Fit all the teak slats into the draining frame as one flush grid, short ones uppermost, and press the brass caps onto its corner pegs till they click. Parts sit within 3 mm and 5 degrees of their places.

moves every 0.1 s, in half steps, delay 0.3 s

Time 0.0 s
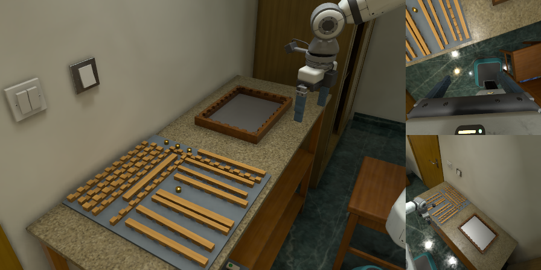C531 R573596439500600500571500571110e656501416

hold
B500500506
B500500520
B500500541
R500500497 B500500560
R499500496 B501501573
B502501578
B502502573
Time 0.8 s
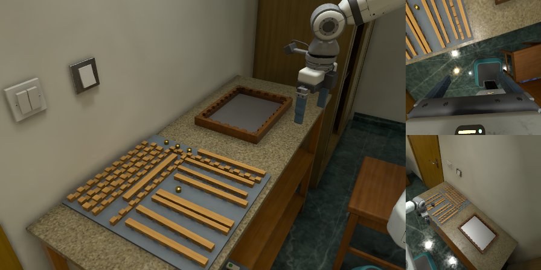C531 R572596434500600500567500574110e655501414

B502502560
B502502540
R500500503 B505502524
B512503514
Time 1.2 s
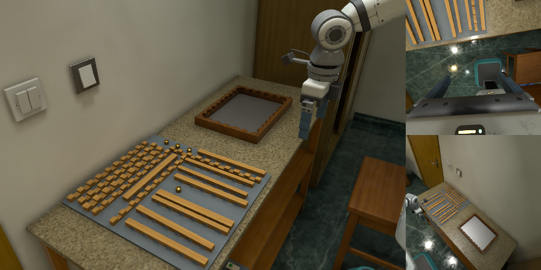C531 R568596416500600500555500584110e654501411

R498502504 B521502507
B528502501
B535501497
B541501494
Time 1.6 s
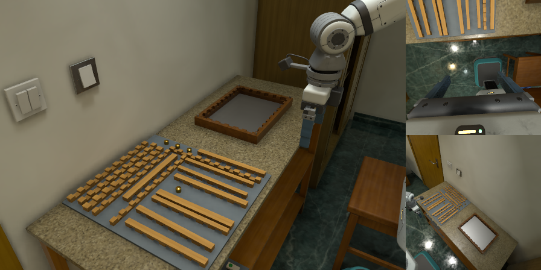C531 R564596413500600500551500586110e648501412

B545500493
B548500493
B548500493
B546499493
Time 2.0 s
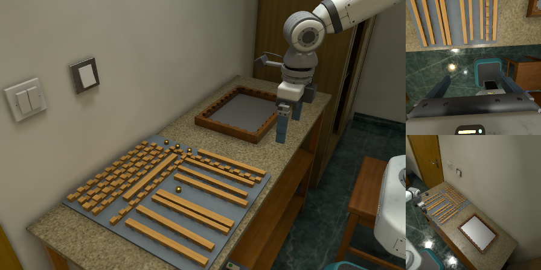C531 R549597421500600500550500587110e633501421

R502498499 B543499493
B539499493
B532499493
B524499493
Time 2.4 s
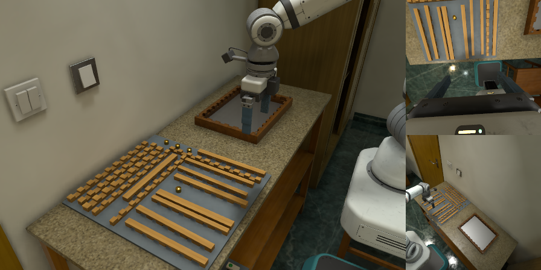C531 R530597432500600500550500586110e615501431

B515499493
hold
hold
hold
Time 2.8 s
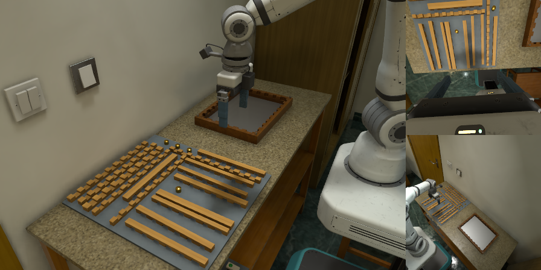C531 R521597437501600500550500586110e606501436

hold
R498504501500500500460 B500500500
R500520500500502500460
R500544503500504500460
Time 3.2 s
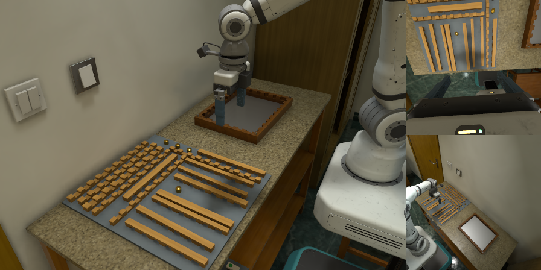C531 R520596438500600500551500586110e606501437

R496574508500512500461
R492590516500524500500
R488586533500546500500
R484570548500568500500
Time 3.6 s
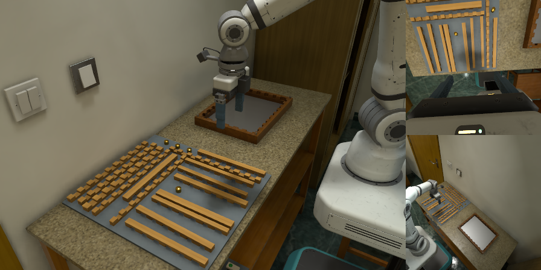C531 R520603439500600500553500585087e601502437

R481538556500580500500
R479512557501584502500
R478498559501586502500
R480500559500586500500
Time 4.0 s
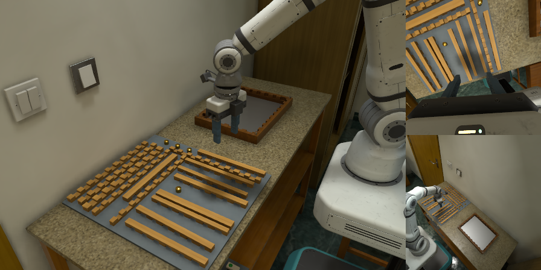C531 R517621448501600500586499550061e590506440

R479510560500586500500
R479526557501582502500
R482558545501568502500
R488584533500550500500
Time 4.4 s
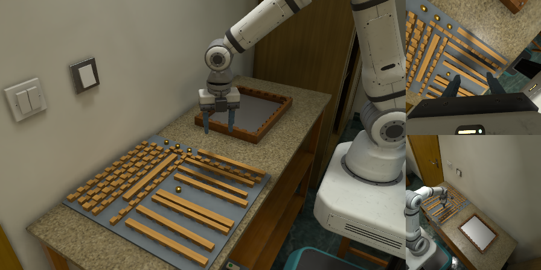C531 R513621460501600499600499496061e585508445

R492586519500530500500
R496574511501514502500
R499554506501506502500
R501536502
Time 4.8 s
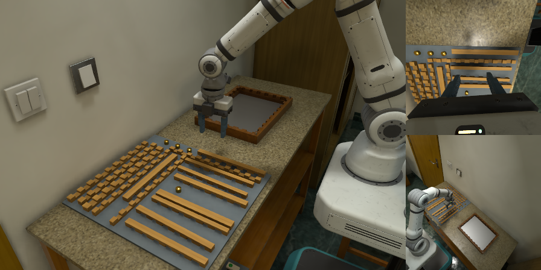C531 R509637469501600499587499450061e574514450

R502518499
hold
R500500500
hold
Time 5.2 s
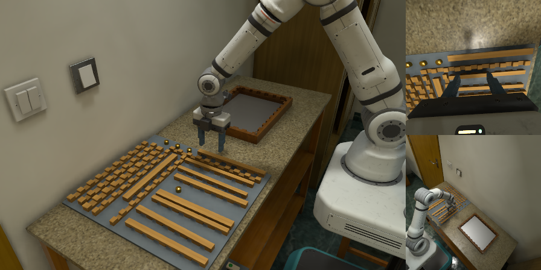C531 R509646469500600500585500448061e569518452

R500502500
R500516500
R501534502
R500544503
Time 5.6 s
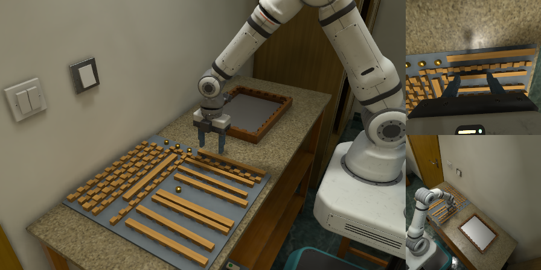C531 R509646469500600500585500448061e569518452

R498542501
R500536500
R502528499
R500520500
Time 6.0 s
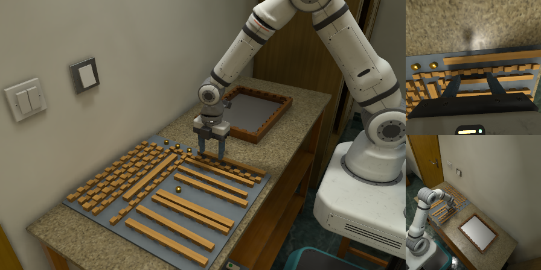C531 R509655470500600500585500448061e564522454

R500516500
R500512500
R500506500
hold
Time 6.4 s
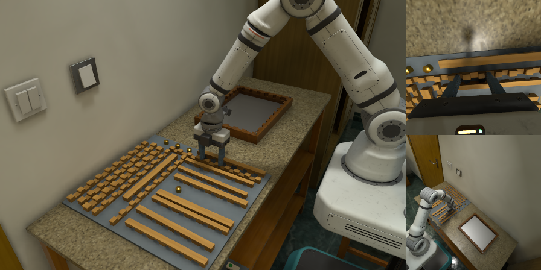C531 R509660470500600500585500448061e561525455

hold
R500500500502500499484
hold
hold
hold
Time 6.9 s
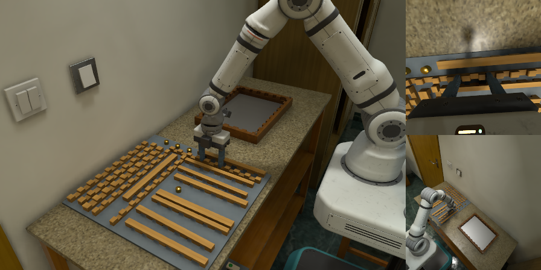C531 R509661470500600500585500448061e560525455

hold
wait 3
R500488500
R500476500
R502468499
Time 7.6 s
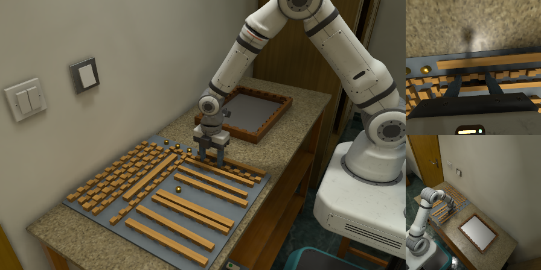C531 R509661470501600500585500448055e560525455

R503464500
R504462505500498500500
R508460514500492500500
R520454532500482500500
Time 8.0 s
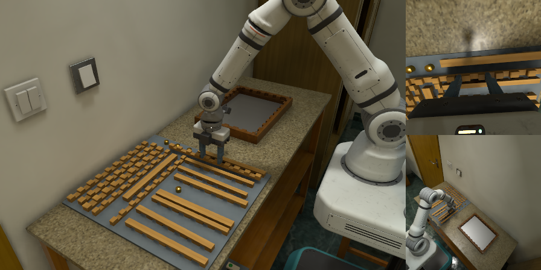C531 R509656470500600500585500448055e564522454

R534452552499474498500
R546460574500464500500
R554474587500456500500
R559486591500452497500
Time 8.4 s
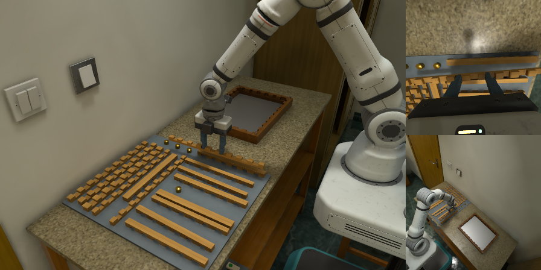C531 R513645476500600500591500459055e572517455

R559494594500450497500
R559500594502450499500
R560500595502452499500
R559500594502452499500
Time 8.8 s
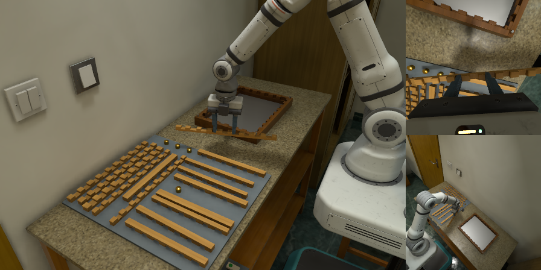C531 R524641493501600499599499488055e580514463

R559500594502450499500
R559500594503450498500
R559500594503450498500
R559500594502452499500
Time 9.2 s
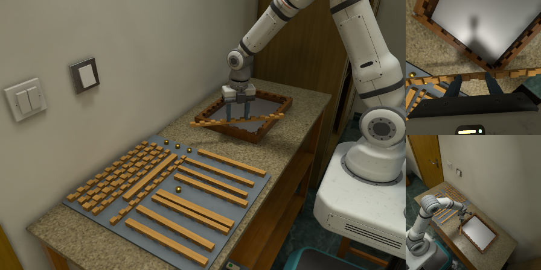C531 R539641516501600500595499530055e585515472

R558502592502452499500
R554506585502456499500
R547508575502460499500
R538512561502468499500
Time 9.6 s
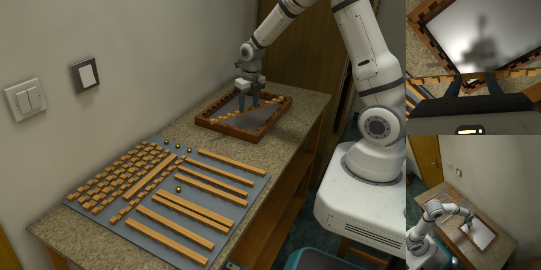C531 R552641536501600501578499563055e590517482

R531514549502474499500
R522516534502482499500
R512516521503490500500
R505510509501496502500
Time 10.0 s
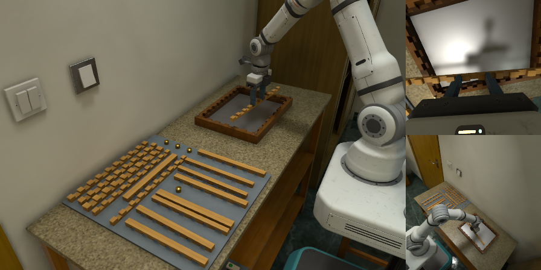C531 R560643549501600501562498579055e593521490

R501502502500498500500
hold
hold
R500500500
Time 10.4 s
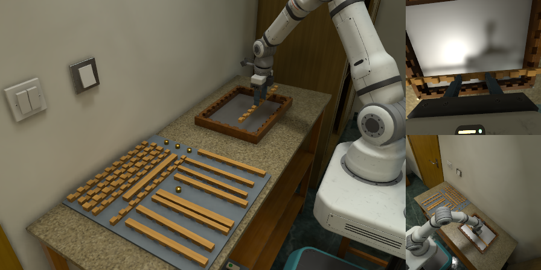C531 R562646553501600502555498583055e594523493

R500502500
R499506498
R499508498
R500510497
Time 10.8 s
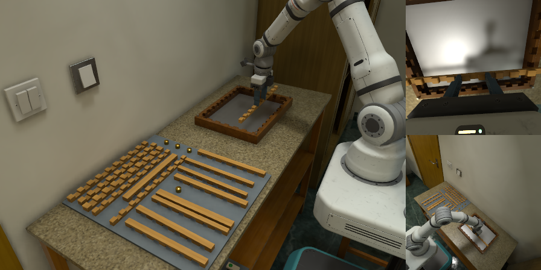C531 R562647553501600502555498583055e593523493

R500510497500498500500
R499508498
R500508500
R500508500
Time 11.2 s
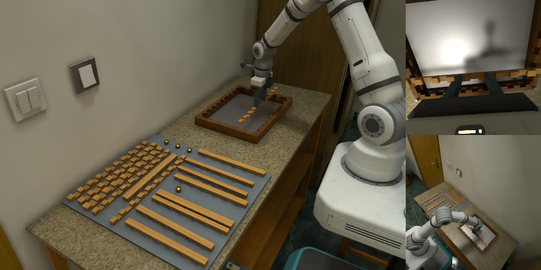C531 R562648553501600502555498584055e593524493

R500510500
R500510500
R500510500
R502508499
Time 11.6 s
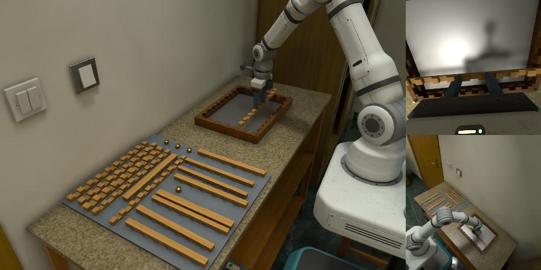C531 R562651553501600502555498584055e592525494

R500506497
R498506497498500501500
R498506497
R499506498
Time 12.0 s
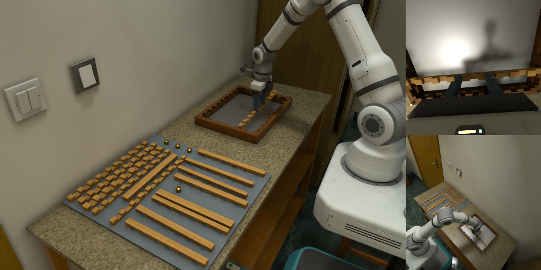C531 R562653552501600502555498584055e592526495

R500508500500500500500
R500510500500500500500
R500512500500500500500
R500510500498500501500
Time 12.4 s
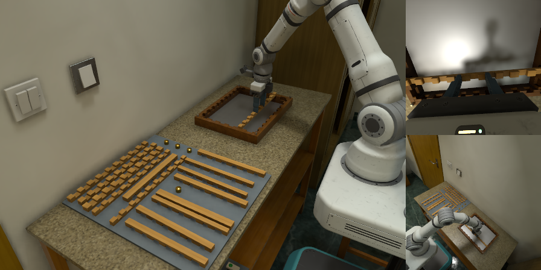C531 R562654552500600501555499584055e591526496

R500510500
R500508500
hold
hold
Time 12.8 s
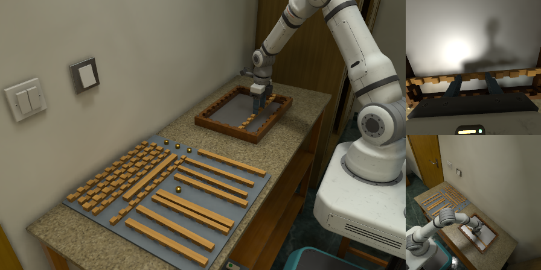C531 R562657552500600500555500584055e591528498

R500502500500500500510
R500502500500500500506
hold
hold
hold
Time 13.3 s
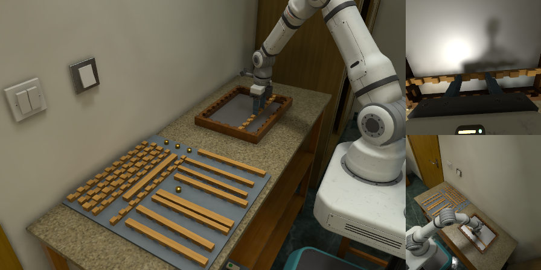C531 R562657552500600500555500584057e591528498

hold
R500484500
R499470498
R490466487
R477470475
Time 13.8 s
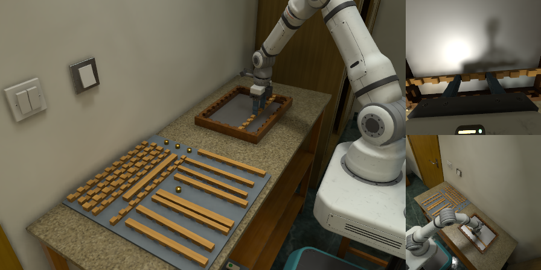C531 R562657552500600500555500584061e591528497

R458474454
R442478434
R429484416
R417488408
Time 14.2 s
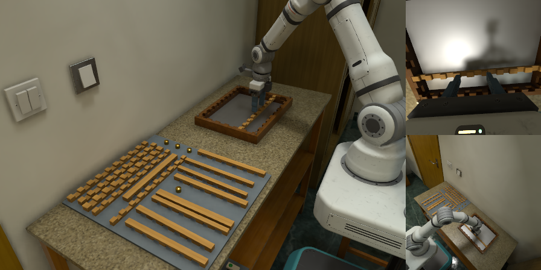C531 R556649547500600500555500584061e590523491

R414492405498498501500
R415496402
R415498402
R413500403
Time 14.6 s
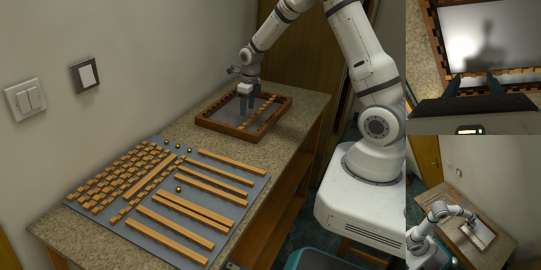C531 R542647530500600501555500584061e583520480

R413500403
R413500403
R413500403
R413500403498498501500
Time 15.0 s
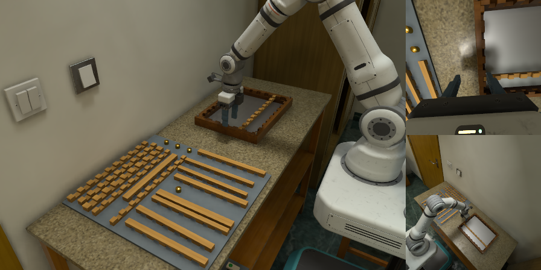C531 R523646509500600500554500584061e574520470

R413500403
R416500403
R414500405
R413500403
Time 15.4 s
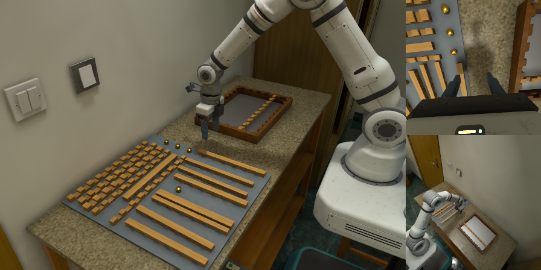C531 R504646488500600500553500585061e564523460

R413502403
R417504405500498500500
R422508411
R429510421
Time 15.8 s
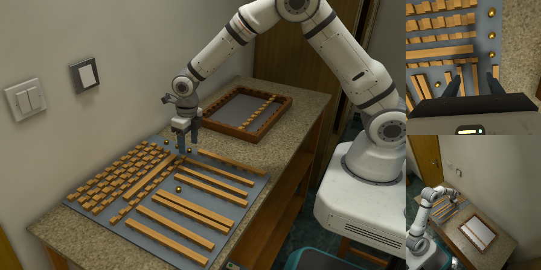C531 R485646467500600500553500585061e554529450

R442514436
R455516449
R469516464498500501500
R481516476
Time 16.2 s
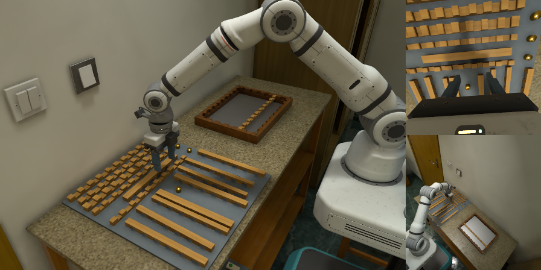C531 R467649447500600501553499585061e545539441

R491510489
R498504497
hold
hold
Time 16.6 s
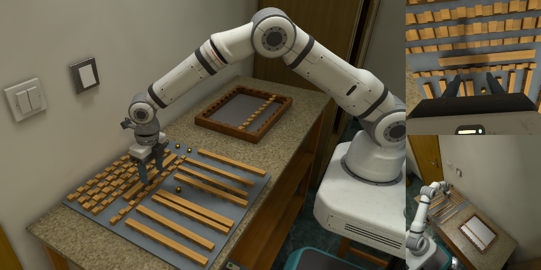C531 R462652441500600500553500585061e541544439

hold
R500512503
R501524504499500498500
R500530503
R500528500
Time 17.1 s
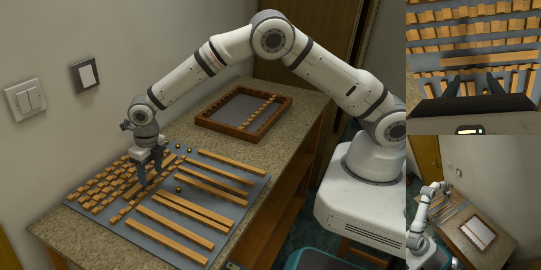C531 R462652441500600500553500585061e541544439

R500522500
R500516500
R500510500
R500506500
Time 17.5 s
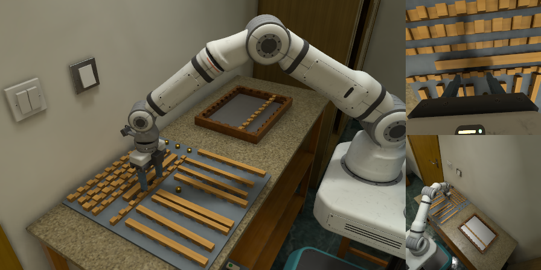C531 R462659442501600500553500585061e539547439

hold
hold
R500500500500500500484
hold
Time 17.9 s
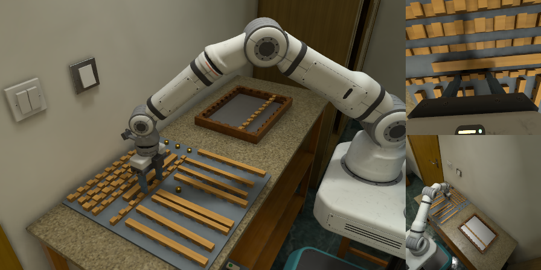C531 R462661442501600500553500585061e538548439

hold
hold
R502498499
hold
hold
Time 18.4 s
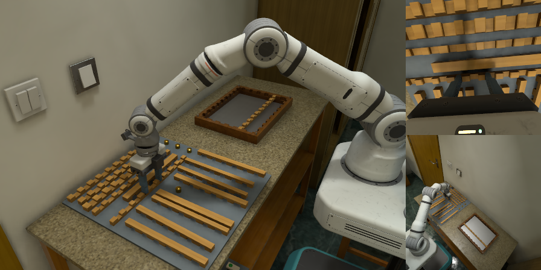C531 R462661442501600500553500585055e538549439

hold
R500488500
R500476500
R501468502
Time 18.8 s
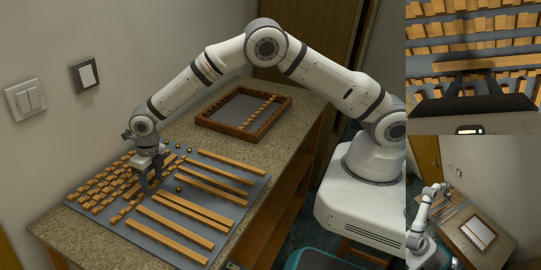C531 R462661442501600500553500585055e538548439

R501466502
R505462509
R513458520
R528456544
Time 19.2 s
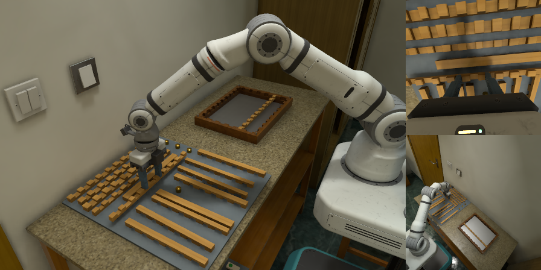C531 R462654442501600500553500585055e540545439

R540456570
R553462593
R562472607
R565484612502500499500
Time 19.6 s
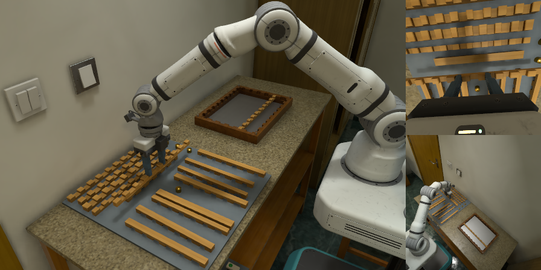C531 R469644454500600499553500585055e546537444

R567492613
R565498614
R565500614502502499500
R565500614
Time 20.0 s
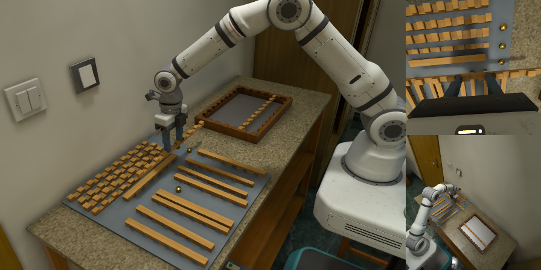C531 R482642475500600499553500585055e555529455

R565500612
R567498613502502499500
R567498613
R567498613
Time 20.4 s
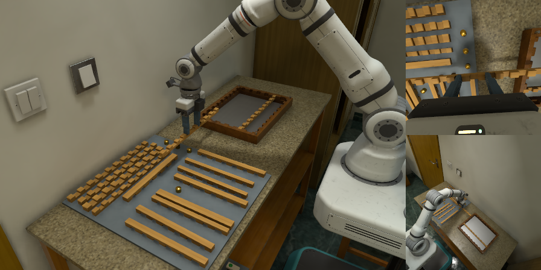C531 R496642500501600500553500585055e562527467

R564500613502502499500
R564500613
R567500613
R567502613502500499500
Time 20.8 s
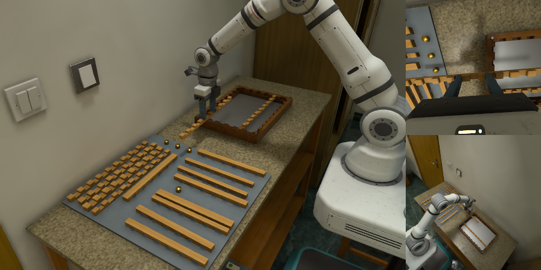C531 R511641525501600500554500584055e569527479

R564506610
R561512602
R555518592
R544522575
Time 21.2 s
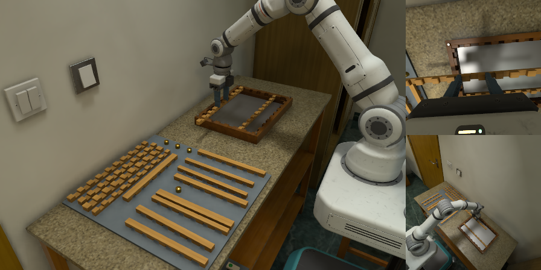C531 R527643552502600500555499584055e575532491

R533524558
R521526539
R513524523
R506514511
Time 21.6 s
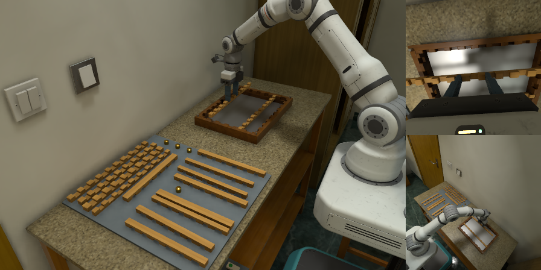C531 R535647566502600500555499584055e579538501

hold
hold
hold
hold
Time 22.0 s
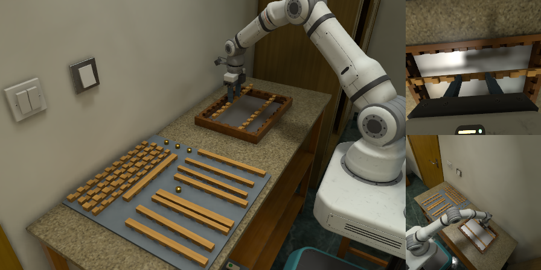C531 R537650569502600501555499584055e579541504

hold
R500502500503502500500
R501506502
R500508500
R500510500
R499508498
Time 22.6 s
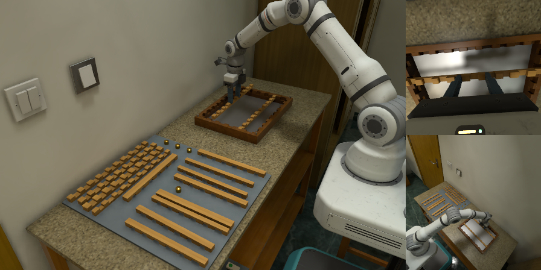C531 R537651569502600502555498583055e579541503

R498506497
R498506497
R499506498
R499510498498500501500
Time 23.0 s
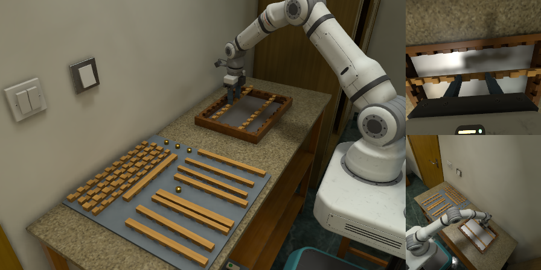C531 R536653569502600502555498583055e578542504

R500512500
R502512499
R502510499500500500500
R500510500
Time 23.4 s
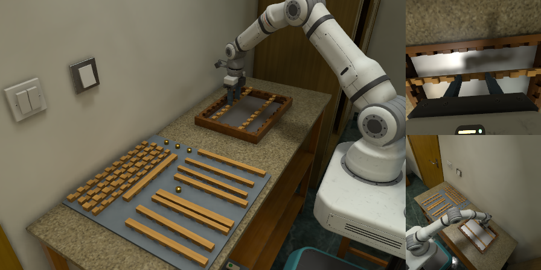C531 R536655569500600500555500584055e578543505

R500510500
R500504500
hold
hold
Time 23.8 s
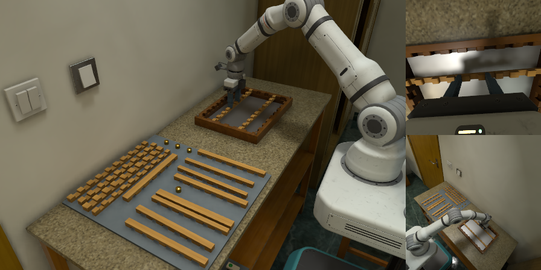C531 R536657569500600500555500584055e578544506

R500500500500500500510
R500500500500500500506
hold
hold
hold
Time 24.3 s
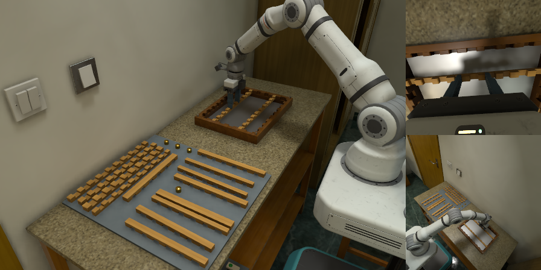C531 R537657569500600500555500584065e578544506

hold
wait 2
R500486500
R499472498
R492466486
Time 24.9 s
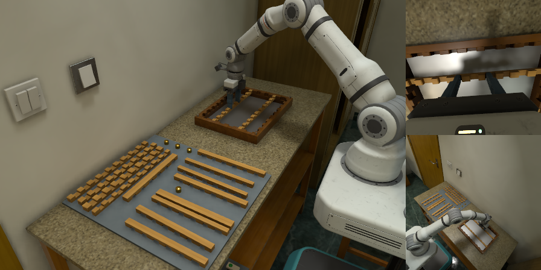C531 R537657569500600500555500584061e578544506

R479470471
R463474450
R448478431
R433482413
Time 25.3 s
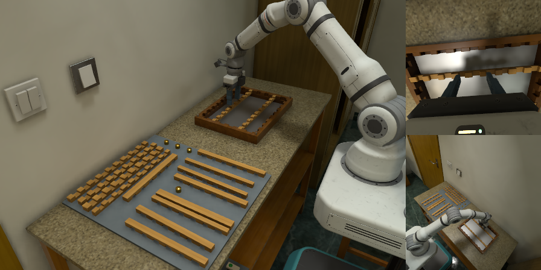C531 R534651566500600500555500584061e578540502

R426488400
R424492397
R424496397500498500500
R424498397
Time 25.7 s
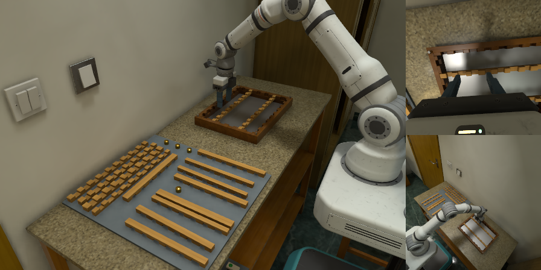C531 R520647548500600500555500584061e572535492

R424500397
R424500397
R424500397
R422500396498498501500
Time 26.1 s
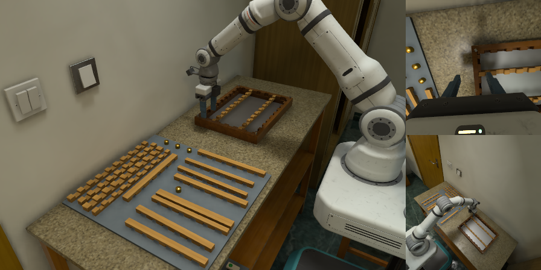C531 R504646526501600501554499584061e564533480

R422500396
R422498398
R424500397
R424500397
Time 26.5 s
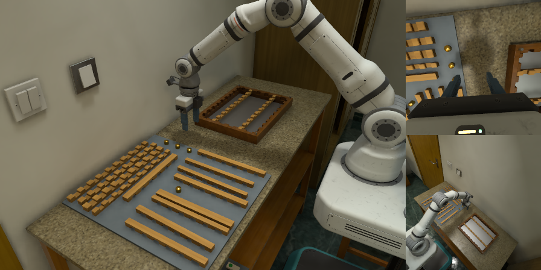C531 R484646500501600501554499584061e555535469

R424500397
R424502397498498501500
R425504399
R431508407
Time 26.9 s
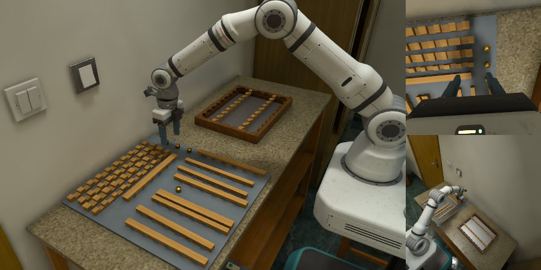C531 R470646481501600501554499584061e546540458

R439510416
R448514431
R459516445
R473518463
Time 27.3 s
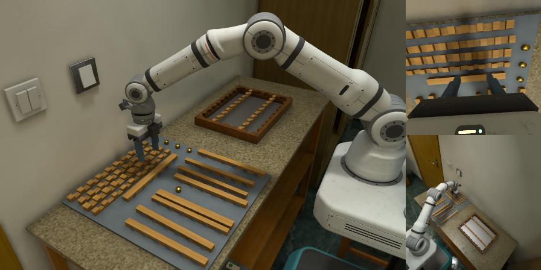C531 R453648458501600500553500585061e538550448

R481516476
R491510489
hold
hold
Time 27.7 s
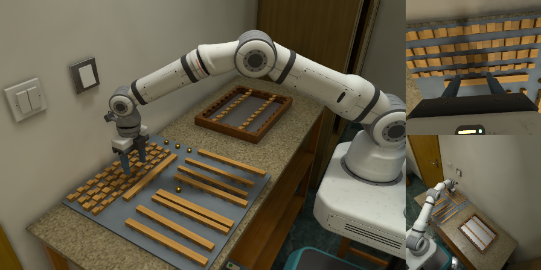C531 R447652451500600500553500585061e533558444

R501500502
hold
hold
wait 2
R501512502499498498500
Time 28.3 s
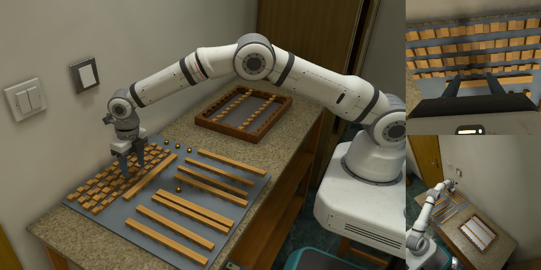C531 R447653451500600500553500585061e533558444

R501524502
R501530502
R500526500
R500520500
R500516500
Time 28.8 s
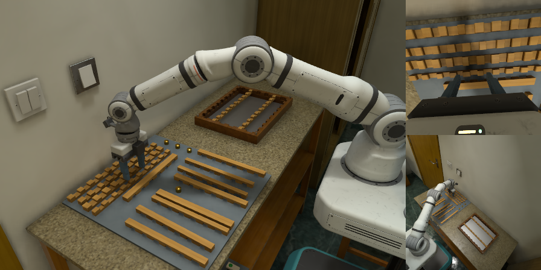C531 R447658451501600499552500585061e532561444

R502512499
R502506499
R500502500
R500500500500500500484
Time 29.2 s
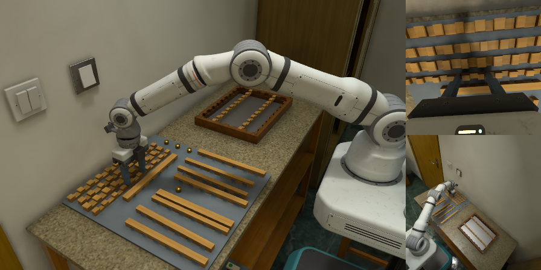C531 R447661451501600499552500585061e531563444

hold
R500498500
hold
hold
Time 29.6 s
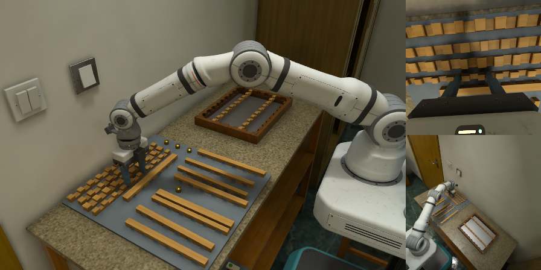C531 R447661451501600499552500585055e531563444

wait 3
R500498497
hold
hold
R500498500
hold
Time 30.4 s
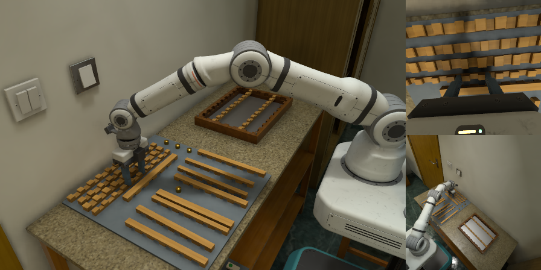C531 R447661451501600499552500585055e531563444

R500496500
R500488500
R501476502
R501468502
R503466500
R506462508
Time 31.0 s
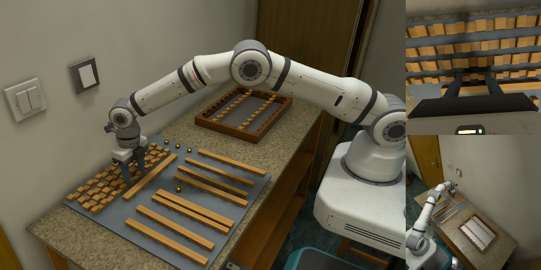C531 R447657451501600499552500585055e532562444

R513458520
R530456545
R545456569
R558462589502500499500
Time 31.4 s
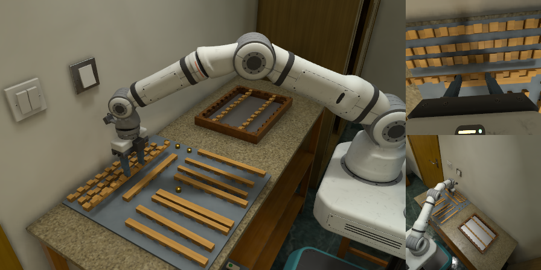C531 R449649454501600499552500585055e534556445

R566472603
R570484608
R571492609
R571498609
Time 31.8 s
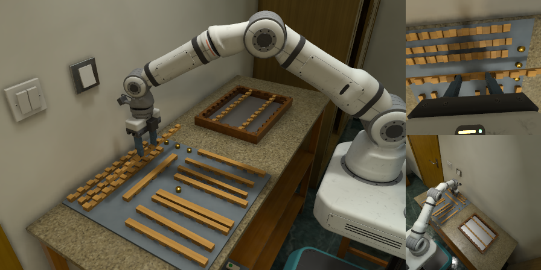C531 R462642474501600500552500585055e543544454

R573498611502502499500
R573498611
R571500609
R571500609502502499500
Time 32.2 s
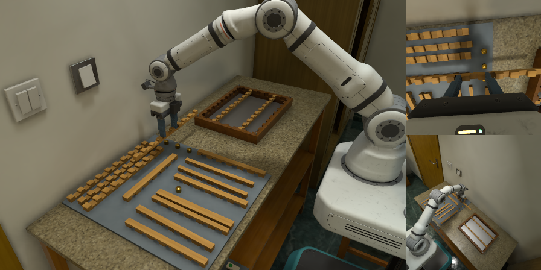C531 R478641498501600500553499585055e551537465

R571498609
R573500611
R573500611
R571500609502502499500
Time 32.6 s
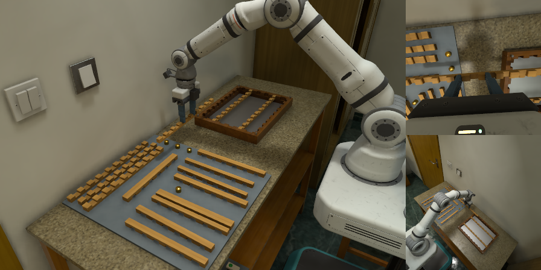C531 R492641519501600500553499585055e559535477

R571500609
R571502609
R571506609
R567512600
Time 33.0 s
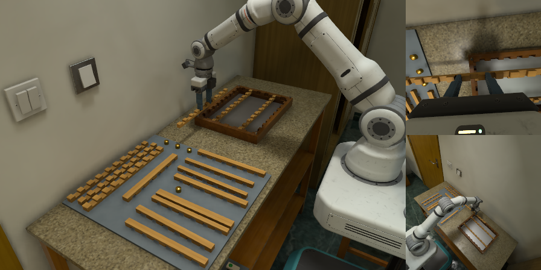C531 R510642547502600500554499584055e567537489

R558516589
R547522572
R538526557
R525526539
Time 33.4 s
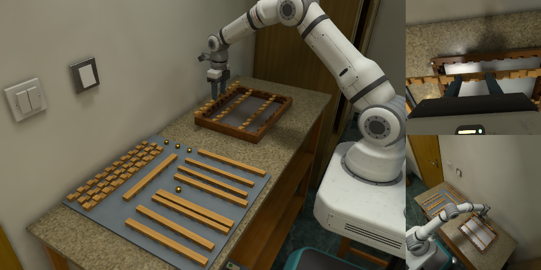C531 R522644565502600500554499584055e573542500

R515524522
R505514509
R501504502
hold
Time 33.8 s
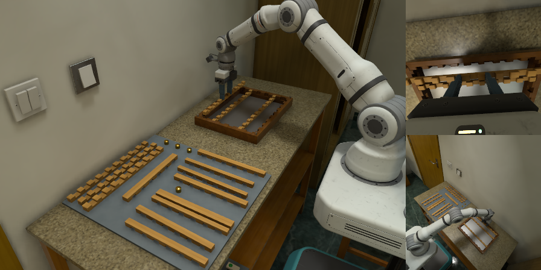C531 R528650575502600500554499584055e575548506

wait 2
R500504500
R502508499502500499500
R502510499
R499508498
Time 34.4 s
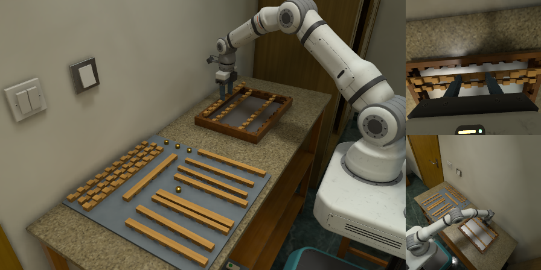C531 R528650575502600501554498584055e575548507

R499508498
R498506497
R499504496
R500506497498500501500
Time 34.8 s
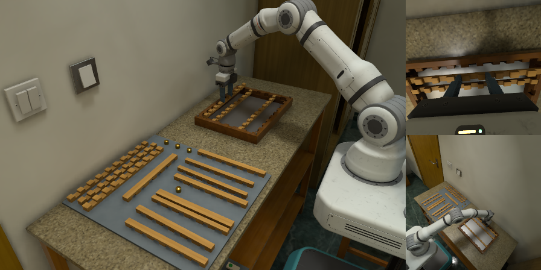C531 R528653575502600501554498584055e574549507

R500508500
R500510500498500501500
R500510500
R502510499
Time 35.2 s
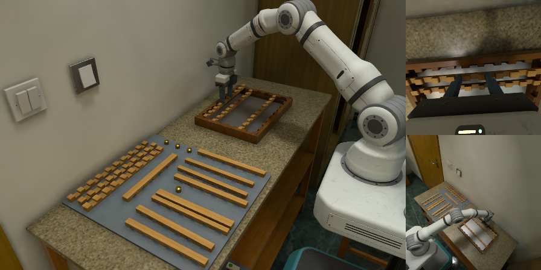C531 R528654574502600500554499584055e574550507

R500510500
R500510500
R500508500500500500500
hold
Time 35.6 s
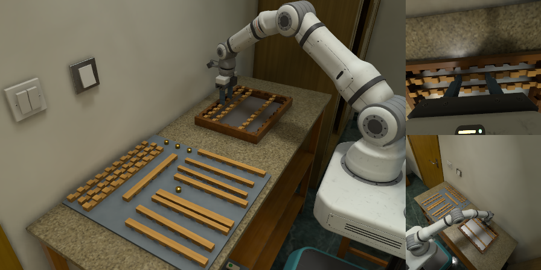C531 R528656574501600500554500584055e574551508

hold
R502500499500500500510
R502500499500500500506
hold
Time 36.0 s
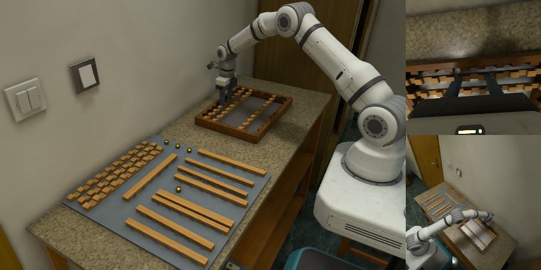C531 R528657574501600499554500584055e574552508

hold
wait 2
R500484500
R499470498
R491466489
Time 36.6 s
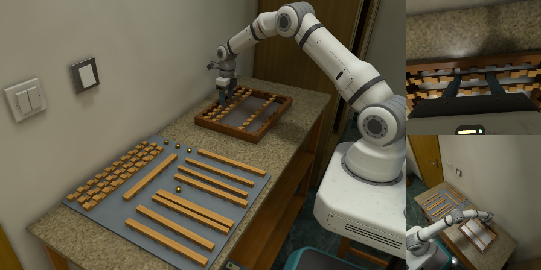C531 R528657574501600499554500584061e574551508

R482472474
R463474450
R448476429501500502500
R435480414
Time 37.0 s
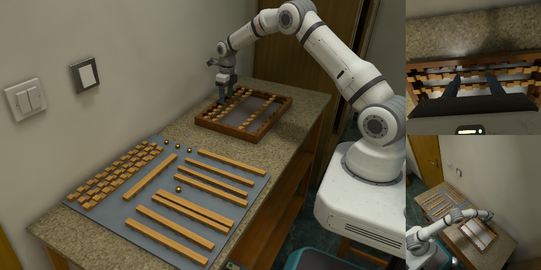C531 R527652573501600499554500584061e574548506

R427486402502500503500
R424492397501498504500
R425496396501498504500
R424500397501500504500
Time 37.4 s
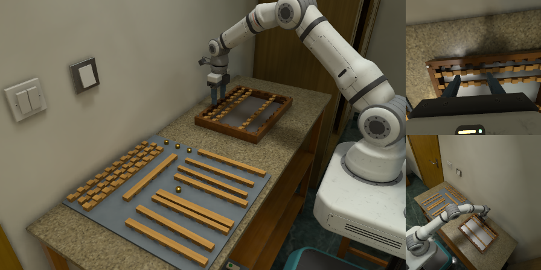C531 R513647554499600501554499584061e568541495

R424498397502500506500
R425498396504498505500
R424500397504498505500
R424500397501500504500
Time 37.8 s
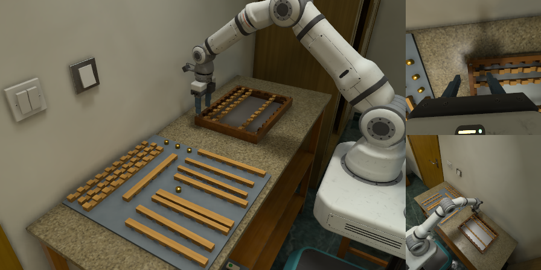C531 R498646534497600502554500584061e561537483

R425500399501500504500
R424500397502498506500
R424500397
R425500396501500504500
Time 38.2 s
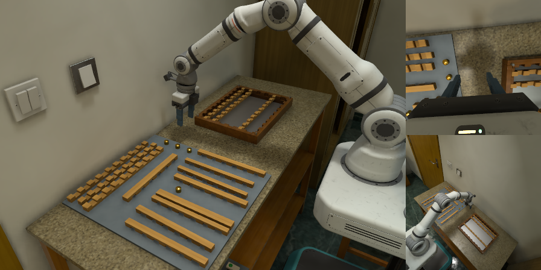C531 R481646511494600505553499584061e554537471

R424498397501500504500
R424500397501500504500
R426504400
R433508405501498502500
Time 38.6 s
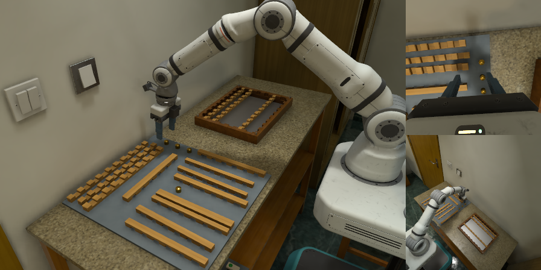C531 R462646486490599507553500585061e546542459

R439510416
R450512430
R459516445
R473518463
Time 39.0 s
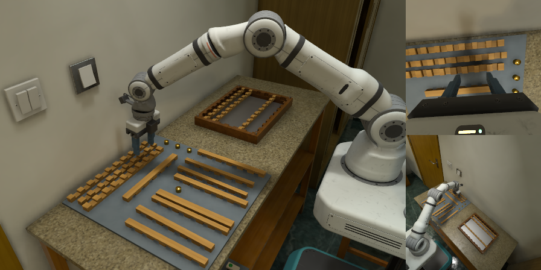C531 R447648466489599508552499585061e537551449

R483516478
R491510489
hold
hold
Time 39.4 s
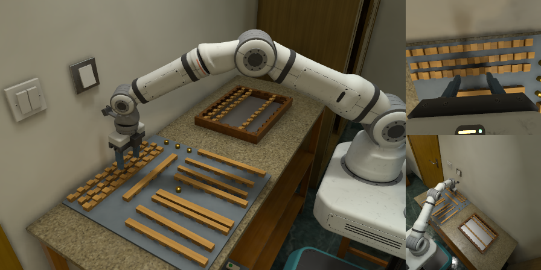C531 R441652457489599508552499585061e533558444

hold
hold
R501512502
R501524502498502501500
R501528502
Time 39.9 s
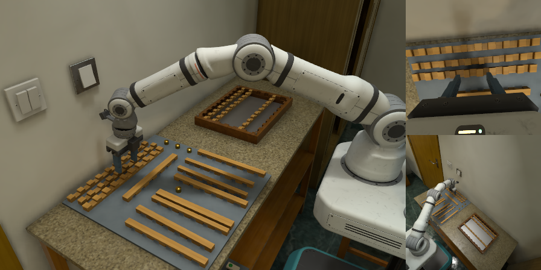C531 R440652456489599507552499585061e533559444

R500526500
R502522499
R502518499
R500510500
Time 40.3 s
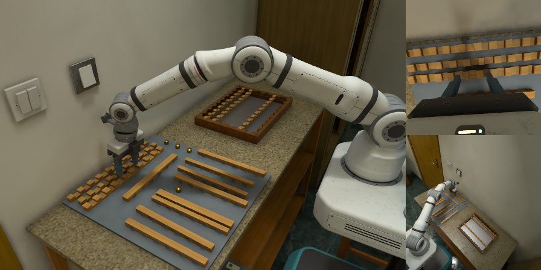C531 R440657457488599507553500585061e532561445

R500506500
hold
hold
R500498500500500500484
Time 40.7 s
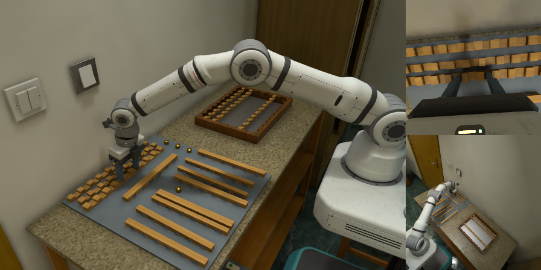C531 R440660457489599507553500585061e531563445

hold
hold
hold
hold
hold
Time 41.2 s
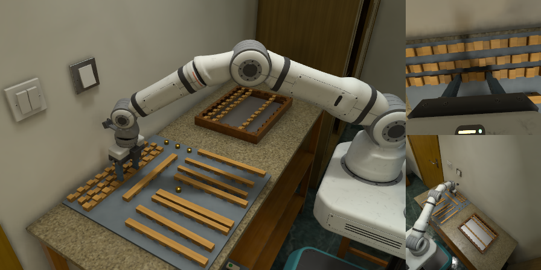C531 R440661457489599507553500585055e531563445

R500488500
R500476500
R502466499
R503466500
R509464505500504500500
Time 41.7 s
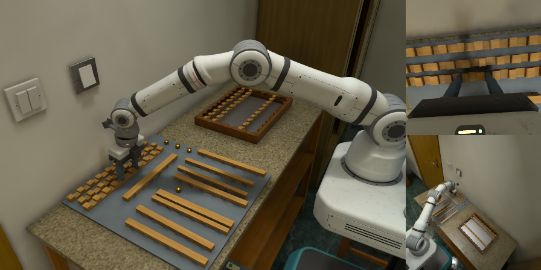C531 R440659457489599507553500585055e532562445

R521462511500512500500
R542460521500524500500
R560460531500536500500
R576466542500546500500
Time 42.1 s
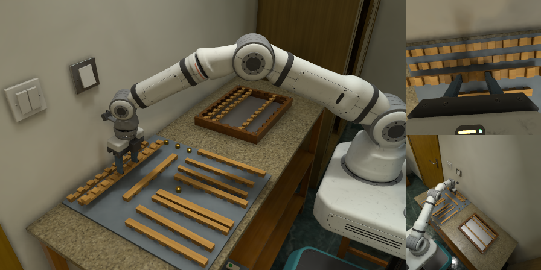C531 R443651458489599507557500582055e535555445

R586472547500554500500
R591480550499556498500
R593486549499556498500
R591492550500556500500
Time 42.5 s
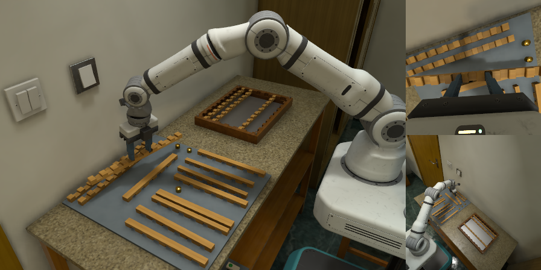C531 R456644465490599510577501564055e544540448

R591496550502556499500
R589498552500558497500
R589500554500558500500
R589500554500558500500
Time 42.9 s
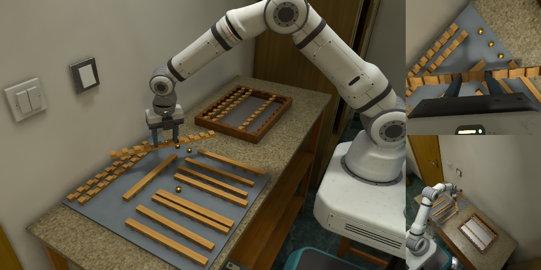C531 R476641476495599513597502526055e555529452

R589498554500558500500
R585500555500556500500
R583500557502556499500
R583500557502558499500
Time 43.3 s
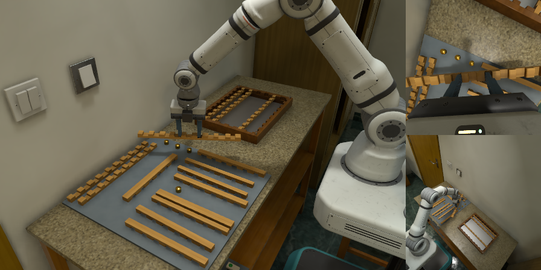C531 R495641487501599513598502481055e564523457

R582498558500558500500
R581498561500558500500
R580498562502558499500
R578500560502556499500
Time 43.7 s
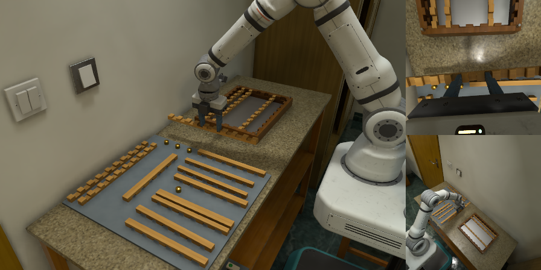C531 R514641499507599512581502441055e572519463

R578500560500556500500
R577498564500558500500
R575500563502558499500
R574502564502558499500
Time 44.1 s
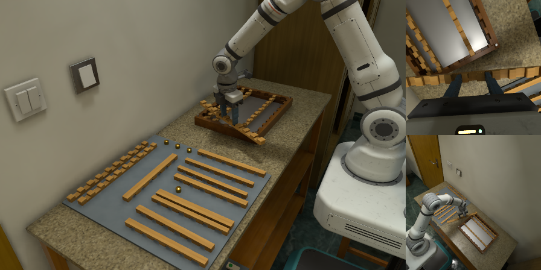C531 R531641513511599508548502412055e579517470

R574502564502558499500
R572504565502558499500
R569508565500556500500
R566512560500552500500
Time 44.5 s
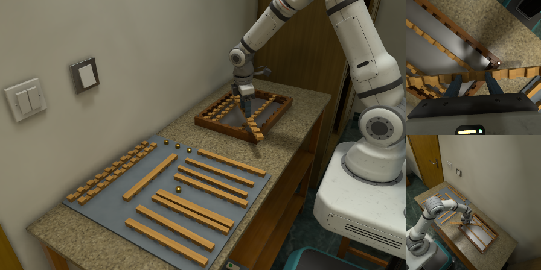C531 R548642527514599503505502400055e586517478

R558516554502546499500
R546518545502538499500
R537520534502530499500
R526520523500522500500
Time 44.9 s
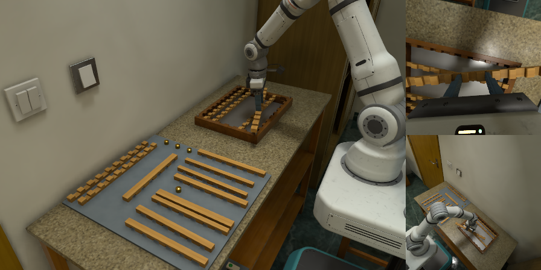C531 R564644542514599497461502408055e591520488

R516520513500512500500
R506512508
R501504502502502499500
hold
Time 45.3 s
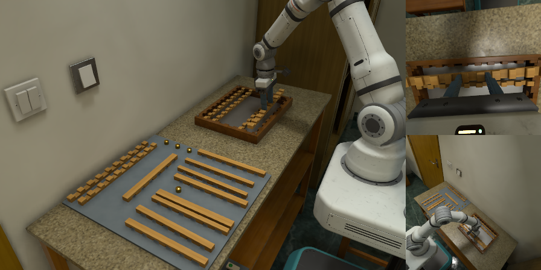C531 R570649547513599494445502416055e593524493

R499498498500500500500
R500500500
R500504500
R499508498498498501500
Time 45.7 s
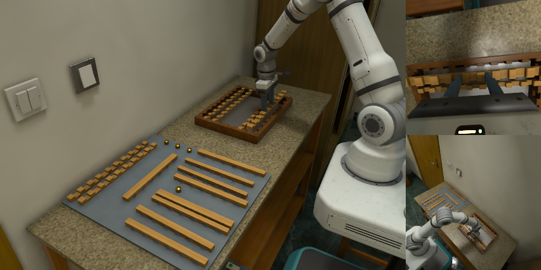C531 R570649547514599495444503417055e593524494

R499508498
R499508498
R499508498
R498506497
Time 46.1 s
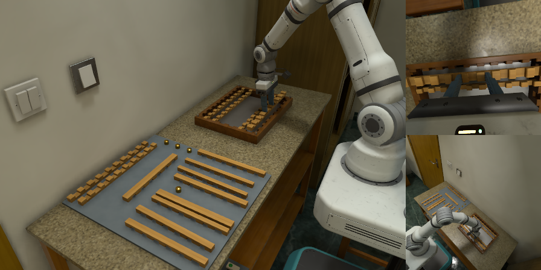C531 R570651547513599494445502416055e593525495

R498506497
R499506498498500501500
R500508500
R501510502498500501500
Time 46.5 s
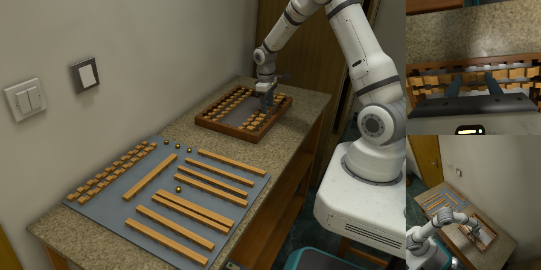C531 R570653547513599494445502416055e592525495

R501510502
R501510502498500501500
R500508500
R500508500
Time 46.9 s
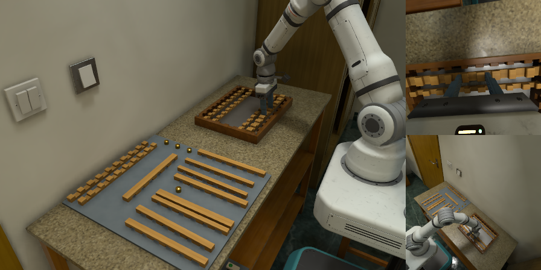C531 R570655547512599493445501416055e592527497

R500504500
hold
hold
R500500500498500501510
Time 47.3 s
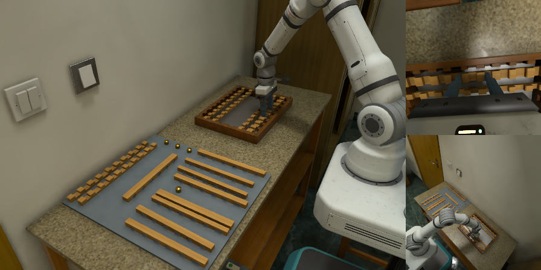C531 R570656547512599493445500416055e591528497

R500500500498500501506
hold
hold
hold
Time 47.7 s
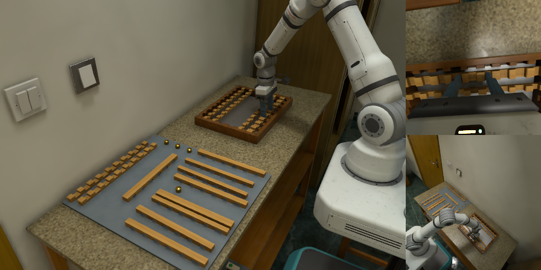C531 R570656547511599492445500416061e591528498

hold
R500486500
R499472498500498500500
R487468490500492500500
R472472481499482498500
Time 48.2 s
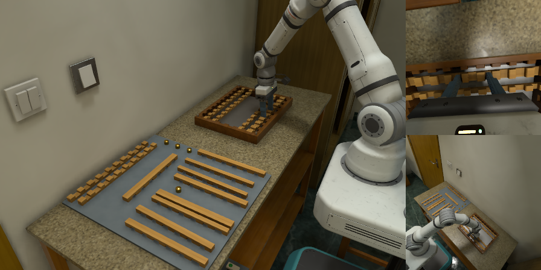C531 R570654547511599492445499416061e592527497

R451478470500468497500
R434480458500454497500
R417484446499444498500
R407488441499438498500
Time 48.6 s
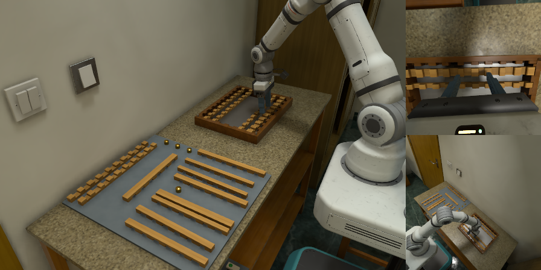C531 R564649543513599494457500410061e590524492

R403492439499436498500
R403496439499436498500
R403498439500436497500
R403498439502434499500
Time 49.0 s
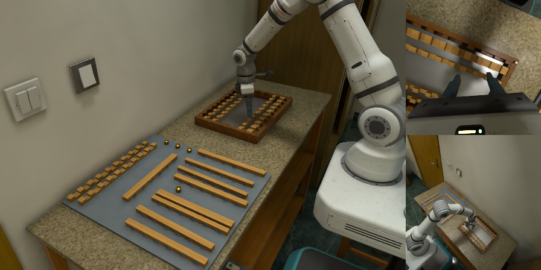C531 R541646529517599501508500400061e580523483

R403500436500434500500
R405500438500436500500
R403500439502436499500
R402500437502434499500
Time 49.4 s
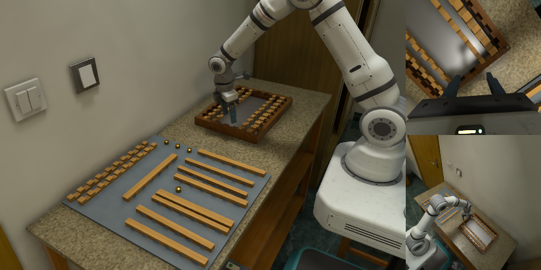C531 R523646518516598509550500413061e569525474

R402500437502434499500
R403498439502434499500
R402500437503434500500
R402500437501434502500
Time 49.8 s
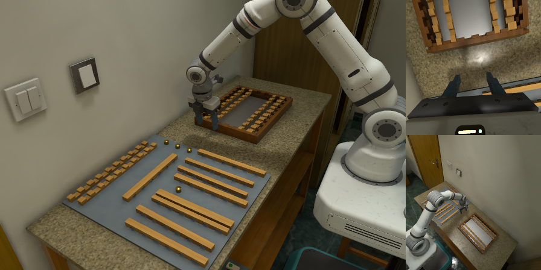C531 R499646503510598518588499453061e560528465

R402500437501434502500
R400498439501434502500
R401500436503434500500
R401502436503434500500
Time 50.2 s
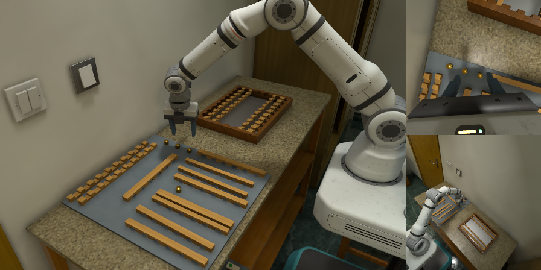C531 R477646489500598522600500502061e551534457

R402502437501434502500
R403504439500434503500
R410506444502438503500
R418510448502444503500
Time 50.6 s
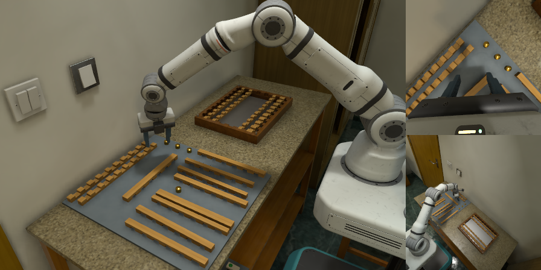C531 R455647475489597521587499550061e543543450

R431512458500454503500
R445514467500464503500
R461516477500474503500
R476516486501482502500
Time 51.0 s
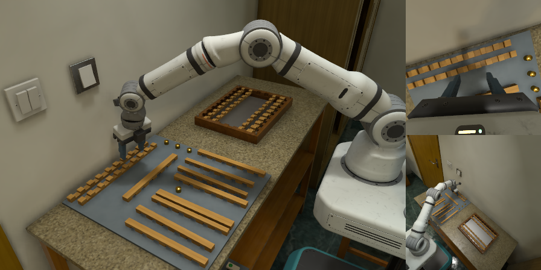C531 R438649465481597515561500579061e535554446

R489508493
hold
R500498500498500501500
hold
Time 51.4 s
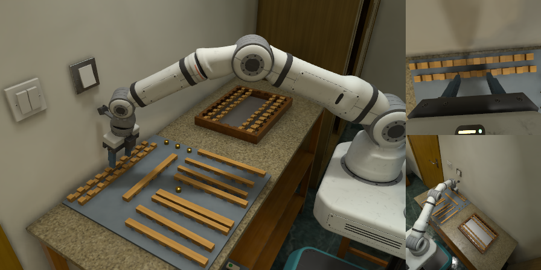C531 R434652462479597514552499586061e532560445

hold
R503512500
R503526500
R502530499
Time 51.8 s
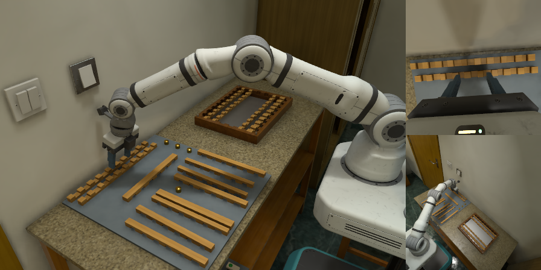C531 R434652462478597513552500586061e532560445

R500526500
R500522500
R500518500
R500510500
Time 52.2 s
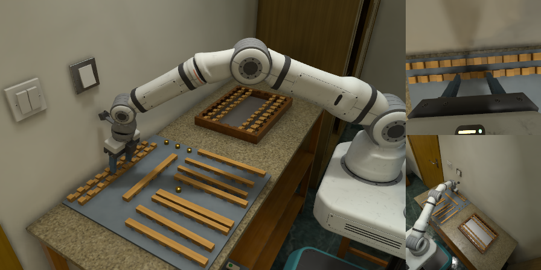C531 R434658462478597513552500586061e531563445

R502504499
R500502500
hold
hold
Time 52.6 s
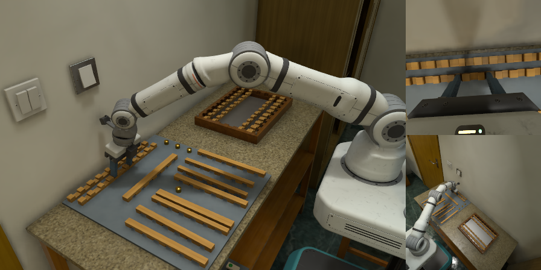C531 R434660462478597513552500586061e531564446

R502498499502500499484
hold
R500500500
hold
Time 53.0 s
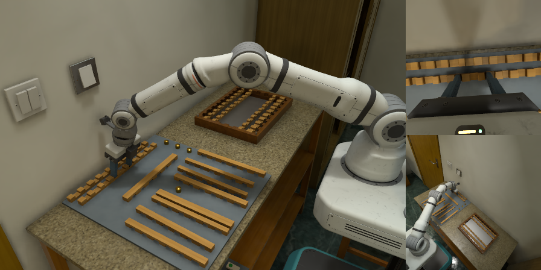C531 R434660462479597514552499586060e531564445

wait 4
R501502502
hold
hold
hold
R500490500
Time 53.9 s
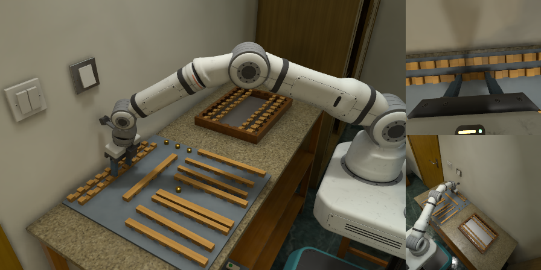C531 R434660462479597514552499586055e531564445

R500478500
R500468500
R503464500
R509460505
R519458518
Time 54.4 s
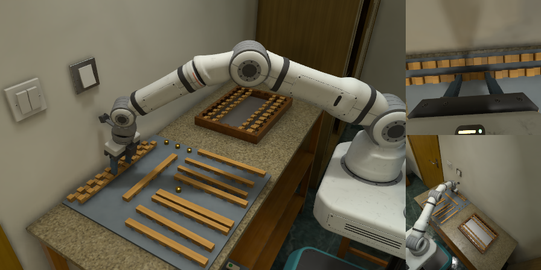C531 R434657462479597514552499586055e531562445

R540454537
R562456558
R581464576
R593474585
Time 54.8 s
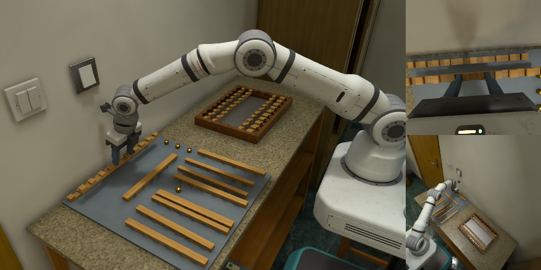C531 R440647468478597514552499586055e536553447

R595484588
R596492589
R598498591502502499500
R598498591502504499500
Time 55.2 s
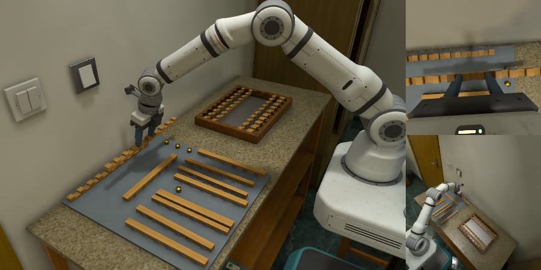C531 R458642484478597513552500586055e548537456

R599498590
R599500590
R598500591502502499500
R596500589
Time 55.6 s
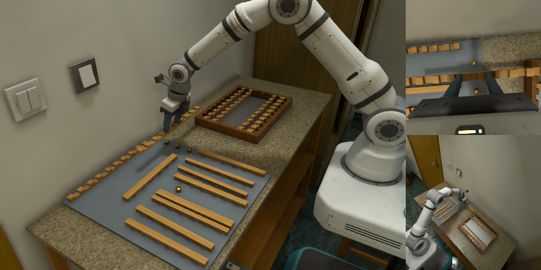C531 R482641506478597514553499585055e560528465

R596500589
R598498591502502499500
R599498590
R598500591502502499500
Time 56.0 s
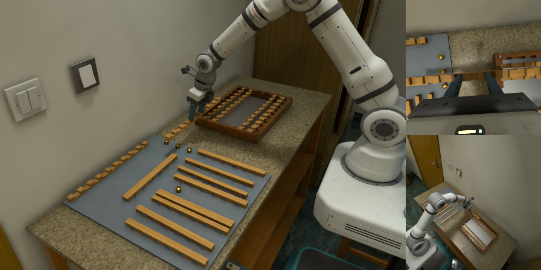C531 R501642523479597515553499585055e571524474

R598502591
R596506589
R590510582
R580514575
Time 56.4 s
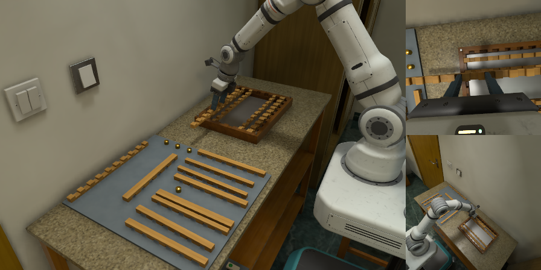C531 R522642543479597515554498584055e581522483

R567518562
R553524547
R536524533
R521522519502500499500
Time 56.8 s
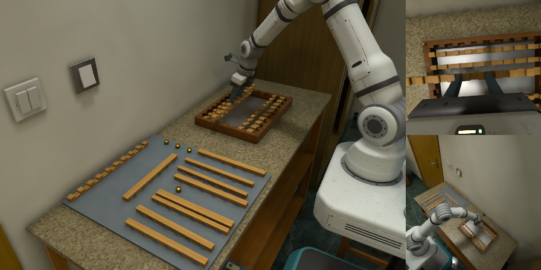C531 R541646560479597515555498584055e589525492

R509514508
hold
hold
hold
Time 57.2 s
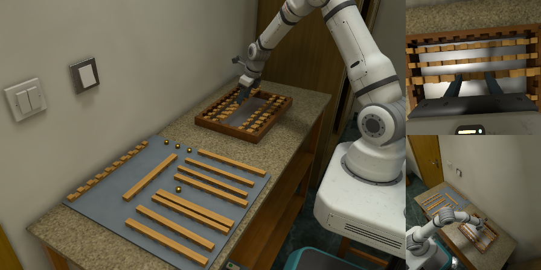C531 R545650564480597516554498584055e590528497

hold
R499498498
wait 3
R500500500
R502504499
R502508499
R502510499
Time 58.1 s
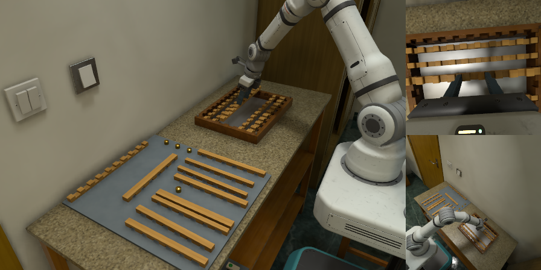C531 R545650564480597516554497584055e590527496

R499510498
R498508497
R498506497
R499504498
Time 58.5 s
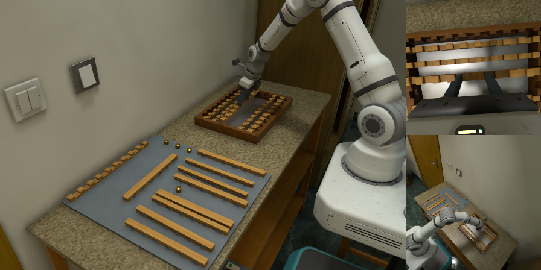C531 R545652563480597516554498584055e589528497

R500506500498500501500
R500510500
R501510502
R501508502498500501500
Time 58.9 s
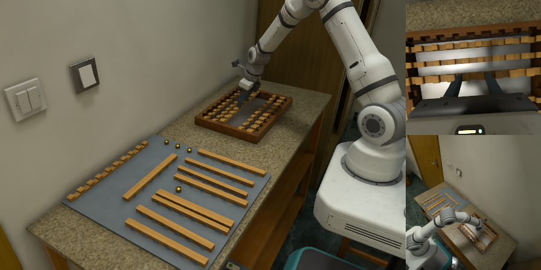C531 R545653563479597515555499584055e589529498

R500510500
R500510500
R500508500
hold
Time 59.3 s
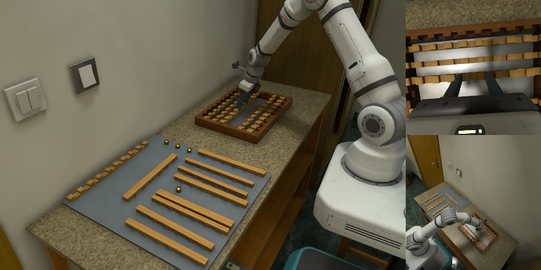C531 R545655563479597514554499584055e589530499

hold
R500502500500500500510
R500502500500500500507
hold
R500500500
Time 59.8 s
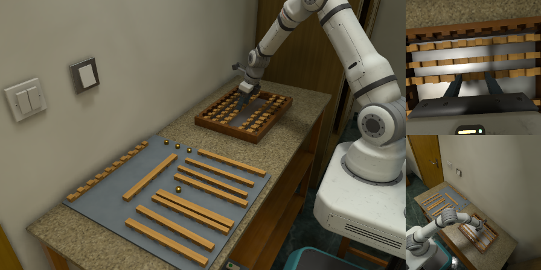C531 R545656563479597514554499584055e588531500

hold
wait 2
R502484499
R500470497
R499468483
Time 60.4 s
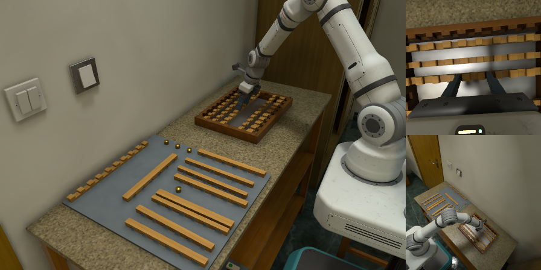C531 R545656563479597514554499584062e588531500

R498474466
R494478438
R490480413
R487484390
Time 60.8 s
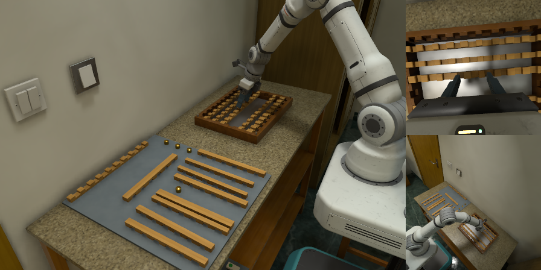C531 R545650560479597515555499584062e590526495

R483488378
R476494376500500503500
R469498377
R460500379501498504500
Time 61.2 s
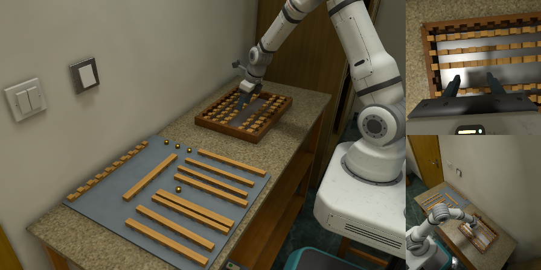C531 R543647541479597515555499584062e590517482

R450500382
R436498390501500504500
R423498400501500504500
R412500409501498504500
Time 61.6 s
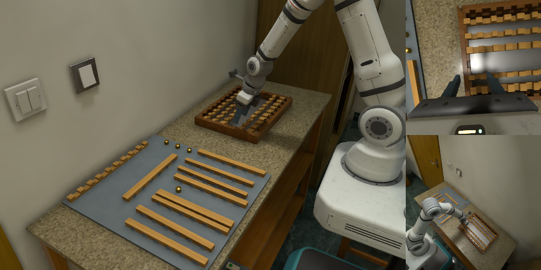C531 R534646511476596516554499584062e587513468

R401500417502498506500
R393500426
R387500434501498504500
R381500446501498504500
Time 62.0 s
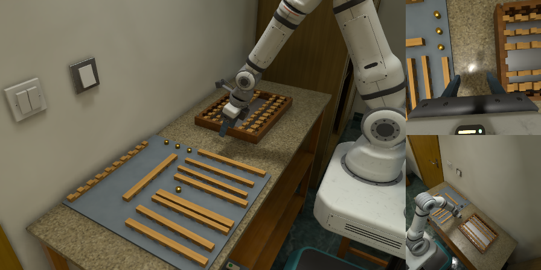C531 R518646493474595517554500584062e578513458

R379500453502500503500
R376500460502500503500
R376500466501498504500
R377500470
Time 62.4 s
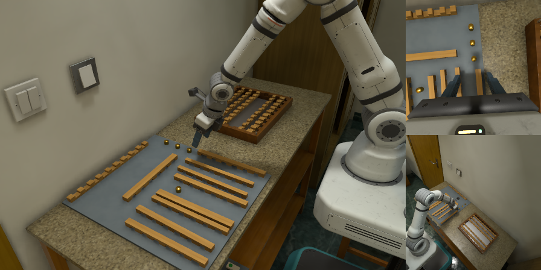C531 R490646478471594519553499585062e565520452

R376500473
R373504475500500503500
R376506478
R387508483
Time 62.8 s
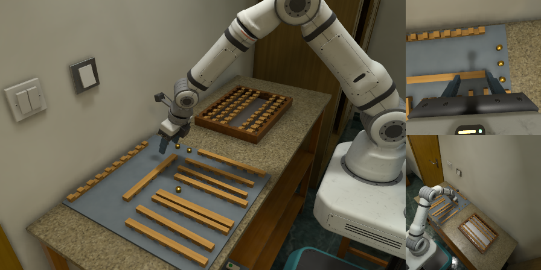C531 R466647472470593519553500585062e551532448

R399508485
R414510489
R430512492
R452512494
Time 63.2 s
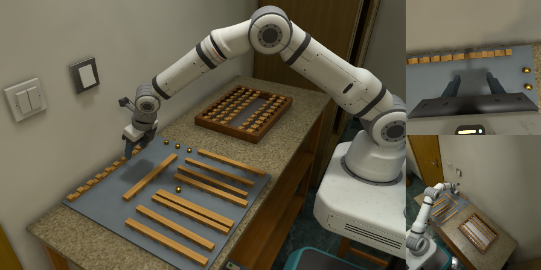C531 R437648467469593519553500585062e538550446

R469512496
R484506500
hold
hold
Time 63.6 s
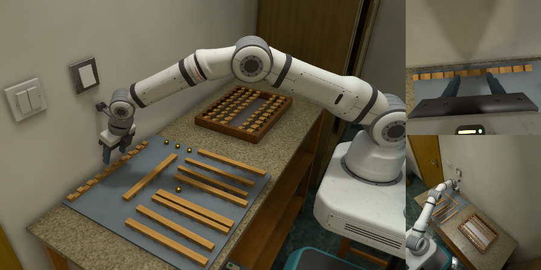C531 R427651466469593519553500585062e531564446

hold
R502512499501498502500
R503524498
R503530498
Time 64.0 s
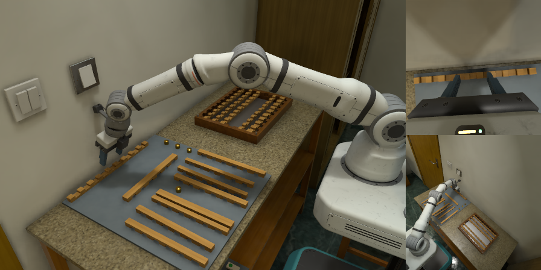C531 R425652466469593519553500585062e531564446

R500528500
R500522500
R500514500
R500510500
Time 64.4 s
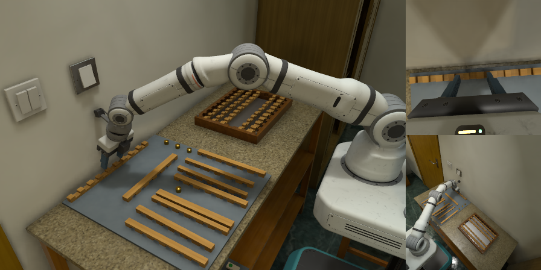C531 R426657466468593519552500585062e530567446

R500506500
hold
R500500500500500500483
hold
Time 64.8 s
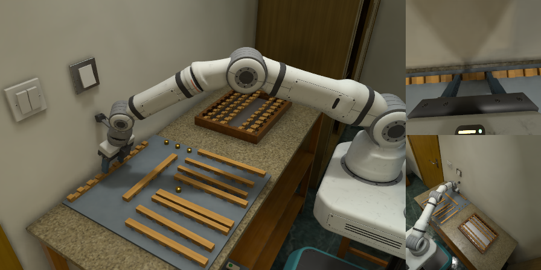C531 R426660466468593519552500585062e529568446

hold
hold
hold
hold
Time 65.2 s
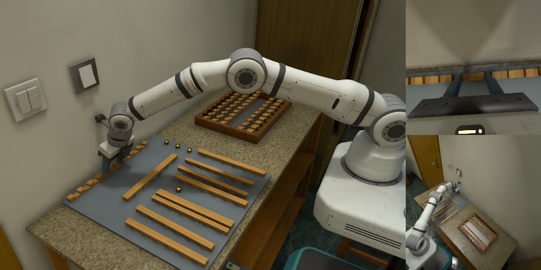C531 R425660466468593519552500585055e529568446

R503488500
R503476500
R500466500
R500464500
R513464500
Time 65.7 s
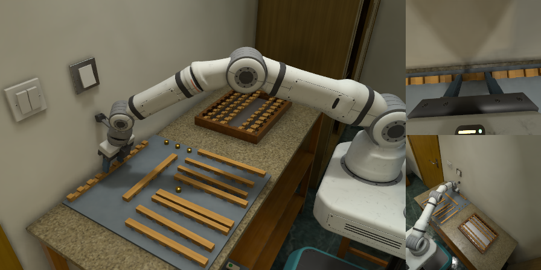C531 R426657466468593519552500585055e530567446

R531464504
R557462508
R581464509
R605468514
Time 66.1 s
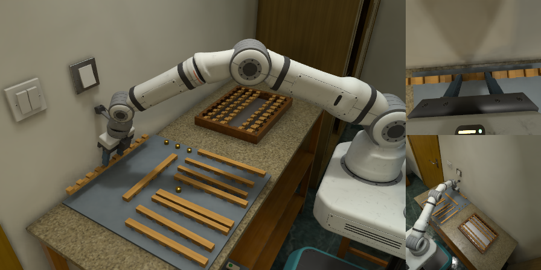C531 R429650466468593520552500586055e533559446

R620474517500504497500
R626482517500514497500
R626488517499528498500
R624492522500538500500
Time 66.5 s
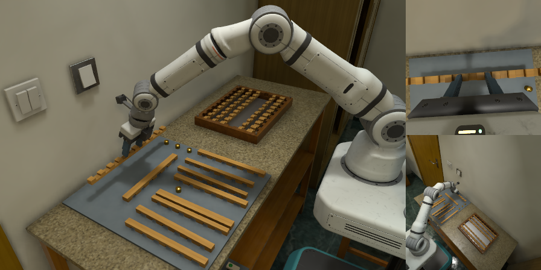C531 R454643469468593520554500584055e546538447

R622496526502544499500
R618498526500550497500
R612500529499556498500
R607500532500558500500
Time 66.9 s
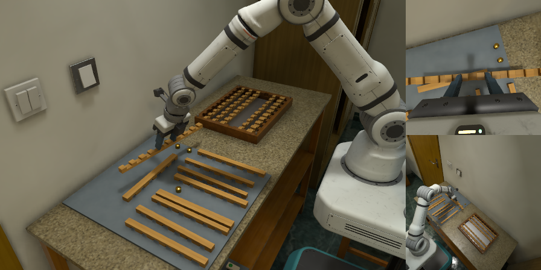C531 R481641474475593528575500566055e560523446

R601500535500560500500
R593500536502562499500
R587500539502564499500
R581500541500564500500
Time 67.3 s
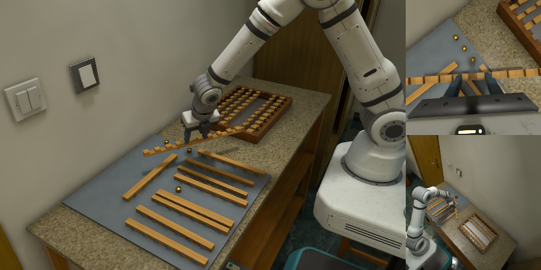C531 R504641480489593536596501528055e569517447

R576500544500564500500
R570500547500566500500
R563500547500566500500
R557500549502564499500
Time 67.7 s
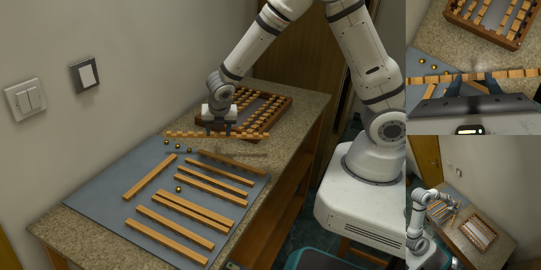C531 R521641489507593537598501480055e573515450

R554500552502564499500
R551500554500564500500
R546498558500564500500
R541498562502564499500
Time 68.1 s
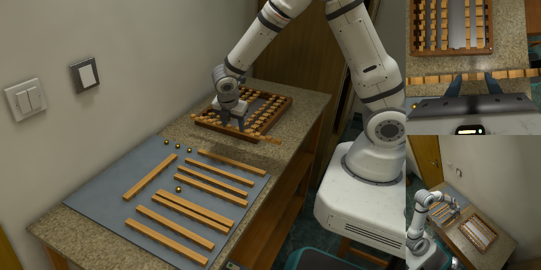C531 R532641499522593531580501440055e574515457

R538500564502564499500
R535500570501562502500
R533500574501562502500
R528500577502562499500
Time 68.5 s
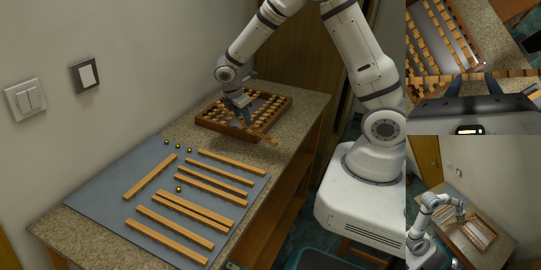C531 R543641514535592515536501407055e575519468

R526502581502560499500
R523504587502558499500
R521506591500556500500
R517512589500550500500
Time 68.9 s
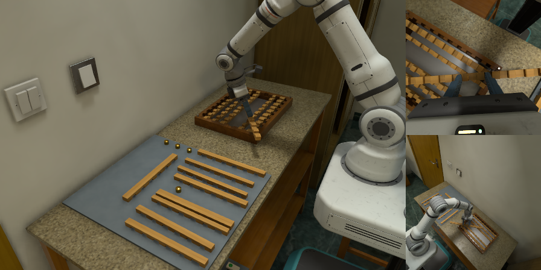C531 R548642529538592500496502400055e576525482

R515514583502544499500
R512518573502534499500
R509520559501524502500
R505522542501514502500
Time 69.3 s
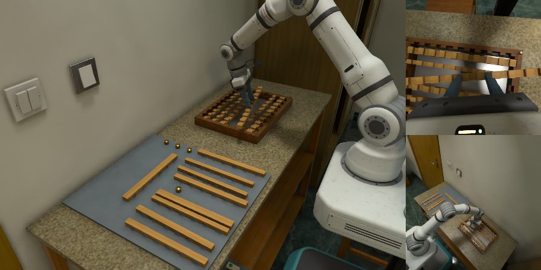C531 R552644548536592485458502409055e577535497

R504518525502508499500
R502510512502504499500
hold
R500500500
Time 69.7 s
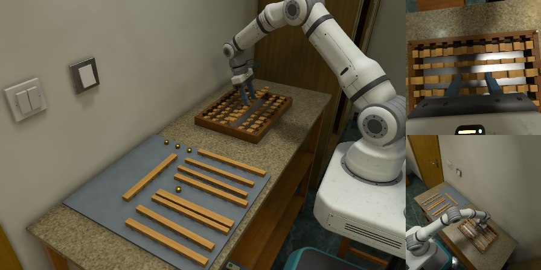C531 R553648558534592481446502416055e577543505

hold
hold
R500504500
R500508500498498501500
R500510500
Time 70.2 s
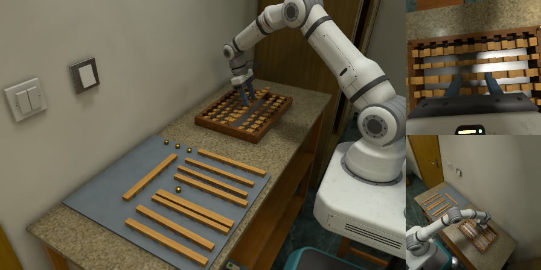C531 R553649558534592481446503416055e577544505

R500508500
R499508498
R498506497
R499506496
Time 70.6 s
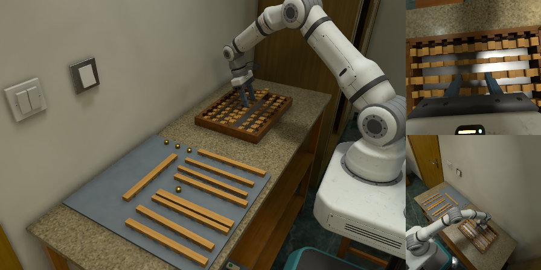C531 R553651558533592481446502416055e577545506

R500506497
R500508500498500501500
R500510500
R501510502
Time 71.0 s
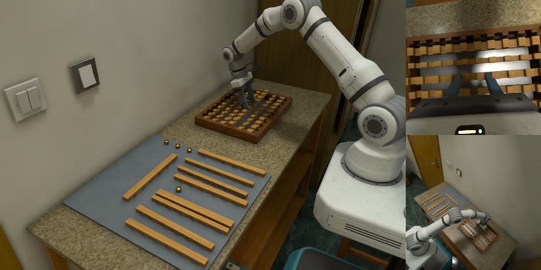C531 R553652558533592480446501416055e577545506

R501510502
R500508500498500501500
R500508500
R500506500
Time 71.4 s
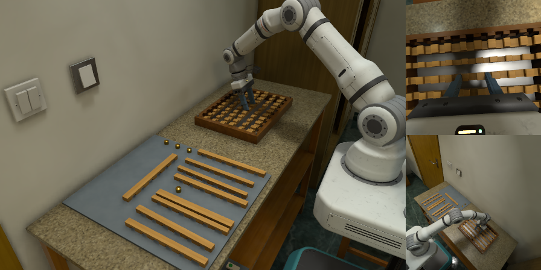C531 R553655558533592480446501416055e576547507

hold
hold
R500500500
hold
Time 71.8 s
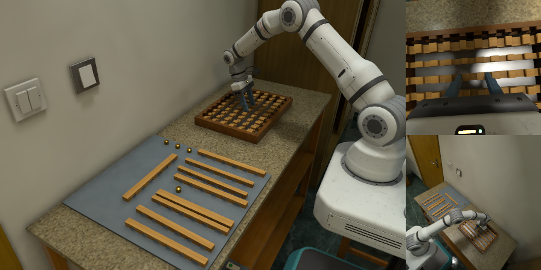C531 R553656558532592479446500416055e576547507

hold
hold
R500500500500500500510
R500500500500500500507
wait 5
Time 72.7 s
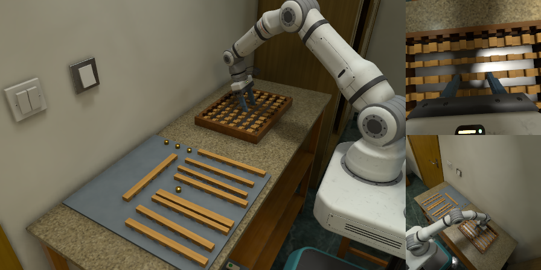C531 R553656558532592479446500416062e576548507

hold
R502486499
R500474497501498502500
R497472492501488502500
R493476485501474502500
R489482476500456503500
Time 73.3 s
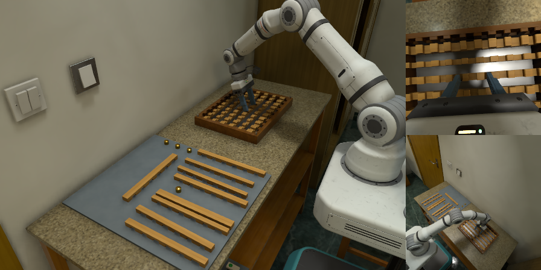C531 R553653558532593480447500415062e577546506

R485484468500440503460
R481486464501428504500
R478488459501420504500
R478490456501418504500
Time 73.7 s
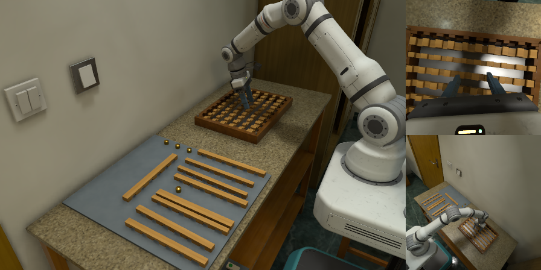C531 R551649553535593491475499403062e576539499

R478492456499418506500
R479494458498416504500
R479496458498416504500
R478498456495418504500
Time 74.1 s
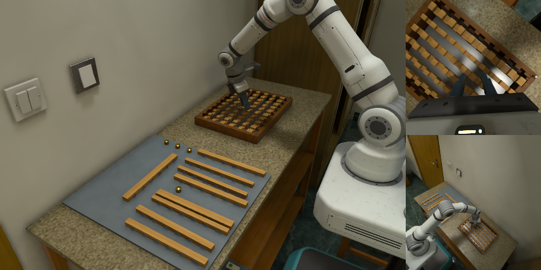C531 R546647544530595512536500407029e576529487

R478498456495418504500
R478500456495416504500
R478500456496416501500
R478500456494416499500
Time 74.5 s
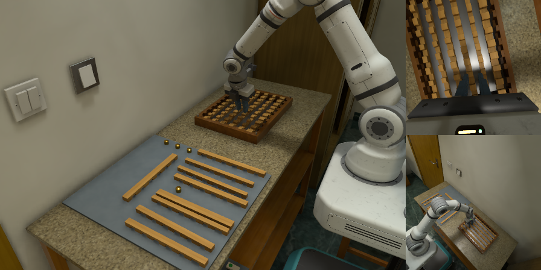C531 R541646535515596524585500447022e578521478

R476500457494416499500
R479500458494416499500
R478498456494416499500
R478500456493416498500
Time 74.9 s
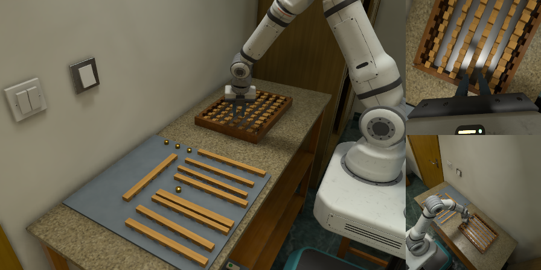C531 R536647525499597525600499508022e581517472

R478500456495414497500
R478500456495414497500
R478500456496414495500
R476500457498414497500
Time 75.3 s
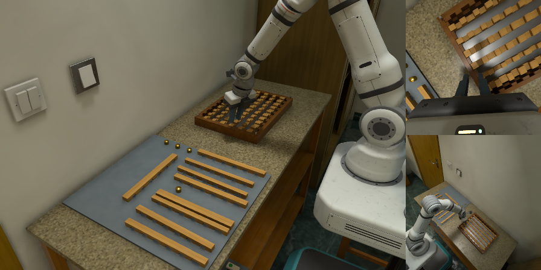C531 R531647514485598515570500572022e583515470

R477500455498414497500
R477498455499416496500
R478500456501416494500
R478500456501414494500
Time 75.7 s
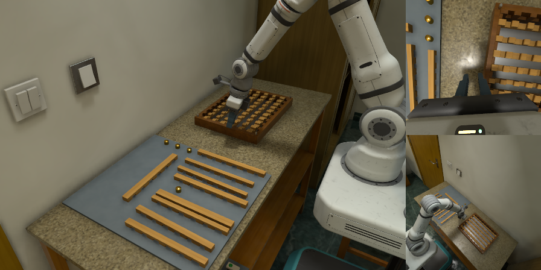C531 R526647506483598504521500598022e582515469

R478500456501414494500
R478500456502416496500
R478500456503416495500
R478500456505416496500
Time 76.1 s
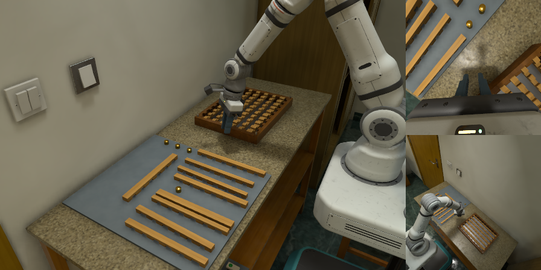C531 R521646496488599494458500591022e578516467

R478498456503416498500
R479500458503416498500
R479502458504416499500
R478502456506416501500
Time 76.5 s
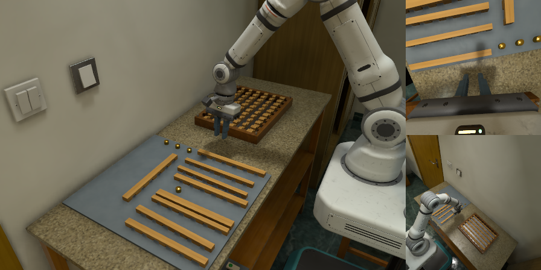C531 R516646486497600492408500540022e573518463

R480502455506416501500
R478506456506416501500
R476508457506418501500
R479508461504424502500
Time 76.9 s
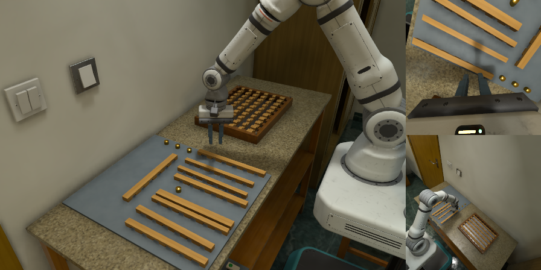C531 R512647477501600494401500485022e569519458

R483508462502432503500
R486512470502442503500
R489514476502454503500
R491514482501468502500
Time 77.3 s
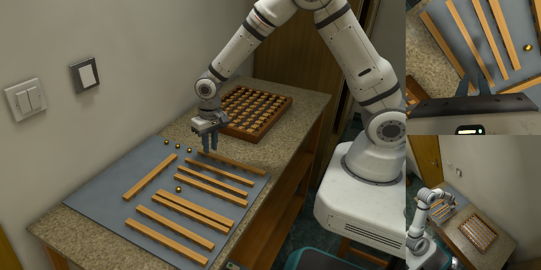C531 R507649468502600499429500429022e566520453

R494512489500478500500
R496506495498488501500
R499502498
hold
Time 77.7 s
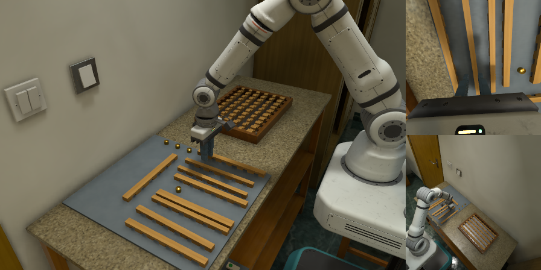C531 R505652464501600500448501415022e563522451

hold
R503504498
R503508495
R502514496
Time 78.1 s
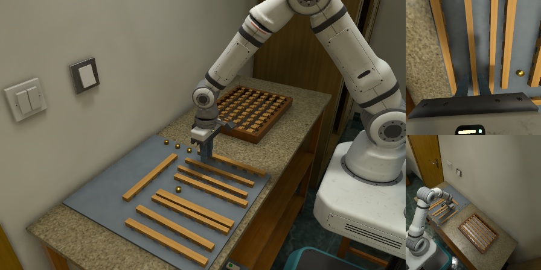C531 R505652464500600500448500415022e563522451

R502520499
R500524500500502500500
R500524500
R500520500
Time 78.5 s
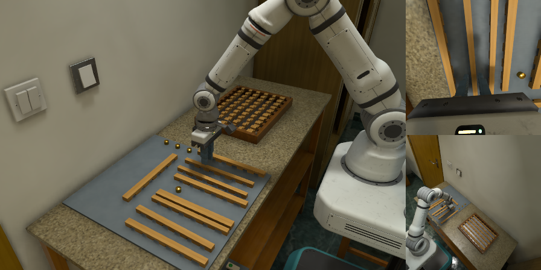C531 R506656464501600500448500415022e561523451

R500516500
R500510500
R500506500
hold
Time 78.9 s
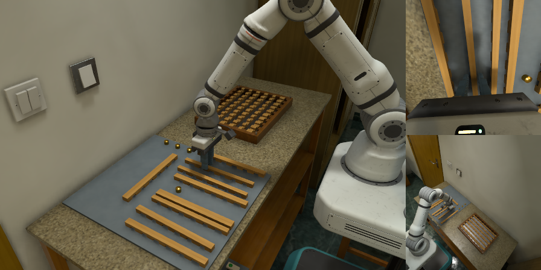C531 R505660464501600500447500415022e559526451

hold
R500500500500500500485
hold
hold
hold
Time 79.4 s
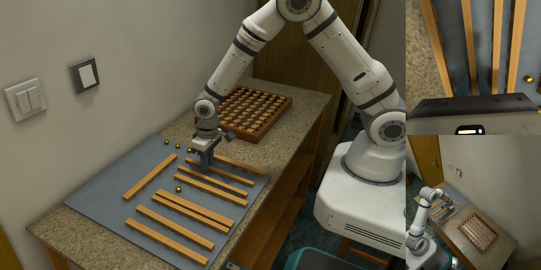C531 R505661464500600500447500415022e558526452

hold
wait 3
R502488499
R502476499
R500468500
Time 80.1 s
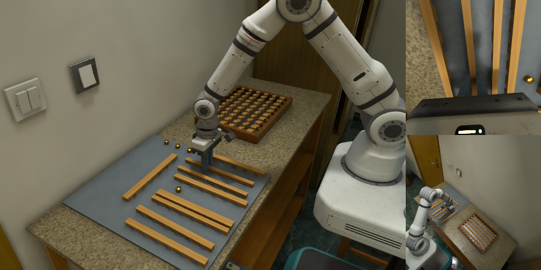C531 R505661464500600500447500415013e558526452

R498464501
R504462505502506499500
R506458511500514500500
R511458520500530500500
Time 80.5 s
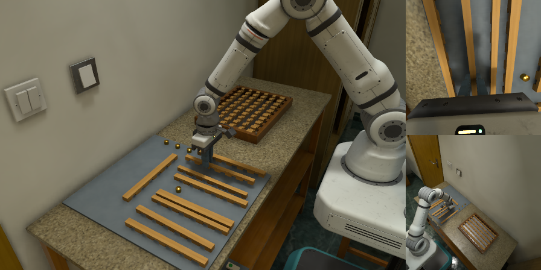C531 R505656464500600500447500415013e562523451

R516458530500546500500
R521466539499556498500
R524474543499562498500
R522484544500566500500
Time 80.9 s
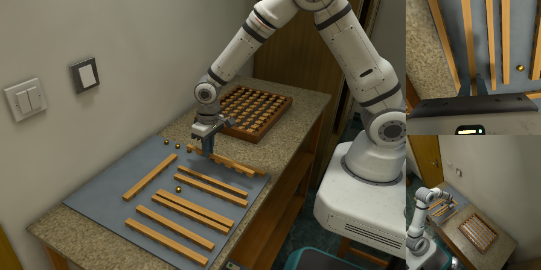C531 R507647467500600500434500425013e568518451

R523490545500566500500
R523496545499566498500
R523498545499566498500
R523500545500566500500
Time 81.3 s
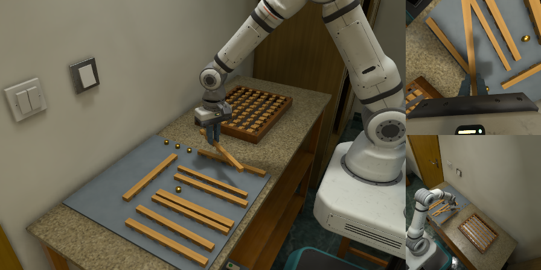C531 R512642476500600499407500464013e573516455

R525500544500566500500
R522500544500566500500
R522498544500566500500
R523498545500566500500
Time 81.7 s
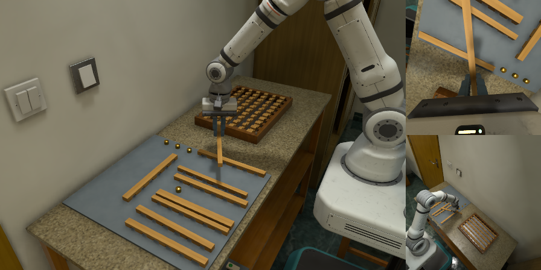C531 R517642486500600498401500514013e576515460

R523500545500566500500
R523500545500566500500
R523500545500566500500
R525498544500566500500
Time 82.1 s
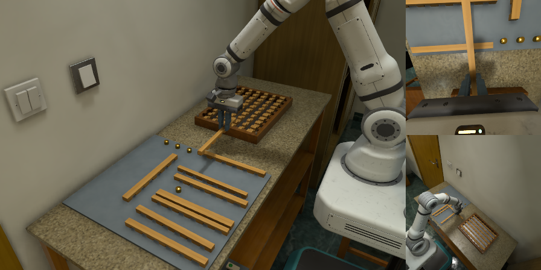C531 R522641496499600498420500561013e578515464

R524500543500566500500
R522500544500566500500
R523502545500566500500
R523504545500566500500
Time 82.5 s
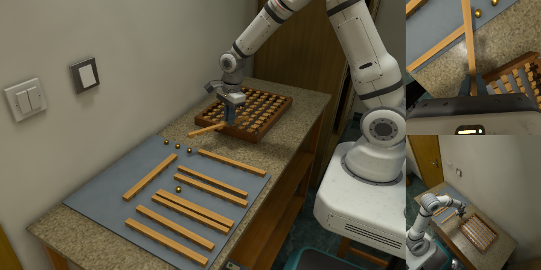C531 R528641507498600499466500594013e581515468

R524508543500564500500
R521514539500560500500
R520518538501554502500
R515520532501546502500
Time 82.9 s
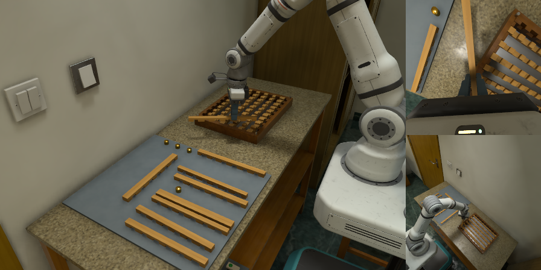C531 R533643516498600500515500599013e583517473

R513524523500536500500
R510526515500524500500
R506524511500514500500
R504514505500508500500
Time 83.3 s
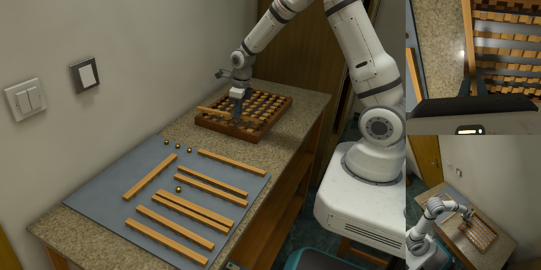C531 R537647523497600501549500587013e582519478

hold
hold
R499500498
R499502498
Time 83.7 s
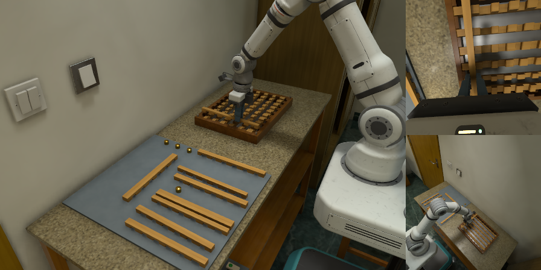C531 R537651525498600501555500584013e581521480

R499506498502498499500
R499508498
R499508498
R502508499
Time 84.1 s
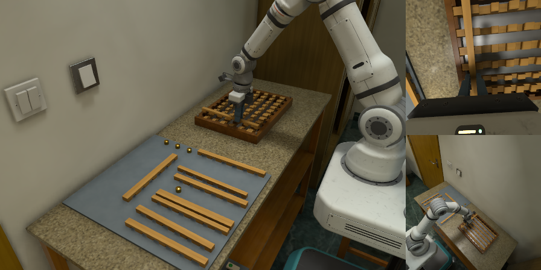C531 R537651524498600502554500584013e581521480

R503506498
R503506498
R502506499499500498500
R500506500
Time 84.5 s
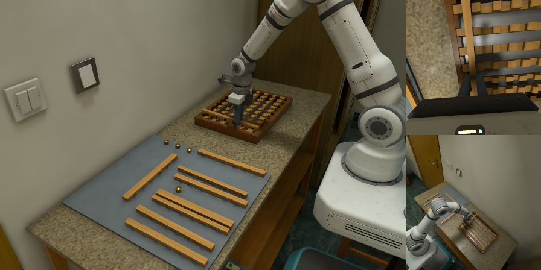C531 R537653524498600502554499584013e580522481

R498508501499500498500
R500510500498500497500
R500508500
R500508500
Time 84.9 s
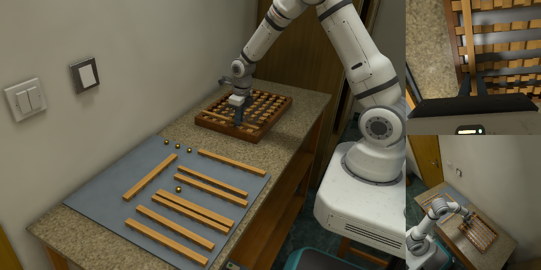C531 R537655524499600501554500584013e579523482

R500508500
R500506500
hold
R500500500500500500500
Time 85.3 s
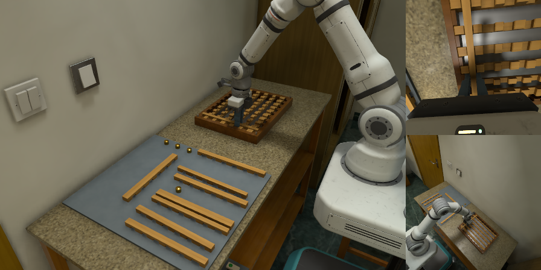C531 R537656524500600500554500584013e578524483

hold
R500500500500500500510
R500500500500500500505
hold
hold
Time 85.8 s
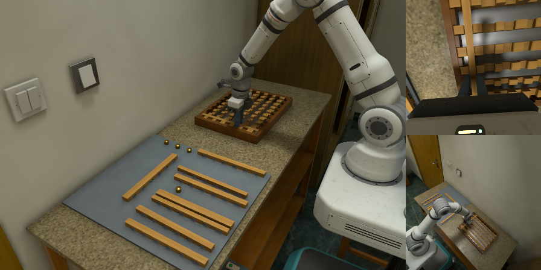C531 R537657524500600500554500584016e578525483

hold
hold
hold
hold
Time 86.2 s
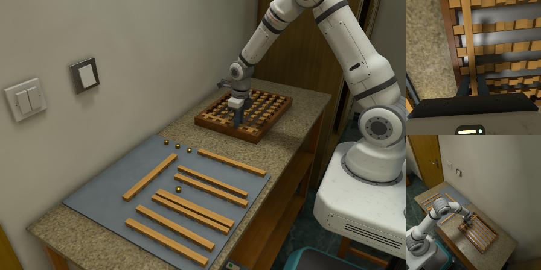C531 R537657524500600500554500584018e577525483

R500486500
R500470497
R501462489
R500464474
R497468448
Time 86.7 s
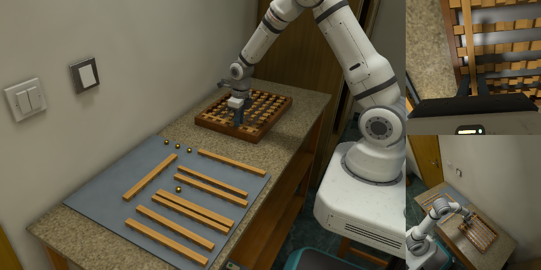C531 R537655524500600500554500584018e579523482

R494474421500500500508
R494486395
R494494383499498498500
R494498377
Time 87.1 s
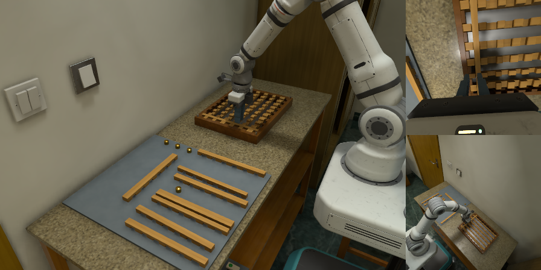C531 R537647513500600500554500584018e582517473

R493500378498498501500
R495502387498498501500
R495506400
R494512418
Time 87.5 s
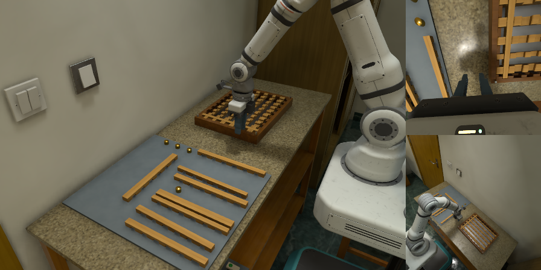C531 R535646490501600501554499584026e582512460

R495518435
R496522457
R499522476
R500514490
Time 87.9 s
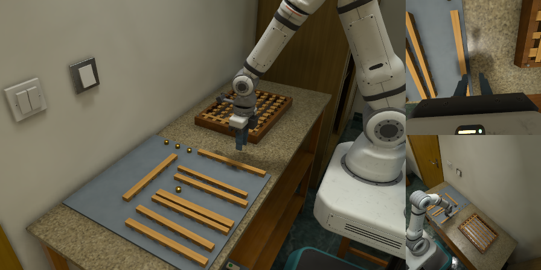C531 R534648470501600501553499585026e581511452

hold
hold
hold
hold
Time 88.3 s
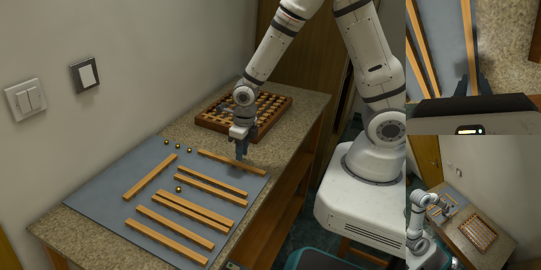C531 R534652465500600500553500585026e578512451

R502512499500498500500
R502524496
R500530497
R500528500
R500522500
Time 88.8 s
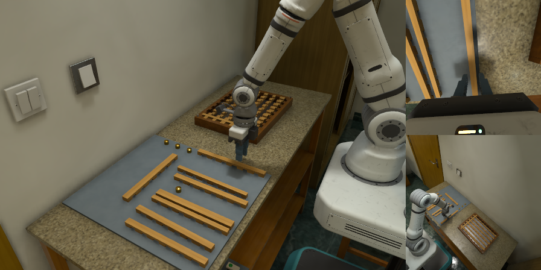C531 R534654465500600500552500585026e576513452

R500516500
R500510500
R500506500
hold
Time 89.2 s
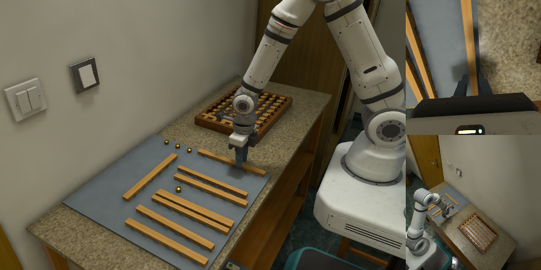C531 R534659465501600500552500585026e572516453

hold
R500500500500500500483
hold
hold
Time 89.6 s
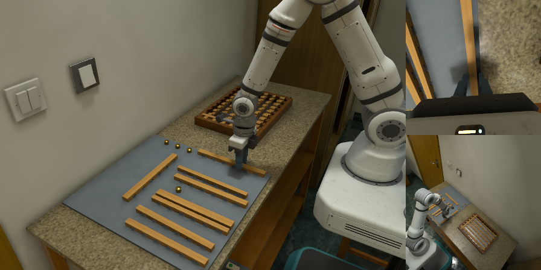C531 R534660465500600500552500585026e571517453

hold
hold
hold
R500488500
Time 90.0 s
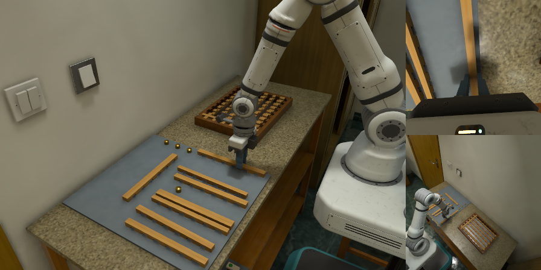C531 R534660465500600500552500585017e571517453

R500476500
R500468500
R501464502
R502462509500506500500
R505460519500514500500
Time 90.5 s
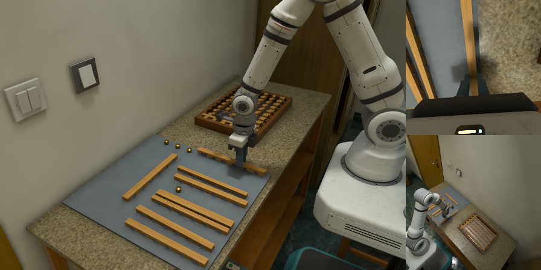C531 R534656465500600500552500585017e574514452

R509460541500528500500
R513462561500540500500
R515468577500550500500
R517476586500558500500
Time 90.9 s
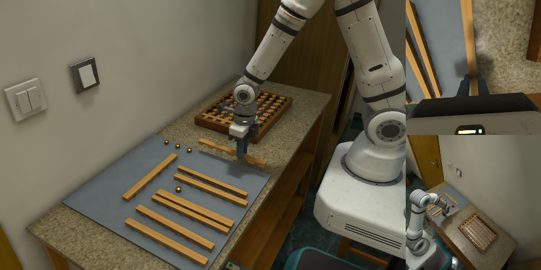C531 R535649468500600500559500581017e582510452

R520484589502562499500
R518490590503562500500
R518494590503562500500
R519496592503562500500
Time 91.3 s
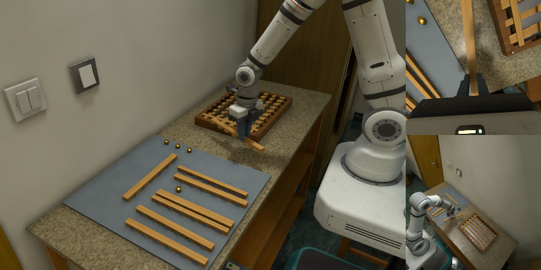C531 R538642485500600499586500552017e587509458

R519500592502562499500
R518500590502562499500
R518500590503560500500
R520500589503560500500
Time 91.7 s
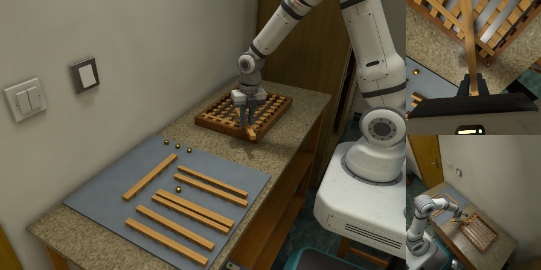C531 R543641508500600500600500501017e588512467

R520500589502562499500
R518500590502562499500
R518500590502560499500
R518498590502560499500
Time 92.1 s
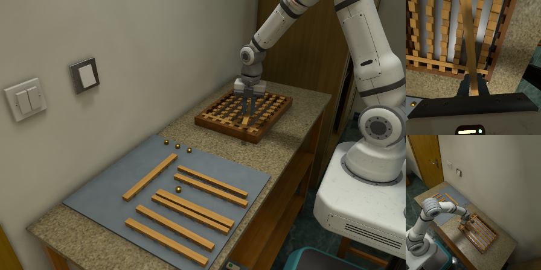C531 R547641527501600501589500455017e589516477

R518498590503562500500
R518500590503562500500
R520500589502562499500
R520500589500562500500
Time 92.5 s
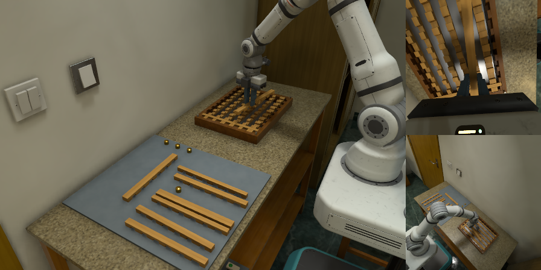C531 R551641547502600501559500420017e589522488

R518500590500560500500
R518502590502560499500
R518506590502562499500
R518508588502560499500
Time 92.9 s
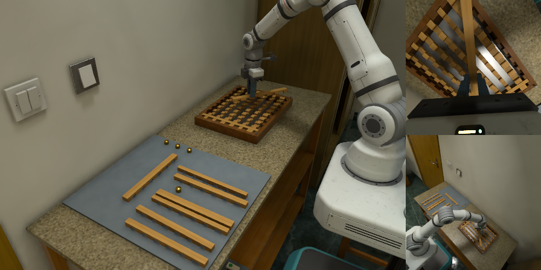C531 R554641564502600500522499402017e590530499

R519512582502556499500
R516516574502550499500
R512520560500542500500
R509524547500532500500
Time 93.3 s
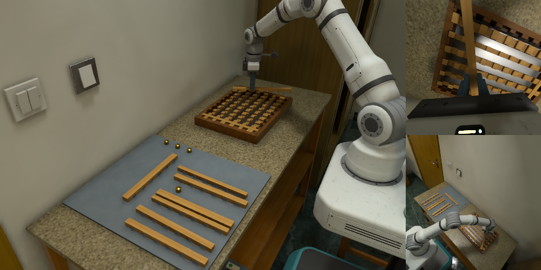C531 R559643586503600499471500404017e591542511

R508524532502522499500
R505522519502514499500
R502512509
hold
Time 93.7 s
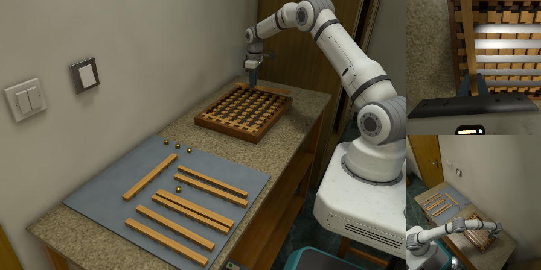C531 R561648596503600497449499414017e591553519

hold
hold
R500500500
R500504500
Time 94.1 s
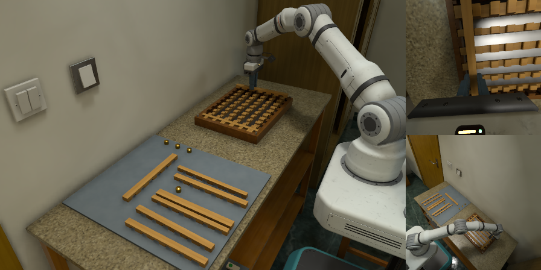C531 R561650598503600498446500416017e591555519

R500508500500500503500
R501510502
R503510500
R498508501
R496506501
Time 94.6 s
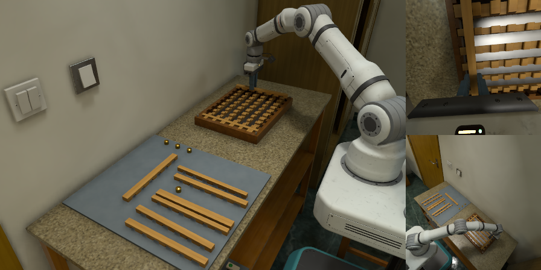C531 R561651598502600498446499416017e591555520

R497506500
R498506501501500502500
R500508500
R500508500501500502500
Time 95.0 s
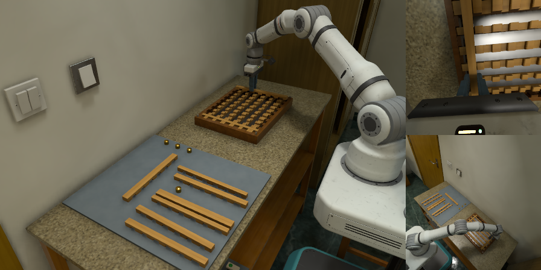C531 R561653598502600498446499416017e591556520

R500510500501500502500
R500506500502500503500
hold
hold
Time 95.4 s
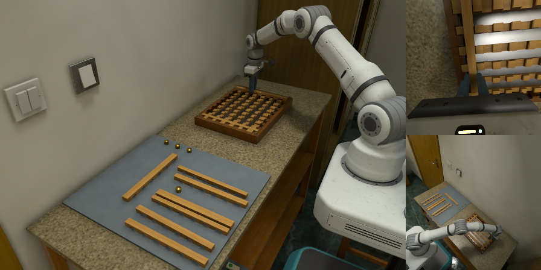C531 R561655598501600499446500416017e591556520

R500500500500498500510
R500500500500498500506
hold
hold
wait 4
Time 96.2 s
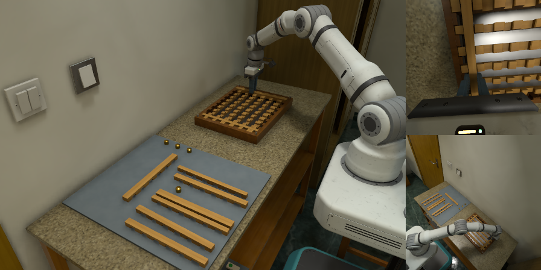C531 R561655598500600499446500416017e591556520

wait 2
R500498500
R502494499
R502490499500500500490
R502490499
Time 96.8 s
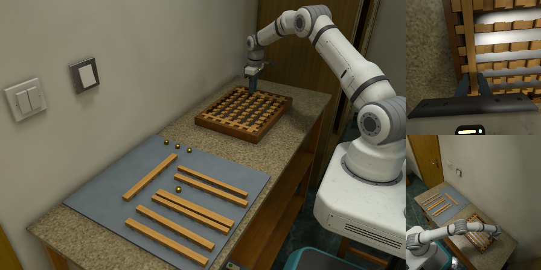C531 R561655598500600500446500416023e591556520

hold
R500498500
hold
R500502500
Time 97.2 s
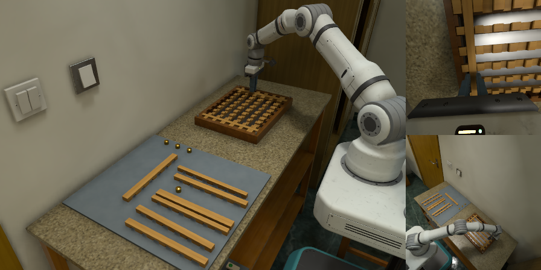C531 R561653598500600499446500416013e592555520

R500506500
R500506500
R500506500
R500506500
R500506500
R500506500
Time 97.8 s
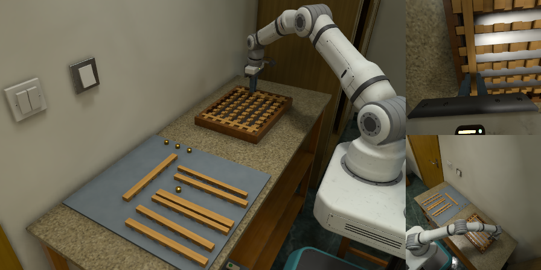C531 R561655598500600500446500416013e591556520

R500506500
R500508500
hold
hold
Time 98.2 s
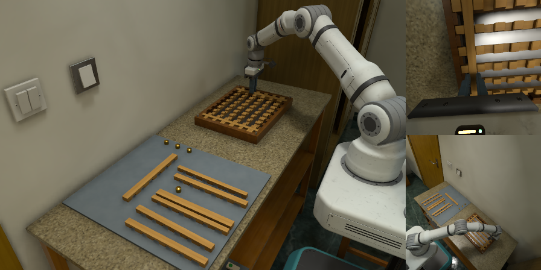C531 R561655598500600500446500416013e591556520

R500500500
R500492497
R496480485500492500500
R491470469500482500500
R484470444500468500500
R478474421500456500509
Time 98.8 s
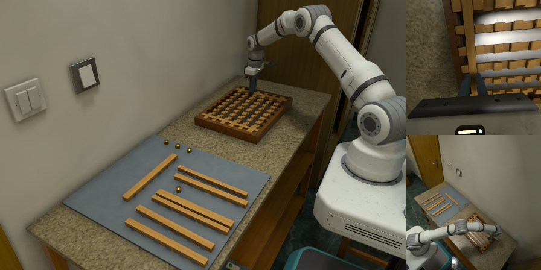C531 R561654598500600499447500415013e591554519

R473478401500444500500
R470484391500438500500
R469490387500436500500
R468494385500436500500
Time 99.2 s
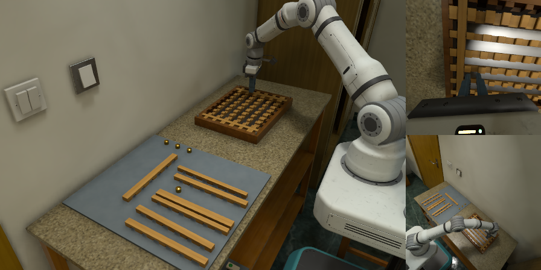C531 R557648584500600500472500404020e590540509

R468498385498434501500
R468500385497434500500
R468500385499436498500
R468500385500436500500
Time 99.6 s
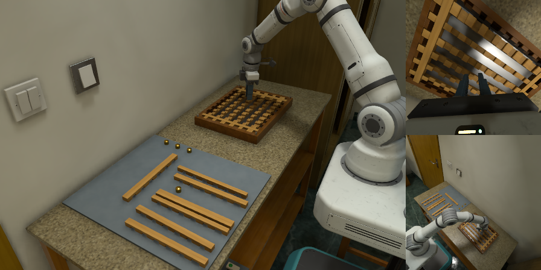C531 R549647556500600501527501404022e587528495

R468500385498436501500
R469500387497436500500
R466498386499434498500
R466498386500434500500
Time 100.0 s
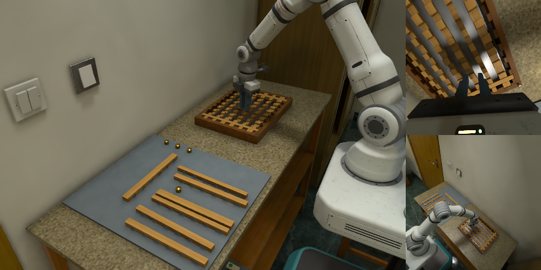C531 R543647534500600501565501424022e584520482

R468500385498436501500
R468500385497436500500
R468500385497436500500
R466500386498436501500
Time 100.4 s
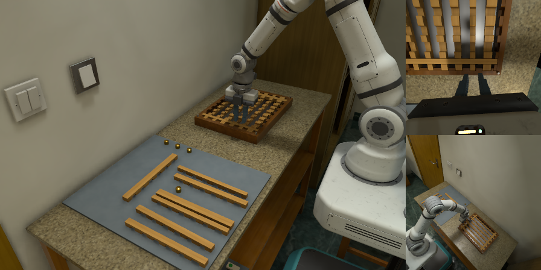C531 R536646509500600501594500465022e581515469

R468500385498436501500
R468500385500436500500
R466502386500436500500
R466506386497436500500
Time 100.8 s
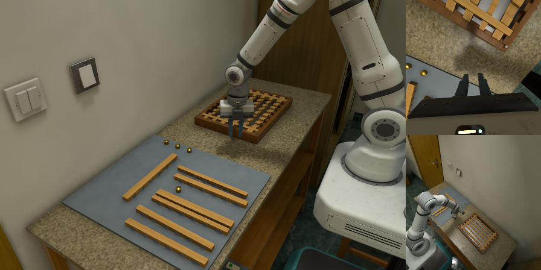C531 R529647484500600500599500513022e579513457

R470508394497440500500
R473510404497446500500
R475514420498454501500
R479516435500464500500
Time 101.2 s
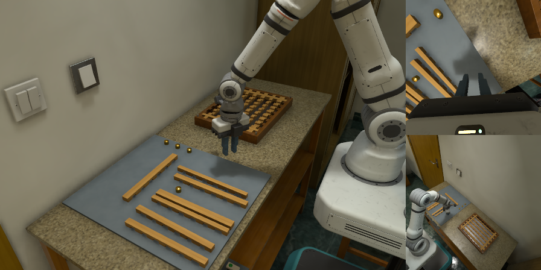C531 R522647459500600500581500558022e575513446

R485516456499476498500
R490514472497484500500
R496508488498492501500
R499504496
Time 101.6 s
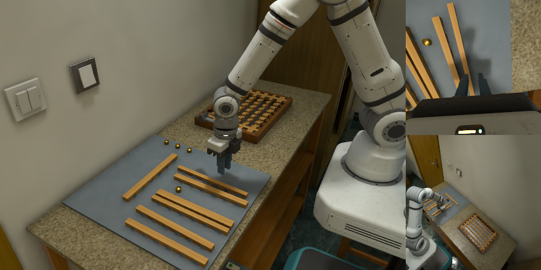C531 R517650443501600501559499581022e570516439

hold
hold
R500512503
R501524504
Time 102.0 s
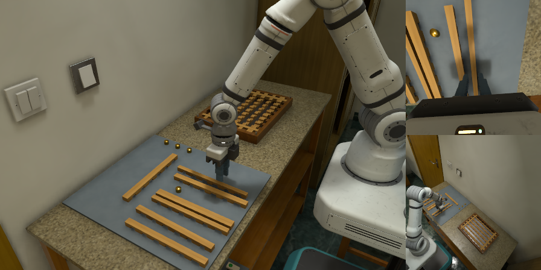C531 R516652441501600500554500584022e569516438

R500528503
R501526502
R500522500
R500516500
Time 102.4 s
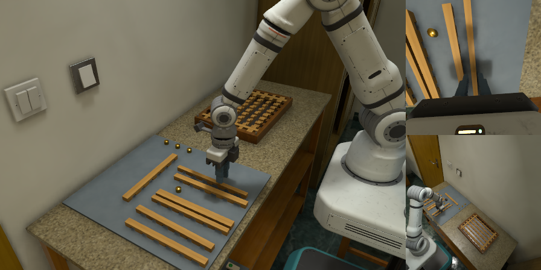C531 R516656441501600500554500584022e566519439

R500510500
R500506500
hold
R500500500
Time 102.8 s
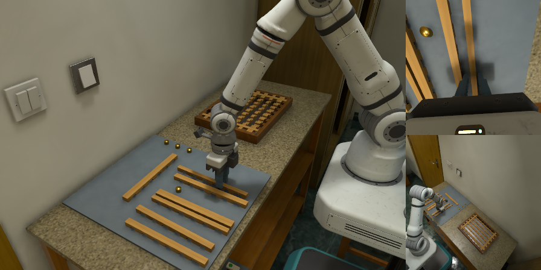C531 R517660441501600500554500584022e563521439

R500500500500500500485
hold
hold
hold
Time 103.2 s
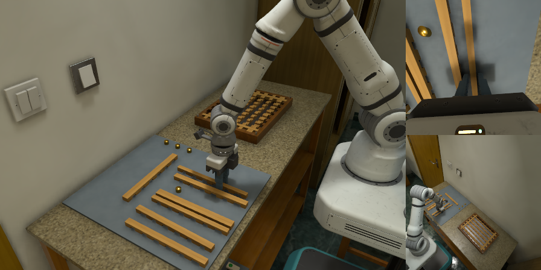C531 R516661441501600500554500584022e562521439

hold
hold
R500488500
R502476499
R503468500
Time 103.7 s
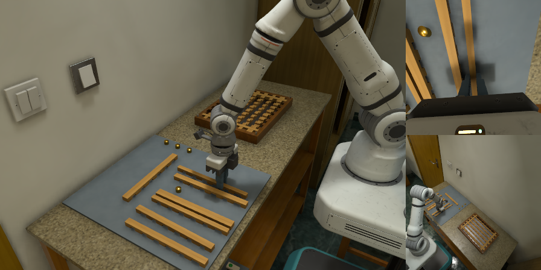C531 R516661441501600500554500584013e562521439

R501466502
R503462510
R509460521
R518458545
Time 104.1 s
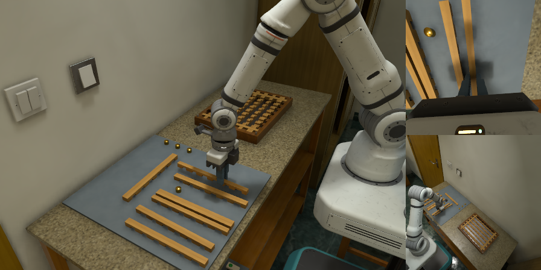C531 R517655441500600500554500584013e567518439

R527458570
R536464594
R543474609
R546484616503500500500
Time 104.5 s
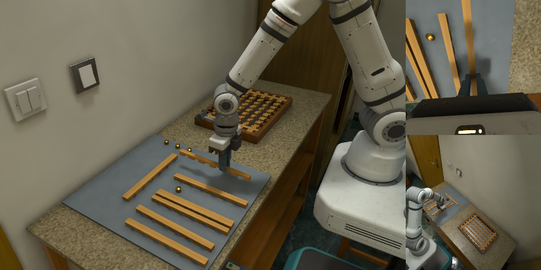C531 R521645453500600499554501584013e576512443

R546492619
R546498619
R546500619503500500500
R546500619
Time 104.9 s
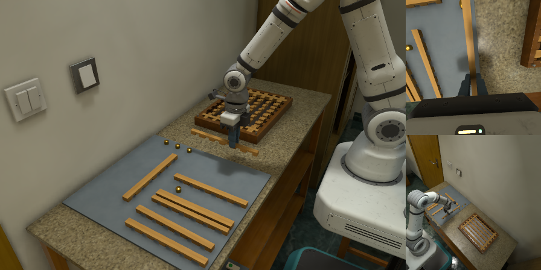C531 R530641475500600499554501584013e584510453

R546500619
R546502619503500500500
R546502619
R546500619
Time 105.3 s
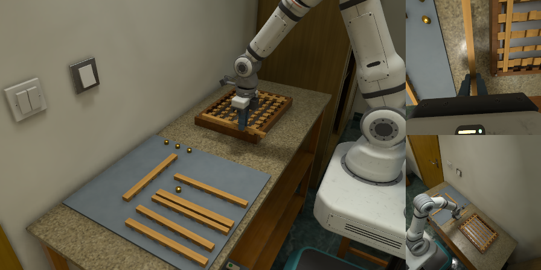C531 R541641504499600500554501584013e588511464

R546500619503500500500
R546500619
R546500619
R546504619501500502500
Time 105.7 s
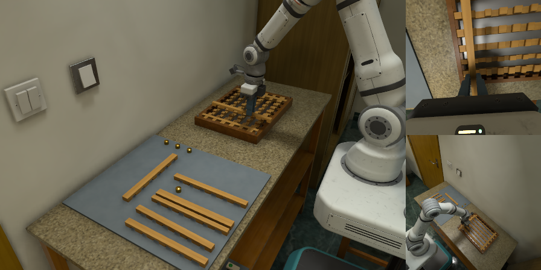C531 R550641526498600500554501584013e591514477

R546510616
R542514607
R535520595
R528524577
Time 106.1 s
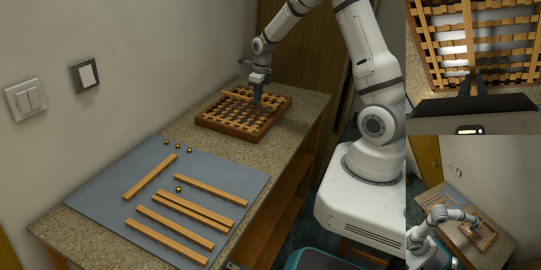C531 R562643555497600500554501584013e595521491

R523528558
R514528537
R506524521
R502514509
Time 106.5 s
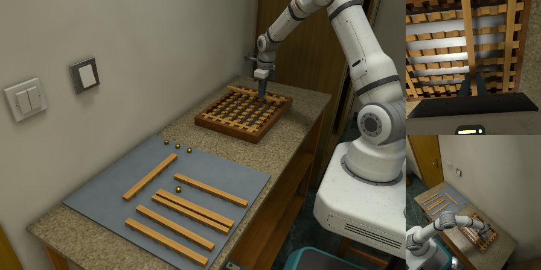C531 R567648570497600500554501584013e596530502

hold
hold
hold
R502502499
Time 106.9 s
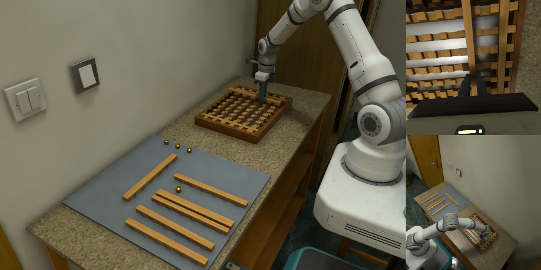C531 R568651572498600501554501584013e596532505

R502504496500498500500
R500508497
R499510498
R500508497
R505506496
R505506496
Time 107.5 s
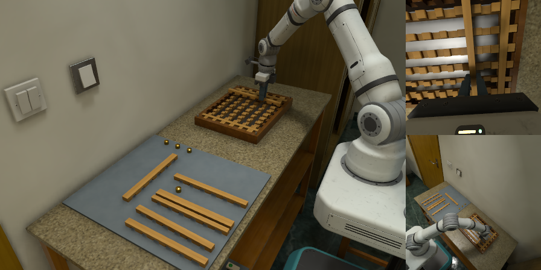C531 R568652571498600501554500584013e596533505

R502506499499500498500
R500508500
R500510500499500498500
R500508500
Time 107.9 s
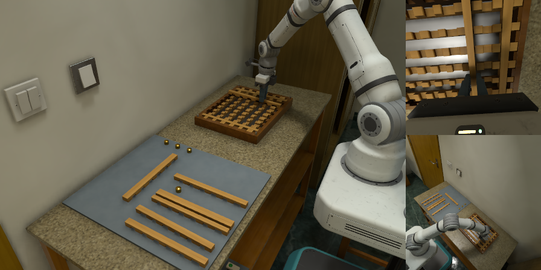C531 R568653571498600501554501584013e596533506

R500508500499500496500
R500508500
R500510500
R500508500
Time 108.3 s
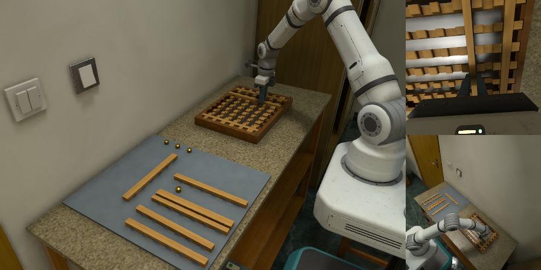C531 R568655571499600500554501584013e595535507

hold
hold
R500502500500500500510
R500502500500500500506
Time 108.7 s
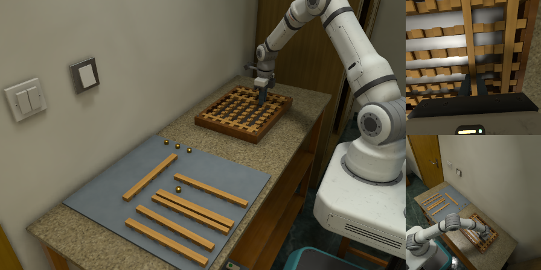C531 R568657571500600500554500584013e594536507

hold
R500500500
hold
hold
hold
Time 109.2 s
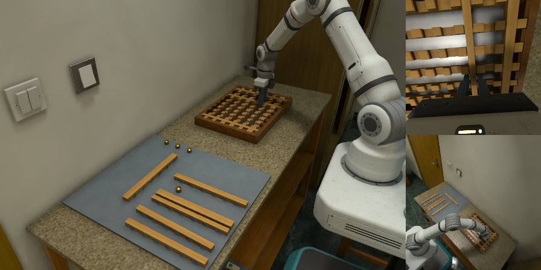C531 R568657571501600500554500584019e594536507

R500484500
R499470498
R495466484
R488470469
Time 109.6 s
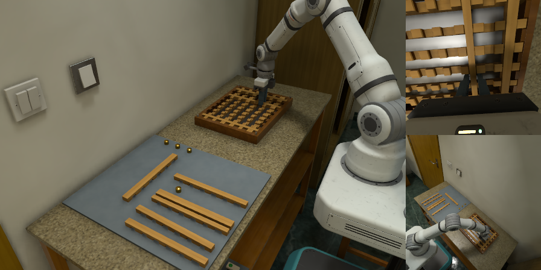C531 R568655571500600500554500584019e595535507

R477474442
R468476418500500500507
R461482396
R457488384
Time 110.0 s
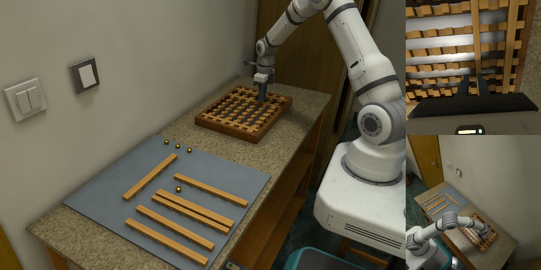C531 R565649564500600500554500584019e594529500

R456492380
R454496378
R454500378498498501500
R454500378
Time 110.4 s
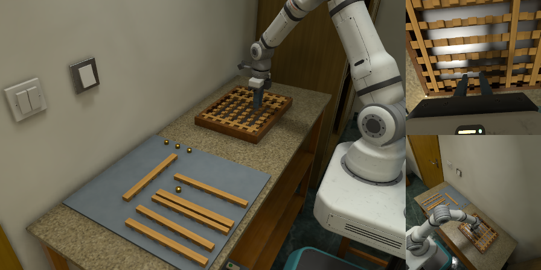C531 R555646536501600500554499584026e591520486

R454500378
R453500376
R452500378
R453500379
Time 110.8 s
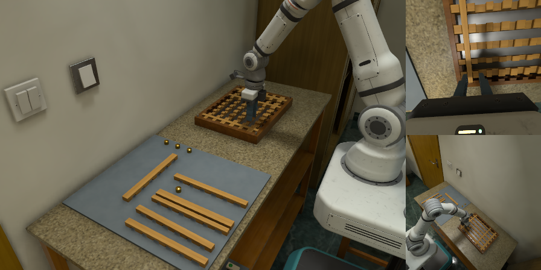C531 R546646513500600501553499585026e587514472

R454500378
R453500376
R453500376
R454500378
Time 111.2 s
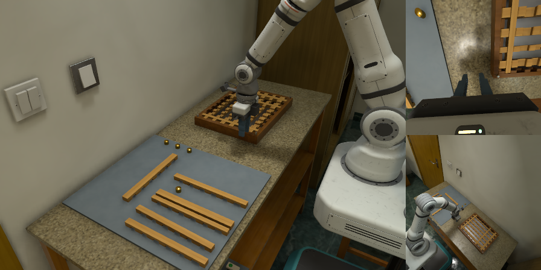C531 R535646483500600501553499585026e583512459

R453502379497498500500
R453504379
R456508387
R461512399
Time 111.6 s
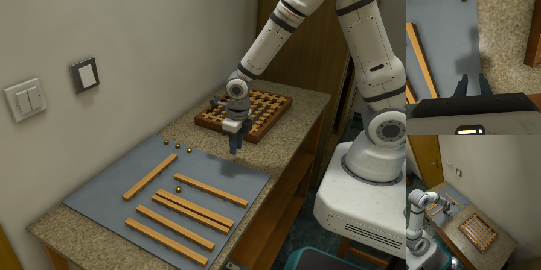C531 R526646460501600501553499585026e578512447

R467514416
R472516433
R480518452
R488518472
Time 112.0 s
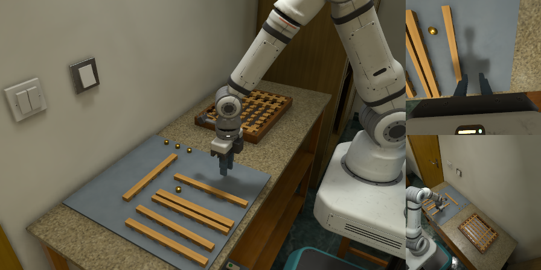C531 R517649437501600500553499585026e572514437

R494512487
hold
hold
hold
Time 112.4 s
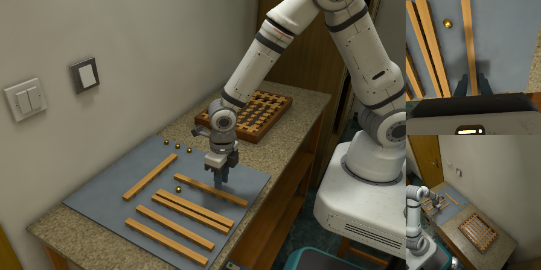C531 R515652431501600500553500585026e568517434

R500510500
R500524500
R500530500
R501526502
R500520500
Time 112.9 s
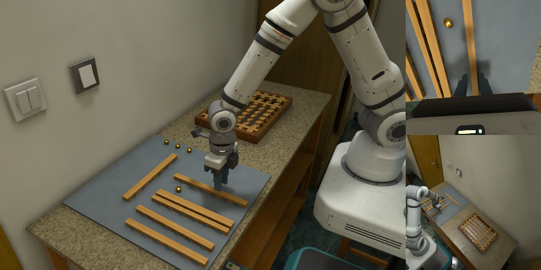C531 R515654431501600500553500585026e566518434

R500518500
R500512500
R500506500
hold
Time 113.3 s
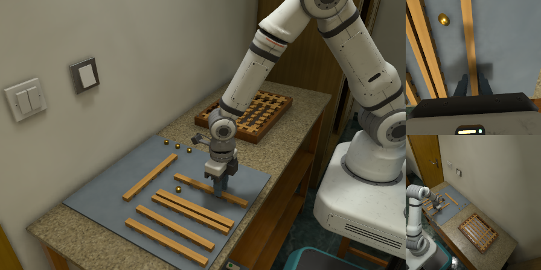C531 R515659431501600500553500585026e562521433

R500500500
R500498500501500502483
hold
R500500500500500500500
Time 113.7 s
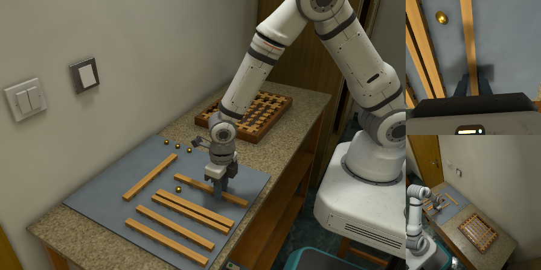C531 R515661431501600500553500585026e562521433

hold
hold
hold
R500488500
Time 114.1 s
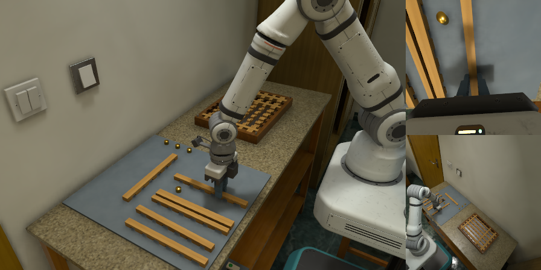C531 R515660431500600500553500585017e562521433

R500476500
R500468500
R501466502
R505462509
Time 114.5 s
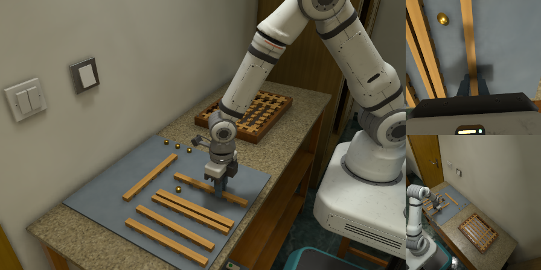C531 R515657431500600500553500585017e564520433

R509458521
R517456548
R526456574
R534464601
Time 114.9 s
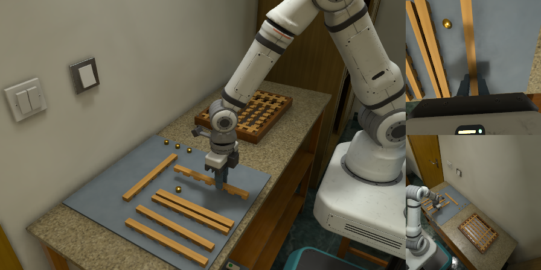C531 R516649435500600500553500585017e570515435

R538474615
R541486623503502500500
R543494625
R543498625
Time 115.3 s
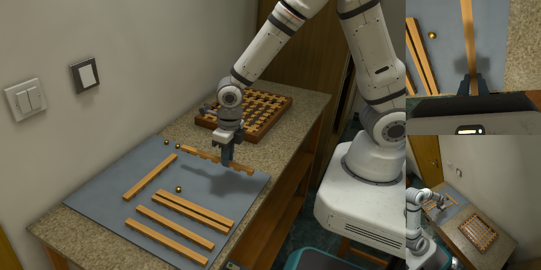C531 R523642454500600499553501585017e580510444

R541500626501500502500
R541500626
R543500625504502502500
R543500625
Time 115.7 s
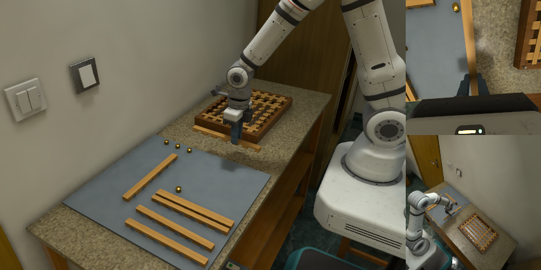C531 R532641480499600499553501585017e585510455

R541500626
R541502626
R543502625
R541502623503500500500
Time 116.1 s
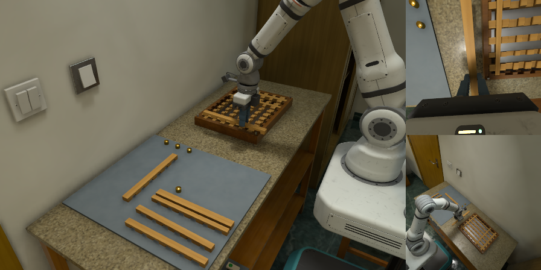C531 R542641511498600500554501584017e588512467

R541506623
R538512615
R532518602
R527524583
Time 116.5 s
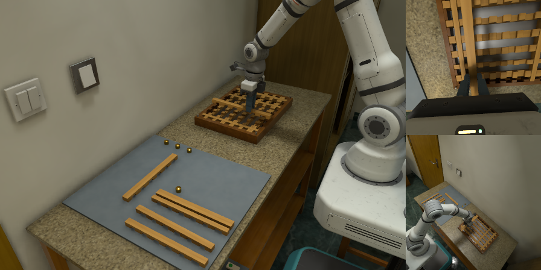C531 R550642534497600501554501584017e591517481

R521528565
R514528543
R506524523
R502514509
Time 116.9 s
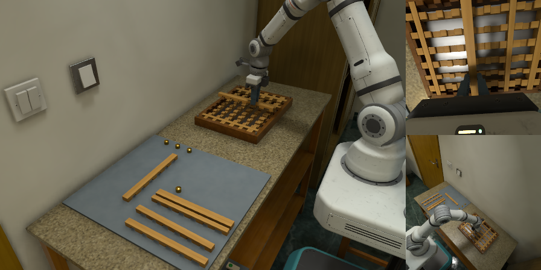C531 R557647554498600501554501584017e592524493

hold
R500500500
hold
R500500500
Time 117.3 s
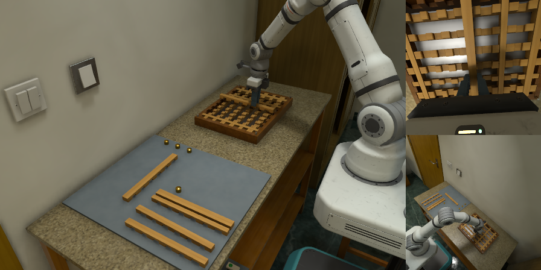C531 R557650555498600501554500584017e591526496

R500504500498502501500
R501508502
R501510502
R502510499
R503508498
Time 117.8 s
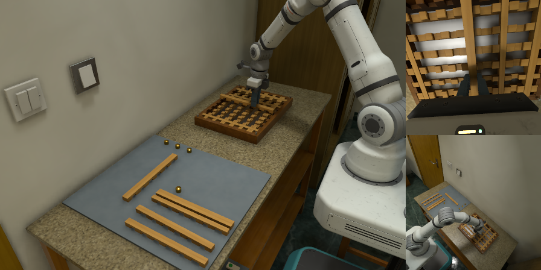C531 R558651556497600501555501584017e591527497

R503506498
R502504499
R502506499
R500508500500500497500
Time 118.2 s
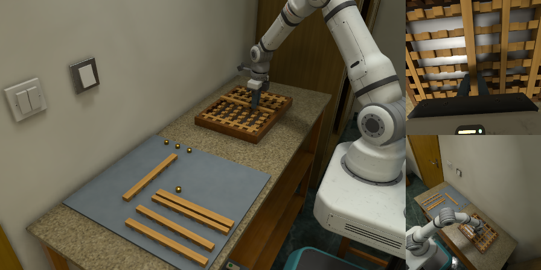C531 R558653555497600501555501584017e591528497

R500508500499500496500
R500508500
R498508501499500498500
R498508501
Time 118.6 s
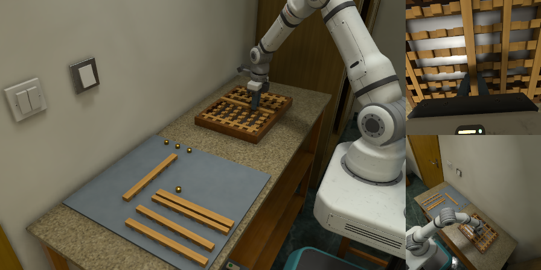C531 R558655555499600500555500584017e590529498

R500510500
hold
hold
hold
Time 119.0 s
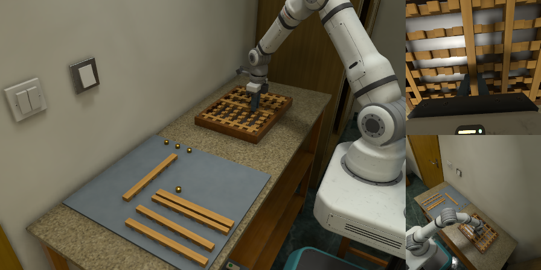C531 R558657555499600500555500584017e589530499

R500502500500500500510
R500502500500500500506
hold
hold
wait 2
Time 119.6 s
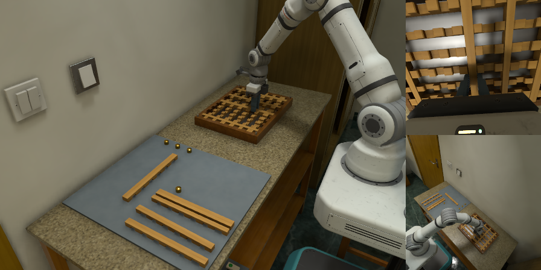C531 R558657555500600500555500584024e589530499

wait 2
R500484500
R499470498
R491466489500496500500
R479470476500488500500
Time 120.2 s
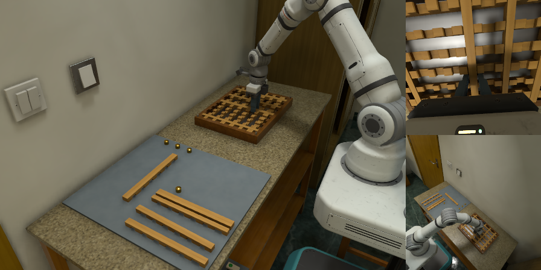C531 R558655556500600500555500584023e589530499

R458474457500478500500
R439476439500470500507
R424482423499464498500
R415488415500458500500
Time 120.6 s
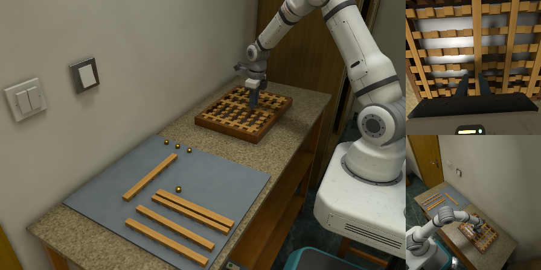C531 R551648549500600500544500590023e588526493

R412494411498456501500
R414498410498456501500
R412500411500456500500
R411500410500456500500
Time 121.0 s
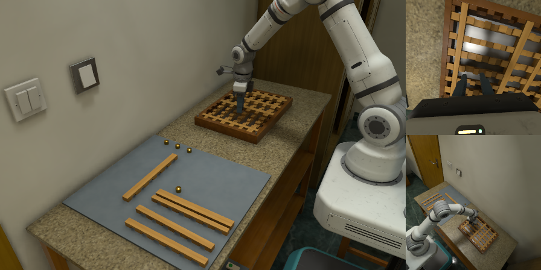C531 R533646530500600500514500599030e580523483

R411500410498456501500
R412500411498456501500
R412500411500456500500
R412500409500456500500
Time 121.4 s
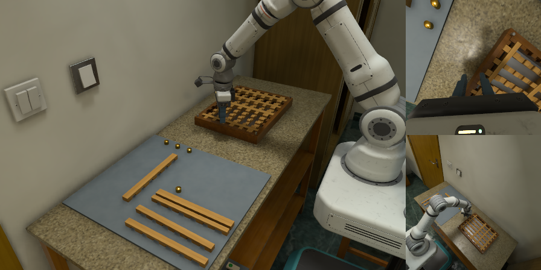C531 R513646511500600500481500598030e571524474

R414498410498456501500
R412500411498456501500
R412502411500456500500
R413504413500458500500
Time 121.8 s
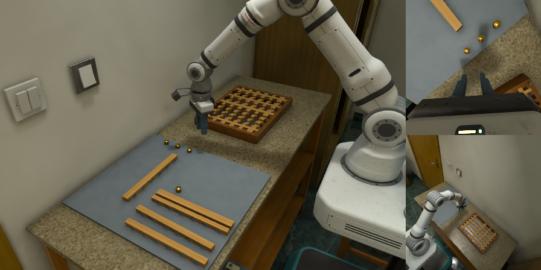C531 R496646494501600500453500588030e561527464

R421506420498460501500
R430510428498464501500
R440514440498470501500
R452516452500476503500
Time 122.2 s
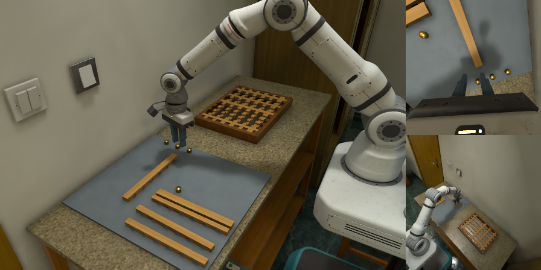C531 R476648473501600500425501566030e551535455

R470518468501484502500
R482518481500492500500
R491512492498496501500
hold
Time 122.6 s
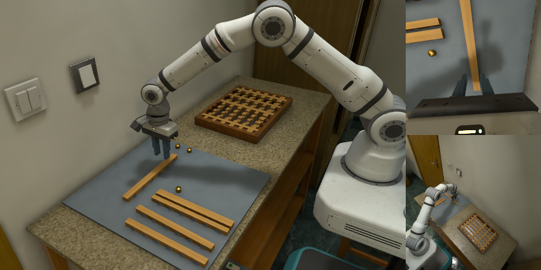C531 R467651464501600501415500553030e544541450

hold
hold
R500512500
R501524502
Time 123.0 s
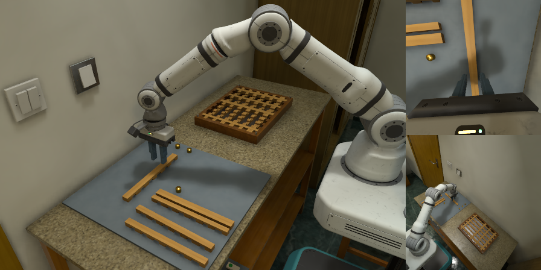C531 R466652463500600500415500552030e543543450

R501528502
R500526500
R502522499
R502518499
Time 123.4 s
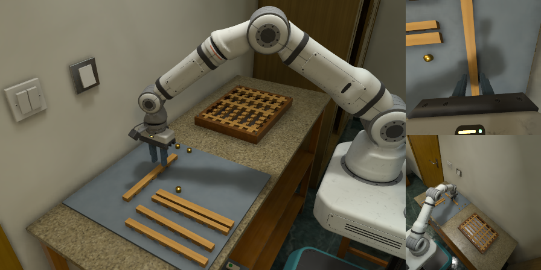C531 R466657463500600500415500552030e541545450

R500510500
R500504500
hold
R500500500500500500481
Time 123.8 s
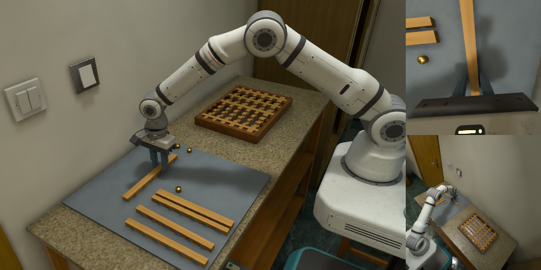C531 R466661463500600500415500552030e540547451

hold
hold
hold
hold
hold
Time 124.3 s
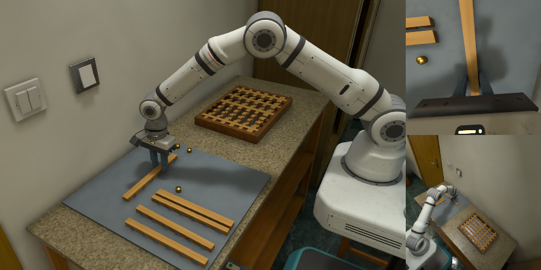C531 R466661463500600500415500552022e540547451

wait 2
R500488500
R500476500
R502468499
R503464500
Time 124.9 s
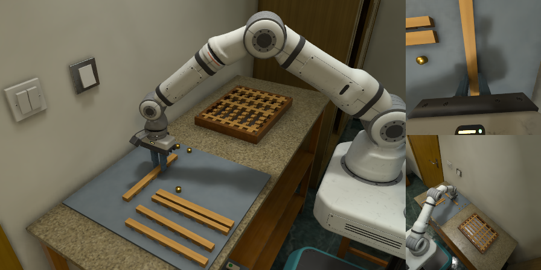C531 R466659463500600500415500552021e540547450

R507462505499504498500
R513456513499508498500
R531452529500518500500
R552452546500530500500
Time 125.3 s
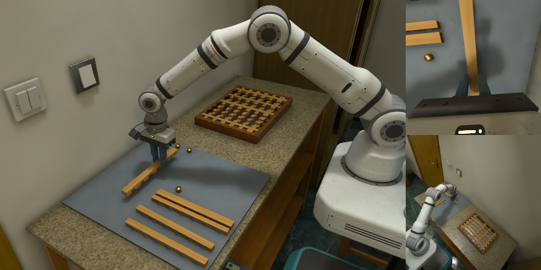C531 R467651464501600500416501554021e543543450

R570462562500542500500
R580474572500548500500
R584486577500550500500
R584494577500550500500
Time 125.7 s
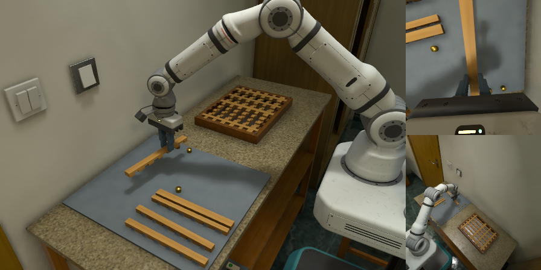C531 R477643473500600500429500570021e552533454

R584500577500550500500
R585500578500550500500
R585500578500550500500
R585500578500552500500
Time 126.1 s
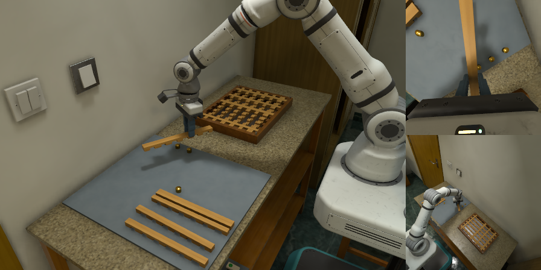C531 R495641490499600499460500592021e563525462

R584500577500552500500
R585500575500550500500
R584500577500550500500
R584504577502550499500
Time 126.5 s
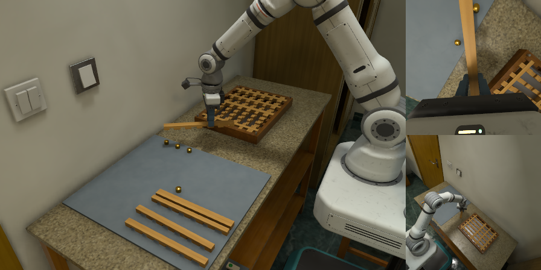C531 R516642509498600499503501600021e573520469

R577510572502546499500
R568516561500540500500
R555522551500532500500
R542528540502526499500
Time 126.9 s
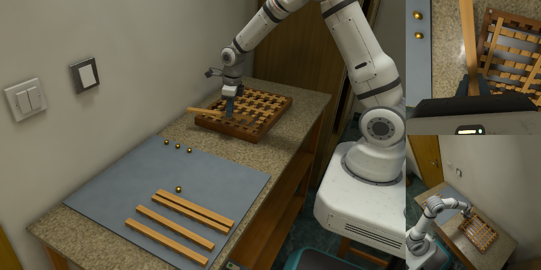C531 R532643523498600500535501594021e581519477

R527528524502518499500
R516526513
R507514505501502502500
hold
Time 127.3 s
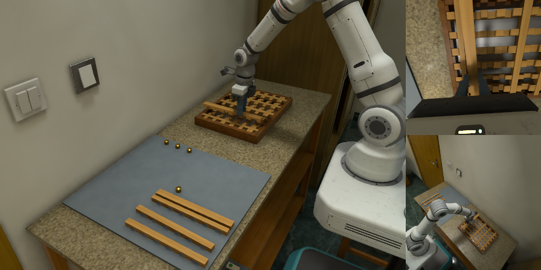C531 R542649532498600500554500584021e584521483

hold
hold
hold
R498504501502500499500
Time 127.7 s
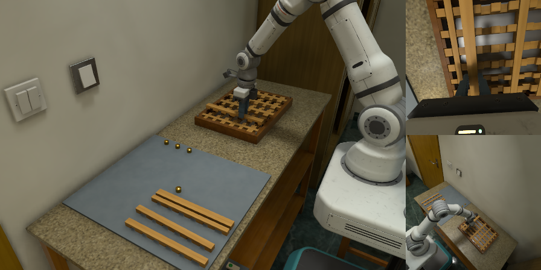C531 R542650532498600501554500584021e584522484

R498508501502502499500
R500512500
R502510499
R503506498
R503504498
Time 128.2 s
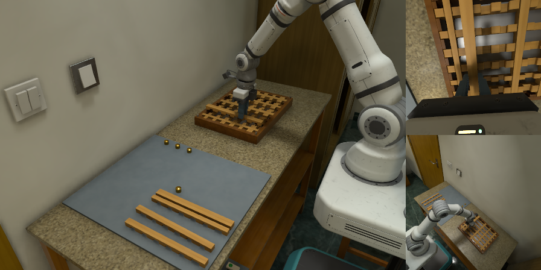C531 R542652532499600502555500583021e583523485

R502506499
R500506500499500498500
R500506500
R500508500499500498500
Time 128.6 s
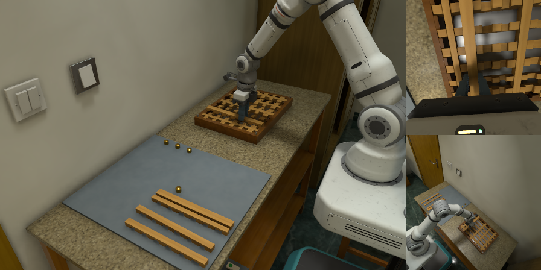C531 R543654532499600501555500584021e582523485

R500508500
R498508501499500498500
R500510500
R500510500
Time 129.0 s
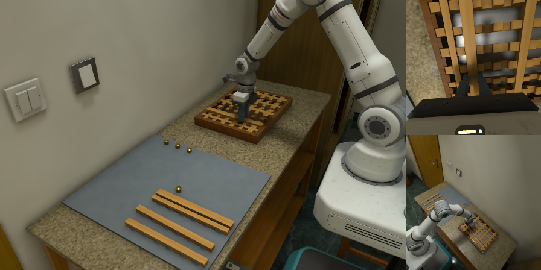C531 R542655532500600500555500584021e581524486

hold
hold
R500500500
hold
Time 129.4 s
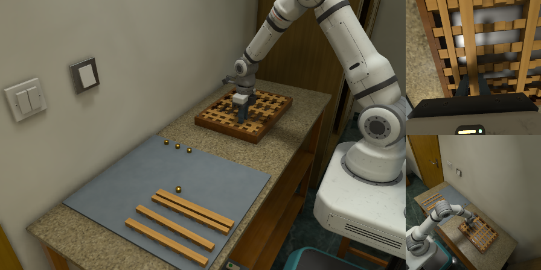C531 R542657532500600500555500584021e580525487

hold
hold
R500500500500500500510
R500500500500500500506
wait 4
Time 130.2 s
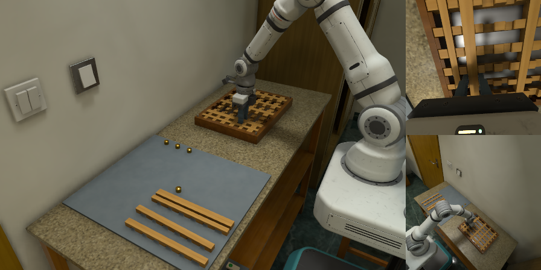C531 R542657532500600500555500584027e580525487

R500486500
R499474498499498498500
R494468487500490500500
R485470471500480500500
R472474448500466500500
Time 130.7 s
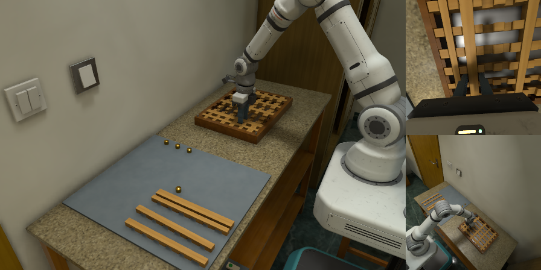C531 R542653532501600500554500584027e581524486

R463478430500452500500
R453482415500440500500
R448488406500432500500
R445492401500428500500
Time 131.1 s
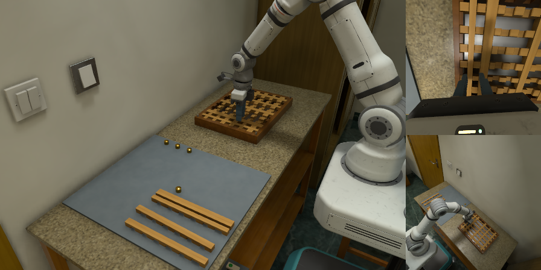C531 R535648519501600500526500596027e581520478

R446496400500428500500
R446498400498430501500
R446500400498430501500
R445500401500430500500
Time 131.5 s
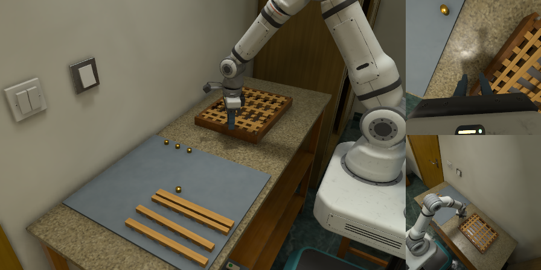C531 R523646498500600501473499596027e576517467

R445500401500430500500
R446500400497430500500
R446500400497430500500
R446500400498430501500
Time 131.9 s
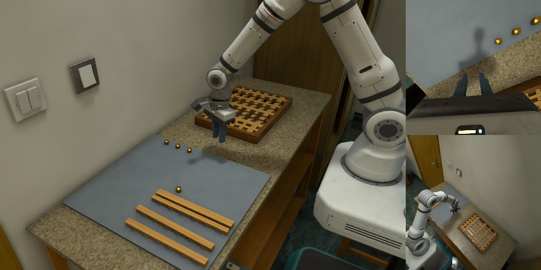C531 R511646476500600501427499569027e571518456

R445498401498430501500
R446498400498430501500
R445500401500430500500
R445500401500428500500
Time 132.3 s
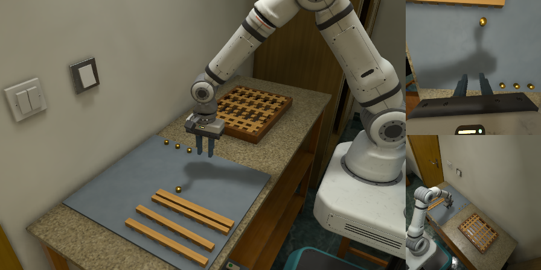C531 R501646457500600500404500528027e564520446

R446500400498428501500
R447502401497430500500
R446504403500432500500
R450508407500436500500
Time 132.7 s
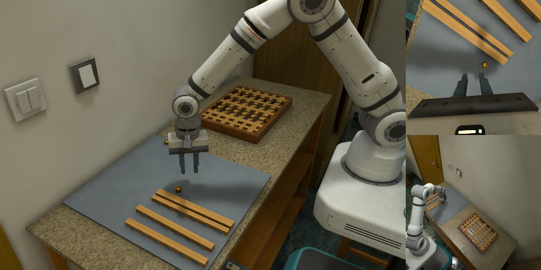C531 R487646432500600500405500468027e558525436

R457512417498442501500
R464514432498450501500
R469516445498460501500
R477518462498474501500
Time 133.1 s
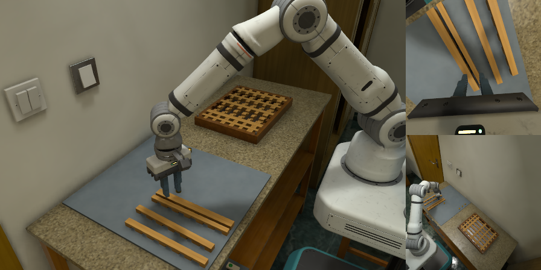C531 R477648413500600500430501428027e551532425

R487518477500484500500
R494510489500492500500
hold
hold
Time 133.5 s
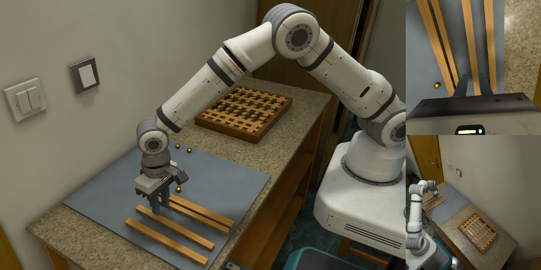C531 R473652406501600500444501417027e546538421

hold
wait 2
R500504503
R499508506
R499514506
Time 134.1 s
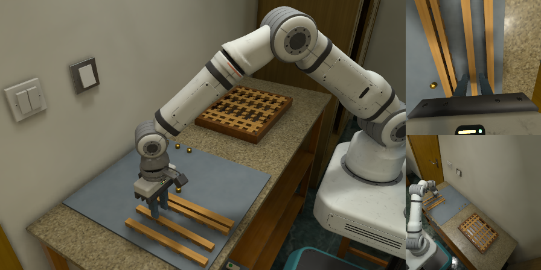C531 R473652406500600500445500417027e546539420

R501518504
R501522502
R500524500
R500522500
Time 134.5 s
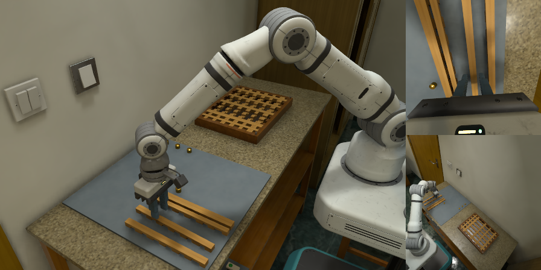C531 R472655407500600500445500417027e545540421

R500516500
R500510500
R500506500
hold
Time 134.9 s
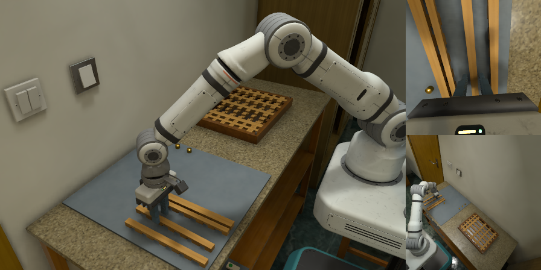C531 R472660407500600500445500417027e543542421

hold
R500500500498500501482
hold
hold
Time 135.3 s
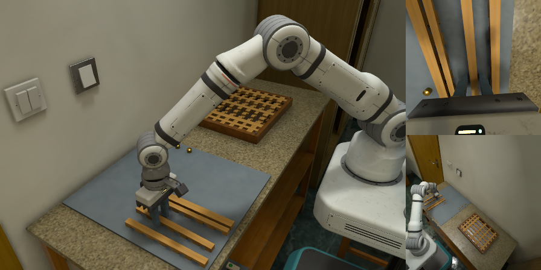C531 R472661407500600500445500417027e543543420

hold
hold
hold
hold
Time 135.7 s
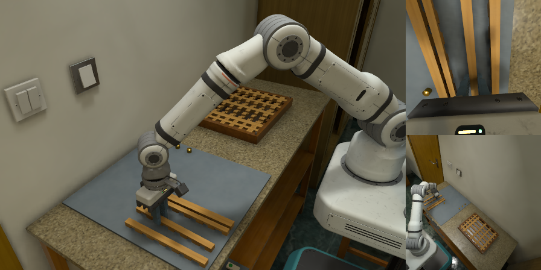C531 R472661407500600500445500417017e543543421

hold
R502488499
R502476499
R500468500
R501466502
R505462509500506497500
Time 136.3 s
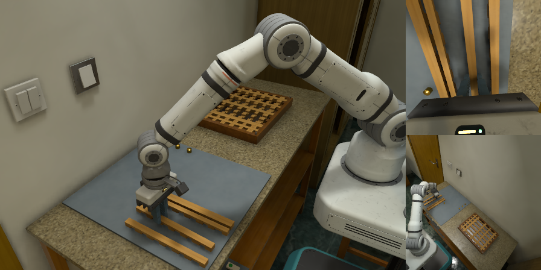C531 R473658407500600500445500417017e544541421

R512460521500514497500
R522456541500526500500
R534458560500540500500
R542464576500552500500
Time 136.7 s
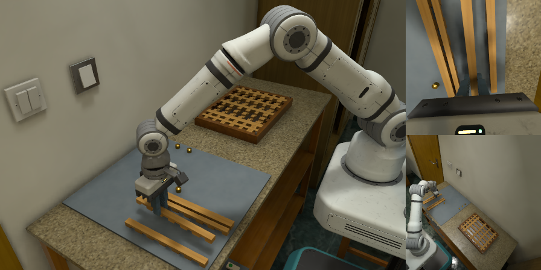C531 R474649410501600500439500421017e547537422

R547474585499558498500
R551484590499560498500
R551488590500560500500
R551494590502560499500
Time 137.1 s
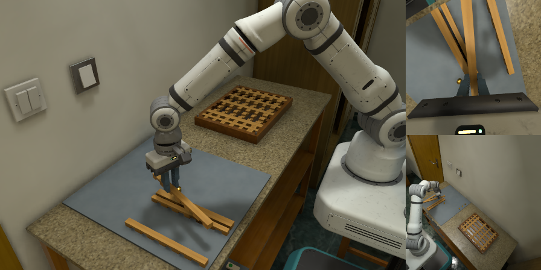C531 R484642427500600499413499451017e556527431

R551498590502560499500
R549500591500560500500
R551498590500560500500
R551498590500560500500
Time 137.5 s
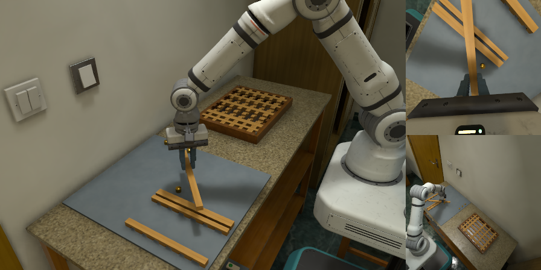C531 R493641444500600499401500490017e563520440

R551500590502560499500
R552500591500560497500
R551500590499560498500
R549500591500560500500
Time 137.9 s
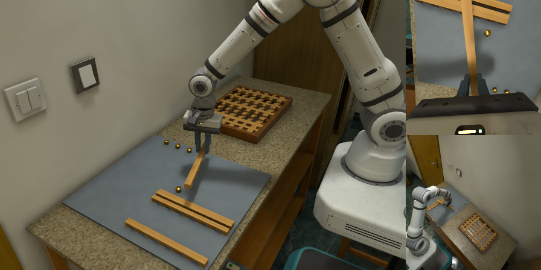C531 R506641466499600499409499541017e570517449

R549500591500560500500
R551498590502562499500
R551498590502562499500
R551500590500560500500
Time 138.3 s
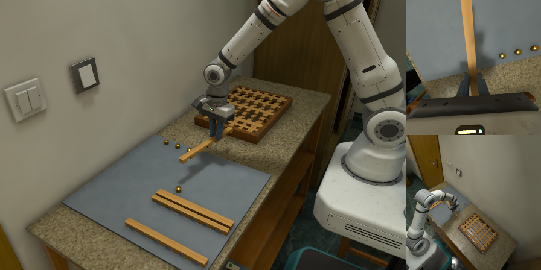C531 R517641486499600499437500577017e575515458

R552500591500560500500
R552500591502560499500
R551502590502560499500
R549506591503560500500
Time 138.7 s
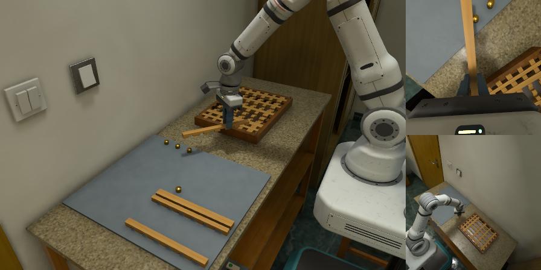C531 R528641506498600499478500598017e581515467

R548508590501560502500
R547512582500556500500
R542516576502550499500
R534522562502540499500
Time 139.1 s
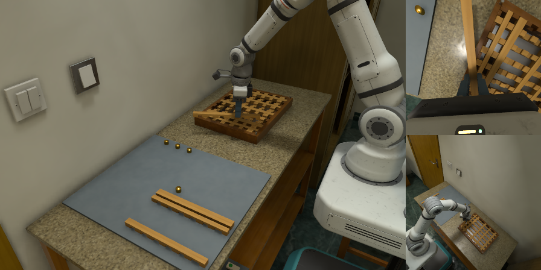C531 R539643526498600500524500597017e585517476

R526524549500532500500
R519524534500522500500
R512522521503514500500
R506514508
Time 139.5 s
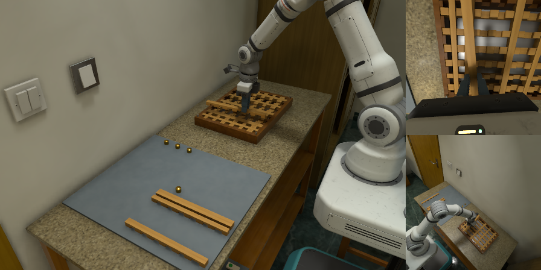C531 R546648538499600501551500586017e586521485

R501504502500502500500
hold
hold
hold
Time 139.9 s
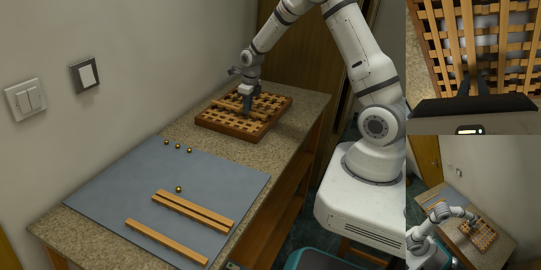C531 R547650540499600502554499584017e586523488

R500502497
R500508497
R502510499
R502510499
R503508498
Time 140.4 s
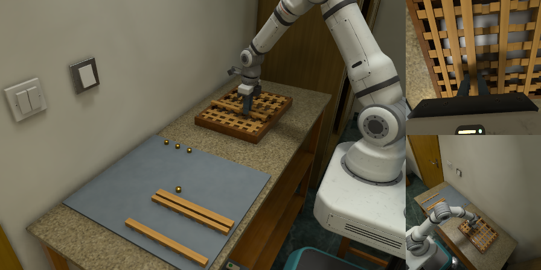C531 R547651540499600502554499584017e585523488

R503506498
R503506498
R502506499499500498500
R500508500
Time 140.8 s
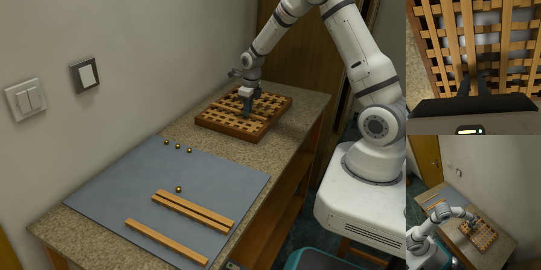C531 R548653539499600502554499584017e585524489

R500510500499500498500
R500508500
R500508500499500498500
R500510500
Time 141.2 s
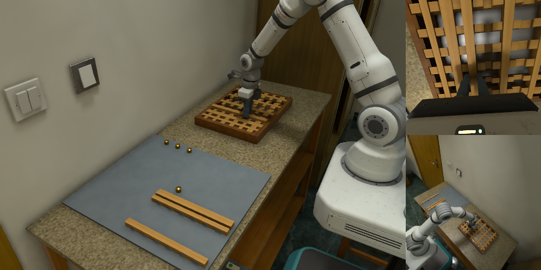C531 R548655539500600501554499584017e584525490

R500510500
hold
hold
R500502500499500498510
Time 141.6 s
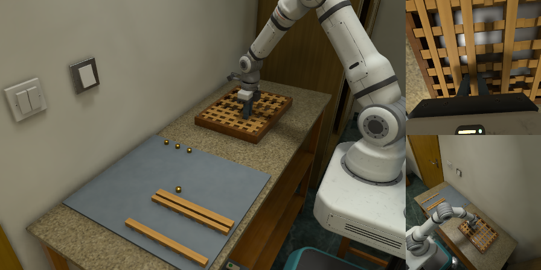C531 R548657539501600500554500584017e583526491

R500502500499500498506
hold
hold
hold
hold
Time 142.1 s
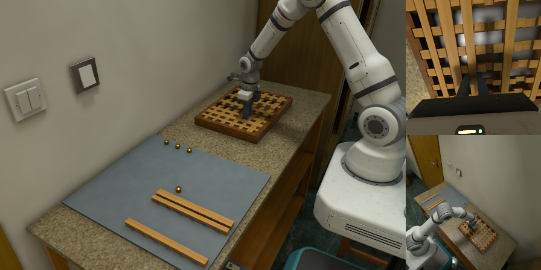C531 R548657539501600500555500584025e583527491

hold
hold
R500484500
R500470497
R495468484
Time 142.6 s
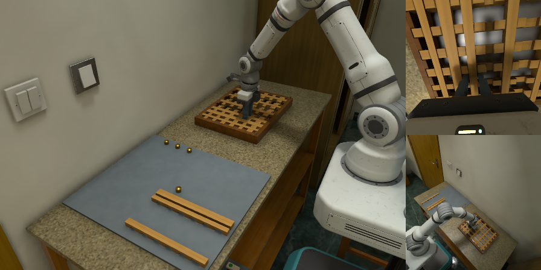C531 R548657539501600500554500584023e583527491

R485472466
R474476439
R467478414500498500503
R458482393
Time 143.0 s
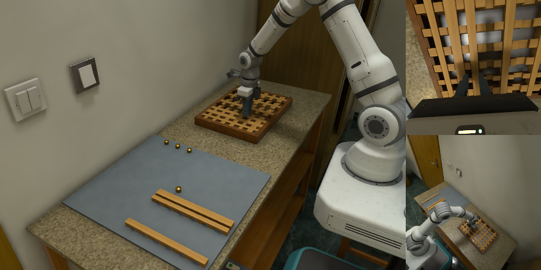C531 R546650534501600500554500584023e584523487

R452488382
R452494378
R452496378
R450498376
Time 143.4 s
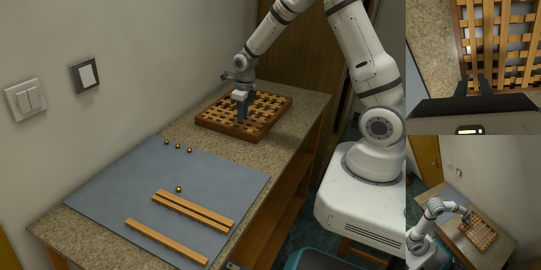C531 R538647514501600500554499584026e582517474

R450500376
R450500376
R450500376
R450500376498498501500
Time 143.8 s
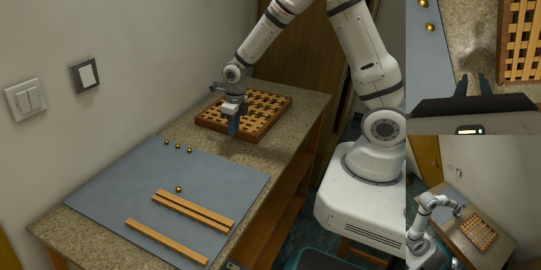C531 R527646487501600501554499584026e577515460

R450500376
R450502376
R450502376
R450500376
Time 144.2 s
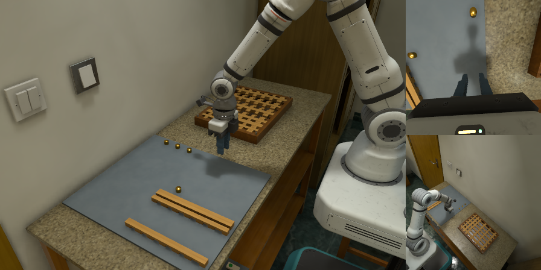C531 R515646457501600501553499585026e572515448

R450498376
R450500376
R450502376
R450504376498498501500
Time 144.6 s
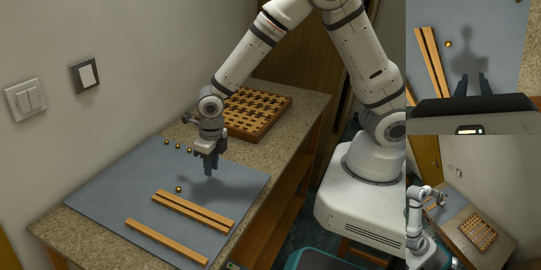C531 R504646431501600501553499585026e567518435

R449504377
R452508385
R459512397
R466514415
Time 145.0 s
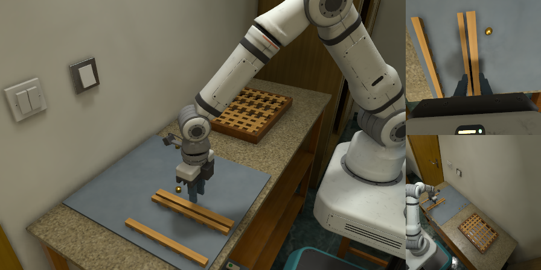C531 R495647407501600501552499585026e560524422

R471516431
R480518452
R488518472
R494510487
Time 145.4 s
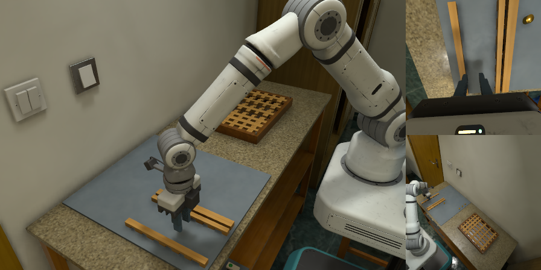C531 R487650388501600501552499585026e555532412

hold
R500500500
hold
hold
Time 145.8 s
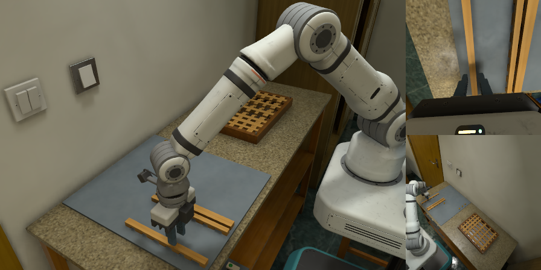C531 R485652384501600500552499585026e553535409

hold
R500512500
R499524498498502501500
R499530498
R500526500
R500522500
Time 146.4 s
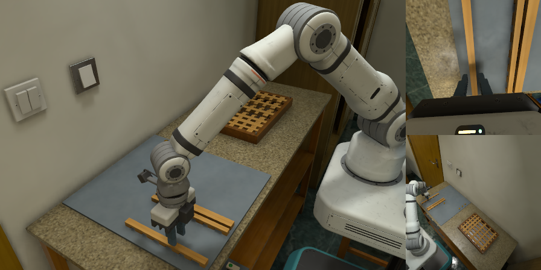C531 R485655384500600500553500585026e552536409

R500518500
R500510500
R500504500
hold
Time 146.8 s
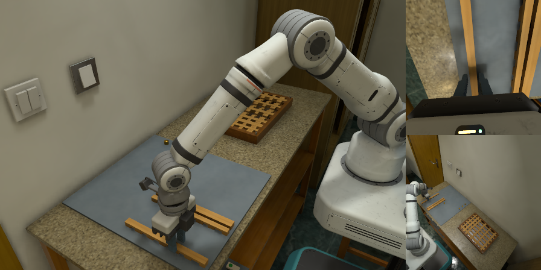C531 R485660384500600500553500585026e550539408

R500500500500500500483
hold
hold
hold
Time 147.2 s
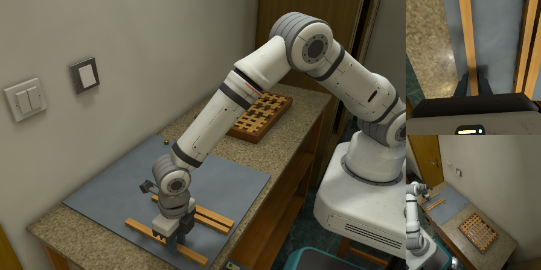C531 R485661384500600500553500585026e550539408

hold
hold
hold
hold
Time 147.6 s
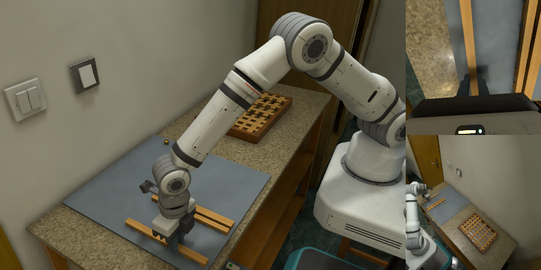C531 R485661384500600500553500585017e550539408

R500488500
R502476499
R502468499
R501466502
R504464512
R511462524
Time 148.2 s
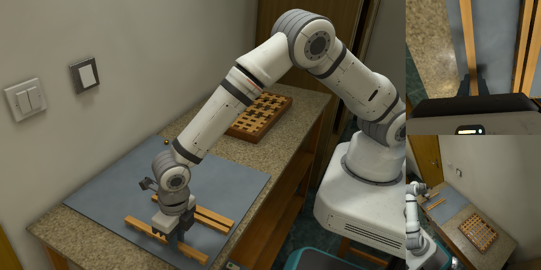C531 R485656384500600500553500585017e551537409

R521462549
R533462574
R543466596
R549474610
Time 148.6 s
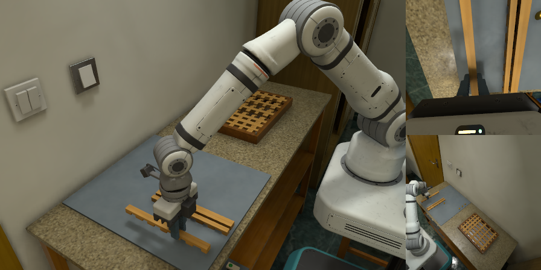C531 R488648392500600500553500585017e556530413

R551482615
R552486617
R552490617503502500500
R552496617
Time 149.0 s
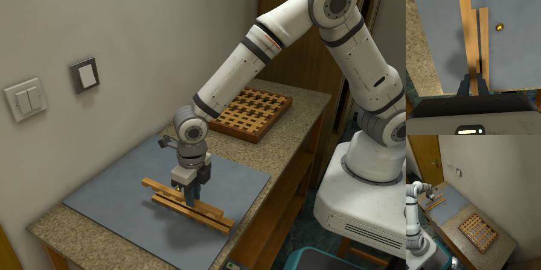C531 R498643412500600499553501585017e565520425

R552498617
R550500618
R550500618
R550500618503502500500
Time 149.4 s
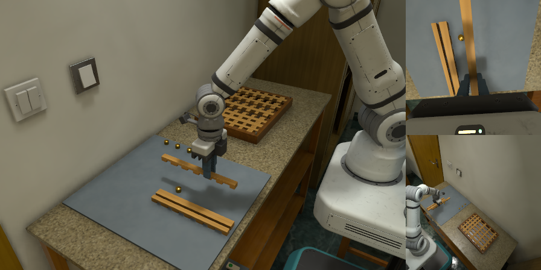C531 R511641441499600499554501584017e573514437

R552500620
R553500619501500502500
R553500619
R550500618503500500500
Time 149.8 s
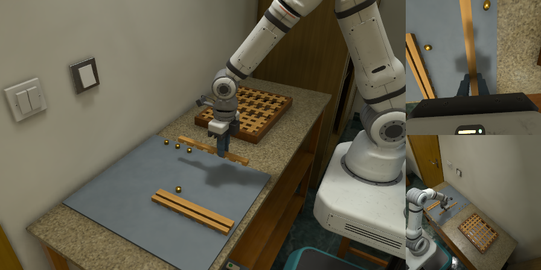C531 R521641463499600500554501584017e579511448

R550500618503502500500
R552500620
R552500620
R552500620
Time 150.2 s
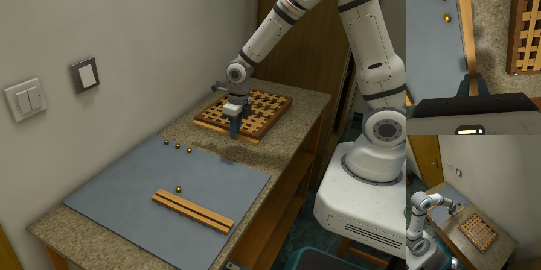C531 R534641492498600500555501584017e585511459

R552500620
R552500620
R552500620
R552500620
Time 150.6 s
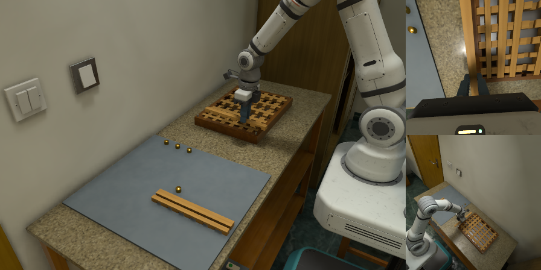C531 R544641514498600500555502584017e589513471

R552502620
R550504618
R550508618
R550512618
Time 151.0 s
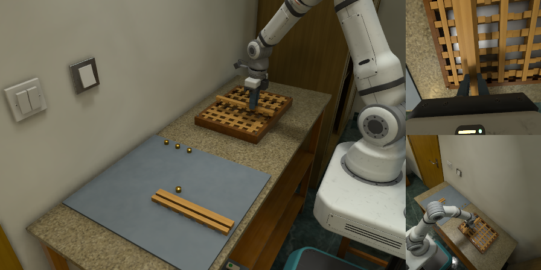C531 R557642543498600500555501584017e593517484

R547516608
R543518596
R533520581503500500500
R525522564
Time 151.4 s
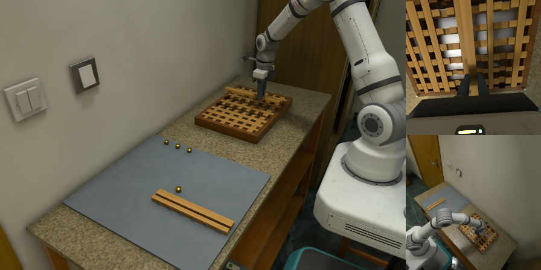C531 R566644564498600500555502584017e596526498

R517522540
R510520523
R504512512
hold
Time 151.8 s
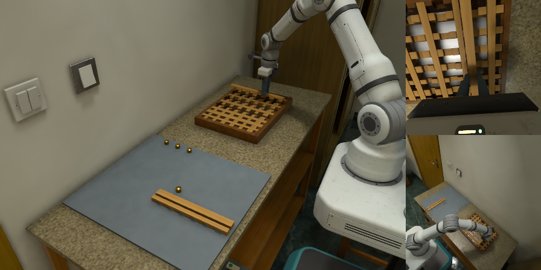C531 R572649578498600500555501584017e599534507

hold
hold
R502502499
R503506498
R502510496
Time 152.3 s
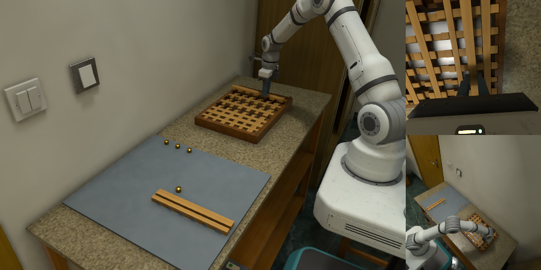C531 R573650579498600501555501584017e599535509

R500510497
R500508500
R503506500
R503506498
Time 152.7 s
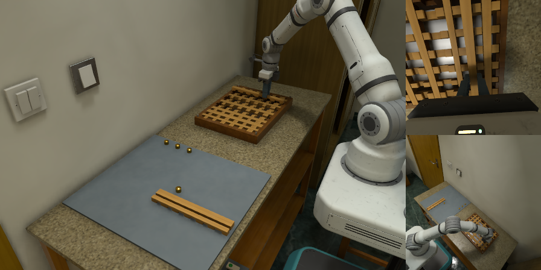C531 R573652579498600501555501584017e598536509

R503506498
R502506499499502498500
R500508500
R500510500499500498500
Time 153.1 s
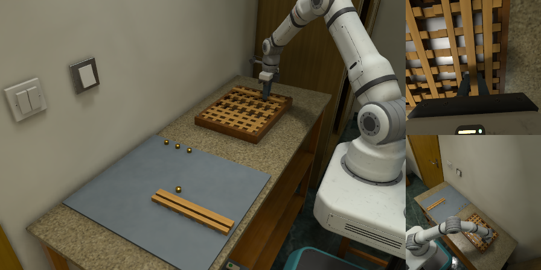C531 R573654579498600501555501584017e599536509

R500508500499500498500
R500508500499500498500
R500510500
R500508500
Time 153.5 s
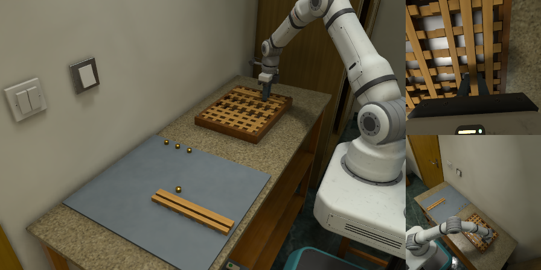C531 R573656579499600500555501583017e598538511

hold
hold
R500502500500500500510
R500502500500500500506
hold
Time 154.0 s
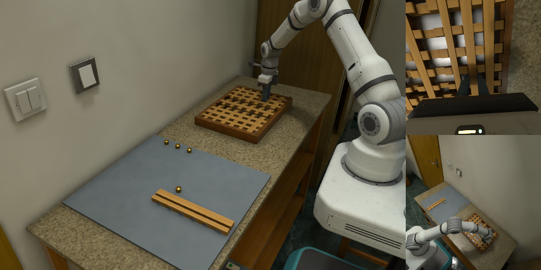C531 R573657579500600499555501583017e597539511

hold
hold
hold
R500486500
R498472497
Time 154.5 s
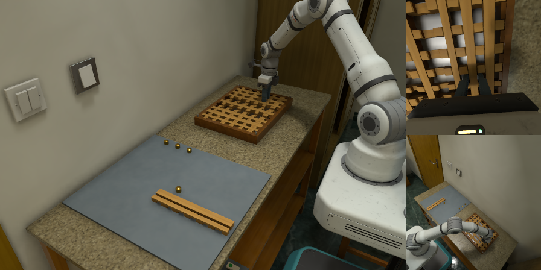C531 R573657579500600499555501583023e597539511

R493466485
R485472466
R476476440
R464478416499500498505
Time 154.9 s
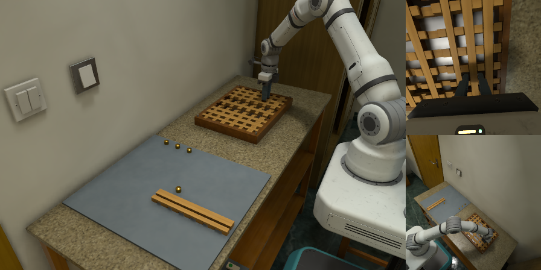C531 R573652577500600500555501583023e598536509

R456480397
R452486385498498501500
R450492379
R448496380
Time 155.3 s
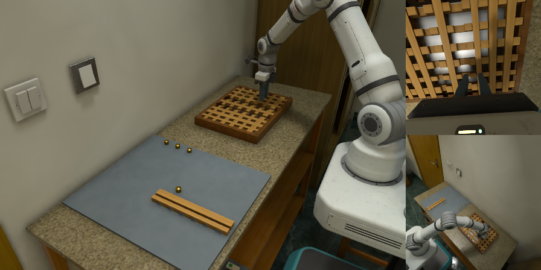C531 R565648560500600499555500583028e595527498

R448498380
R447500379500500500500
R449500377
R450500379
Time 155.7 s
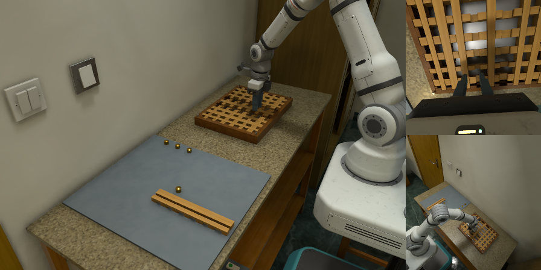C531 R553646531500600500555500584028e590518484

R448500380
R447500379497498500500
R447500379
R447500379
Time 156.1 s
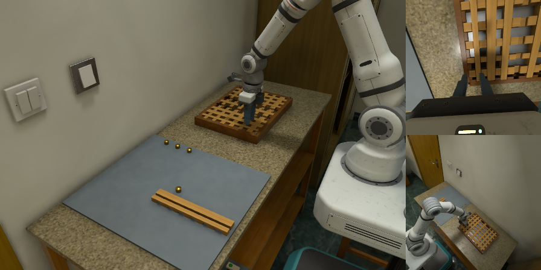C531 R543646508500600500555500584028e586514470

R447500379
R447498379
R447500379
R447500379498498501500
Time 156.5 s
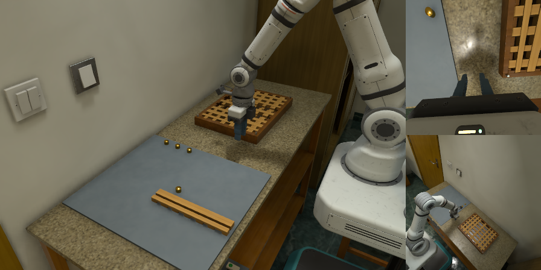C531 R530646478501600500554500584028e581512457

R447500379
R447500379
R447502379
R447506379
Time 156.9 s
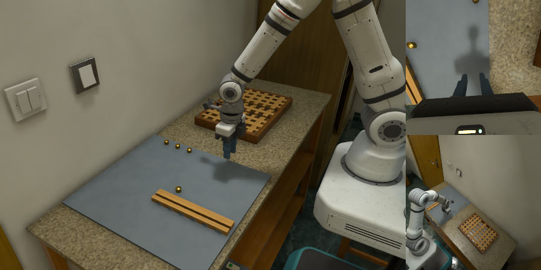C531 R521646455500600500553500585028e575513445

R451508386
R455512398500500500500
R463514415
R469516432
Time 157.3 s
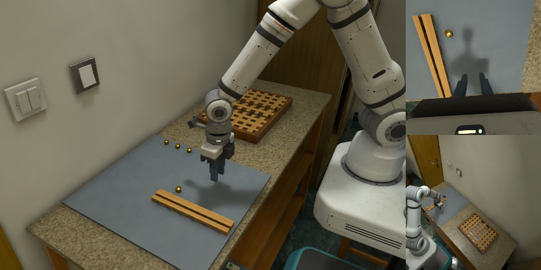C531 R510648430500600500553500585028e569516433

R478516453
R488516472
R493510485
hold
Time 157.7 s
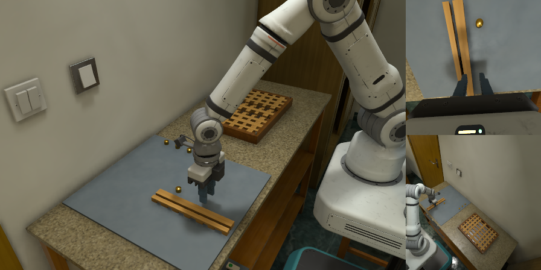C531 R504651415501600501553499585028e563521425

hold
hold
hold
R505508506500498500500
R510518513
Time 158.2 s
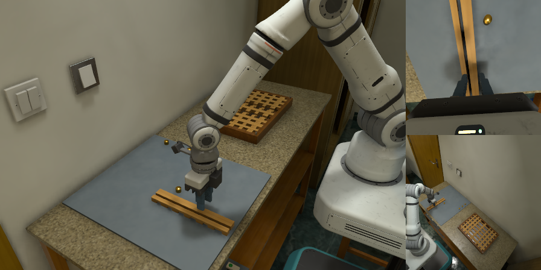C531 R503652413500600500553499585028e562522424

R511522514
R509520511
R504516505
R501516502
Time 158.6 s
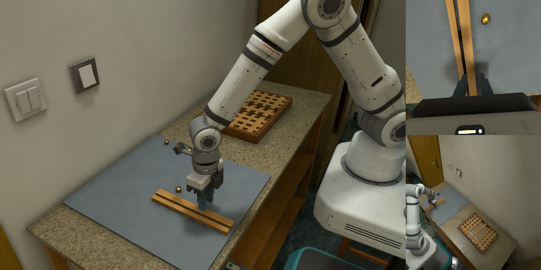C531 R505656415501600500552499585028e561523425

R500514500
R500510500
R502504503
R505504506
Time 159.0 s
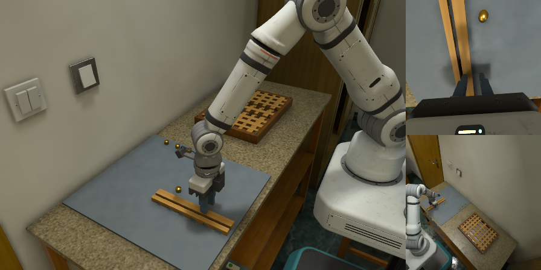C531 R505659415501600500552499585028e559525425

R506504508
R507504509
R507504509
R507504509
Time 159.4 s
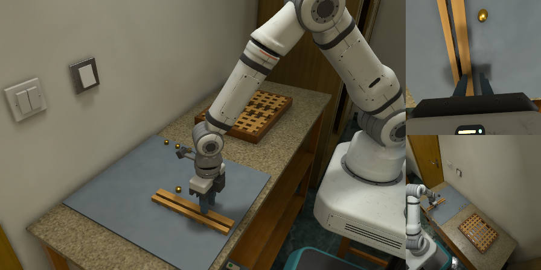C531 R505659416500600500552500585028e559525425

hold
R502502503
R501494502
R500486500
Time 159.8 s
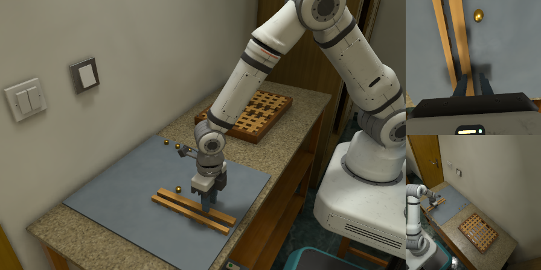C531 R506659418500600500552500585028e559524426

R494482489500500500500
R488482479
R489490483
hold
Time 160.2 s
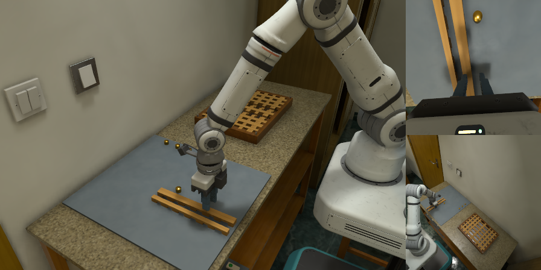C531 R506657417500600500552500585028e561523426

hold
hold
R499498498500498500500
R500500497500496500500
R500510497
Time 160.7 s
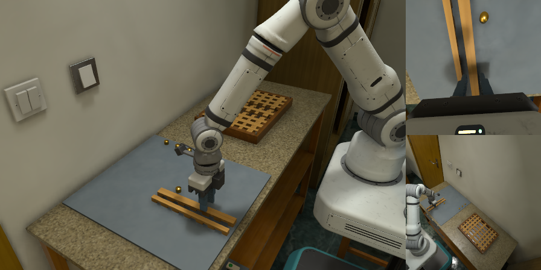C531 R505656415500600500552500585028e561523425

R500520497500498500500
R500522500
R500518500
R500510500
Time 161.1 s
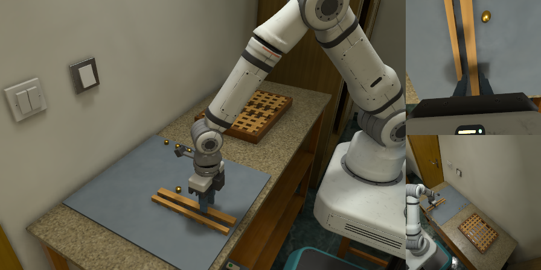C531 R504658414500600500551500586028e559524424

R500506500
hold
hold
R500500500500500500483
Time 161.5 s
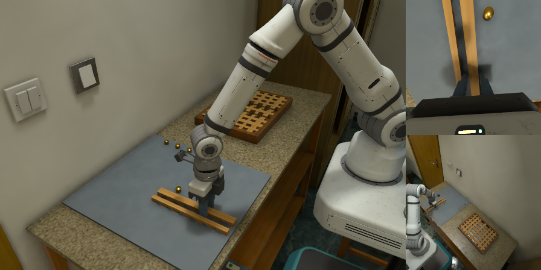C531 R504661414500600500550500586028e558526424

hold
hold
hold
hold
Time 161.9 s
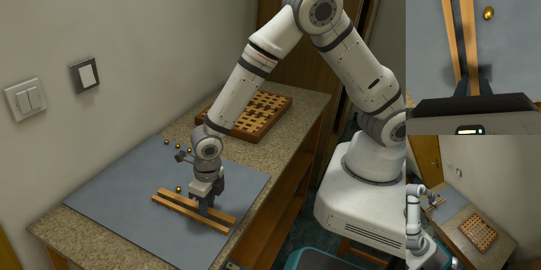C531 R504661414500600500550500586021e558526424

hold
R500488500
R500476500
R502468499
R501464502
R505462509
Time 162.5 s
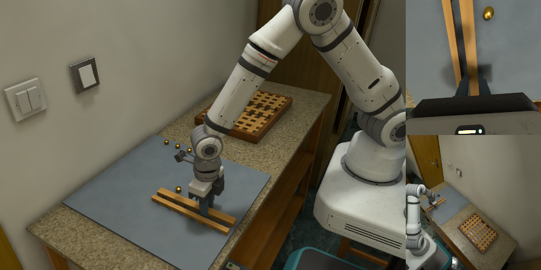C531 R504658414501600500550500586021e559525424

R509460524
R520458551
R530458576
R537464598
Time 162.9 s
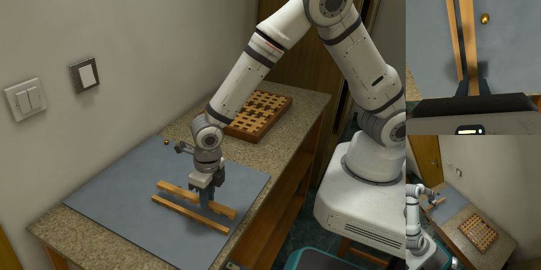C531 R505651416500600500550500586021e564520426

R544474613
R547484621500502500500
R546490622501502502500
R546496622
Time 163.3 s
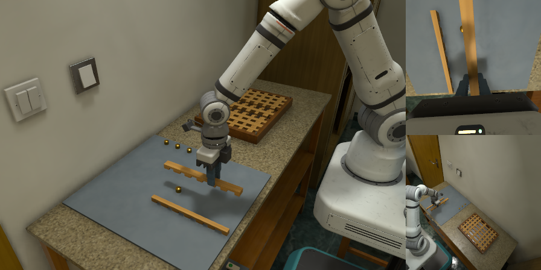C531 R512643433500600499550500586021e574513437

R548500622503502500500
R547500624
R547500624503502500500
R547500624
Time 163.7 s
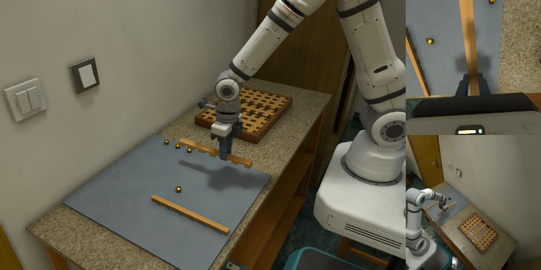C531 R522641460499600499551501586021e581510448

R547500624503502500500
R547500624
R547502624
R547500624503502500500
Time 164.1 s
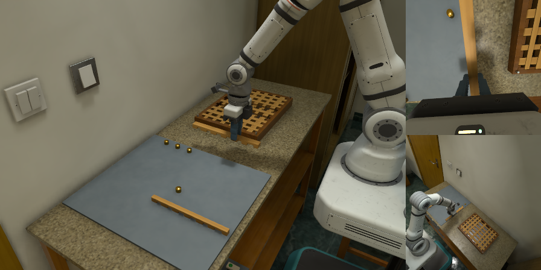C531 R533641486499600499553501585021e586510459

R548500622
R547500624
R546502622
R546506622
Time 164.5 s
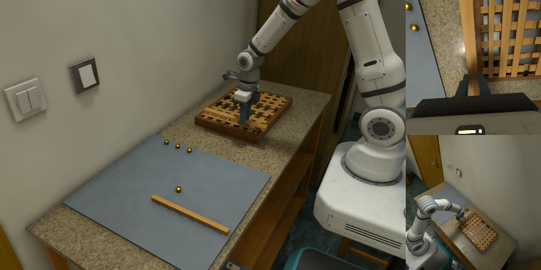C531 R544641516498600500554501584021e589513471

R547508621503502500500
R544514613
R538520600
R530524583
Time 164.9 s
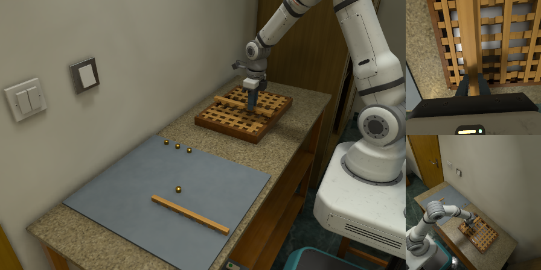C531 R553642539498600500554501584021e592519485

R522526564
R515526542
R509524524
R503514510
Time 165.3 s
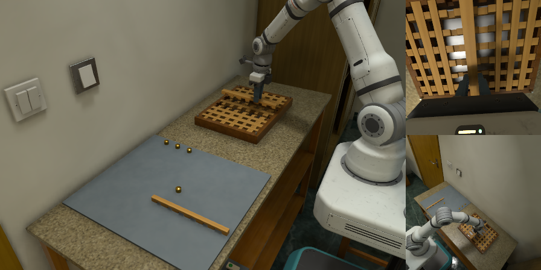C531 R562647560498600501554501584021e594526497

hold
hold
hold
R501502502
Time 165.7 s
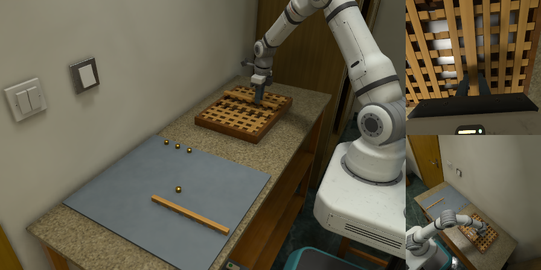C531 R563651563498600501554500584021e594529500

R501506502
R501510502
R502510499
R503508498
R503506498
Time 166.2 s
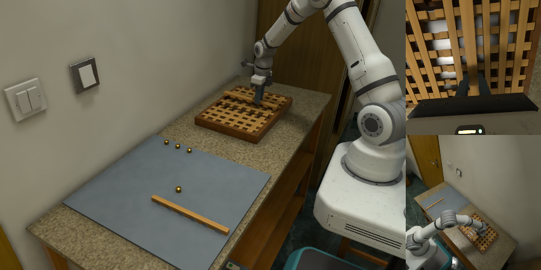C531 R563651563498600501554500584021e593530501

R502504499497498500500
R502506499
R500508500499500498500
R500508500
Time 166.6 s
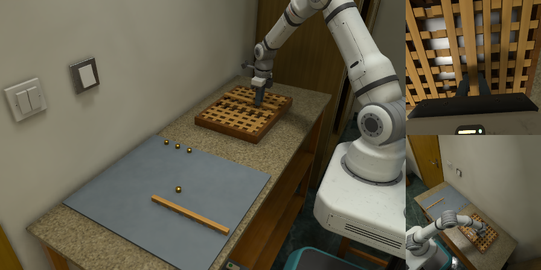C531 R563653563498600500554501584021e593530502

R500508500500500497500
R500508500
R498508501499500498500
R500508500
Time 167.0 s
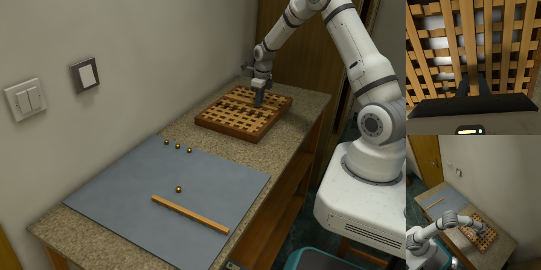C531 R563655563499600500554501584021e592532503

R500506500
hold
hold
R500502500500500500510
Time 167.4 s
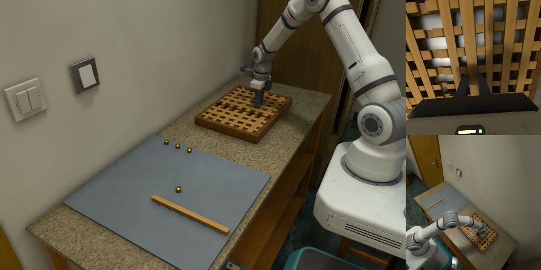C531 R563657563500600499554501584021e592533503

R500502500500500500506
hold
R500500500
hold
hold
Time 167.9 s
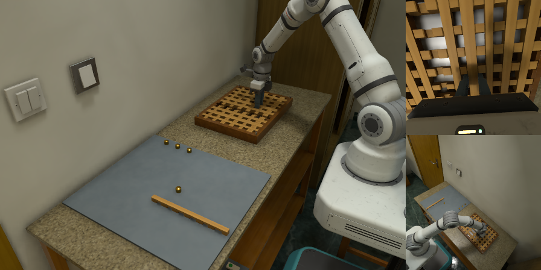C531 R563657563500600499554501584027e592533504

hold
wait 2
R502486499
R500472497
R495466484
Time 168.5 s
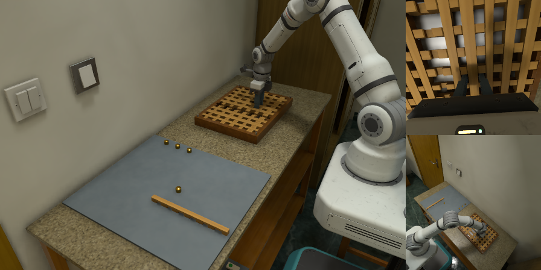C531 R563657563500600499554501584027e592533504

R485470466
R474474439
R464478413500500500495
R457482394
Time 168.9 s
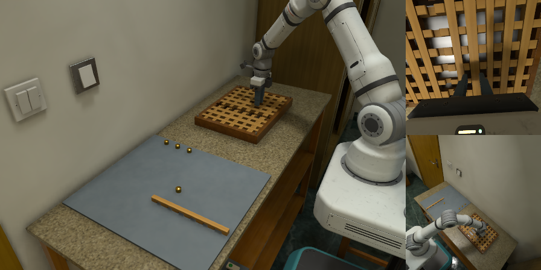C531 R562651560500600499554501584027e592528499

R452488382
R450492376
R450496376
R450498376
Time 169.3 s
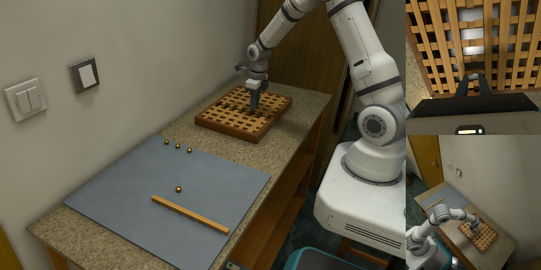C531 R553647538500600500554500584022e589520486

R450500376498498501500
R449500375
R447500376
R449500377
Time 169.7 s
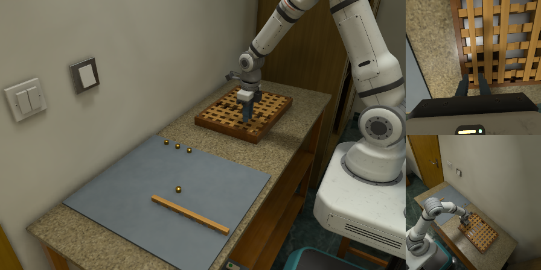C531 R541646507500600500553500584022e585515472

R450500376
R449500375
R449500375
R449500375
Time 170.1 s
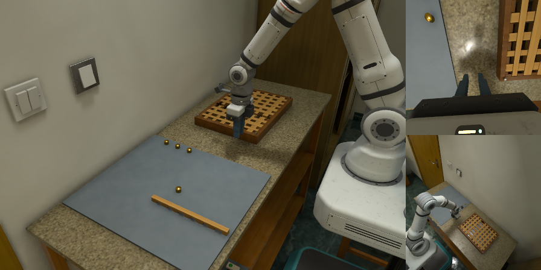C531 R531646484500600500553500585022e580513459

R449500375499498498500
R447500376
R447500376
R449502375
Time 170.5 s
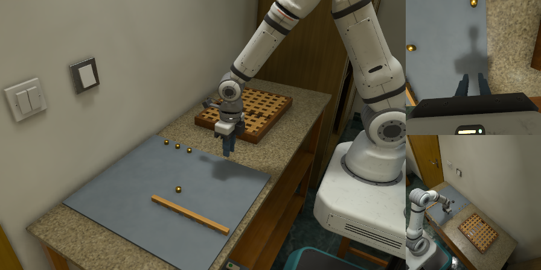C531 R520646457501600501553499585022e575513446

R450506376
R452508385
R455510395
R463514412
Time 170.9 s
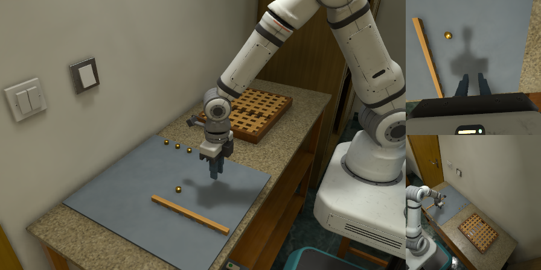C531 R508647427501600501553499585022e569517433

R471518428
R480518452
R486516470
R493510485
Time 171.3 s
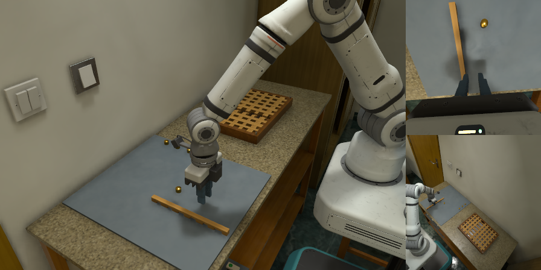C531 R501650411501600501553499585022e562522423

hold
hold
hold
hold
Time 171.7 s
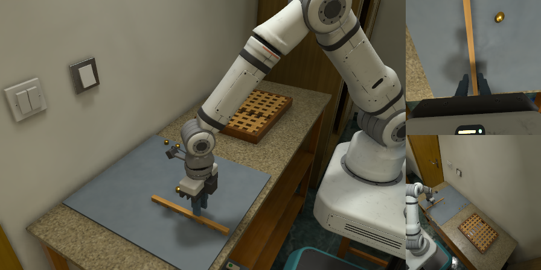C531 R500652407501600500553499585022e560524421

R500512500
R500524500
R500528500
R501526502
R501522502
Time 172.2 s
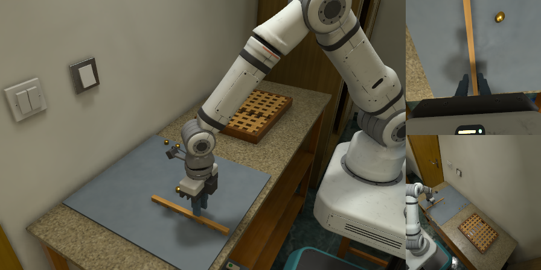C531 R500654407501600500553500585022e559526421

R500518500
R500512500
R500506500
hold
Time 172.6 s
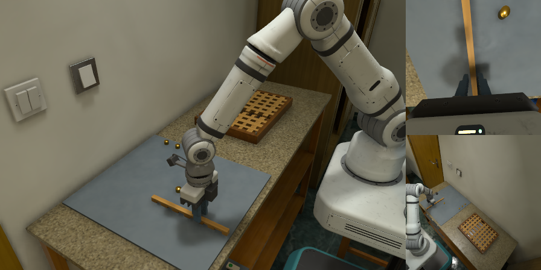C531 R500659407501600500553500585022e556528420

R500500500501500502485
hold
hold
hold
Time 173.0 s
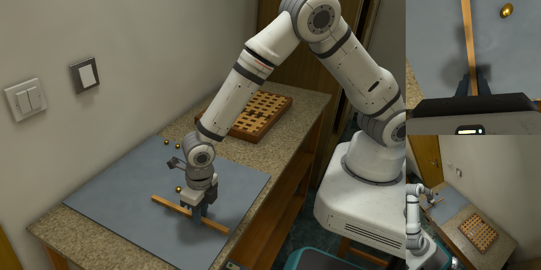C531 R500661407501600500553500585022e556529420

hold
hold
R500488500
R500476500
R500468500
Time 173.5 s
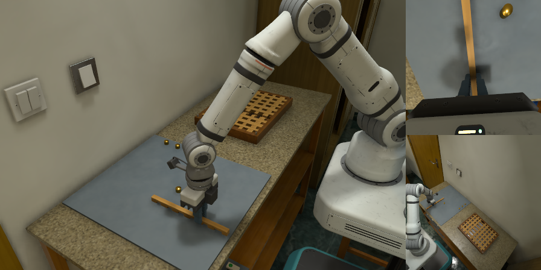C531 R500661407500600501553499585013e556529420

R501464502
R505462509
R511458524
R518456552
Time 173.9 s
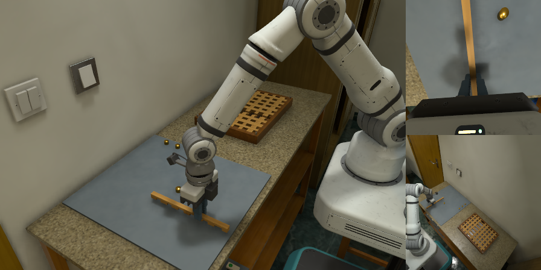C531 R500655407500600501553499585013e559525421

R528456580
R538464603
R543474616
R545486625
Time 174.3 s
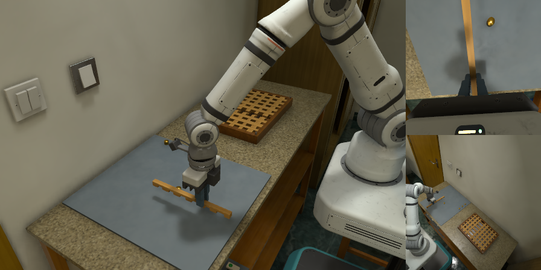C531 R503646415500600500553500585013e567518427

R547492626
R547498626501500502500
R547500626
R547500626503502500500
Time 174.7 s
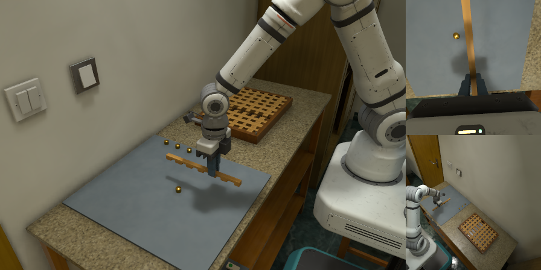C531 R513641444500600500553500585013e575513440

R547500626
R547500626
R545500628503500500500
R545500628504502502500
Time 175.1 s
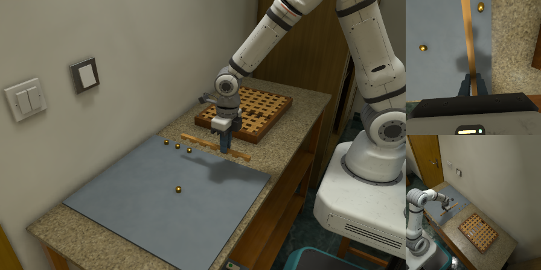C531 R524641471499600500553501584013e581511451

R545500628
R547500626
R548502628
R548504628
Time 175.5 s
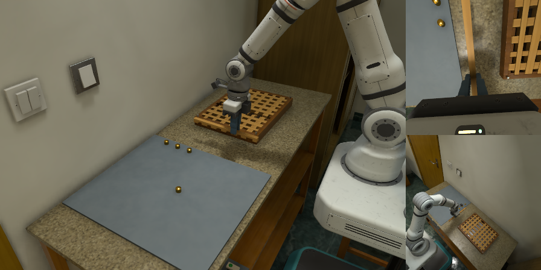C531 R534641498498600501554501584013e585512463

R545508625
R542512617
R538518605
R531524588
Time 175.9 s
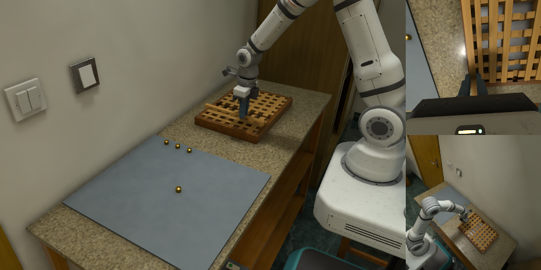C531 R544642525498600501554501584013e588516477

R523528568
R515528544
R508524527501500502500
R504514512
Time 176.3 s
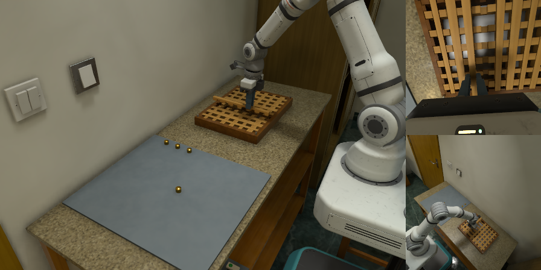C531 R551647544498600501554500584013e589522489

hold
hold
hold
R500500500
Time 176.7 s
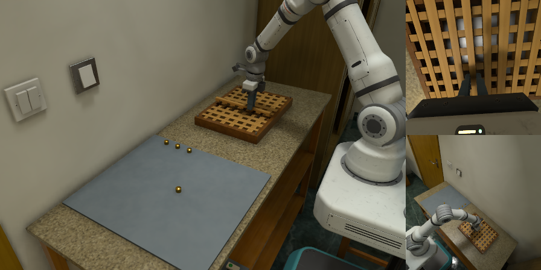C531 R552650548497600501554500584013e589525492

R500504500500502500500
R500508500
R500510500
R500510500
R502508499
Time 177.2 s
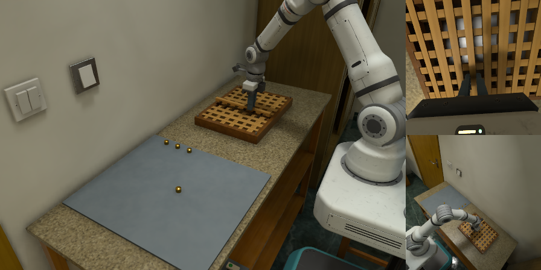C531 R552651548497600501555500584013e588525493

R503506498
R503506498
R502506499499500498500
R500508500
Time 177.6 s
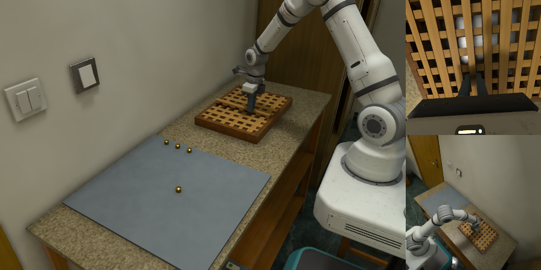C531 R553653548498600501555500584013e588526493

R498508501500500497500
R498508501500500497500
R500508500499500498500
R500508500
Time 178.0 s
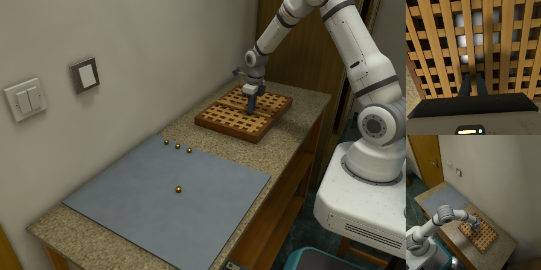C531 R553655548499600501555500584013e587527494

R500508500499500498500
R500506500
hold
hold
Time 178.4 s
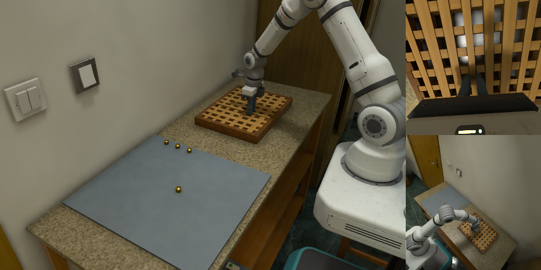C531 R553656548500600500555500584013e586528495

R500502500500500500510
R500502500500500500506
hold
hold
hold
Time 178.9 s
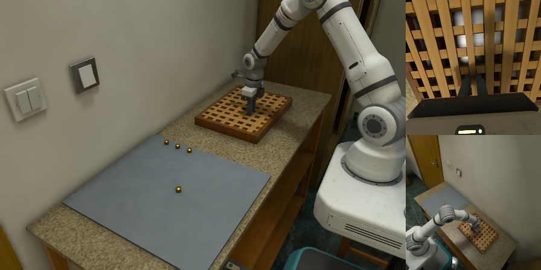C531 R553657548500600500555500584019e586529495

hold
hold
hold
hold
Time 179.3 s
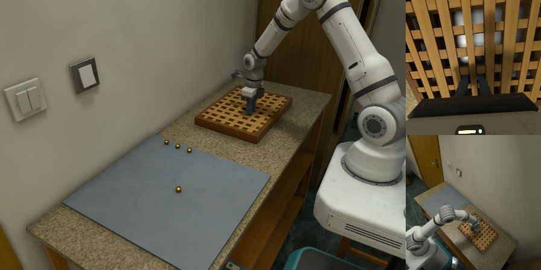C531 R553657548500600500555500584019e586529495

hold
R500484500
R499470498
R493464491
R479466481
R459470464
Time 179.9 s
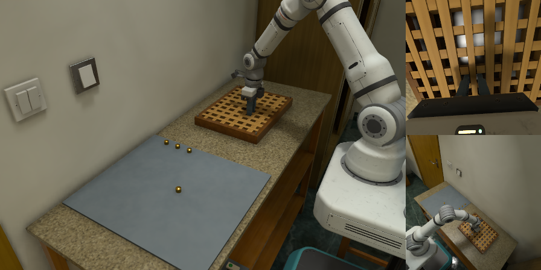C531 R552654548500600500555500584019e587527494

R439474446500500500511
R424484430
R412492421500498500500
R407496418498496501500
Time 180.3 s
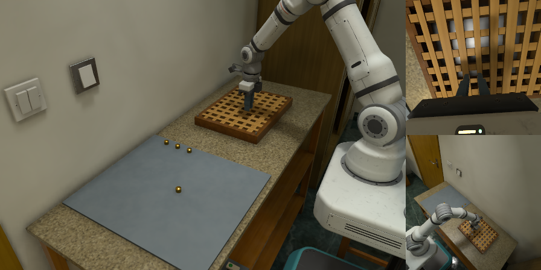C531 R546648542500600500555500584019e585523487

R406498416498496501500
R409500417
R407500415498496501500
R407500418
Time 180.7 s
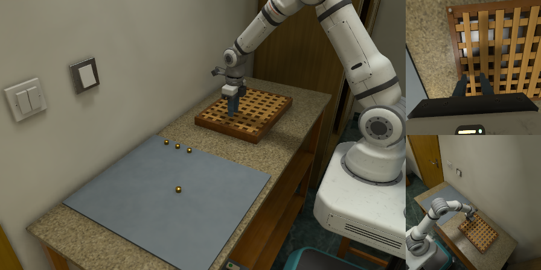C531 R527646525500600500553500585030e575523478

R410502418500496500500
R418506425
R427512433
R441518448
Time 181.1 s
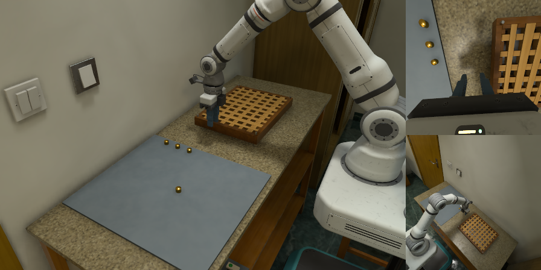C531 R507646507500600500551500586030e565526470

R455524459
R470524475
R484522487
R493514495
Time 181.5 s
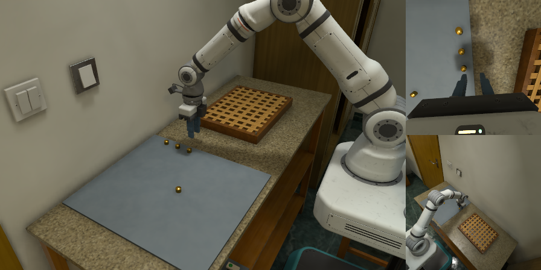C531 R492650493501600500550499586030e556532465

hold
hold
hold
hold
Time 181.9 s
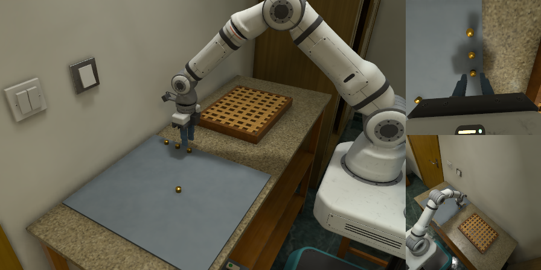C531 R488654491501600500550500586030e554534464

R505504496498500501500
R508508494
R506514495
R502520496
R502524499
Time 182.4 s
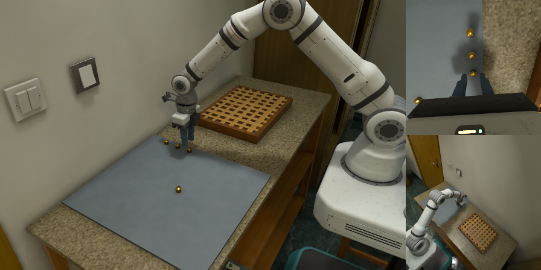C531 R489654490500600499550500586030e554534464

R500526500
R500522500
R500516500
R502510499501500502500
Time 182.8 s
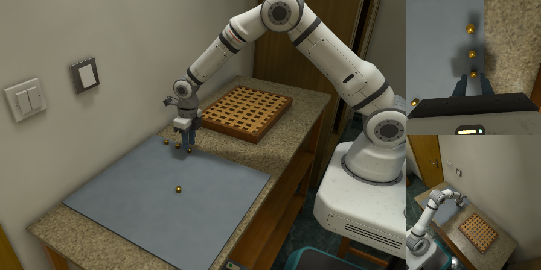C531 R490659490500600499550500586030e552536465

R502506499
R500502500
hold
R500500500500500500478
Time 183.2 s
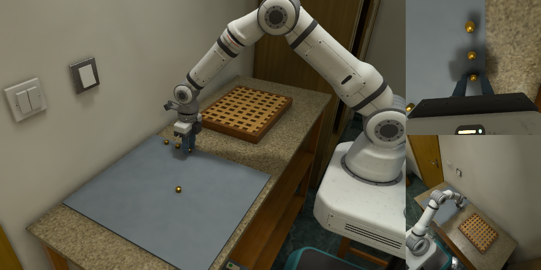C531 R490662490499600500550500586030e551537465

hold
hold
hold
hold
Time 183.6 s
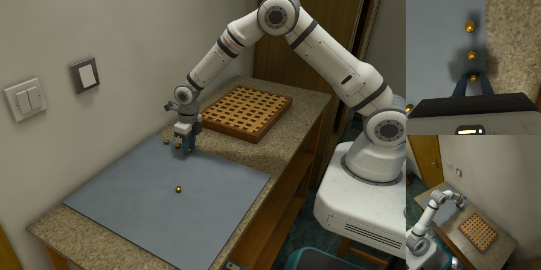C531 R490662490499600500550500586020e551537465

hold
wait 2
R501488502
R501474502
R505464503500502500500
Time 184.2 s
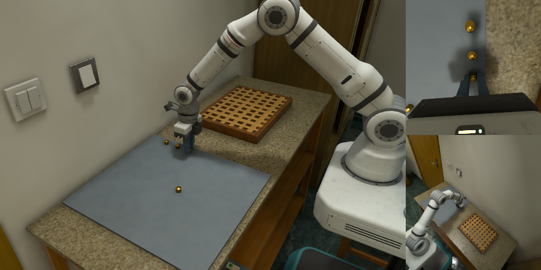C531 R490662490499600500550500586017e551537465

R513456510500504500500
R534446527500508500500
R555440543500514500500
R575448563499520498500
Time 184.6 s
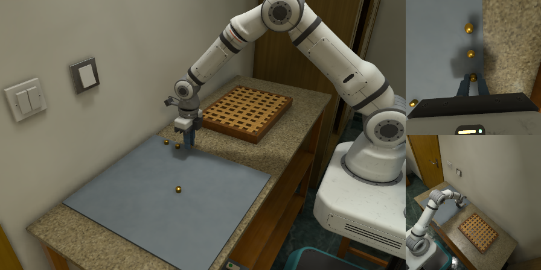C531 R491655491499600500552500586017e555533465

R590462574499524498500
R596476579500526500500
R599486580502526499500
R600494581500526497500
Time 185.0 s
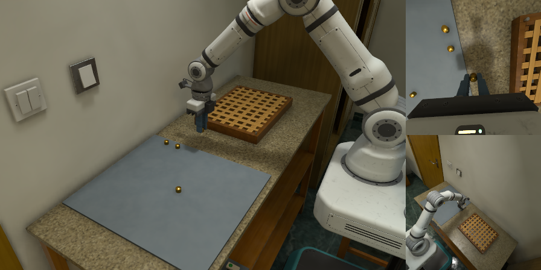C531 R509644506499600499565501576017e567524469

R600500584500526497500
R600500584502528499500
R600500581502528499500
R600498581502526499500
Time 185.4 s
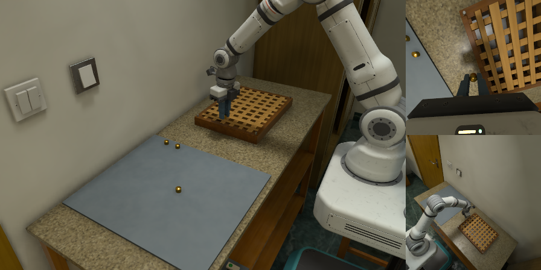C531 R528643521500600499577501563017e579520476

R599500583500526500500
R599500583500528500500
R600500581502528499500
R600500581500526497500
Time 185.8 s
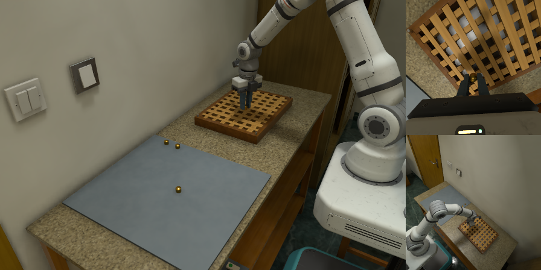C531 R550642539499600499589501546017e589519484

R599500583500526497500
R600502584502526499500
R597502581502526499500
R592502575500524500500
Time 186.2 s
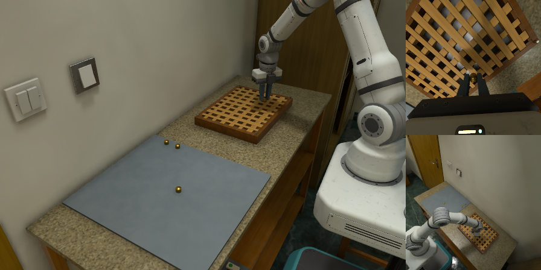C531 R574643559500600499597500524017e599521493

R582504568500522500500
R568508556502520499500
R554510546502516499500
R539510533502510499500
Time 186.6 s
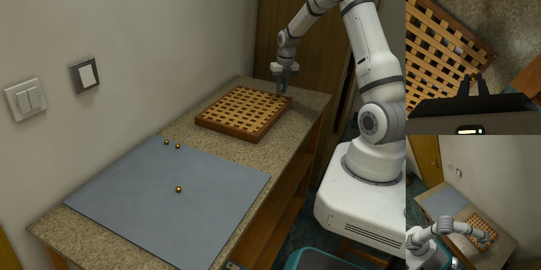C531 R593643575499600499600501507017e608526502

R526510520500506500500
R513506510
hold
hold
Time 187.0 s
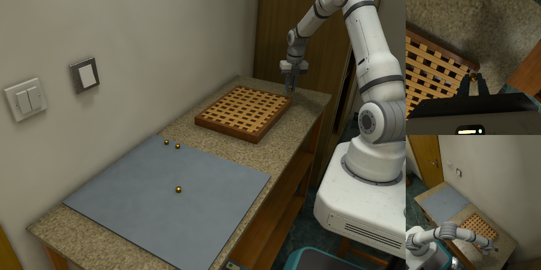C531 R601646581500600500600500500017e613530507

hold
R499512498502500499500
R498524497
R498524497
R500518500
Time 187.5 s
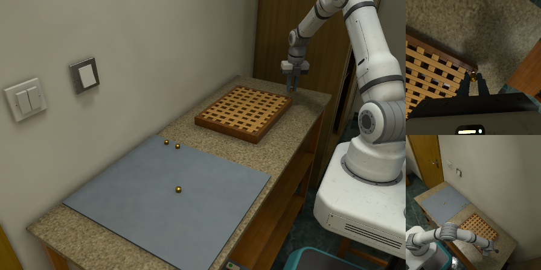C531 R601647581500600500600500500017e613531508

R500514500
R500512500
R500510500
R500510500
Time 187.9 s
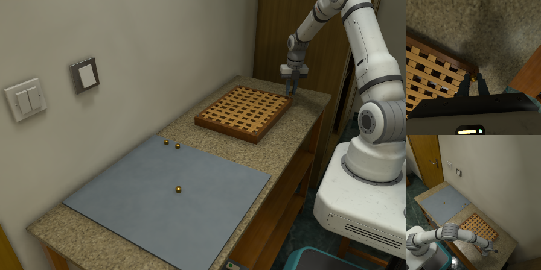C531 R601651581500600500600500500017e612533510

hold
hold
hold
R498504501
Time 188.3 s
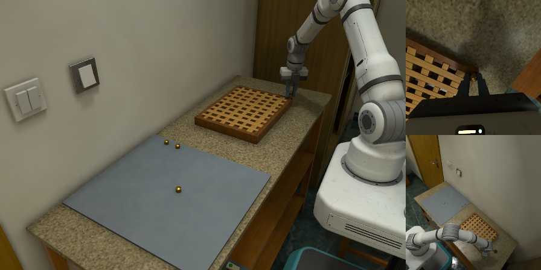C531 R601653581500600500600500500017e612534511

R498510501
R498512501
R498516501
hold
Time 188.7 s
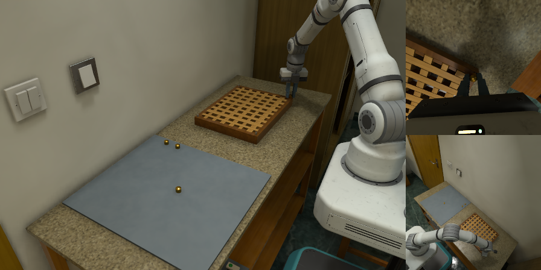C531 R601654581500600500600500500017e612534511

hold
hold
R497504500
R497496500
R497494500
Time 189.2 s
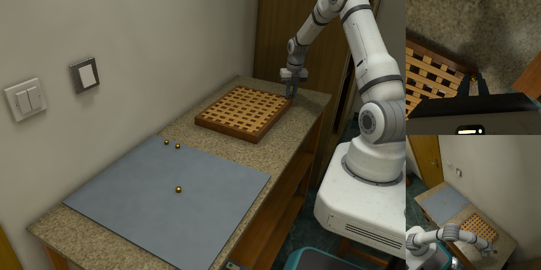C531 R601654581500600500600500500017e612534511

R497492500
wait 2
R497496500500500500510
R497498500
hold
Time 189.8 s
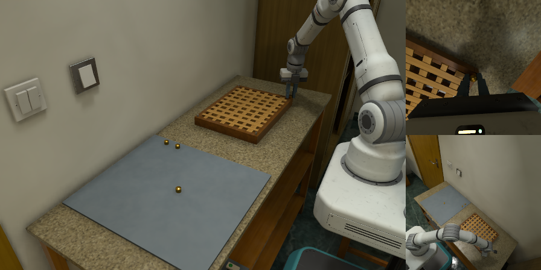C531 R601654581500600500600500500017e612534511

hold
hold
hold
hold
R501486502
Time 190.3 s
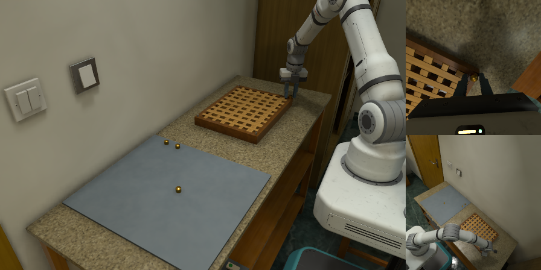C531 R601654580500600500600500500027e612534511

R499472498
R484472490500496500500
R463480479500490500500
R437484466503484500500
R417486453503478500503
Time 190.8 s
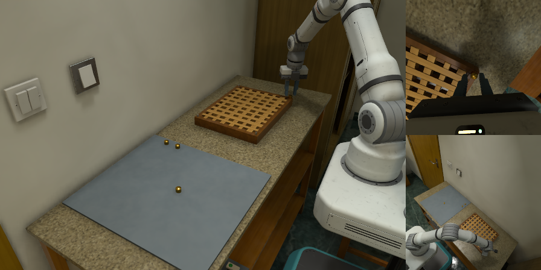C531 R599649579500600500600500502027e612532509

R401490443503472500500
R389494437504468502500
R384496434504468502500
R385498433504468502500
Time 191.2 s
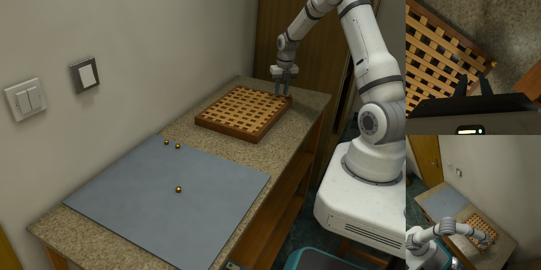C531 R583647570500600502599499517030e603527502

R385500435504468502500
R385500435502468503500
R384500434502468503500
R385500433502468503500
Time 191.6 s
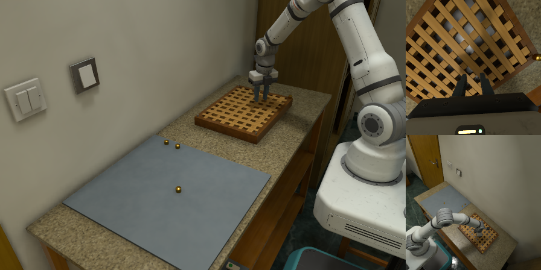C531 R557646556498600506592499540030e592524493

R385500433502468503500
R384500434502468503500
R382498435502466503500
R384498434502466506500
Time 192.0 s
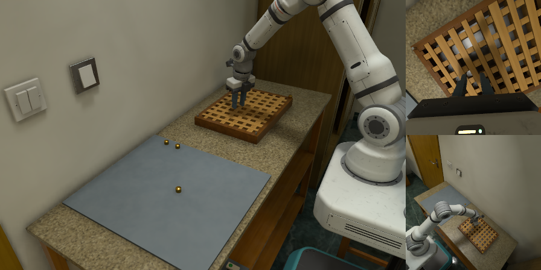C531 R529646540495600507577499564030e580525486

R384500434502468506500
R385500435501468504500
R384502434501468504500
R385504435502468506500
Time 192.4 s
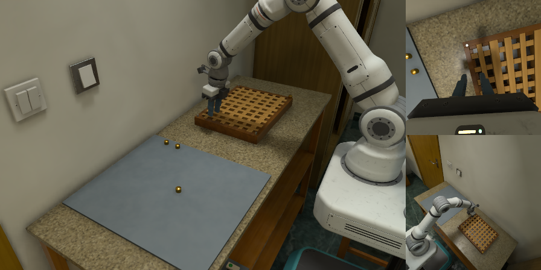C531 R507646527491599508561500579030e569528479

R395508438501470504500
R405514445501474504500
R418518455501478504500
R436520464501482504500
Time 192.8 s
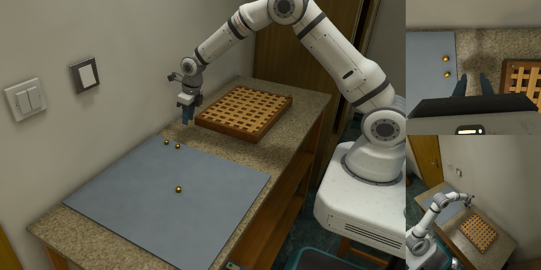C531 R482647513487599506541500591030e557535473

R457520475500488503500
R476518486500492503500
R488512494
hold
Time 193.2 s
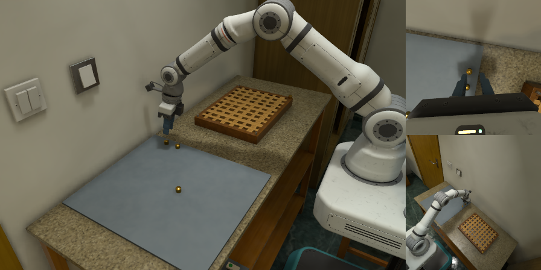C531 R467652505484599505528500596030e548543470

hold
hold
hold
R504504499
R508508497502500499500
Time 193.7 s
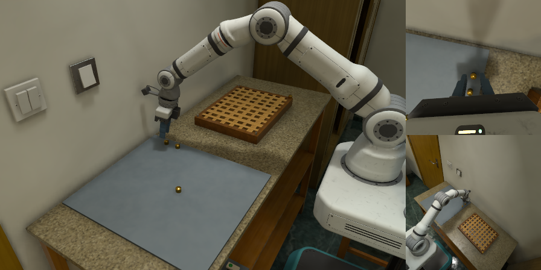C531 R466653504483598504526500596030e547545470

R508514497
R505518496
R503522500
R500524500
R500522500
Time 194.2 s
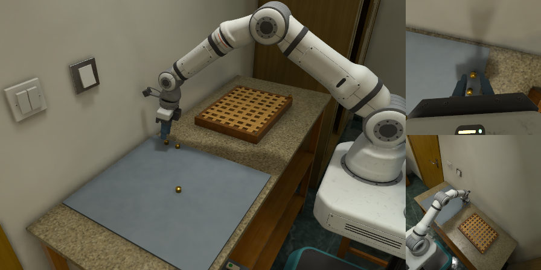C531 R467656504484599505526499596030e547545470

R500516500
R500510500
R500506500
hold
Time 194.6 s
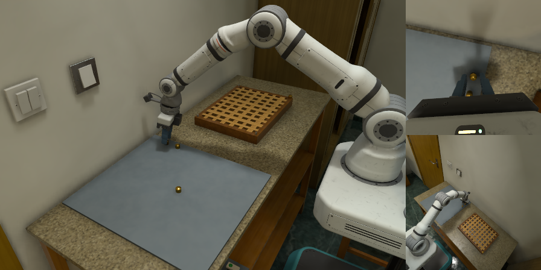C531 R467661504484599505526500596030e546548471

hold
R502500499500500500478
hold
hold
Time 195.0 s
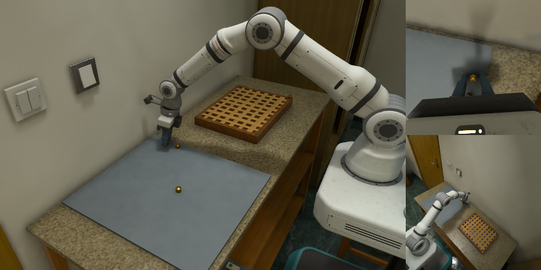C531 R467662504483599505526500596030e545548471

hold
hold
hold
hold
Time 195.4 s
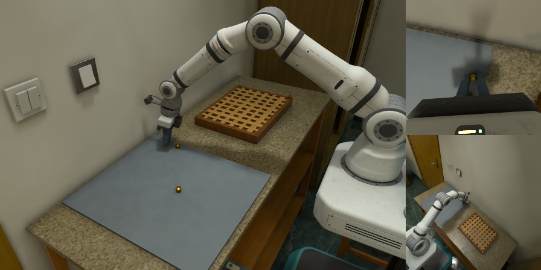C531 R467662504484599505526500596017e545548471

hold
R500488500
R501474502
R504464505500502500500
R510458513
R522448531499506498500
R537444553499510498500
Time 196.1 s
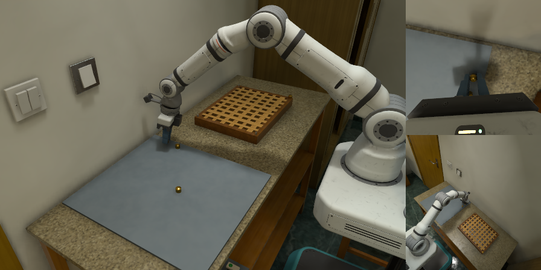C531 R467659504484599505526499596017e547546470

R551450574500514500500
R562460588500518500500
R570474598500520500500
R571486602500520500500
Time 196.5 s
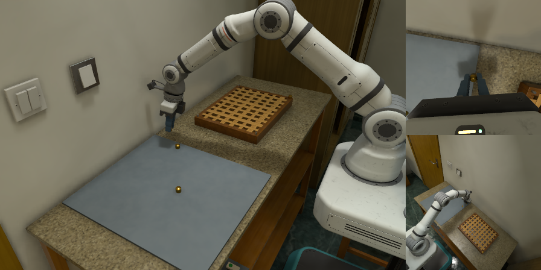C531 R473648513484599505532500595017e554539474

R571494602502520499500
R571498602502520499500
R571500602500520500500
R571500602500522500500
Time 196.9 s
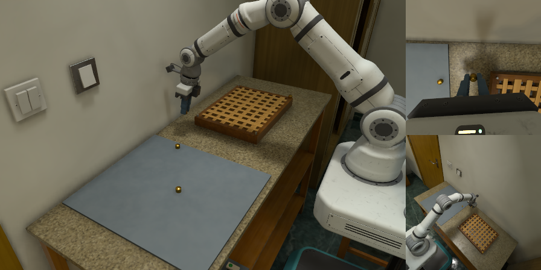C531 R490643537485599508547500588017e562536483

R571498602502522499500
R572500601502520499500
R571500602500520500500
R571500602500520500500
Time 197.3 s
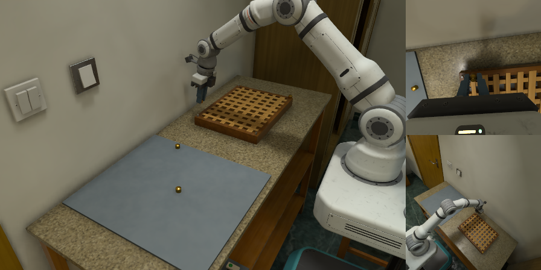C531 R504643556486599510559500580017e569539494

R571498602502520499500
R572498601502520499500
R571500602500520500500
R568502599501520502500
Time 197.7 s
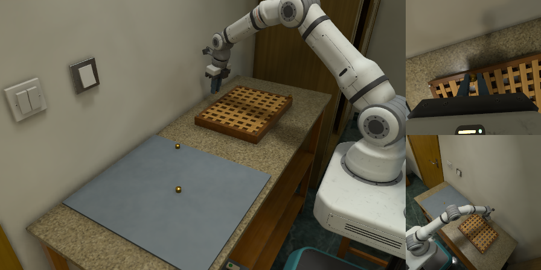C531 R519643579488599511571500571017e576545505

R564504590503518500500
R556504581502516499500
R546508568500514500500
R538510554500512500500
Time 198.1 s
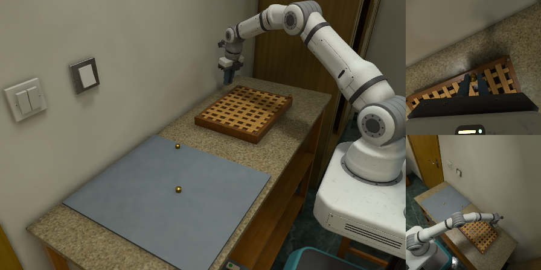C531 R536643603490599514581500558017e583555516

R528508539502508499500
R517508525502504499500
R509506511500502500500
hold
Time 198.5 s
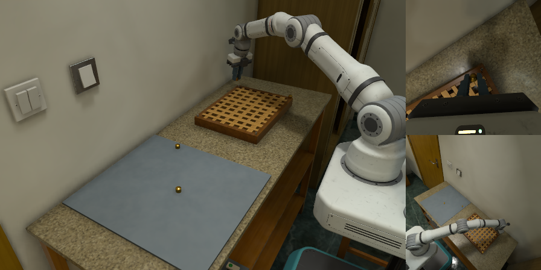C531 R545645615492599514586500551017e586567523

R500498500
hold
R500502500
R502512503501500502500
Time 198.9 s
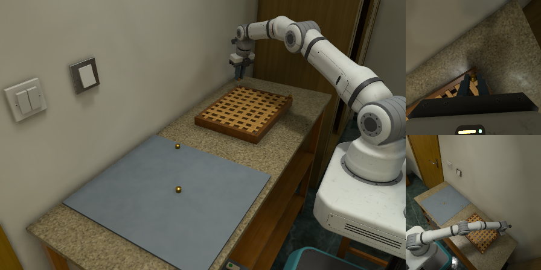C531 R546646616492599514587500550017e586569524

R505522506503500500500
R504524505
R501520502
R500514500
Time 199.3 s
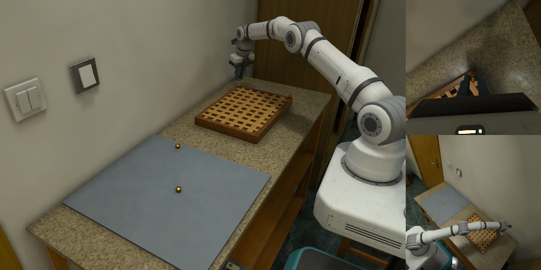C531 R547648617492599515587500550017e587570525

R500510500
R500508500
R500510500
hold
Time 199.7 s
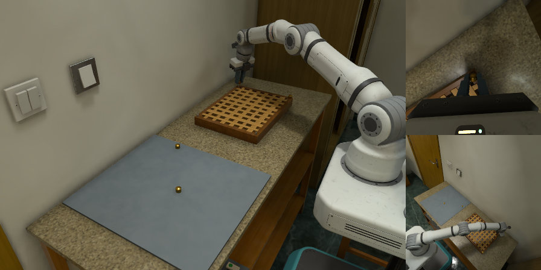C531 R547652617492598515587499550017e586572525

hold
hold
hold
R500504500
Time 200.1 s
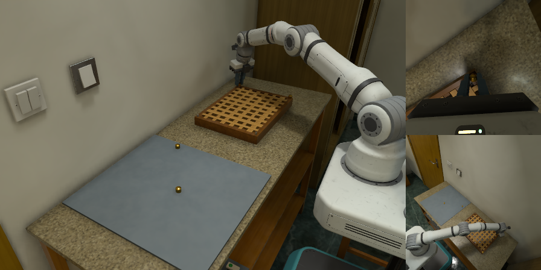C531 R547653617492599515587499550017e586572525

R500510500
R500516500
R500520500
hold
hold
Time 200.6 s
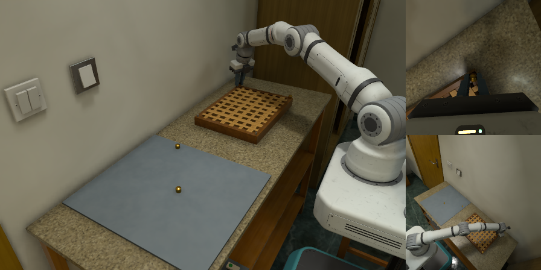C531 R547654617492598516587499550017e586573525

hold
R498506501
R498496501
R498492501
hold
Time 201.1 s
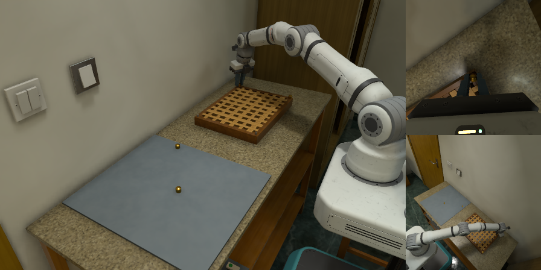C531 R547654617492598515587499550017e586573525

hold
R498496501501500502510
R498498501
hold
hold
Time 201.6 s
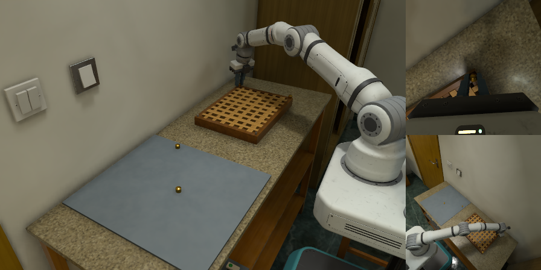C531 R547654617492598515587500550019e586573525

hold
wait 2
R502486499
R500472497
R492470483499498498500
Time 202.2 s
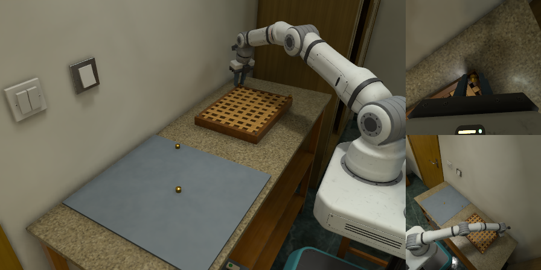C531 R547654617492598515587500550027e586573525

R479480463499494498500
R464486439499488498500
R455486418496484498503
R443490399496482498500
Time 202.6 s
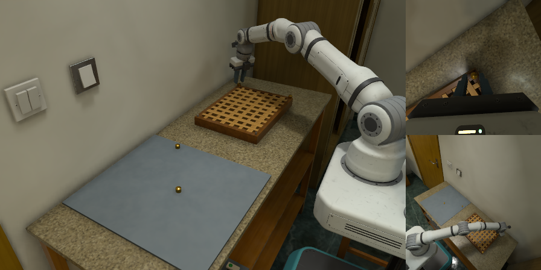C531 R544649614492599515586499552027e586566523

R437494389496480498500
R437496384495478497500
R437498384495478497500
R435500386495480497500
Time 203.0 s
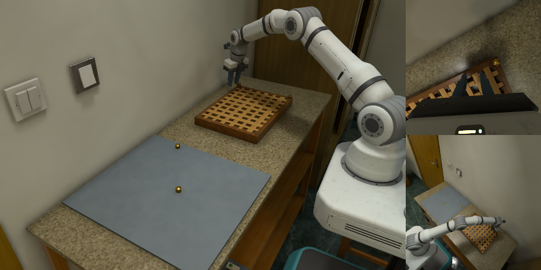C531 R534647596491599512579499561030e580551512

R435500386495480497500
R435500386496478495500
R437500384498478497500
R437498384496478498500
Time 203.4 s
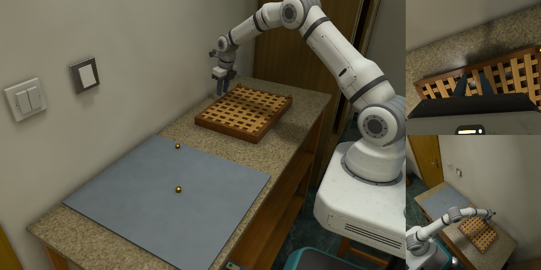C531 R520647571493599508568500573030e573542500

R437498384495478497500
R435500386496478495500
R435502386496480495500
R437502384496480495500
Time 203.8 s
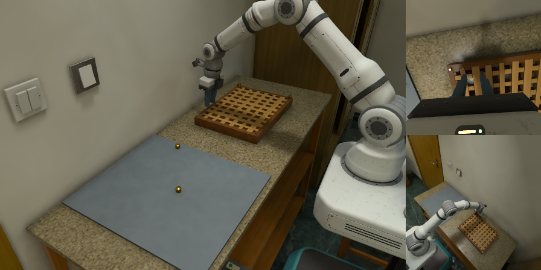C531 R504646542495600504553500585030e566537488

R437502389498478497500
R441508396498480497500
R448514406498482497500
R456518422498486497500
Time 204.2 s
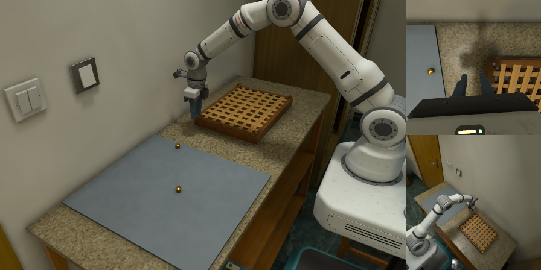C531 R490647518498600502539499592030e558536476

R466520438499488498500
R476522457497492500500
R486520476
R495514491500498500500
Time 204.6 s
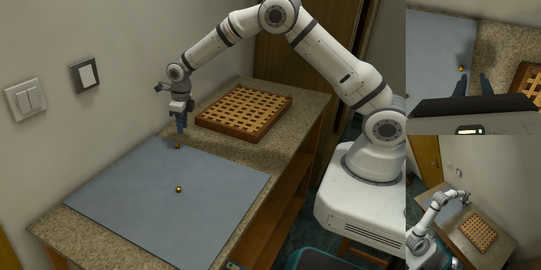C531 R481650501500600501529499596030e551539468

hold
hold
R500498500
R500502500
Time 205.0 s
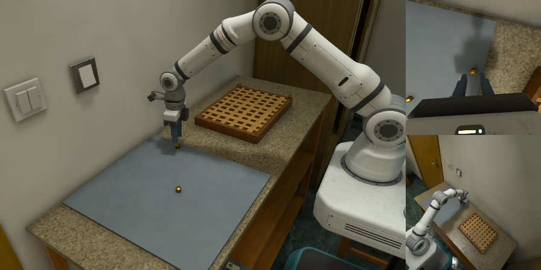C531 R478654497500600500526500596030e549541467

R500512500
R500522500
R500526500
R502526499
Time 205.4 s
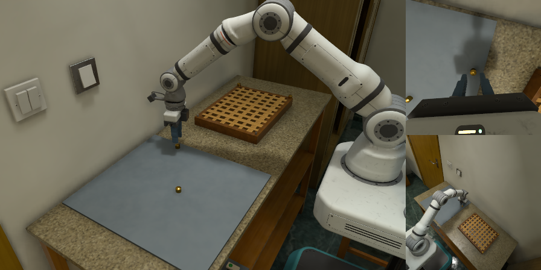C531 R478656497500600500526500596030e548542468

R502522499
R500518500
R500512500
R500506500
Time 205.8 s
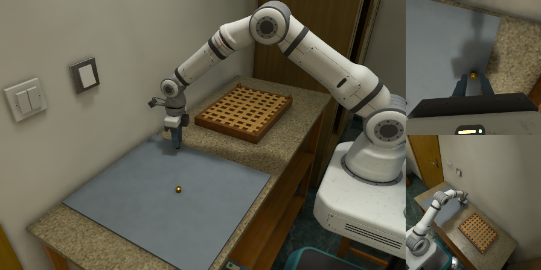C531 R479660497500600500526500596030e547545468

hold
R500500500498500501478
hold
hold
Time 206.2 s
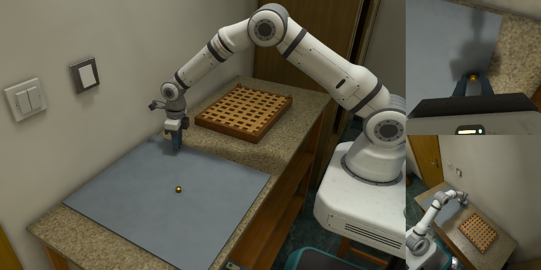C531 R479662497500600500526500596030e546546468

hold
hold
hold
hold
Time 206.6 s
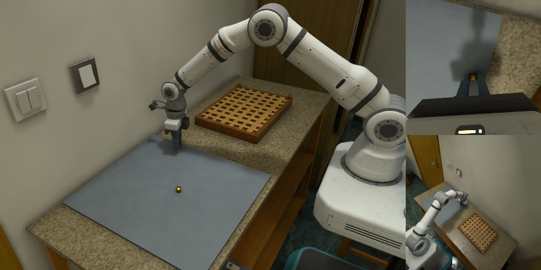C531 R479662497500600499526501596017e546546469

hold
R500486500
R502474499
R507464499
R516458498500502500500
R536448494
R561442490500504500500
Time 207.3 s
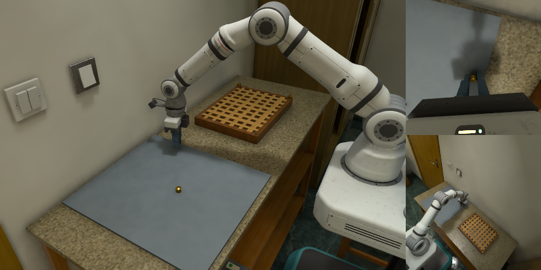C531 R479659497500600499526501596017e548543468

R587446487499506498500
R608458486500508497500
R619476490500508497500
R621490501499510498500
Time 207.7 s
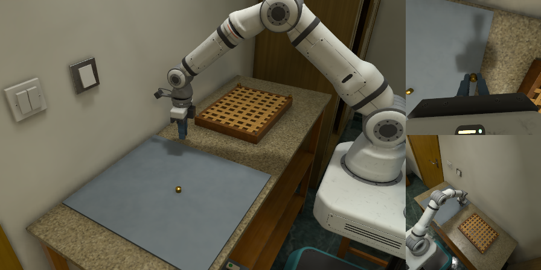C531 R491646495499600499529501596017e559530465

R606498531499512498500
R579500565499514498500
R528500593499514498500
R476500608502512499500
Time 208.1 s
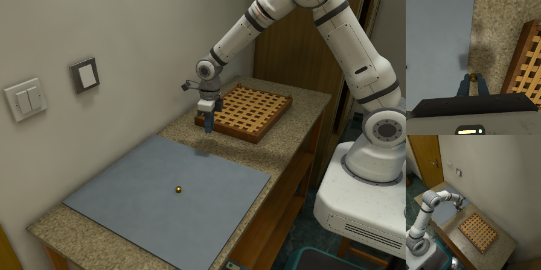C531 R514643495499600499535501594017e574518464

R443502609502510499500
R435502602500508500500
R435504592501508502500
R439506581501506502500
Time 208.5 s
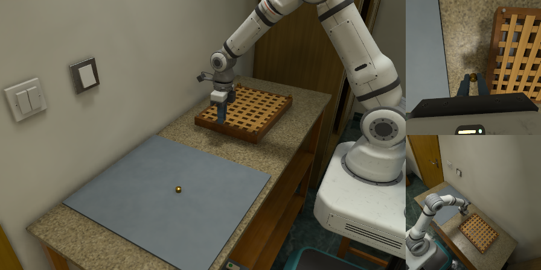C531 R515643518500600499545501589017e572524475

R447508565501504502500
R459510551501504502500
R471510538
R481510525
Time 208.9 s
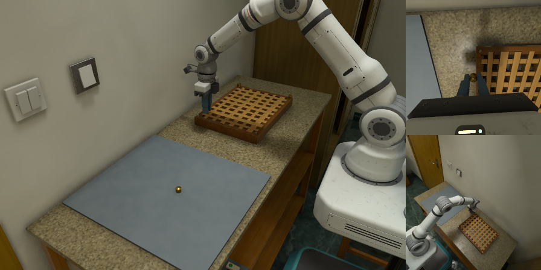C531 R502644535500600498549501587017e564537486

R490506510
R497502502
hold
hold
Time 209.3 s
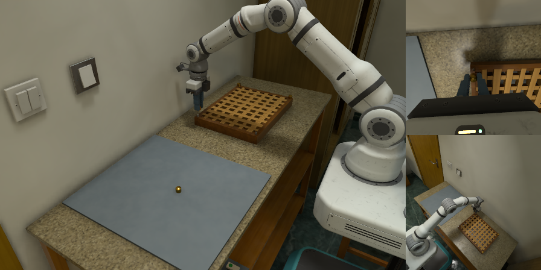C531 R497646541500600499550501587017e560543489

R500510500502502499500
R498520501
R498522501
R500518500
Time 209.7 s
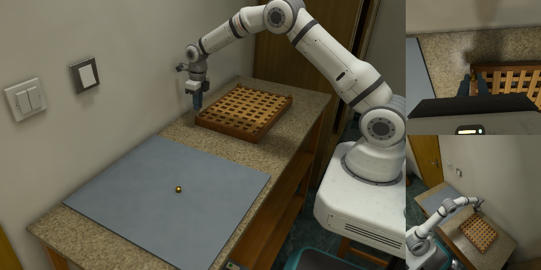C531 R497647541500600500551501586017e560544489

R500514500
R500512500
R500510500
R500508500
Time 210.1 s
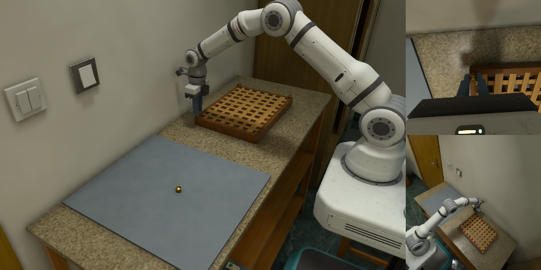C531 R497652542500600500551500586017e559546490

hold
hold
hold
R500504500
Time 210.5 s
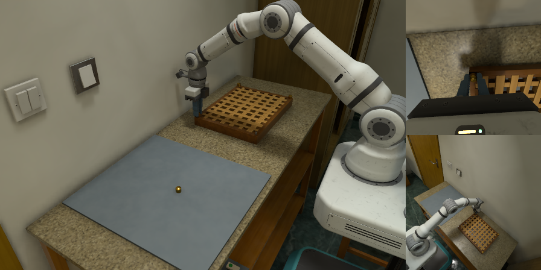C531 R497653542500600500551500586017e558547491

R500510500
R500514500
R500516500
R500518500
hold
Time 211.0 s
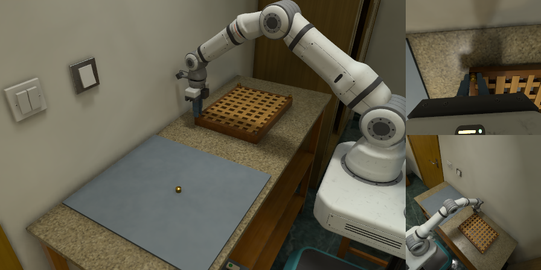C531 R497654542500600500551500586017e558547491

hold
R500504500
R500494500
R500492500
hold
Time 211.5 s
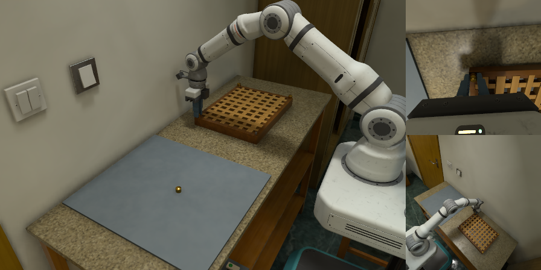C531 R497654542500600500551500586017e558547491

hold
R500496500500500500510
R500498500
hold
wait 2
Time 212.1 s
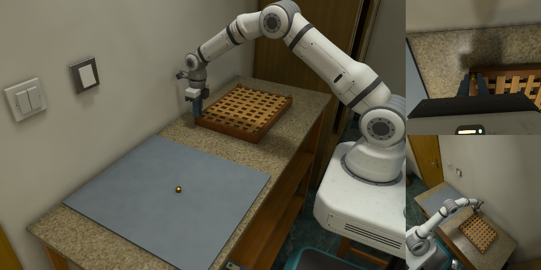C531 R497654542500600500551500586017e558547491

hold
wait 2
R500486500
R502472496
R509472483500498500500
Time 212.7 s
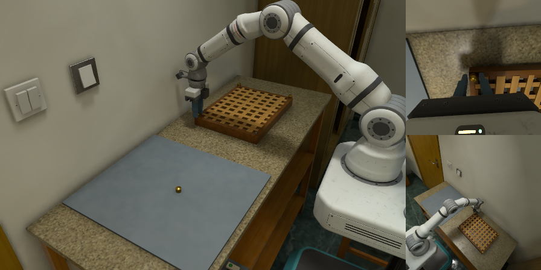C531 R497654542500600500551500586027e558547491

R518480465500496500500
R531486442500494500500
R543486422500494500503
R553488402500492500500
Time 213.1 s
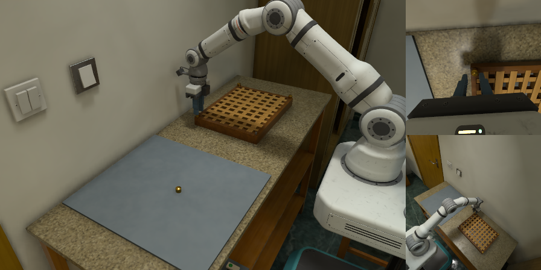C531 R500649536500600500549500587027e561542488

R555492390500490500500
R555494385499490498500
R553496384499488498500
R549498382499488498500
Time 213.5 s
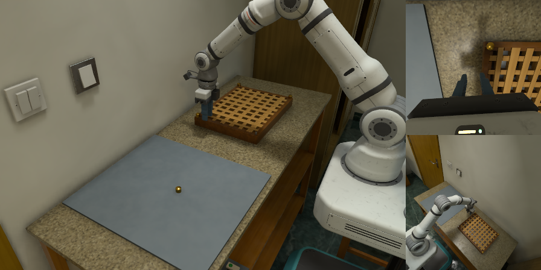C531 R511647514500600500543500590030e567528476

R545500380500488500500
R536500377500486500500
R523500375499486498500
R505500374497484500500
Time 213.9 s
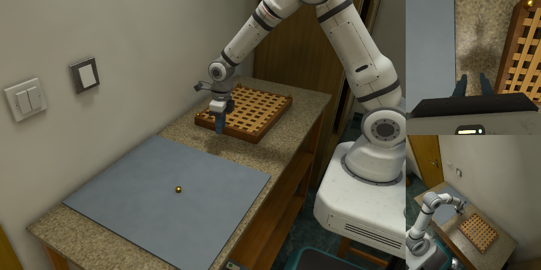C531 R521646488500600501535499594030e574517463

R484500377497482500500
R455500385499482498500
R428500396499480498500
R405502415498480501500
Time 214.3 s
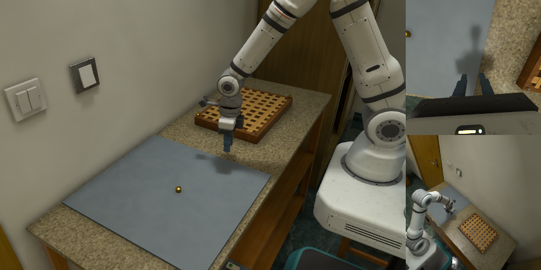C531 R521646462500600500523500597030e576513450

R393504432498482501500
R393508449498484501500
R401514461498486501500
R416518472498490501500
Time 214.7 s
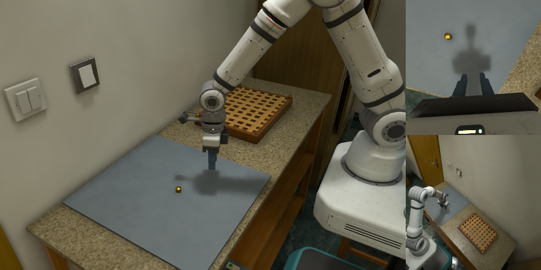C531 R501647445500600501509499600030e566519441

R434522478500492500500
R456524486
R474522493498498501500
R488512497
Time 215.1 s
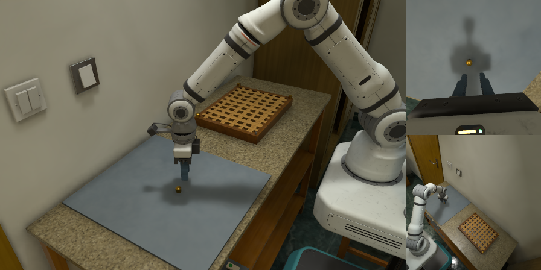C531 R484651439501600500501500600030e554529438

hold
hold
hold
R504504499
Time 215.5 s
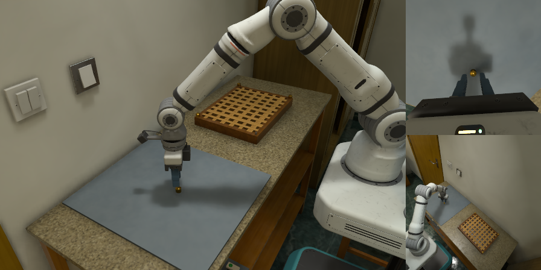C531 R482654438500600500501500600030e550532437

R507508499501498502500
R506514498
R504518499
R503524500
R500526500
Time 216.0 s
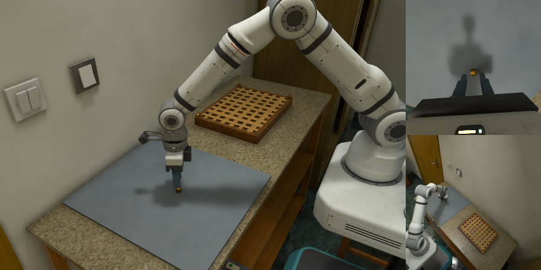C531 R483655438500600500500500600030e550532437

R500522500
R500516500
R500510500
R500506500
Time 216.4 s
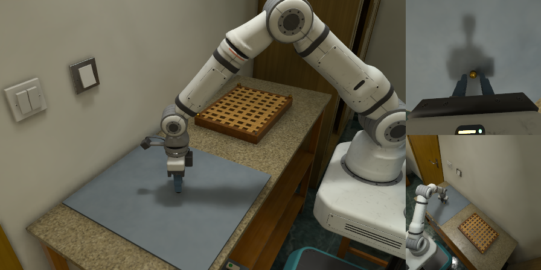C531 R483660438500600500500500600030e548535437

hold
hold
R502500499500500500478
hold
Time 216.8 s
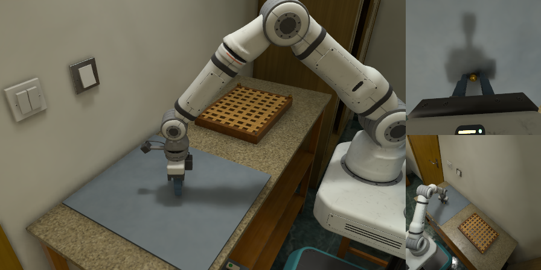C531 R483662438500600500500500600030e547536437

hold
hold
hold
hold
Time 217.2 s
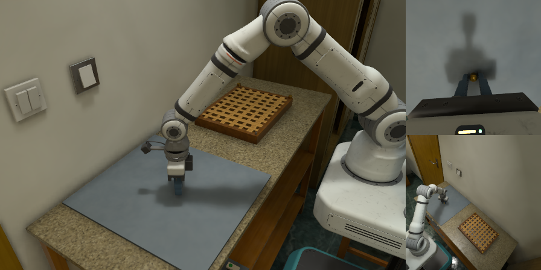C531 R483662438500600500500500600018e547536437

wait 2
R500488500
R501474502
R504462505
R509456508
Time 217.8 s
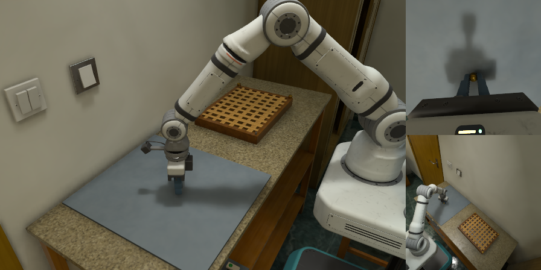C531 R483661438500600500500500600017e548535437

R523444523500498500500
R541436542500496500500
R562444563500494500500
R578460576500492497500
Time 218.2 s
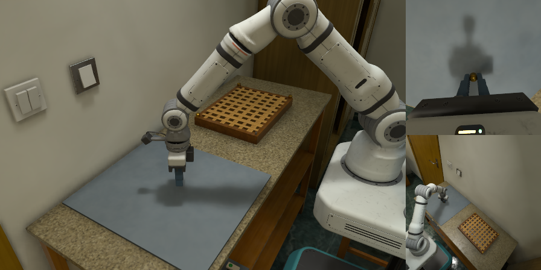C531 R487650442499600500499500600017e554529438

R585480585500490497500
R588494589502490499500
R589498590502490499500
R589500590502490499500
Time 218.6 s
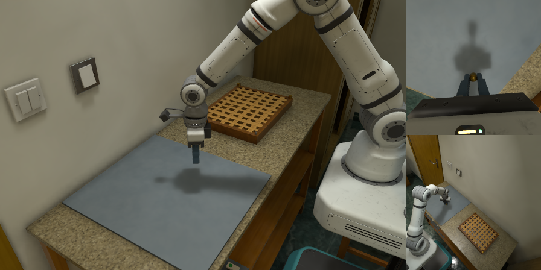C531 R504643458500600500492500600017e567518445

R589500590500490500500
R591500589502490499500
R589500590502490499500
R588500589502490499500
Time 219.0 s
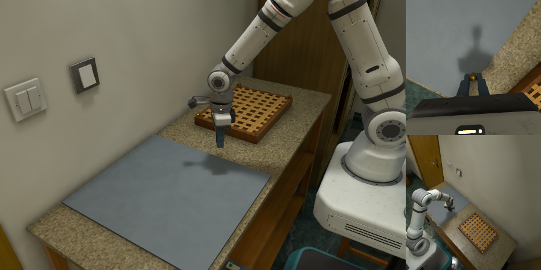C531 R523642478499600499485501599017e578513454

R580504582502490499500
R573506572502492499500
R561508561502494499500
R548510551502494499500
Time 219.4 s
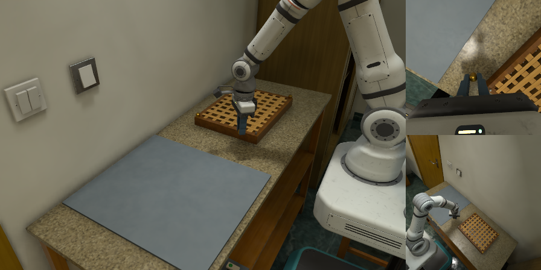C531 R542643496500600499478500598017e587510462

R533512535
R520514522502498499500
R512508511
hold
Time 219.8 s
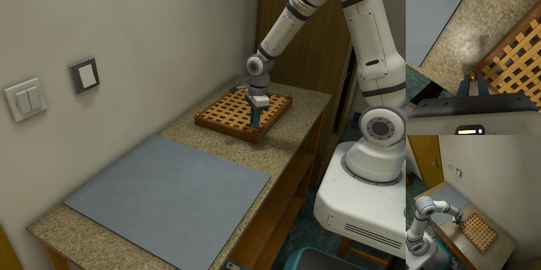C531 R551645504500600500475500597017e591511467

hold
hold
R499512498
R499522496498498501500
R499524496
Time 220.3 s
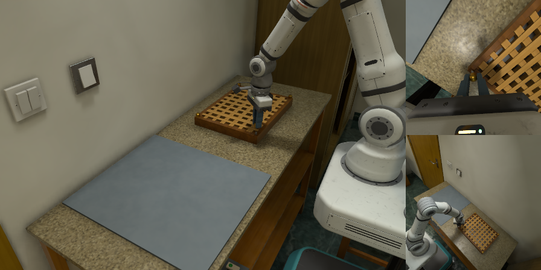C531 R552646506500600500474500597017e591511468

R502520499500500500500
R500514500
R500510500
R500510500
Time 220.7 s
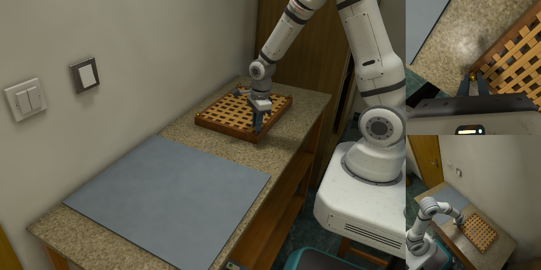C531 R552651505500600500474500596017e588513471

R500510500
hold
hold
hold
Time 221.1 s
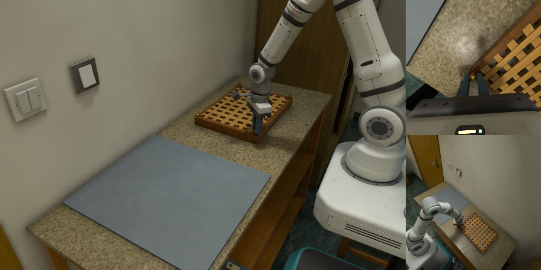C531 R552653505500600500474500596017e587514472

R499506498
R499510498
R499512498
R499512498
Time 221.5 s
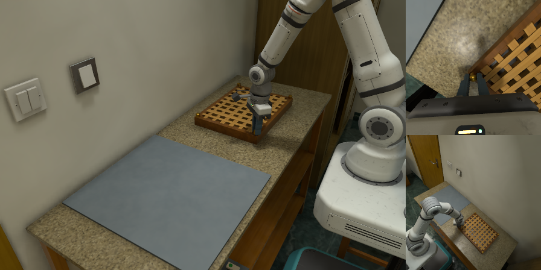C531 R552654505500600500474500596017e586515472

hold
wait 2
R499504498
R499496498
R499494498
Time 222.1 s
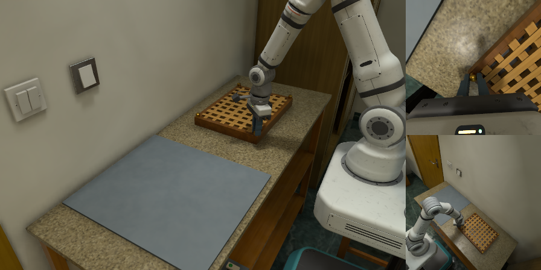C531 R552654505500600500474500596017e586515473

hold
hold
R499496498500500500510
R499498498
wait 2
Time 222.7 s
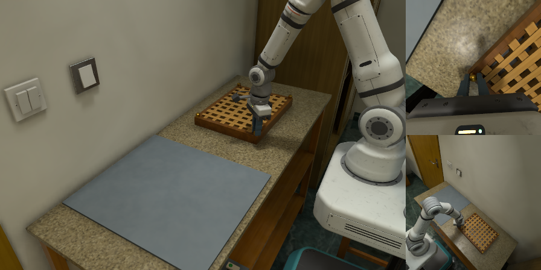C531 R552654505500600500474500596017e586515473

hold
hold
hold
hold
R500486500
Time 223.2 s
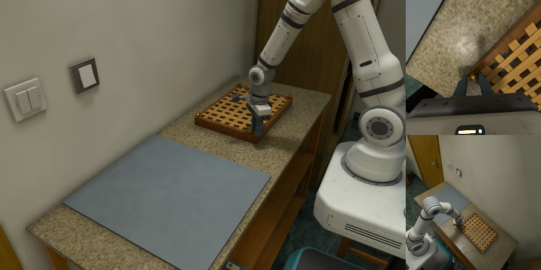C531 R552654505500600500474500596027e586515472

R500470500500500500523
R500456500
R500450500
R500444500
R502440499
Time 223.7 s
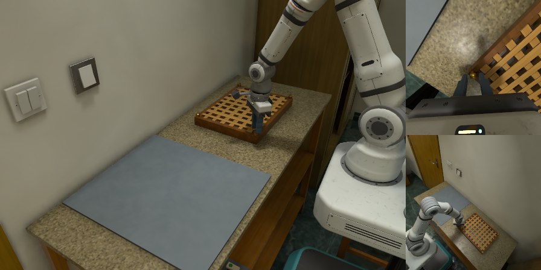C531 R552648505500600500474500596027e589512469

R502444499
R500452500
R500464500
R500472500
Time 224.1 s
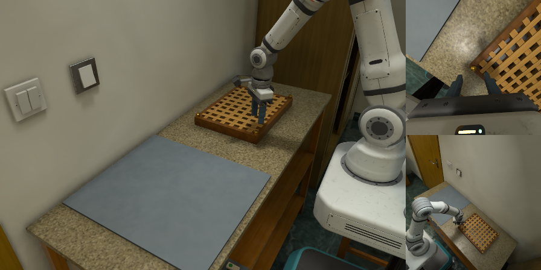C531 R552634505500600500474500596050e597507462

R500482500
R500490500
R500496500
hold
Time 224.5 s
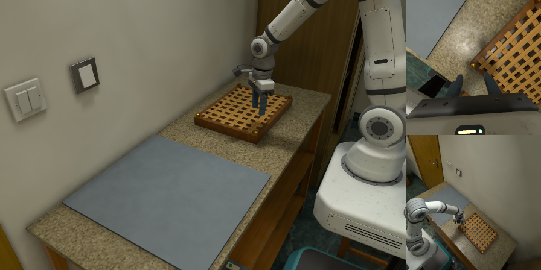C531 R552629505500600500474500596050e600505459

hold
hold
hold
hold
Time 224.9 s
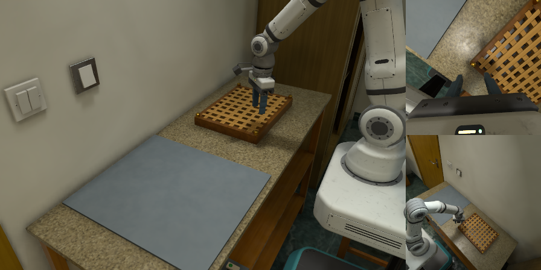C531 R552629505500600500474500596050e600505459

hold
hold
hold
hold
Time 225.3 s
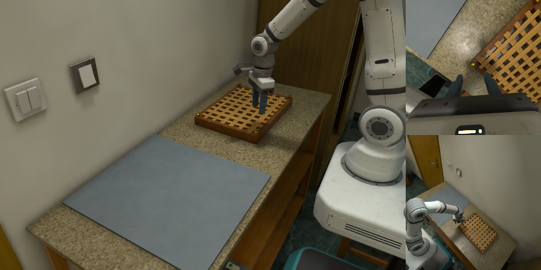C531 R552629505500600500474500596050e600505459

hold
hold
hold
hold
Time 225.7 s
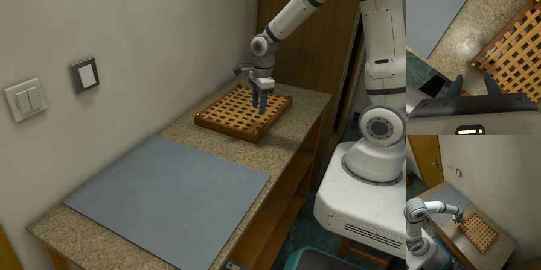C531 R552629505500600500474500596050e600505459

done
